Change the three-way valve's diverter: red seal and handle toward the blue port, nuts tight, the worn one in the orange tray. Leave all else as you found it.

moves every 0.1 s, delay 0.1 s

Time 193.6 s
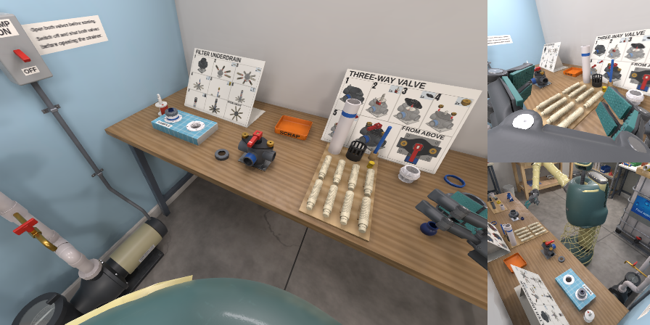C543 R603585313466506594586541529112e657520162 E542543

hold
Re498494503
Re494484509
Re491477513
Re490476514
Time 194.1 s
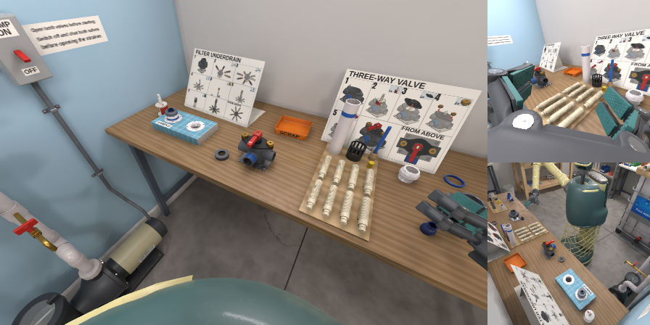C543 R603586313465506594586542529112e656517163 E542543

Re489476515
Re488476516
Re487476517
R500499500498501500500e487477513
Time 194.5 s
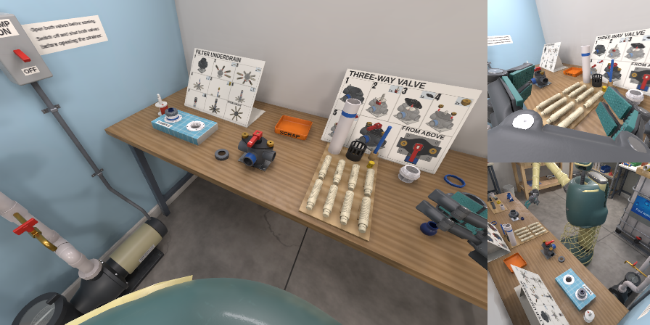C543 R603585313465506594586542529112e650504171 E542543

R505499494490503499500e481477492
R511500487481505498500e470471476
R512499483477507498500e461464475
R513499483476509497500e458463480
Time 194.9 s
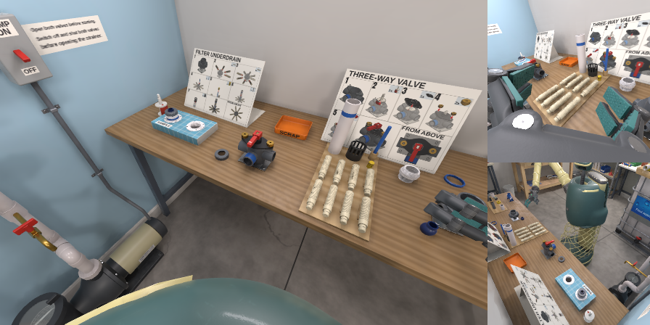C543 R607585308472528592588545513112e638492165 E542543

R513499484476511496500e460467483
R512499484477510497500e471480482
R506501487483506498500e490498483
R505501493490505498500e504510485
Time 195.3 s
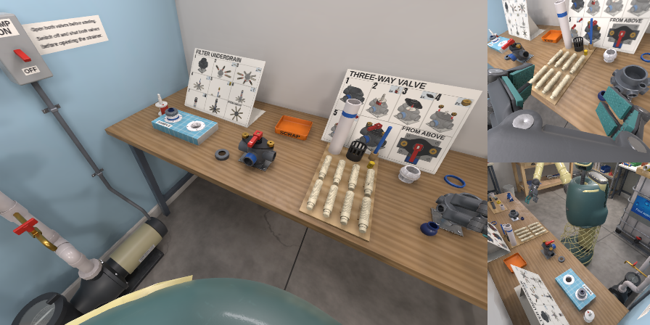C543 R612585302485556581590541488112e628484156 E542543

R507500497494505498500e509513487
R506499498495505497500e508512490
R503499496495504498500e506509492
R502499496494503499500e505507493
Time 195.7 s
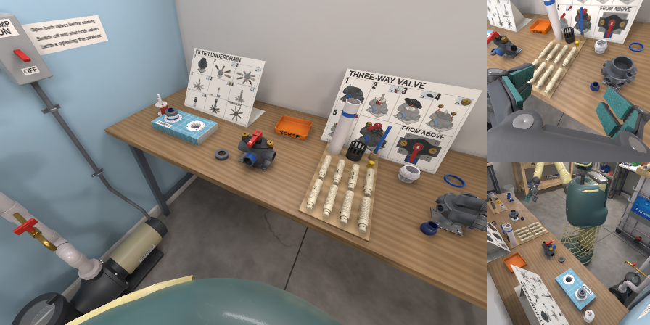C543 R614585300492562578590537479112e630489152 E542543

R503500496494503499500e503505496
R504501495493504498500e503505496
R508499490488508496500e502504497
R513499484483513495500e497496502
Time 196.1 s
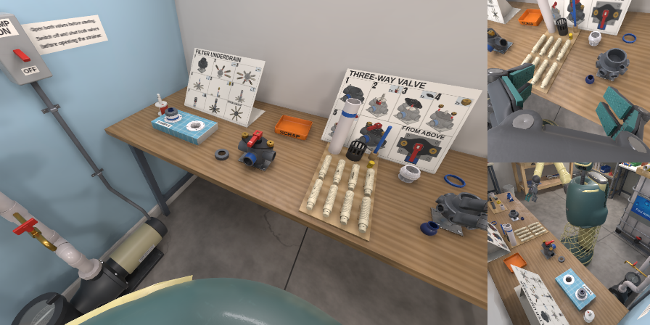C543 R617585297501572569589531466112e632492149 E542543

R514498482481515493500e491485510
R514498483481516492500e486477518
R514498483482516491500e486476523
R512498485485514491500e491483522
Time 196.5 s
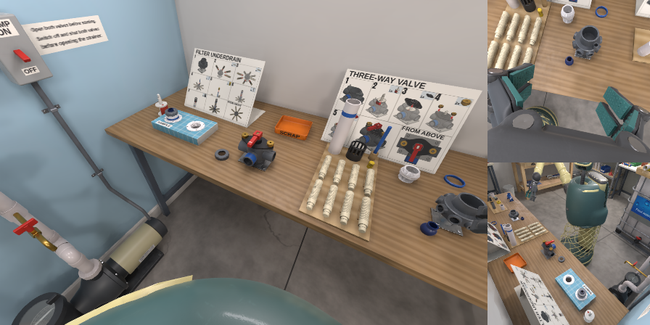C543 R623584289523587544580509441112e628485155 E542543

R507499491491508494500e496491515
R503500498e499497507
hold
hold
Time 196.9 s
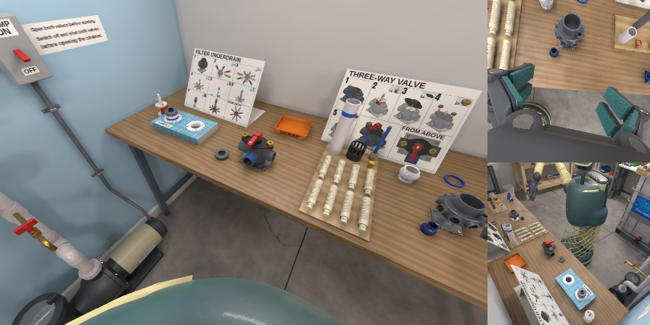C543 R625584287531588536576500435112e627483159 E542543

hold
R499499500500501500500
B500500502
B500500506
B500500512
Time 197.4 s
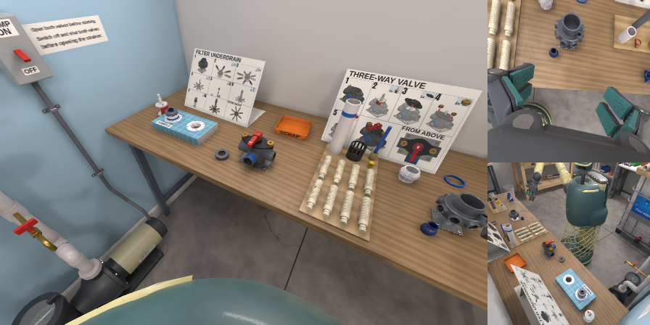C543 R625584287531588535575500434112e627482159 E542543

B500500518
B500500525
R500500501 B500500531
B500500536
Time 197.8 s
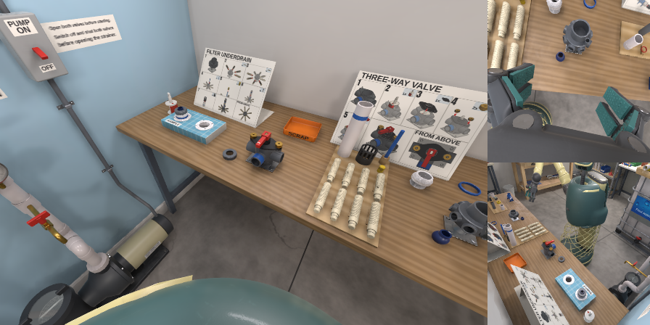C543 R625584287531588535575500434112e626482159 E542543

R499500501 B500500541
B500500547
R499500501500499500500 B500500552
B500500557
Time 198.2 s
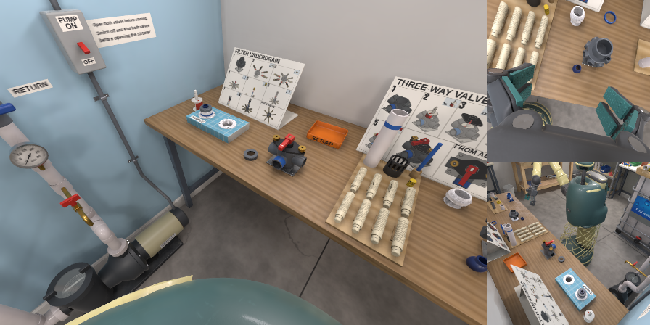C543 R625584287531588535575500434112e628482162 E542543

B500500562
B500500565
R499500501 B500500569
B500500573
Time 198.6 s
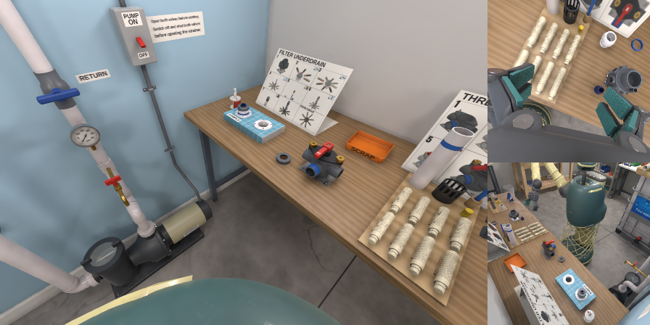C543 R625584287531588536576500435112e628483163 E542543

B500500576
R499499501 B500500578
B500500580
B500500581
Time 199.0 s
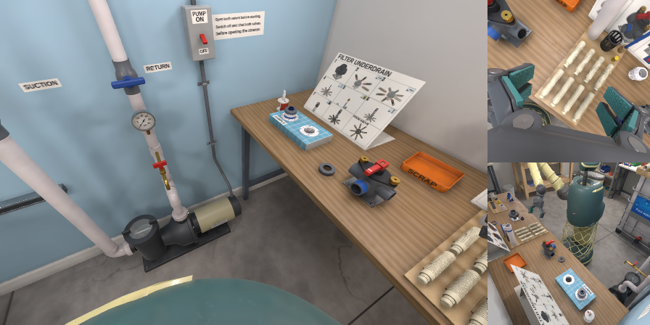C543 R625584287531588536576500435112e626482159 E542543

B500500583
B500500584
B500500584
B500500585
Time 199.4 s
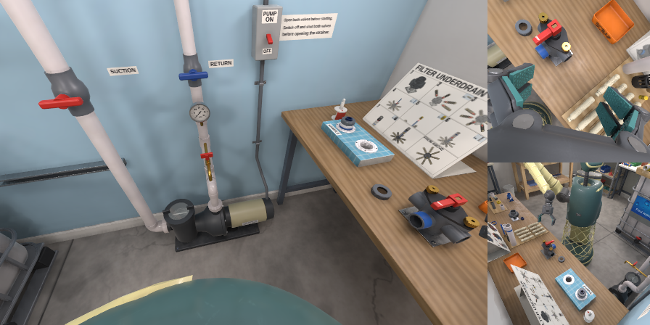C543 R625584287531588536576500435112e626482159 E542543

B500500584
B500500583
B500500581
B500500579
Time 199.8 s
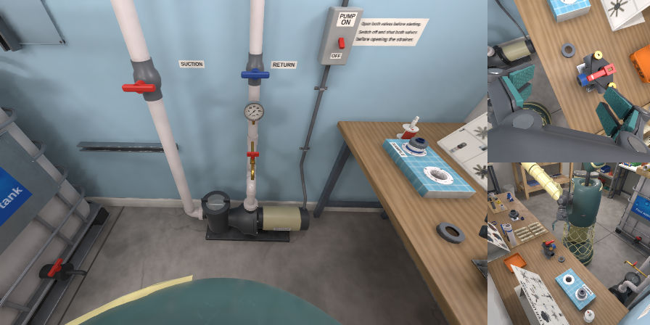C543 R625584287531588535576500435112e626482159 E542543

B500500577
B500500574
B500500571
B500500568
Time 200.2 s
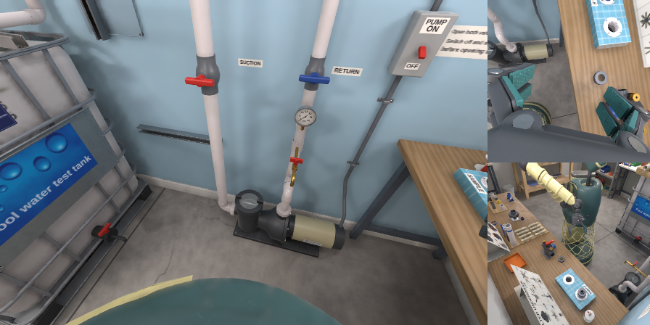C543 R625584287531588535576500435112e626482159 E542543

R500500500 B500500563
B500500559
B500500555
B500500550
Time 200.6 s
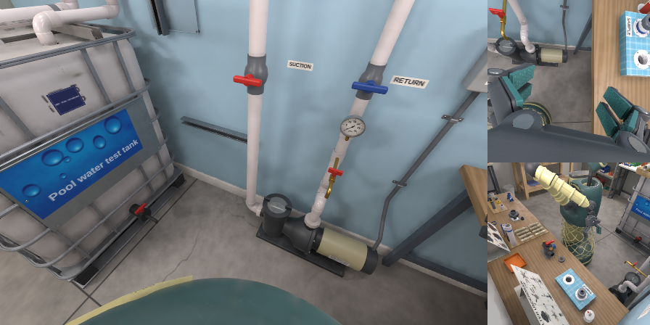C543 R625584287531588535576500435112e626482159 E542543

B500500545
B500500540
R500500499 B500500534
B500500528
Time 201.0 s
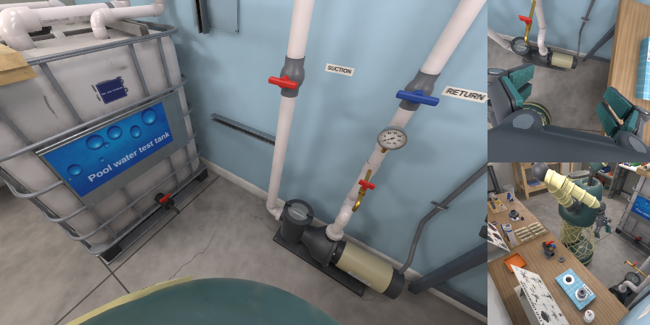C543 R625584287531588536576500435112e627482161 E542543

B500500522
B500500516
R500499499 B500500510
B501500504
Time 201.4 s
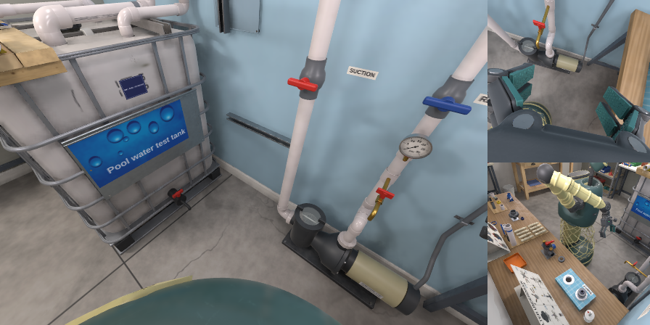C543 R625584287531588536576500435112e627483159 E542543

B507500500
B517500499
B529500500
B540500500
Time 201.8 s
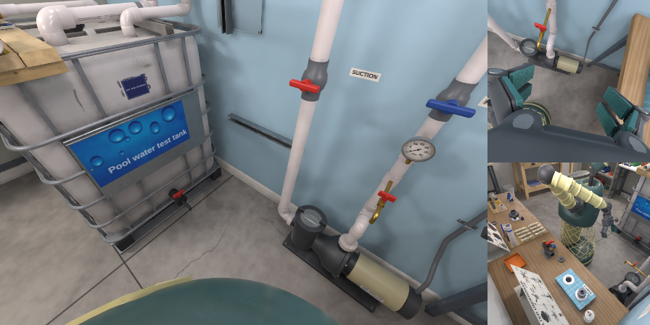C543 R625584287531588536576500435112e628483160 E542543

B549500500
B557500500
B562500500
B564500500
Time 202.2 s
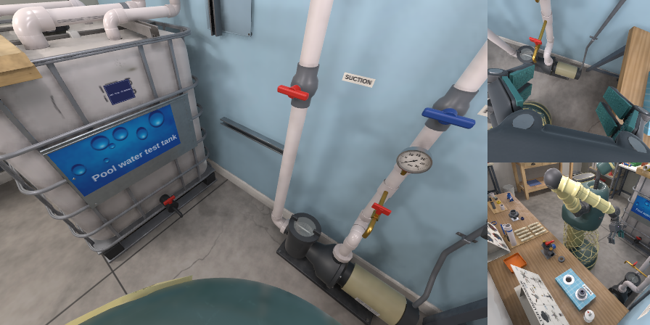C543 R625584287531588536576500435112e629483161 E542543

B563500501
B560500501
B554500501
B546500500
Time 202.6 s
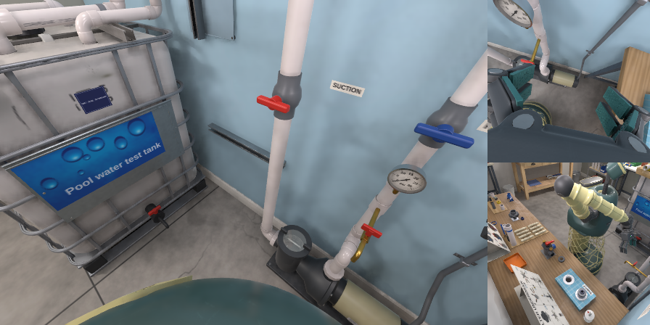C543 R625584287531588536576500435112e628483160 E542543

B536500500
B524500500
B511500500
B503500498
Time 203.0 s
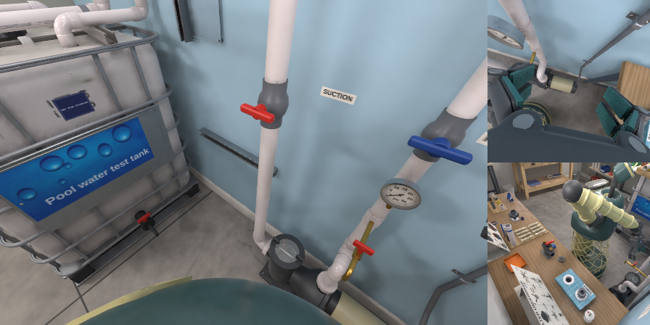C543 R625584286530588535576500435112e626483158 E542543

B500500492
B500500483
B501500475
R500500499500501500500 B502500468
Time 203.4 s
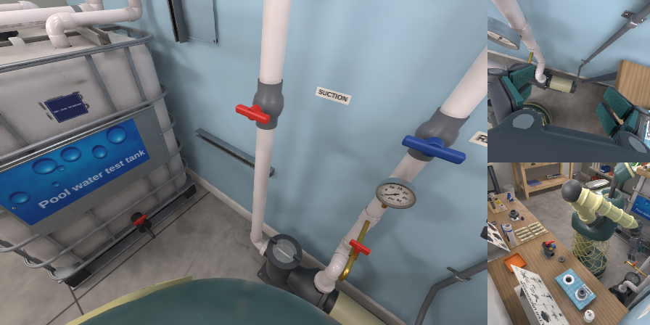C543 R625584286531588536576500435112e626483157 E542543

B503500461
B503500455
B503500449
R500499499 B504500443
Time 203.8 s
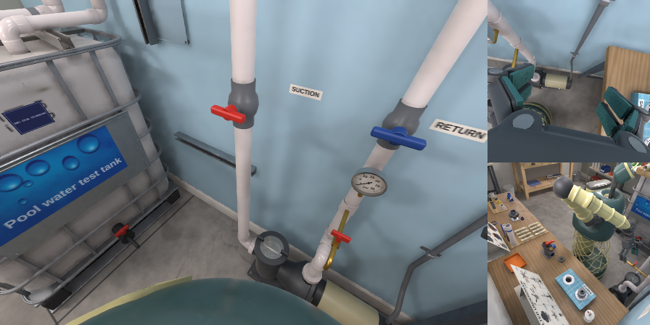C543 R625584286531588535575500434112e626483158 E542543

B505500437
R500500500 B506500432
B506500428
B506500424
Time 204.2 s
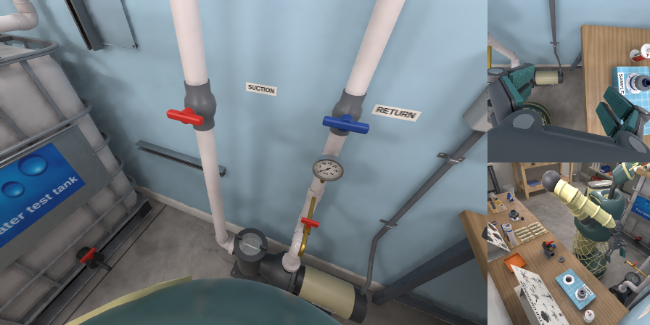C543 R625584286531588535575500434112e625483155 E542543

R499499499 B506500422
B506500420
B506500418
B507499417
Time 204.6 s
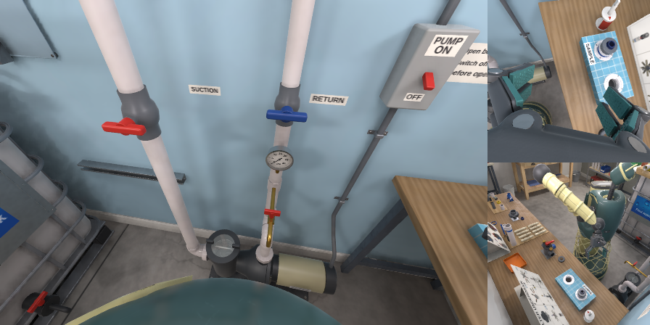C543 R625584286531588535575500434112e625483154 E542543

B507499418
B506500419
B506499419
B506499421
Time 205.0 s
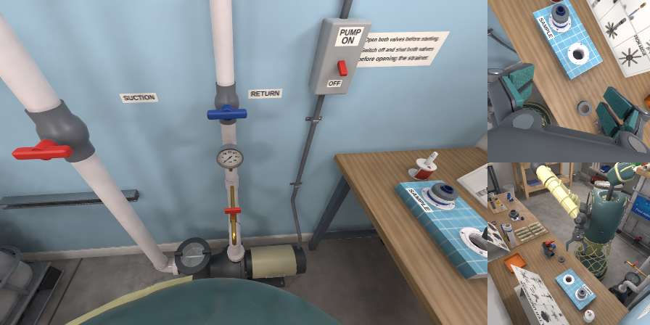C543 R625584286531588535575500434112e626483158 E542543

B506500424
B506500428
B506500431
B505500436
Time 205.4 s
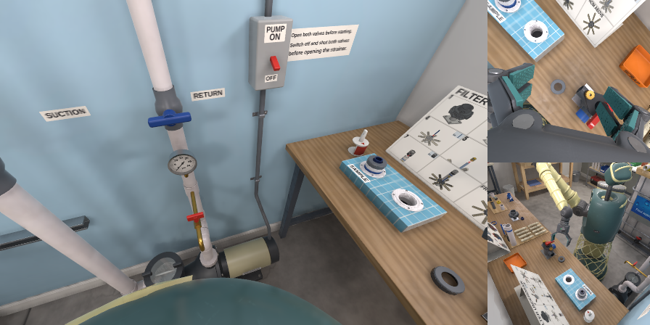C543 R625584286531588535575500434112e625483155 E542543

B504500441
R499500501 B504500447
B504500453
B504500459
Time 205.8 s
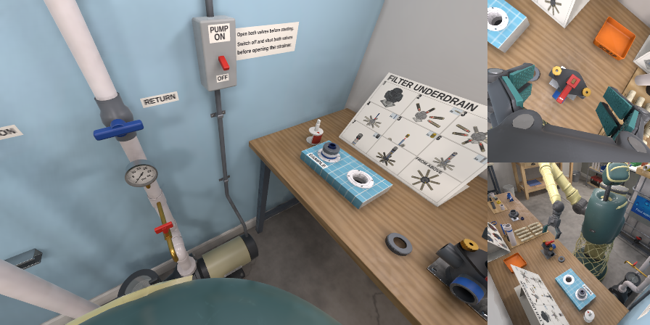C543 R625584286531588536575500434112e627483158 E542543

B503500466
B502500474
R499499501 B501500481
R499500502 B501500488
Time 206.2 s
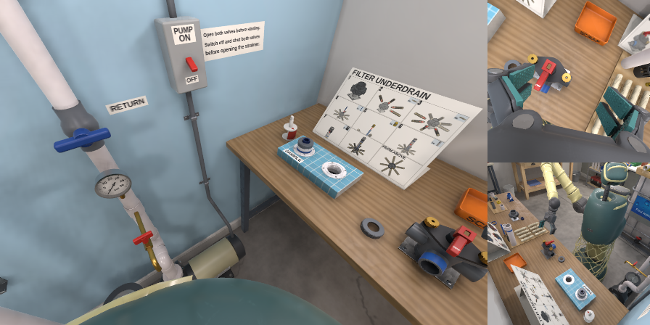C543 R625584286531588535575500434112e626483158 E542543

hold
hold
hold
hold
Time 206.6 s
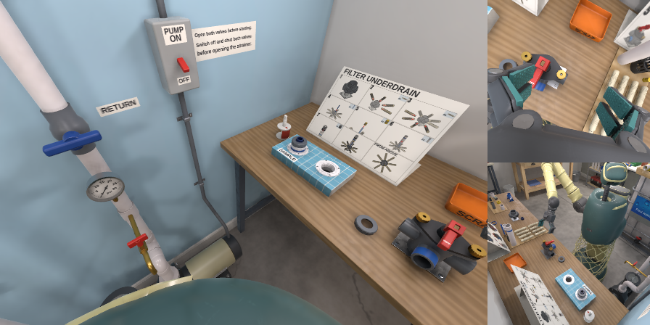C543 R625584286531588535575500434112e626482159 E542543

E497500
E480501
E450504
E416506
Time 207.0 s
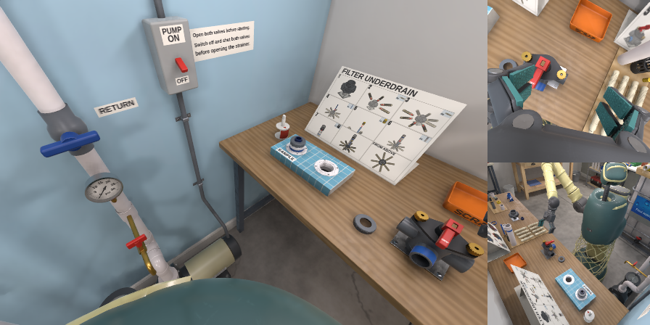C543 R622584292529588537578500437112e629482164 E540543

E388508
E375509
E379509
E399507
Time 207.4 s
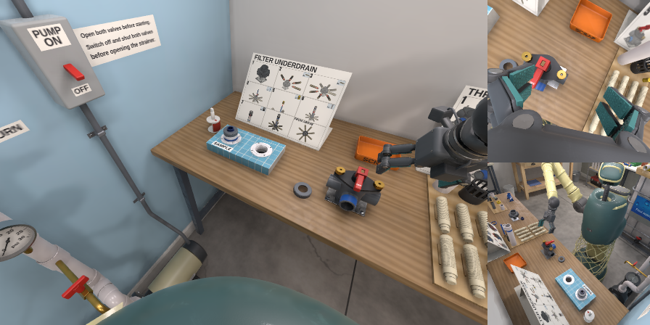C545 R580583340510588546598500480112e644482230 E513545

R500500500 E433504
hold
hold
hold
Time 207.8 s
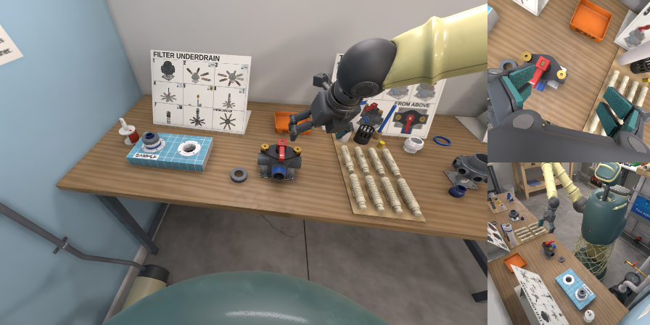C546 R545583359496588547600500509112e638481271 E496546

hold
hold
hold
R490496506500503500500e497503515
R479493513500506500500e491506532
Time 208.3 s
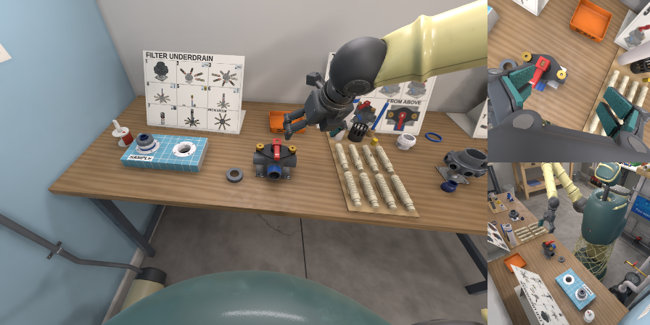C546 R542582360496588547600500508112e637482275 E496546

R469498520500509499500e483508548
R465503523501511499500e471502552
R469509520501510500500e464494541
R477511514501507500500
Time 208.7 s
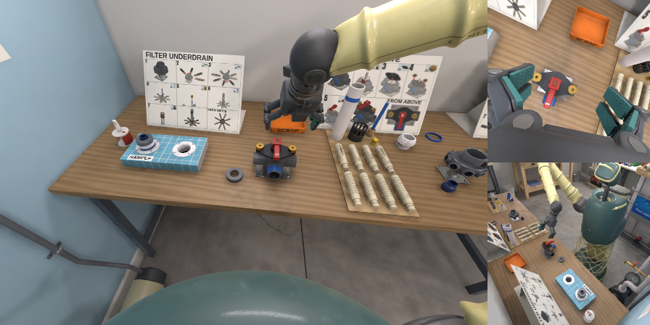C546 R529583369504588547600499493112e625482294 E496546

R488507507
R496503502
hold
hold
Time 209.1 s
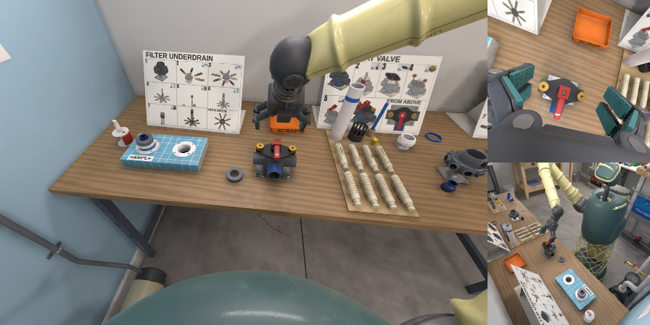C546 R525585371505588547599499490112e620480298 E496546

R499505500500500501479
R500512500500501501460
R501515499500501500460
R500515499500501500460
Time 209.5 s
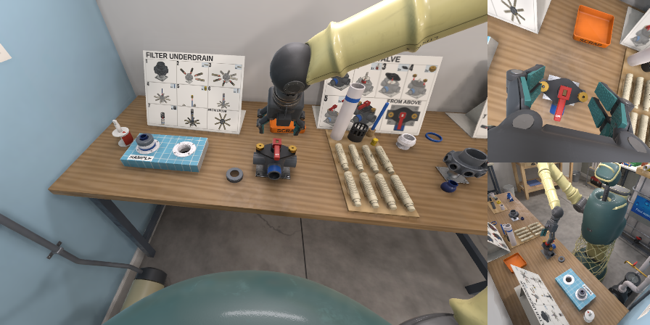C546 R526589371505588547599500489068e619481300 E496546

R499515499501501500480
R500516499500501500488
R500516499
R500514499
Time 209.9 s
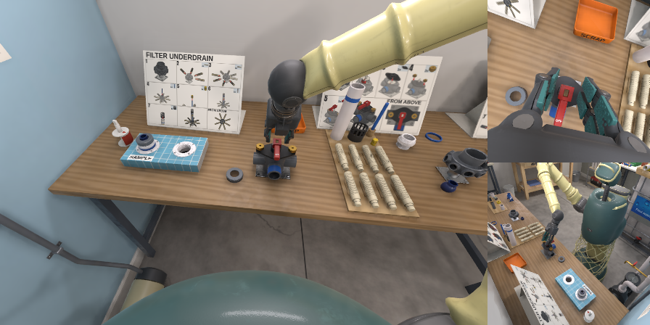C546 R526596370506588547599500488044e617482304 E496546

R500508499
hold
hold
R499499500500500500494
hold
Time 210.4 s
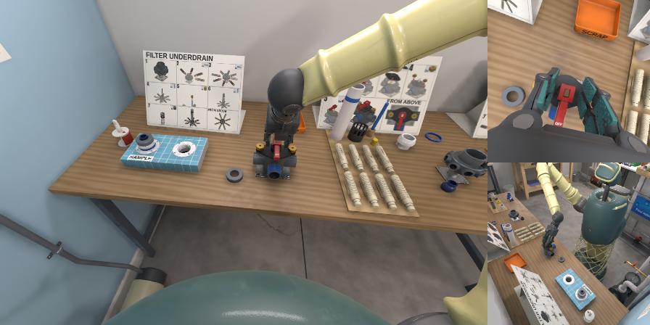C546 R526598370506588547599500488044e616483305 E496546

hold
hold
R500500500500500500462
hold
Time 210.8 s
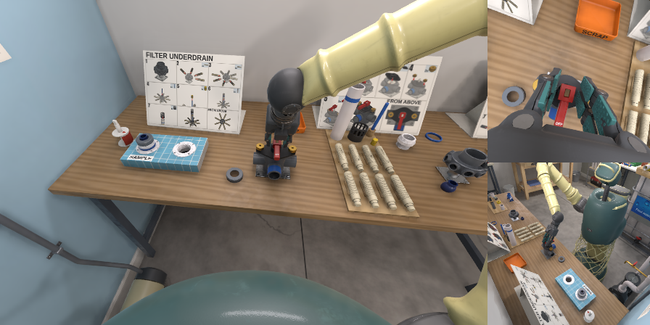C546 R525598370506588547599500488035e616483305 E496546

hold
hold
R499498500
R500491500
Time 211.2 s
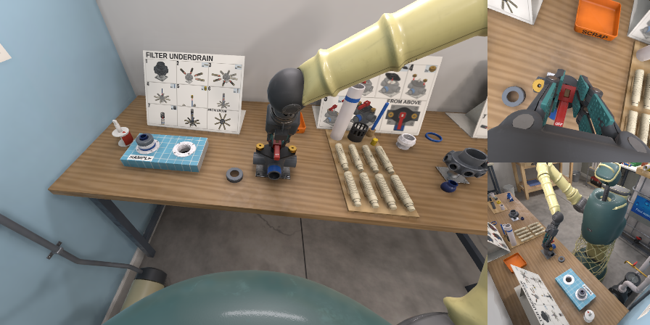C546 R526598370506588547599500488025e616483305 E496546

R500484500
R500480500
R499481500
R499488500
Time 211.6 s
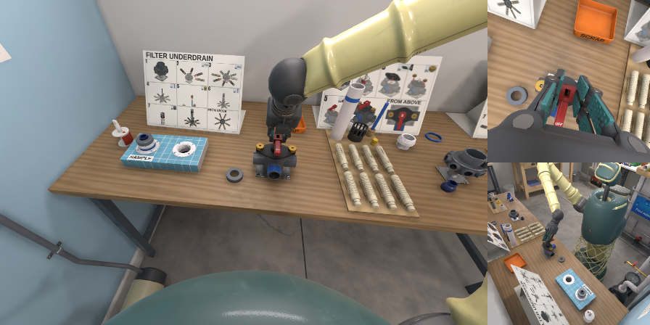C546 R526591370505588547599500488025e618481300 E496546

hold
hold
R500500500
R501499500
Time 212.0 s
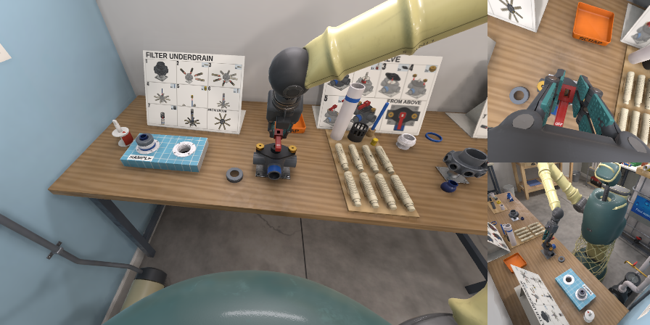C546 R526589370506588547599500488025e618481300 E496546

R508494501
R518489503
R532494505499500500500
R543502507498500500500
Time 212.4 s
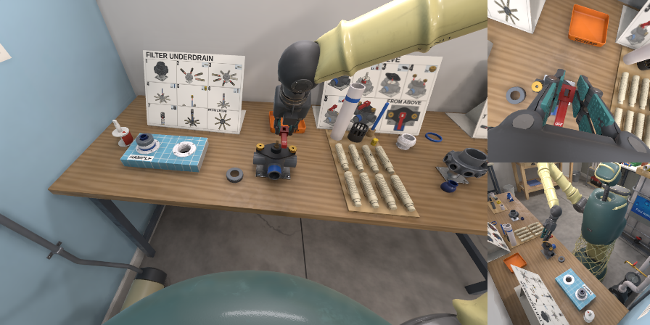C546 R531586371505588547599500488025e623482297 E496546

R548506508498500500500
R548507508498500500500
R546510507
R543517507499501500500e534530487
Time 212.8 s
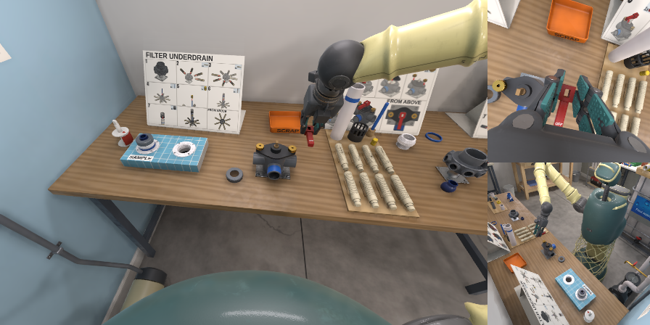C546 R555590375504590544599501488025e645496287 E496546

R534528506499501500500
R524539504499500499500
R512546502
R503548500
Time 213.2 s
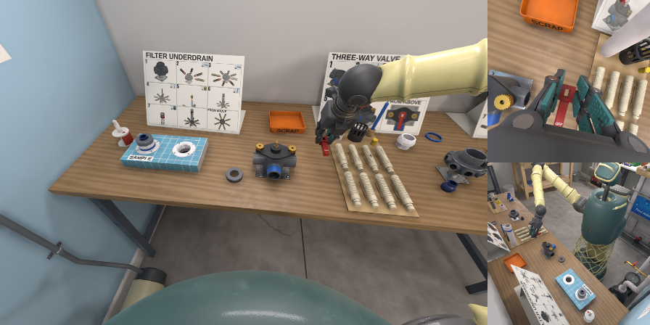C546 R566606377505590543599500488025e653506288 E496546

R500546499
R499542498
R499531499
R499519499
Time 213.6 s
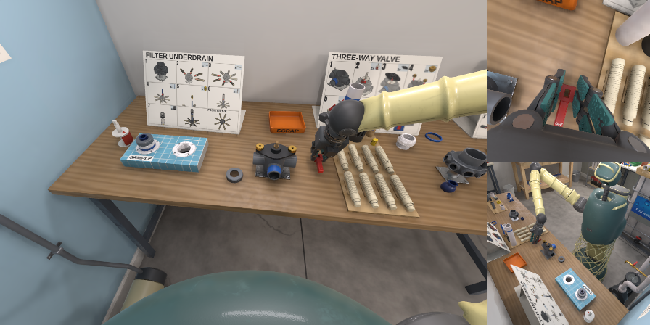C546 R566624377505590543599500488025e651511297 E496546

R499508499
R498502500500500500523
hold
hold
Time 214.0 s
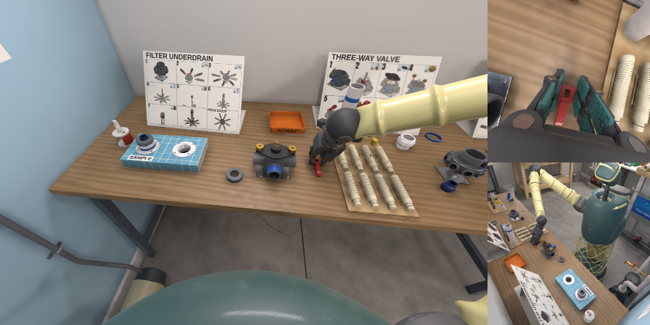C546 R566627377505590543599500488046e650512299 E496546

R501499499
hold
hold
hold
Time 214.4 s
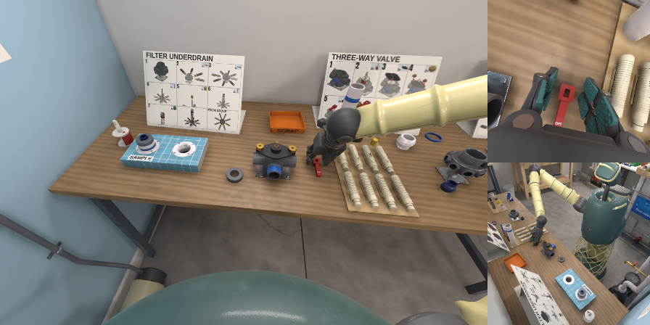C546 R566626377505590543599500488048e651512299 E496546

R499485501
R499468500e504491483
R499455499
R498450500499501500500
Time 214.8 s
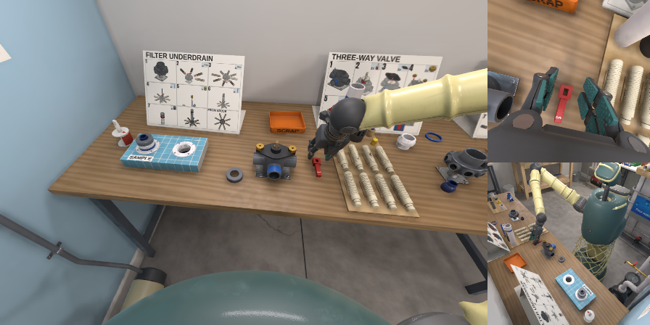C546 R566615377505590543599500488048e652509292 E496546

R491449500498503502500
R481453498496507503504
R468464497493512505500
R456477496491517507500
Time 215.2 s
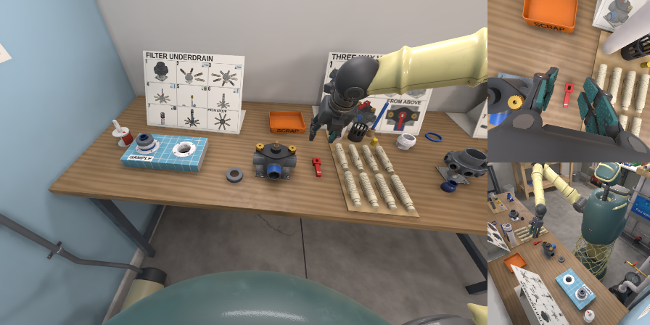C546 R558595376504593537597505477052e646498289 E496546

R450489495489520507500
R448496494488521507500
R447500494488521507500
R446501494488522506500
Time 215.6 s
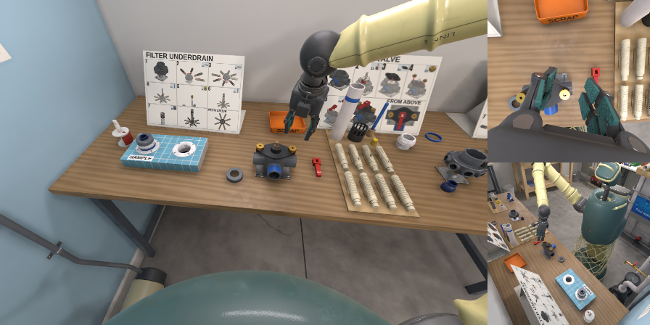C546 R536592373503598520585508447052e626487301 E496546

R446500493488522505500
R448501494489521504500
R460507495491516503500
R474512497494510502500
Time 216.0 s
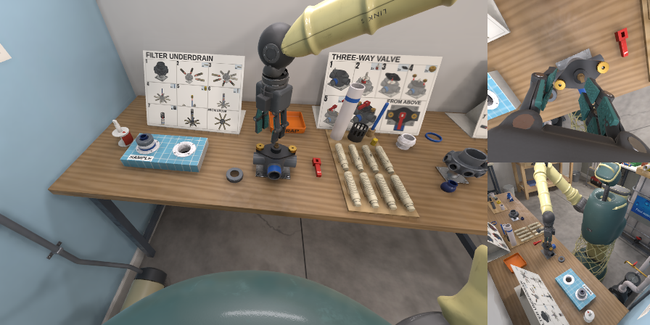C546 R515593371501600503565501424052e607483313 E496546

R488509498497505501500
hold
hold
R500500500
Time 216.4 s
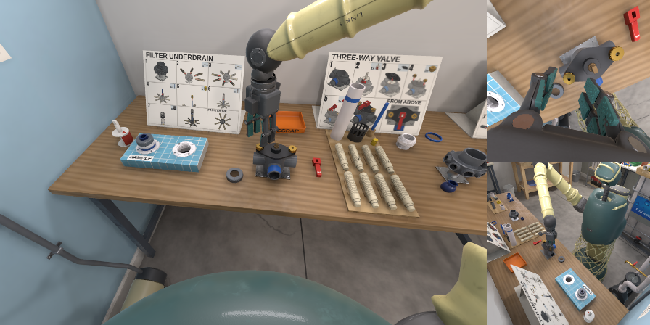C546 R512595370501600500562500421052e604483315 E496546

hold
R500500500
R501501500500504500496
R501504500500511500500
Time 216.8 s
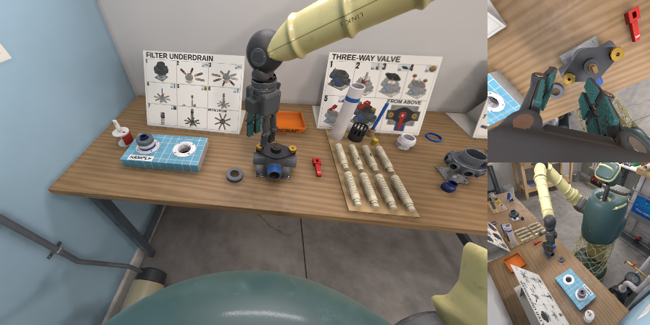C546 R512595370501600500560500420050e604483315 E496546

R500506500500515500493e495497499
R499506500500516500500
R500506500500516500496
R500505500500516500500
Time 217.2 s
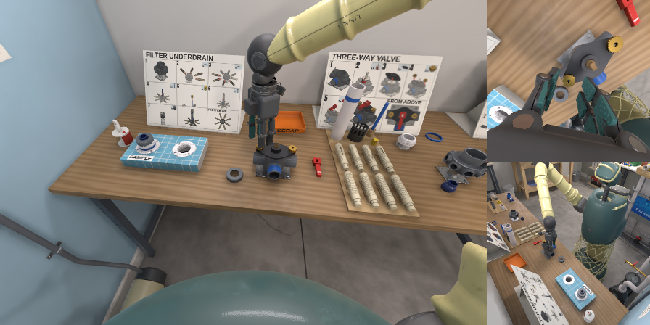C546 R512598370500600500542500409040e602482315 E496546

R500506500500516500495
R500508500500515500500
R500511500500511500500
R500512500
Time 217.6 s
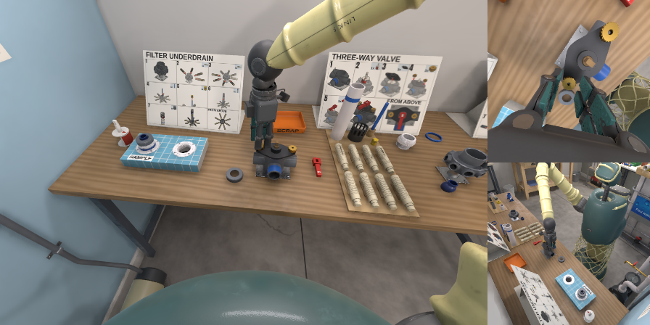C546 R513602371500600500519500402033e596479314 E496546

R500510500
hold
R500501499500500500503
R500500499500500500503
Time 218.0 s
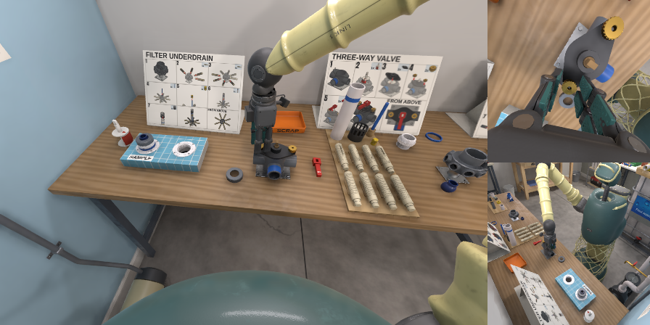C546 R513604371500600500518500402033e596480315 E496546

R500500500500500500503
R499500500500500500496
R499499500
hold
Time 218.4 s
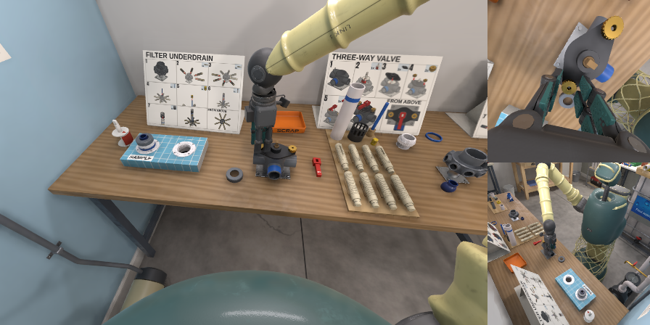C546 R513604371500600500518500402032e596480315 E496546

R500500500
hold
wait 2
R500500500501500500468
hold
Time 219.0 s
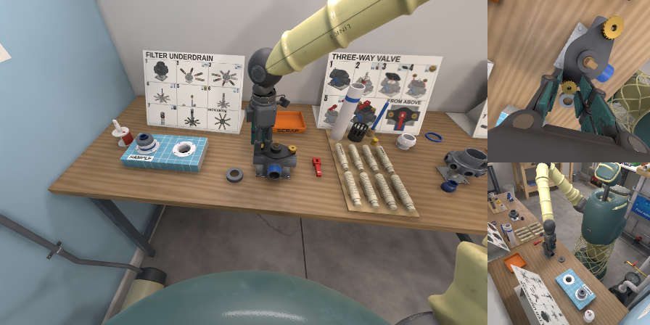C546 R513604371500600500518500402032e595480315 E496546

hold
R499499501
R499499501500487500500
R499499501500463500500
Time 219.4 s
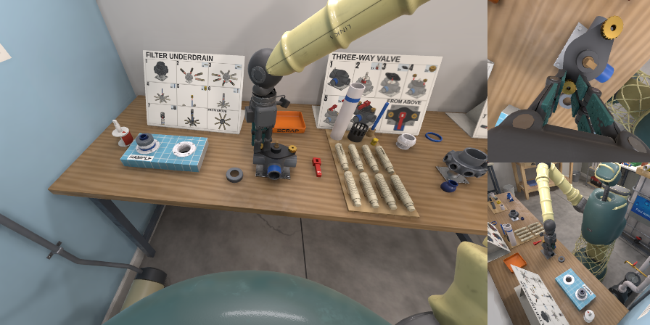C546 R513605370500600500521500402021e597481316 E496546

R499499501499447500500
R499499500499443501500
R499499500499443501500
R499499500499443501500
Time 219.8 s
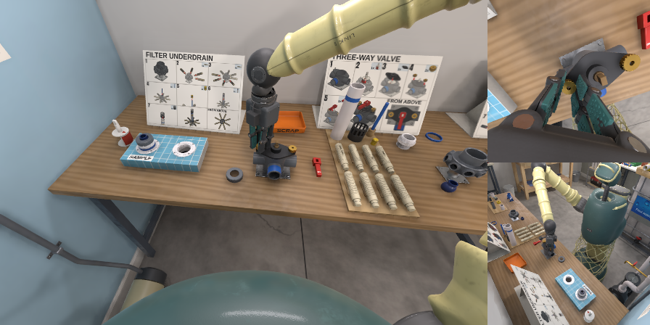C546 R513604370501600500576499435021e605489321 E496546

R499499500499444501500
R500499500499446502500
R500499500499447502500
R500499500500447501500
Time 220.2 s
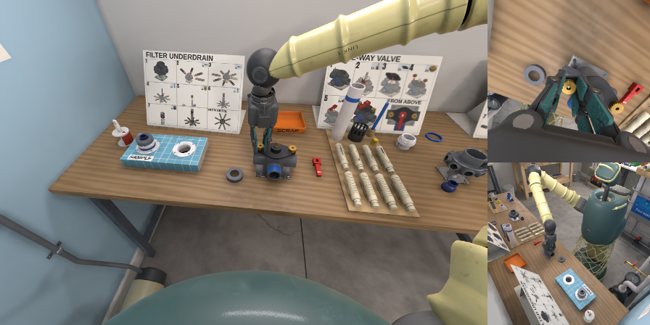C546 R513604370500600500597500524021e616504327 E496546

R500499500500446501500
R500499500499446501500
R500499500499447501500
R500499500499448501500
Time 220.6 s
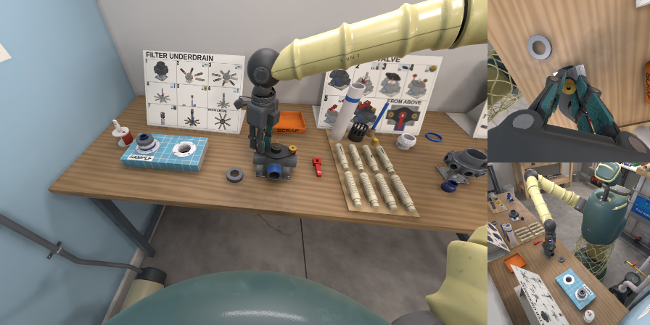C546 R513604370500600501557499582021e620510330 E496546

R500499501499448501500
R500499501499449501500
R500499501499449500500
R500499501500449500500
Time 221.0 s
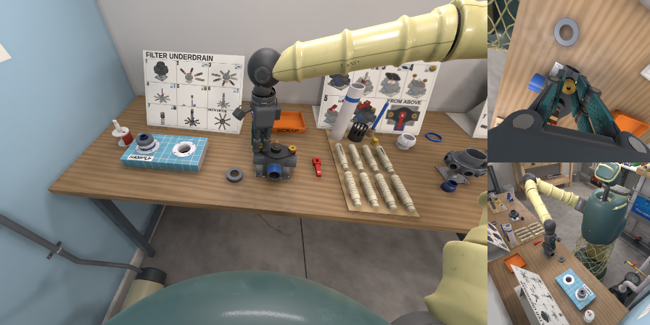C546 R513604370500600500472500596021e624520333 E496546

R500499501500449501500
R500498501499449501500
R499498501500449500500e504517506
R499498501500449500500
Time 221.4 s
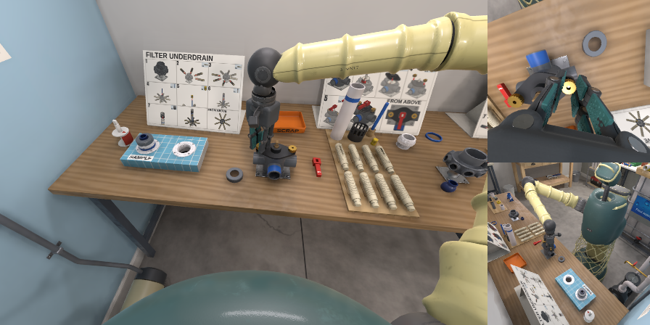C546 R513604370500600499413500549021e626527335 E496546

R499498501500449501500
R499498501500449501500
R499498501500449501500
R499498501500449501500
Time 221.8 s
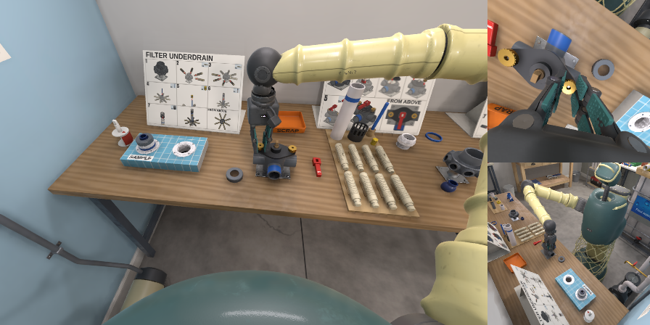C546 R513604370501600500404501473021e627533337 E496546

R499498501500451501500
R498498501500469501500
R498498501500489501500
hold
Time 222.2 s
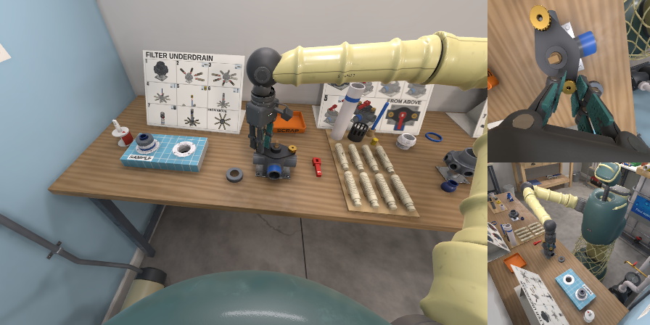C546 R513604370501600500432501426021e627535338 E496546

hold
R498498501500500501514
R498498501500500501511
hold
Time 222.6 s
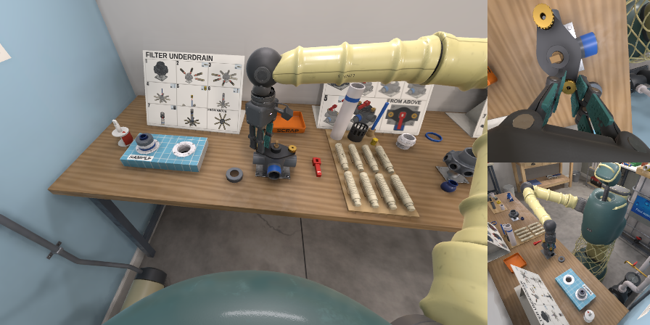C546 R513604371501600500434501425028e627535338 E496546

hold
R500499499500505500500
R500495500500516500500
R500493500500529500500e500492497
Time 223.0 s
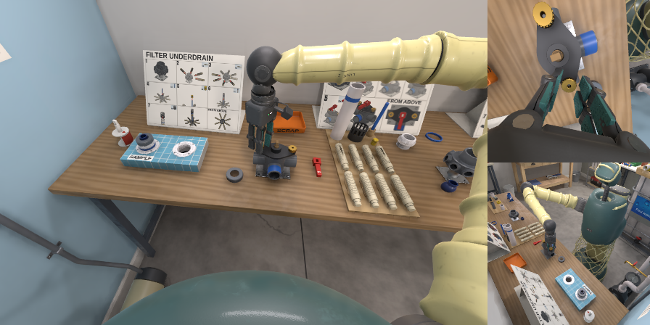C546 R513603371500600500432500427032e628535338 E496546

R500495499500540500500e499492497
R500498499500548500500
R499500500500550499500
R499500500500550499500
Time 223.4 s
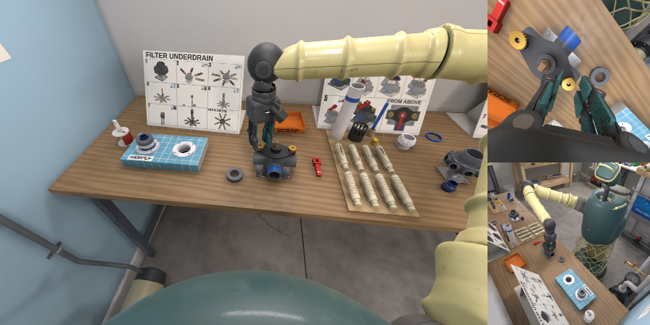C546 R513602371500600500403500475032e627531336 E496546

R499499500500550500500
R500499500500551500500
R500500500501551499500e497488496
R500500500501552499500
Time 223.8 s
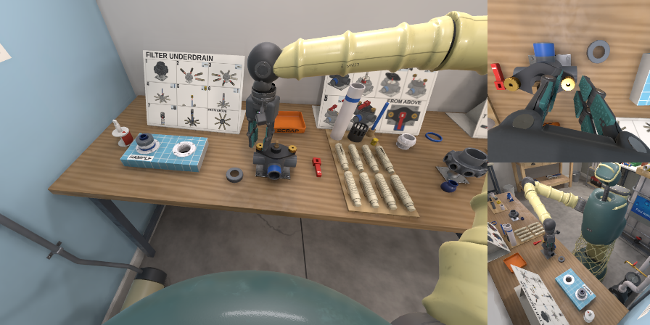C546 R512602371500600500419500558032e625523334 E496546

R500499500500553500500
R500499499500553500500
R500500499500552499500
R499500500500552499500
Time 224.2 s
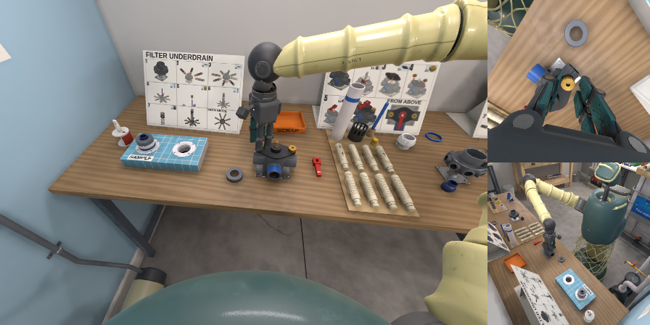C546 R513602371500600500475500597032e624518332 E496546

R500499500501553499500
R500499500501553499500
R499499500501553500500e492483493
R500499500500553500500
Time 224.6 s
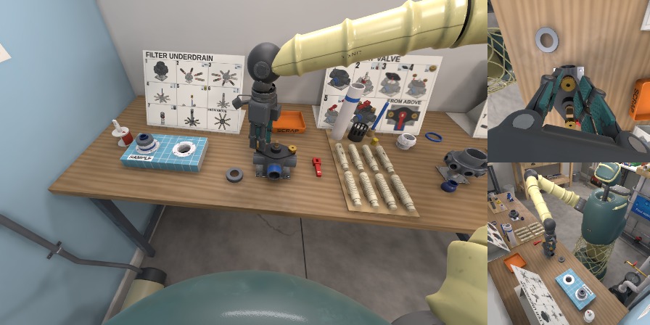C546 R513602371500600500561500579032e619507328 E496546

R501500499500553500500
R500499500501553499500
R499499500500554499500
R499499500500555499500
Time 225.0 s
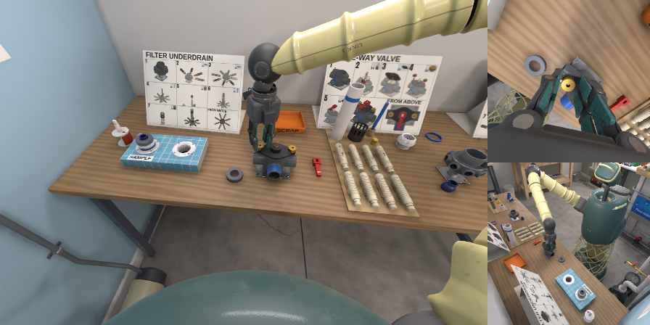C546 R513602371500600500599500510032e613498324 E496546

R500500500501555499500
R500499499501555499500
R499499499500557500500
R500499500500555500500
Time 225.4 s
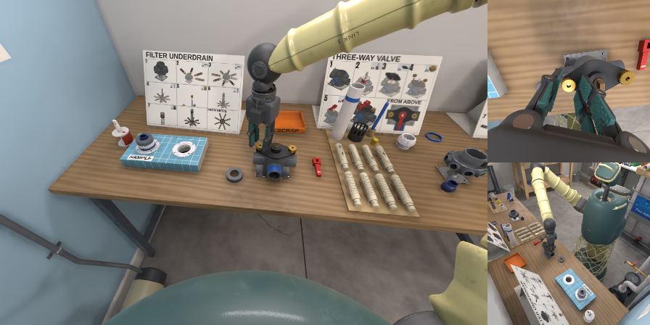C546 R513602371500600500573500432032e603485318 E496546

R500499501500546499500
R500501500501534499500
R500506500501518499500
R500508500500506500500
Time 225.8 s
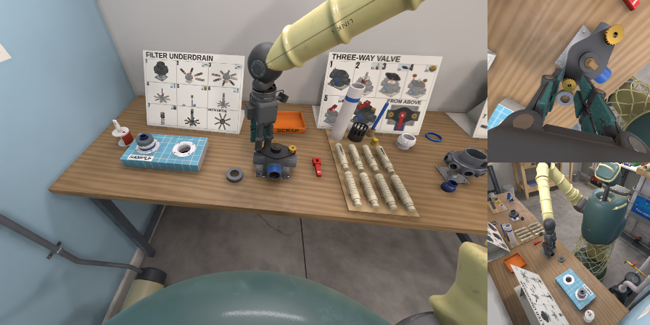C546 R513602371500600500523500403032e596478314 E496546

R500505500
hold
hold
hold
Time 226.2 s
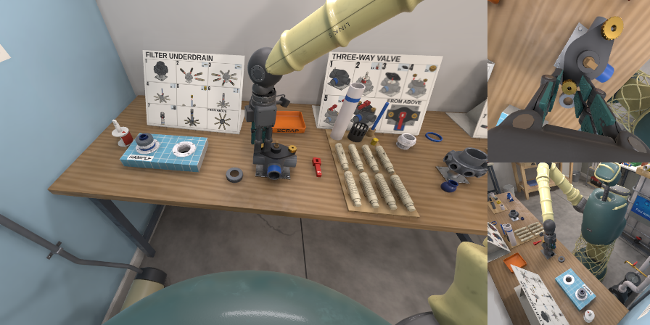C546 R513604371500600500518500402032e594478314 E496546

R500500500500500500468
hold
hold
hold
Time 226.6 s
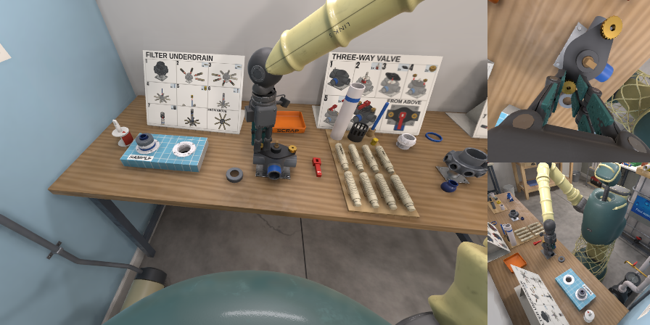C546 R513604370500600500518500402022e594478314 E496546

R499500501500491500500
R499500501500468500500
R499500501500449501500
R499500501499443501500
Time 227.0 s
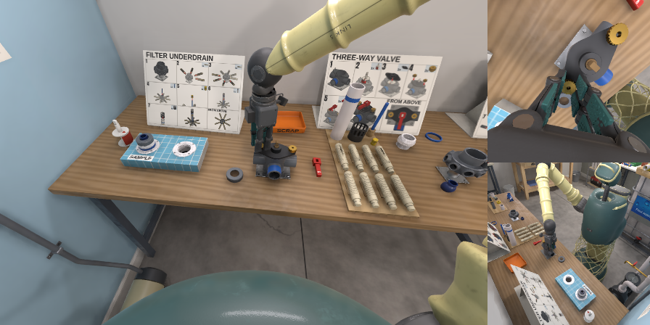C546 R513604371501600500538500408021e597481316 E496546

R499499500499443501500
R499499500500443501500
R499499500499444501500
R499499500499445501500
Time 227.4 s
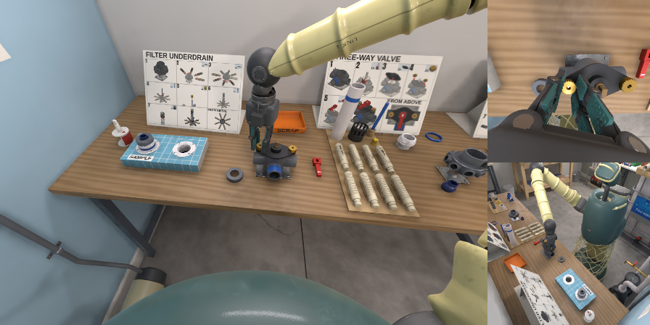C546 R513604370501600501598499479021e611496324 E496546

R499499500499446501500
R500499500499447502500
R500499500499447502500
R500499500499446501500
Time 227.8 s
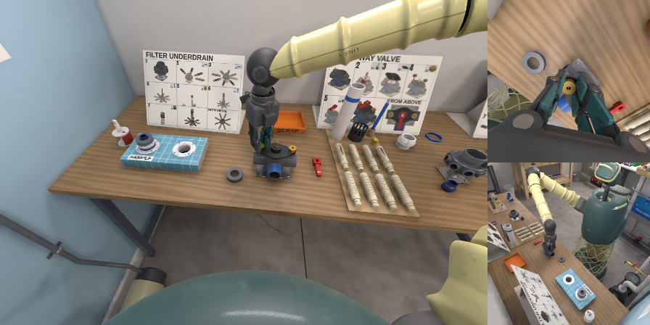C546 R513604370500600500582500557021e618507328 E496546

R500499500499446501500
R500499500499447501500
R500499500499448501500
R500499501499449501500
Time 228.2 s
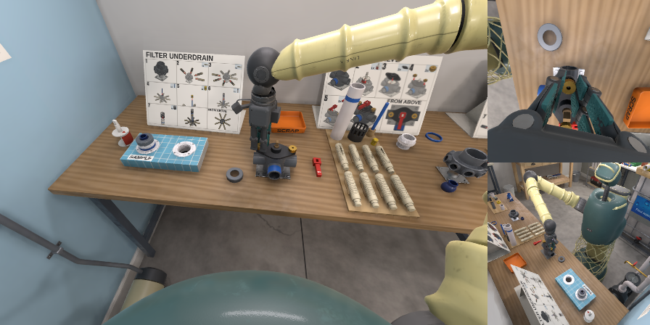C546 R513604370500600500524500597021e621513331 E496546

R500499501499449501500
R500499501499449501500
R500499501500449501500
R500499501500449500500
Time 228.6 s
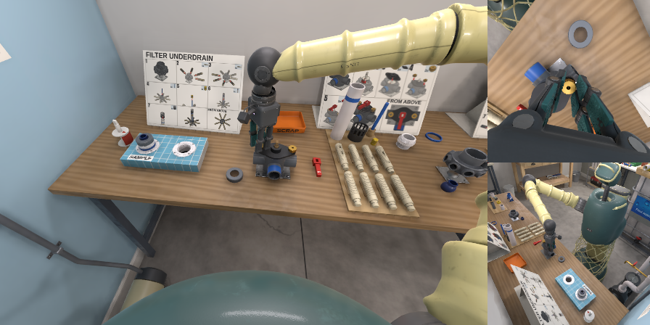C546 R513604370500600500441500580021e625523334 E496546

R499499501500449500500
R499499501500449501500e504517506
R499499501499449501500
R499499501499449501500
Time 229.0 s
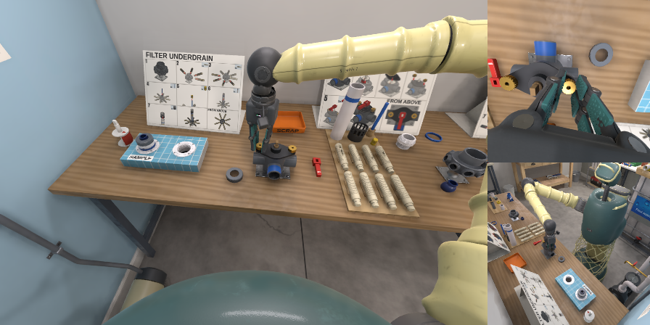C546 R513604370500600500401500515021e627530336 E496546

R498499501500449501500
R499499501500449501500
R499499501500450501500
R499499501500464501500
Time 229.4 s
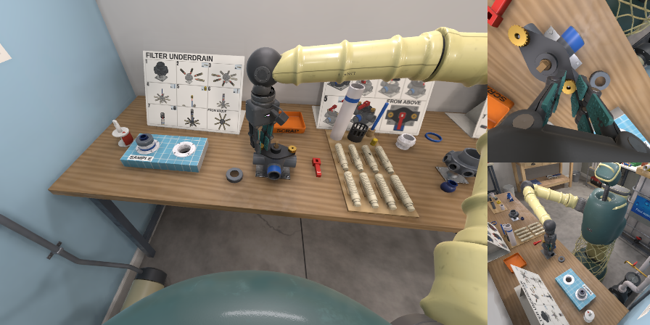C546 R513604370501600499419500442021e627534338 E496546

R498499501500485501500
hold
hold
R499499501501500501514
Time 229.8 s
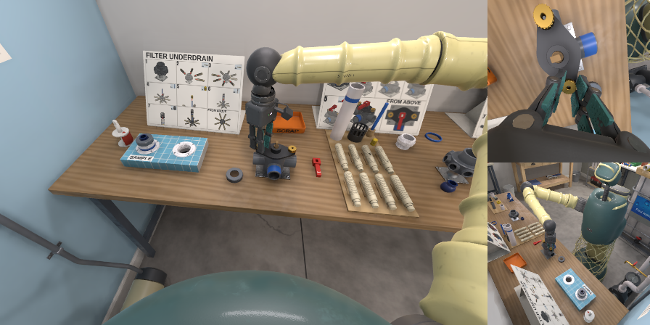C546 R513604370501600499434500425021e627535338 E496546

R499499501501500501511
hold
hold
R499498499500504500500
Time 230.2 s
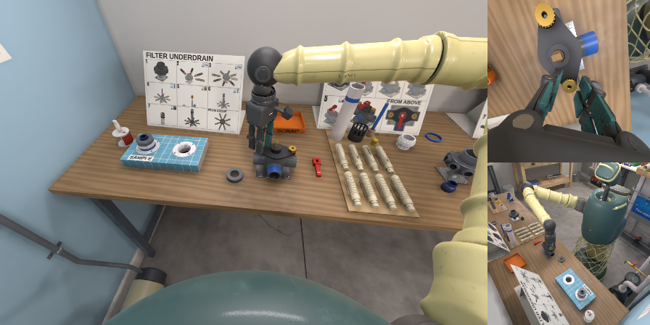C546 R513604371500600500434500425032e628535338 E496546

R499495499500514500500e499498499
R499493500500526500500e499495498
R500495500500538500500
R500498500500546499500
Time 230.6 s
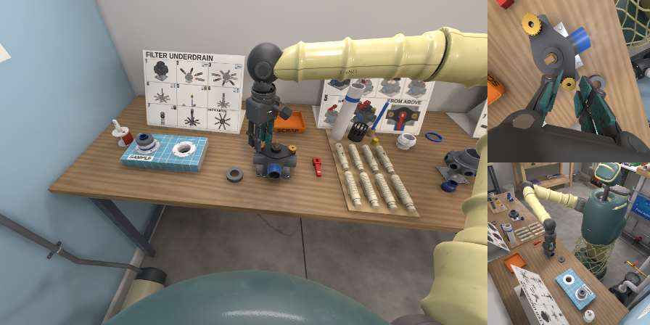C546 R513602371500600500415500447032e628534337 E496546

R500499499500550499500
R499500500500551500500
R499500500500551500500
R500500500500552499500e497487496
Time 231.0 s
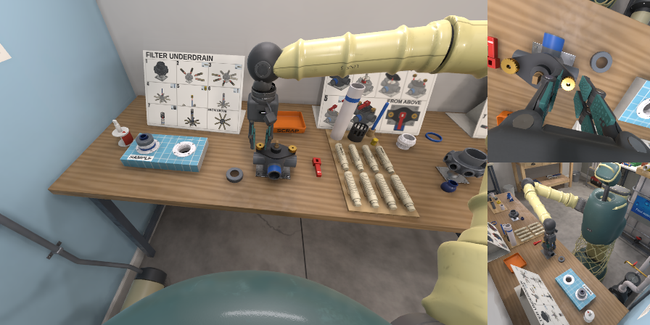C546 R512602371500600500404500529032e626526335 E496546

R500499500500552499500
R500499500501552500500
R500499499501553500500
R500500499500553499500
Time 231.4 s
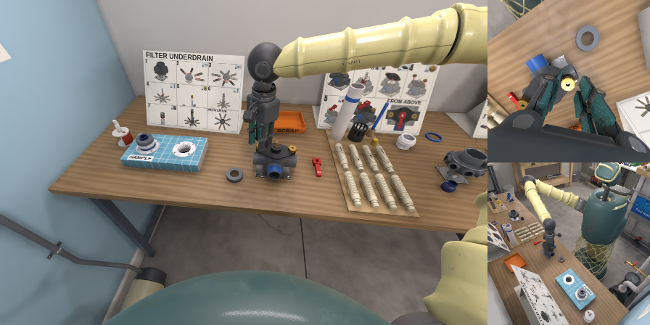C546 R513602371499600500455500589032e624519332 E496546

R499500500500553499500e494485495
R499499500500553499500
R500499500501552500500
R500499500501552500500
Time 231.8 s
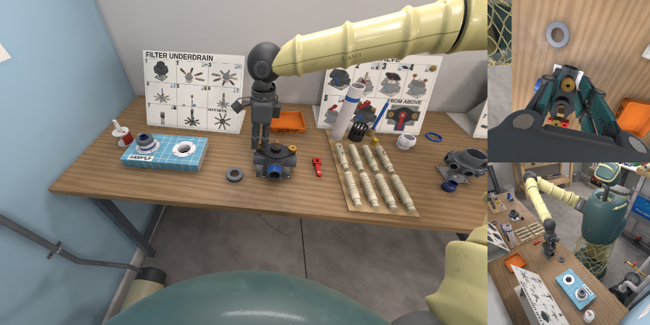C546 R512601371500600500533500595032e621512330 E496546

R500499500500553500500
R500500500500553499500
R500500499500553499500
R499499499501553499500
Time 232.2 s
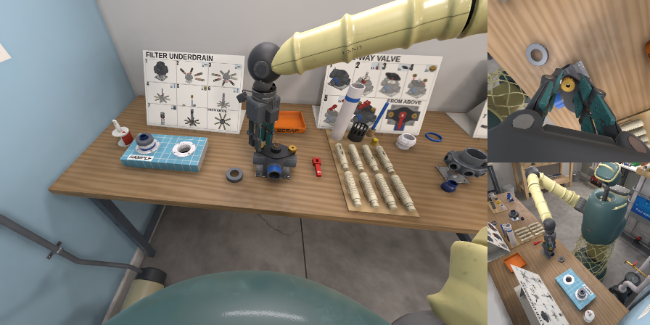C546 R513602371500600500591500542032e616502326 E496546

R500499500501554499500
R500499500500555500500
R500499500500555500500e483476489
R500499500500555499500
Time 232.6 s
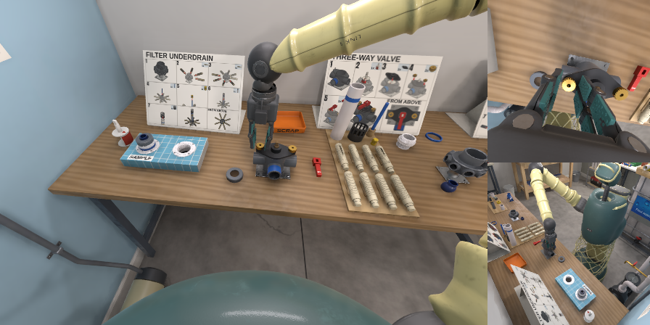C546 R513602371500600500595500470032e611494322 E496546

R500500500500557499500
R500500500501555499500
R500499500501547499500
R500500500500536499500
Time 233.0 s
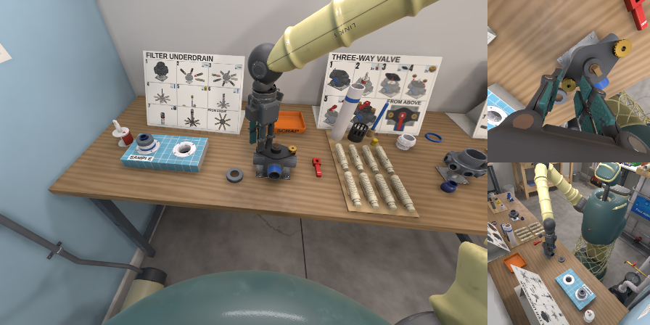C546 R513602371500600500535500406032e597480315 E496546

R500505500500519500500
R500508500500507500500
hold
hold
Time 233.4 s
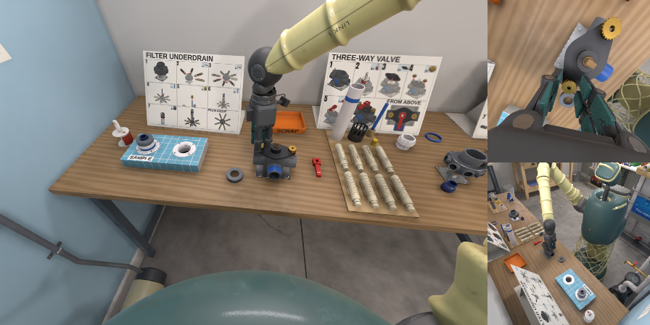C546 R513604371500600500517500401032e593478314 E496546

R499500499
hold
hold
R500500500500500500468
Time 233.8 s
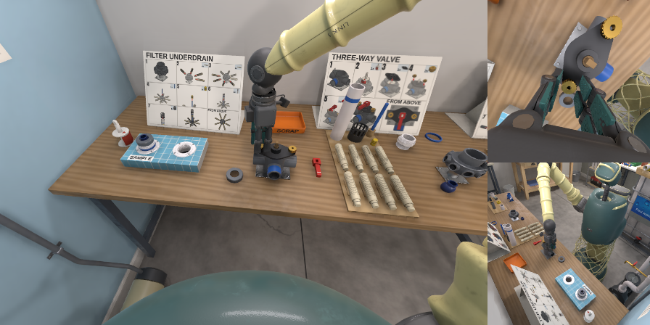C546 R512604371500600500518500402032e593478314 E496546

hold
hold
hold
R500499501501499500500
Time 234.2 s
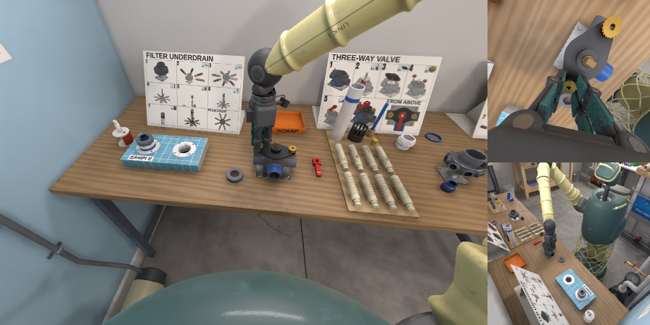C546 R512604370500600500517500402021e593478314 E496546

R500499501500482500500
R500499501500458500500
R500499501500445501500
R500499501500443501500
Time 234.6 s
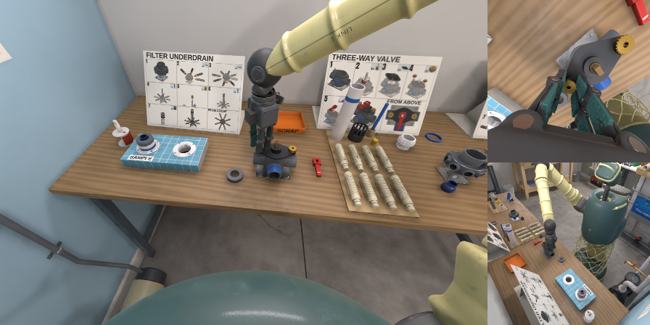C546 R513604370501600500555500417021e598482317 E496546

R500499501499443501500
R500499501499443501500
R500499501499445501500
R500499501499445501500
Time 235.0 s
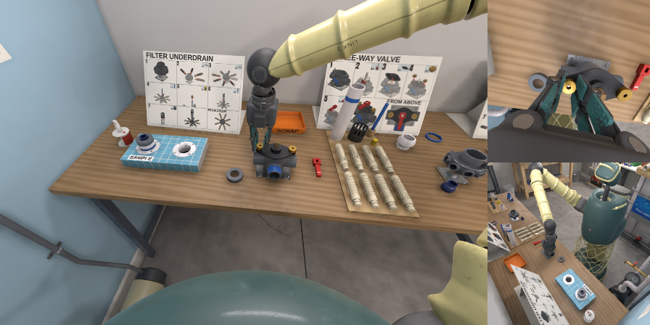C546 R513604370501600500600499498021e612497324 E496546

R500499501499446501500
R500499501500446502500
R500499501500446502500
R499499501499446501500
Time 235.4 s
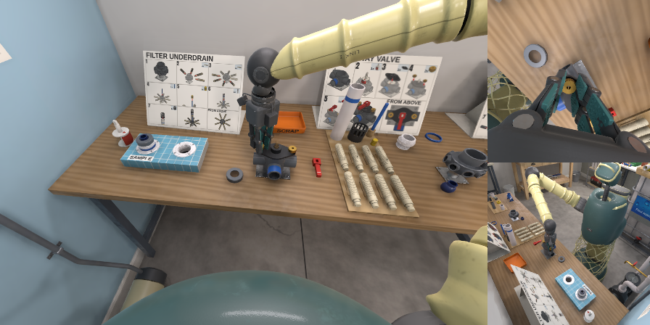C546 R513604370500600501570499571021e618507329 E496546

R499499501499446501500
R499499501499447501500
R499499501499448501500
R499499501499448501500
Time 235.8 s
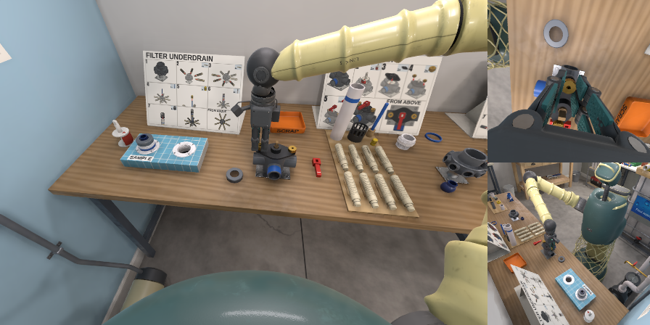C546 R513604370501600500497500600021e622516332 E496546

R499499501499448501500
R499499501499448501500
R499499501499449501500
R499499501499449501500e506519506
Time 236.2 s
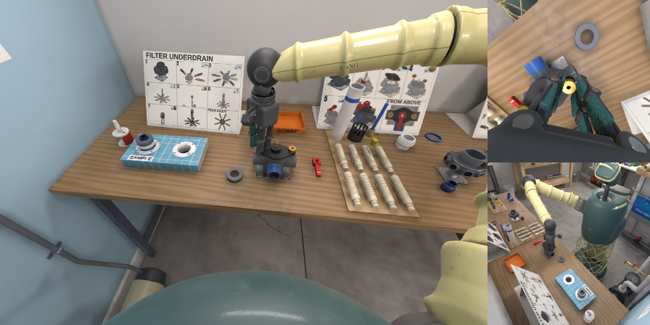C546 R513604370500600500428500569021e625523334 E496546

R499499501499448501500
R499499501499448501500
R499499501499449501500
R499499501500449501500
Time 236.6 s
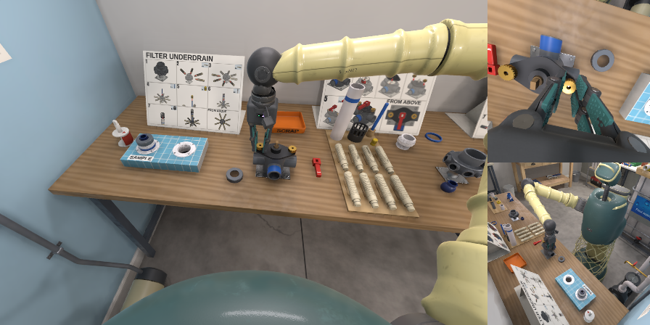C546 R513604370500600500400500499021e626529336 E496546

R499499501500448501500
R499498501500448501500
R499498501500453501500e504514503
R499498501500472501500
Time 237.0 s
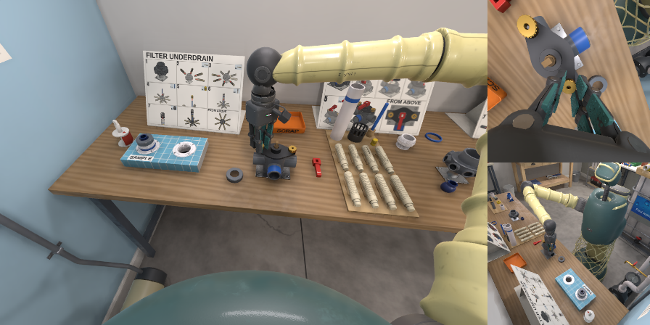C546 R513604370501600500428501431021e628535338 E496546

hold
hold
R499499501500500501514
R499499501500500501511
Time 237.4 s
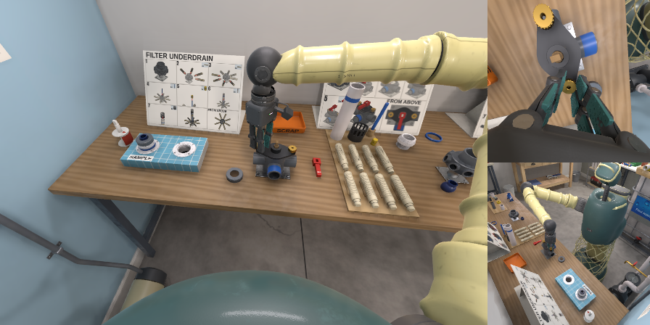C546 R513604371501600500434500425022e628535338 E496546

hold
hold
hold
R500497499500507500500
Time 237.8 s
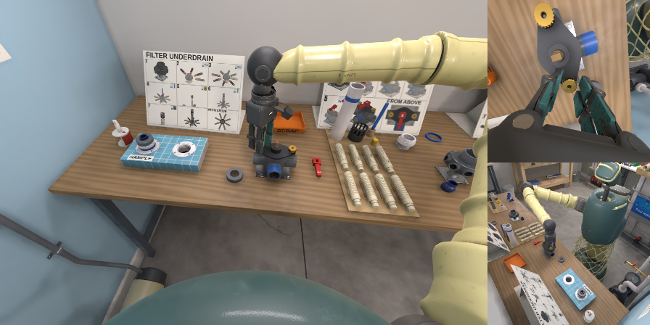C546 R513604371500600500434500425032e628536338 E496546

R499493499500517500500
R499493500500530499500
R500496500500543499500
R500499500500549500500
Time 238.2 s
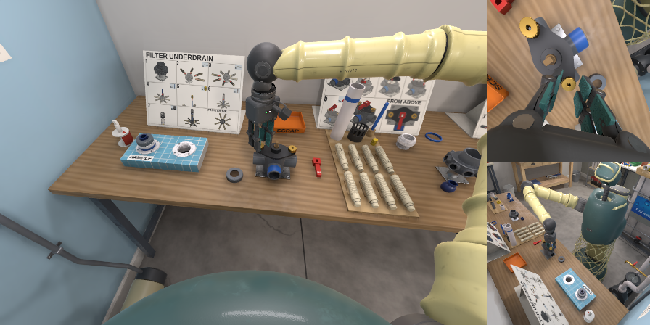C546 R513601371500600500408500461032e627531337 E496546

R500500499500550500500
R499499500500550499500e497489497
R499499500500551499500
R500500500501553499500
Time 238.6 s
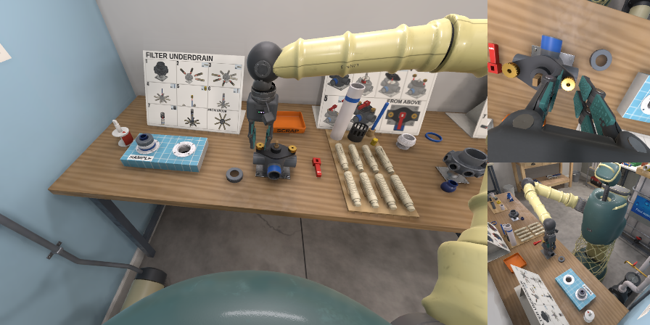C546 R513601371500600499407500536032e626525335 E496546

R500500500501553500500
R500499499500553500500
R500499500500553500500
R500499500500552499500
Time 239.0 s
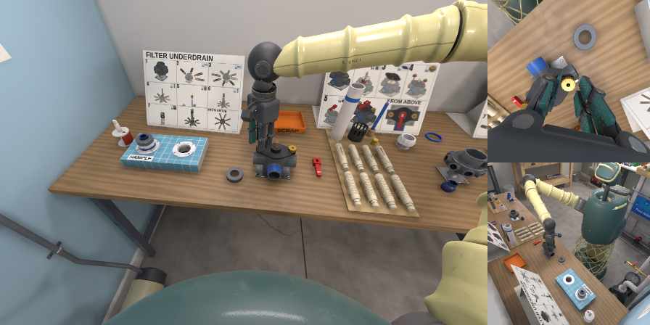C546 R513601371500600500453500588032e624520333 E496546

R499499500500552499500e494484495
R499500500501553499500
R500500500501553499500
R500499499501552500500
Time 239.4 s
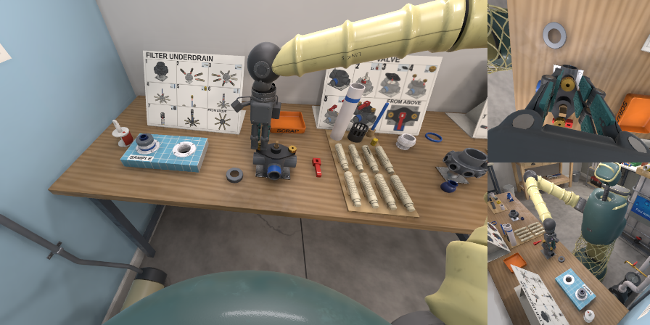C546 R512602371500600500540500592032e620510329 E496546

R500499500501553500500
R500500500500553500500
R499499500500553499500
R500499499500553499500
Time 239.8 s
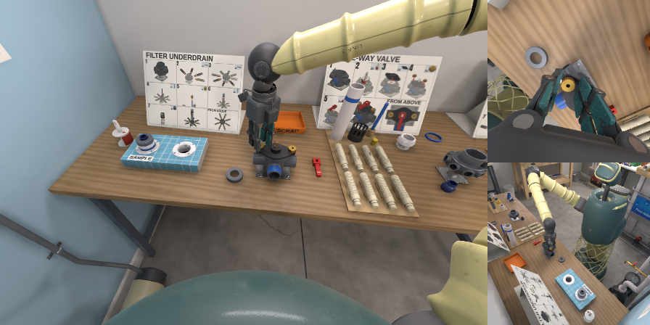C546 R513602371500600500594500534032e615500325 E496546

R500499499501554499500
R500499500501555500500
R499499500500555500500
R499500500500556499500e477475487
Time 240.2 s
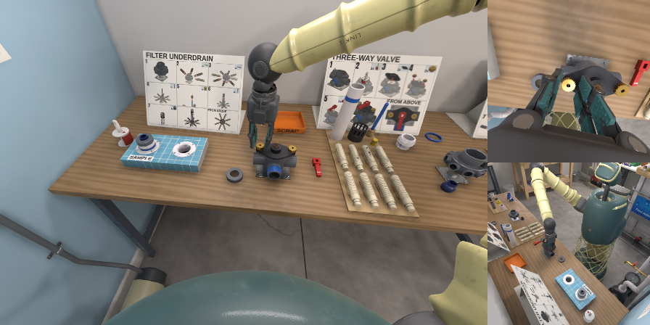C546 R513602371500600500588500453032e607489320 E496546

R500500500500557499500
R500499500500552499500
R500498500501544499500
R500502500501529500500
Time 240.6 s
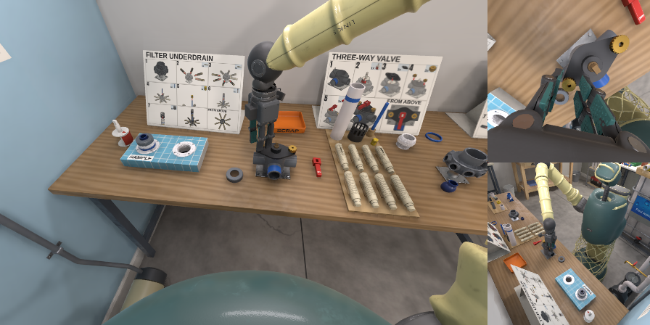C546 R513601371500600500537500407032e598481315 E496546

R500507500500513500500
R500508500500504500500
R500504500
hold
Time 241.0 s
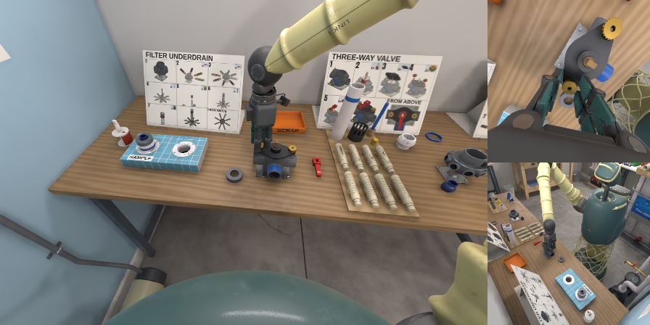C546 R513604371500600500518500402032e593477313 E496546

hold
R500500500500500500468
hold
hold
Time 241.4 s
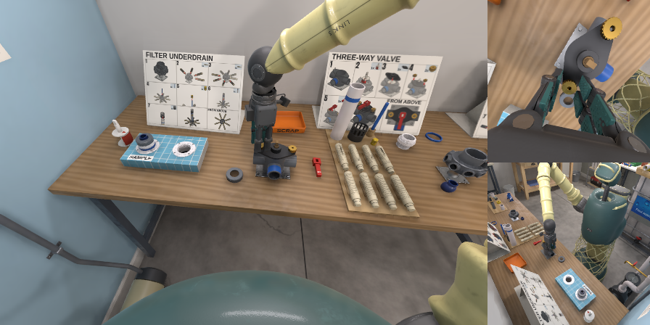C546 R513604371500600500518500402027e593477313 E496546

R500500501
hold
R500500501500484500500
R500500501500460500500
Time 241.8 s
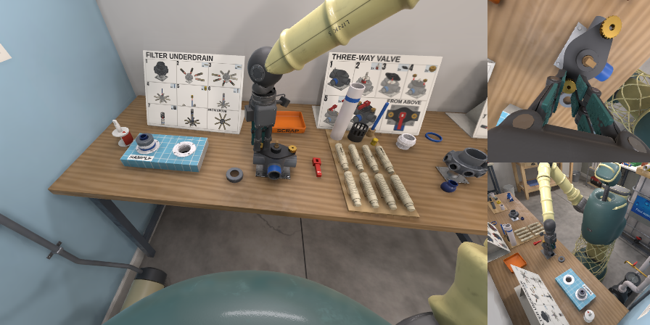C546 R513604370500600500521500402021e593477313 E496546

R500500501499446500500
R500500501499443501500
R500500501499443501500
R500500501499443501500
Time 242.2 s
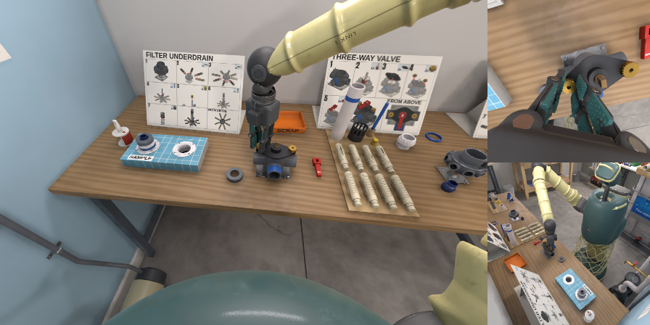C546 R513604370501600500589499455021e607490321 E496546

R500500501499444501500
R500500501500445501500
R500500501500446501500
R500500501499446501500
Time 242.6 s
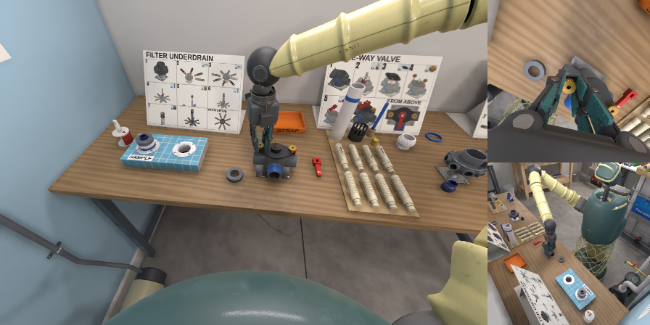C546 R513603370501600501596499526021e613499325 E496546

R500500501499446502500
R500500501499447502500
R499500501499447501500
R499500501499446501500
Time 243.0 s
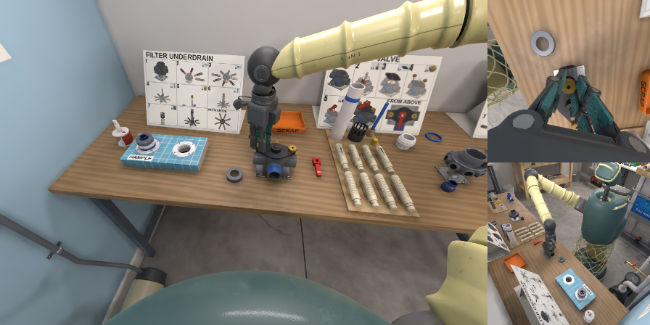C546 R513603370500600500538500593021e620511330 E496546

R499500501499446501500
R499500501499447501500
R499500501499448501500
R499500501499449501500
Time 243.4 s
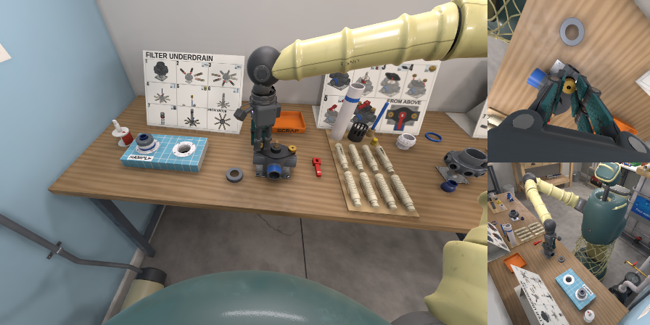C546 R513603370500600500468500595021e623517332 E496546

R498500501499449501500
R499500501499449501500
R499500501500448501500
R499500501500448501500
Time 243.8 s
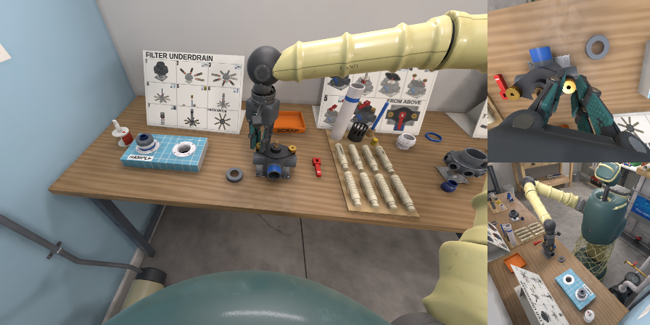C546 R513603370500600500407500536021e626526335 E496546

R499500501500449501500
R499500501500449501500
R499500501499449501500e504517505
R499500501499449501500
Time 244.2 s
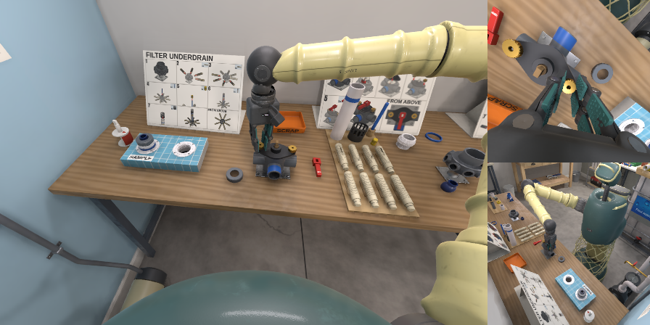C546 R513603371501600500408501461021e627532337 E496546

R499500501499454501500
R499500501500472501500
hold
hold
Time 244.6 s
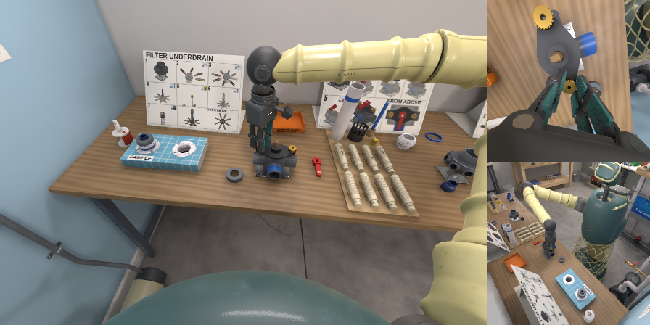C546 R513603371501600500434501425021e627534338 E496546

R499500501500500501514
R499500501500500501511
hold
hold
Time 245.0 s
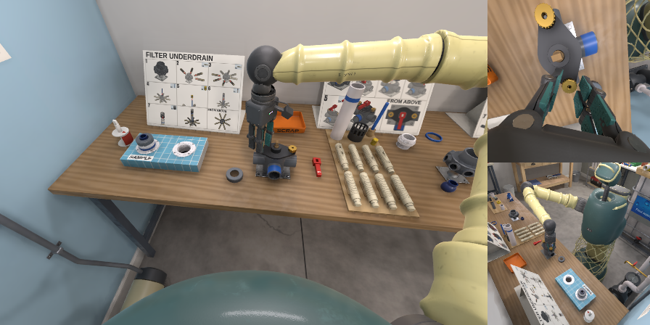C546 R513603371500600500434500425032e628535338 E496546

hold
R499497499500507500500
R500494499500518500500
R500493500500531500500
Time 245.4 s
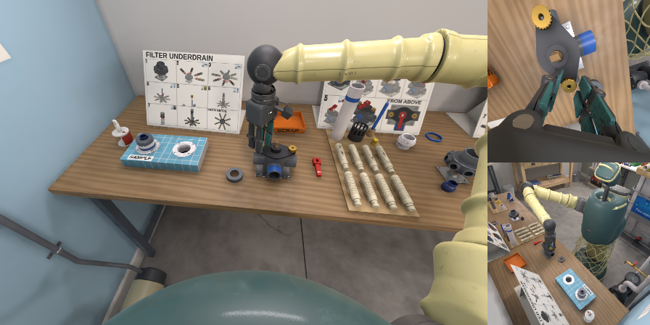C546 R513602370500600500425500434032e628533337 E496546

R499496500500542499500
R499499500500549499500e497490498
R499500500500550499500
R500500500501550500500
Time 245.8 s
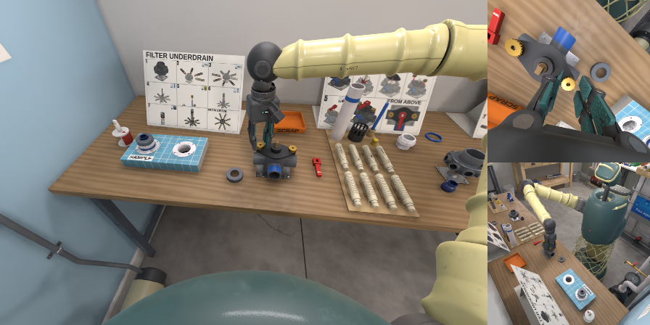C546 R513601371500600499401500489032e627530336 E496546

R500500499501552500500
R500499499500553499500
R500499500500552499500
R500499500500552500500
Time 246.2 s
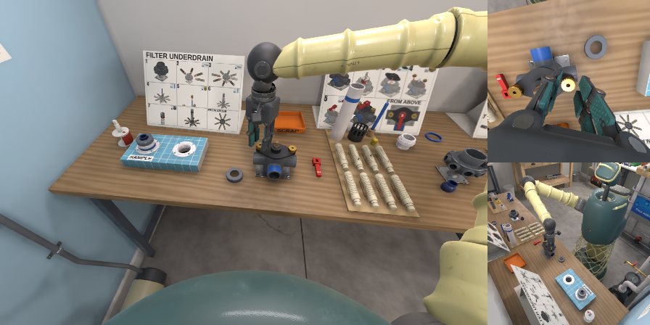C546 R513602371500600500422500562032e625523334 E496546

R500499500501553500500
R500500500501553499500e494485495
R499500500500553499500
R500500500500553500500
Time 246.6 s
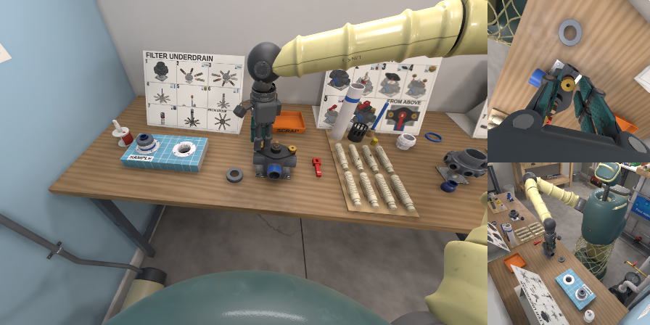C546 R513602371500600500491500600032e623516332 E496546

R500499500501552500500
R500499499501553499500
R500499500500553499500
R499499500500553500500
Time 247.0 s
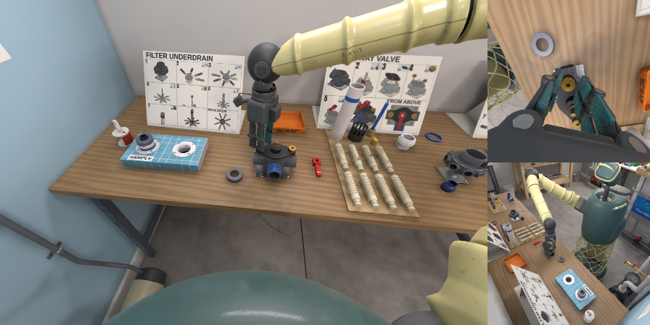C546 R513602371500600500573500568032e618505327 E496546

R500499500501553500500
R500499499500553499500
R499499499500554499500
R499500500501555499500
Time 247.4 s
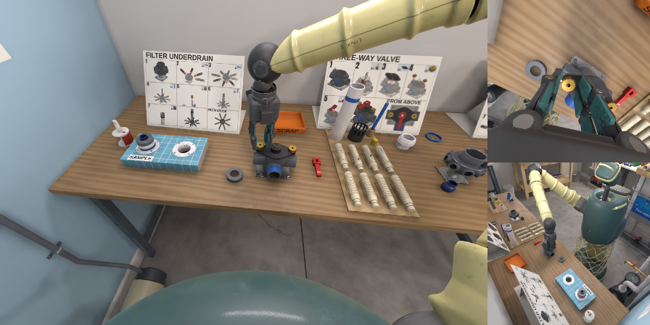C546 R513601371500600500600500493032e611494322 E496546

R500500500501555499500
R500499500500556500500
R500499500500557500500
R500499500500552499500
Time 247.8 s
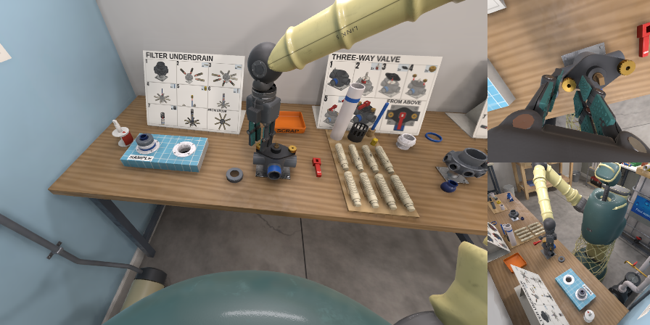C546 R513602371500600500560500420032e600482316 E496546

R500499500501544499500
R500502500501529499500
R500507500500513500500
R500508500500504500500
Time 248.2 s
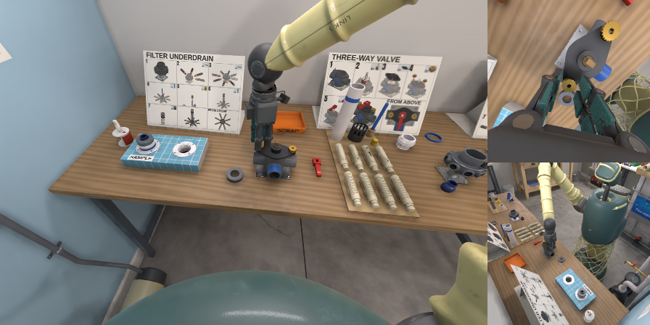C546 R513603371500600500519500402032e592476313 E496546

R500504500
hold
hold
R500500500500500500468
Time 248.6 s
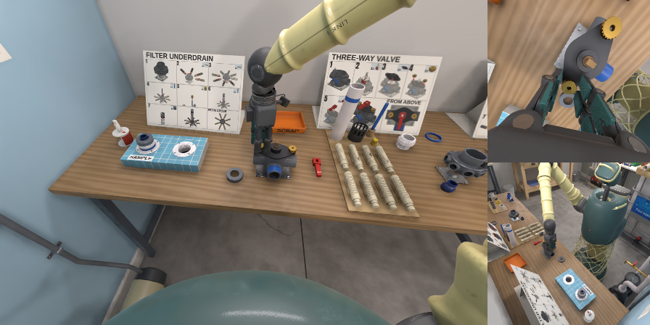C546 R513604371500600500518500402032e591476313 E496546

hold
hold
hold
hold
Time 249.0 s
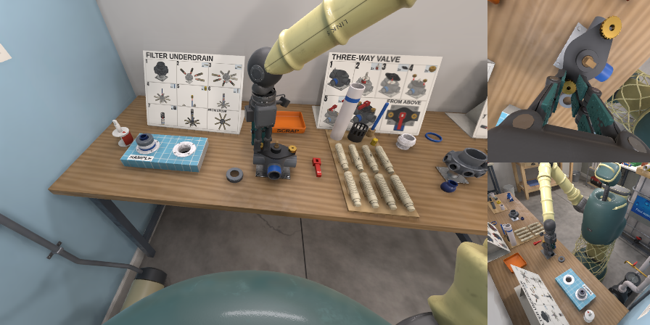C546 R513604370500600500518500402021e591476313 E496546

R500500501500484500500
R500500501500460500500
R500500501499446501500
R500500501499441501500
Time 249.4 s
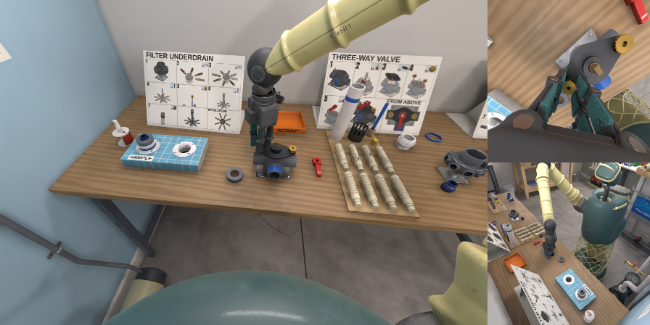C546 R513604370501600500563500422021e600483317 E496546

R500500500499441501500
R500500500499443501500
R500499500499444501500
R500499500499445501500
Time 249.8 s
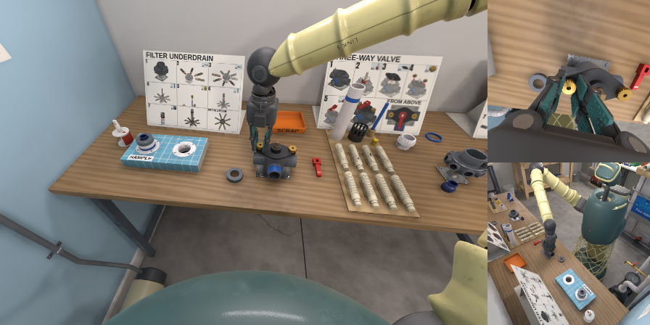C546 R513604370501600500599499487021e609493322 E496546

R500499500499446501500
R500499500499446501500
R500499500499447501500
R500499500499447501500
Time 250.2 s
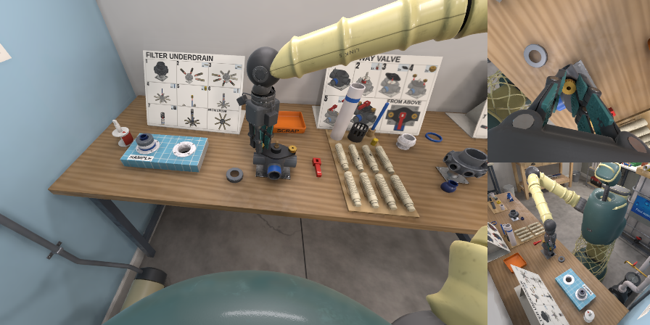C546 R513604370501600501570499572021e617506328 E496546

R500499501499447502500
R500499501499446501500
R500499501499446501500
R500499501499447501500
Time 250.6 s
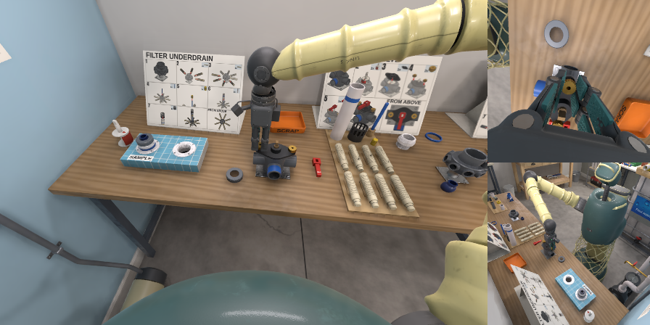C546 R512604370500600500506500600021e621513331 E496546

R500499501499448501500
R500499501499449500500
R499499501500450500500
R499499501500449501500
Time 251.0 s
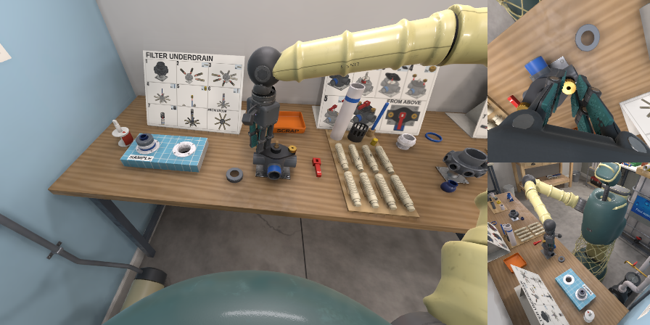C546 R513604370500600500426500568021e625522334 E496546

R499499501500449501500
R499500501500449500500
R498500501500449500500e503516506
R498500501500449501500
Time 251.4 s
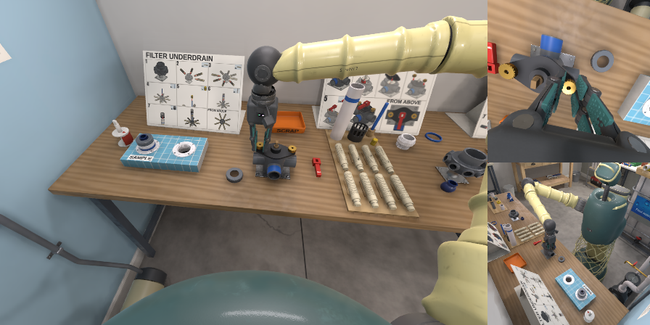C546 R513603371500600500400500506021e626527336 E496546

R499500501500449501500
R498499501500449501500
R498499501500455500500
R499498501500474500500
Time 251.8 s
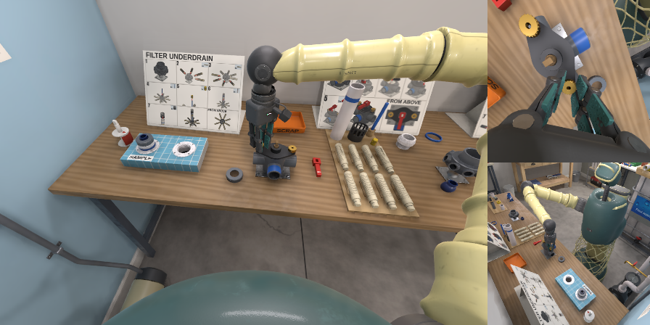C546 R513603371501600499429500430021e627534338 E496546

R499496500
R499495500
R499495500
hold
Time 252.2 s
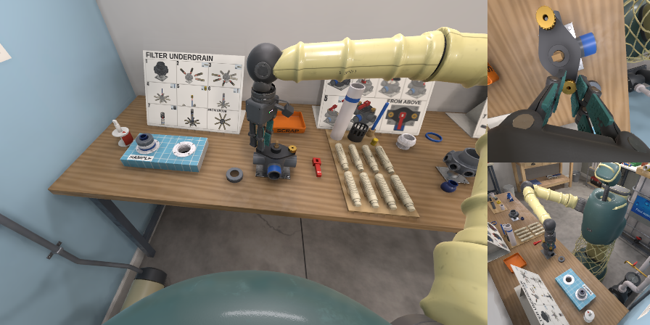C546 R513602371500600500434500425021e627534337 E496546

hold
R500487501500503500500
R500477504500509500500
R500481510500524500500
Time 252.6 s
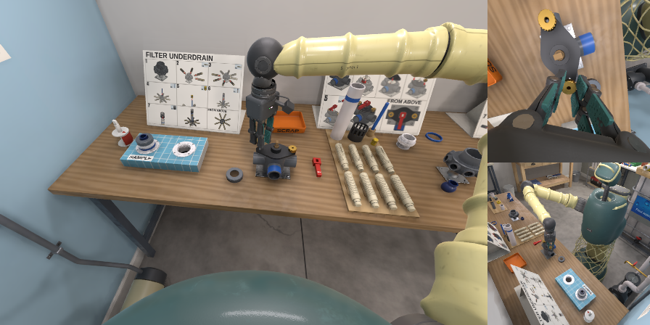C546 R513596371500600500429500429021e627531336 E496546

R500493516500538500500e497492499
R501499520501545499500e495493501
R502500521501547499500e494491500
R502500520501548500500
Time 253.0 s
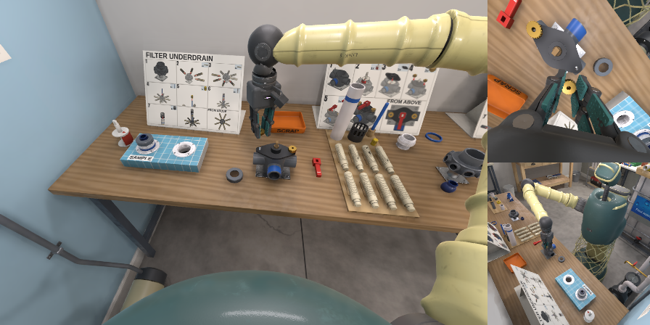C546 R513595380500600500401500486021e625527336 E496546

R502499520501548500500
R502499521501548499500
R501500520500548499500
R501500520500548500500
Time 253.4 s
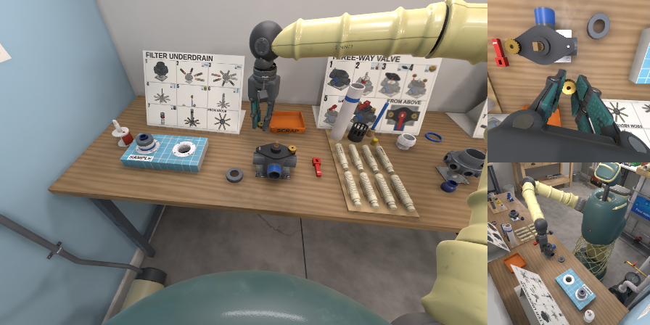C546 R514595387500600500412500548021e622523336 E496546

R502499521501548500500
R502500521501547499500
R502503519501546499500
R501517516501540500500
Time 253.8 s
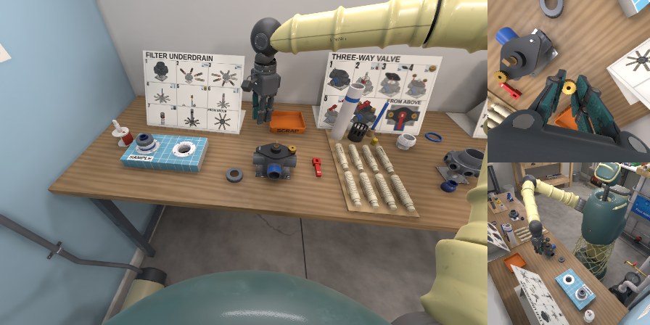C546 R515595397500600499467501594021e618518336 E496546

R501533513501531500500
R501544508500517500500
R500548502500506500500
R500546499
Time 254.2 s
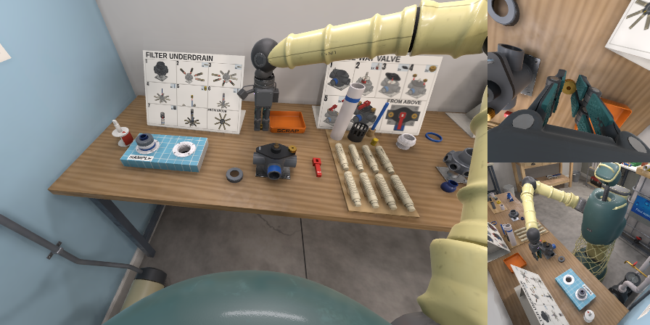C546 R515613402500600499505501600021e613522341 E496546

R500541499501500500500
R500530499
R500519499
R500508499
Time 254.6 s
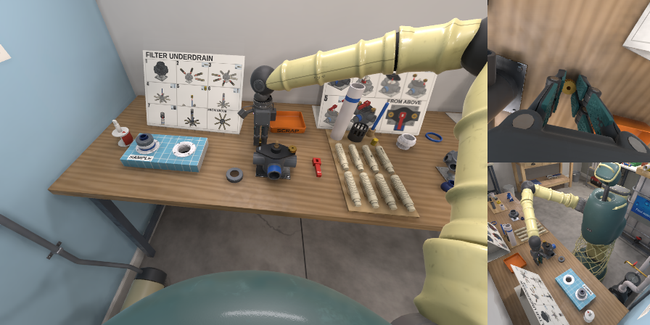C546 R515626401500600500505500600021e612526343 E496546

R500502499500500500523
hold
hold
hold
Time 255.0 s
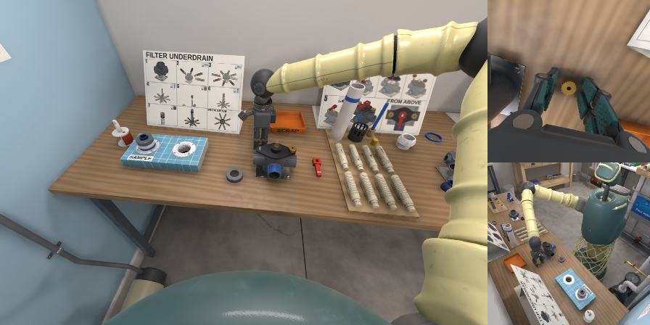C546 R516628401500600500505500600044e612527344 E496546

hold
R499500500
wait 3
R500484500
R500467500
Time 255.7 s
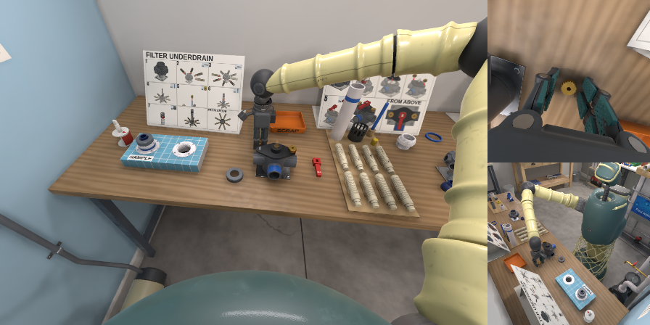C546 R515627401500600500505500600044e613526343 E496546

R500453500
R500448500500501500500
R501447498500506500500
R503449494500514500504
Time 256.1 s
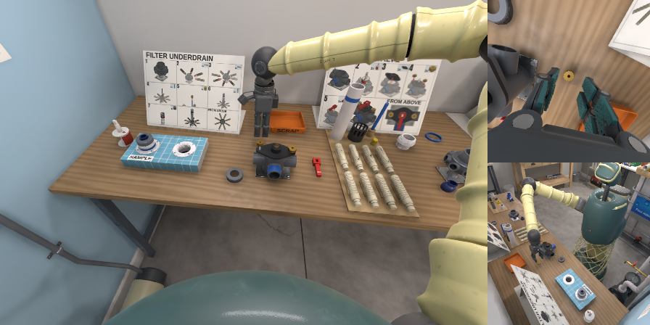C546 R516606401499600500507500600044e615517338 E496546

R508463486500529499500
R513478480499543499500
R515491478499549499500e511481479
R515497478500550499500
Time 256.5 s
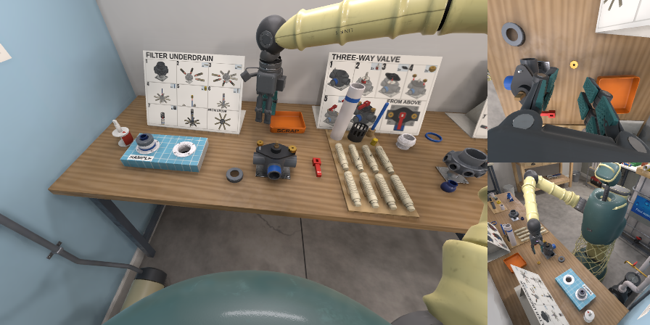C546 R520592395500600500554500584048e619507328 E496546

R515500477500550499500
R515499476500551500500
R515499476500552500500
R516500477500552499505
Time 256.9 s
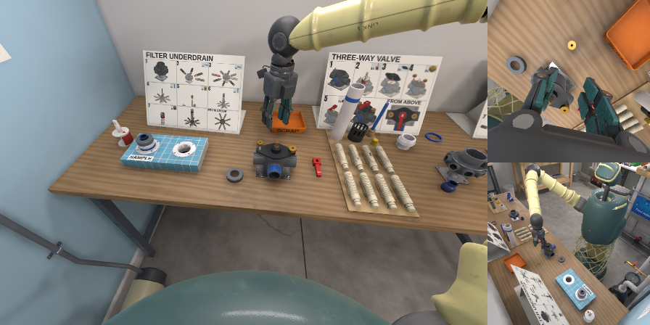C546 R527592385499600501598500522048e622498318 E496546

R516500477500552499500
R515499476500552499503
R515499476499552499500
R514500478499550500500
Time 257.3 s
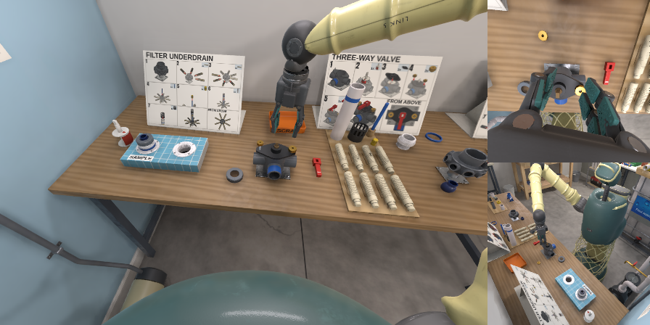C546 R534592374500600501584500446052e622487305 E496546

R511505483500538499500
R507509489500524499500
R503508495499512499500
hold
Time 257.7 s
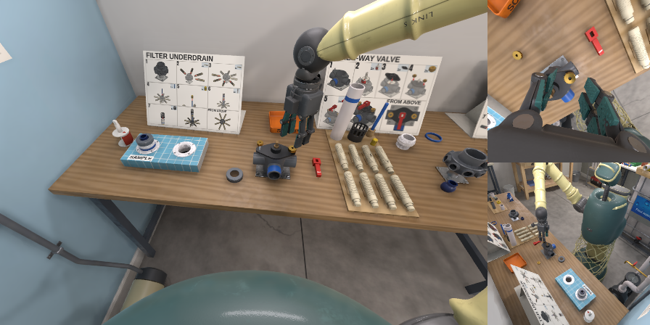C546 R538595368500600500547500412052e620481299 E496546

R500500500500500500500
hold
R499500500500500500497
R499502500500506500500
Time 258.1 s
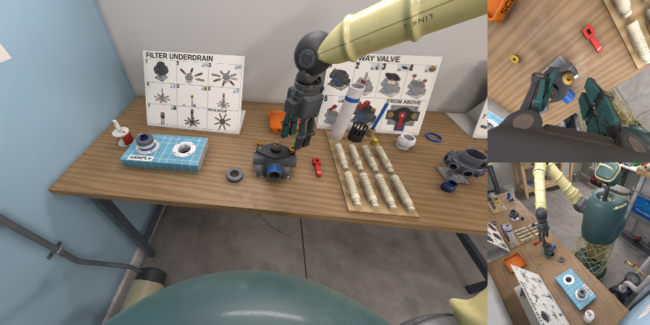C546 R538595368500600500546500411052e619481300 E496546

R499503500500513500494
R499503500500516500500
R500503500500517499497
R500503500500517499500
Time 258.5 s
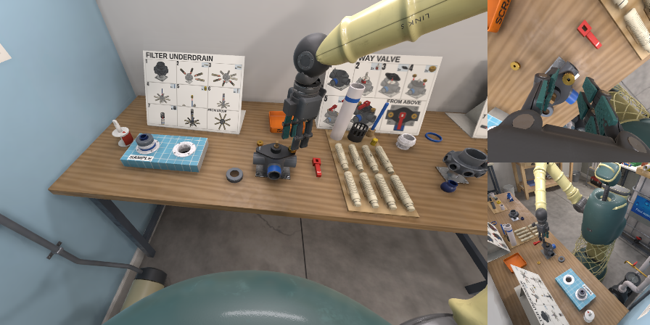C546 R538597368500600500528500404043e615478299 E496546

R499503500501516500497
R500504500501516500500
R500504500500517500497
R500503500500517500500
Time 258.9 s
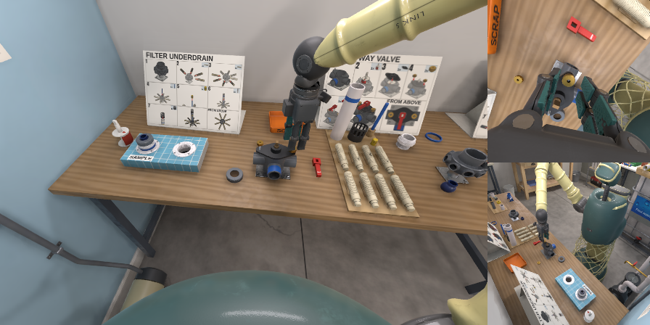C546 R538599368500600500503500400037e609474298 E496546

R499503500500516500497
R500504500500516500500
R500506501500515499500
R500510500500509499500
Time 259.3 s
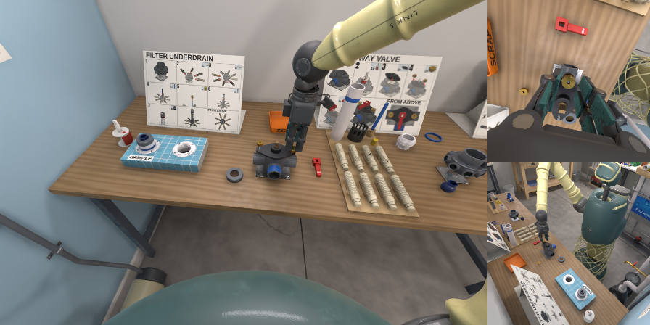C546 R538600368500600500481500402033e605472297 E496546

R500512500500503500500
R500508500
R500502500500500500503
R499500499
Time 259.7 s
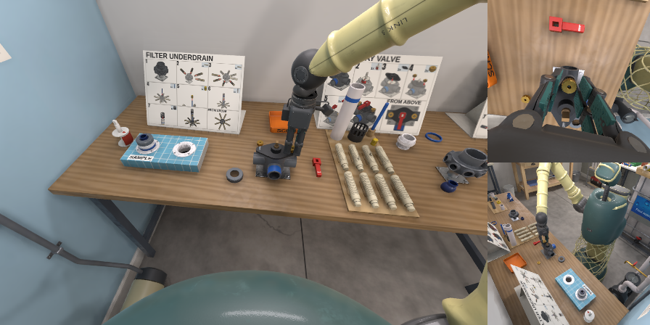C546 R538605368500600500472500404033e601471299 E496546

hold
R500500500500499500496
hold
hold
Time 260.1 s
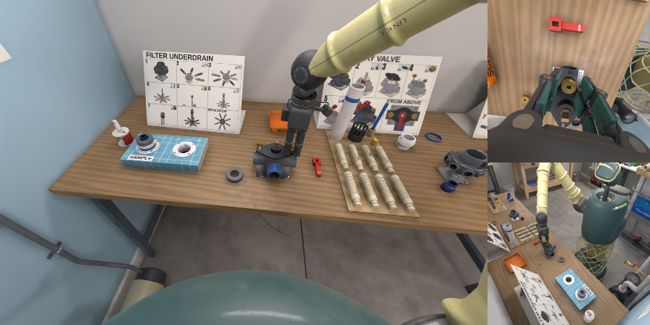C546 R538605368500600500473500404032e602471299 E496546

hold
R499500500500500500468
hold
hold
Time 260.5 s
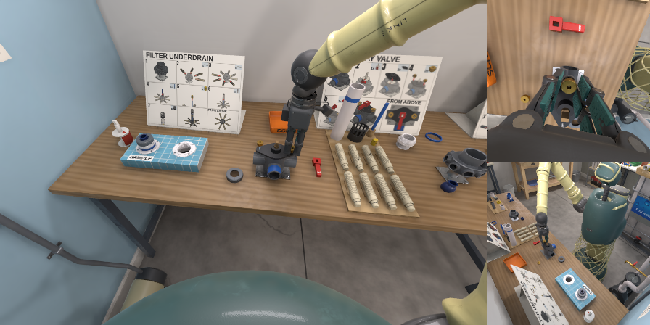C546 R538605368500600500473500404022e602472300 E496546

hold
R500500500500489500500
R500500500500465500500
R500500500500447501500
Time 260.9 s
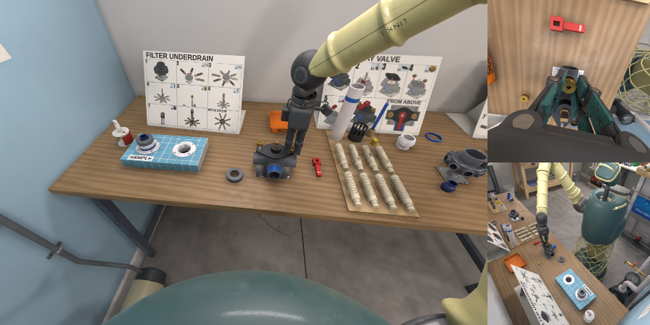C546 R538605368501600500486500401021e607475301 E496546

R500500500500442502500
R499500500499442502500
R499500501500443501500
R499500501500444501500
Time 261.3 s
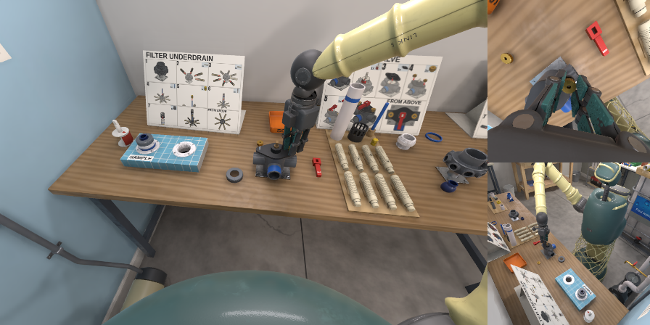C546 R538604368501600500567500426021e622488306 E496546

R499500501499445501500
R499500501499446502500
R498500501500447502500
R498500501500447502500
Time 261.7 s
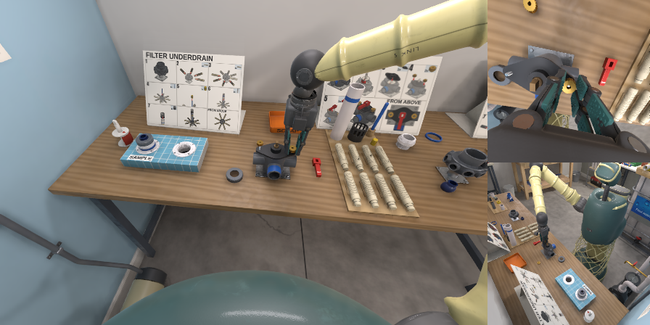C546 R538604368501600500600499500021e632499310 E496546

R498500501500446502500
R498500501500446502500
R497499501499447502500
R497499501499447502500
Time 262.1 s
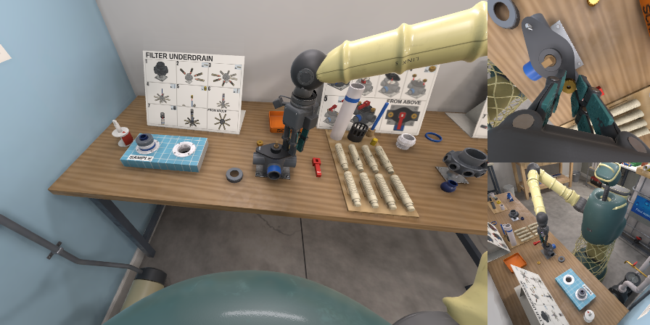C546 R539604368501600501569499573021e638509313 E496546

R497499500499447502500
R497499500499448502500
R497499500499448501500
R497499500499448501500
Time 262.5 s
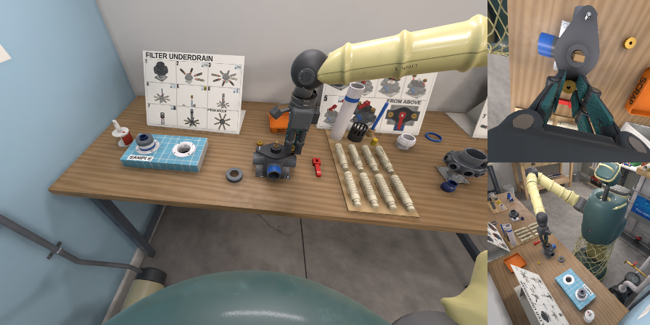C546 R538604368500600500496500600021e641516314 E496546

R497499500499449501500
R498499500499449501500
R498499500499449501500
R498499500499449501500
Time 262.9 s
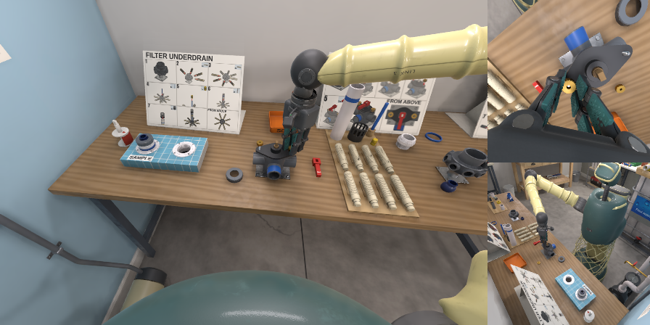C546 R539604368501600500434500575021e644521316 E496546

R498499500499449501500
R498499500499449501500
R498499500499449501500e505515504
R498499500499452501500
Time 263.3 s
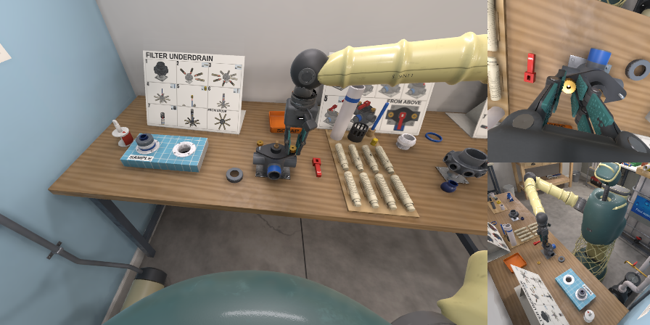C546 R539604368501600500400501497021e646528318 E496546

R498499500500470501500
hold
hold
R498499500500500501500
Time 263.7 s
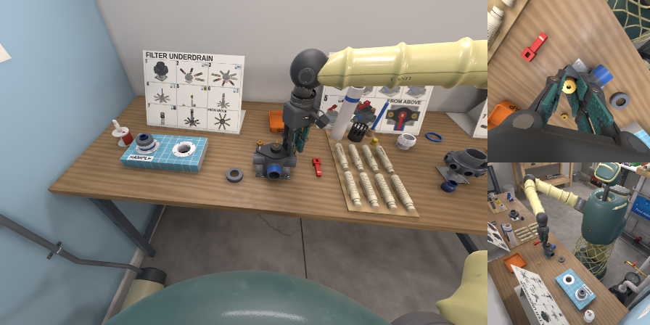C546 R539604368501600500408501462021e646529318 E496546

hold
R498499500500500501514
R498499500500500501511
hold
hold
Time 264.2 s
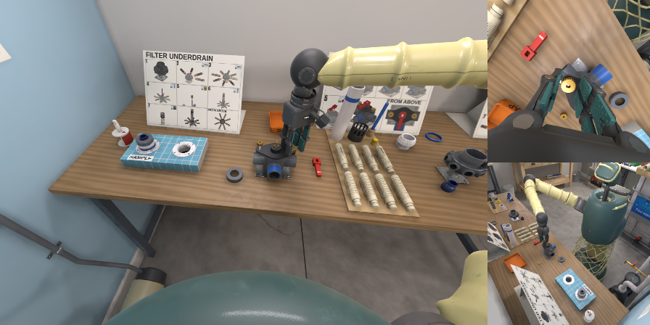C546 R538604368500600500408500461032e646530318 E496546

R500499499500502500500
R499496499500511500500
R499492500500523500500
R500494500500536500500
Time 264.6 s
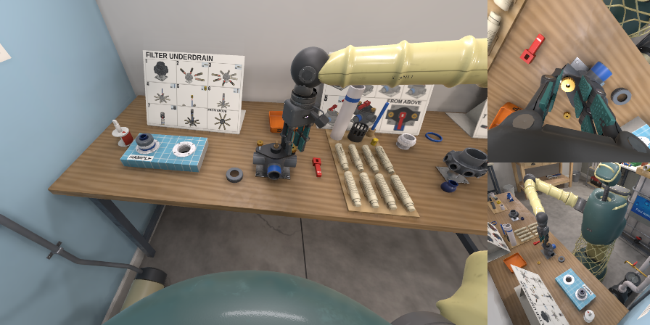C546 R538603368500600500404500473032e646529318 E496546

R500498500500546499500
R499500500500550499500
R499500500500550500500
R500499499500551500500
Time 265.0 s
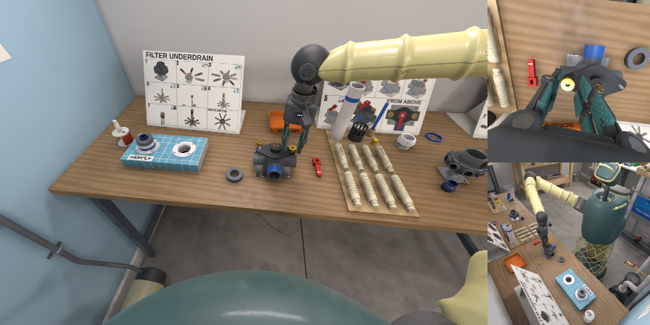C546 R538602368500600500413500549032e645522316 E496546

R500499499500552500500e495489497
R499499500500552499500
R499500500500552499500
R500499500501553499500
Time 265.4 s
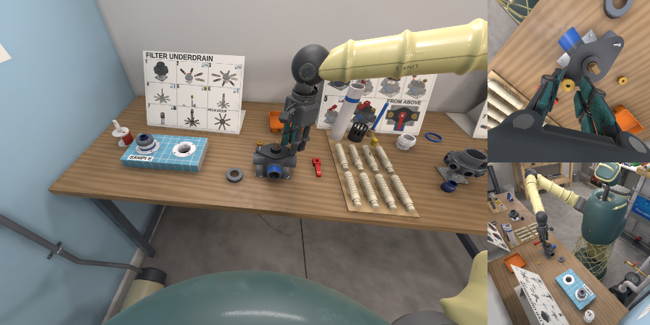C546 R538602368500600499474500597032e642517314 E496546

R500499500501553499500
R499500500500553500500
R500500500500553500500e493486495
R500499500500552499500
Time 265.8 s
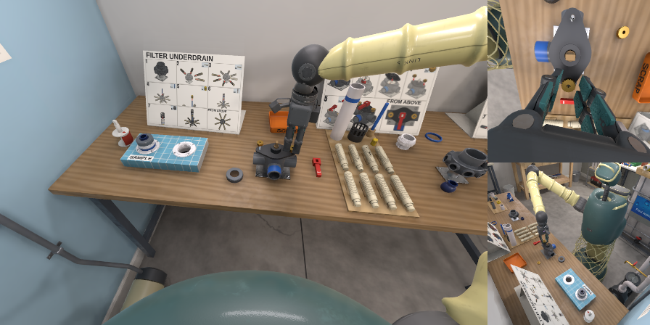C546 R538602368499600500552500585032e639509312 E496546

R500499500501552499500
R499499499501553499500
R499500499500553500500
R500500500500553500500
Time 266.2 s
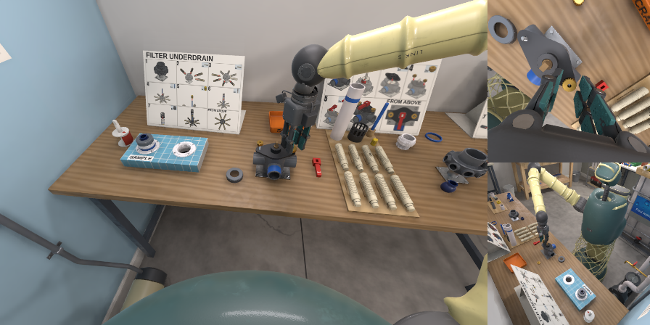C546 R538602368500600500595500531032e635502310 E496546

R500499500500553499500
R500499500500554499500
R500499500500555499500
R500499500500557499500
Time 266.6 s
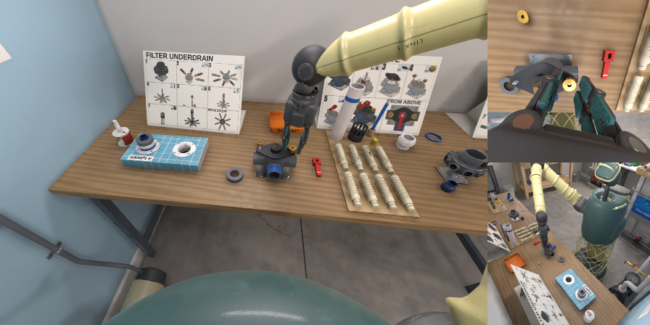C546 R538602368500600500588500452032e627492306 E496546

R500499500501558499500
R499499499501558499500
R499499499500556499500
R500500500500548499500
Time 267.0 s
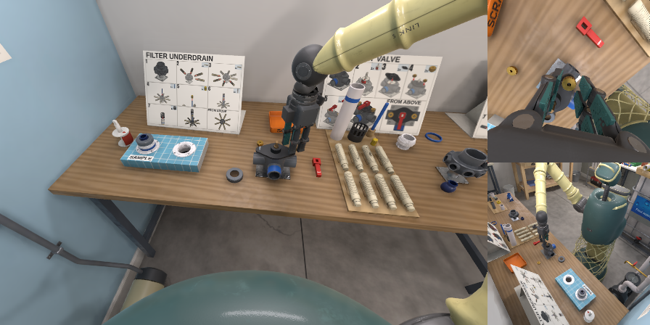C546 R538602368500600500519500402032e614479301 E496546

R500501501500537500500
R500505500500521500500
R500507500
R500505500500501500500
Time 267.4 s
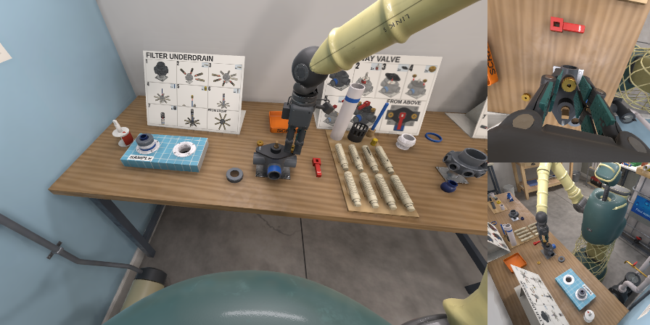C546 R538603368500600500473500404032e602471298 E496546

hold
R500500499
hold
R499500500500500500468
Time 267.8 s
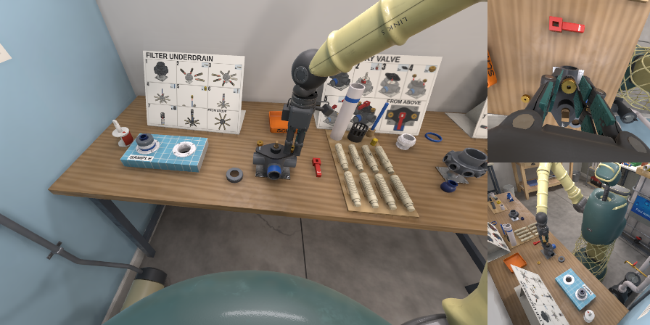C546 R538604368500600500473500404032e601471299 E496546

hold
hold
R500500500
R500500500500494500500
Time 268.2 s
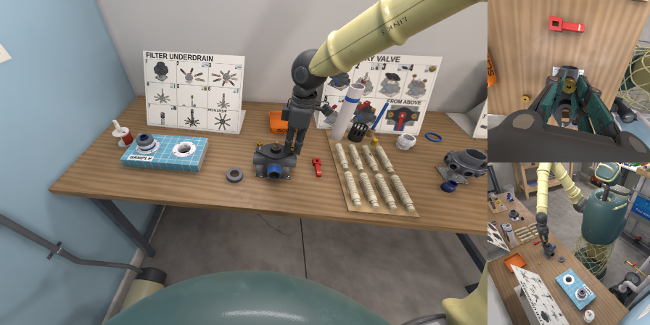C546 R538604368500600500473500404021e601471299 E496546

R500500500500473500500
R500500500500452500500
R500500500500442501500
R499500500500441501500
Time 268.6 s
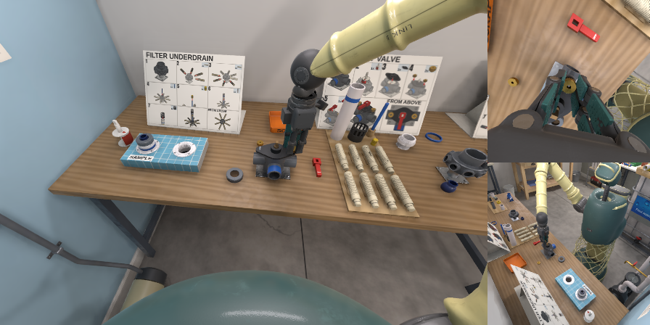C546 R538604368501600500522500402021e609476301 E496546

R499500500499442501500
R499500501499443501500
R499500501499444502500
R499500501499444502500
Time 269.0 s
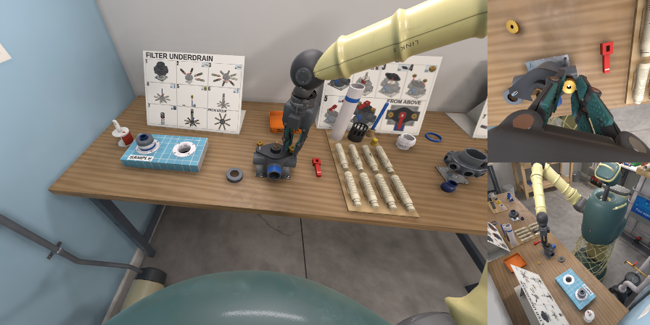C546 R538604368501600500593499464021e627493307 E496546

R499500501500444501500
R499500501500445501500
R498500501500446502500
R498500501499447502500
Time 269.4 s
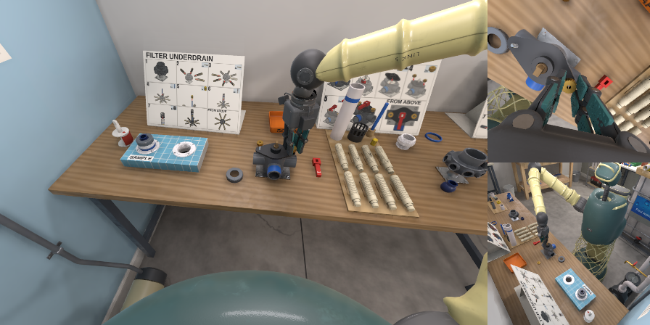C546 R539604368501600500593499536021e633501310 E496546

R498500501499446502500
R498500501500446502500
R498500501500447502500
R497500501499448502500
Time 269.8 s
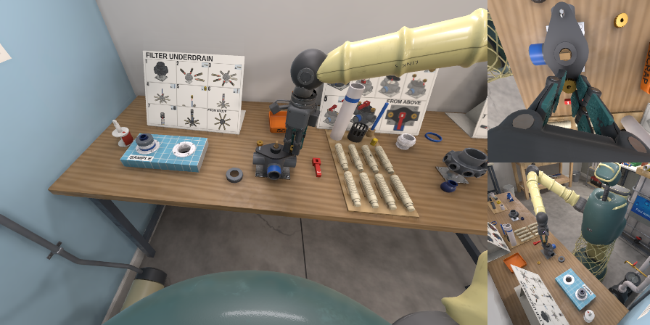C546 R539604368501600501529499596021e640512313 E496546

R497500501499448501500
R497500500499448502500
R497500500499449502500
R497500500499449501500
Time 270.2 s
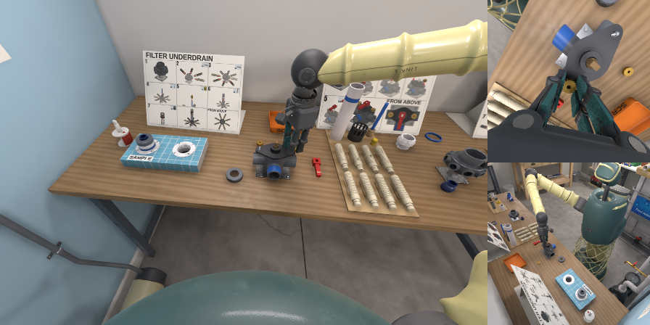C546 R539604368500600500453500588021e643519315 E496546

R497500500499448501500
R497500500499448501500
R497500500499449501500
R497500500499449501500
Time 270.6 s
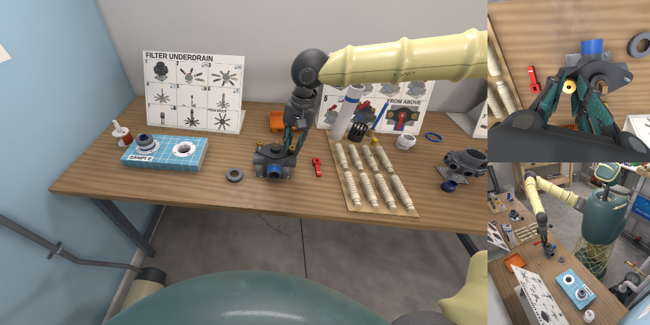C546 R539604368500600500408500539021e644523316 E496546

R497500500499448501500
R498500500499450501500e505515504
R498500500499466501500
R498500500500487501500
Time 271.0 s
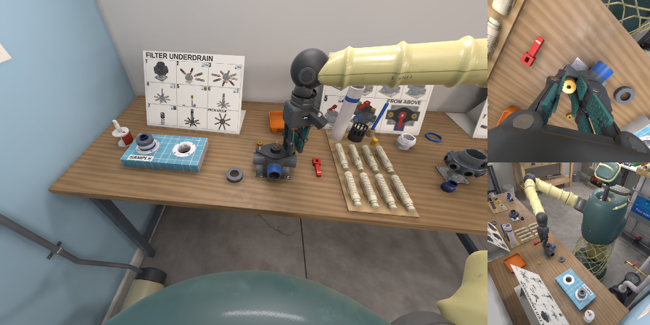C546 R539604368501600500406501467021e646528318 E496546

hold
hold
R498500500500500501515
R498500500500500501511
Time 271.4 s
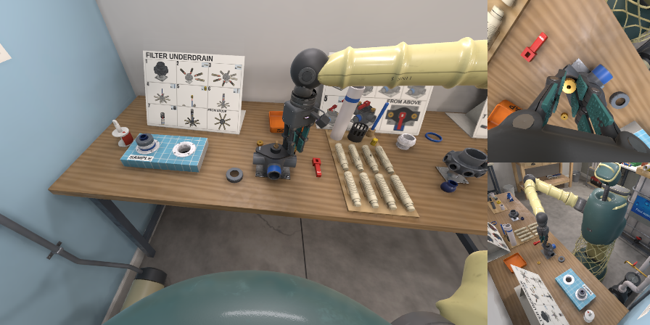C546 R538604368500600500408500462025e646529318 E496546

R498500499500500500500
R499500499
R499498500500504500500
R500495500500514500500
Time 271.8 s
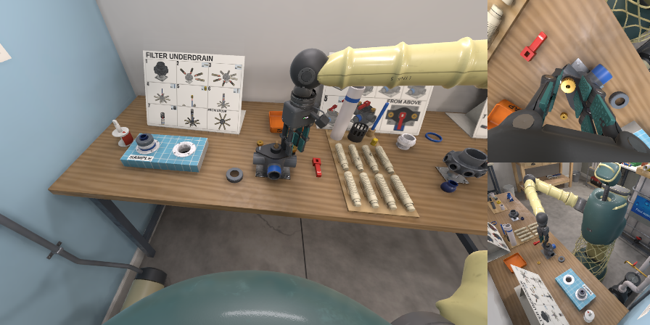C546 R538604368500600500407500464032e646529318 E496546

R500493500500527500500
R499495499500539500500
R499498500500547500500
R500500500500550499500
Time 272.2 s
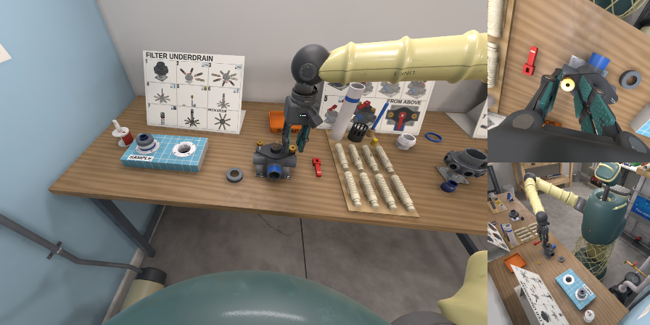C546 R538602368500600500402500518032e645525317 E496546

R500500500500551499500
R499499499500551499500
R499499500501552499500e497489496
R500500500501553499500
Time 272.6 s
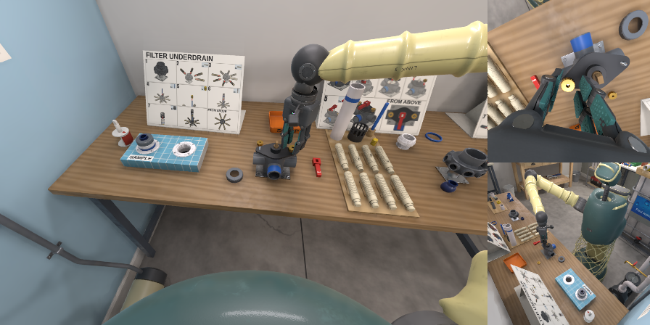C546 R538602368500600499435500576032e643520315 E496546

R500500500500553500500
R499499500500552500500
R499499500500553499500
R500500500500553499500
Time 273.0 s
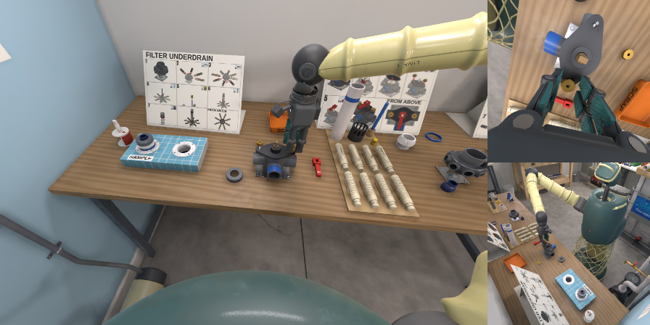C546 R538602368500600500510500599032e641514314 E496546

R500499499501552499500
R500499499501552499500
R499499500501553500500
R499500500500553500500
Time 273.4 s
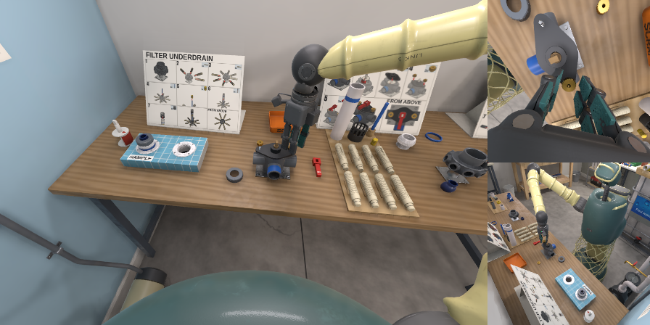C546 R538602368500600500579500562032e637506311 E496546

R500500500500553499500
R500499500500553499500
R500499500500553499500
R500499500500554499500e481476492
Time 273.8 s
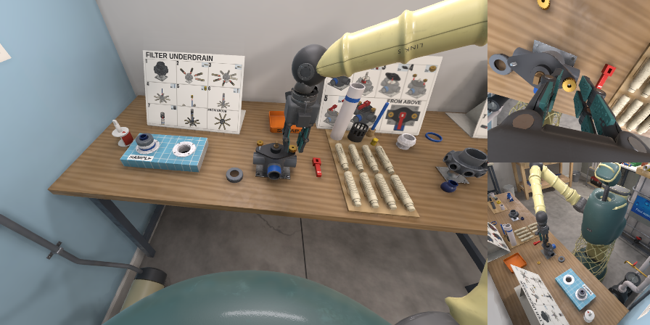C546 R538602368500600500597500475032e628493307 E496546

R500499500501556499500
R499499500501557499500
R499499499500557499500
R500499500500558499500
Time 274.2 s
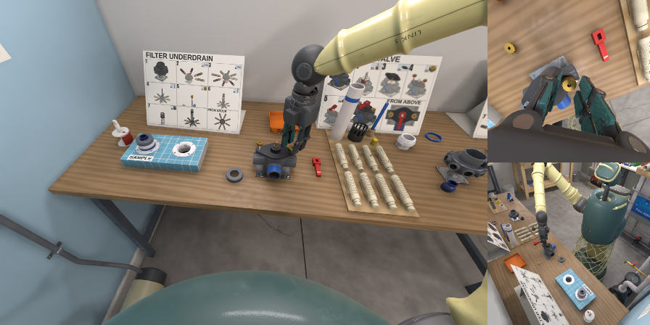C546 R538602368500600500544500410032e617481302 E496546

R500500500501554499500
R500499500501545499500
R500501500500532500500
R500506500500517500500
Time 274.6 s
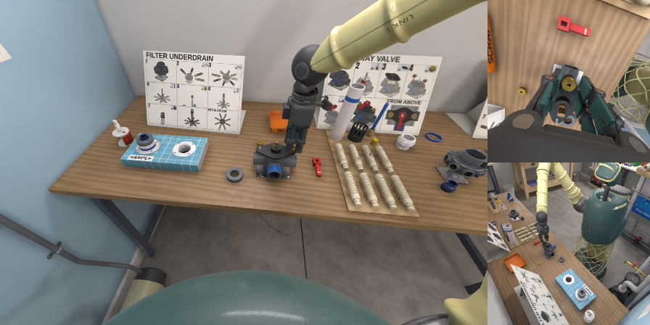C546 R538602368500600500478500403032e603471298 E496546

R500508500500506500500
hold
hold
R500500500
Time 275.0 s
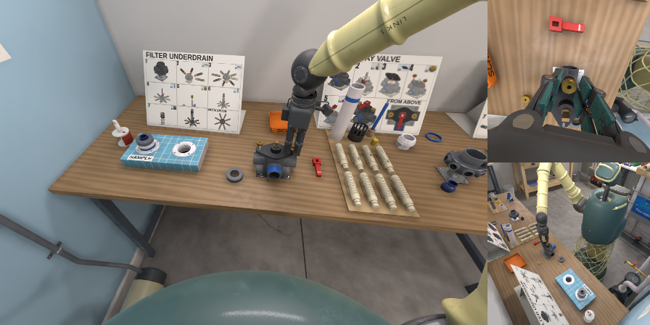C546 R538604368500600500472500404032e601471299 E496546

hold
hold
R500500499500500500468
hold
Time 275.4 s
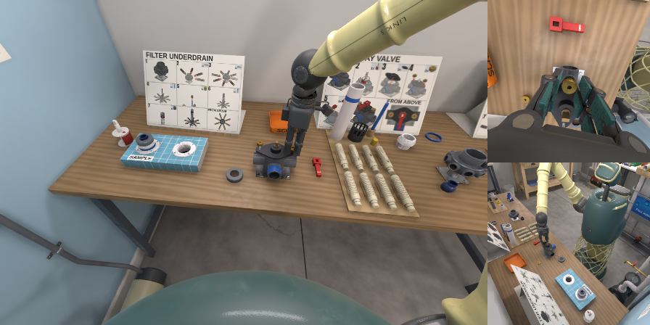C546 R538604368500600500473500404030e601471299 E496546

hold
hold
R499499500500497500500
R499499500500477500500
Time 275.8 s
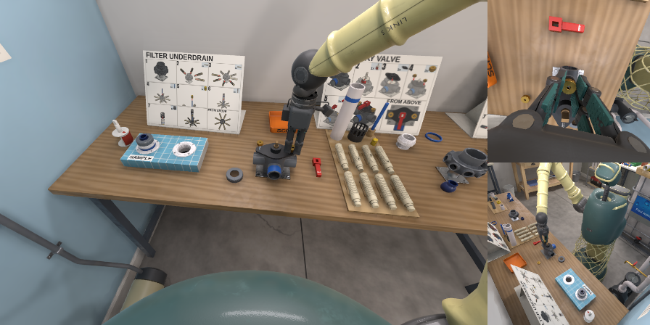C546 R538604368500600500474500403021e601471299 E496546

R499499500500454500500
R499499500500443501500
R499499500499441501500
R499499500499442501500
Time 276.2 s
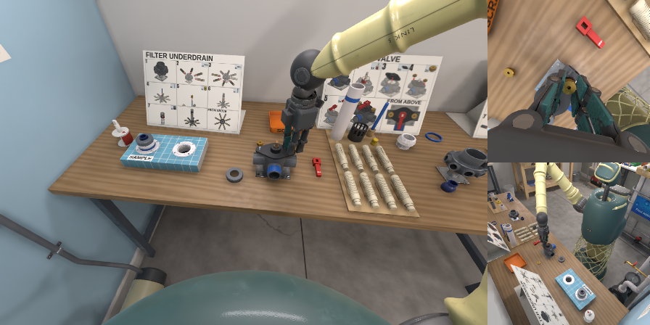C546 R538604368501600501540500408021e612479302 E496546

R499499500499443502500
R499499500499444502500
R499499500499444501500
R498499500499445501500
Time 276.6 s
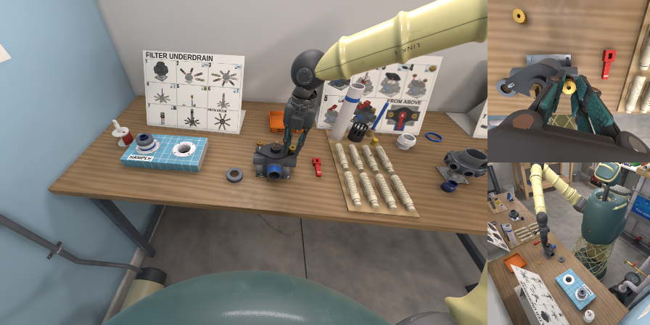C546 R538604368501600501598499481021e629495308 E496546

R498499500499446501500
R498499500499446502500
R498499500499446502500
R498499500499446502500
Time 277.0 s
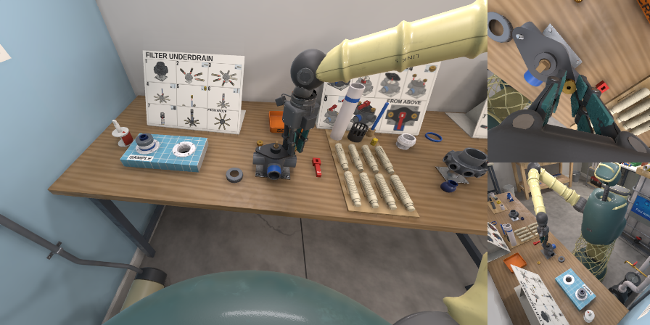C546 R538604368501600500586499550021e634503311 E496546

R498499500499447502500
R498499500499447502500
R498498500499447502500
R498498500499448501500
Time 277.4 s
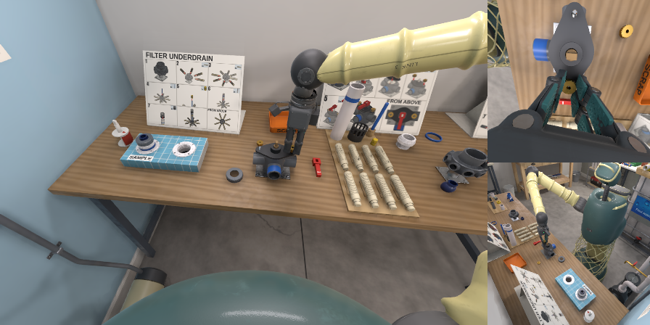C546 R538604368500600500523500597021e639512313 E496546

R498498500499449501500
R498498500499449501500
R498498500499449501500
R498498500499449501500
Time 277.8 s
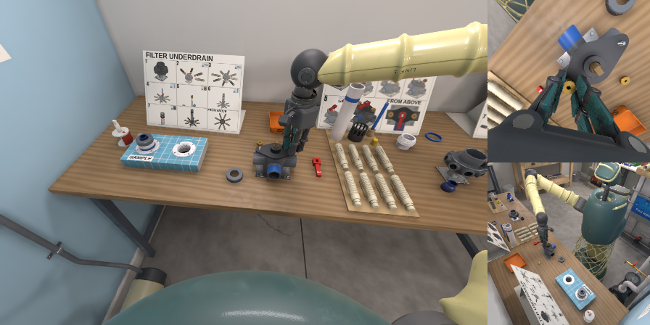C546 R538604368501600500448500585021e642518315 E496546

R498498500499449501500
R498498500499449501500
R498498500499449501500
R498498500499449501500
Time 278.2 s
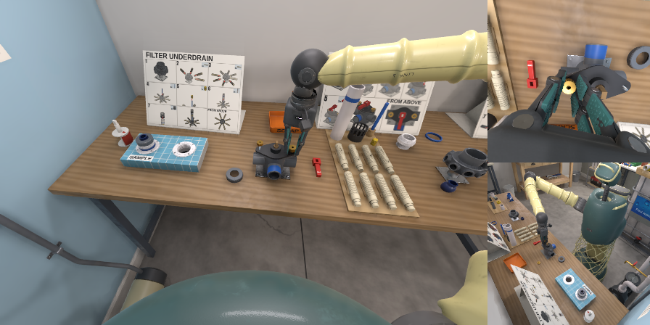C546 R539604368501600500401501514021e645525317 E496546

R498498500499449501500
R498498500500462501500
R498498500500483501500
hold
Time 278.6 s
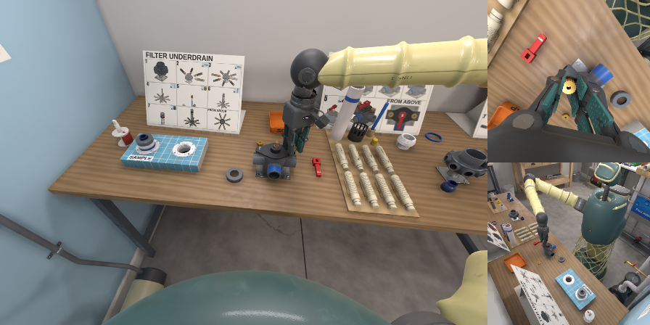C546 R539604368501600500408501462021e646529318 E496546

hold
R498498500500501501515
R498498500500501501511
R498498500
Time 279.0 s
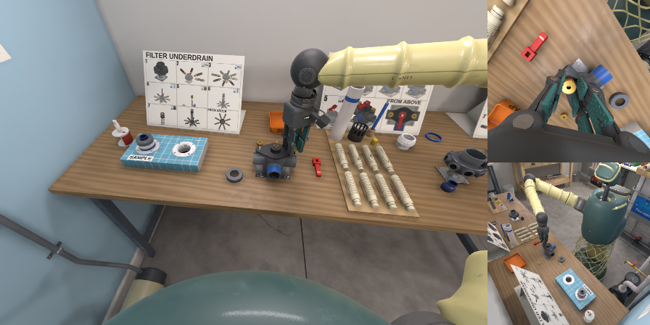C546 R538604368500600500408500462033e646529318 E496546

hold
R499499500500503500500
R499495500500512500500
R500493499500524500500e499496498
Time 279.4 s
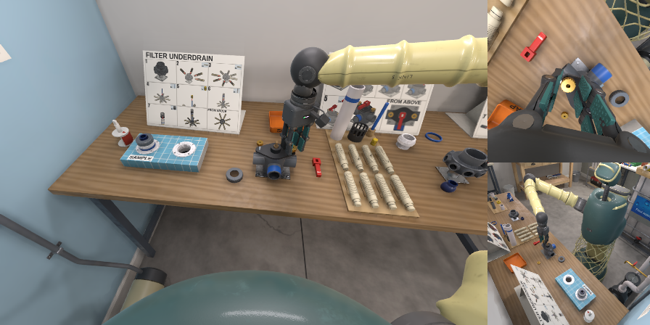C546 R538603368500600500405500469032e646528318 E496546

R500495499500537499500
R500498500500546499500
R499499501500550500500
R499499500500550500500
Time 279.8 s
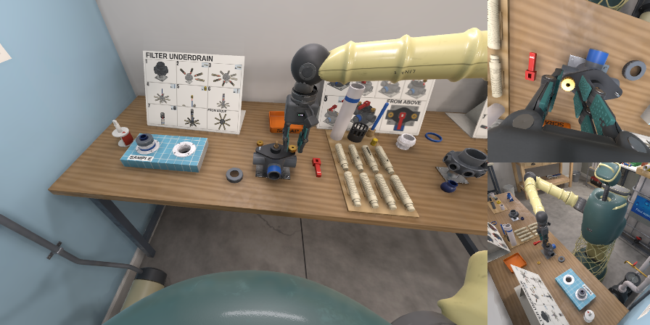C546 R538602368500600500403500524032e645525317 E496546

R500499499500551499500
R499500500500552499500
R499500500501553499500
R500499500501553499500e496488495
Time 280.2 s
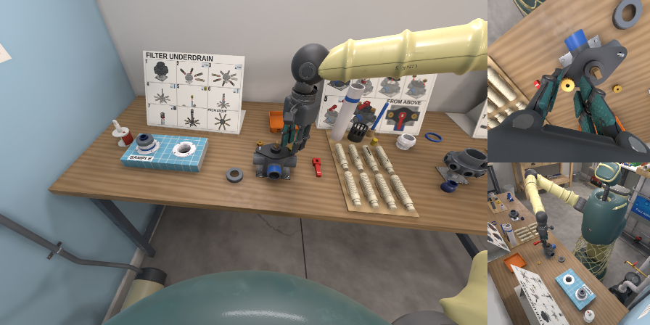C546 R538602368500600499448500586032e643519315 E496546

R500499499500552500500
R500500500500552500500
R500500500500553499500
R499499500500553499500
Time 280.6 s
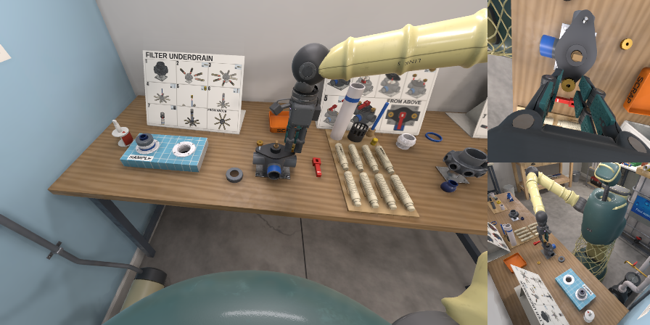C546 R538601368500600500536501593032e640511312 E496546

R499499500501553499500
R500499500501552499500
R500499499500553500500
R500499500500553500500
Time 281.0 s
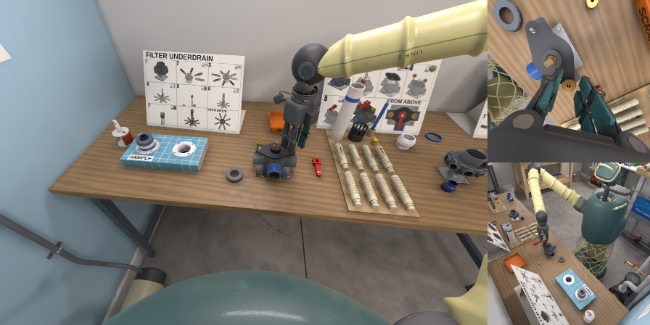C546 R538601368500600500592500539032e635501309 E496546

R500500500500554499500
R499499500501555499500
R499499499501555499500
R500499499500556499500
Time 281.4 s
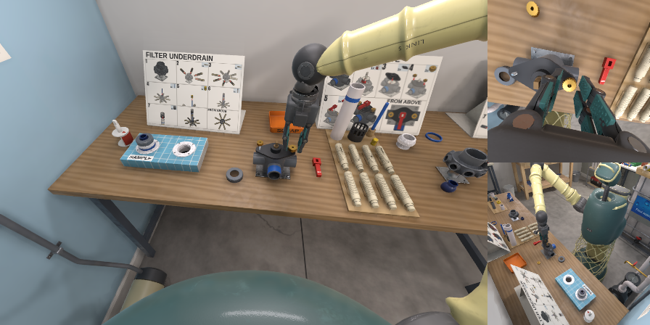C546 R538601368500600501595500468032e629493306 E496546

R500499500500557499500
R500499500500558499500
R500499500500558499500
R500499500500555499500
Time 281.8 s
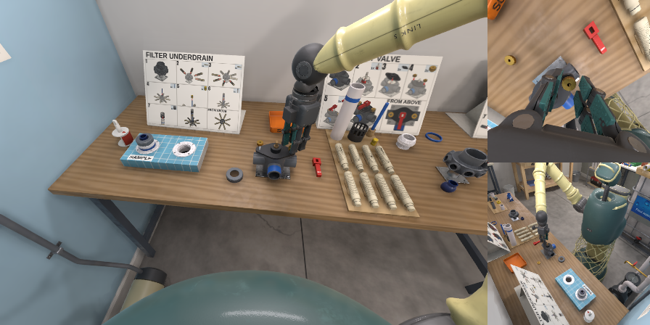C546 R538601368500600500536500407032e616480302 E496546

R500500500501546499500
R500501500501533500500e477485494
R500505500500518500500
R500508500
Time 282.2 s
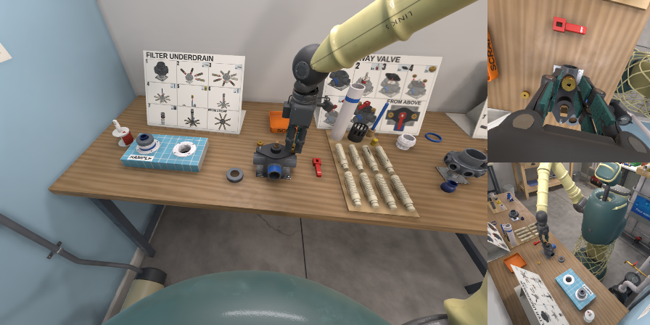C546 R538603368500600500474500404032e601470298 E496546

R499506500500501500500
hold
R500499499
hold
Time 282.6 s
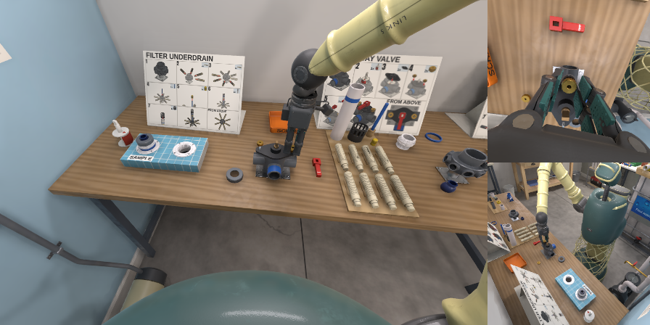C546 R538604368500600500473500404032e600470299 E496546

R500500500500500500468
hold
hold
hold
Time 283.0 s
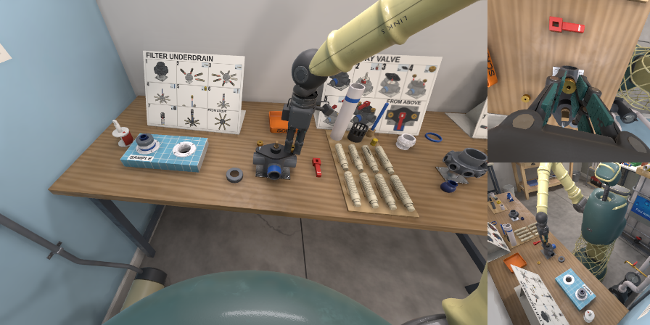C546 R538604368500600500473500404021e600470299 E496546

R499499500500491500500
R499499500500468500500
R499499500500449500500
R499499500499441501500
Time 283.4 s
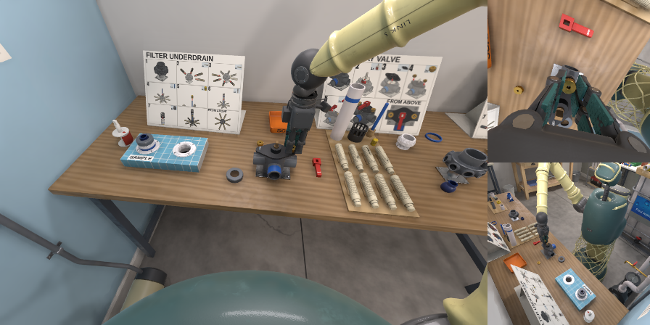C546 R538604368501600500515500401021e609476301 E496546

R499499500499441502500
R499499500499442502500
R499499500500443501500
R498499500500444501500
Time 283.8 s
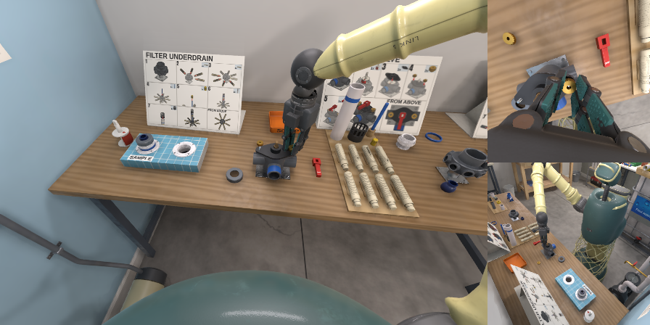C546 R538604368501600501586500449021e624490306 E496546

R498499500499444501500
R499499500499445502500
R498499500499445502500
R498499500500446502500
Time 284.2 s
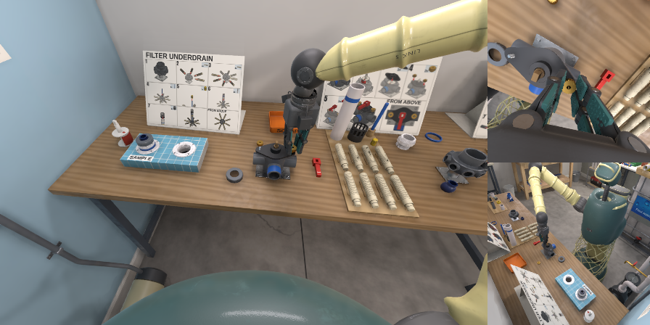C546 R538604368501600500595499530021e633501310 E496546

R498499500500446502500
R498499500499446501500
R498499500499447501500
R498499500499447502500
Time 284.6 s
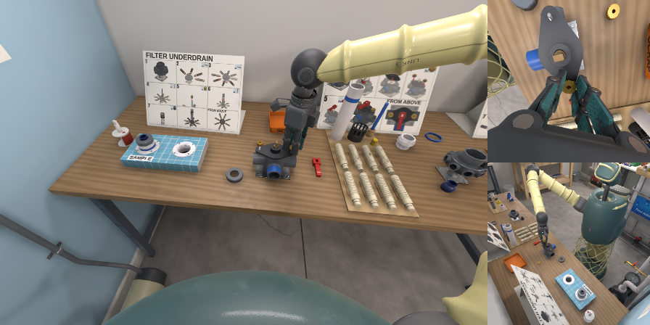C546 R538604368501600501552499585021e638508312 E496546

R498499500499448502500
R498499500499449501500
R498499500499449501500
R498499500499449501500
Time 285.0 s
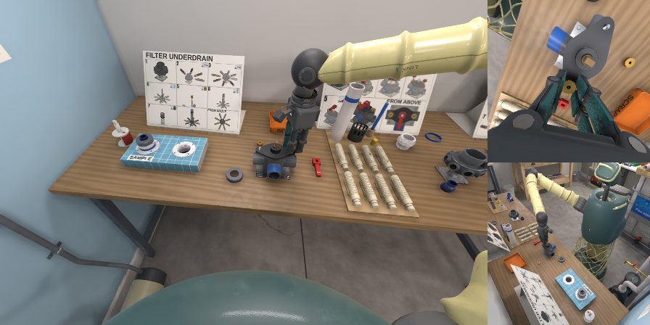C546 R539604368500600500467500594021e642517314 E496546

R498499500499449501500
R498499500499449501500
R498499500499449501500
R498499500500448501500
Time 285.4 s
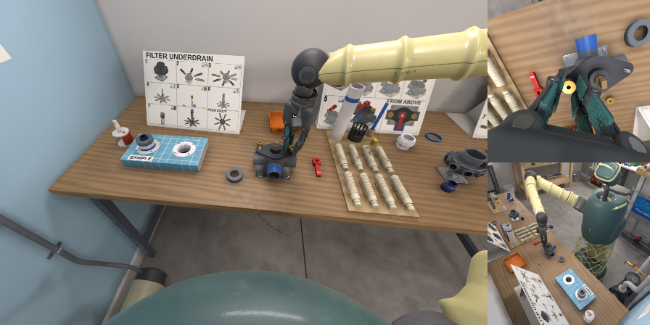C546 R539604368500600500410500545021e644523316 E496546

R498499500500448501500
R498499500500449501500
R498499500499453501500
R498499500499471501500e502510503
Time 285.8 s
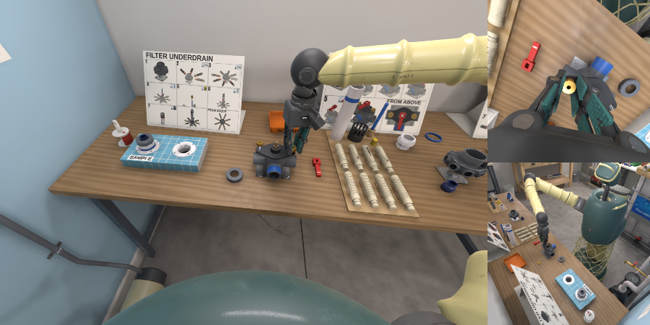C546 R539604368501600500404501470021e646528318 E496546

R498499500500489501500
R498499500500498501500
hold
R498499500500501501515
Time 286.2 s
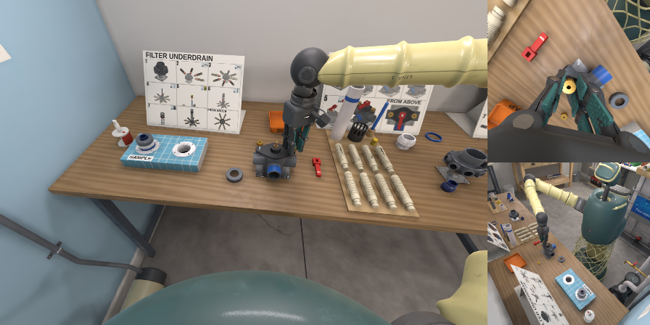C546 R539603368501600500408501461021e646529318 E496546

R498499500500501501511
R498499500
hold
R500499500500502500500
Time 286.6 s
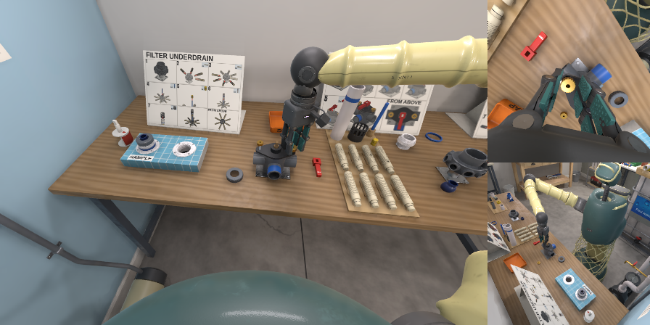C546 R538603368500600500408500462032e646529318 E496546

R500496500500511500500
R499493499500522500500
R499494499500536500500
R499497500500546499500
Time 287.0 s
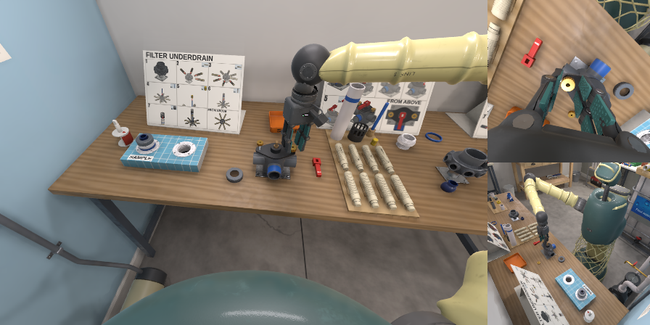C546 R538601368500600500401500485032e646527317 E496546

R500499500500549499500
R500500500500550499500
R500500500500551500500
R499499500501552500500e496489496
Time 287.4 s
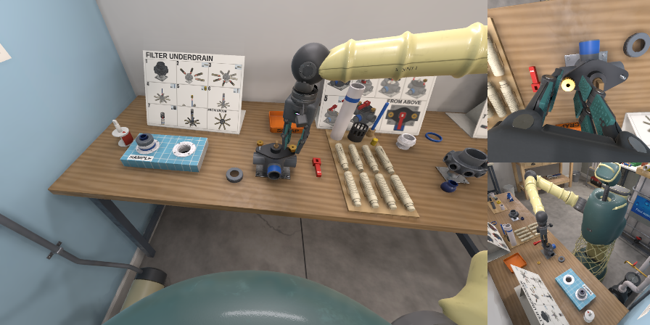C546 R538601368500600499424500565032e644520315 E496546

R499499500500553499500
R500500500500553499500
R500500500500552499500
R500499499501553499500
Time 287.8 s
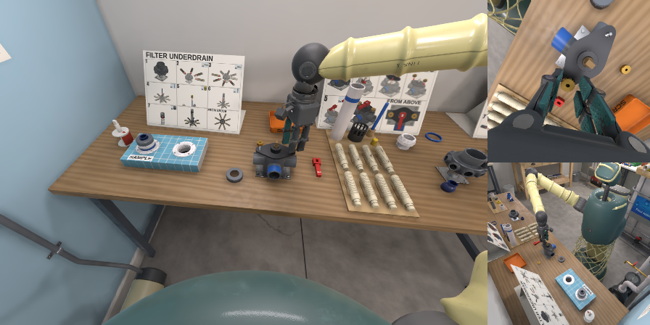C546 R538601368500600499484500599032e642516314 E496546

R499499500501553500500
R499499500500552500500
R500499500500553499500
R500500500500553499500
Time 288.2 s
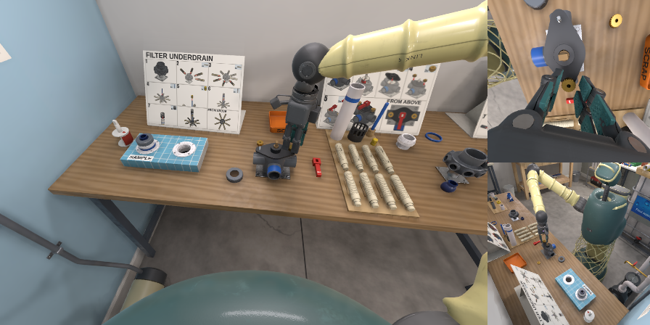C546 R538601368499600500560500580032e638508311 E496546

R500500499500552499500e489482494
R500499500501553499500
R499499500501554499500
R499499499500555499500
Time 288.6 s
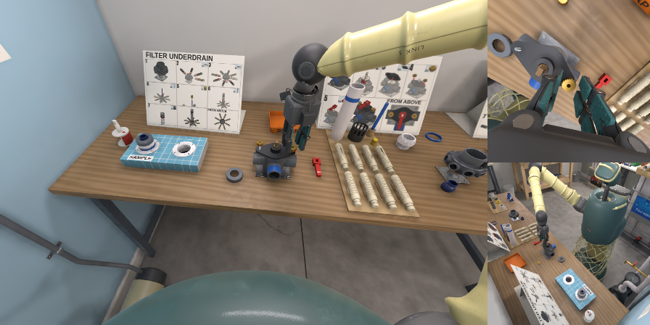C546 R538601368500600500599500511032e633499308 E496546

R499499499500556500500
R500499500501556500500
R500499500500557499500
R500499500500557499500
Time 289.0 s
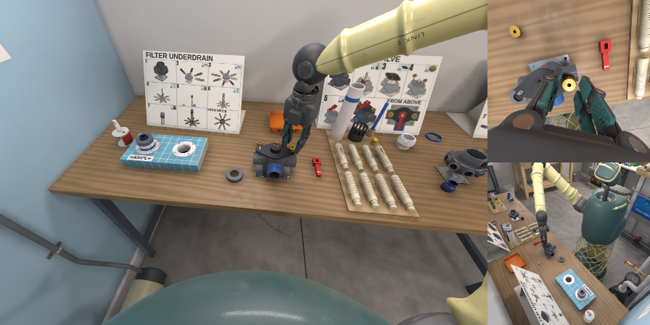C546 R538601368500600500566500425032e620484303 E496546

R500499500500557499500
R500499500500555499500
R500499500500548499500
R499501500500536499500
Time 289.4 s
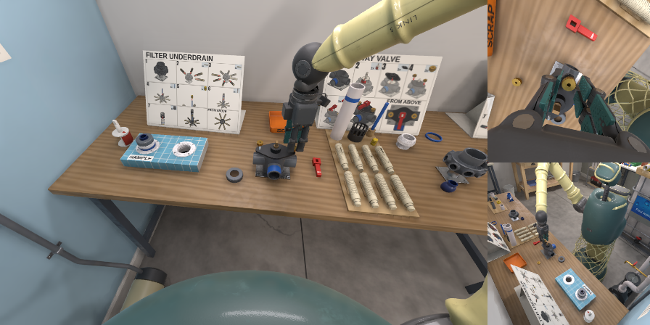C546 R538601368500600500498500400032e608474299 E496546

R500505500501519500500
R500508500501506500500
hold
R499502500
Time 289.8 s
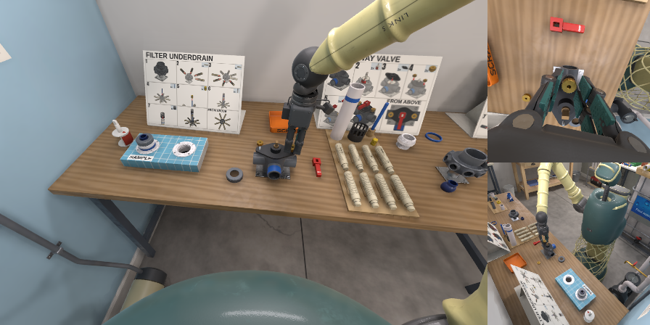C546 R538603368500600500473500404032e599470298 E496546

R499500499500500500500
hold
R500500500500500500468
hold
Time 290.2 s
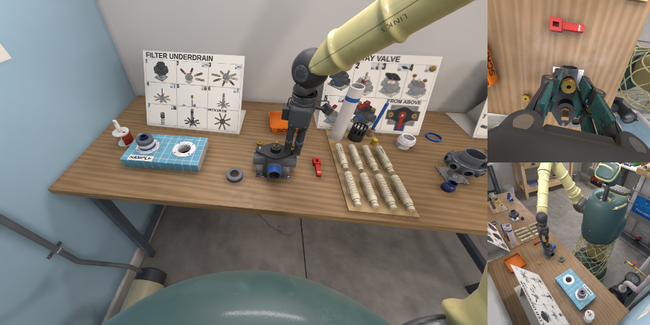C546 R538604368500600500473500404031e599470298 E496546

hold
hold
R500499500500493500500
R500499500500470500500
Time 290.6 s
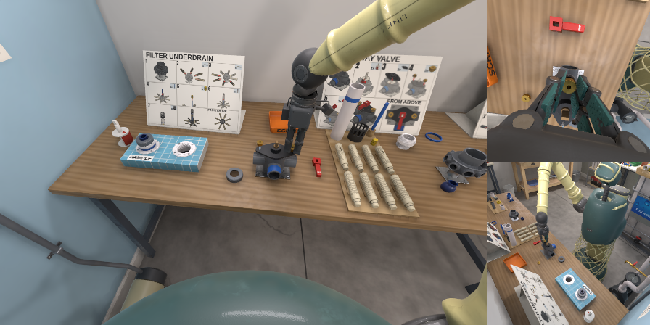C546 R538604368500600500474500403021e599470298 E496546

R500499500500450500500
R500499500499442501500
R499499500499442501500
R499499501499443501500
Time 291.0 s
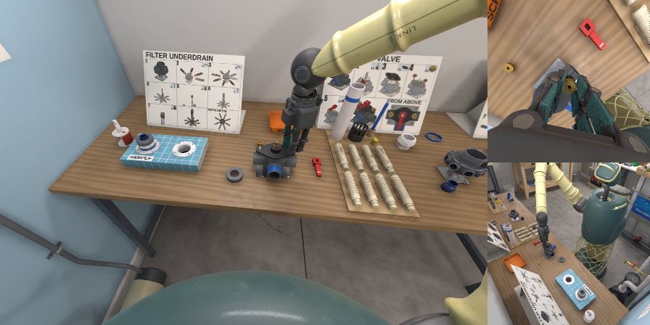C546 R538604368501600500546500411021e613479302 E496546

R499499501499443501500
R499499501499444502500
R499499501500444502500
R499499501500445502500
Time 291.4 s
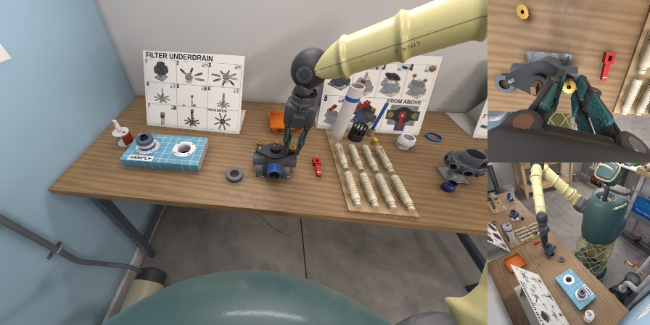C546 R538603368501600500599499487021e629495308 E496546

R498499501500446502500
R498499501500447502500
R498499501499447502500
R498499501499446502500
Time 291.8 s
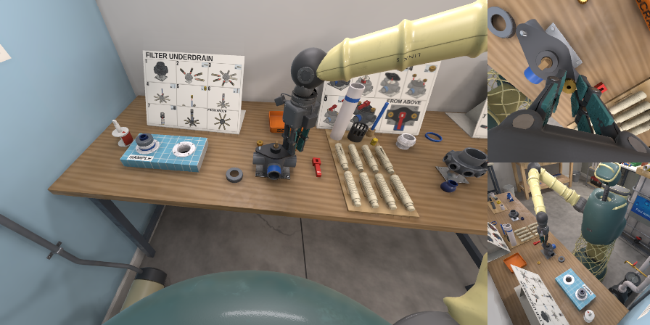C546 R538603368501600500577499563021e636505311 E496546

R497499501499446502500
R497499501499447501500
R497499500499448502500
R497499500499448502500
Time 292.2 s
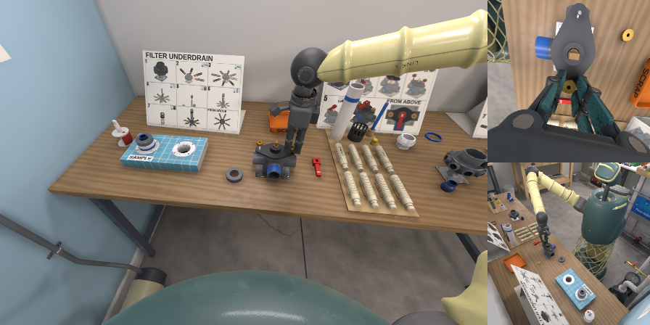C546 R539603368501600500508500600021e641513313 E496546

R497499500499449501500
R497499500499449501500
R498499500499449501500
R498499500499449501500
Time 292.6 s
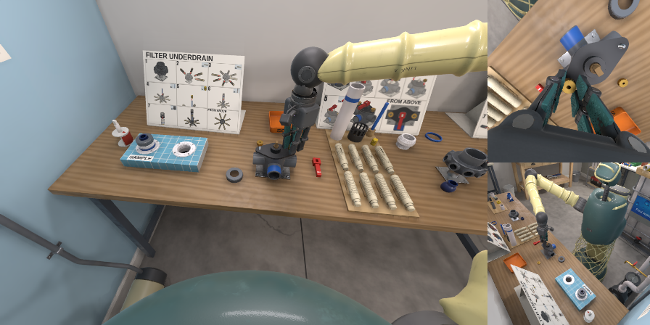C546 R539603368501600500435501576021e643520316 E496546

R498499500500449501500
R498500500500449501500
R498500499499449501500
R498500500499448501500
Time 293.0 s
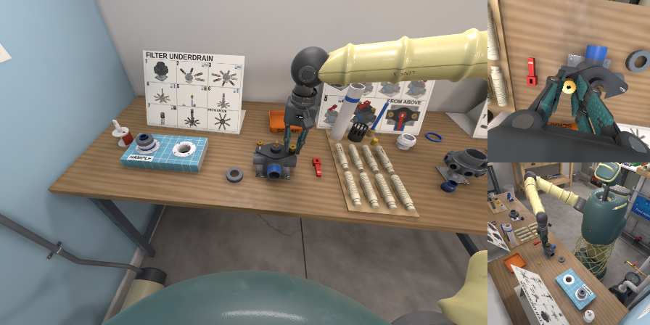C546 R539603368501600500402501519021e645524317 E496546

R498499500499451501500
R498498499500469501500
R498497500500488501500
R499495500500498500500
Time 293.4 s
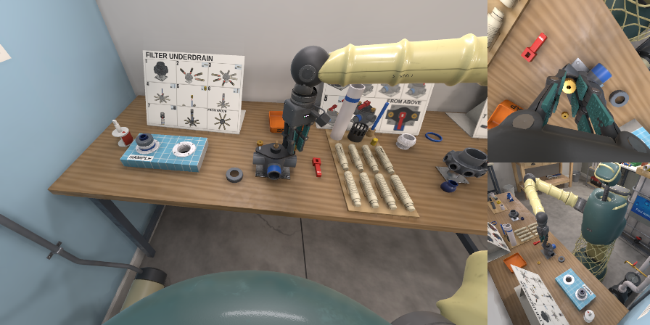C546 R538602368500600500408500461021e646528318 E496546

R499495499
R499497499
hold
hold
R500487502500503500500
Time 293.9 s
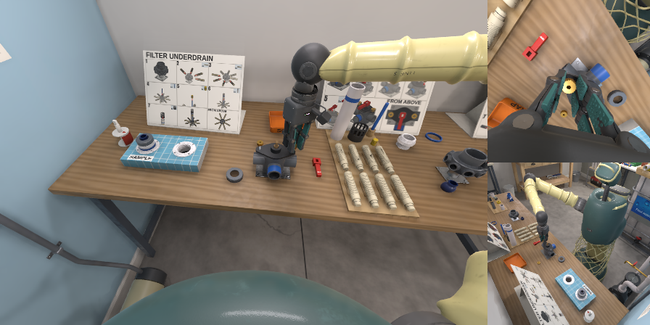C546 R538601368500600500408500462021e646528317 E496546

R500476505500509500500
R503481512500525500500
R505494520500540499500e495494502
R507499526500547499500e494494503
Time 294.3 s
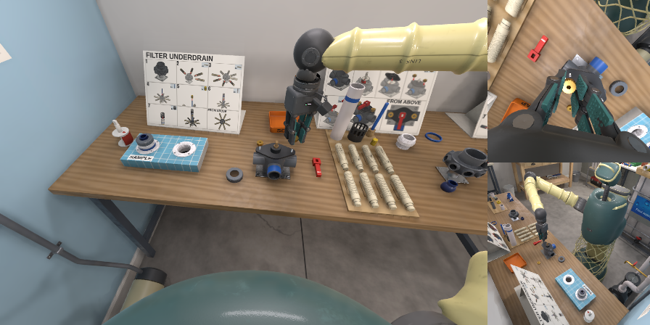C546 R540594372500600500401500488021e645524317 E496546

R507500527500549499500
R507499525501548499500
R506499525501549499500
R507500525501549500500
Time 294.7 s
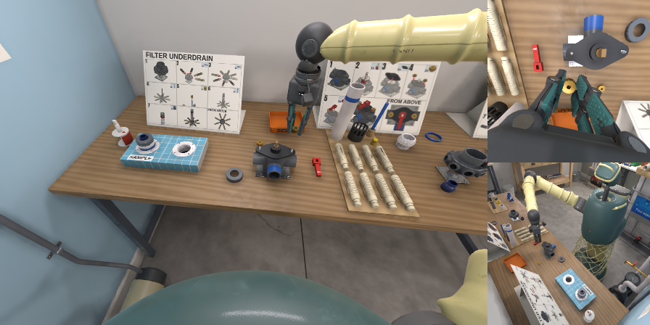C546 R543594383500600499419501558021e641520318 E496546

R507500525501549499500
R507500525501549499500
R506502525501548499500
R506514523501543499500
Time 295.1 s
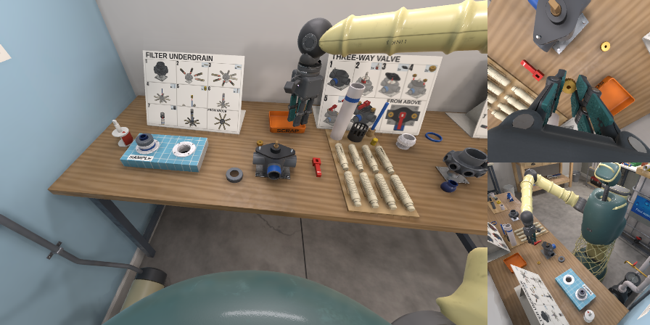C546 R546595395500600499480501598021e636515320 E496546

R505529518501535500500
R503541510501521500500
R502547504501508500500
R500548500
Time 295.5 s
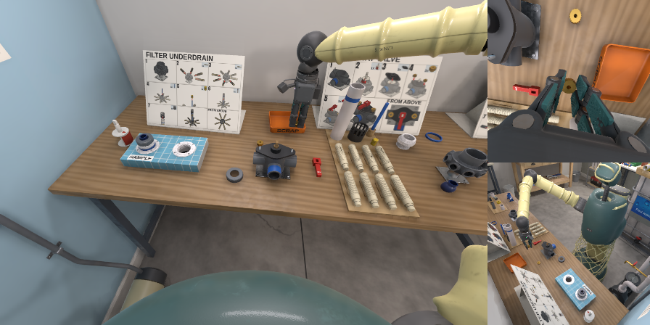C546 R548606401500600500523501597021e633516323 E496546

R499544498500500500500
R499532498
R499520499
R500508499
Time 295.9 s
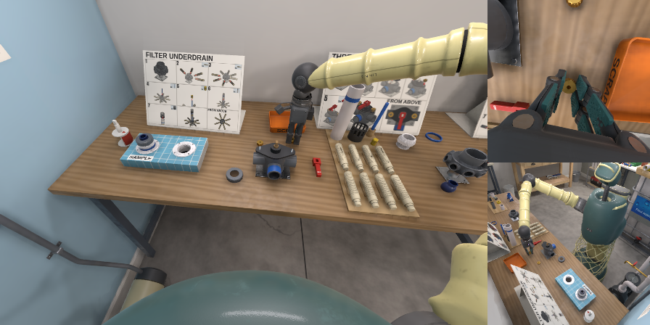C546 R548625401500600500524500597021e632523329 E496546

R500502499500500500523
hold
hold
hold
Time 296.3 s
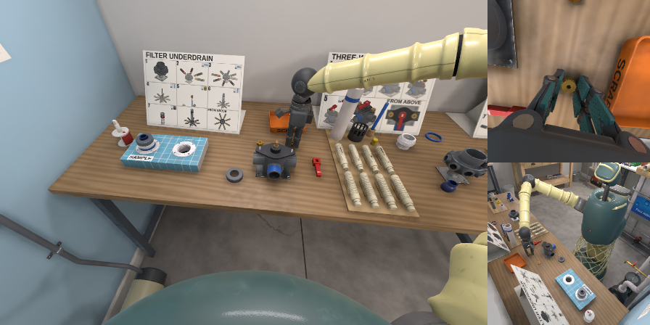C546 R548627401500600500524500597045e632523329 E496546

hold
hold
R500486500
R500471500
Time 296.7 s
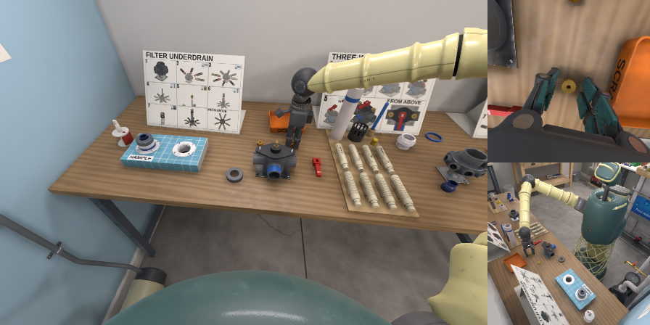C546 R548625401500600500524500597044e632523328 E496546

R499460500
R499454500
R498452499500501500500
R497452497502504500507
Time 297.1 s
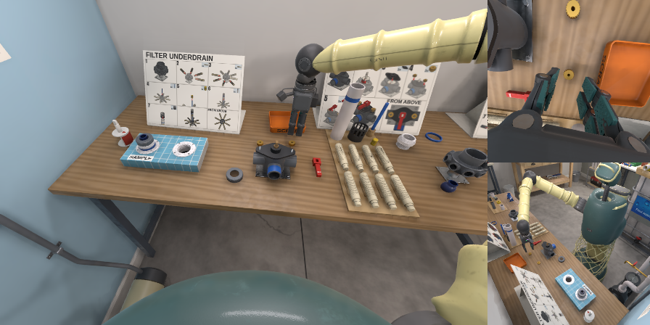C546 R548605401499600500525500597044e633516323 E496546

R492456490505514499500
R486463483508524500512
R482478477510530501500
R481492475512533502500
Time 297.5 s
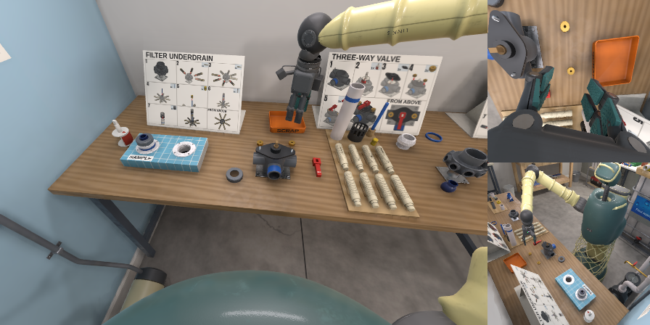C546 R544590396500600510549492587062e633507316 E496546

R481499475512534504511
R482500476512533506500e492477484
R482500476512532507511
R483501476512531508500e479468482
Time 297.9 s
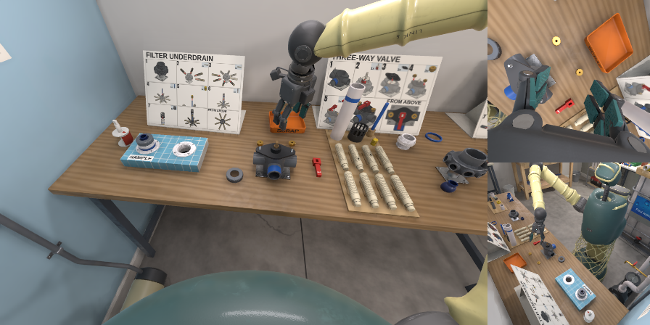C546 R534590384503596529588484544084e628493307 E496546

R483500477511529509500e475466481
R483499477511528510506e476471484
R485500479511526510500e478477488
R487501482509522509500
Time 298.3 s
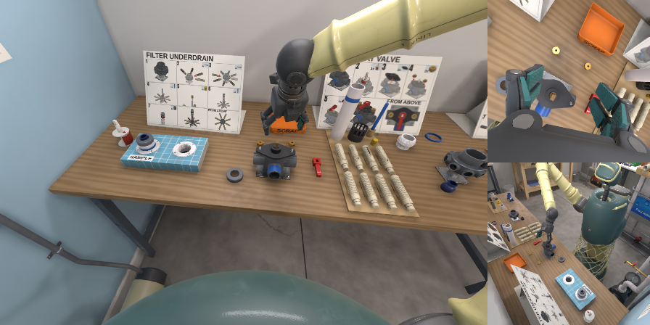C546 R527590374504590544600494501090e618480299 E496546

R492500490505513506500
R497499497
hold
R500500500500500500500
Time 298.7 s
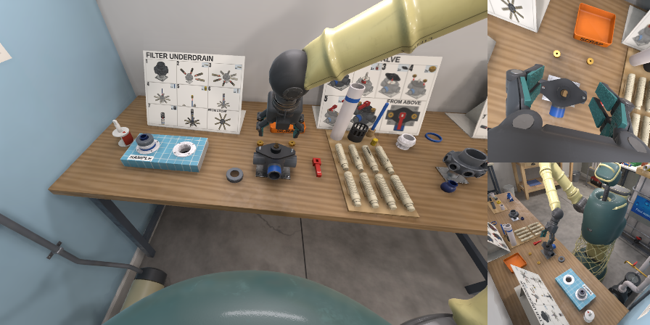C546 R525590371505588547599500490090e614477298 E496546

hold
hold
R500509500500500500481
R499519500500500500463
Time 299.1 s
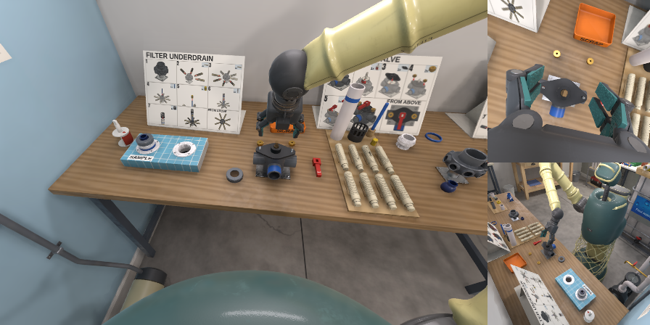C546 R525591371505588548599500489090e614477298 E496546

R498523500
R499522500500500500482
R500519499
R500515499
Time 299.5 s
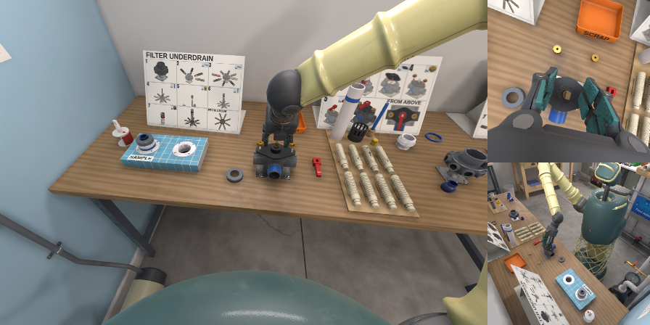C546 R525601371505588548599500489049e611479305 E496546

R500508500
hold
hold
R499499500500500500495
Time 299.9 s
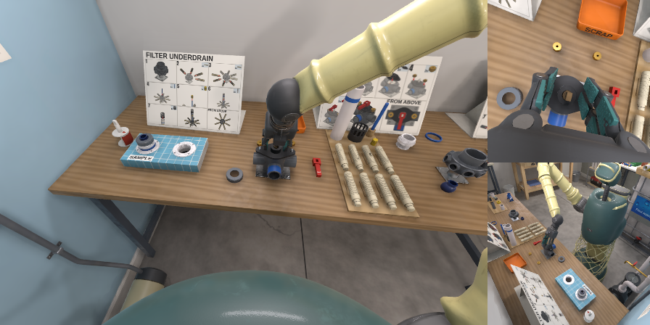C546 R525603371505588548599500489049e610480306 E496546

hold
hold
R500500499
R500500499500500500460
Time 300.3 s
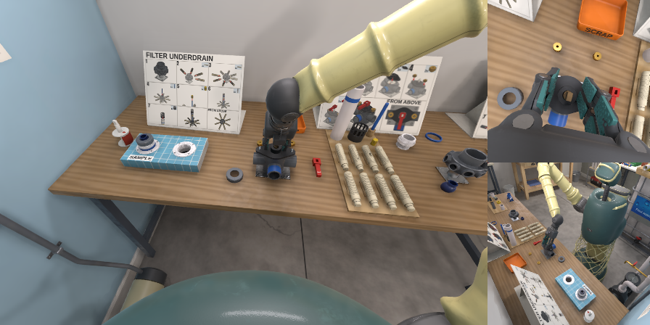C546 R525603371505588548599500489044e610480306 E496546

R500500500500500500460
R499500500500500500466
hold
R498498500
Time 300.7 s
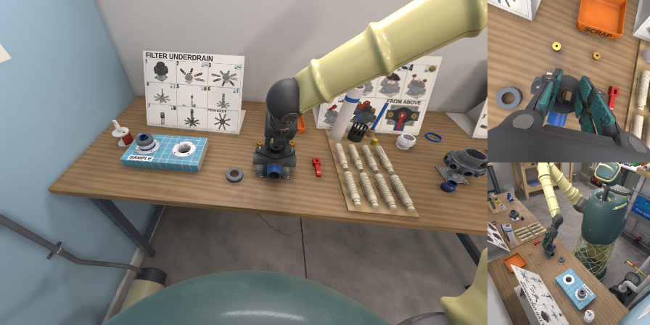C546 R525603371505588548599500489032e610480306 E496546

R498491500
R498482500
R498476500
R498473500
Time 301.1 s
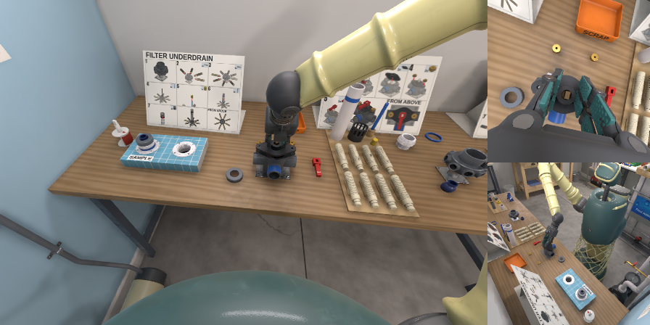C546 R525597371506588548599500489032e611478302 E496546

R499473501
R499475500
R500485500
R500495500
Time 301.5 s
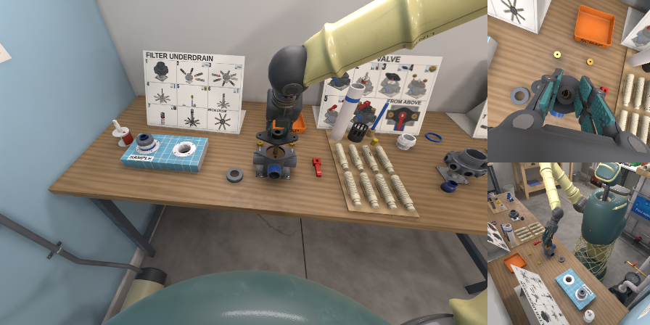C546 R525587371505588548599500489032e614476297 E496546

hold
hold
R492493504
R481488509
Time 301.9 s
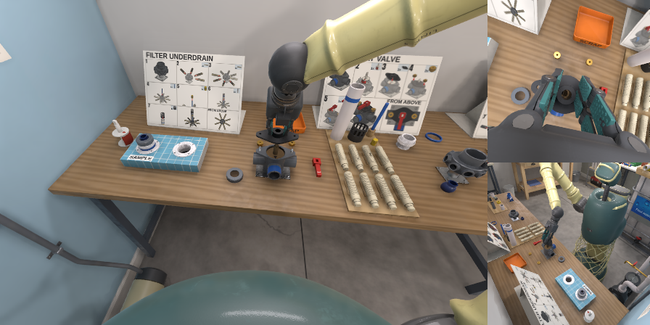C546 R524586372505588548599500489032e613476297 E496546

R468494515
R458502519
R453505522
R453505522
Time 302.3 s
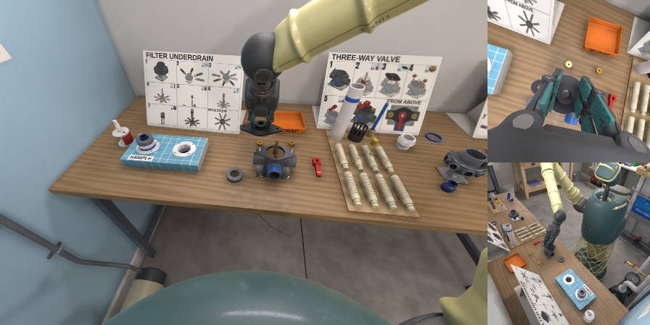C546 R507586379506588547599499489032e596474306 E496546

R455508520
R457513520
R464525517
R472537512
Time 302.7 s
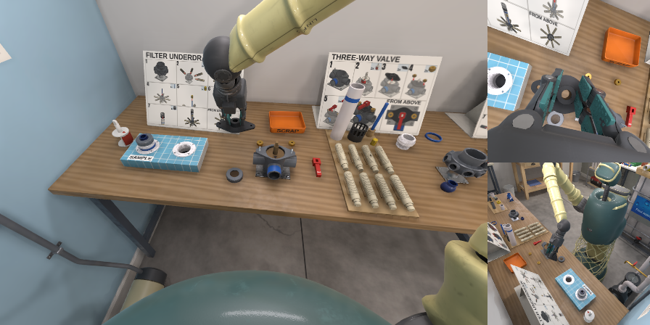C546 R489592388506588547599499489032e577477319 E496546

R485545506
R495549502501499500500
R501548500
R502544499
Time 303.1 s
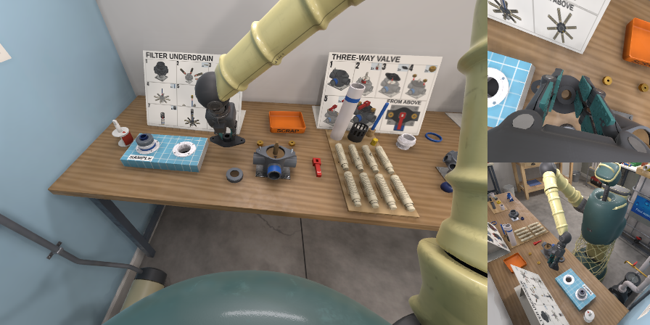C546 R484610390505588548599499490032e567482326 E496546

R501532499
R501520499
R500509499
R500502499500500500524
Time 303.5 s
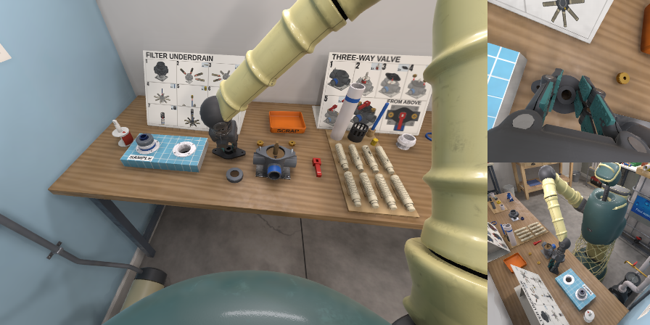C546 R485623390505588548599500490032e562487333 E496546

R500500500
hold
hold
hold
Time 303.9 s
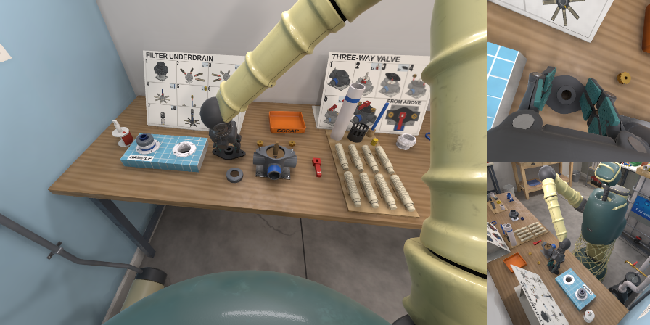C546 R485623390505588548599500490056e562488333 E496546

hold
R500485500
R500469500
R500457499
R501452499500500500505
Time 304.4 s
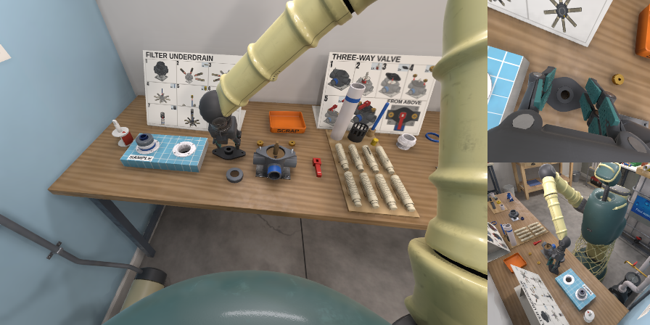C546 R485614390505588548599500490056e566483328 E496546

R507452497500499500500
R515455493500496500507
R527465487500493500500
R537477483500491500506
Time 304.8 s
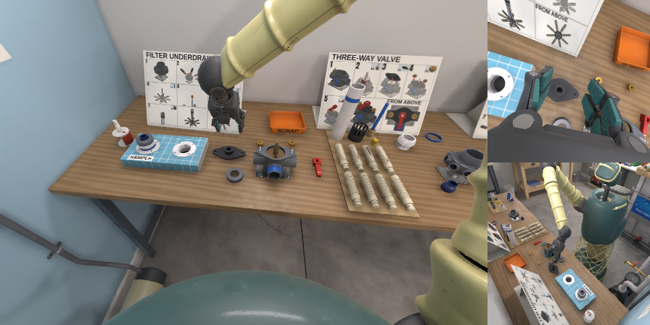C546 R488596388504588548600500493063e576477320 E496546

R543491480500490500500
R545499478500489500506
R545502478500489500500
R544502478501490500503
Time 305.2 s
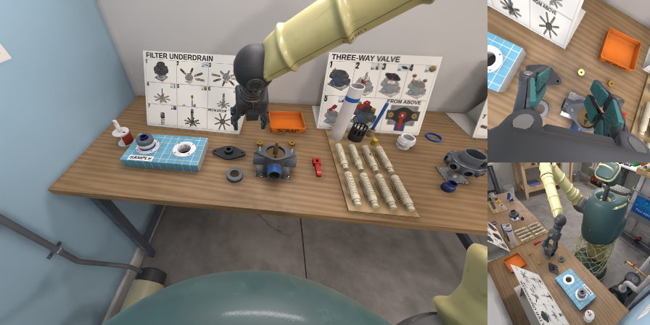C546 R508590378495587549599500510076e608479306 E496546

R539502480501491500500
R531502484501493500500
R517501492500496499500
hold
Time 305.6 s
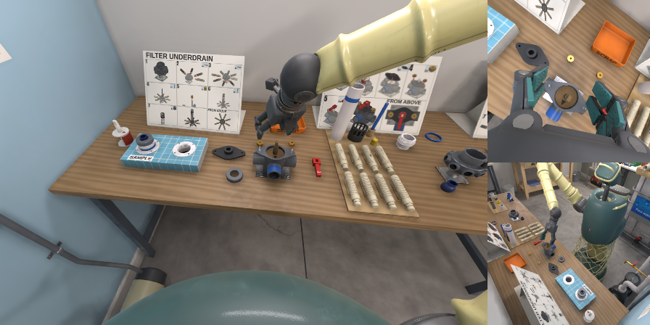C546 R524591371488586550597500523079e626484296 E496546

hold
R499500500
R501501499500500500481
R500508500
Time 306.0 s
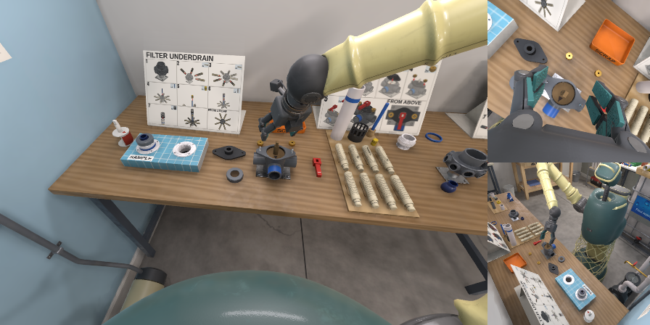C546 R525591371489586549597500523079e627484296 E496546

R499516500500501500461
R499521500
R499522500500500500495
R500518500
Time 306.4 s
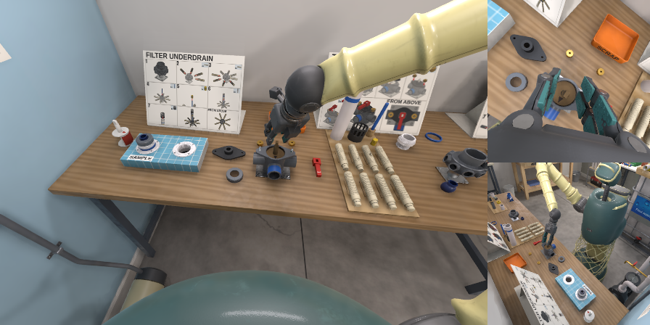C546 R525598371489586549597500522038e624486301 E496546

R500514500
R500507499
hold
hold
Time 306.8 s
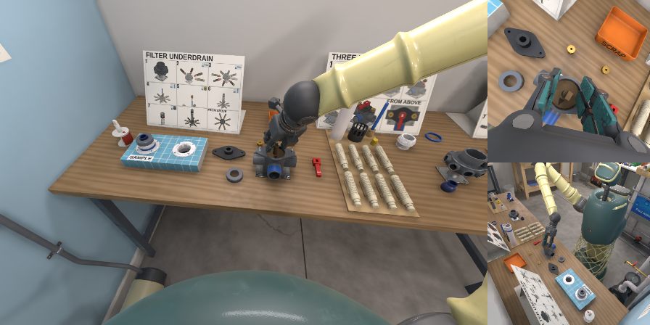C546 R525603371489586549597500522038e623487304 E496546

R499500500500500500494
hold
hold
hold
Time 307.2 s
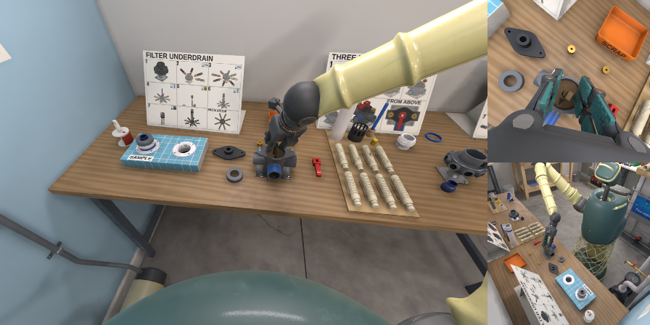C546 R525603371489586549597500522032e623487304 E496546

R500500500500500500468
hold
hold
hold
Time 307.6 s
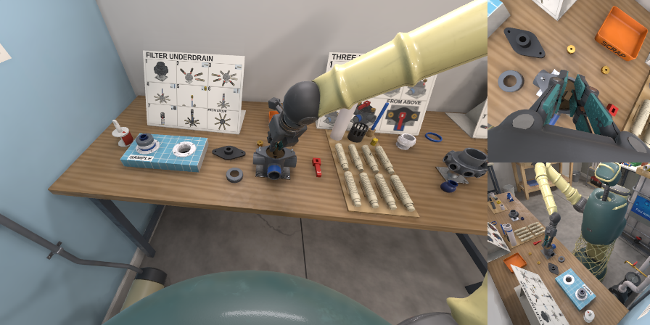C546 R525603371489586549597500522015e623487304 E496546

R499498499
R499491500
R499482500
R499476500
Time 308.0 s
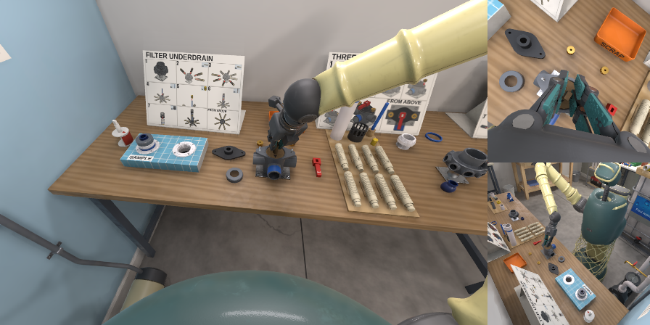C546 R525601371489586549597500523014e624487303 E496546

R500474500
R500470500
R499466500
R499467500
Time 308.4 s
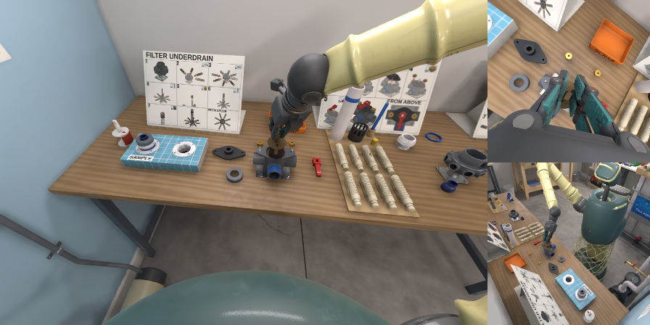C546 R525589371489586549597500522014e626484296 E496546

R499472500e512504492
R500484501e511508499
hold
R499500500
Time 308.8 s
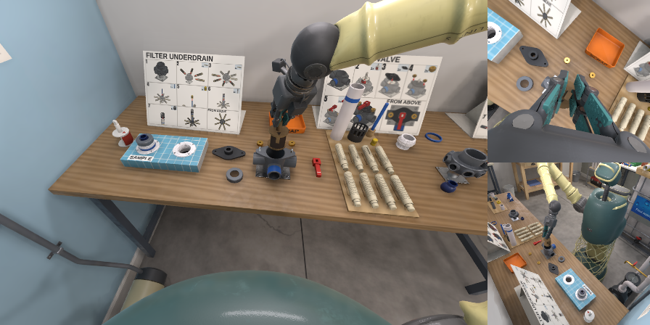C546 R525579371489586549597500522014e630484291 E496546

hold
hold
hold
R505499513500502500500
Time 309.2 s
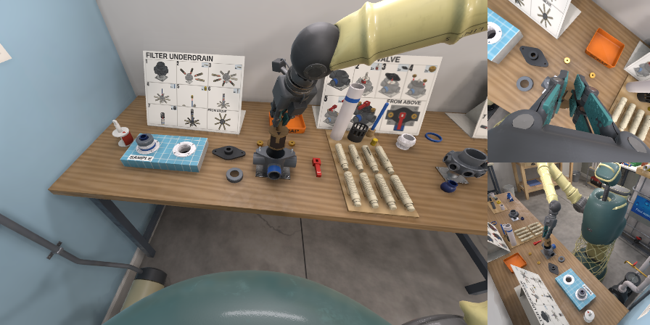C546 R525579371489586549597500522014e630484291 E496546

R510498526500503500500
R514498537500503500500
R518499544500504500500
R519500546500505500500
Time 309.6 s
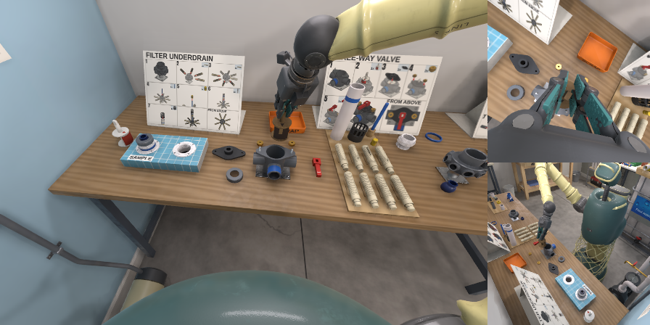C546 R531578386491587549598500517014e630487296 E496546

R518502546501505500500
R518505545501504500500
R519508545501504500500
R519511545501505500500
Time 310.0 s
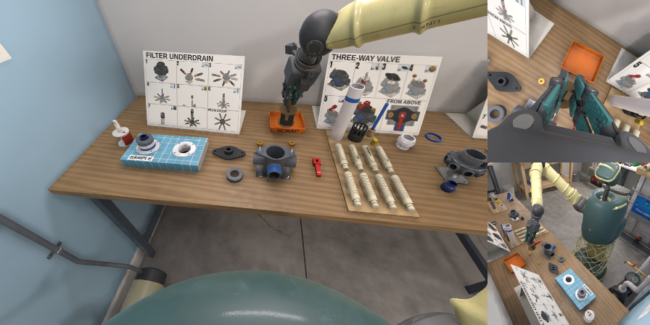C546 R539581406494587549599500511014e629492304 E496546

R517513543501505499500
R514512537501504499500
R511510528501503500500
R507505515
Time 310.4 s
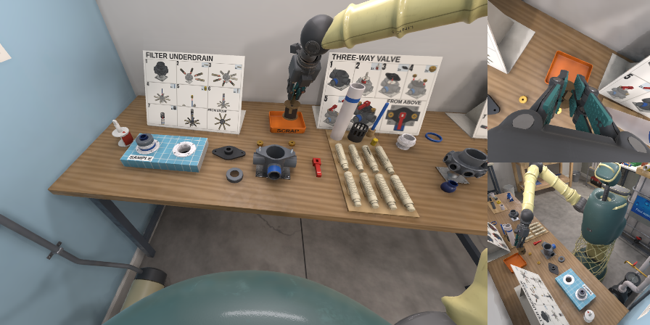C546 R545585421498587550600500505014e626495311 E496546

R502501505
hold
hold
hold
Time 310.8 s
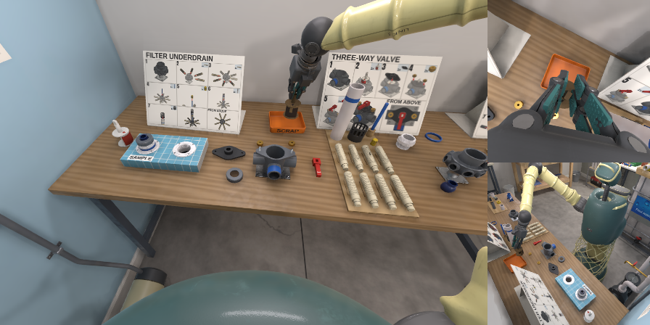C546 R546586424498586550600500504014e626496313 E496546

hold
R500505514
R500512528
R500524536
R501531535
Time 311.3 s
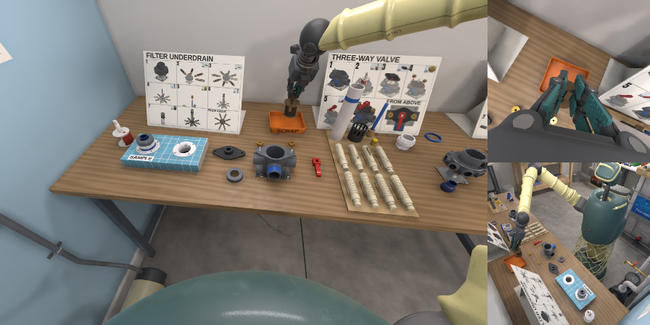C546 R546590432498587550600500504014e622500320 E496546

R500534521
R499533506
R500525500
R500515499
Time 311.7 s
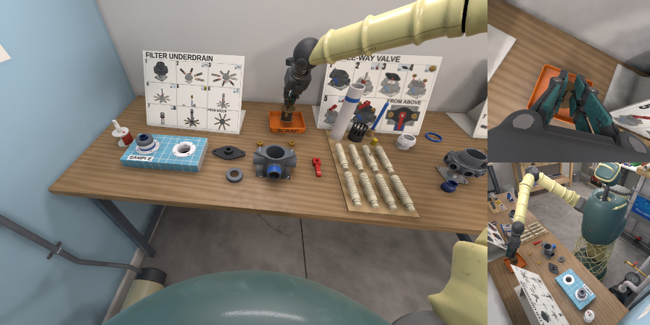C546 R546605440498586550600500504014e618506327 E496546

R498507499500499500500
R498502499500499500529
R500502499
R501501500
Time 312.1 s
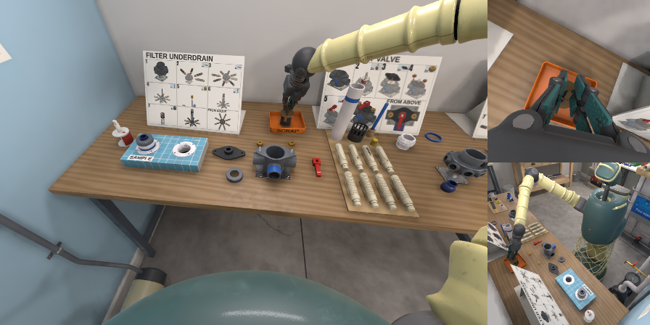C546 R546608440497586550600500505031e618507328 E496546

hold
hold
hold
hold
R500485500
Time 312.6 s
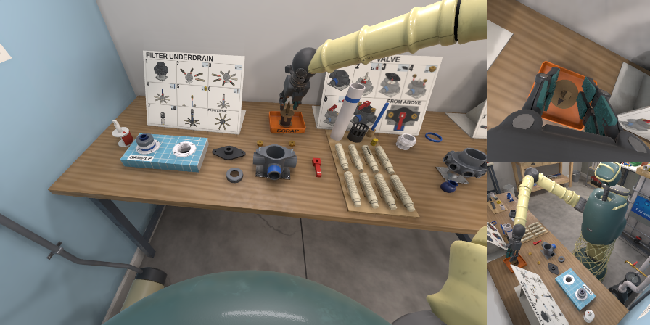C546 R546608440497586550600500505044e619507328 E496546

R499470499
R495458496500499499500
R489455492499498499500
R478464483498495499500
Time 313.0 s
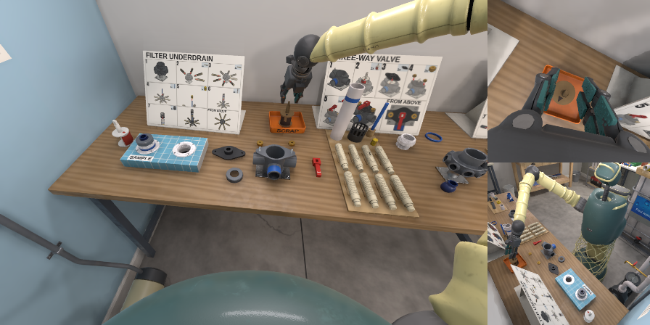C546 R545594438497586550600500506044e619501323 E496546

R469476474498492499500
R463488469498490499500
R460495468497489499504
R458499468497489500500
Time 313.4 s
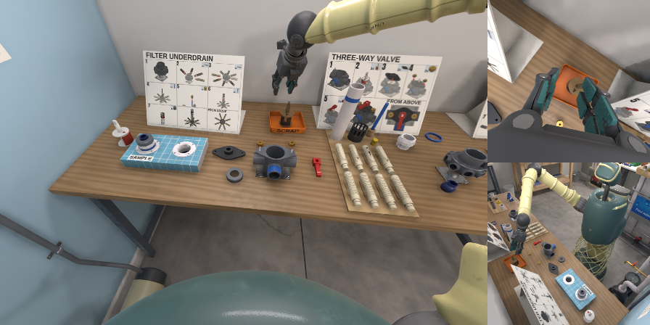C546 R534585429493588548599499517044e618497320 E496546

R456500470497489500500
R454499474498488500500
R452500478498488500500
R451500482498489500500
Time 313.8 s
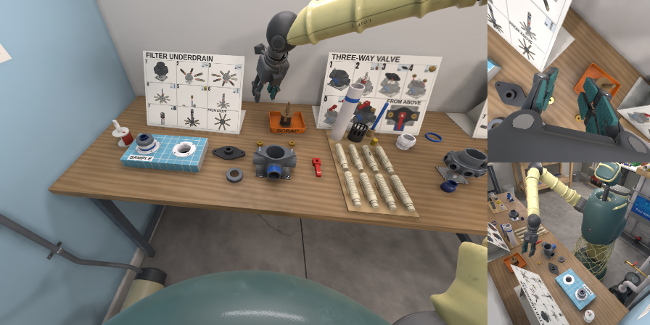C546 R515585416486589543594498533048e613495322 E496546

R450500485498489500506
R448500488499489501500
R448500490499489501506
R448501493499489501500
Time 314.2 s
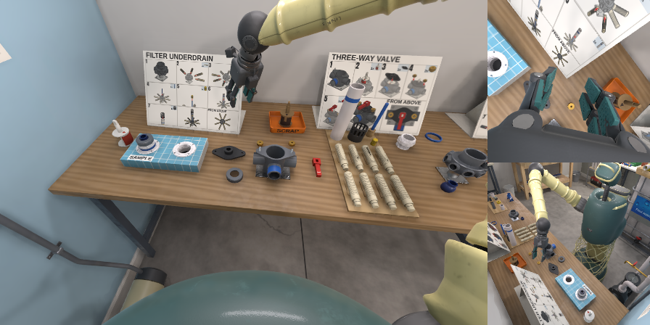C546 R490585408479590538586499550057e599495330 E496546

R448500496499489501504
R448501497500489501500
R448500498500490501505
R448500499500490502500
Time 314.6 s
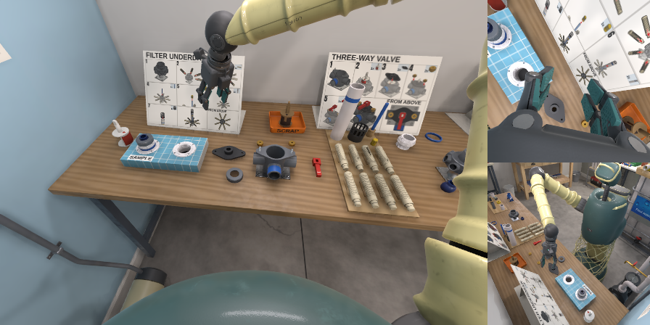C546 R467585406473591533577500564065e584498338 E496546

R448501499500490502504
R448501499501490502500
R448500499501490502505e464511513
R448500499501490502500
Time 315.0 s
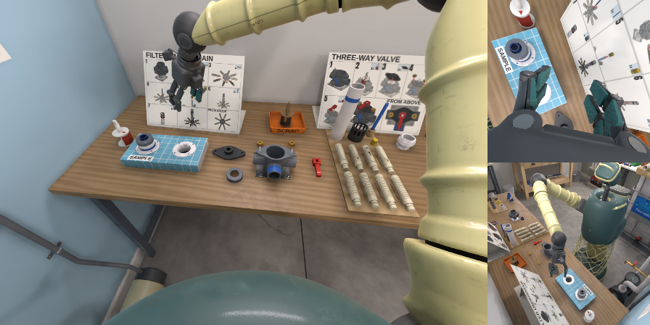C546 R444585405467590528566501575075e568503345 E496546

R447500499501490502504
R448501499502490502500
R448501500502490502504
R448500499502490503500
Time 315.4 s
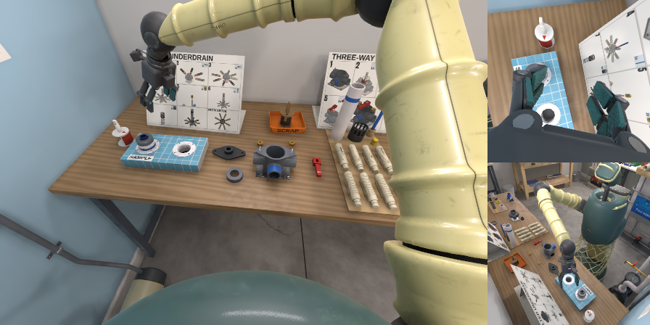C546 R421585404461589524554501584084e551511350 E496546

R448501499502490503505
R448501499502490503500e460519506
R447500499502490503504
R448502499503491503500
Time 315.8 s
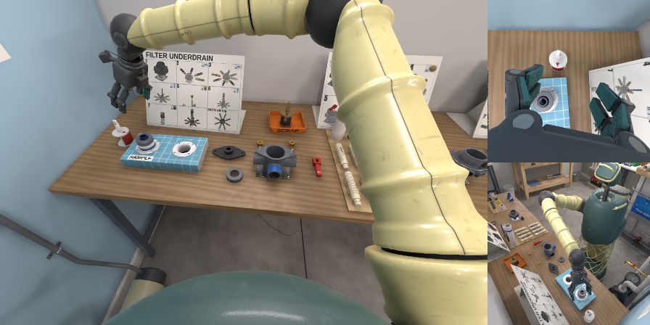C546 R401585404456588519542501591091e538517353 E496546

R452506499503492503500
R469515500502494502500
R487522500
R499516501
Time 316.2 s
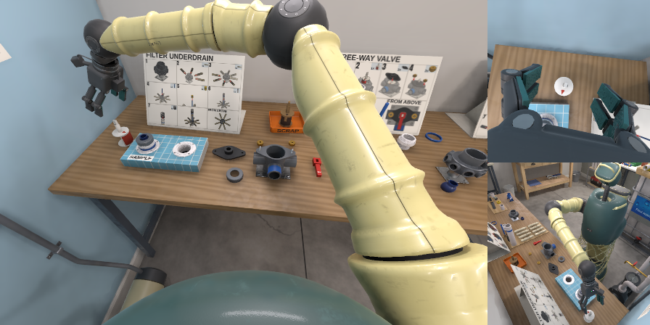C546 R381590403451586515530500595096e522529354 E496546

R500506500
R499500499
hold
R501501501500500500482
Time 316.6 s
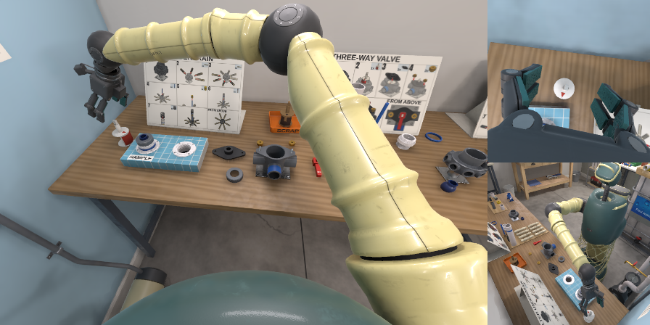C546 R380593403451585516530500595096e522530355 E496546

R499507502
R496514502500500500463
R494519501
R494520501500500500482
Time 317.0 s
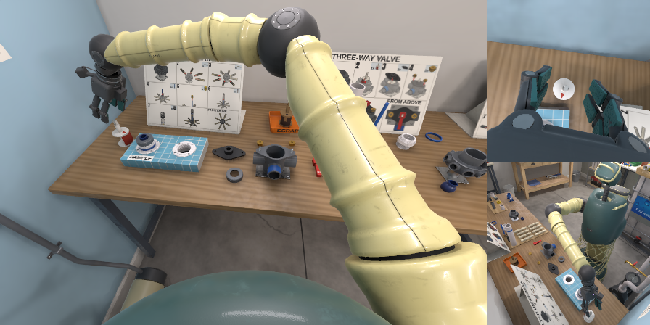C546 R379597404451586516530500595057e520533355 E496546

R495519502
R496519502500500500492
R498517501e495506501
R499513500
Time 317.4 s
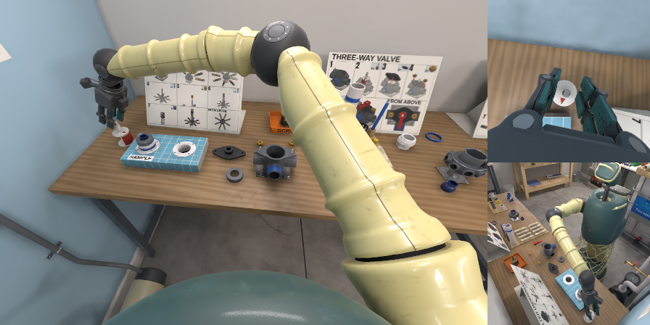C546 R377606405451586515530500595038e517537356 E496546

R499506499
hold
hold
R500499500500500500494
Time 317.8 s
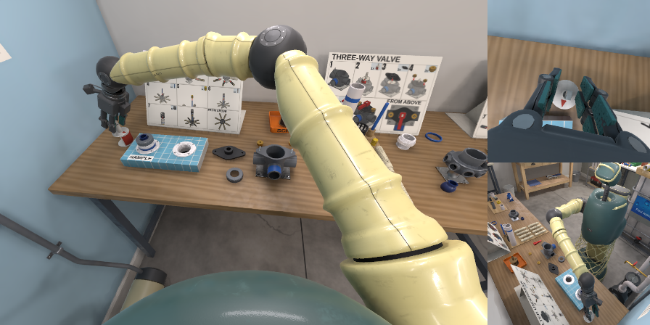C546 R377609405451586516530500595038e517538356 E496546

hold
hold
hold
R500500500500500500468
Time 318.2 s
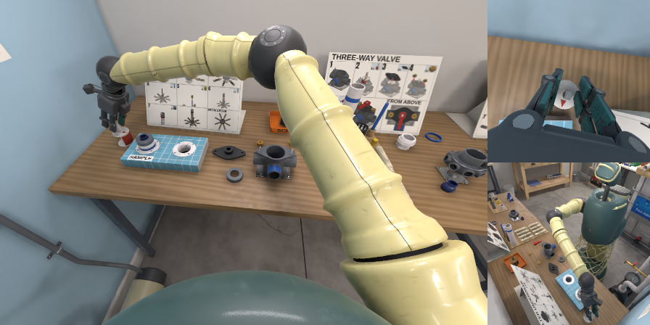C546 R377608405451586516530500595032e517538356 E496546

hold
hold
hold
R500498500
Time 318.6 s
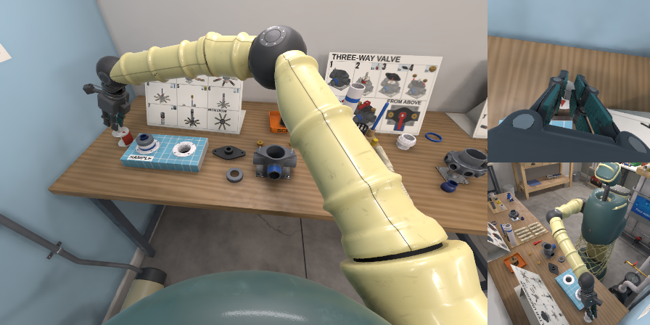C546 R377609405451586516530500595014e517538356 E496546

R500489500
R500478500
R501473499
R500476499
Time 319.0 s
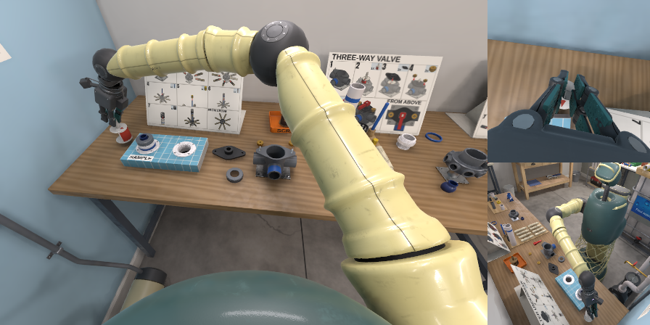C546 R377602405451586516530500595014e517536356 E496546

R500486500
hold
hold
hold
R500485499
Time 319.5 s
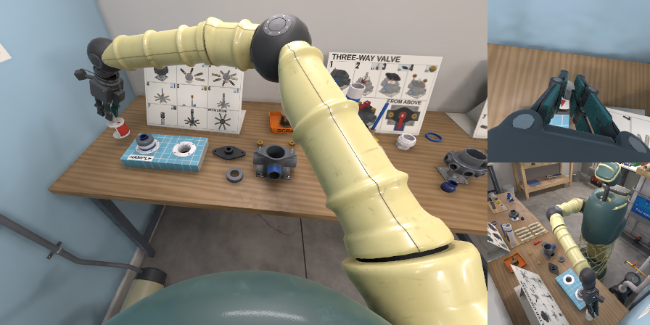C546 R377597405451586516530500595014e518533355 E496546

R503470499500501500500
R514461495500504499500
R526463490499507498500e522464490
R538473485498510497500e531460489
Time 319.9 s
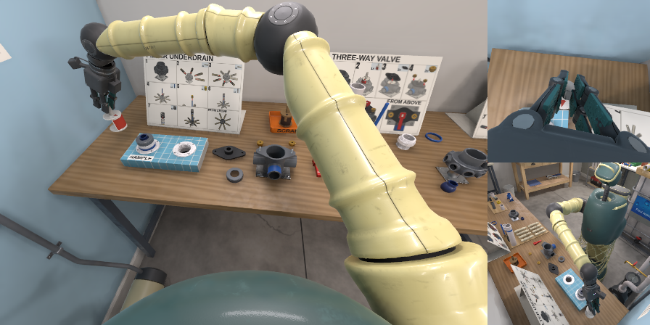C546 R380587404451586517533500594014e521527353 E496546

R546486482497513497500e536461489
R549495481497514497500e537463487
R551498481497514496500e536465485
R551500480497514496500e534466482
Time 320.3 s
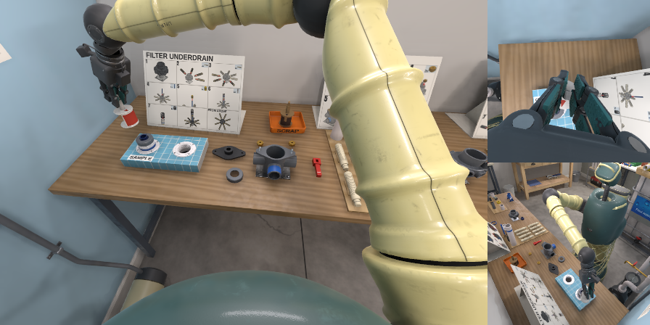C546 R398579396458588523550501587014e536509348 E496546

R551500480497514497500e532467480
R550500480498514497500
R550500481498515497500
R550500481499515497500
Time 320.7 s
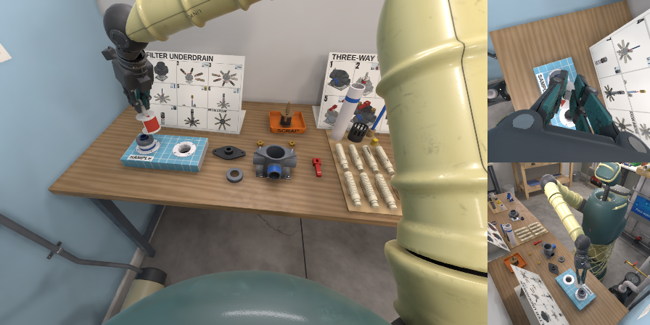C546 R423579387467590529569502573014e554491336 E496546

R551500481499515497500
R551500480499515498500
R551500480500515498500
R550500480500514498500
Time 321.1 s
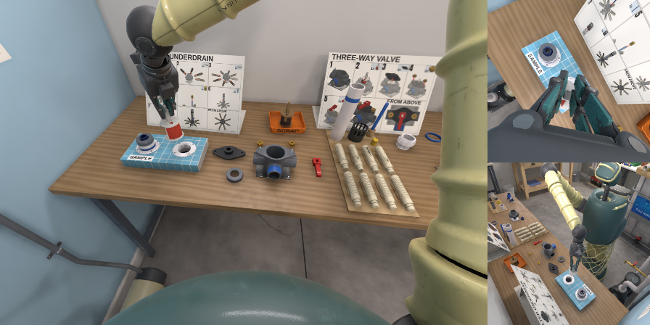C546 R445579379476591535583501555014e566479324 E496546

R549500480500514498500e521476467
R550500481501515498500e520476465
R550499480501515499500e521479465
R550499480502515499500e522482465
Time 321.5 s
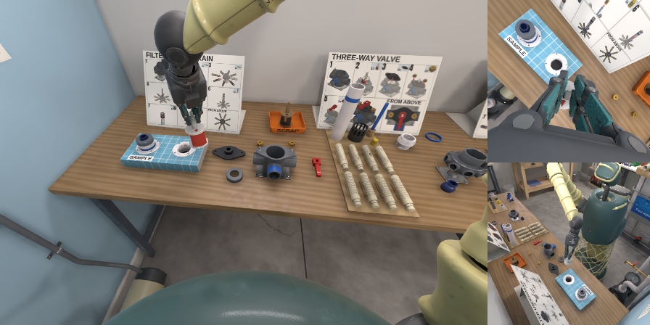C546 R467579370485590541593499536014e577469309 E496546

R550500480502515499500e521484465
R550500480502515499500e523487466
R550500480502515500500e537499480
R550500480503514500500e552514496
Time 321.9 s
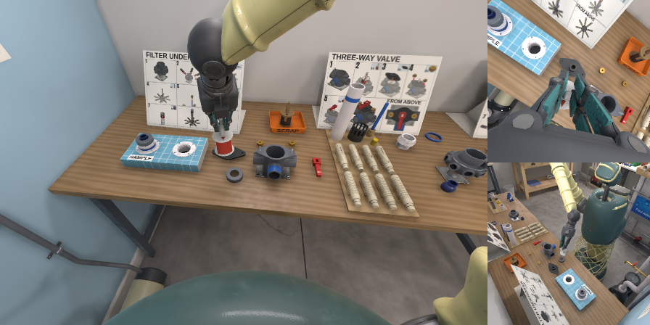C546 R489578362494589546599498515014e590465296 E496546

R550501482503514500500e557523502
R547501482503514500500e554525501
R541500483503512500500e545522496
R525500490502508500500e525511496
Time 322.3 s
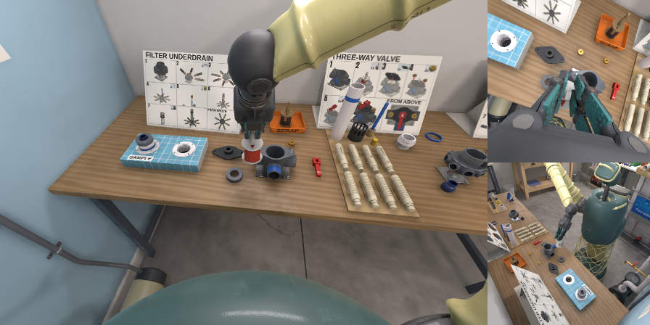C546 R507578354502586550600500497014e609473296 E496546

hold
R499500500
R499500500500500499500
R502500501
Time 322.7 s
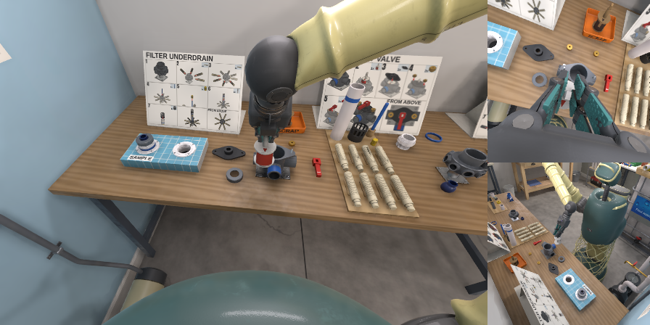C546 R514578352505586552599500490014e615476295 E496546

R507500511
R512500522
R517500529
R519501531
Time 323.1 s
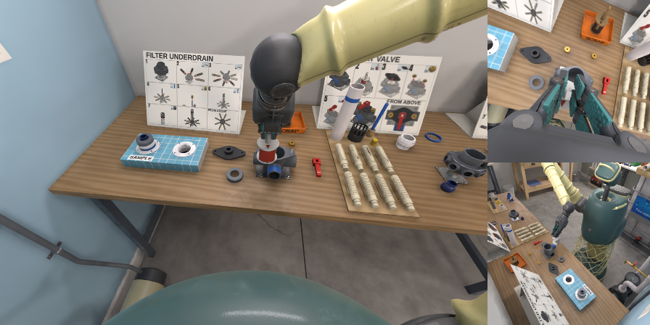C546 R518579359505586551599500490014e620479296 E496546

R517504529
R513507524
R508512514
R503514504
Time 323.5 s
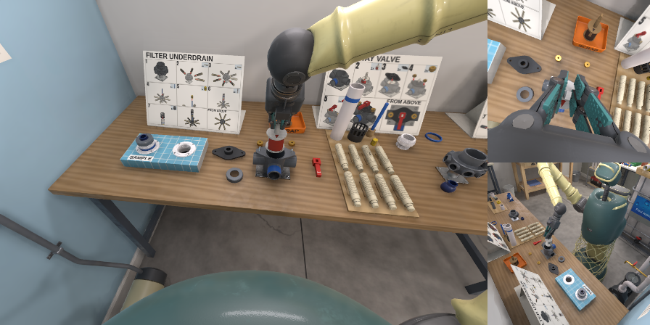C546 R525581370505586551599500490014e624484299 E496546

R500513500
R499512499
R499511499
R500509500
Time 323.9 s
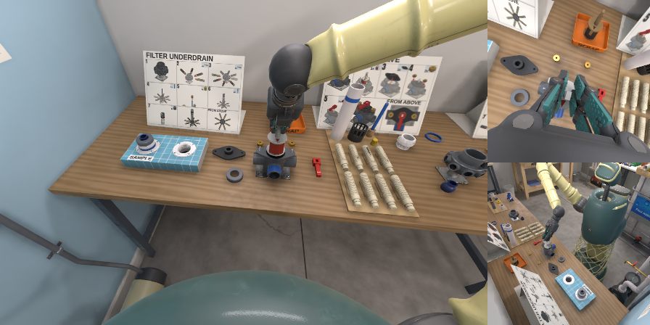C546 R525587371506585552599500490014e622485302 E496546

R500505500
hold
hold
hold
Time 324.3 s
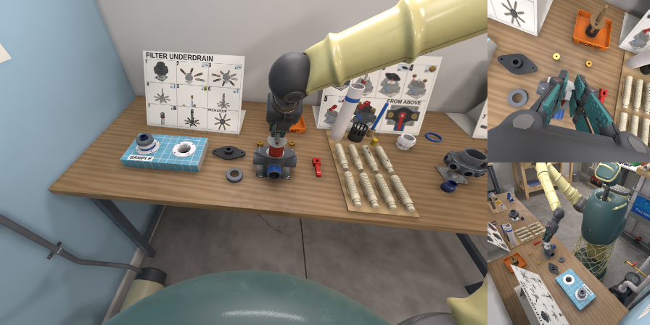C546 R525589371505585552599500490014e622486303 E496546

R499511500
R499522500
R499528500e497511517
R500527499e498512516
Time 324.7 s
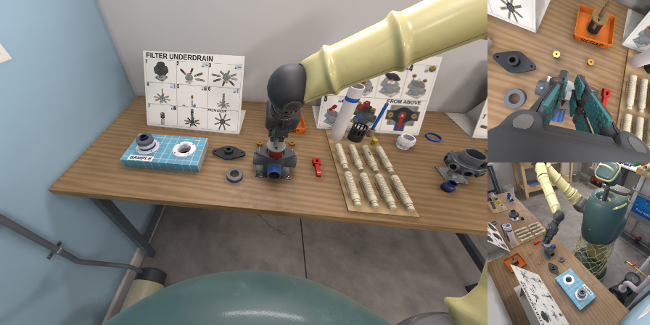C546 R525597371506585552599499490014e621488308 E496546

R500521499e498508512
R499513499e498505508
R499507499e499502505
R499502499500500501529e500500501
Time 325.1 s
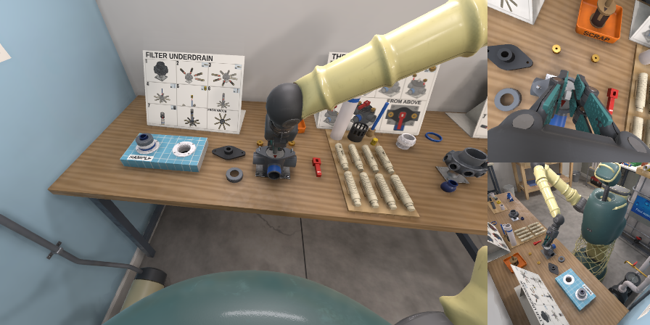C546 R525603371506585552599500490014e619490311 E496546

hold
R499500500499500500500
hold
hold
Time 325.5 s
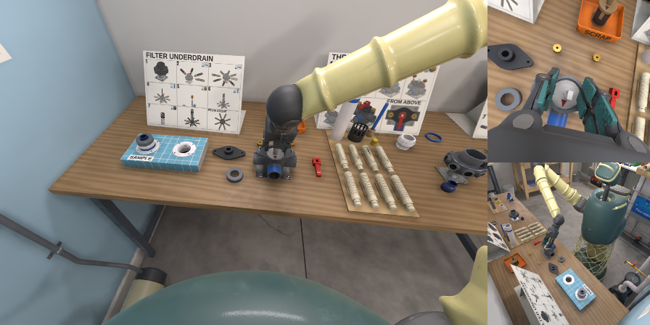C546 R525604371505586552599500490044e619490312 E496546

hold
R500485500
R498471501500500500510
R487466505
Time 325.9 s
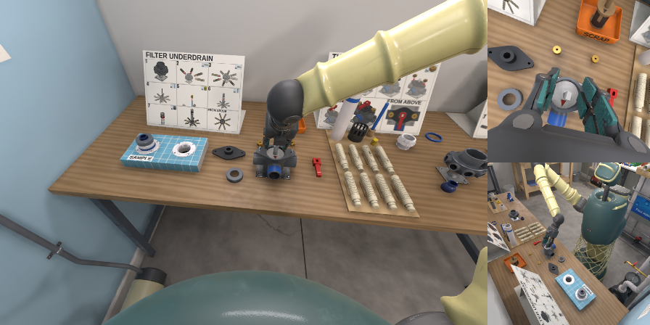C546 R525598371505586552599500490044e620488308 E496546

R473470512499500500526
R461483519
R455494522499500499520
R453500523499500500500
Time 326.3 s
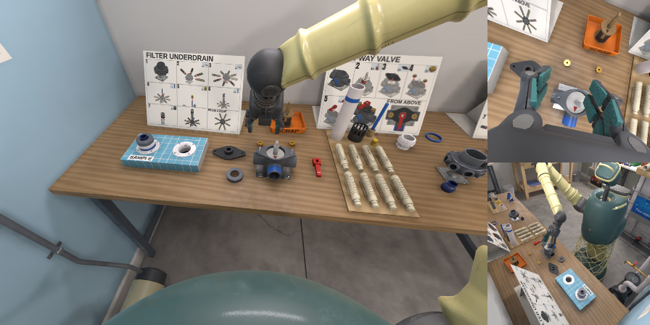C546 R510589378506586550599500490081e606483313 E496546

R452502523499500500520
R453507522499500500500
R456514520499500500509
R468529515499500501500
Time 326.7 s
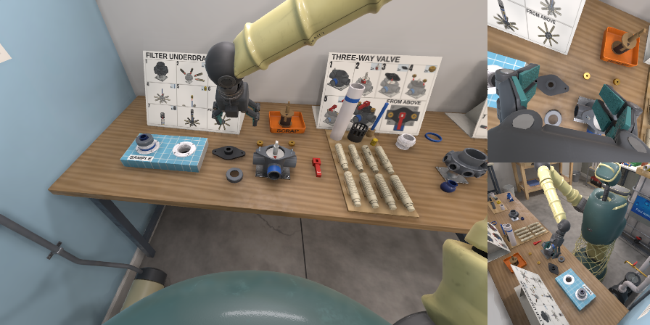C546 R489592387506588548599499489106e585484325 E496546

R482542509
R494543503
R499534500
R500519499
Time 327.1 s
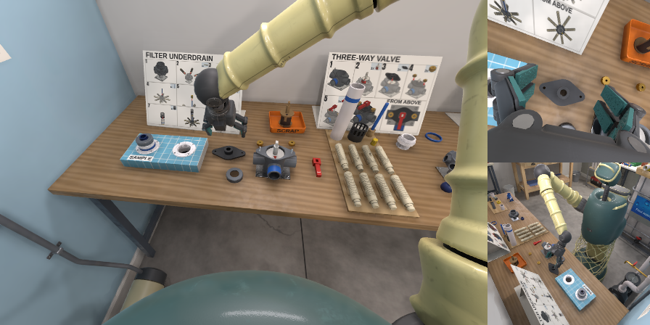C546 R484608390506588547599499489105e577489332 E496546

R501507499
hold
hold
R500507500500500500476
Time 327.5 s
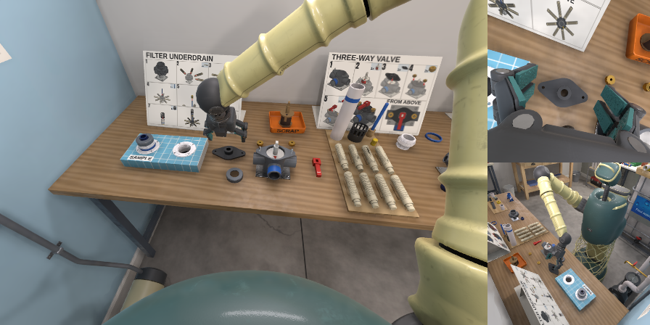C546 R484611390505588548599500489105e575491334 E496546

R500515500500499500460
R500520500500499500460
R501520500500500500461
R501519500
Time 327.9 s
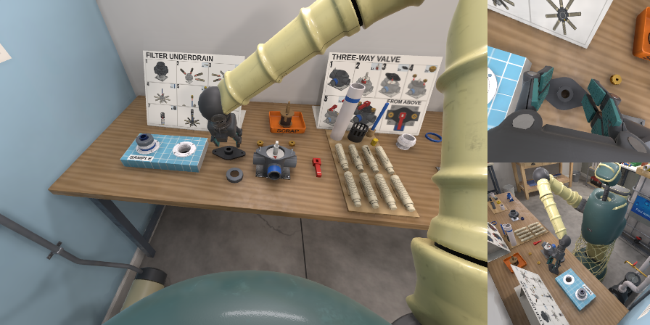C546 R485619390505588548599500490052e573495338 E496546

R500516500
R499509500
hold
hold
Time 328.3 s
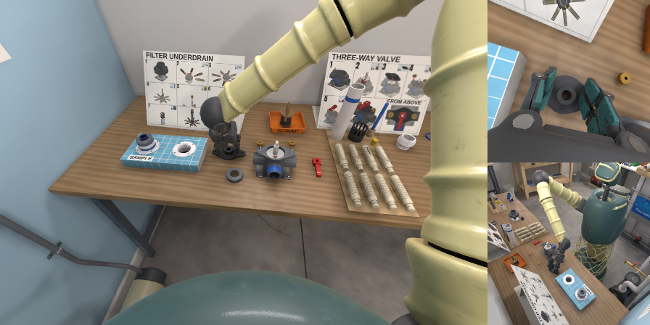C546 R484623390505588548599500490052e572497340 E496546

R500499499500499500494
hold
hold
hold
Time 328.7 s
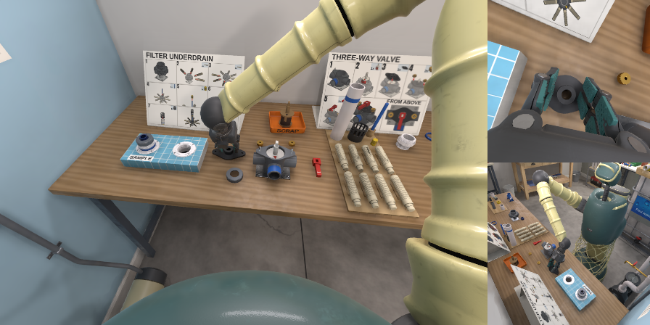C546 R485623390505588548600500491046e572497339 E496546

R500500500500500500460
R500500500500500500460
R500500500500500500465
hold
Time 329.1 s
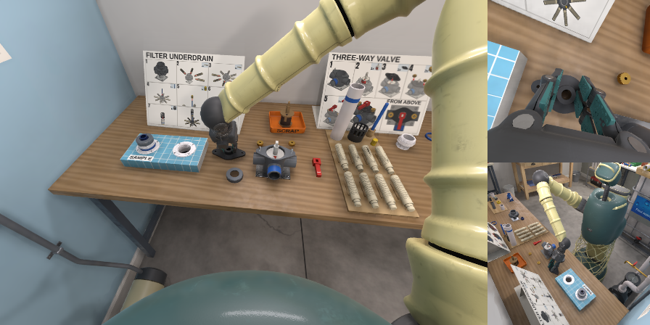C546 R485623390505588548600500491032e572497339 E496546

R500497500
R499485500
R499470500
R500457500
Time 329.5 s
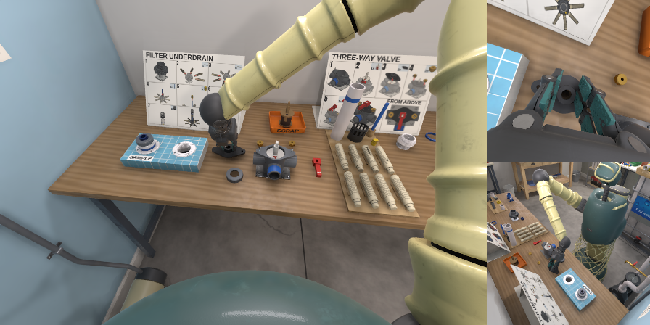C546 R484619390505588548600500491032e573495338 E496546

R501451499e517483480
R503449497e520483479
R508452493
R516459484500501500500
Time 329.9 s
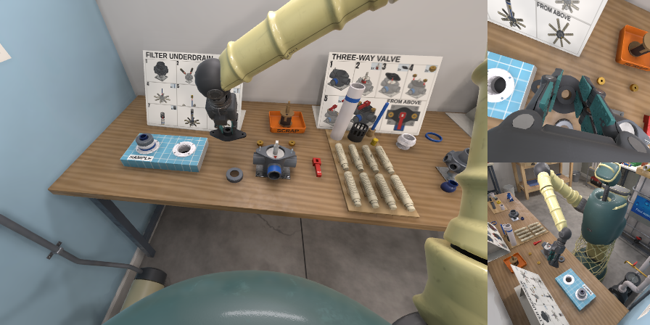C546 R486597389504588548600500491032e580488330 E496546

R525469474
R533481468
R537492465
R537499464
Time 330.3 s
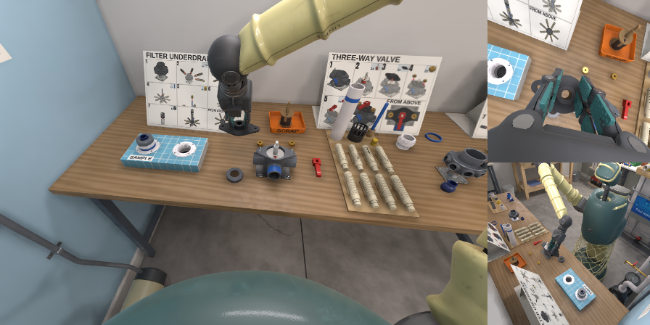C546 R498586377505587548600500490032e594481317 E496546

R537500464
R537500464
R536501464
R533501468499501499500
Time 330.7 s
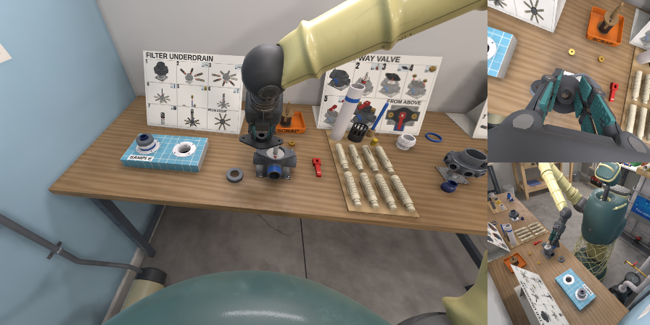C546 R516586360504587548600500490032e616481302 E496546

R527501474e530508479
R515501485e518506489
hold
R499500500
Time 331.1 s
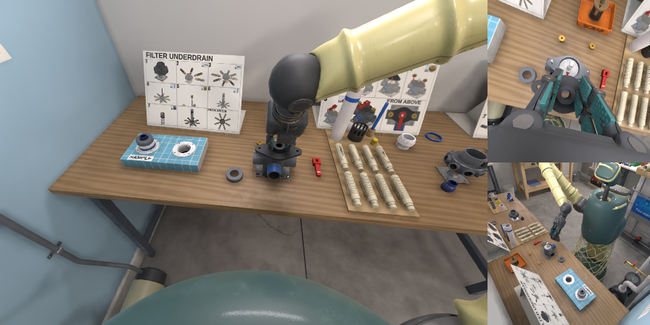C546 R523586353505588548599500489032e624483296 E496546

hold
hold
hold
R501500515
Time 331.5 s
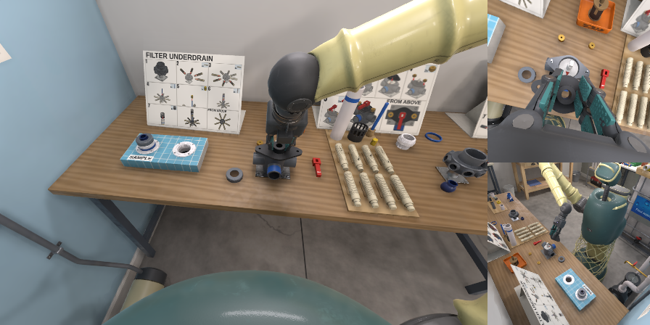C546 R523586353506588548599499489032e624482296 E496546

R502500530
R504501539
R504502539
R502507526
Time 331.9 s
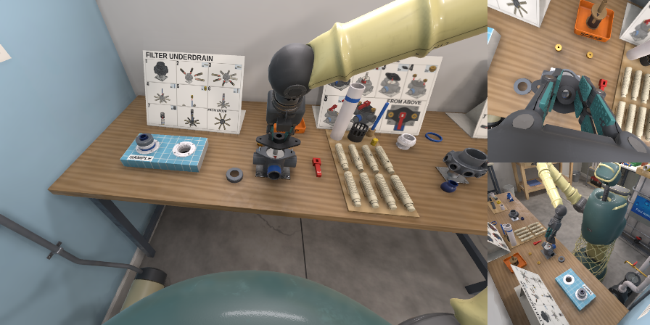C546 R525586368506588547599499489032e624486301 E496546

R501513512
R500516504
R500516501
R500516499
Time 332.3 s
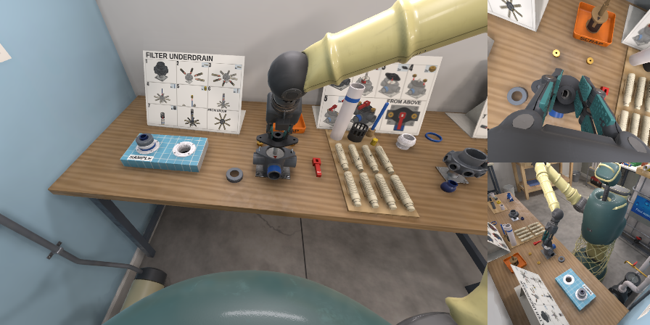C546 R525592371506588547599499489032e622487305 E496546

R500516499
R500516499
R499515500
R499509500
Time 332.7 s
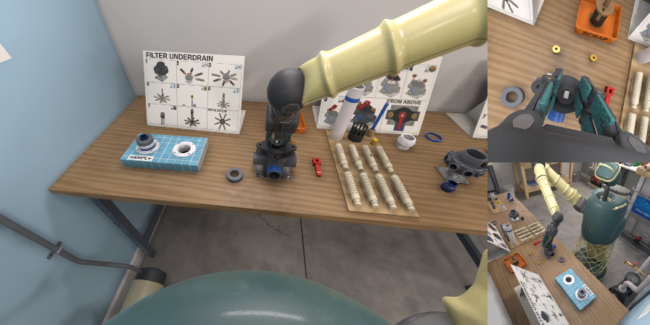C546 R525600371506588548599499489032e620489310 E496546

hold
hold
hold
hold
R500502500
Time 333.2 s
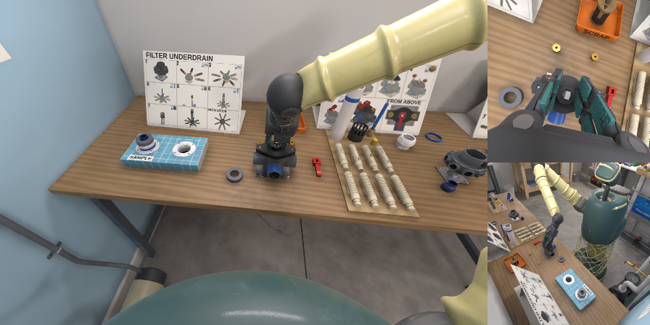C546 R525601371506588548599499489032e620490310 E496546

R500505500
R499507500
R499507500
hold
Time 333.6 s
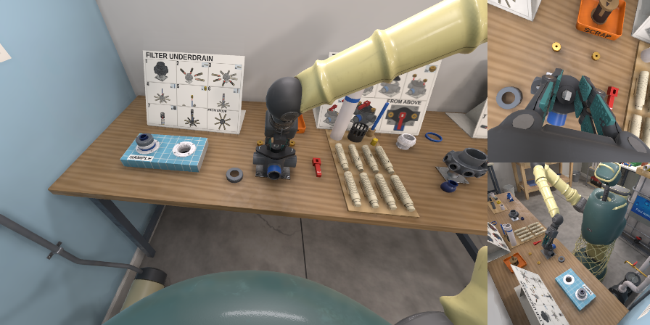C546 R525603371506588548599499489032e620490312 E496546

R500502499500500500524
hold
hold
hold
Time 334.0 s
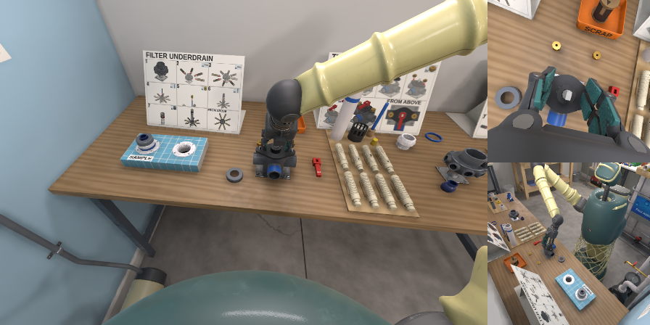C546 R525604371506588548599499489056e620491312 E496546

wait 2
R500486501
R501473502499498499505
R505472507496487494500e514500486
R509478513492476489500e517507492
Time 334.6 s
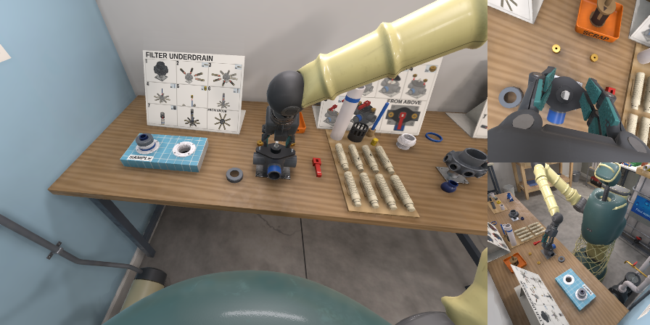C546 R526596372506588547600497493061e623489307 E496546

R512488518490470488500e521518501
R512495519490468488500e521524508
R513500518490467488503e516523510
R513501518490466489500
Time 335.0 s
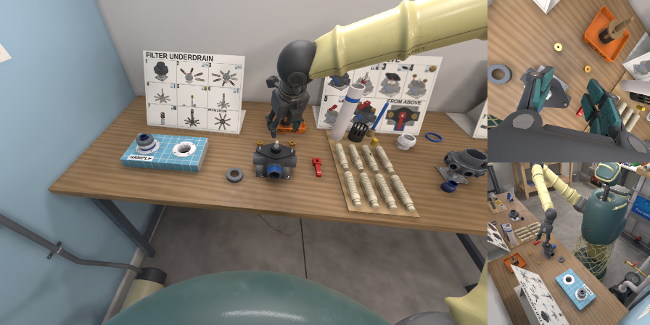C546 R531592379504593536590481539064e631498309 E496546

R513500518490465490500
R514500519490465492500
R514501519490464493500
R513500519491463494505
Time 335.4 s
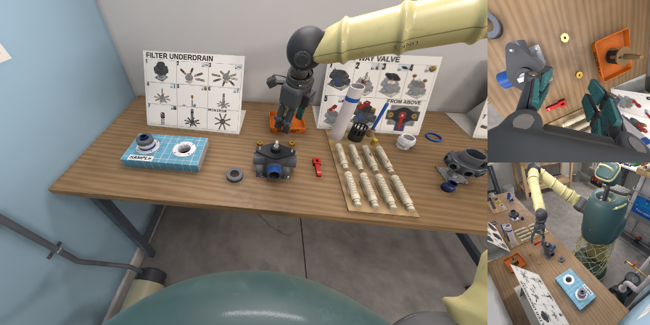C546 R538592388502597522554480582064e635506313 E496546

R513500519491462495500
R513500520491461496500
R514508520490461497503
R514517520490461498500
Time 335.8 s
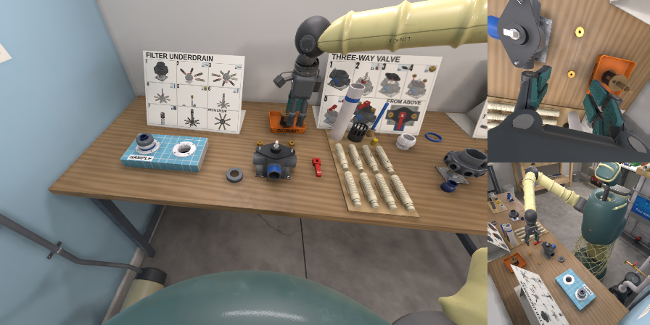C546 R544592396500600509498491600072e637515319 E496546

R511530515493471500500
R505542507497485500500
R502543501
R500535499501499500500
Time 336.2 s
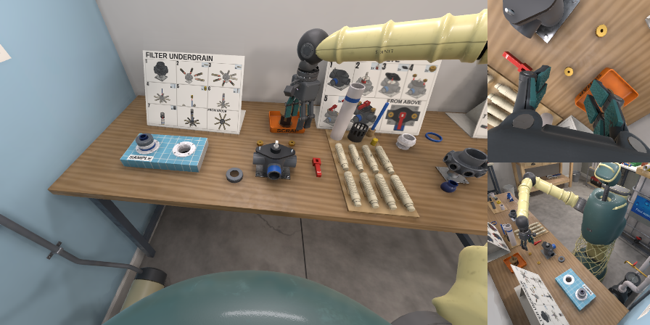C546 R548607401500600499463501593072e636524325 E496546

R499521499
hold
R500500500500500500500
hold
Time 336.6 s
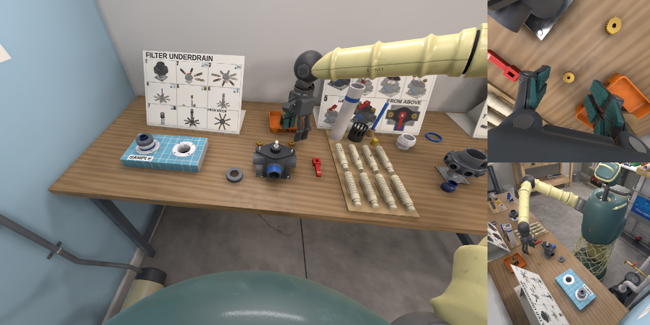C546 R548615401499600500463500593072e636526326 E496546

R499500500500500500484
R499506499
R500515499500500500470
R500521500
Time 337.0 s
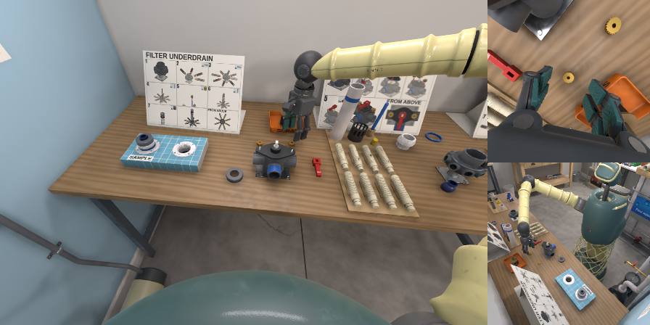C546 R548616401499600500463500593057e636526327 E496546

R500522500
R500519500
R499514500501500499492
R499508500
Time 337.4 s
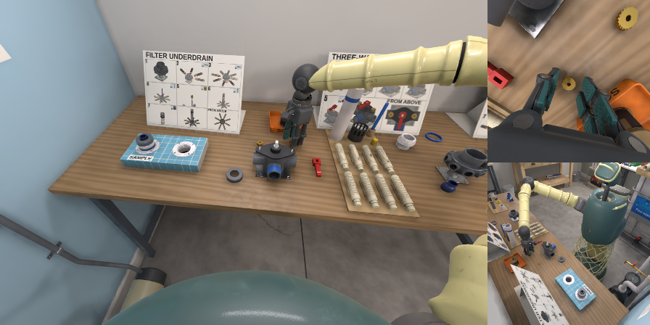C546 R548626402500600500463500593038e636530329 E496546

R500503499500500500467
R500500499
hold
hold
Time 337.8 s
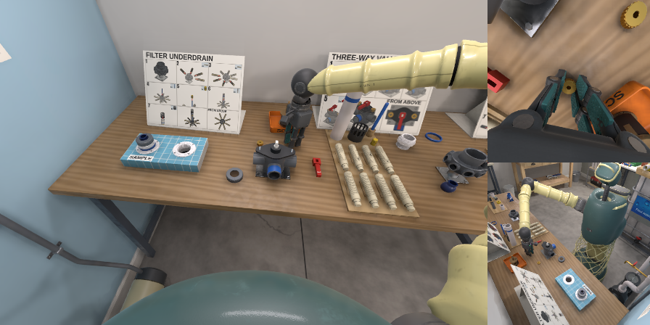C546 R548627401500600500463500593021e636530329 E496546

hold
R500489500
R500474500
R499460500
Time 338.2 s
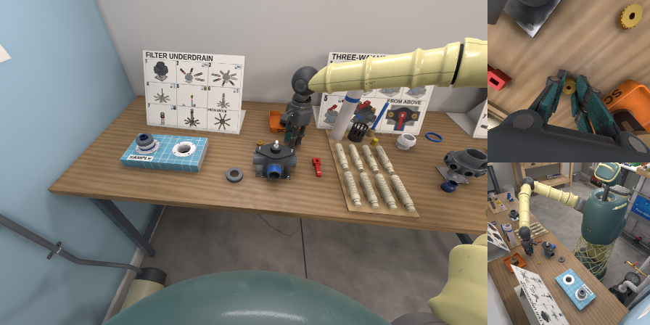C546 R548622401500600500463500593021e636528328 E496546

R499452500
R498448498500496500500
R498449495499490500500
R496459487499478500500
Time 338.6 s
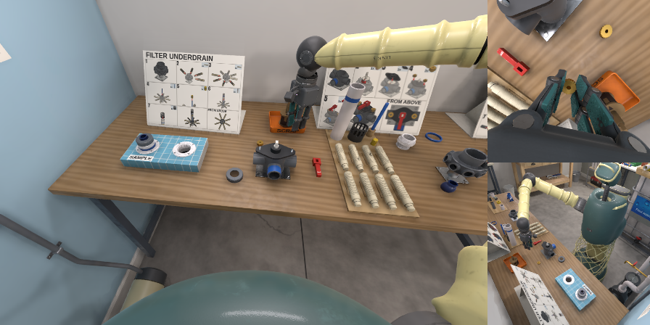C546 R548603401500600501459499591021e637523324 E496546

R494473479500463500500
R493486474500454500500
R492495472499451500500
R491500472499450500500
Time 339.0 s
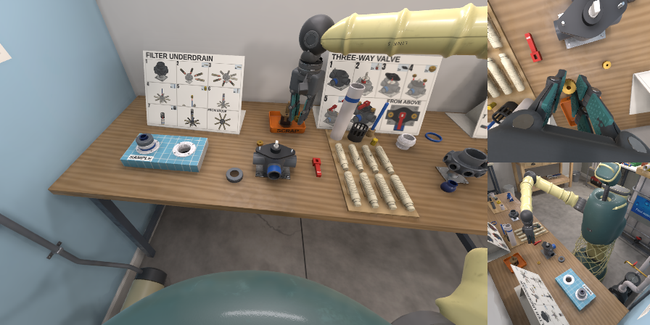C546 R545593390500600500411500546021e641522319 E496546

R491500472499450500500
R492500471499451500500e510513498
R492500471499451501500
R492500472499451501500
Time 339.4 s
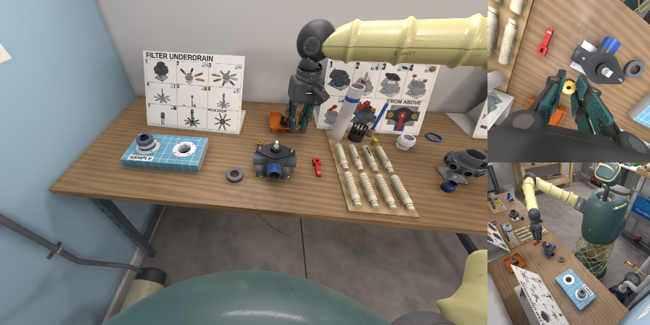C546 R541593377500600500404500472021e646527318 E496546

R492500473499451500500
R493506479499463500500
R496515488499479500500
R499514495500490501500
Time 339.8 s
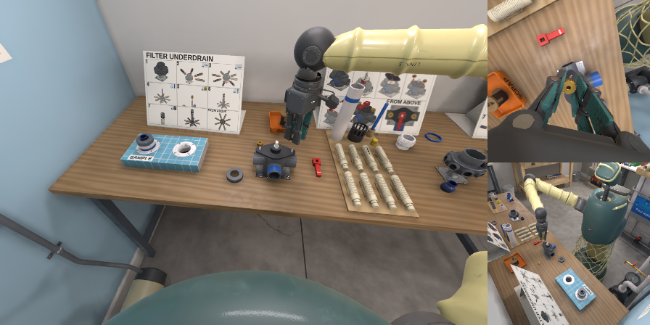C546 R539595369500600500431500428021e647530318 E496546

hold
R499500499500500500500
hold
hold
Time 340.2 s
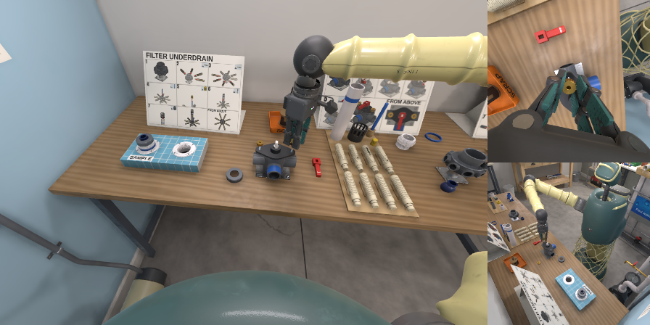C546 R539598368500600500435500424021e648531318 E496546

hold
R501503500500495500500
R500506500500491500500
R500509499500493500500
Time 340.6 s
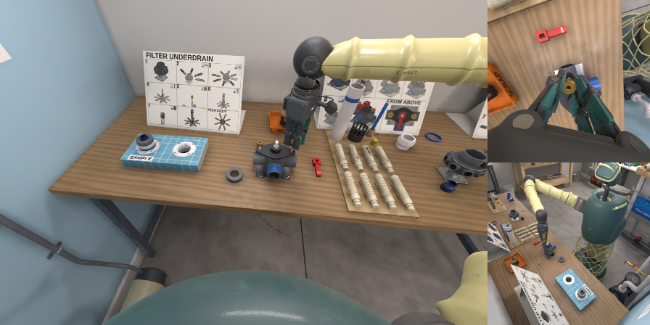C546 R539599368500600500439500421021e648532318 E496546

R500510499
R500510500
R499509500
hold
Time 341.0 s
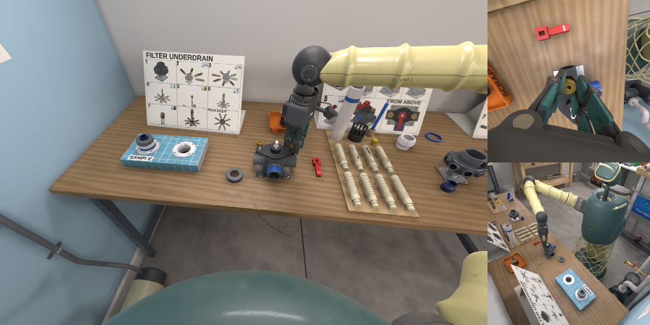C546 R539603368500600500442500418021e648534319 E496546

R500502500
hold
hold
R500500500500522500500
R500500500500544499500
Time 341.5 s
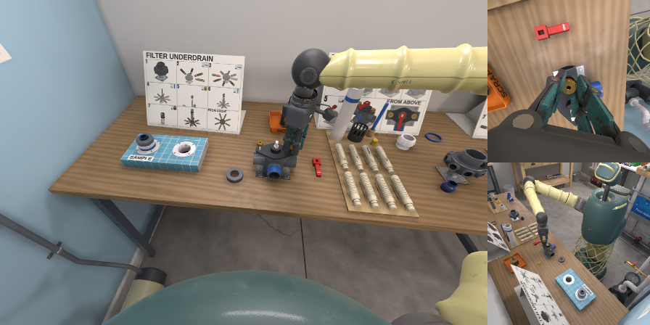C546 R539604368500600500442500418021e648534319 E496546

R500500500500552499500
R500500500500553499500e498493498
R500500500500552499500
R500500500500552499500
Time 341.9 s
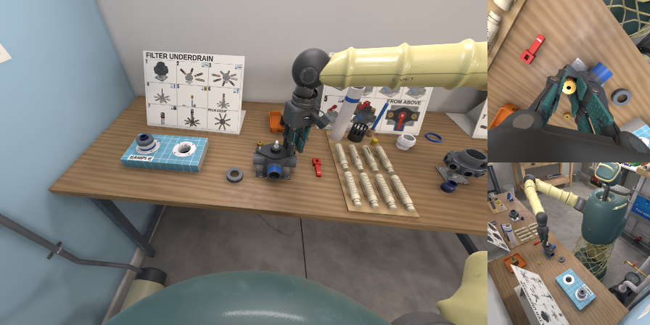C546 R539604368500600500401500487021e647529318 E496546

R500500500500552499500
R500500500500552499500
R500500500500552499500
R500500500500552498500
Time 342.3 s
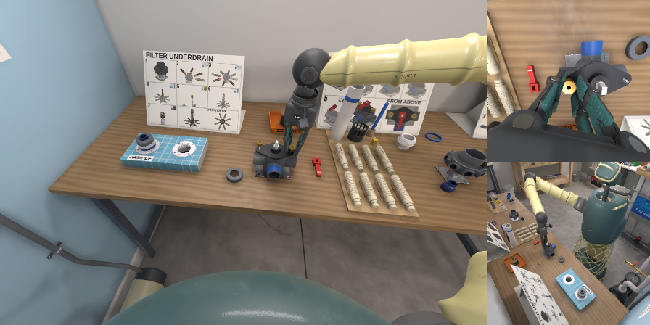C546 R539604368499600500421499562021e646524316 E496546

R500500500499552498500
R500500500499552499500e495488498
R500500500500552499500
R501500500500552499500
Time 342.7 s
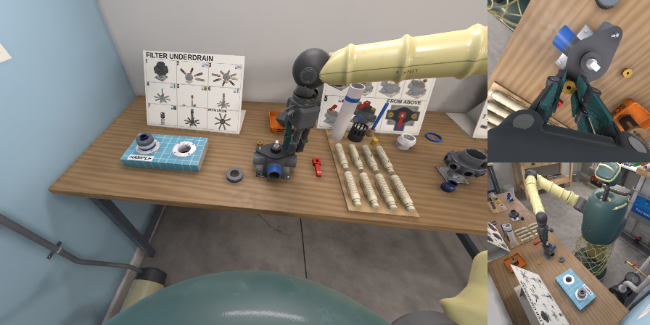C546 R539604368499600500479500598021e644520315 E496546

R501500500500552499500
R501500500500552499500
R501500500499552499500
R501500500499552498500e490483496
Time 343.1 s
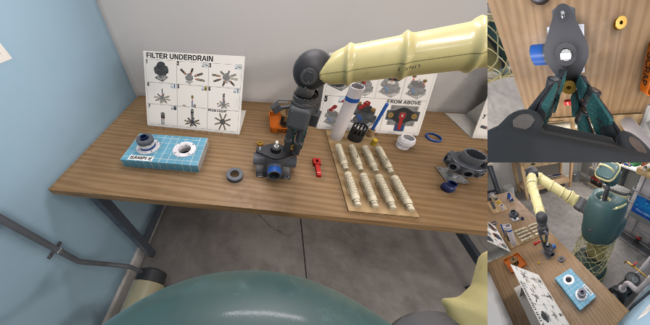C546 R539604368499600501563500578021e640511312 E496546

R501500500499552498500
R501500500500552499500
R501500500500552499500
R501499500500553498500
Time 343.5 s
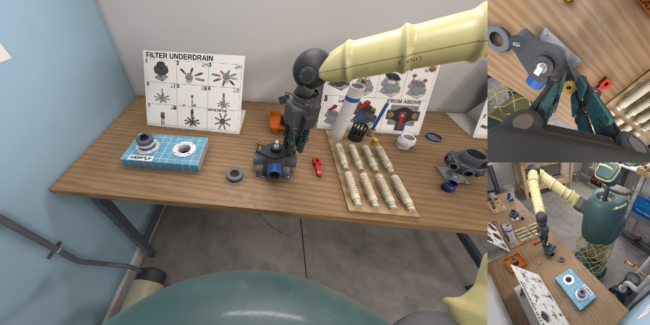C546 R539604368499600500600501510021e635503310 E496546

R501499500500554498500
R501499500500555498500
R501499500500555498500e478474493
R501499500500555498500
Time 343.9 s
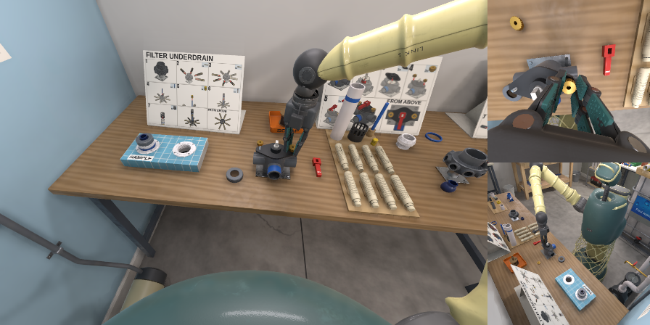C546 R539604368499600501574501433021e628492306 E496546

R501499500499551498500
R501499500499531498500
R501499500500511499500
hold
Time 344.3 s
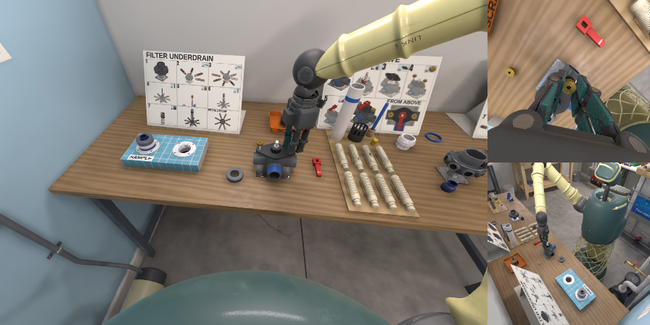C546 R539604368499600500526500403021e621485304 E496546

hold
R501499500500499499515
R501499500500499499511
hold
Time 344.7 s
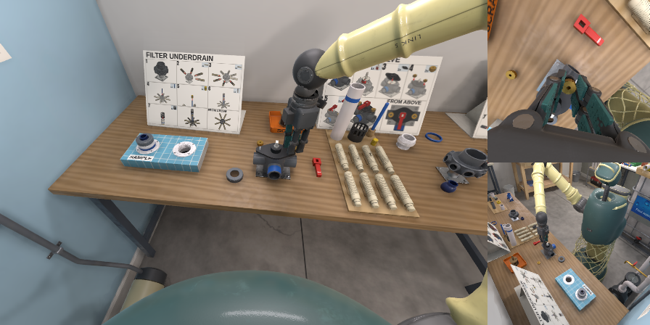C546 R539604368500600500524500403027e621485304 E496546

hold
R499499500500498500500
R499495500500488500500
R499491500500477500500
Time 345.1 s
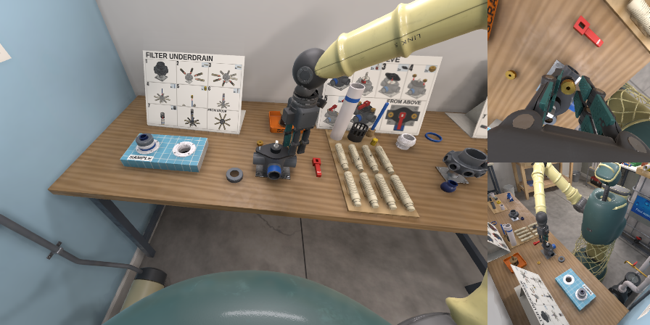C546 R539603368500600500527500404032e621486304 E496546

R500493500499463500500
R499498500499452500500
R500501500500447501500
R500501500500447501500
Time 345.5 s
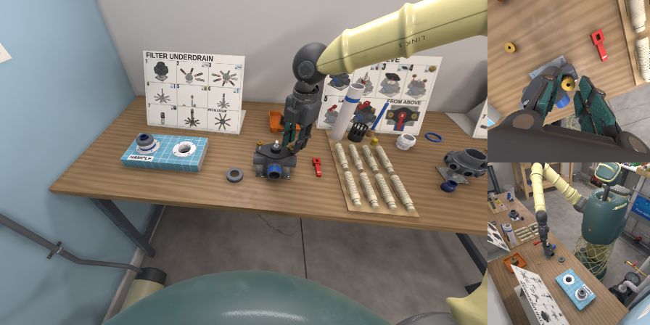C546 R539601368500600500578500437032e630495307 E496546

R500500499500446501500
R499500500500446501500
R500500500500446500500
R500500500500447500500
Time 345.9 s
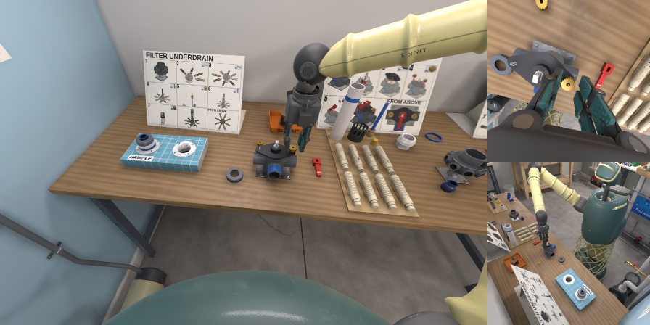C546 R539601368500600500599500514032e637505310 E496546

R499500500499447501500
R499500500499447501500
R500500500500447501500
R499500499500448500500
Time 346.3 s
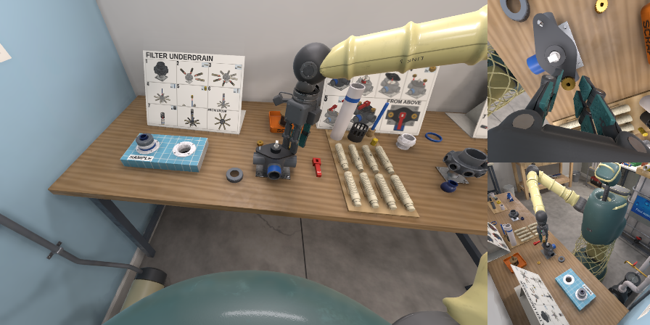C546 R539601368500600500558500581032e641513312 E496546

R499500499500449500500
R499500500500449501500
R500500500499449501500e507518505
R500500500500449500500
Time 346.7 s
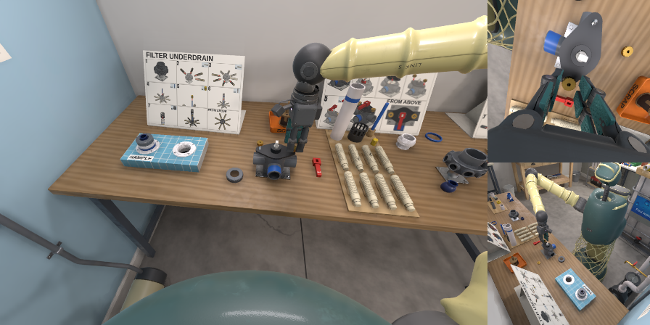C546 R539601368500600500483500599032e644520314 E496546

R499500500500449500500
R499500500500449500500
R499500500500449501500
R500500500499449501500
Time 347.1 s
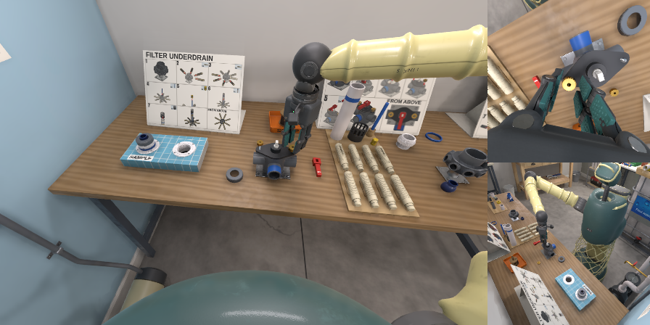C546 R539601368500600500425500566032e646524316 E496546

R500500500499449500500
R499500500500449500500
R499500500500449501500
R500500499500449501500e504513503
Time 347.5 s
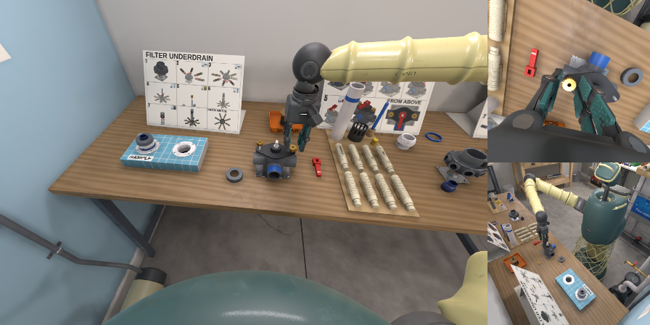C546 R539601368500600500401500484032e647530318 E496546

R500500499500451500500
R499500500500457500500
R499502500500467500500
R500506500500482500500
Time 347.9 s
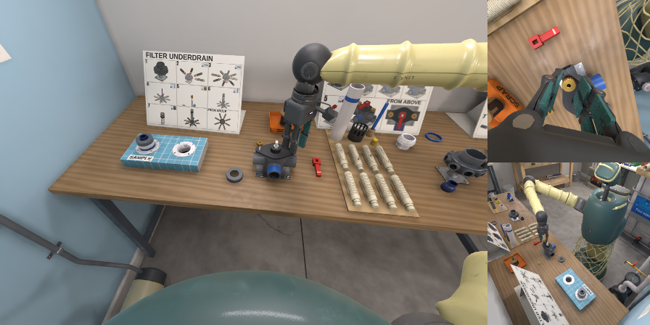C546 R539601368500600500434500425032e648534319 E496546

R500508500500494500500
hold
hold
hold
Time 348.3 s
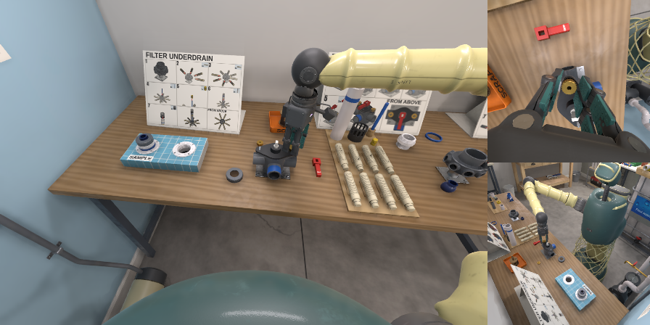C546 R539604368500600500442500418032e648535319 E496546

hold
R500500500500500500468
hold
R499500499
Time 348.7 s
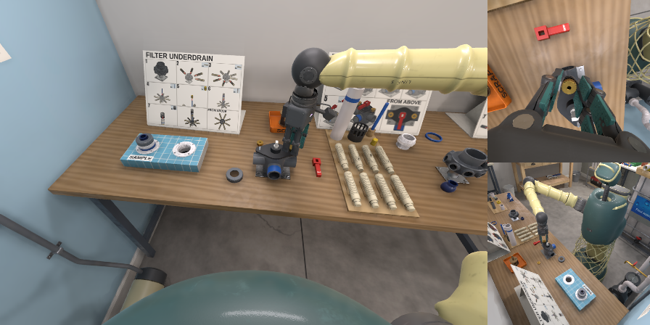C546 R539604368500600500442500418028e648535319 E496546

hold
R500500500
hold
R500500500500508500500
R500500500500529500500
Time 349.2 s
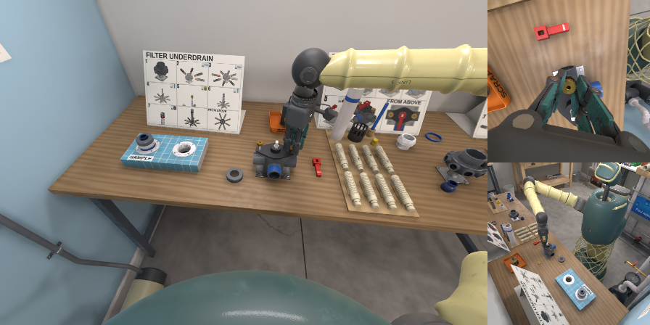C546 R539604368500600500442500418021e648535319 E496546

R500500500500545499500e498494499
R500500500500551499500
R500500500500552499500
R500500500500552499500
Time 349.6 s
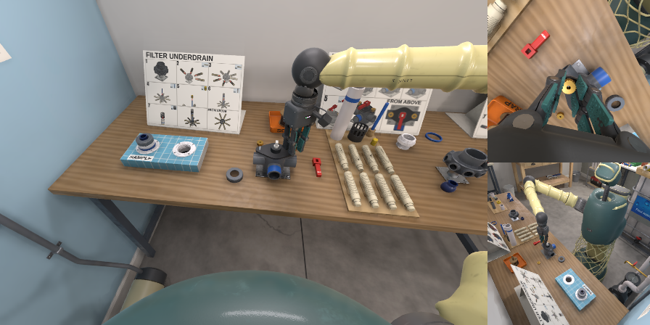C546 R539604368500600500407499464021e648532318 E496546

R500500500500552499500
R500501500500552498500
R500501500500552498500e496490499
R501501500500552498500
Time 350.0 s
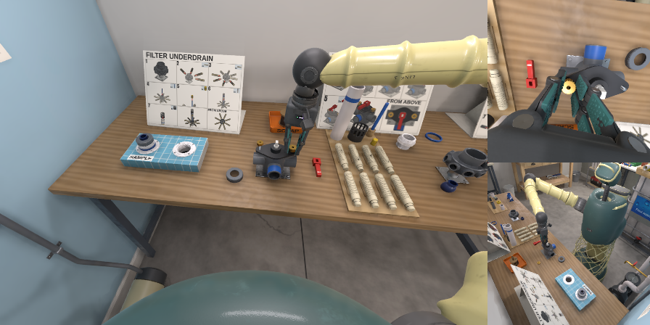C546 R539604368499600500413499550021e646527317 E496546

R501501500500552499500
R501501500500552499500
R501501500499552499500
R501501500499552499500
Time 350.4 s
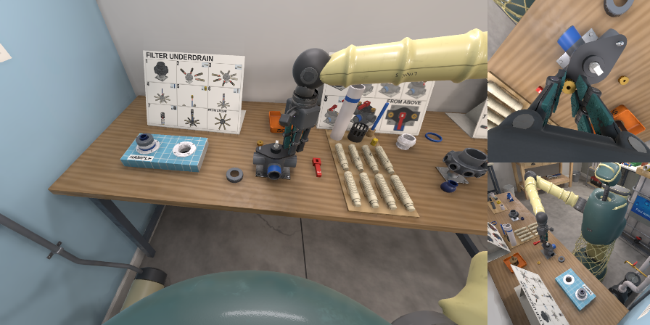C546 R539604368499600500475499597021e645521315 E496546

R501501500499552498500e494487498
R501501500499552498500
R501501499500552499500
R501501499500552499500
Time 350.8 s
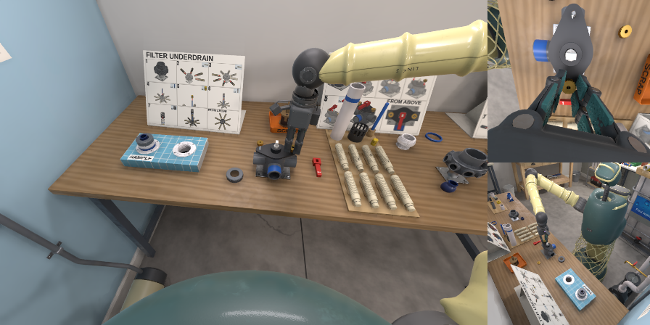C546 R539604368499600500543500590021e643517314 E496546

R501501499500552499500
R501501499500552499500
R501501499499552498500
R501501499499552498500e487481496
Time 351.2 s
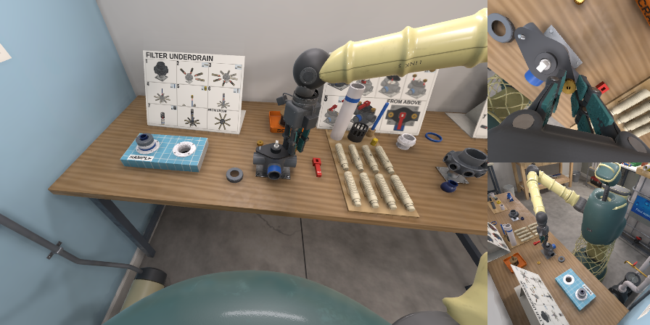C546 R539604368499600501597501523021e638507311 E496546

R501501499500553498500
R501501499500555498500
R501501499500555498500
R501501499499554498500
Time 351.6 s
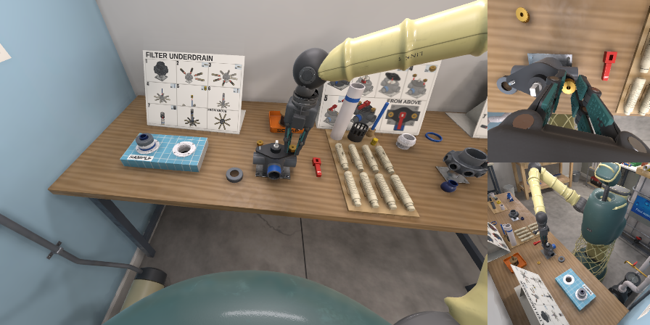C546 R539604368499600501583501444021e632497308 E496546

R501501500499554498500
R501501500499546498500e479478495
R501501500500525498500
R501501500500507499500
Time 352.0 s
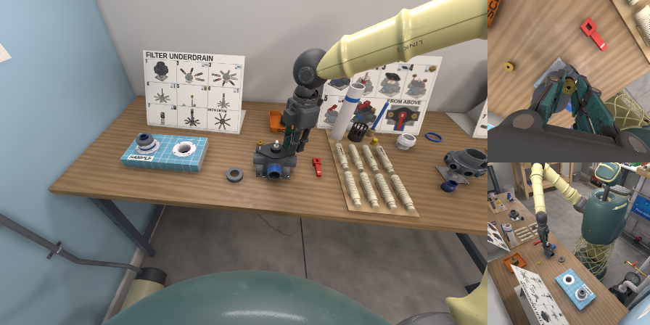C546 R539604368499600500531501405021e625490306 E496546

hold
hold
R501501500500500499514
R501501500500500499511
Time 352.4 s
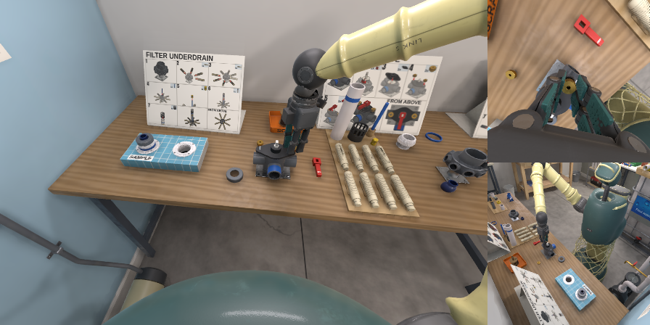C546 R539604368500600500524501403021e624488305 E496546

hold
hold
R499498500500495500500
R499493500500485500500
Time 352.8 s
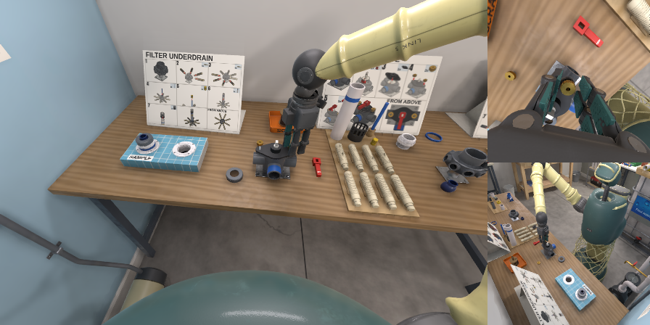C546 R539604368500600500525500403032e624489305 E496546

R499492500499473500500
R499495500499459501500
R500499500500450501500
R501500500500447501500
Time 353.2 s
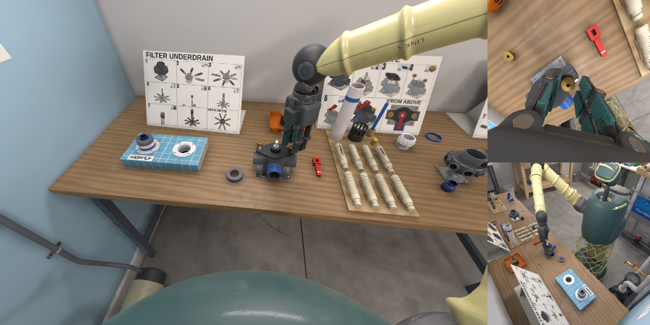C546 R539601368500600500560500420032e629493306 E496546

R500500500500446500500
R499500500500446500500
R499500499500447501500
R500500500500447501500
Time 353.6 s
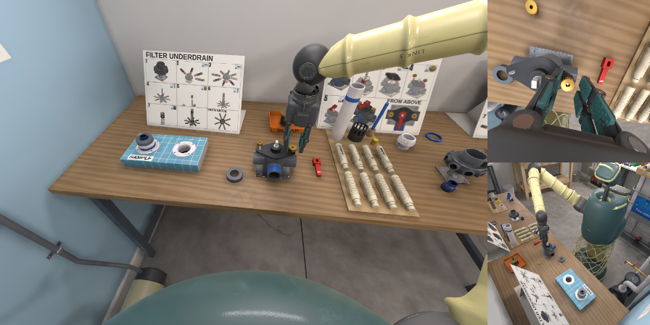C546 R539601368500600500600500499032e638506310 E496546

R499500500500447501500
R499501500499448500500
R499500500499448500500
R499500500500449501500e509519506
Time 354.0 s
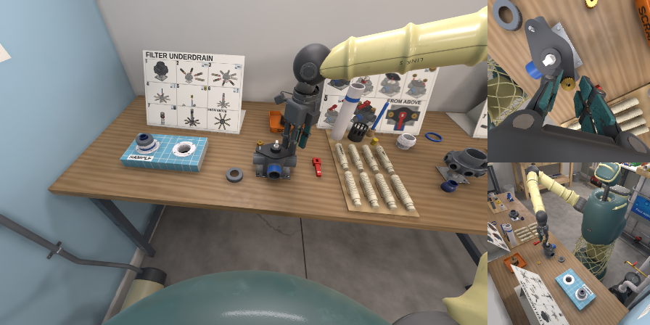C546 R539602368500600500570500572032e641513313 E496546

R500500499500449501500
R500500500500449501500
R499500500500449500500
R499500500500449500500
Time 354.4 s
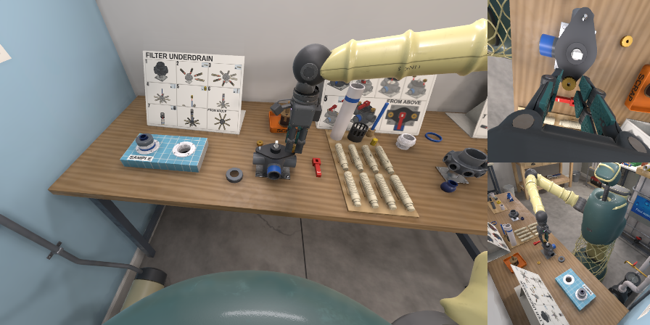C546 R539602368500600500509500600032e644519314 E496546

R500500500499449500500
R500500500499449501500
R499500500500449501500
R499500499500449500500e504514504
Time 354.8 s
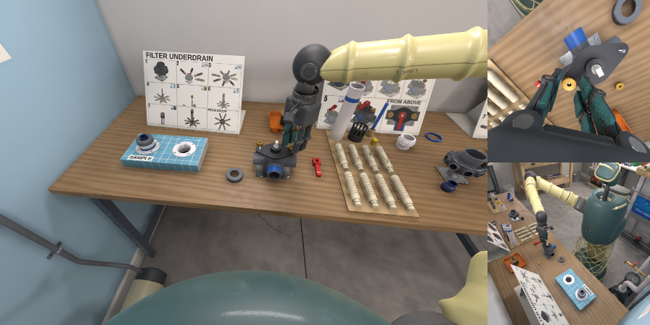C546 R539602368500600500429500570032e646526316 E496546

R499500499500449500500
R500500500500449500500
R500500500500449501500
R499500500499449501500
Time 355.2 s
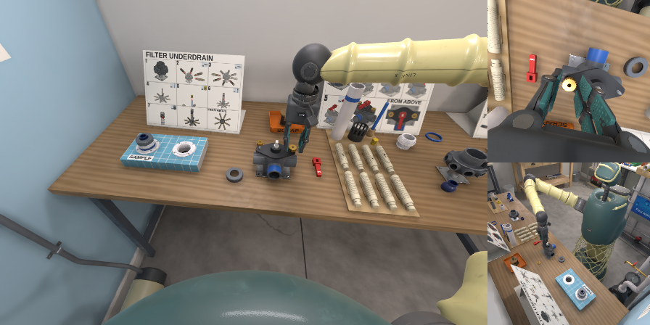C546 R539601368500600500400500500032e648531318 E496546

R499500500499449500500
R499500500500452500500
R500500500500458501500
R500502500500470500500
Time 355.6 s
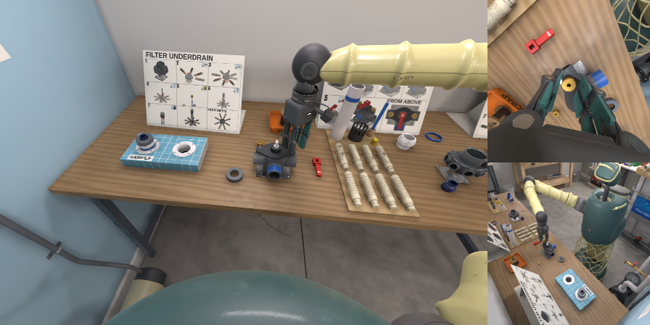C546 R539601368500600500426500432032e648534319 E496546

R500507500500485500500
R499508499500495500500
hold
hold
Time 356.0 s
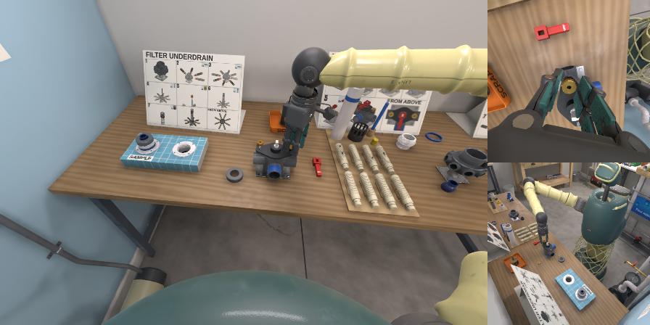C546 R539604368500600500442500418032e648536319 E496546

hold
R500500500500500500468
hold
hold
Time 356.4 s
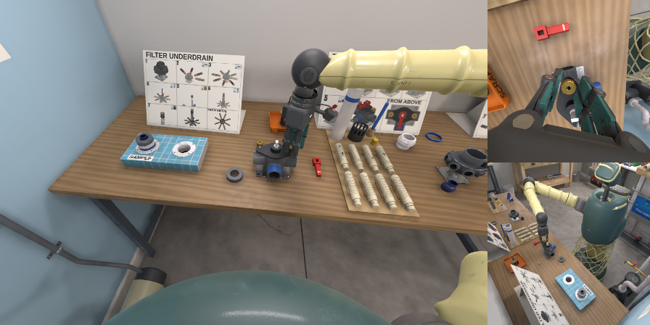C546 R539604368500600500442500418028e648536319 E496546

hold
R500500500500512500500e500502501
R500500500500533500500
R500500500500547499500
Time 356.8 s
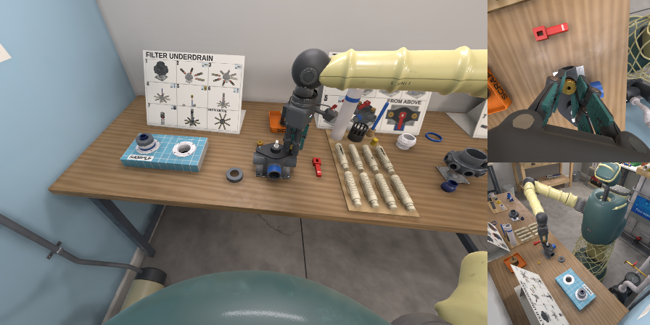C546 R539604368500600500431500427021e649536319 E496546

R500500500500552499500
R500500500500553499500
R500500500500552499500
R500500500500552499500e497491498
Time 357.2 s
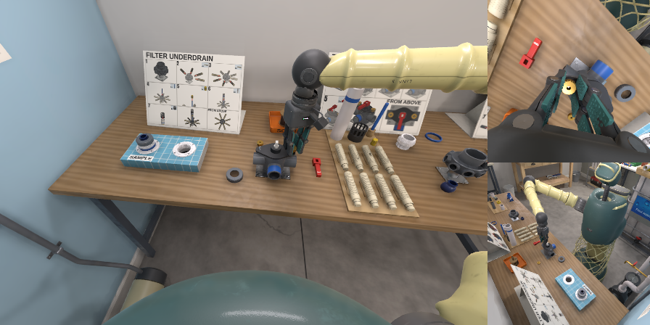C546 R539604368499600499401499487021e648532318 E496546

R500500500500552498500
R500500500500552498500
R500500500500552498500
R501500500500552498500e496489498
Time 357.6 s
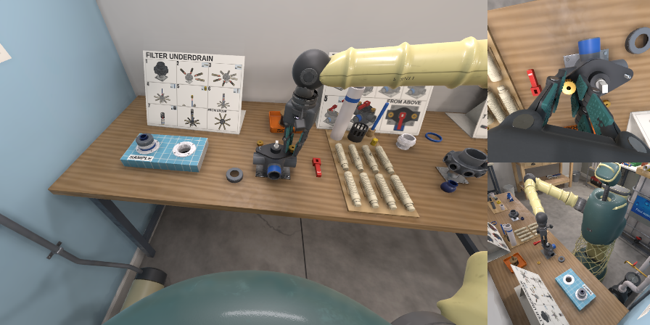C546 R539604368499600500428499569021e646526317 E496546

R501499500500552498500
R501499500500552499500
R501499500500552499500
R501499500500552498500
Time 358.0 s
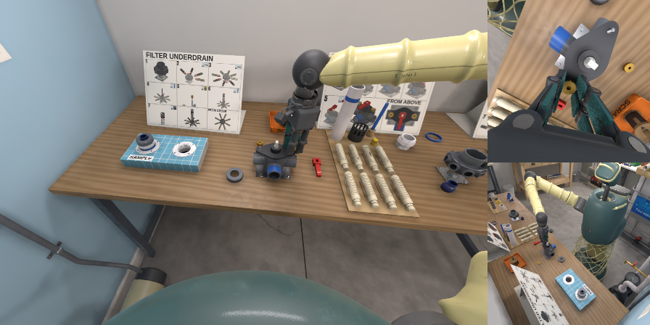C546 R539604368499600500499500600021e645521315 E496546

R501499500500552498500
R501499500500552499500e494487497
R501499500500552499500
R501499500500552499500
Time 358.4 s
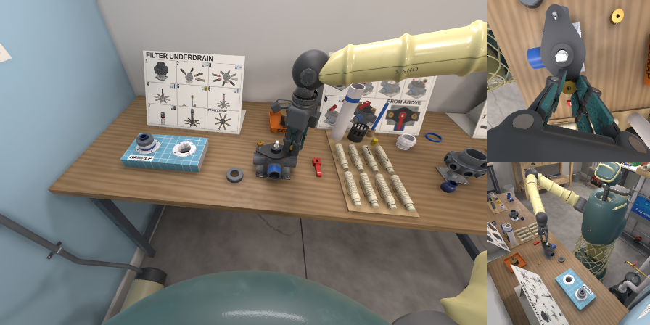C546 R539605368499600500570500571021e642515314 E496546

R501499499500552499500
R501499499499552499500
R501499499499552498500
R501499499500552498500e488481495
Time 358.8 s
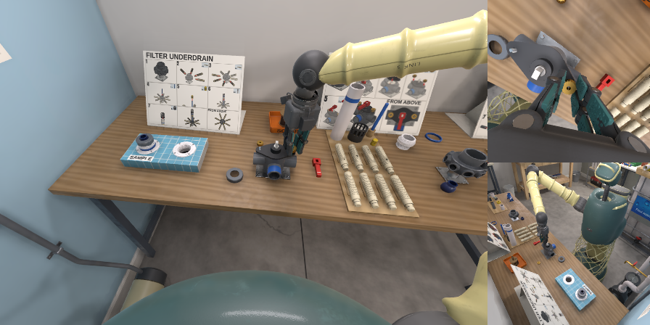C546 R539605368499600500600501500021e638507311 E496546

R501499499500553498500
R501499499500554499500
R501499499500554498500
R501499499499554498500
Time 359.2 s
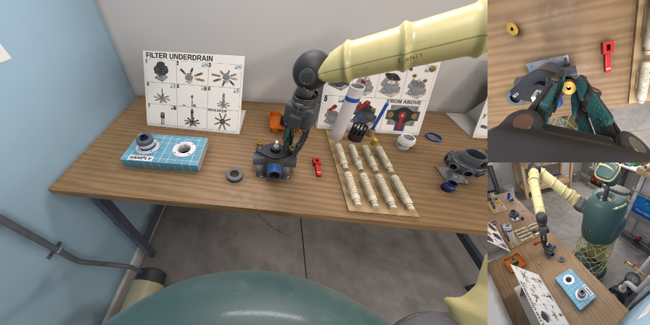C546 R539604368499600501576501435021e634501309 E496546

R501499499499544498500
R501499500499523498500
hold
hold
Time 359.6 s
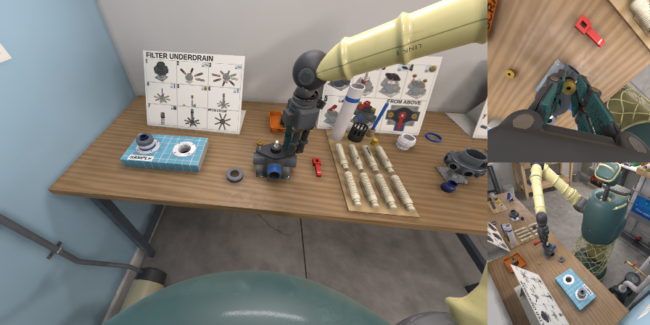C546 R539604368500600500525500403021e627492307 E496546

R501499500500500499515
R501499500500500499511
hold
hold
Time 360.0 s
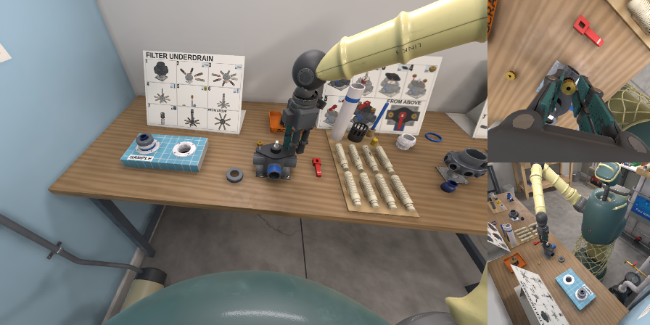C546 R539604368500600500524500403032e626492306 E496546

R499499499500498500500
R499495499500489500500
R499491500500478500500
R499493500499464500500
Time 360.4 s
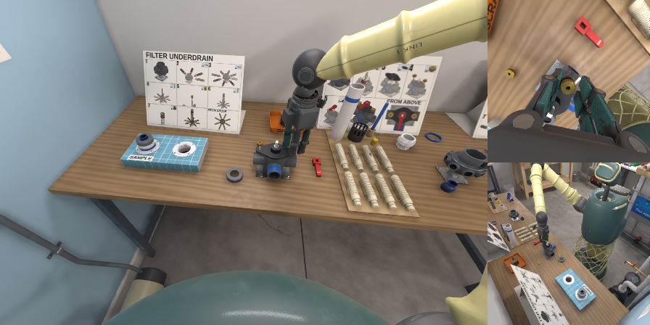C546 R539603368500600500535500406032e629493306 E496546

R500497500499453501500
R500500501500448501500
R500500500500446501500
R499500499500446500500e515525508
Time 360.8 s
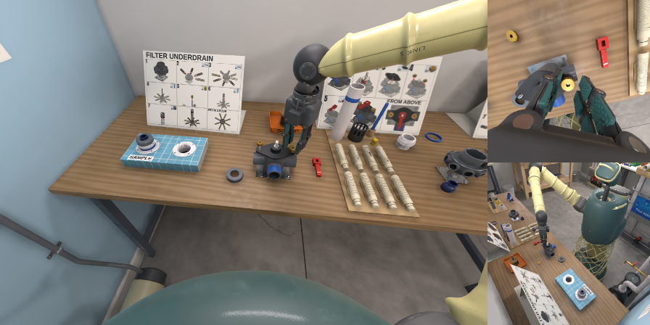C546 R539602368500600500588500452032e635503309 E496546

R499500500500447500500
R500501500500447501500
R499500500499448501500
R499500500499449500500
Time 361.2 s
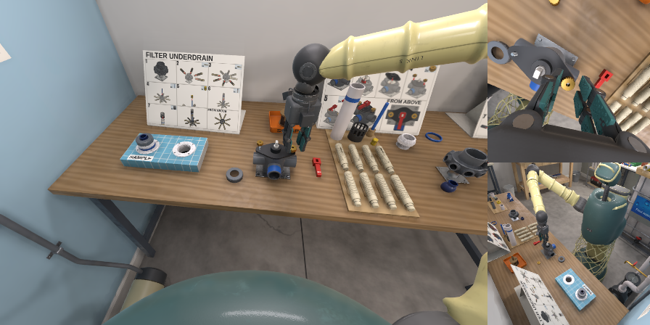C546 R539602368500600500595500531032e641512312 E496546

R499500500500449501500
R500500500500449501500
R500500500500449501500
R499500500500449500500
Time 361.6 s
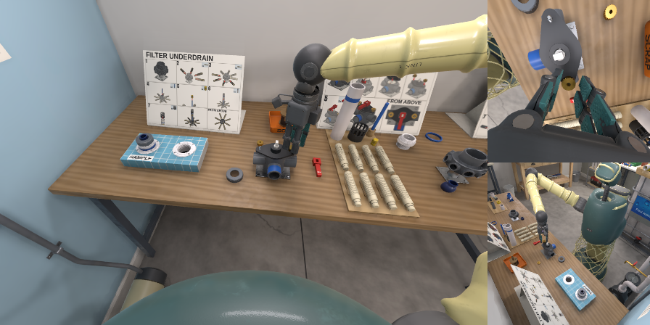C546 R539601368500600500554500584032e643517314 E496546

R499500500500449500500
R499499499499449500500e505516506
R500500499499450500500
R500501500500449501500
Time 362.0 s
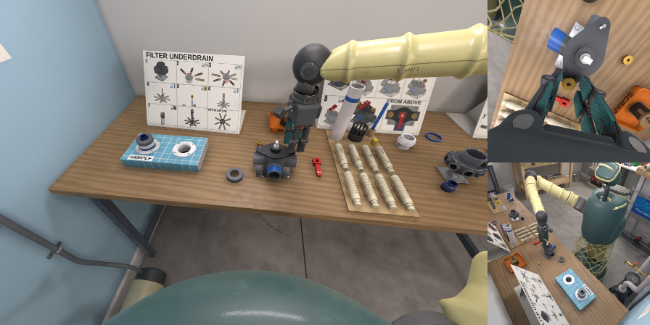C546 R539601368500600500470500595032e646525316 E496546

R499500500500449501500
R499499500500449501500
R499500500500449500500
R500500500500449500500
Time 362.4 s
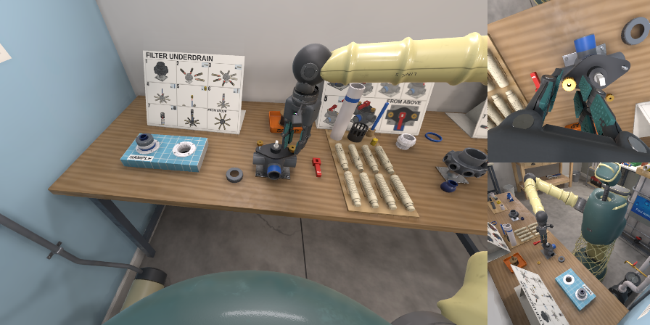C546 R539601368500600500412500547032e647529317 E496546

R499500500499449500500
R500500500499449500500
R500500500500449501500e503513503
R500500500500450501500
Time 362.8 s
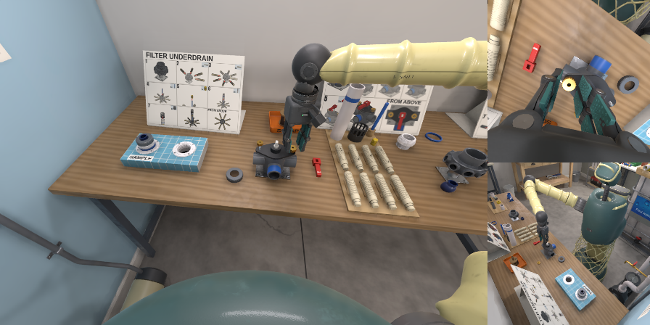C546 R539602368500600500402500481032e648532318 E496546

R500500500500455500500
R499501500500463500500
R498504499500477500500
R499508499500491500500
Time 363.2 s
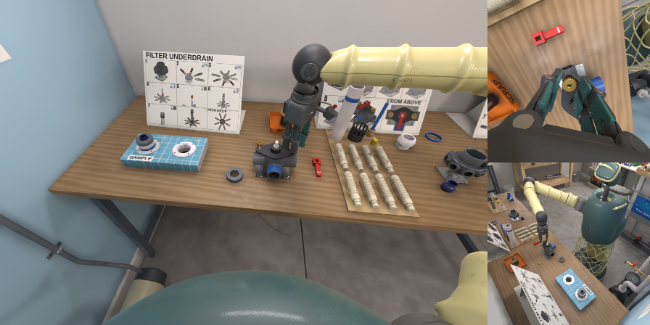C546 R539602368500600500439500421032e649537320 E496546

R500506500500498500500
R500502500
hold
hold
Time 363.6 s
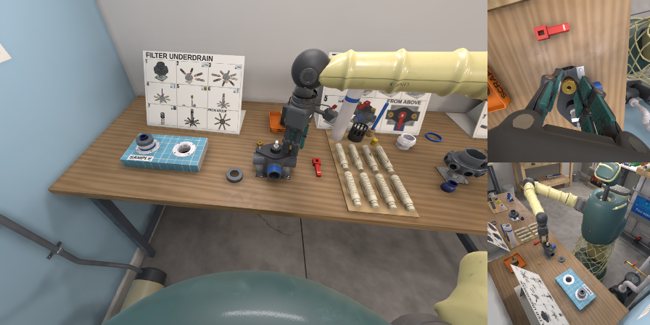C546 R539604368500600500442500419032e649537320 E496546

R500500500500500500468
hold
hold
hold
R500499500500504500500
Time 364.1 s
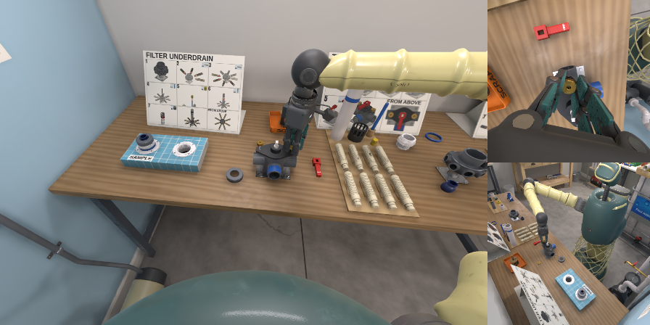C546 R539604368500600500442500419021e649538320 E496546

R500500500500522500500
R500500500500542499500e499495499
R500500500500551499500
R500500500500552499500
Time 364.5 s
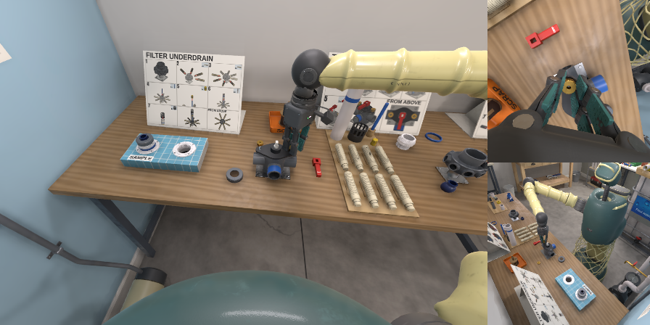C546 R539604368500600500413500450021e648536319 E496546

R500500500500552499500
R500500500500552499500
R500500500500552498500e497491499
R500500500500552498500
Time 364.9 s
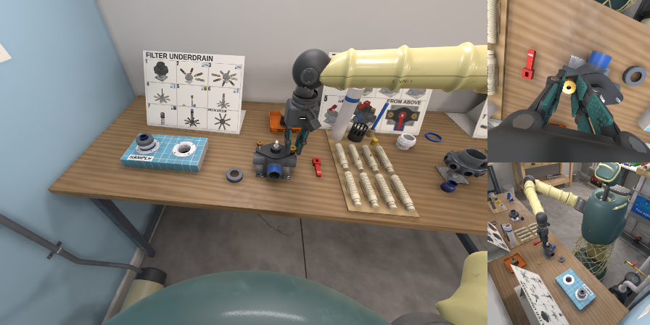C546 R539604368499600500404499527021e648531318 E496546

R500500500500552499500
R500500500500552499500
R500500500500552498500
R500500500500552498500
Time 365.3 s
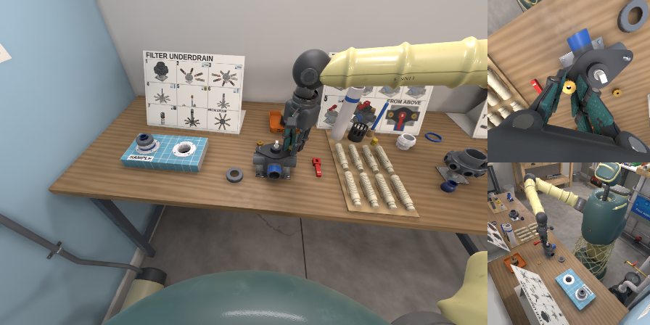C546 R539604368499600500451499587021e646526317 E496546

R500500500500552499500e496490498
R500500500500552499500
R500500500500552499500
R500500500500552499500
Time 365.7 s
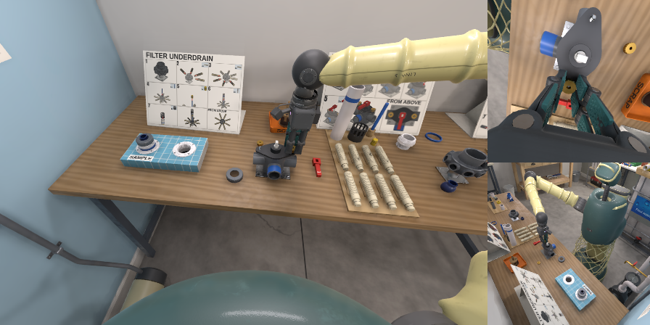C546 R539604368499600500519500598021e645523316 E496546

R501500500500552499500
R501500500500552499500
R501500500500552499500e493486497
R500500500499552499500
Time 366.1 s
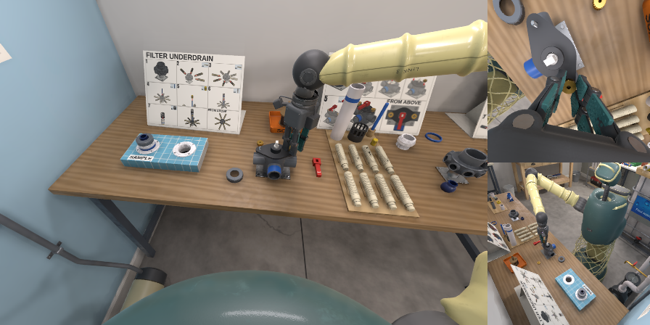C546 R539604368499600501588501547021e642515313 E496546

R501500500499552499500
R501500500500552498500
R501500500500552498500
R501500500500552498500e487481495
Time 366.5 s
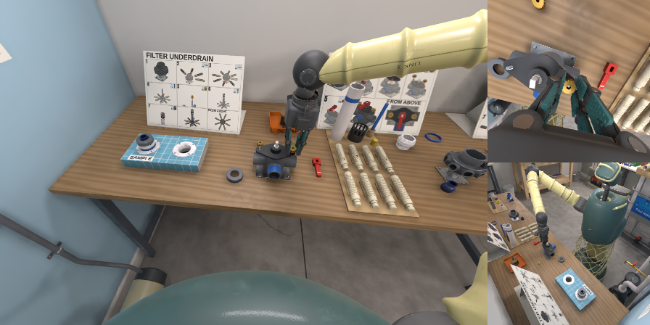C546 R539605368499600500595501470021e638507311 E496546

R501500500500552498500
R501500500499553498500
R501500500499552498500
R501500500500536498500
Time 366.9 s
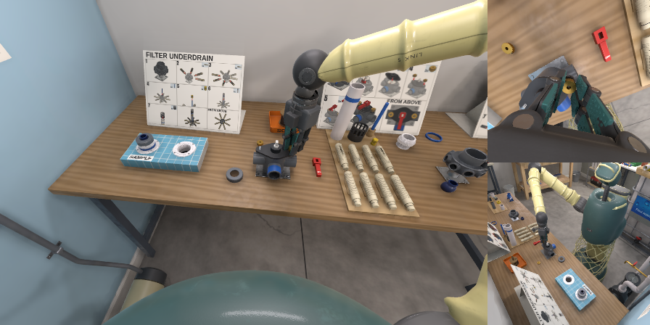C546 R539604368499600500545501411021e631497308 E496546

R501500500500514499500
hold
R501500500500500499500
hold
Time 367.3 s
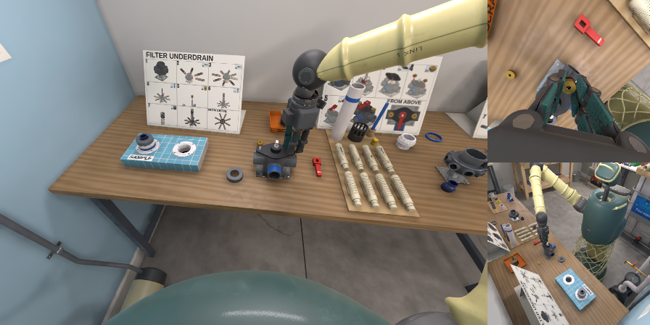C546 R539604368499600501524501403021e630495308 E496546

R501500500500500499515
R501500500500499499511
hold
hold
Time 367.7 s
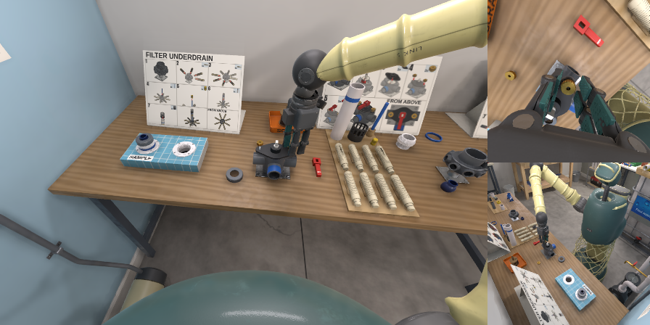C546 R539604368500600501524501403032e629495307 E496546

hold
R499496500499491500500
R499491500499479500500
R499492500500465500500
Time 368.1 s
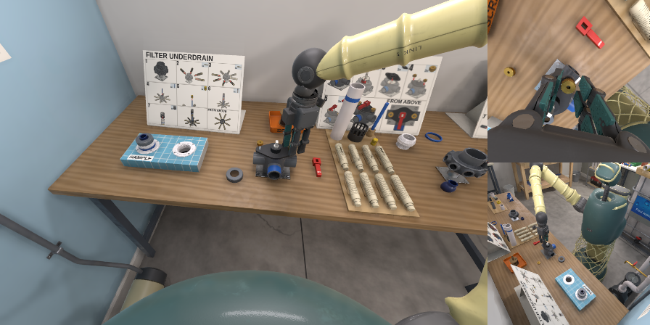C546 R539602368500600500539500408032e631496308 E496546

R499497500500454501500
R500500500500448501500e518525507
R501500500500446501500
R500500500500447501500
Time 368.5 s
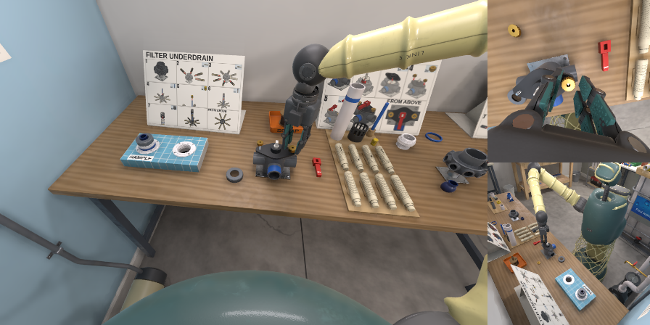C546 R539602368500600500587500450032e636503310 E496546

R499500499500447500500
R499500500500447500500
R499500500499448501500
R500500500499449501500e509519506
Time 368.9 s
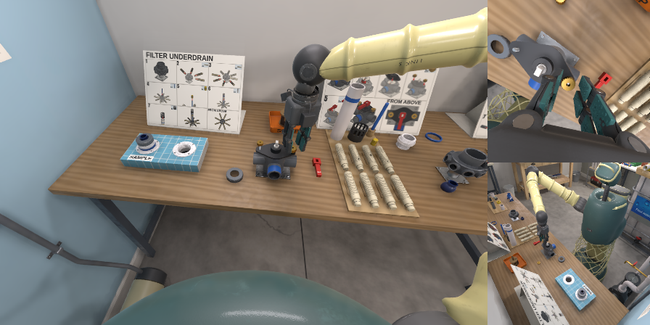C546 R539602368500600500596500529032e641512312 E496546

R500500500500449500500
R499500500500449501500
R499500499500449501500
R500500500500449501500
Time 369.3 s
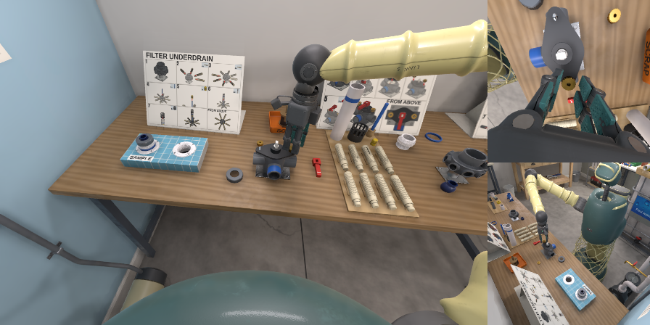C546 R539602368500600500548500588032e644519314 E496546

R500500500500449500500
R499500500500449500500e504514505
R499500500500449500500
R500500500499449500500
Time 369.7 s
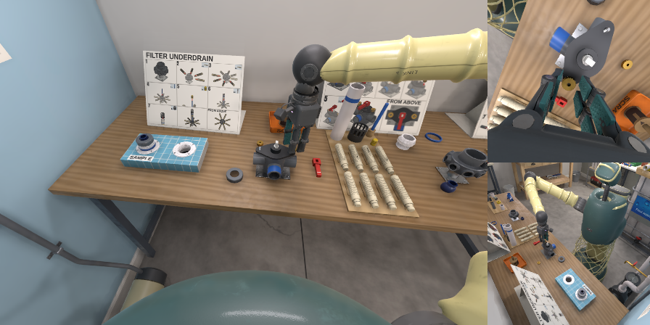C546 R539602368500600500463500593032e646526317 E496546

R499500500499449501500
R499500500500449501500
R500500499500449500500
R500500499500449500500e502513504
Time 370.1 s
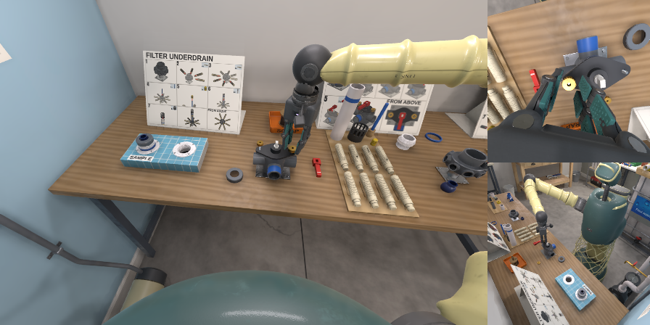C546 R539602368500600500408500540032e647530318 E496546

R499500500500449501500
R499500500499449501500
R500499500500449500500
R499500500500450500500
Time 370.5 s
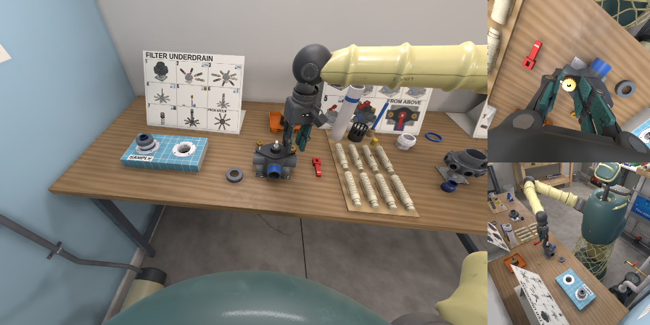C546 R539602368500600500404500473032e648534319 E496546

R499500500500454500500
R500500500500462500500
R500504499500476500500
R499508499500490500500
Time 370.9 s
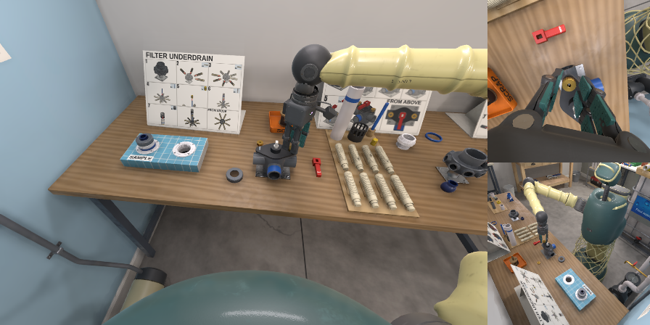C546 R539603368500600500440500420032e649538320 E496546

R499507500
R499503500500500500500
hold
hold
R500499500500500500468
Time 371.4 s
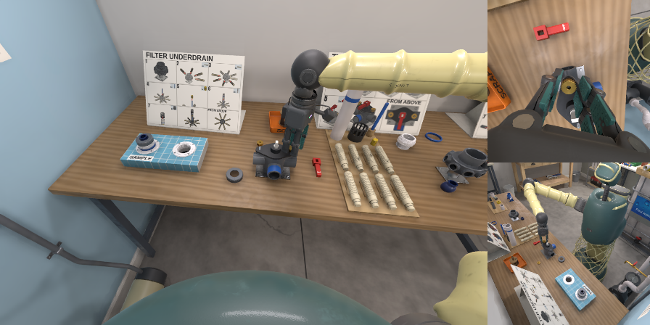C546 R539604368500600500442500419032e649538320 E496546

hold
hold
hold
R500500500500502500500
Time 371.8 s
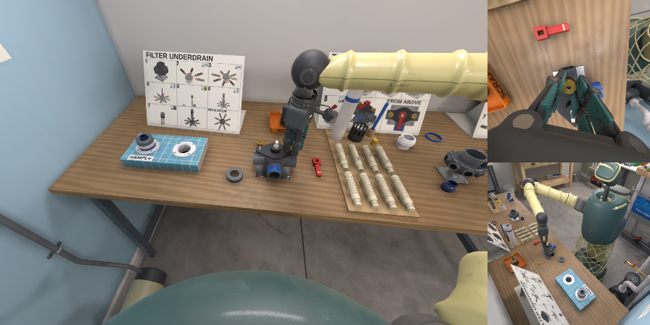C546 R539604368500600500442500419021e649538320 E496546

R500500500500520500500e500501500
R500500500500540500500
R500500500500550499500
R500500500500552499500
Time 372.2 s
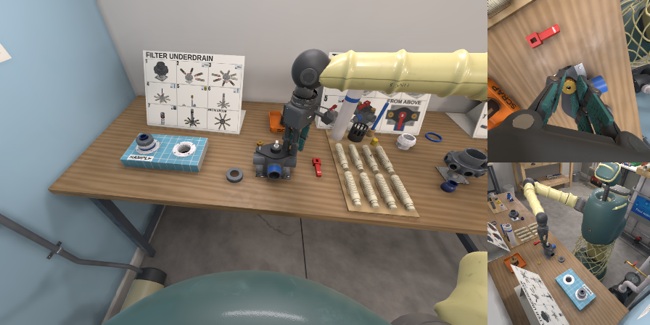C546 R539604368500600500415500448021e649537320 E496546

R500500500500552499500
R500500500500552499500e498492498
R500500500500552499500
R500500500500552498500
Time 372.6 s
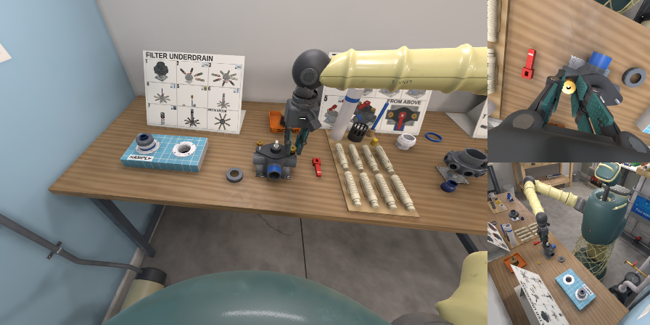C546 R539604368499600500401499515021e648534319 E496546

R500500500500552498500
R501500500500552498500e497491499
R501500500500552499500
R501500500500552499500
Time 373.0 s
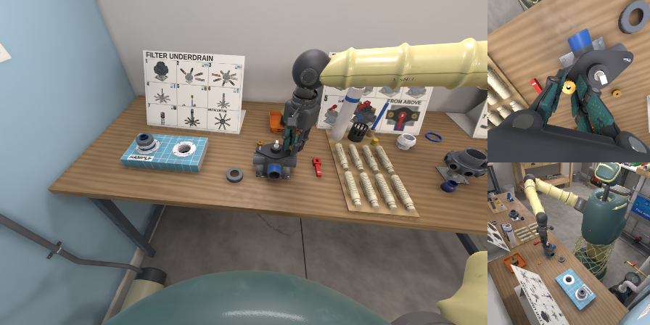C546 R539604368499600500450499586021e647529317 E496546

R501500500499552499500
R501500500499552499500
R501500500500552499500
R501500500500552499500e495488497
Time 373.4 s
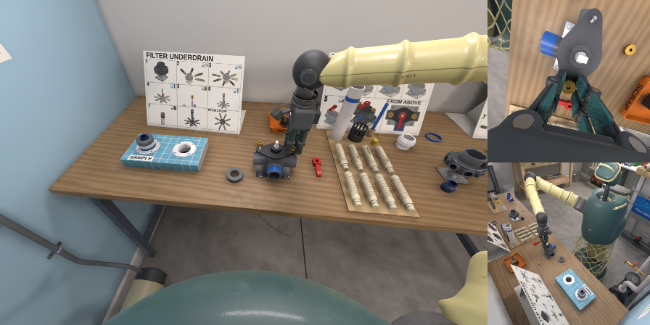C546 R539604368499600500526500596021e645523316 E496546

R501500499499552498500
R501500499499552498500
R501500499500552499500
R501500499500552499500e493487497
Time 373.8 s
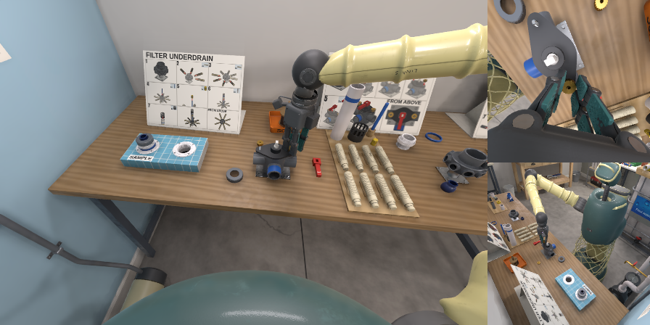C546 R539604368499600500587501549021e643516314 E496546

R501500499500552498500
R501500499500552498500
R501500500500553499500
R501500500500553499500
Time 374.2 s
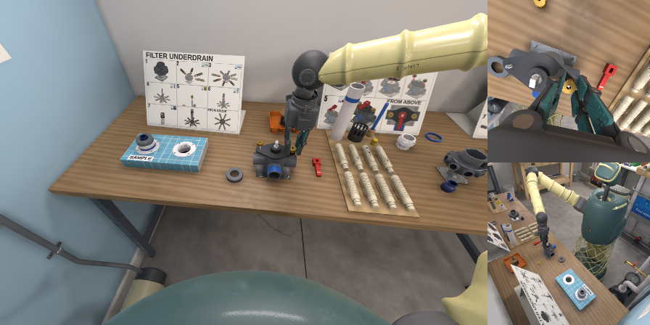C546 R539605368500600500596501473021e639510312 E496546

R501500500500554499500e488481495
R501500500500556499500
R501500500500556499500
R501500500499542499500
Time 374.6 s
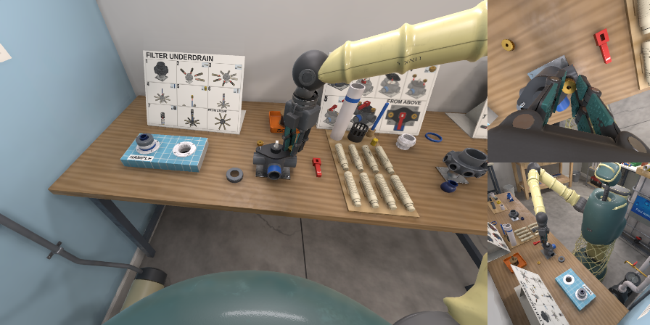C546 R539605368499600501550501413021e634501310 E496546

R501500500499520499500
hold
hold
R501500500500501499515
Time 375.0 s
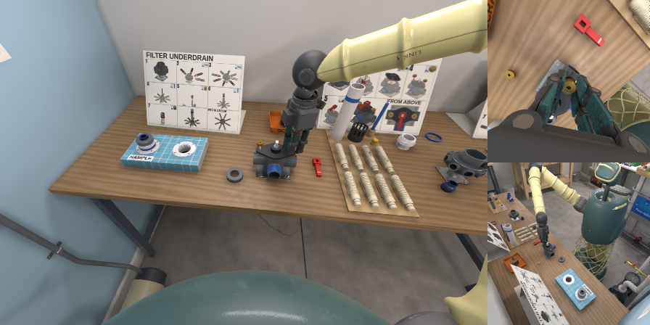C546 R539605368499600500524500403021e632499309 E496546

R501500500500500499510
hold
hold
hold
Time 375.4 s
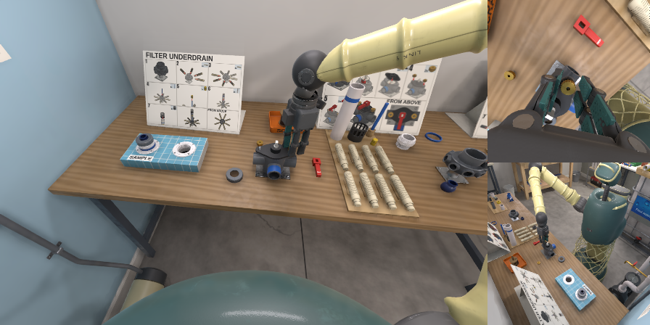C546 R539605368500600500524500403031e632498309 E496546

hold
R499500500
hold
hold
R500484500
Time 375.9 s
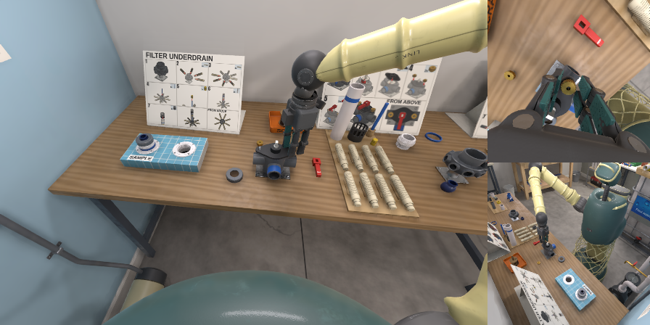C546 R539605368500600500524500403031e631498309 E496546

R499470501500496500505e505497490
R494469507500481500500
R489478515500466500508
R486489521499455500500
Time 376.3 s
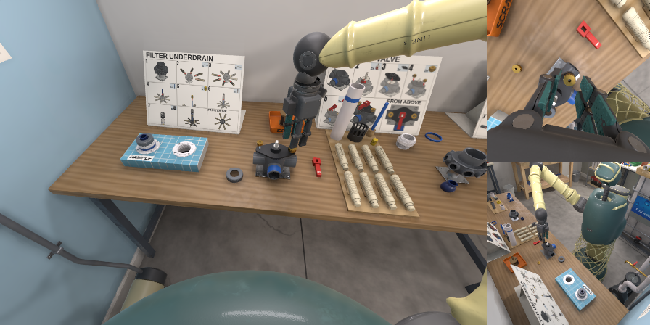C546 R537594370500600500543500410039e632499309 E496546

R485497521499450501505
R485500522500448501500
R485500522500448501506
R484501522500448501500
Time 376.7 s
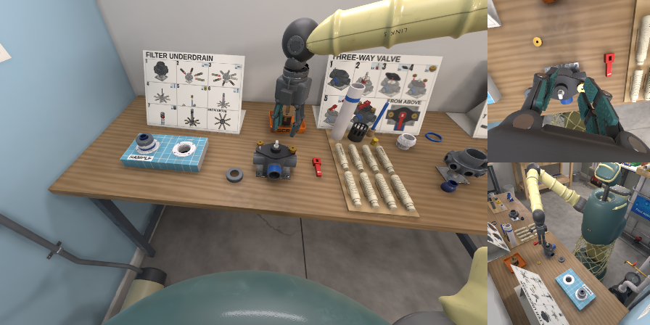C546 R531592380500600500593500464051e629506319 E496546

R484501522500448501505
R485500521500449501500e492520522
R485500521501450501506e492519521
R486501521501451501500e490517520
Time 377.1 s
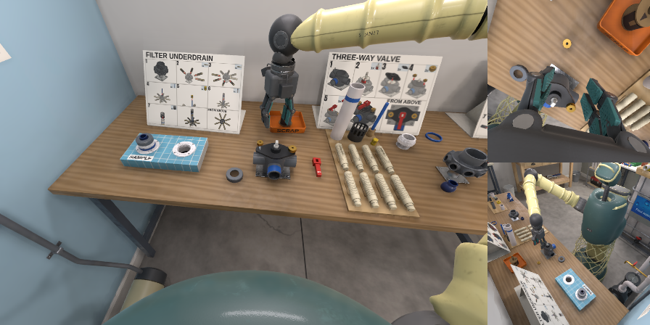C546 R524592389500600499591500540063e625514329 E496546

R485501520500451500505e488516519
R485505520500451500500
R486512521500452501500
R490528515500464501500
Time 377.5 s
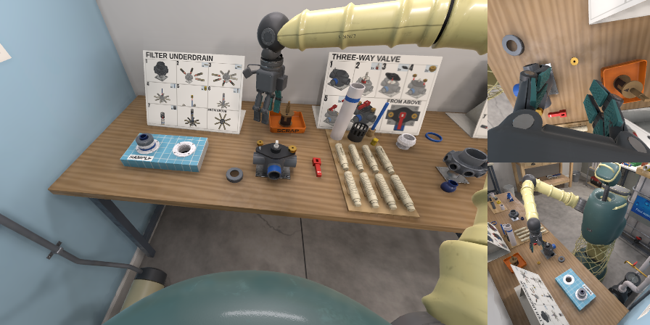C546 R518593398500600500539500592071e619522338 E496546

R495544507500482500500
R498546501501493500500
R499538500501498501504
R500522499
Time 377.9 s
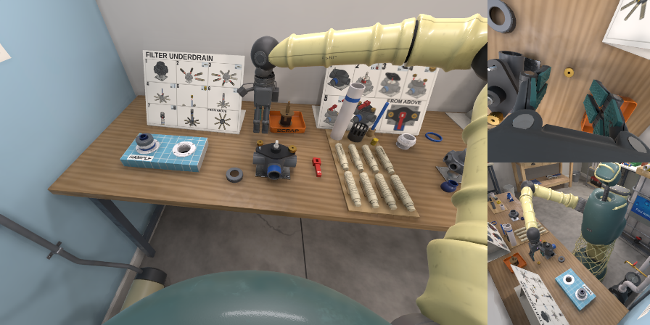C546 R516611401500600500514500599071e618530343 E496546

R500508499
R500500499500500500497
hold
hold
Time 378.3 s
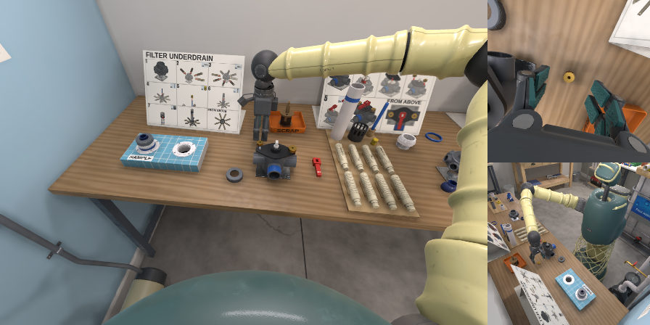C546 R516615401500600500514500599075e618531343 E496546

hold
hold
R499509500501501500484
R499518501501501500470
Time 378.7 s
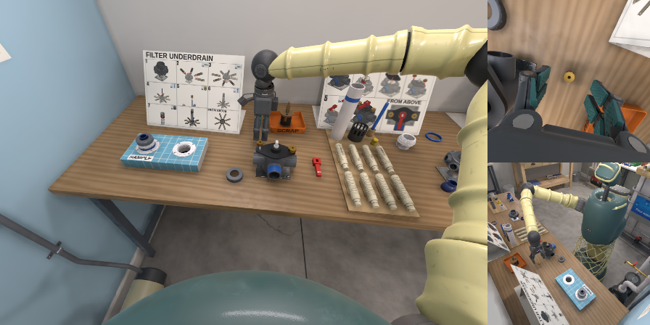C546 R516616401500600500514500599060e618532343 E496546

R500523501
R500522500
R499518499
R499512499500500500492
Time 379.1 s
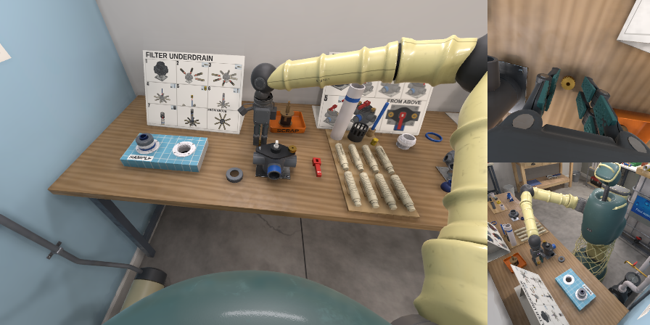C546 R516625402500600500515500599042e617535345 E496546

R499507499
R500502499500500500467
R500500500
hold
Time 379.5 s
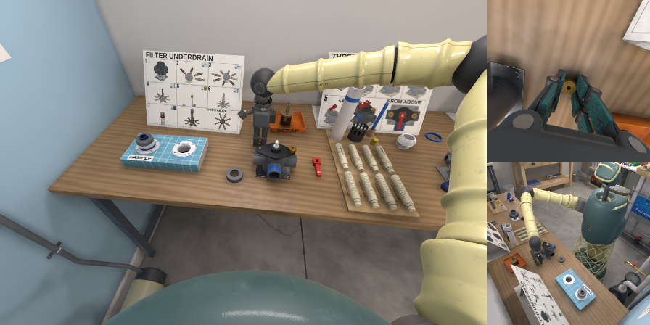C546 R516627402500600500515500599021e617536345 E496546

hold
R500497500
R500485500
R499471500
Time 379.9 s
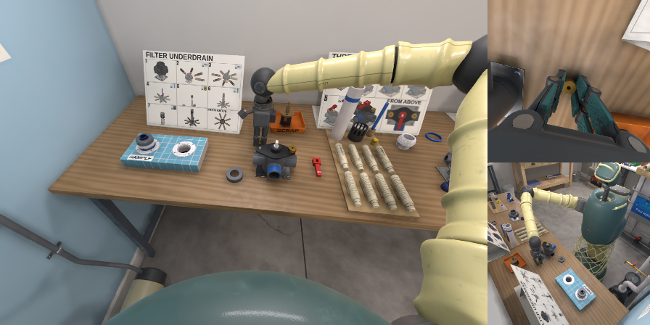C546 R516625402500600500515500599021e617535345 E496546

R499458500e502485493
R499451499500499500500e503483491
R500449498500495500500e502481490
R500451496500488499500e502483491
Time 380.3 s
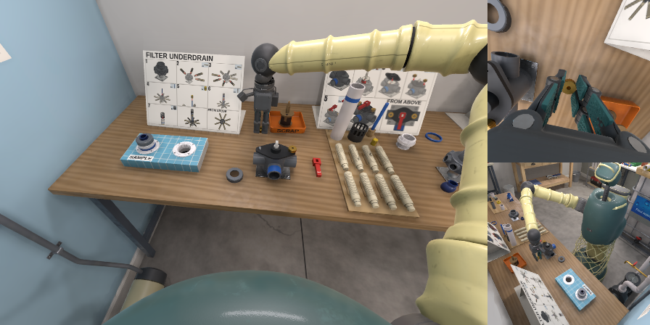C546 R516607401499600501513499599021e618530342 E496546

R499462490500474499500
R497476485499461500500
R497488482499454500500
R498496481499452500500
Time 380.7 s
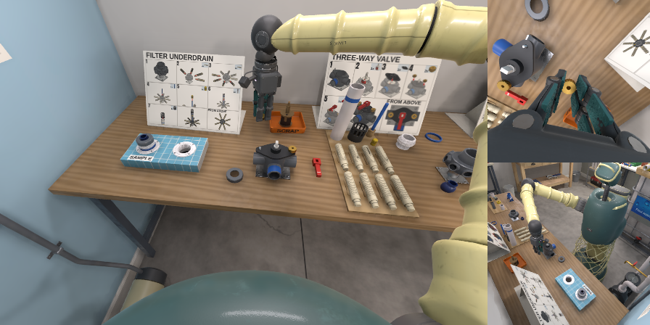C546 R515593395500600501459499591021e621526339 E496546

R498500481499451500500
R498501481499451501500
R498501481499451501500
R497500480500451500500e507513501
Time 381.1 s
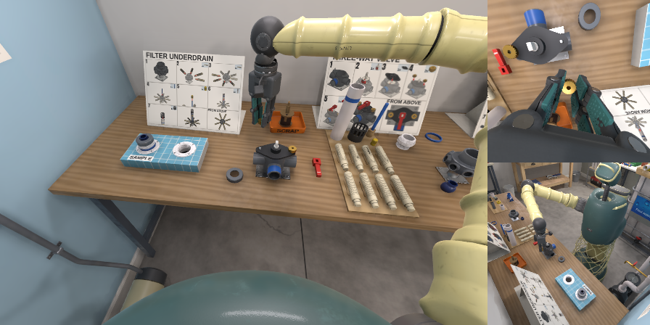C546 R514593387499600500408499539021e624531338 E496546

R497499480500451500500
R498500481499451500500
R498500481499451500500
R497500481499451500500
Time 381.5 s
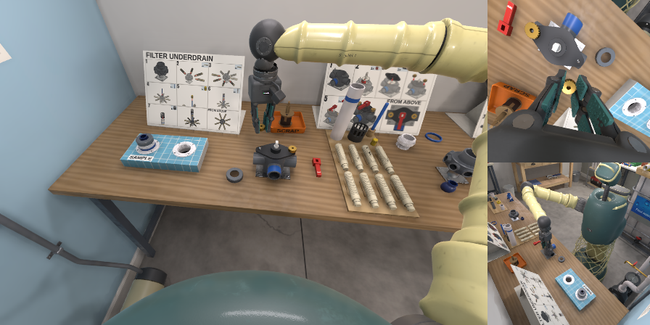C546 R514593379500600500403500475021e627534338 E496546

R497499481499452500500
R498501482499455501500e505512501
R499510487499468501500e504514502
R500516494500483500500e502512503
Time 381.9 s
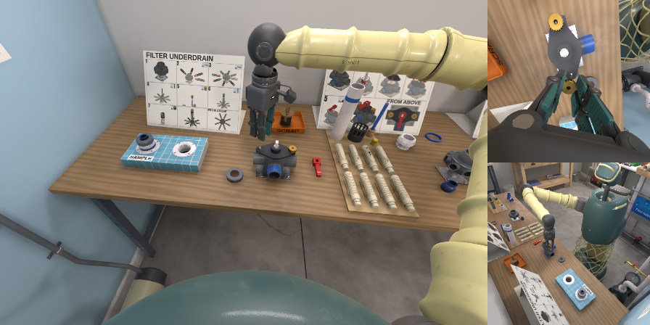C546 R513594371499600500444499417021e629540339 E496546

R499512498500493500500
R499503499
hold
hold
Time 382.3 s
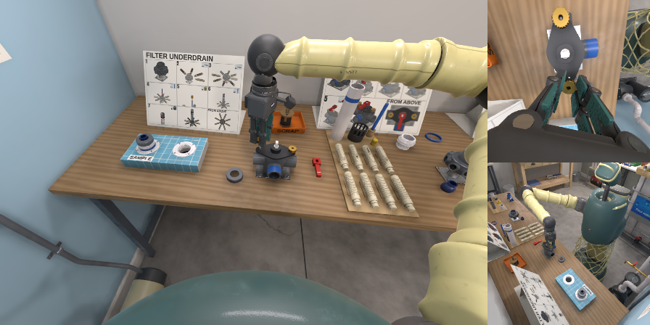C546 R513598371499600500450499414021e629542340 E496546

R500504500500496499500
R500507500500492499500
R500510499500494500500
R500510499
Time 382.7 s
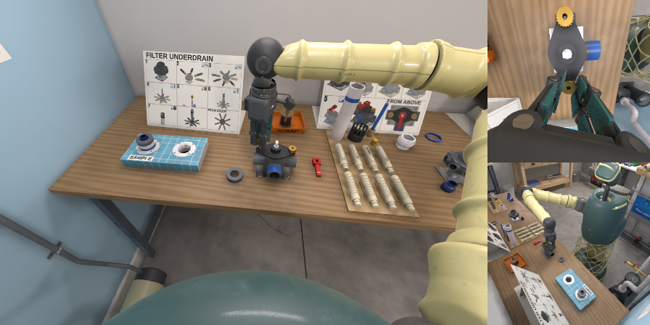C546 R513600370500600500456500410021e629543340 E496546

R500510499
R499508500
R499505500
R500501500
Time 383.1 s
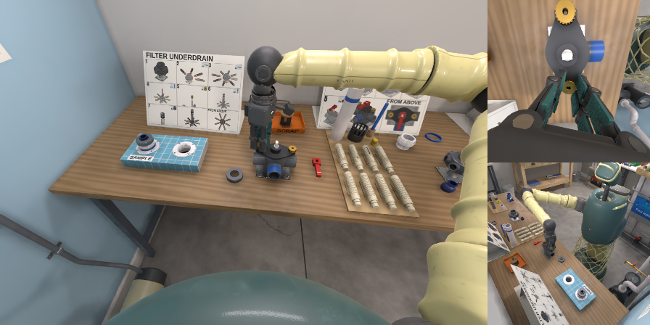C546 R513604370500600500456500410021e629545340 E496546

hold
hold
R499500500501522500500
R499500500501543499500
R500500500500550499500e499492498
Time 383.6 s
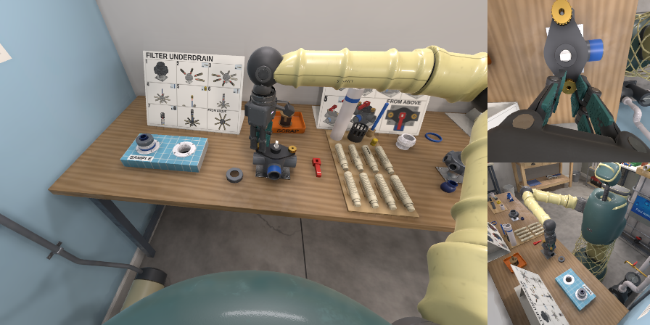C546 R513604370500600500437500422021e629542340 E496546

R500500500500551499500
R500500500501551499500
R500500500501551499500
R500500500500551499500e498489497
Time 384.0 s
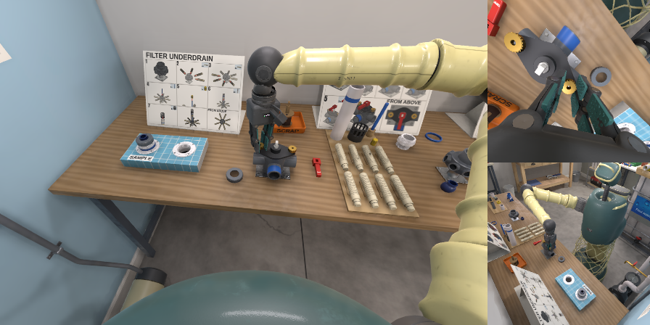C546 R513604370500600500401500488021e629538338 E496546

R500500500500551499500
R500500500500551498500
R500500500500551498500e497489498
R500500500500551499500
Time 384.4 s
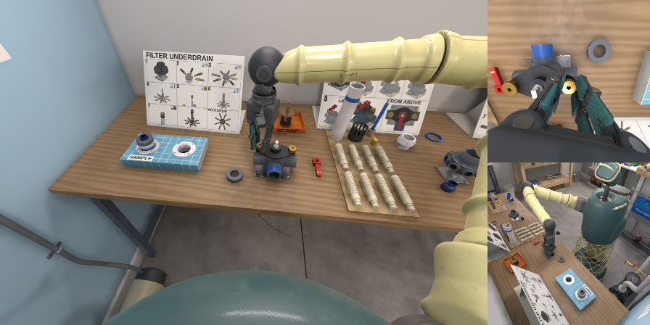C546 R513604370500600500421500561021e628533337 E496546

R500500500500551499500
R500500500500551499500
R500500500500551499500e496487496
R500500500500551499500
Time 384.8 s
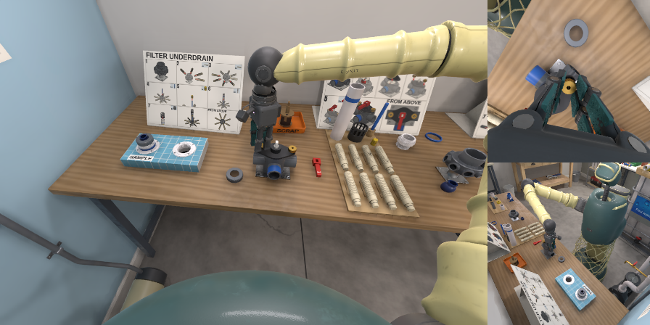C546 R513604370499600500486500599021e627527335 E496546

R500500500500551499500
R500500500500551498500e495484496
R500500500500551498500
R500500500500551499500
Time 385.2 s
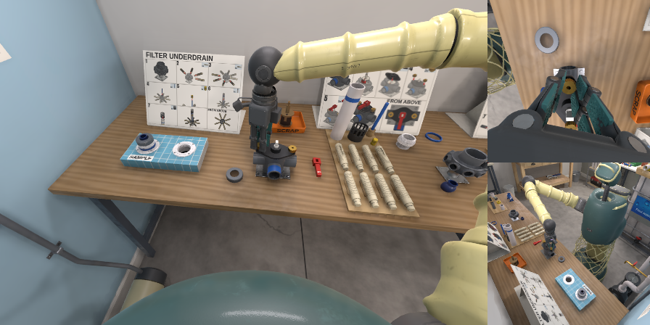C546 R513604370500600500560500580021e624520333 E496546

R500500500501551499500e494484495
R500500500501552499500
R500500500500553499500
R500500500500553499500
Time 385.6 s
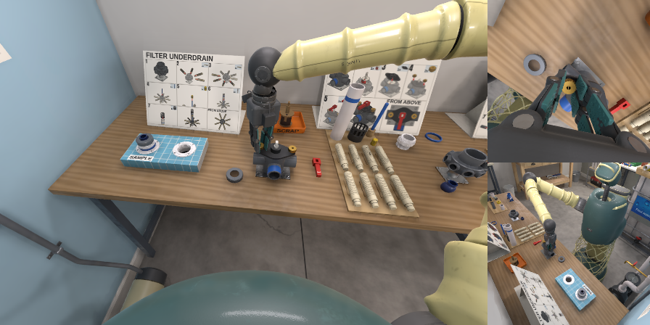C546 R513604370499600500599501514021e622513330 E496546

R500500500500554498500
R500500500500554498500e488480493
R500499500500553498500
R501499500500553499500
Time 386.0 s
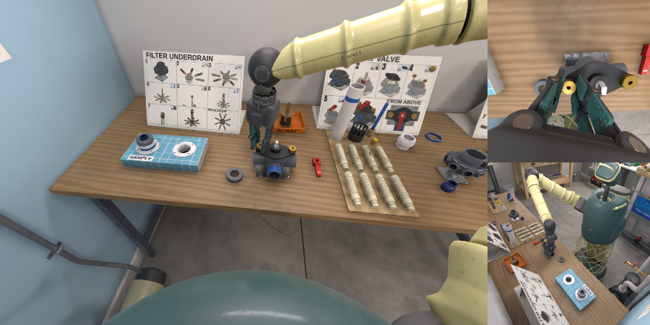C546 R513604370499600500578501437021e617504327 E496546

R501499500500552499500
R501499500500535498500
R501499500500514498500
hold
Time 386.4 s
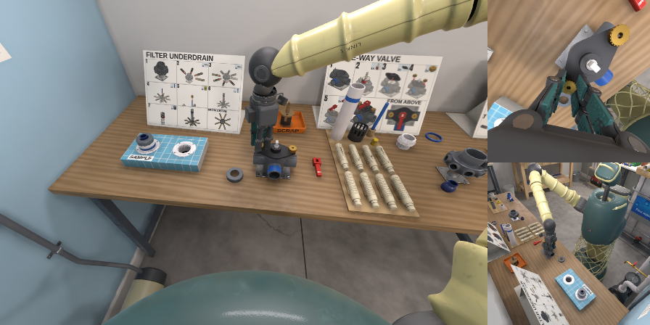C546 R513604370500600500527500404021e612497324 E496546

hold
R501499500500499500515
R501499500500499500511
hold
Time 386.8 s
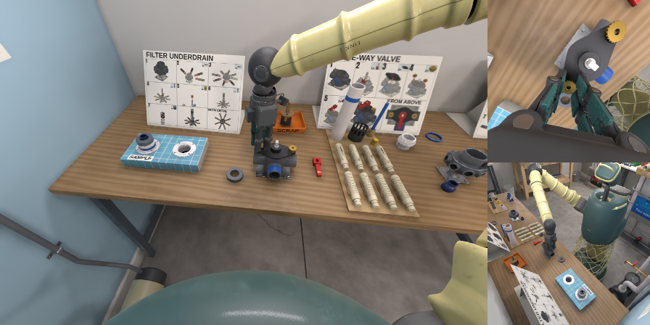C546 R513604370499600500526500403031e613497324 E496546

hold
R498500500500499499500
R498496500500491500500
R499491500500479500500
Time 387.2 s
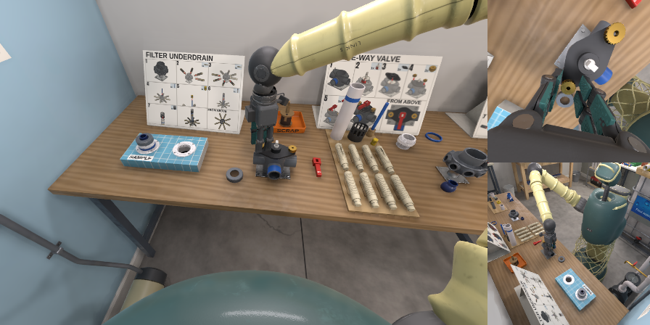C546 R513603370500600500529500404032e613497324 E496546

R501492500500466500500e513515505
R500497500500454500500e515522509
R500501500499448500500
R500501499499447500500
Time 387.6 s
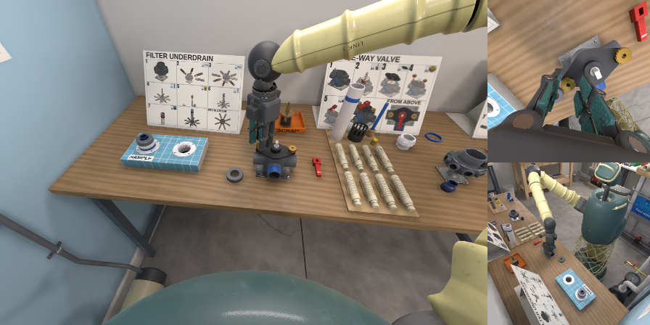C546 R513601371500600501569500428032e617503326 E496546

R499500499500448501500
R499500500500448501500
R500501500499447501500
R500500500499447501500e509522508
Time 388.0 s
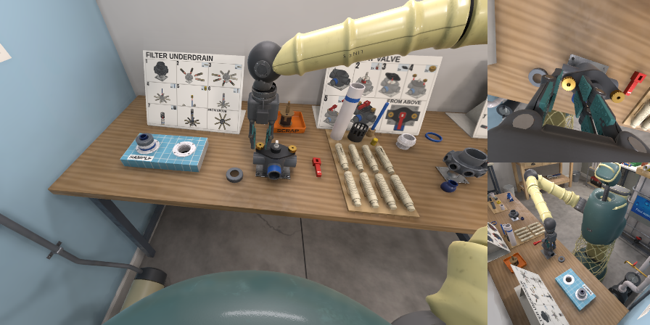C546 R513601371500600500600500510032e622514330 E496546

R500500500500447500500
R500500500500447500500
R499500499500447501500
R499500500500447501500e506518506
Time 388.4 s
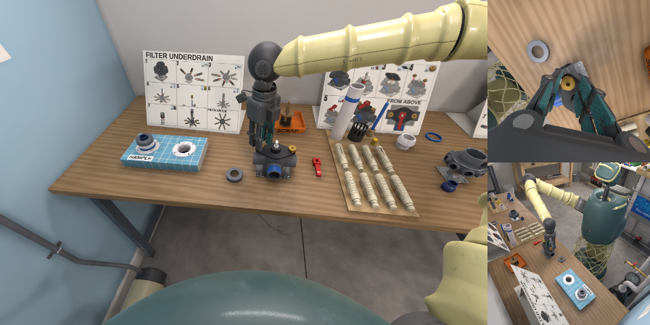C546 R513601370500600500569500572032e624520333 E496546

R500500500499448500500
R499500500499449500500
R499500500500449501500
R500500499500449501500e504517505
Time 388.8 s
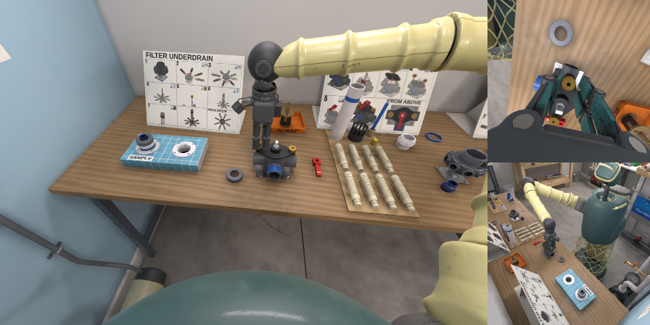C546 R513601370500600500487500599032e627528335 E496546

R500500500500449500500
R499501500500449500500
R499500500500450500500
R499500499499450500500
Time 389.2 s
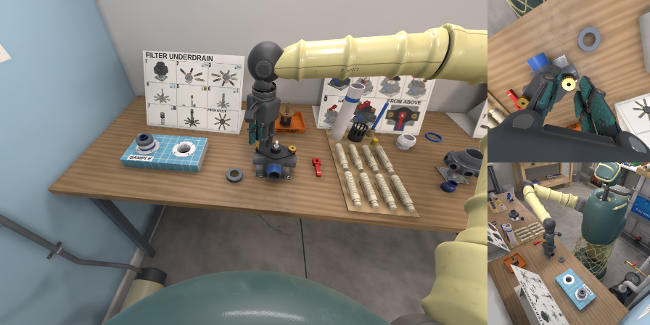C546 R513601370500600500421500561032e628534337 E496546

R500500500499450500500e503514504
R500500500500449501500
R500500500500449501500
R499500499500450500500
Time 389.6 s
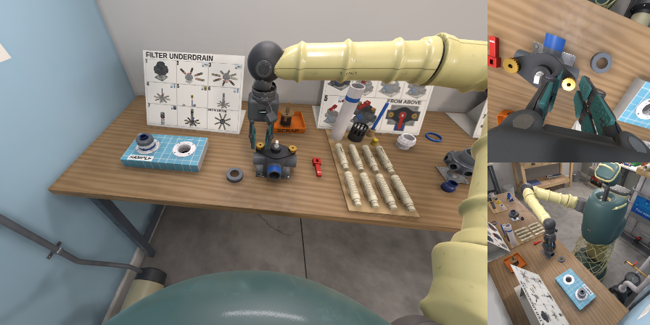C546 R513601370500600500400500499032e629538338 E496546

R499500500500451500500
R499500500500456500500e500512504
R500501500500464500500
R500505500500479500500
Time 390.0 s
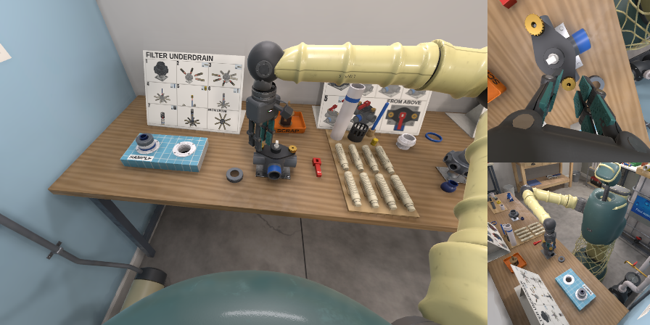C546 R513601370500600500431500428032e629544340 E496546

R499508499500492500500
R499506499
R500502500
hold
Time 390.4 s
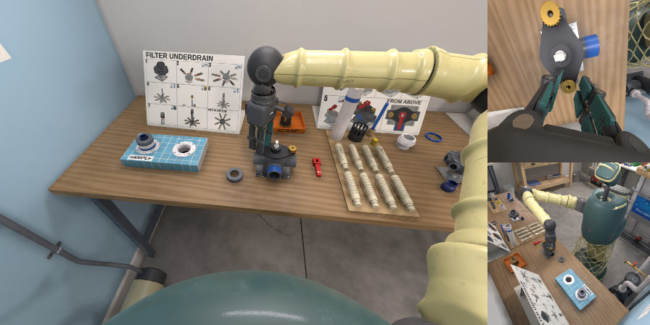C546 R513604370500600500441500419032e629545340 E496546

hold
R499500500500500500468
hold
hold
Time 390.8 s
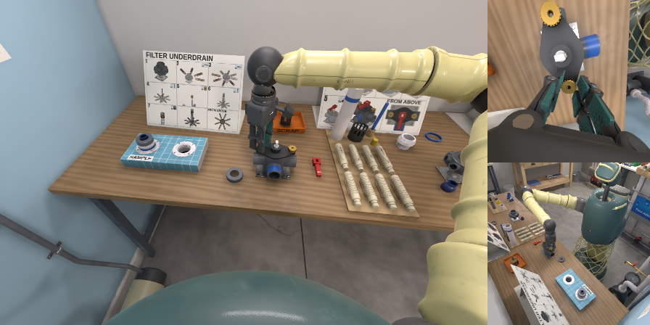C546 R513604370500600500441500419021e629545340 E496546

hold
R500500500500505500500
R500500500500524500500
R500500500500542499500
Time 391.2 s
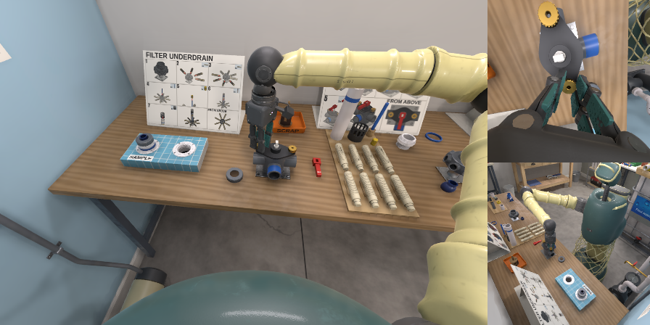C546 R513604370500600500429500430021e629544340 E496546

R500500500500550499500e499491498
R500500500500551499500
R500500500500551499500
R500500500500551499500e498489497
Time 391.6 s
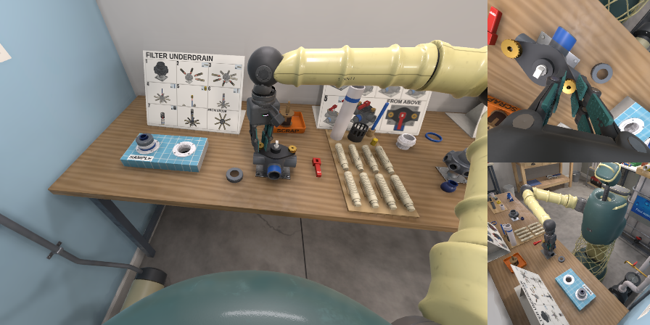C546 R513604370500600500401500489021e629541339 E496546

R500500500500551499500
R500500500500551499500
R500500500500551498500e497489498
R500500500500551498500
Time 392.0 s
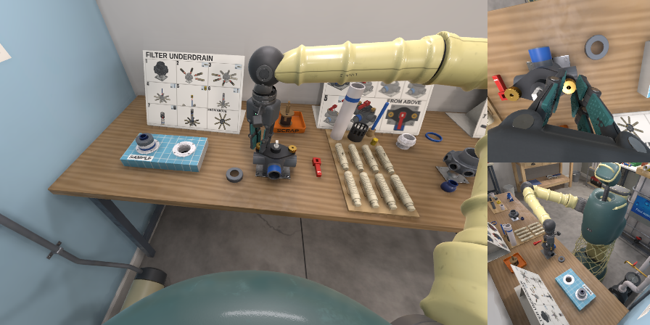C546 R513604371499600500428500569021e628534337 E496546

R500500500500552499500
R500500500500551499500
R500500500500551498500e496488498
R500500500500551499500
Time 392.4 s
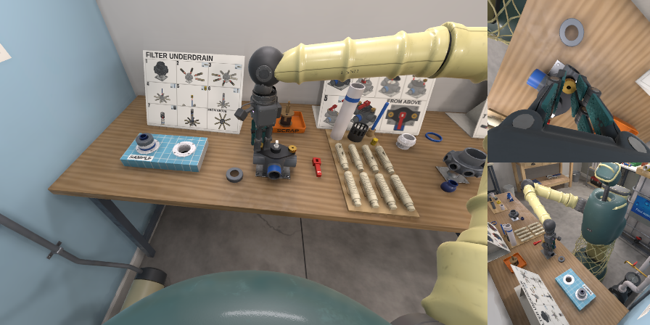C546 R513604371499600500498500600021e627529336 E496546

R500500500500551499500
R500500500500551499500
R500500500500551499500e495486496
R500500500500552499500
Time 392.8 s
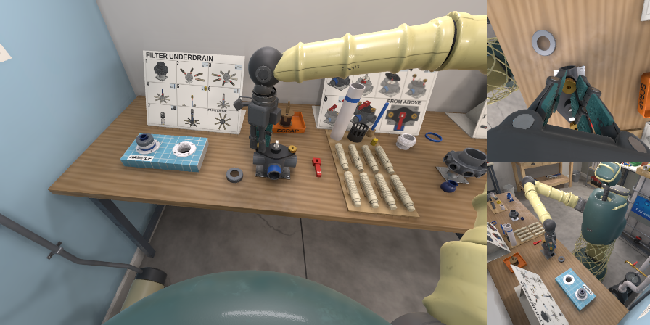C546 R513604370499600500561500579021e626524334 E496546

R500500500500552499500
R500500500500551499500
R500500500500551499500e492484495
R500500500500552498500
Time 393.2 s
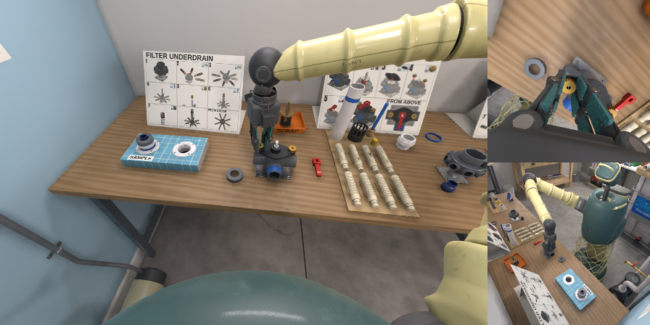C546 R513604370499600500599501513021e623517332 E496546

R500500500500553498500
R500500500500554498500e489480494
R500500500500554499500
R501500500500553499500
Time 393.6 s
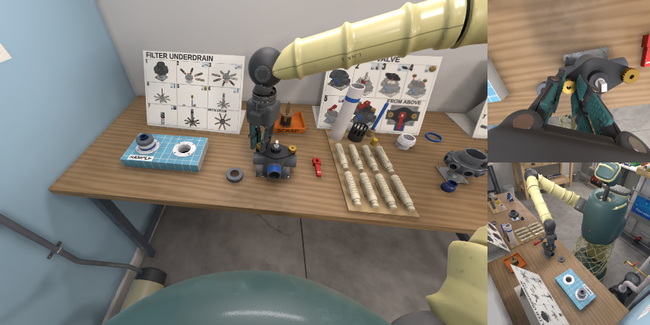C546 R513604370499600500577501437021e620509329 E496546

R501500500500552498500
R501500500500535498500
R501500500500514499500
hold
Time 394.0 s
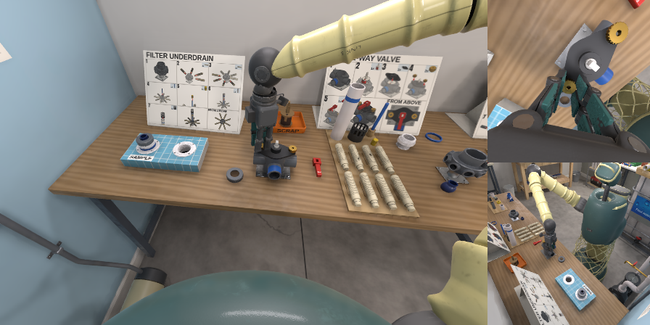C546 R513604370499600501526501403021e615500325 E496546

hold
R501500500500499499514
R501500500500499499511
hold
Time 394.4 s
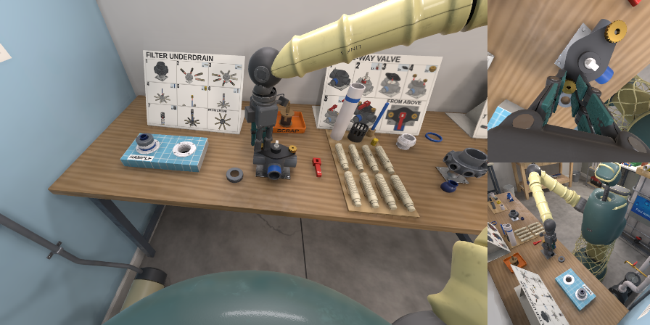C546 R513604370500600501526501403026e615500325 E496546

hold
R499497500500496500500
R499493500500486500500e506507502
R499491500500473500500e509512504
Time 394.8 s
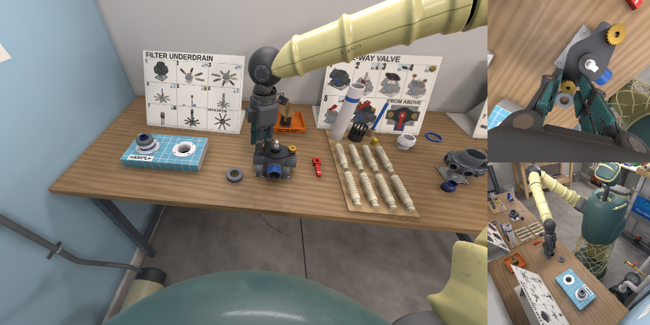C546 R513603370500600500531500405032e615500325 E496546

R499495500499459500500e510517507
R499499500499450500500e511521509
R500501500500448501500
R500500500500447501500
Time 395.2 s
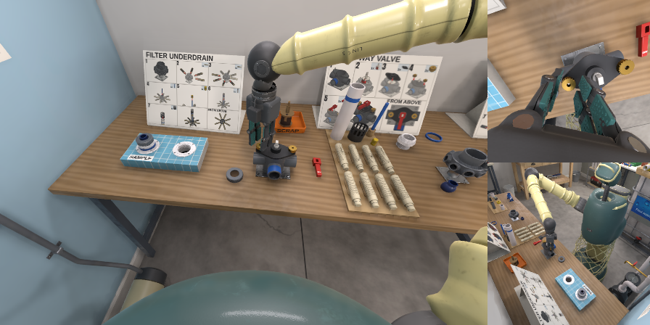C546 R513601371500600500582500443032e619507328 E496546

R500500499500447500500
R499500500500447500500
R499500500499447500500e508520508
R500500500499448501500
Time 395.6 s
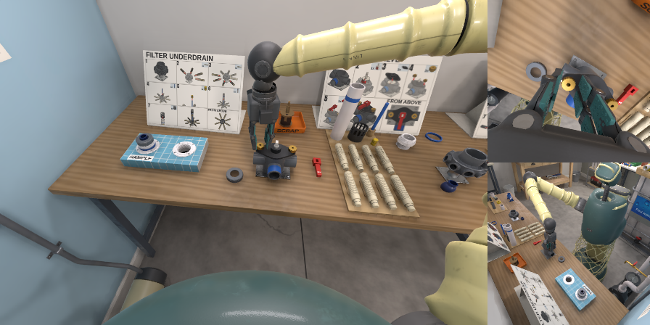C546 R513601371500600500595500530032e624518332 E496546

R500501500499448501500
R499500499500447500500
R499500499500447500500
R499500500500449501500e505517505
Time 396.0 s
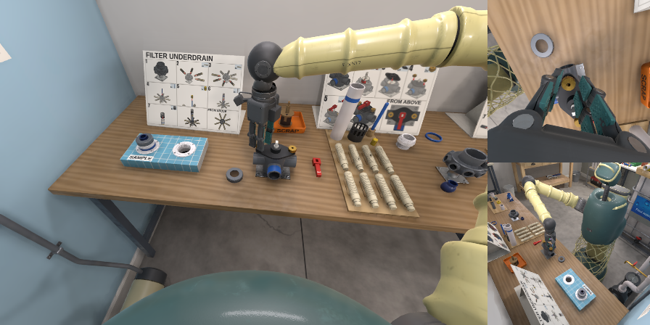C546 R513601370500600500545500589032e626524334 E496546

R500500500499449501500
R500500500499449500500
R499500500500450500500
R499501500500450501500e503515505
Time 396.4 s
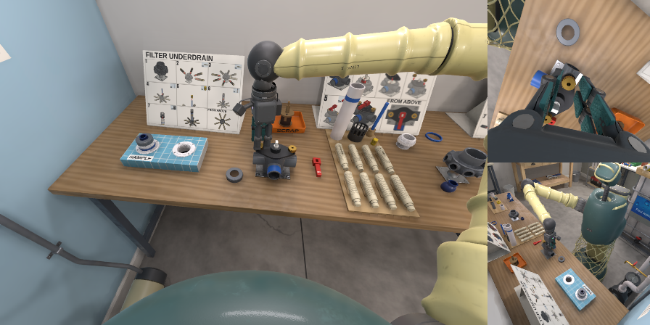C546 R513601371500600500470500595032e627530336 E496546

R500500500500449501500
R500500500500449500500
R499500499500450500500e501513504
R499500499499450500500
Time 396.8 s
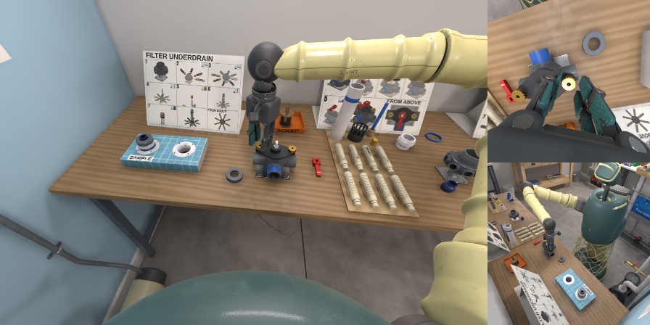C546 R513601371500600500417500555032e628535338 E496546

R500500500499450500500
R500500500500449500500
R499500500500449501500e502513503
R499500500500450501500
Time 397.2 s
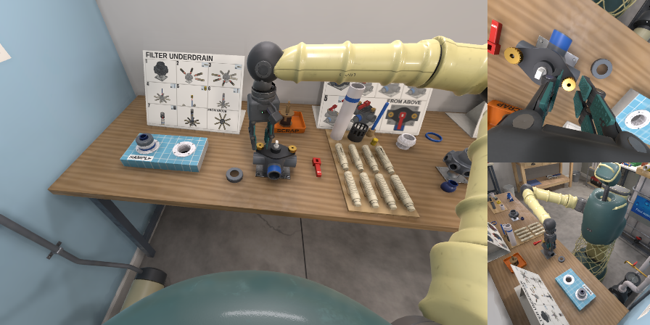C546 R513601371500600500404500472032e629541340 E496546

R500500500500453500500
R500499499500458500500
R499503499500470500500
R500508500500485500500
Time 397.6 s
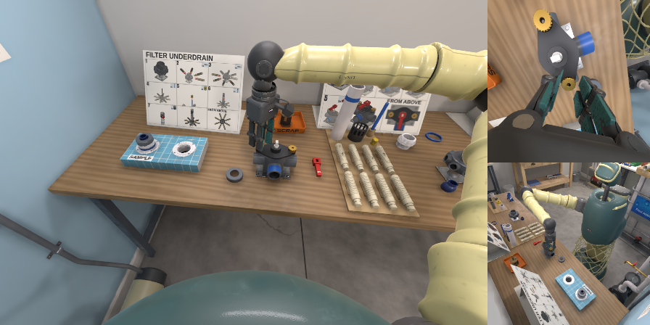C546 R513601370500600500437500422032e629544340 E496546

R500508500500495500500
Re500506502
hold
hold
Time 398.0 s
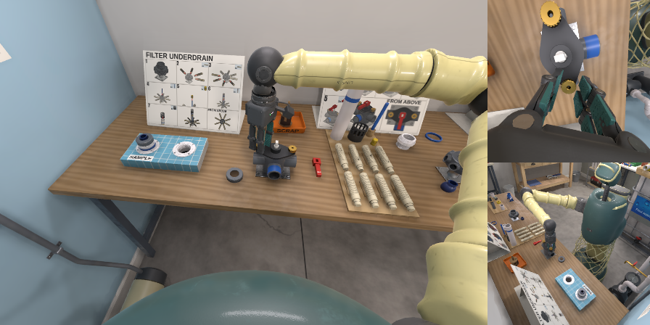C546 R513604370500600500441500419032e629547341 E496546

hold
R499499500500500500468
hold
R500500500
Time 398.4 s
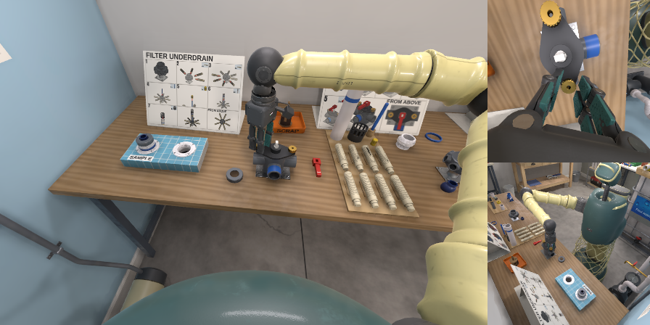C546 R513604370500600500441500419022e629547341 E496546

hold
R500500500500512500500
R500500500500532500500
R500500500500546499500
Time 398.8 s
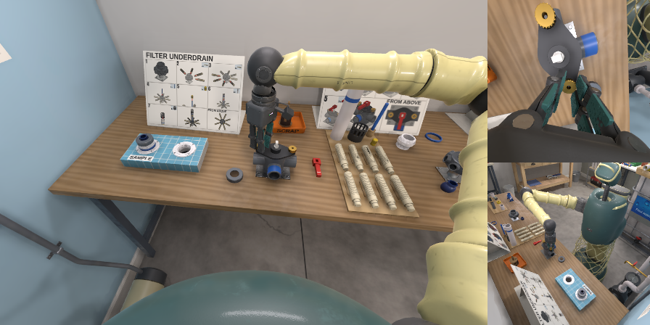C546 R513604370500600500424500435021e629545340 E496546

R500500500500551499500
R500501500500552499500e499492498
R500501500500551499500
R500501500500551499500
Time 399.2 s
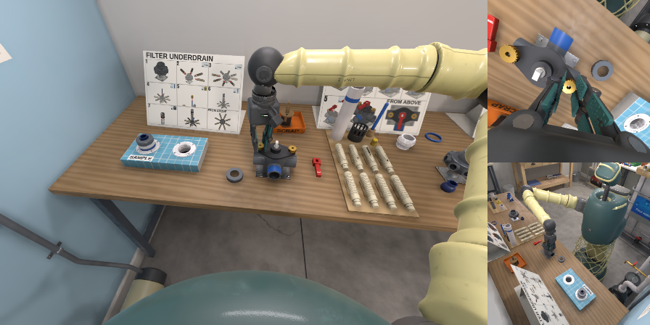C546 R513604370499600500400499507021e629541339 E496546

R500501500500551499500
R500501500500551499500e497490498
R500501500500551498500
R500501500500551498500
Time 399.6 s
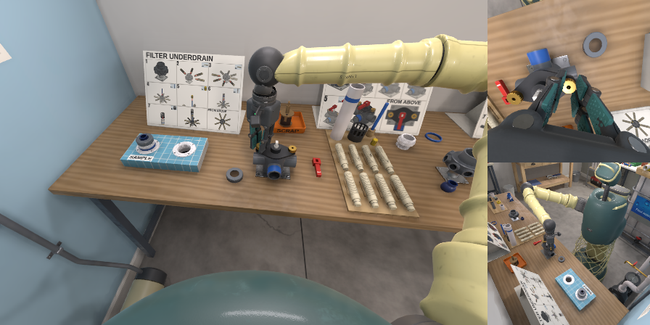C546 R513604370499600500434499575021e628536338 E496546

R500501500500551499500e497490498
R500501500500551499500
R500501500500551499500
R500501500500551499500
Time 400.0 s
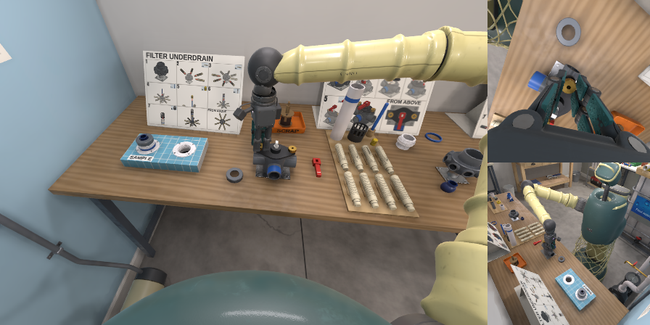C546 R513604370499600500506500600021e627530336 E496546

R500501500500551499500e496488497
R500501500500551499500
R500501500500551499500
R500501500500551499500
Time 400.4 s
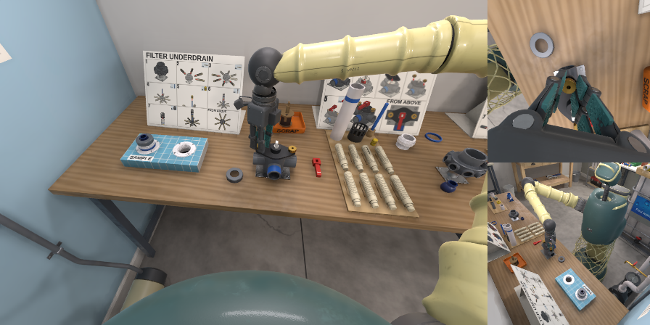C546 R513604371499600500574501567021e626524334 E496546

R500501500500551499500e494486496
R500501500500551498500
R500502500500551498500
R500502500500551498500e492484496
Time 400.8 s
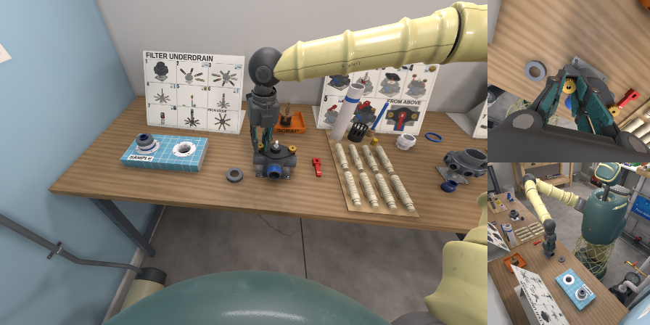C546 R513604371499600500600501496021e623517332 E496546

R500502500500552499500
R500502500500553499500
R500502500500553498500
R500502500500553498500e488481494
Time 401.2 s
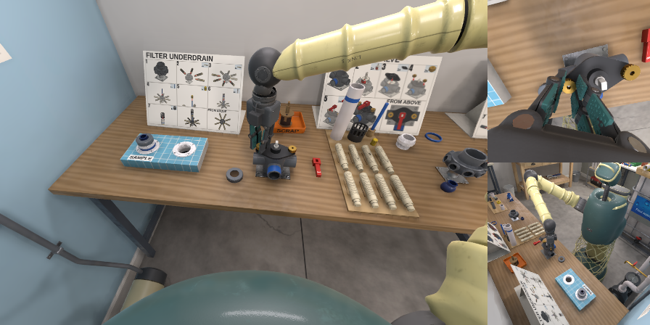C546 R513604371499600500566501425021e620509329 E496546

R501502500500548499500
R501502500500529499500
hold
hold
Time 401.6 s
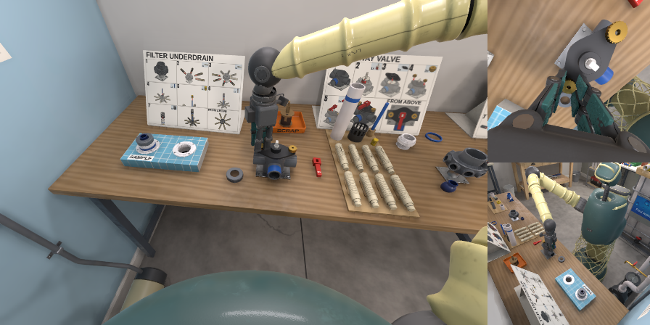C546 R513604371500600500526501403021e617504327 E496546

R501502500500500499515
R501502500500500499511
hold
R499499500500499500500
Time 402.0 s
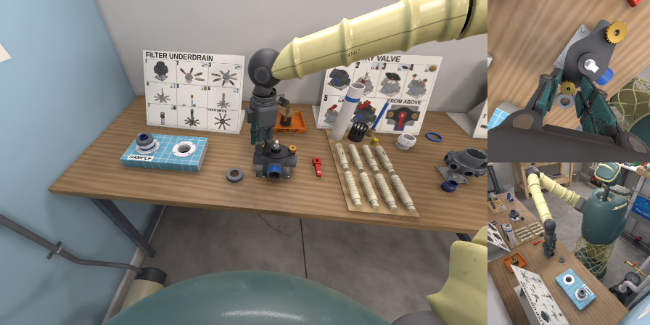C546 R513604370500600500525500403032e617504327 E496546

hold
R499496500500493500500
R499492500500482500500
R499492500500468500500
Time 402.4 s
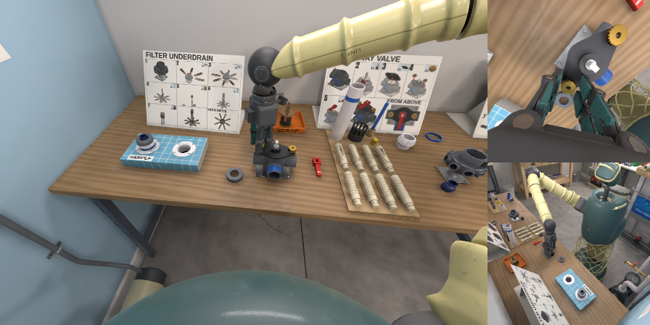C546 R513603370500600500538500408032e618505327 E496546

R500496500499456500500
R500499500499449501500e511522509
R500501500500448501500
R500501500500447500500
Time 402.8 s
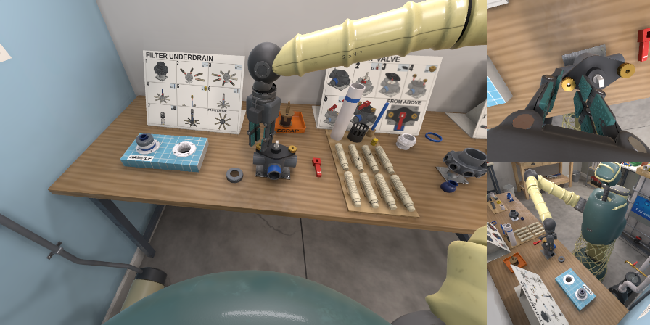C546 R513602371500600500590500456032e622513330 E496546

R499500499500447500500e507520507
R499500500500447501500
R500500500499447501500
R500500500499447500500
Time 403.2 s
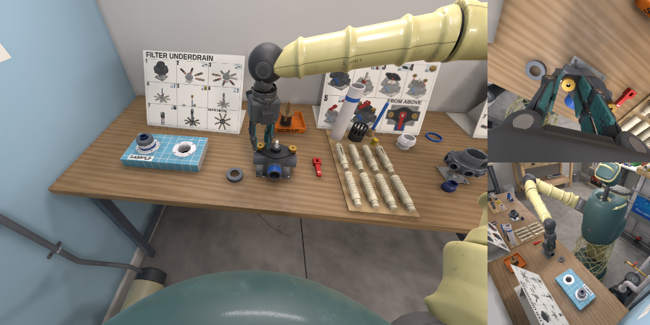C546 R513601371499600500594500535032e625521333 E496546

R499500499500448500500
R499500499500449501500e505518506
R500500499500450501500
R500501501500450500500
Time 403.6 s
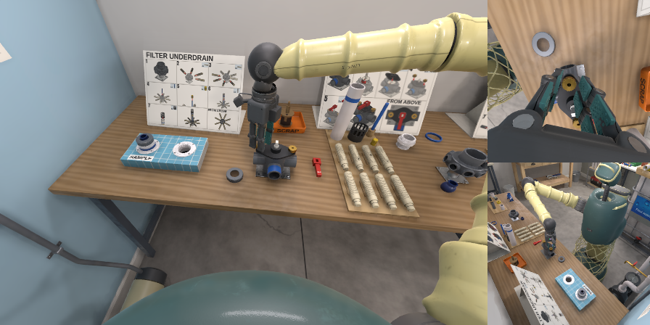C546 R513602370499600500542500591032e627528335 E496546

R499500500499449500500
R499500499499449500500
R500500500500450501500e503515504
R500500500500450501500
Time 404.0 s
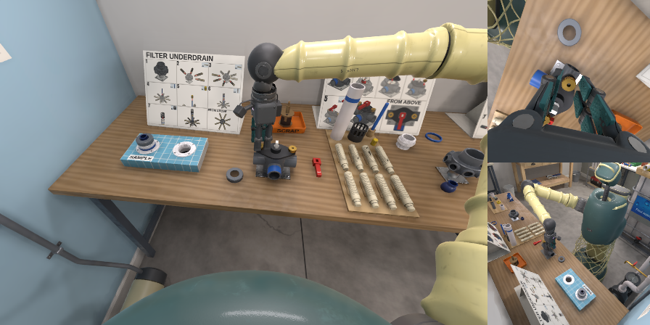C546 R513602370500600500466500594032e628533337 E496546

R499500500500449500500
R499500500500449500500
R499500500499450500500e501514505
R500500500499450500500
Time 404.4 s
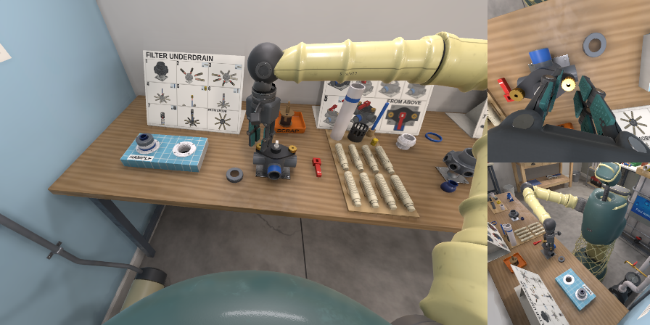C546 R513602371500600500410500544032e629538339 E496546

R500500500500450500500
R499500499500450501500
R499500499500449501500e501512503
R500500500500449500500
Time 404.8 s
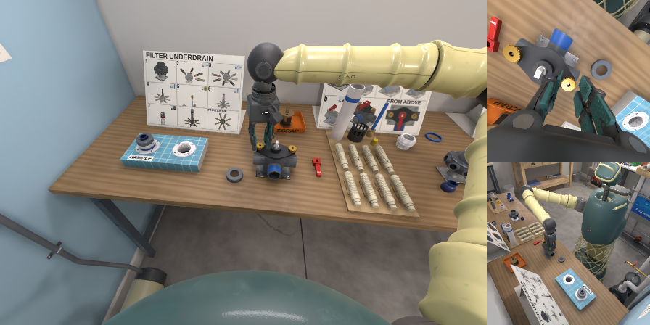C546 R513602370500600500405500468032e629543340 E496546

R500500500500454500500
R499500500500460500500
R499503500500473500500e500509503
R500508500500488500500
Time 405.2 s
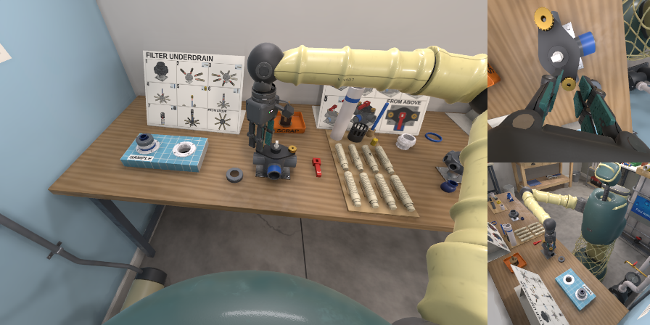C546 R513602371500600500436500423032e629546341 E496546

R500508499500496500500
hold
hold
hold
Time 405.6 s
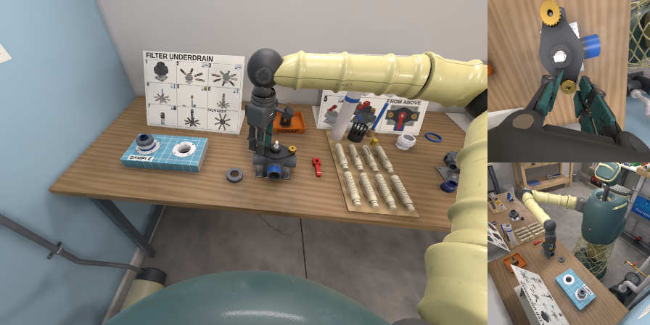C546 R513604370500600500441500419032e630548341 E496546

R500500500500501500468
R500500500
hold
hold
hold
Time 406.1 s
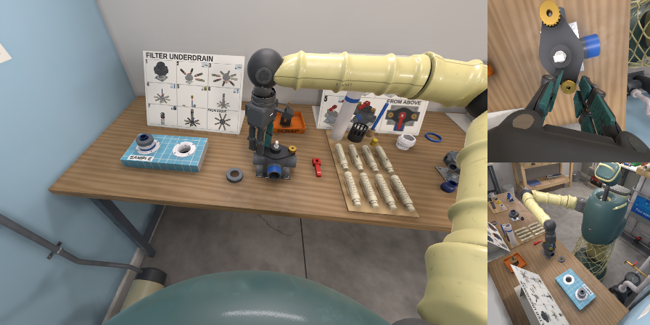C546 R513605370500600500441500420032e630548341 E496546

hold
hold
hold
hold
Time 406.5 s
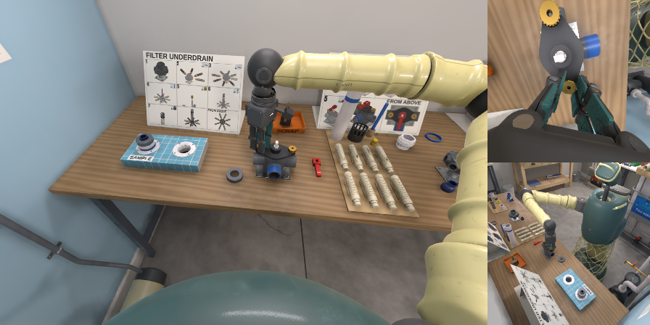C546 R513605370500600500441500420021e630548341 E496546

R500500500500515500500
R500500500500536499500
R500500500500548499500e499491498
R500500500500551499500
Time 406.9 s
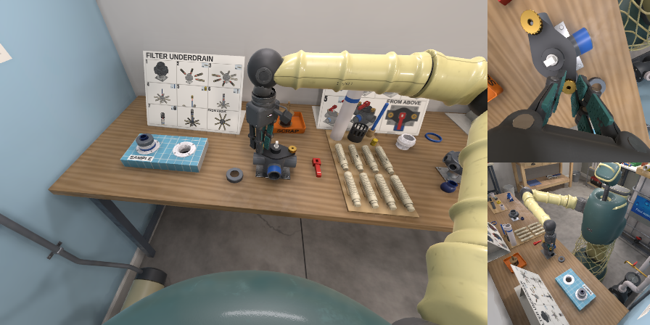C546 R513604370500600500411500454021e629546340 E496546

R500500500500551499500
R500500500500551499500e499491498
R500500500500552499500
R500500500500551499500
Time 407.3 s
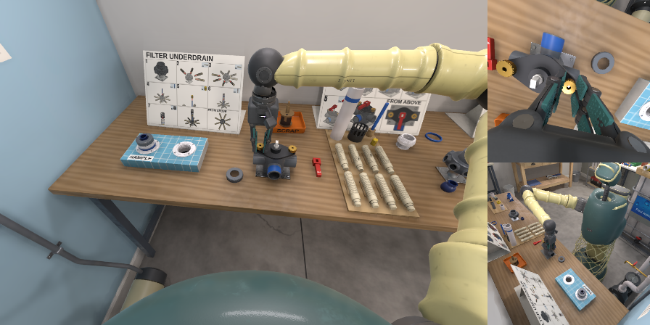C546 R513604370499600500405499530021e629541339 E496546

R500500500500551499500e497489498
R500500500500551499500
R500500500500551499500
R500500500499551499500e496489498
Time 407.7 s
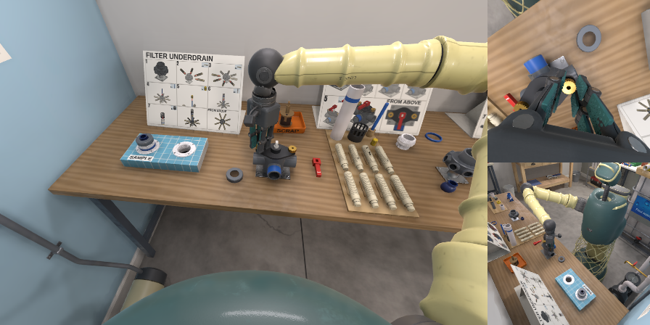C546 R513604370499600500453499588021e629536338 E496546

R500500500499551499500
R500500500500551499500
R500500500500552499500e497489497
R500500500500551499500
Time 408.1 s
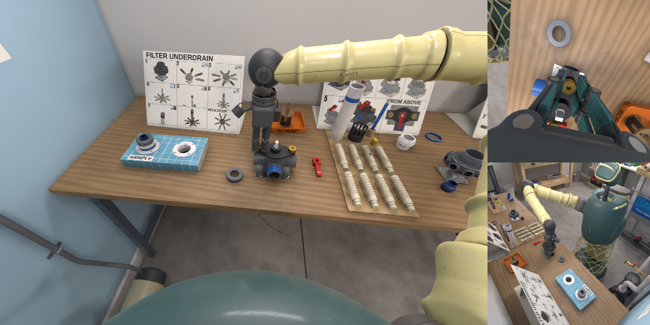C546 R513604371499600500529500596021e628531336 E496546

R500500500500551499500
R500500500500551499500
R500500500500551499500e495487497
R500500500500551499500
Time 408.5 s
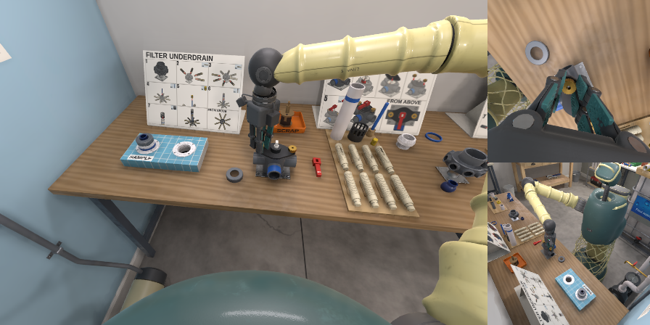C546 R513604371499600500588501548021e626525334 E496546

R500500500500551498500
R500500500500551498500
R500500500500551499500e493485496
R500500500500552499500
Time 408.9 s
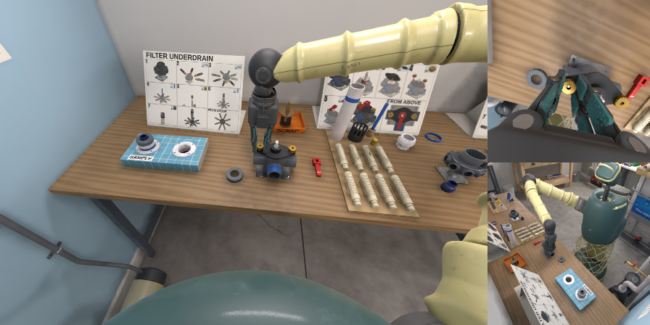C546 R513605371499600500598501482021e624519333 E496546

R500500500500553499500
R500500500500553498500e489482495
R500500500500553498500
R500500500500545499500
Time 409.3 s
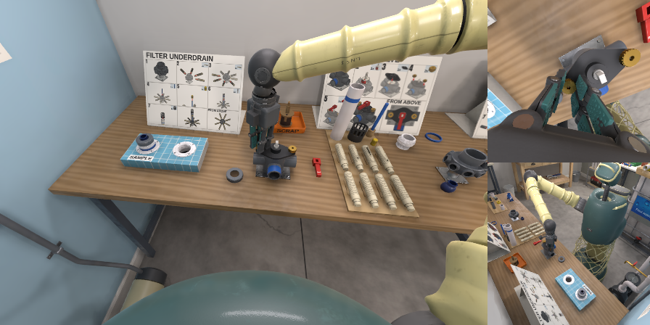C546 R513604370500600501546501411021e620510329 E496546

R500500500500524499500
R500500500499507499500
hold
R500500500500500500500
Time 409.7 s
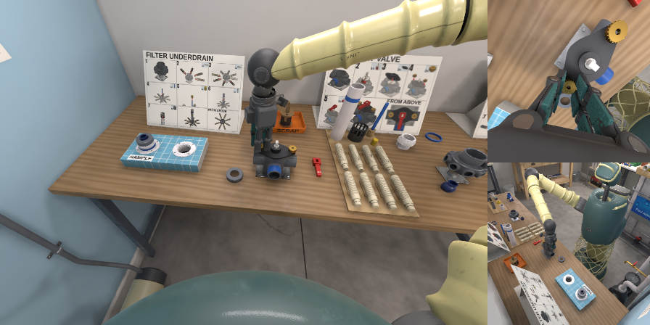C546 R513604370500600500526500403021e618507329 E496546

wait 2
R500500500500500500515
R500500500500500500511
R500500500
hold
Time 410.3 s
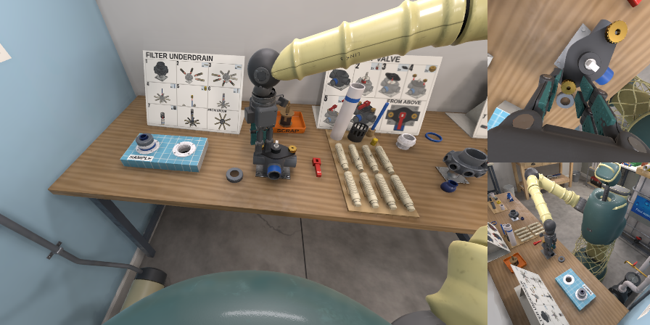C546 R513605370500600500526500403032e618507328 E496546

R500498500500496500500
R499493500500485500500
R499491500500472500500
R500495500499460500500e509516505
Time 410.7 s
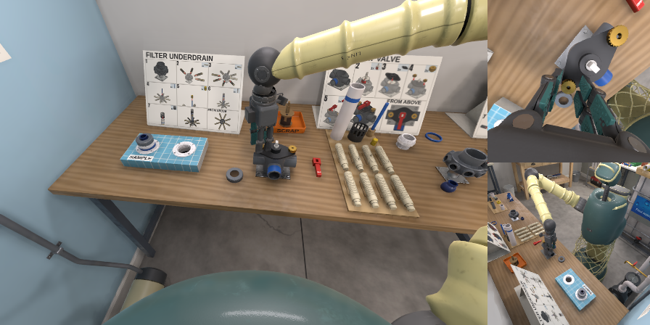C546 R513603371500600501541501409032e620509329 E496546

R500499500499451500500e510521508
R500501500500448501500
R499500499500447501500
R499500499500447500500
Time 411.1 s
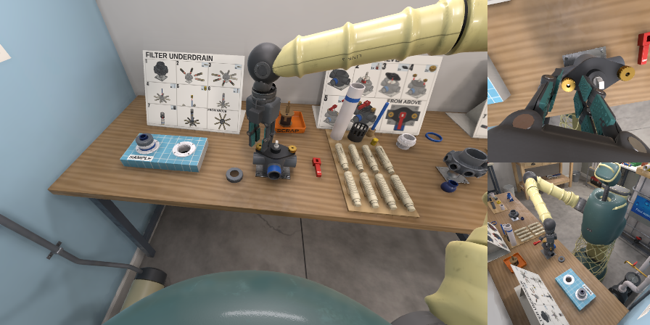C546 R513602370500600500592500460032e623517332 E496546

R500500500500447500500e507518506
R500500500499448500500
R500500500499449501500
R499500500500449501500
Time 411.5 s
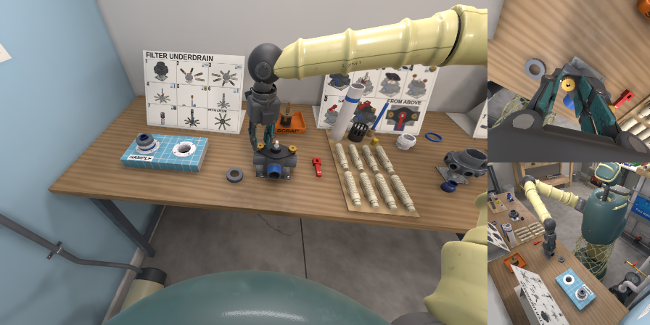C546 R513602370500600500596500529032e625522334 E496546

R499500499500449500500e504517506
R500500500500450500500
R500501500499450500500
R499500499499450500500
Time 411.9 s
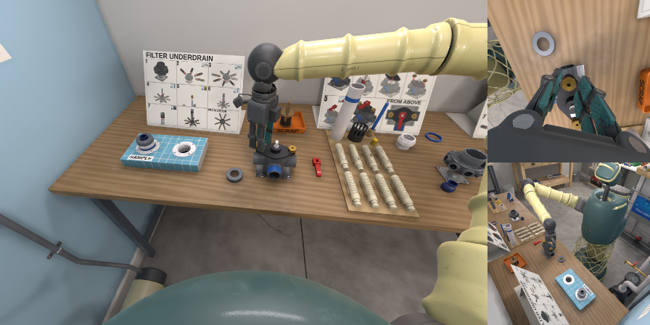C546 R513602370500600500540500592032e627530336 E496546

R499500500500449501500
R500500500500449501500e503515504
R500500500499450500500
R499500500499450500500
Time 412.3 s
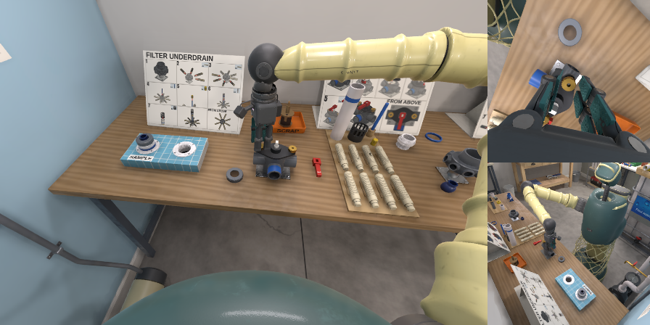C546 R513602370500600500464500593032e628536338 E496546

R499500500500449501500
R500500499500449501500e502513503
R500500500500450500500
R499500500500450500500
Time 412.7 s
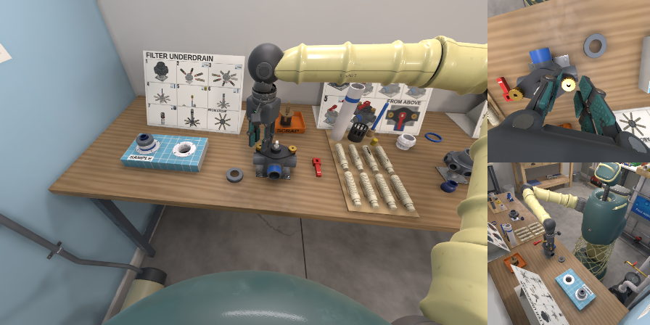C546 R513602370500600500409500542032e629541339 E496546

R499500500500450500500e502512503
R500500499500450500500
R500500500499449500500
R499500500499452500500
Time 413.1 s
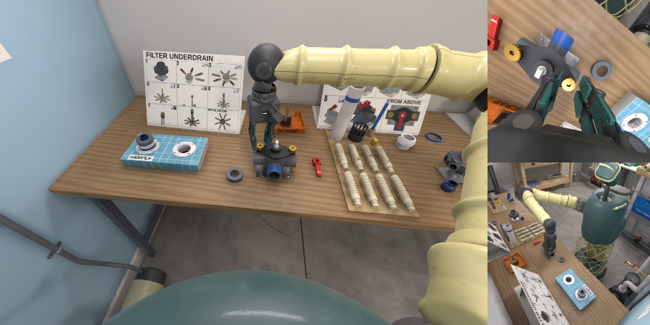C546 R513602370500600500406500467032e629545340 E496546

R499500500500457500500e500510503
R500502500500467500500
R500506500500482500500
R499508499500494500500
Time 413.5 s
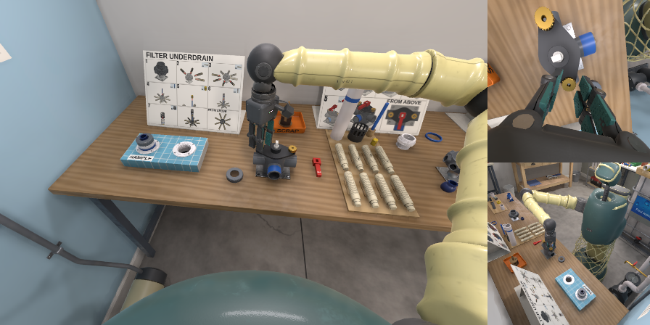C546 R513603371500600500438500421032e629549341 E496546

R499505499
R500501500500500500500
hold
hold
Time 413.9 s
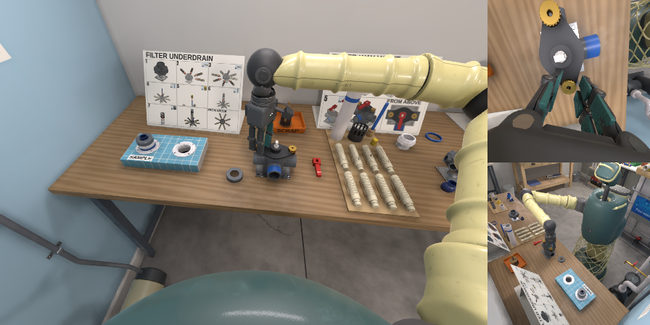C546 R513604370501600500441500419032e629549342 E496546

R499500500500500500468
hold
hold
hold
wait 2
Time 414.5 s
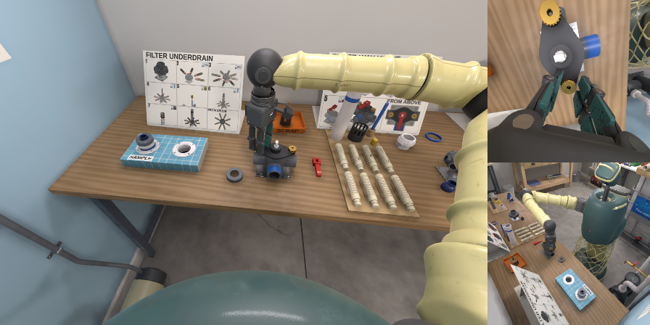C546 R513605370501600500441500419022e629549342 E496546

hold
hold
R500499500500508500500
R500499500500528500500
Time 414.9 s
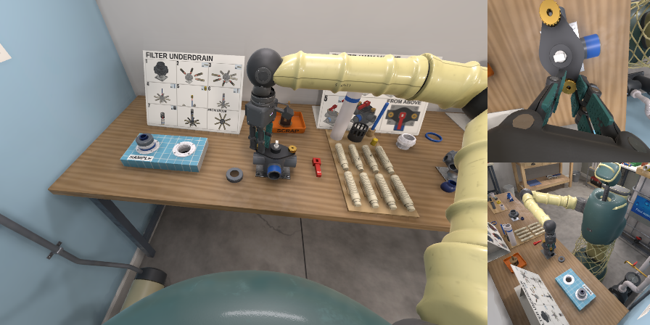C546 R513605370500600500437500422021e629549342 E496546

R500499500500544500500e500493498
R500499500501550500500
R500499500501551499500
R500499500500552499500e499491498
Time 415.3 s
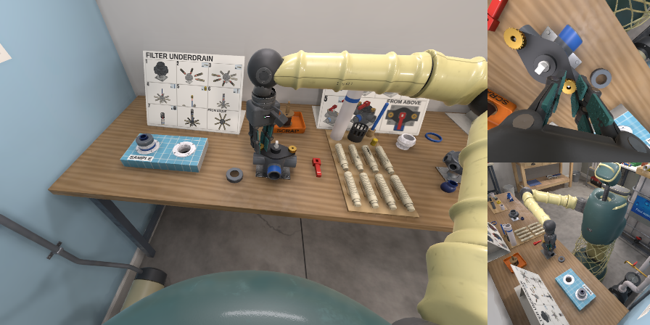C546 R513605371500600500401500483021e629545340 E496546

R500499500500551499500
R500500500500551499500
R500500500500551499500e497490498
R500500500500551498500
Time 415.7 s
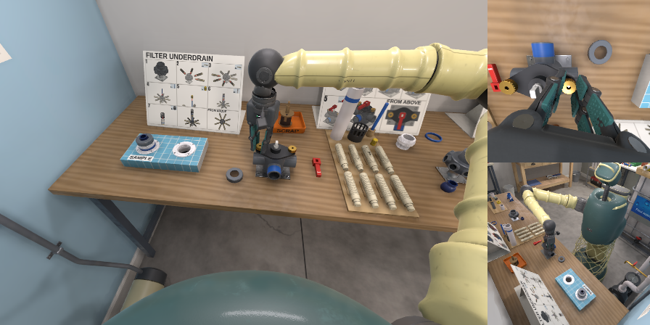C546 R513605371499600500418499557021e629541339 E496546

R500500500500551498500
R500500500500551499500e497489498
R500500500500551499500
R500500500500552499500
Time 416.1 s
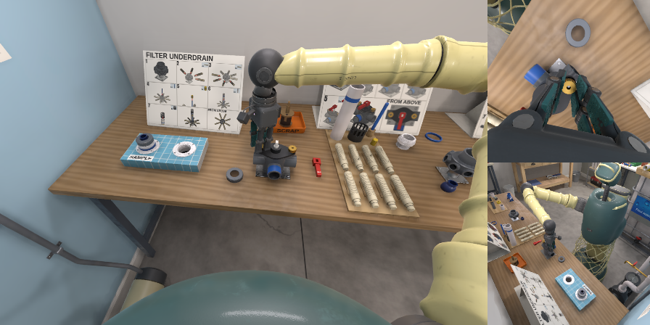C546 R513605370499600500482500598021e629536338 E496546

R500500500500552499500e496489498
R500500500500551499500
R500500500500551499500
R500500500500551499500e496488497
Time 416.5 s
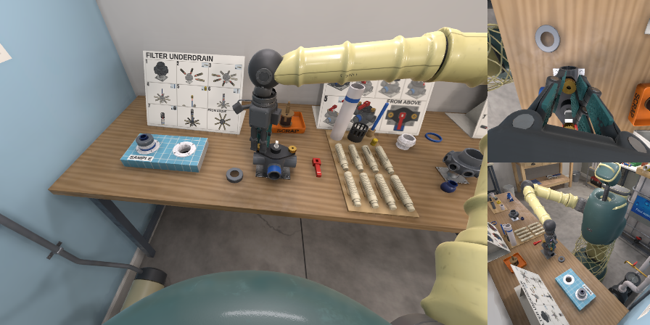C546 R513605370499600500557500582021e627531336 E496546

R500500500500551499500
R500500500500551499500
R500500500500551499500
R500500500500552499500e495486496
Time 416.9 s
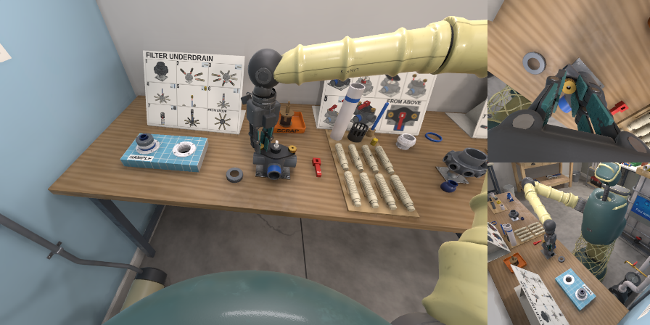C546 R513605370499600500598501520021e626524334 E496546

R500500500500553499500
R500500500500553499500
R500500500500553499500e493483495
R500500500500555499500
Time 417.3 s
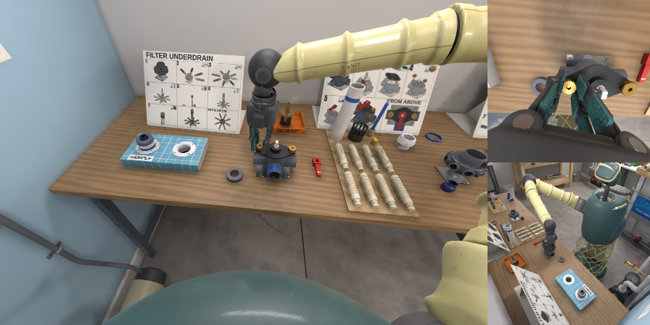C546 R513605370499600501585501447021e624518332 E496546

R500500500500556499500
R500500500499555499500e491482495
R500500500499537499500
R501500500500516499500
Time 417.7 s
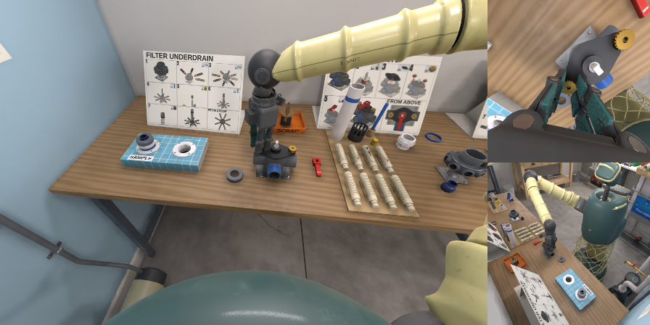C546 R513605370500600500530500405021e620511330 E496546

hold
hold
R501500500500501500515
R501500500500501500510
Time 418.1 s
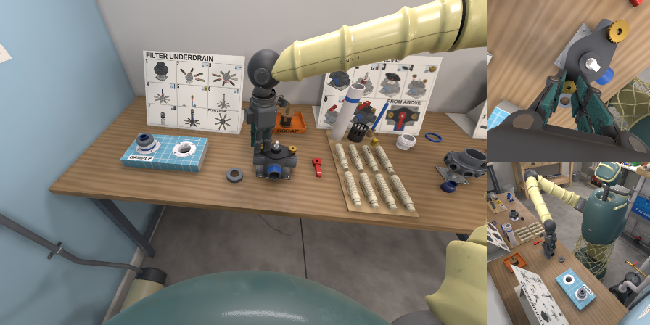C546 R513605370500600500527500404021e620511330 E496546

hold
hold
hold
hold
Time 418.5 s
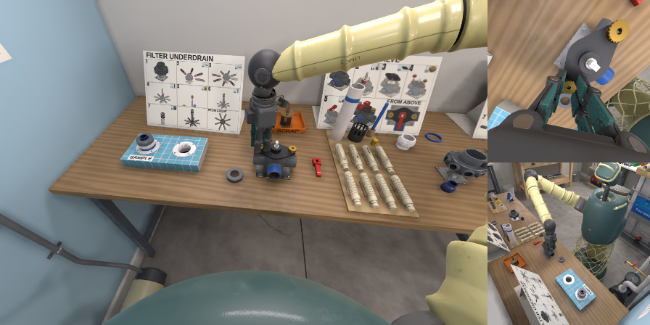C546 R513605370500600500526500403031e620511330 E496546

R500499500
hold
hold
R499500500
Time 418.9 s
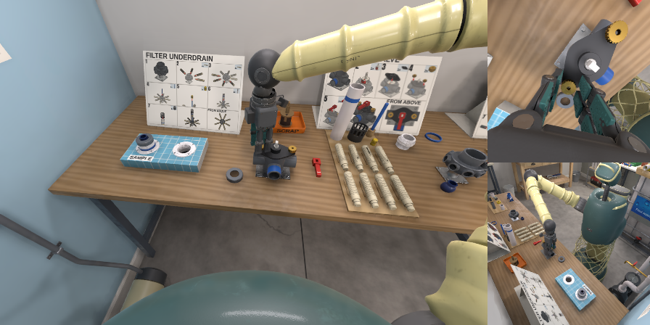C546 R513605370500600500526500403031e620511330 E496546

hold
R499499500
R501488500
R503474500501498500508
R514468501504490499500
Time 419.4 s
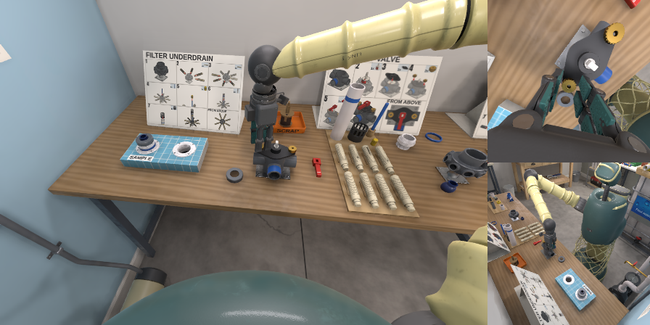C546 R513599371500600501527501404038e621509328 E496546

R529470503507481498512e529500476
R541482505510475497500e539510473
R546493506512471495509e542516472
R547499506512469493500
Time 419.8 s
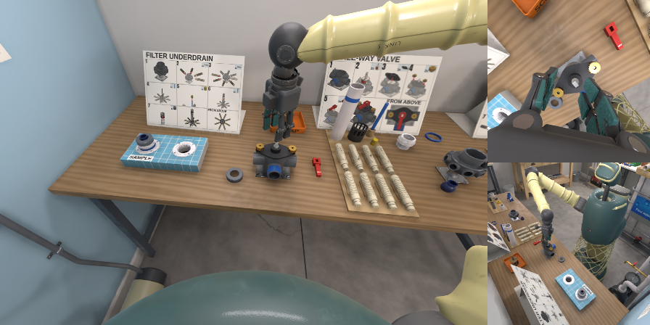C546 R529591373502599516559512420059e637512316 E496546

R548500505512469491509
R549501505512470490500
R549501505512471489510
R547506505511471487500
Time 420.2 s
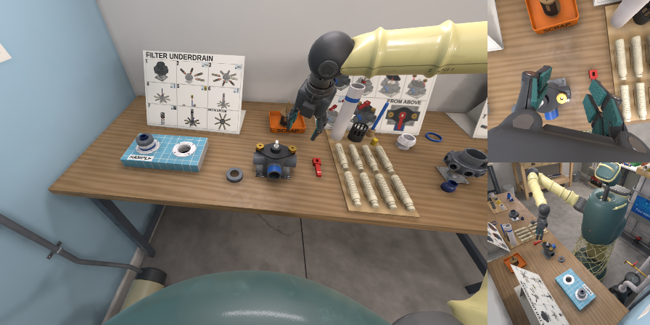C546 R551591375504594535590512458079e655522301 E496546

R544514505511473486500
R532530504508481490500e526536480
R518544502504490494500e515532495
R507546501502496497500e506520503
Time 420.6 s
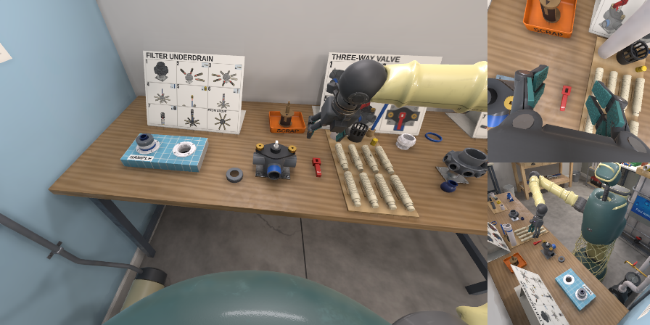C546 R566603377505588547599501486079e667537292 E496546

R501538500501499499504
R500522498
R499508499
R499502499500500500497
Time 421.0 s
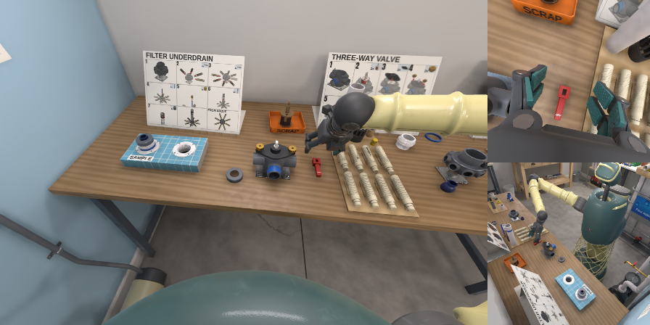C546 R566614377506588548599500487083e667540294 E496546

hold
R499500500
hold
R499499500
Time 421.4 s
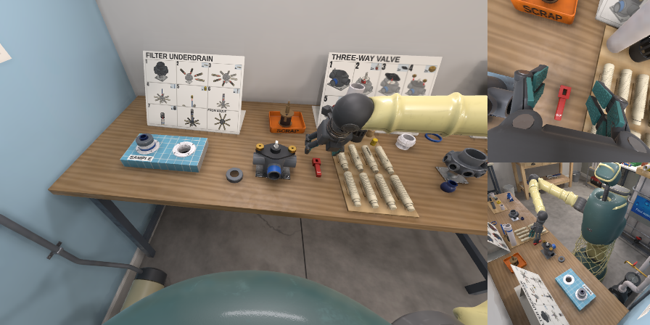C546 R566614377506588548599500487080e667540294 E496546

hold
hold
R500500500
R500503500500500500483
R500511500
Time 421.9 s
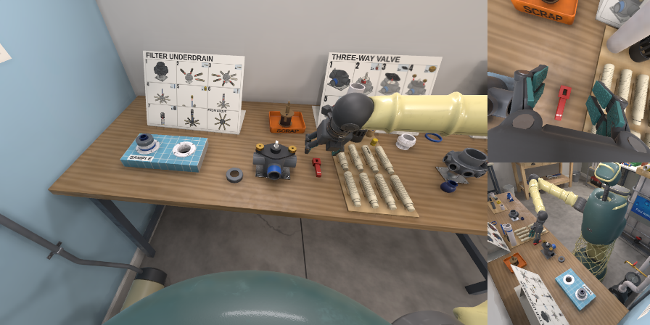C546 R566614377506588548599500487080e667540294 E496546

R500519499500499499467
R500522499
R500520499
R500516500
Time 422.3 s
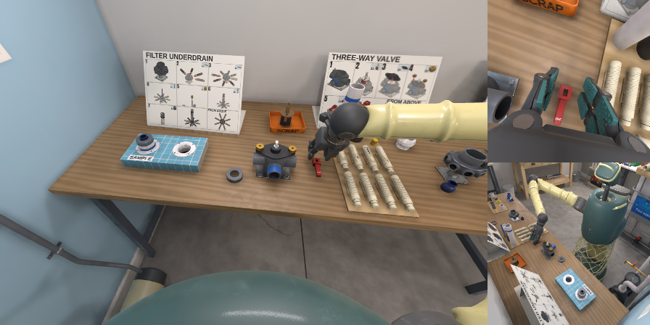C546 R566622377506588548599500488046e667543297 E496546

R499511500
R499505500
hold
R500499500500500500492
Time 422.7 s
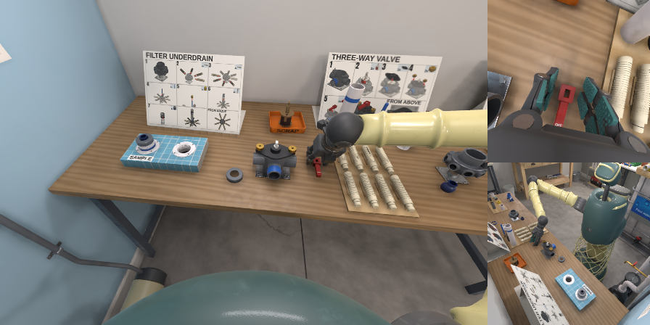C546 R566627377506588548599500488046e666543297 E496546

hold
R499500500
hold
hold
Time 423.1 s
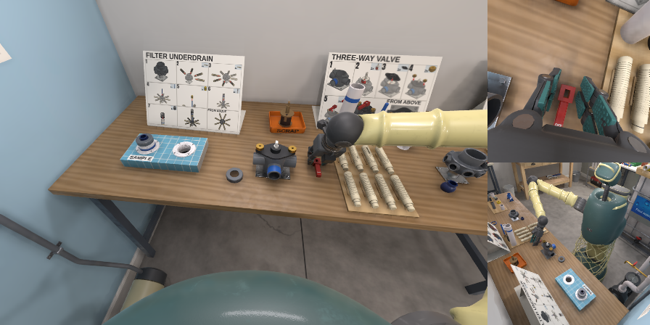C546 R566627377506588547599500488038e666543298 E496546

R500499499500500500462
hold
hold
R499500500
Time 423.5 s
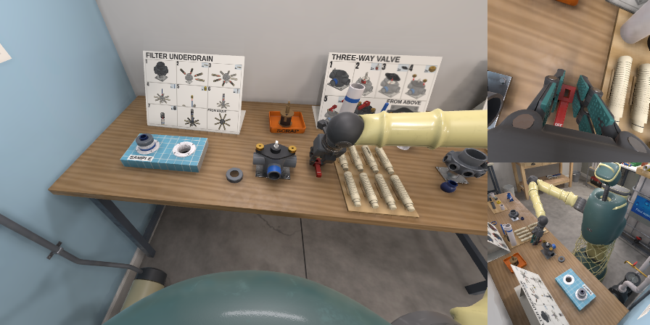C546 R566626377506588547599500488025e666544297 E496546

R499494500
R499480500
R499465500
R500454500
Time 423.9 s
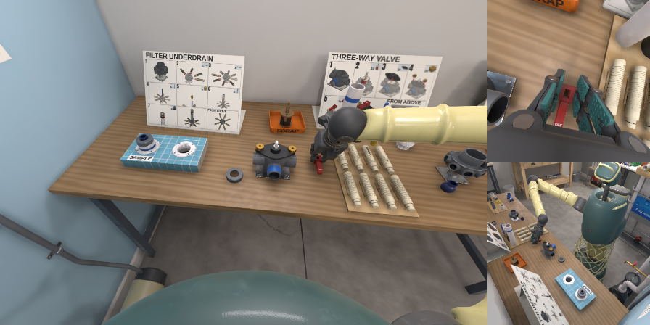C546 R566618377506588548599500488025e667541295 E496546

R498449500e501486489
R494448498e498485493
R486453493
R475461486
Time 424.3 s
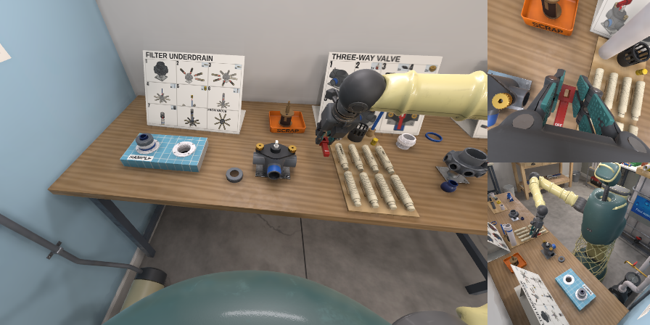C546 R565598376505588548599500488025e667536292 E496546

R464472480
R457485477
R455495475
R455499474500499500500
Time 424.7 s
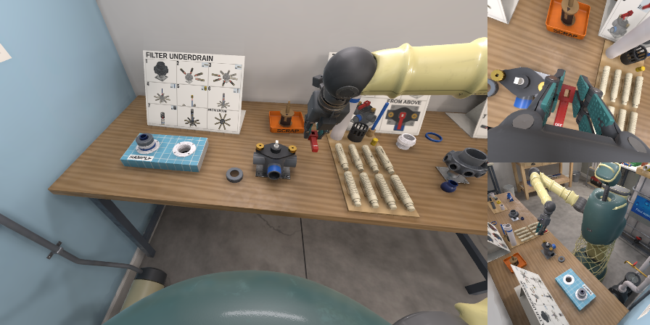C546 R549588367506588548599500488025e658523297 E496546

R456500474e467473524
R461500478
R471501484
R486501492
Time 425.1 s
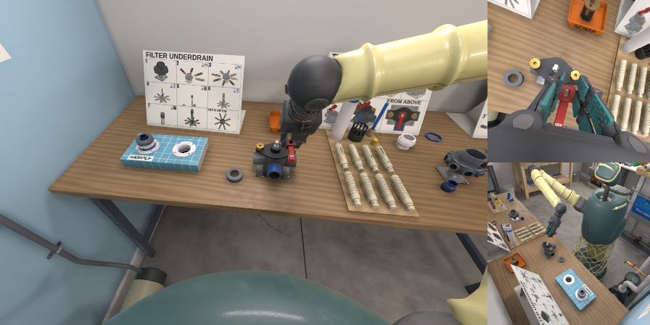C546 R530588356506588548599499489025e642508308 E496546

R496500498
hold
hold
R496500511500499500500
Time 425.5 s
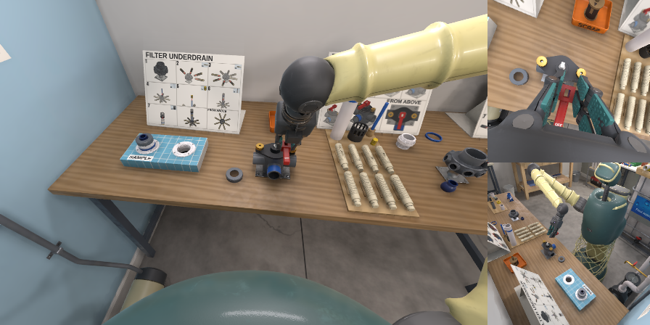C546 R529588355505588548599500489025e641508308 E496546

R495500523
R494501531500499500500
R493502531
R494506522
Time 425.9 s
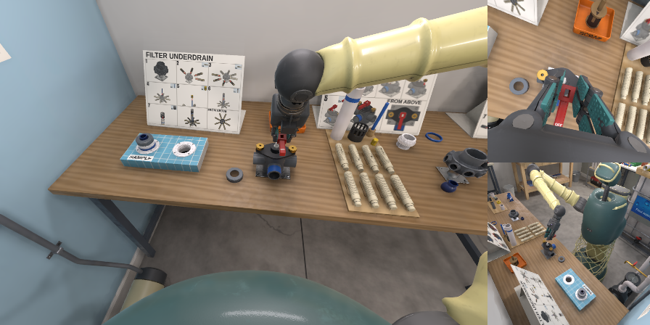C546 R526588367505588547600500491025e637508313 E496546

R497511512501499500500
R499513504
R499511501
R499509500e500506505
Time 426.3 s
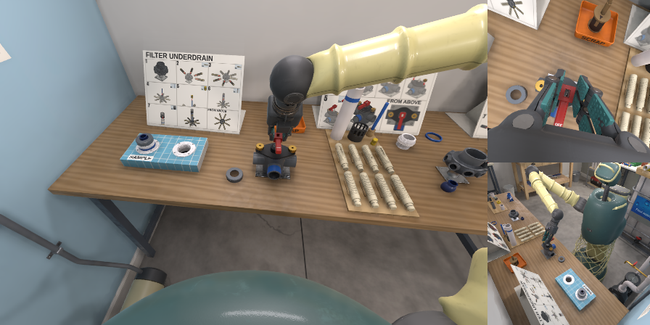C546 R526593371504588548600500491025e635510316 E496546

R499508499
R500505499
hold
hold
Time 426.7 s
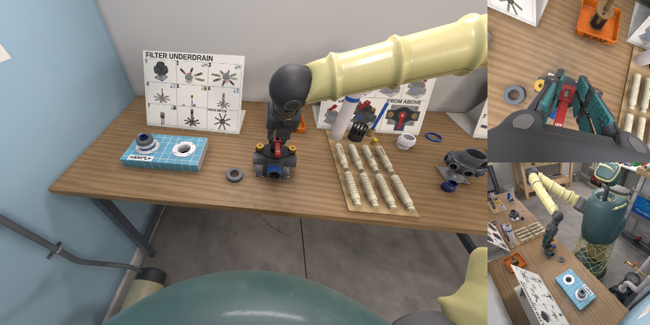C546 R526596371504588548600500491025e636511317 E496546

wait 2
R500502500
R500505500500501500500
R500507500
R500507500
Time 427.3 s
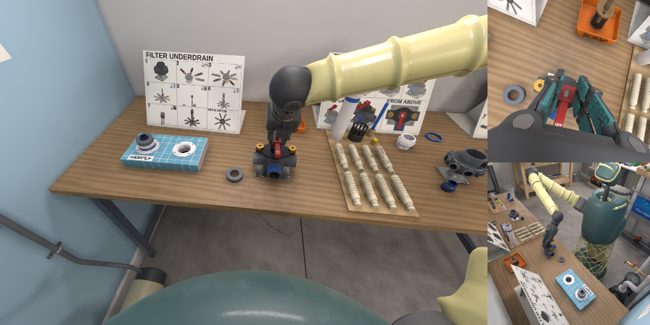C546 R526597371505588548600500490025e635512318 E496546

hold
R500502500500500500525
hold
hold
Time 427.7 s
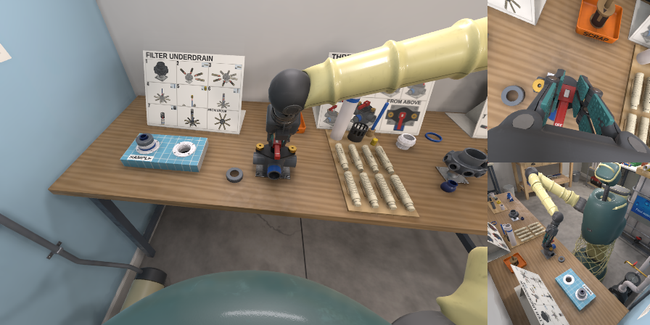C546 R526598371505588548600500491033e635512318 E496546

hold
hold
hold
R499487500500500500515
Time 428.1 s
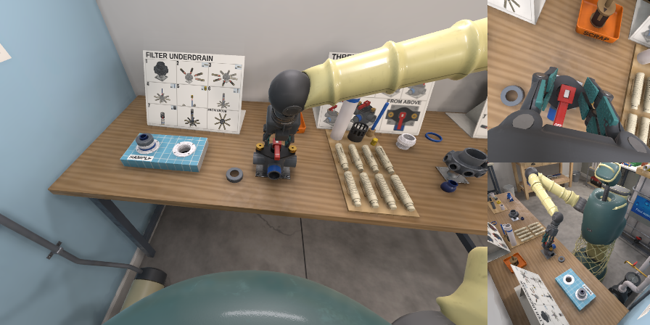C546 R526599371505588548600500491050e635512318 E496546

R499472498500500500537
R498461492
R498458484500500500537
R497460475e504484481
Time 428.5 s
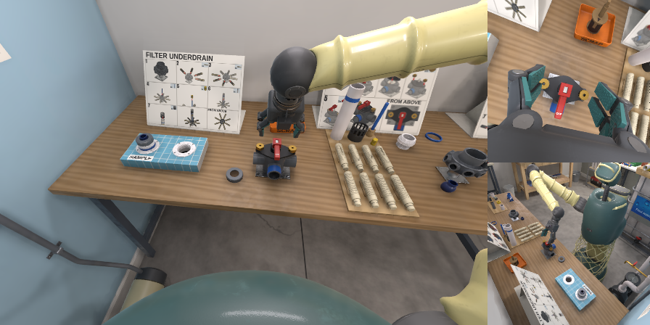C546 R525584367504588548600500491098e637506311 E496546

R496465468500501500514e503485482
R496472470e501487484
R497479475
R498489487
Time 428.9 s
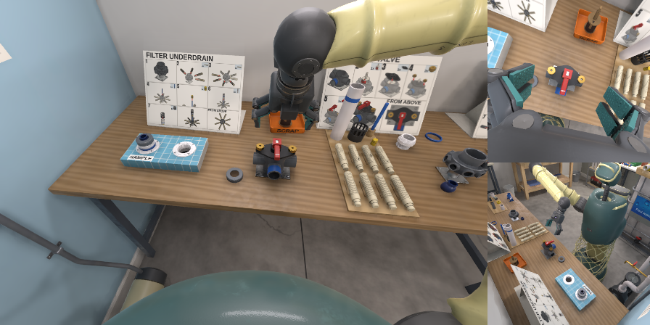C546 R524571354505587549599500490112e638500304 E496546

R500497496
hold
hold
hold
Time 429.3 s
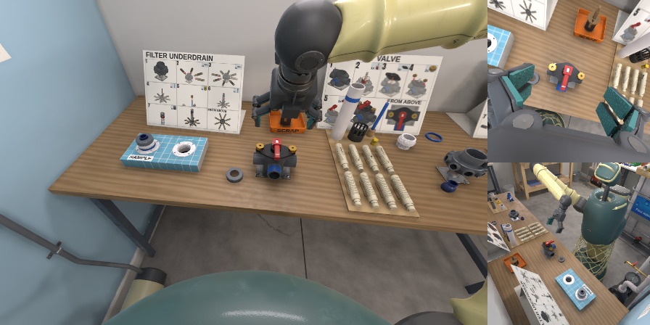C546 R524570353505588548599500490112e638500303 E496546

R499500500
hold
hold
hold
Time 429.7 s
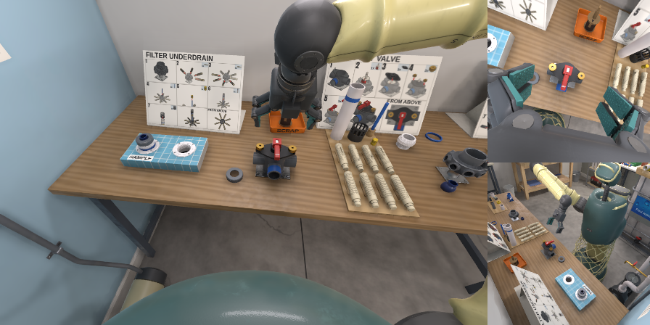C546 R524570353505588548599500490112e638500303 E496546

hold
hold
hold
hold
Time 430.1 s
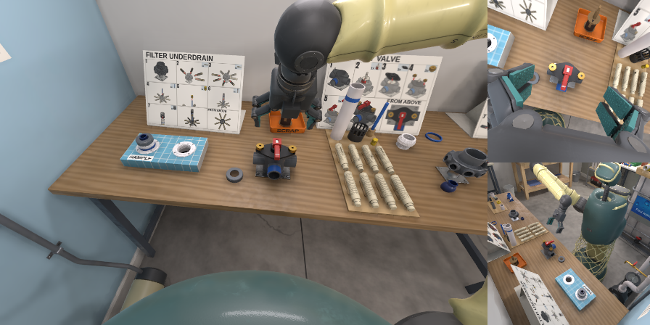C546 R524570353505588548599500490112e638500303 E496546

hold
hold
hold
hold
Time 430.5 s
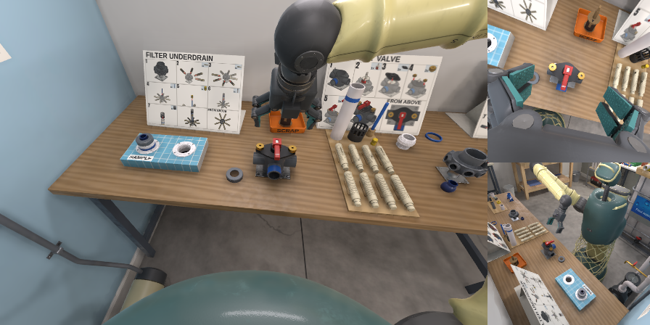C546 R524570353505588548599500490112e638500304 E496546

done
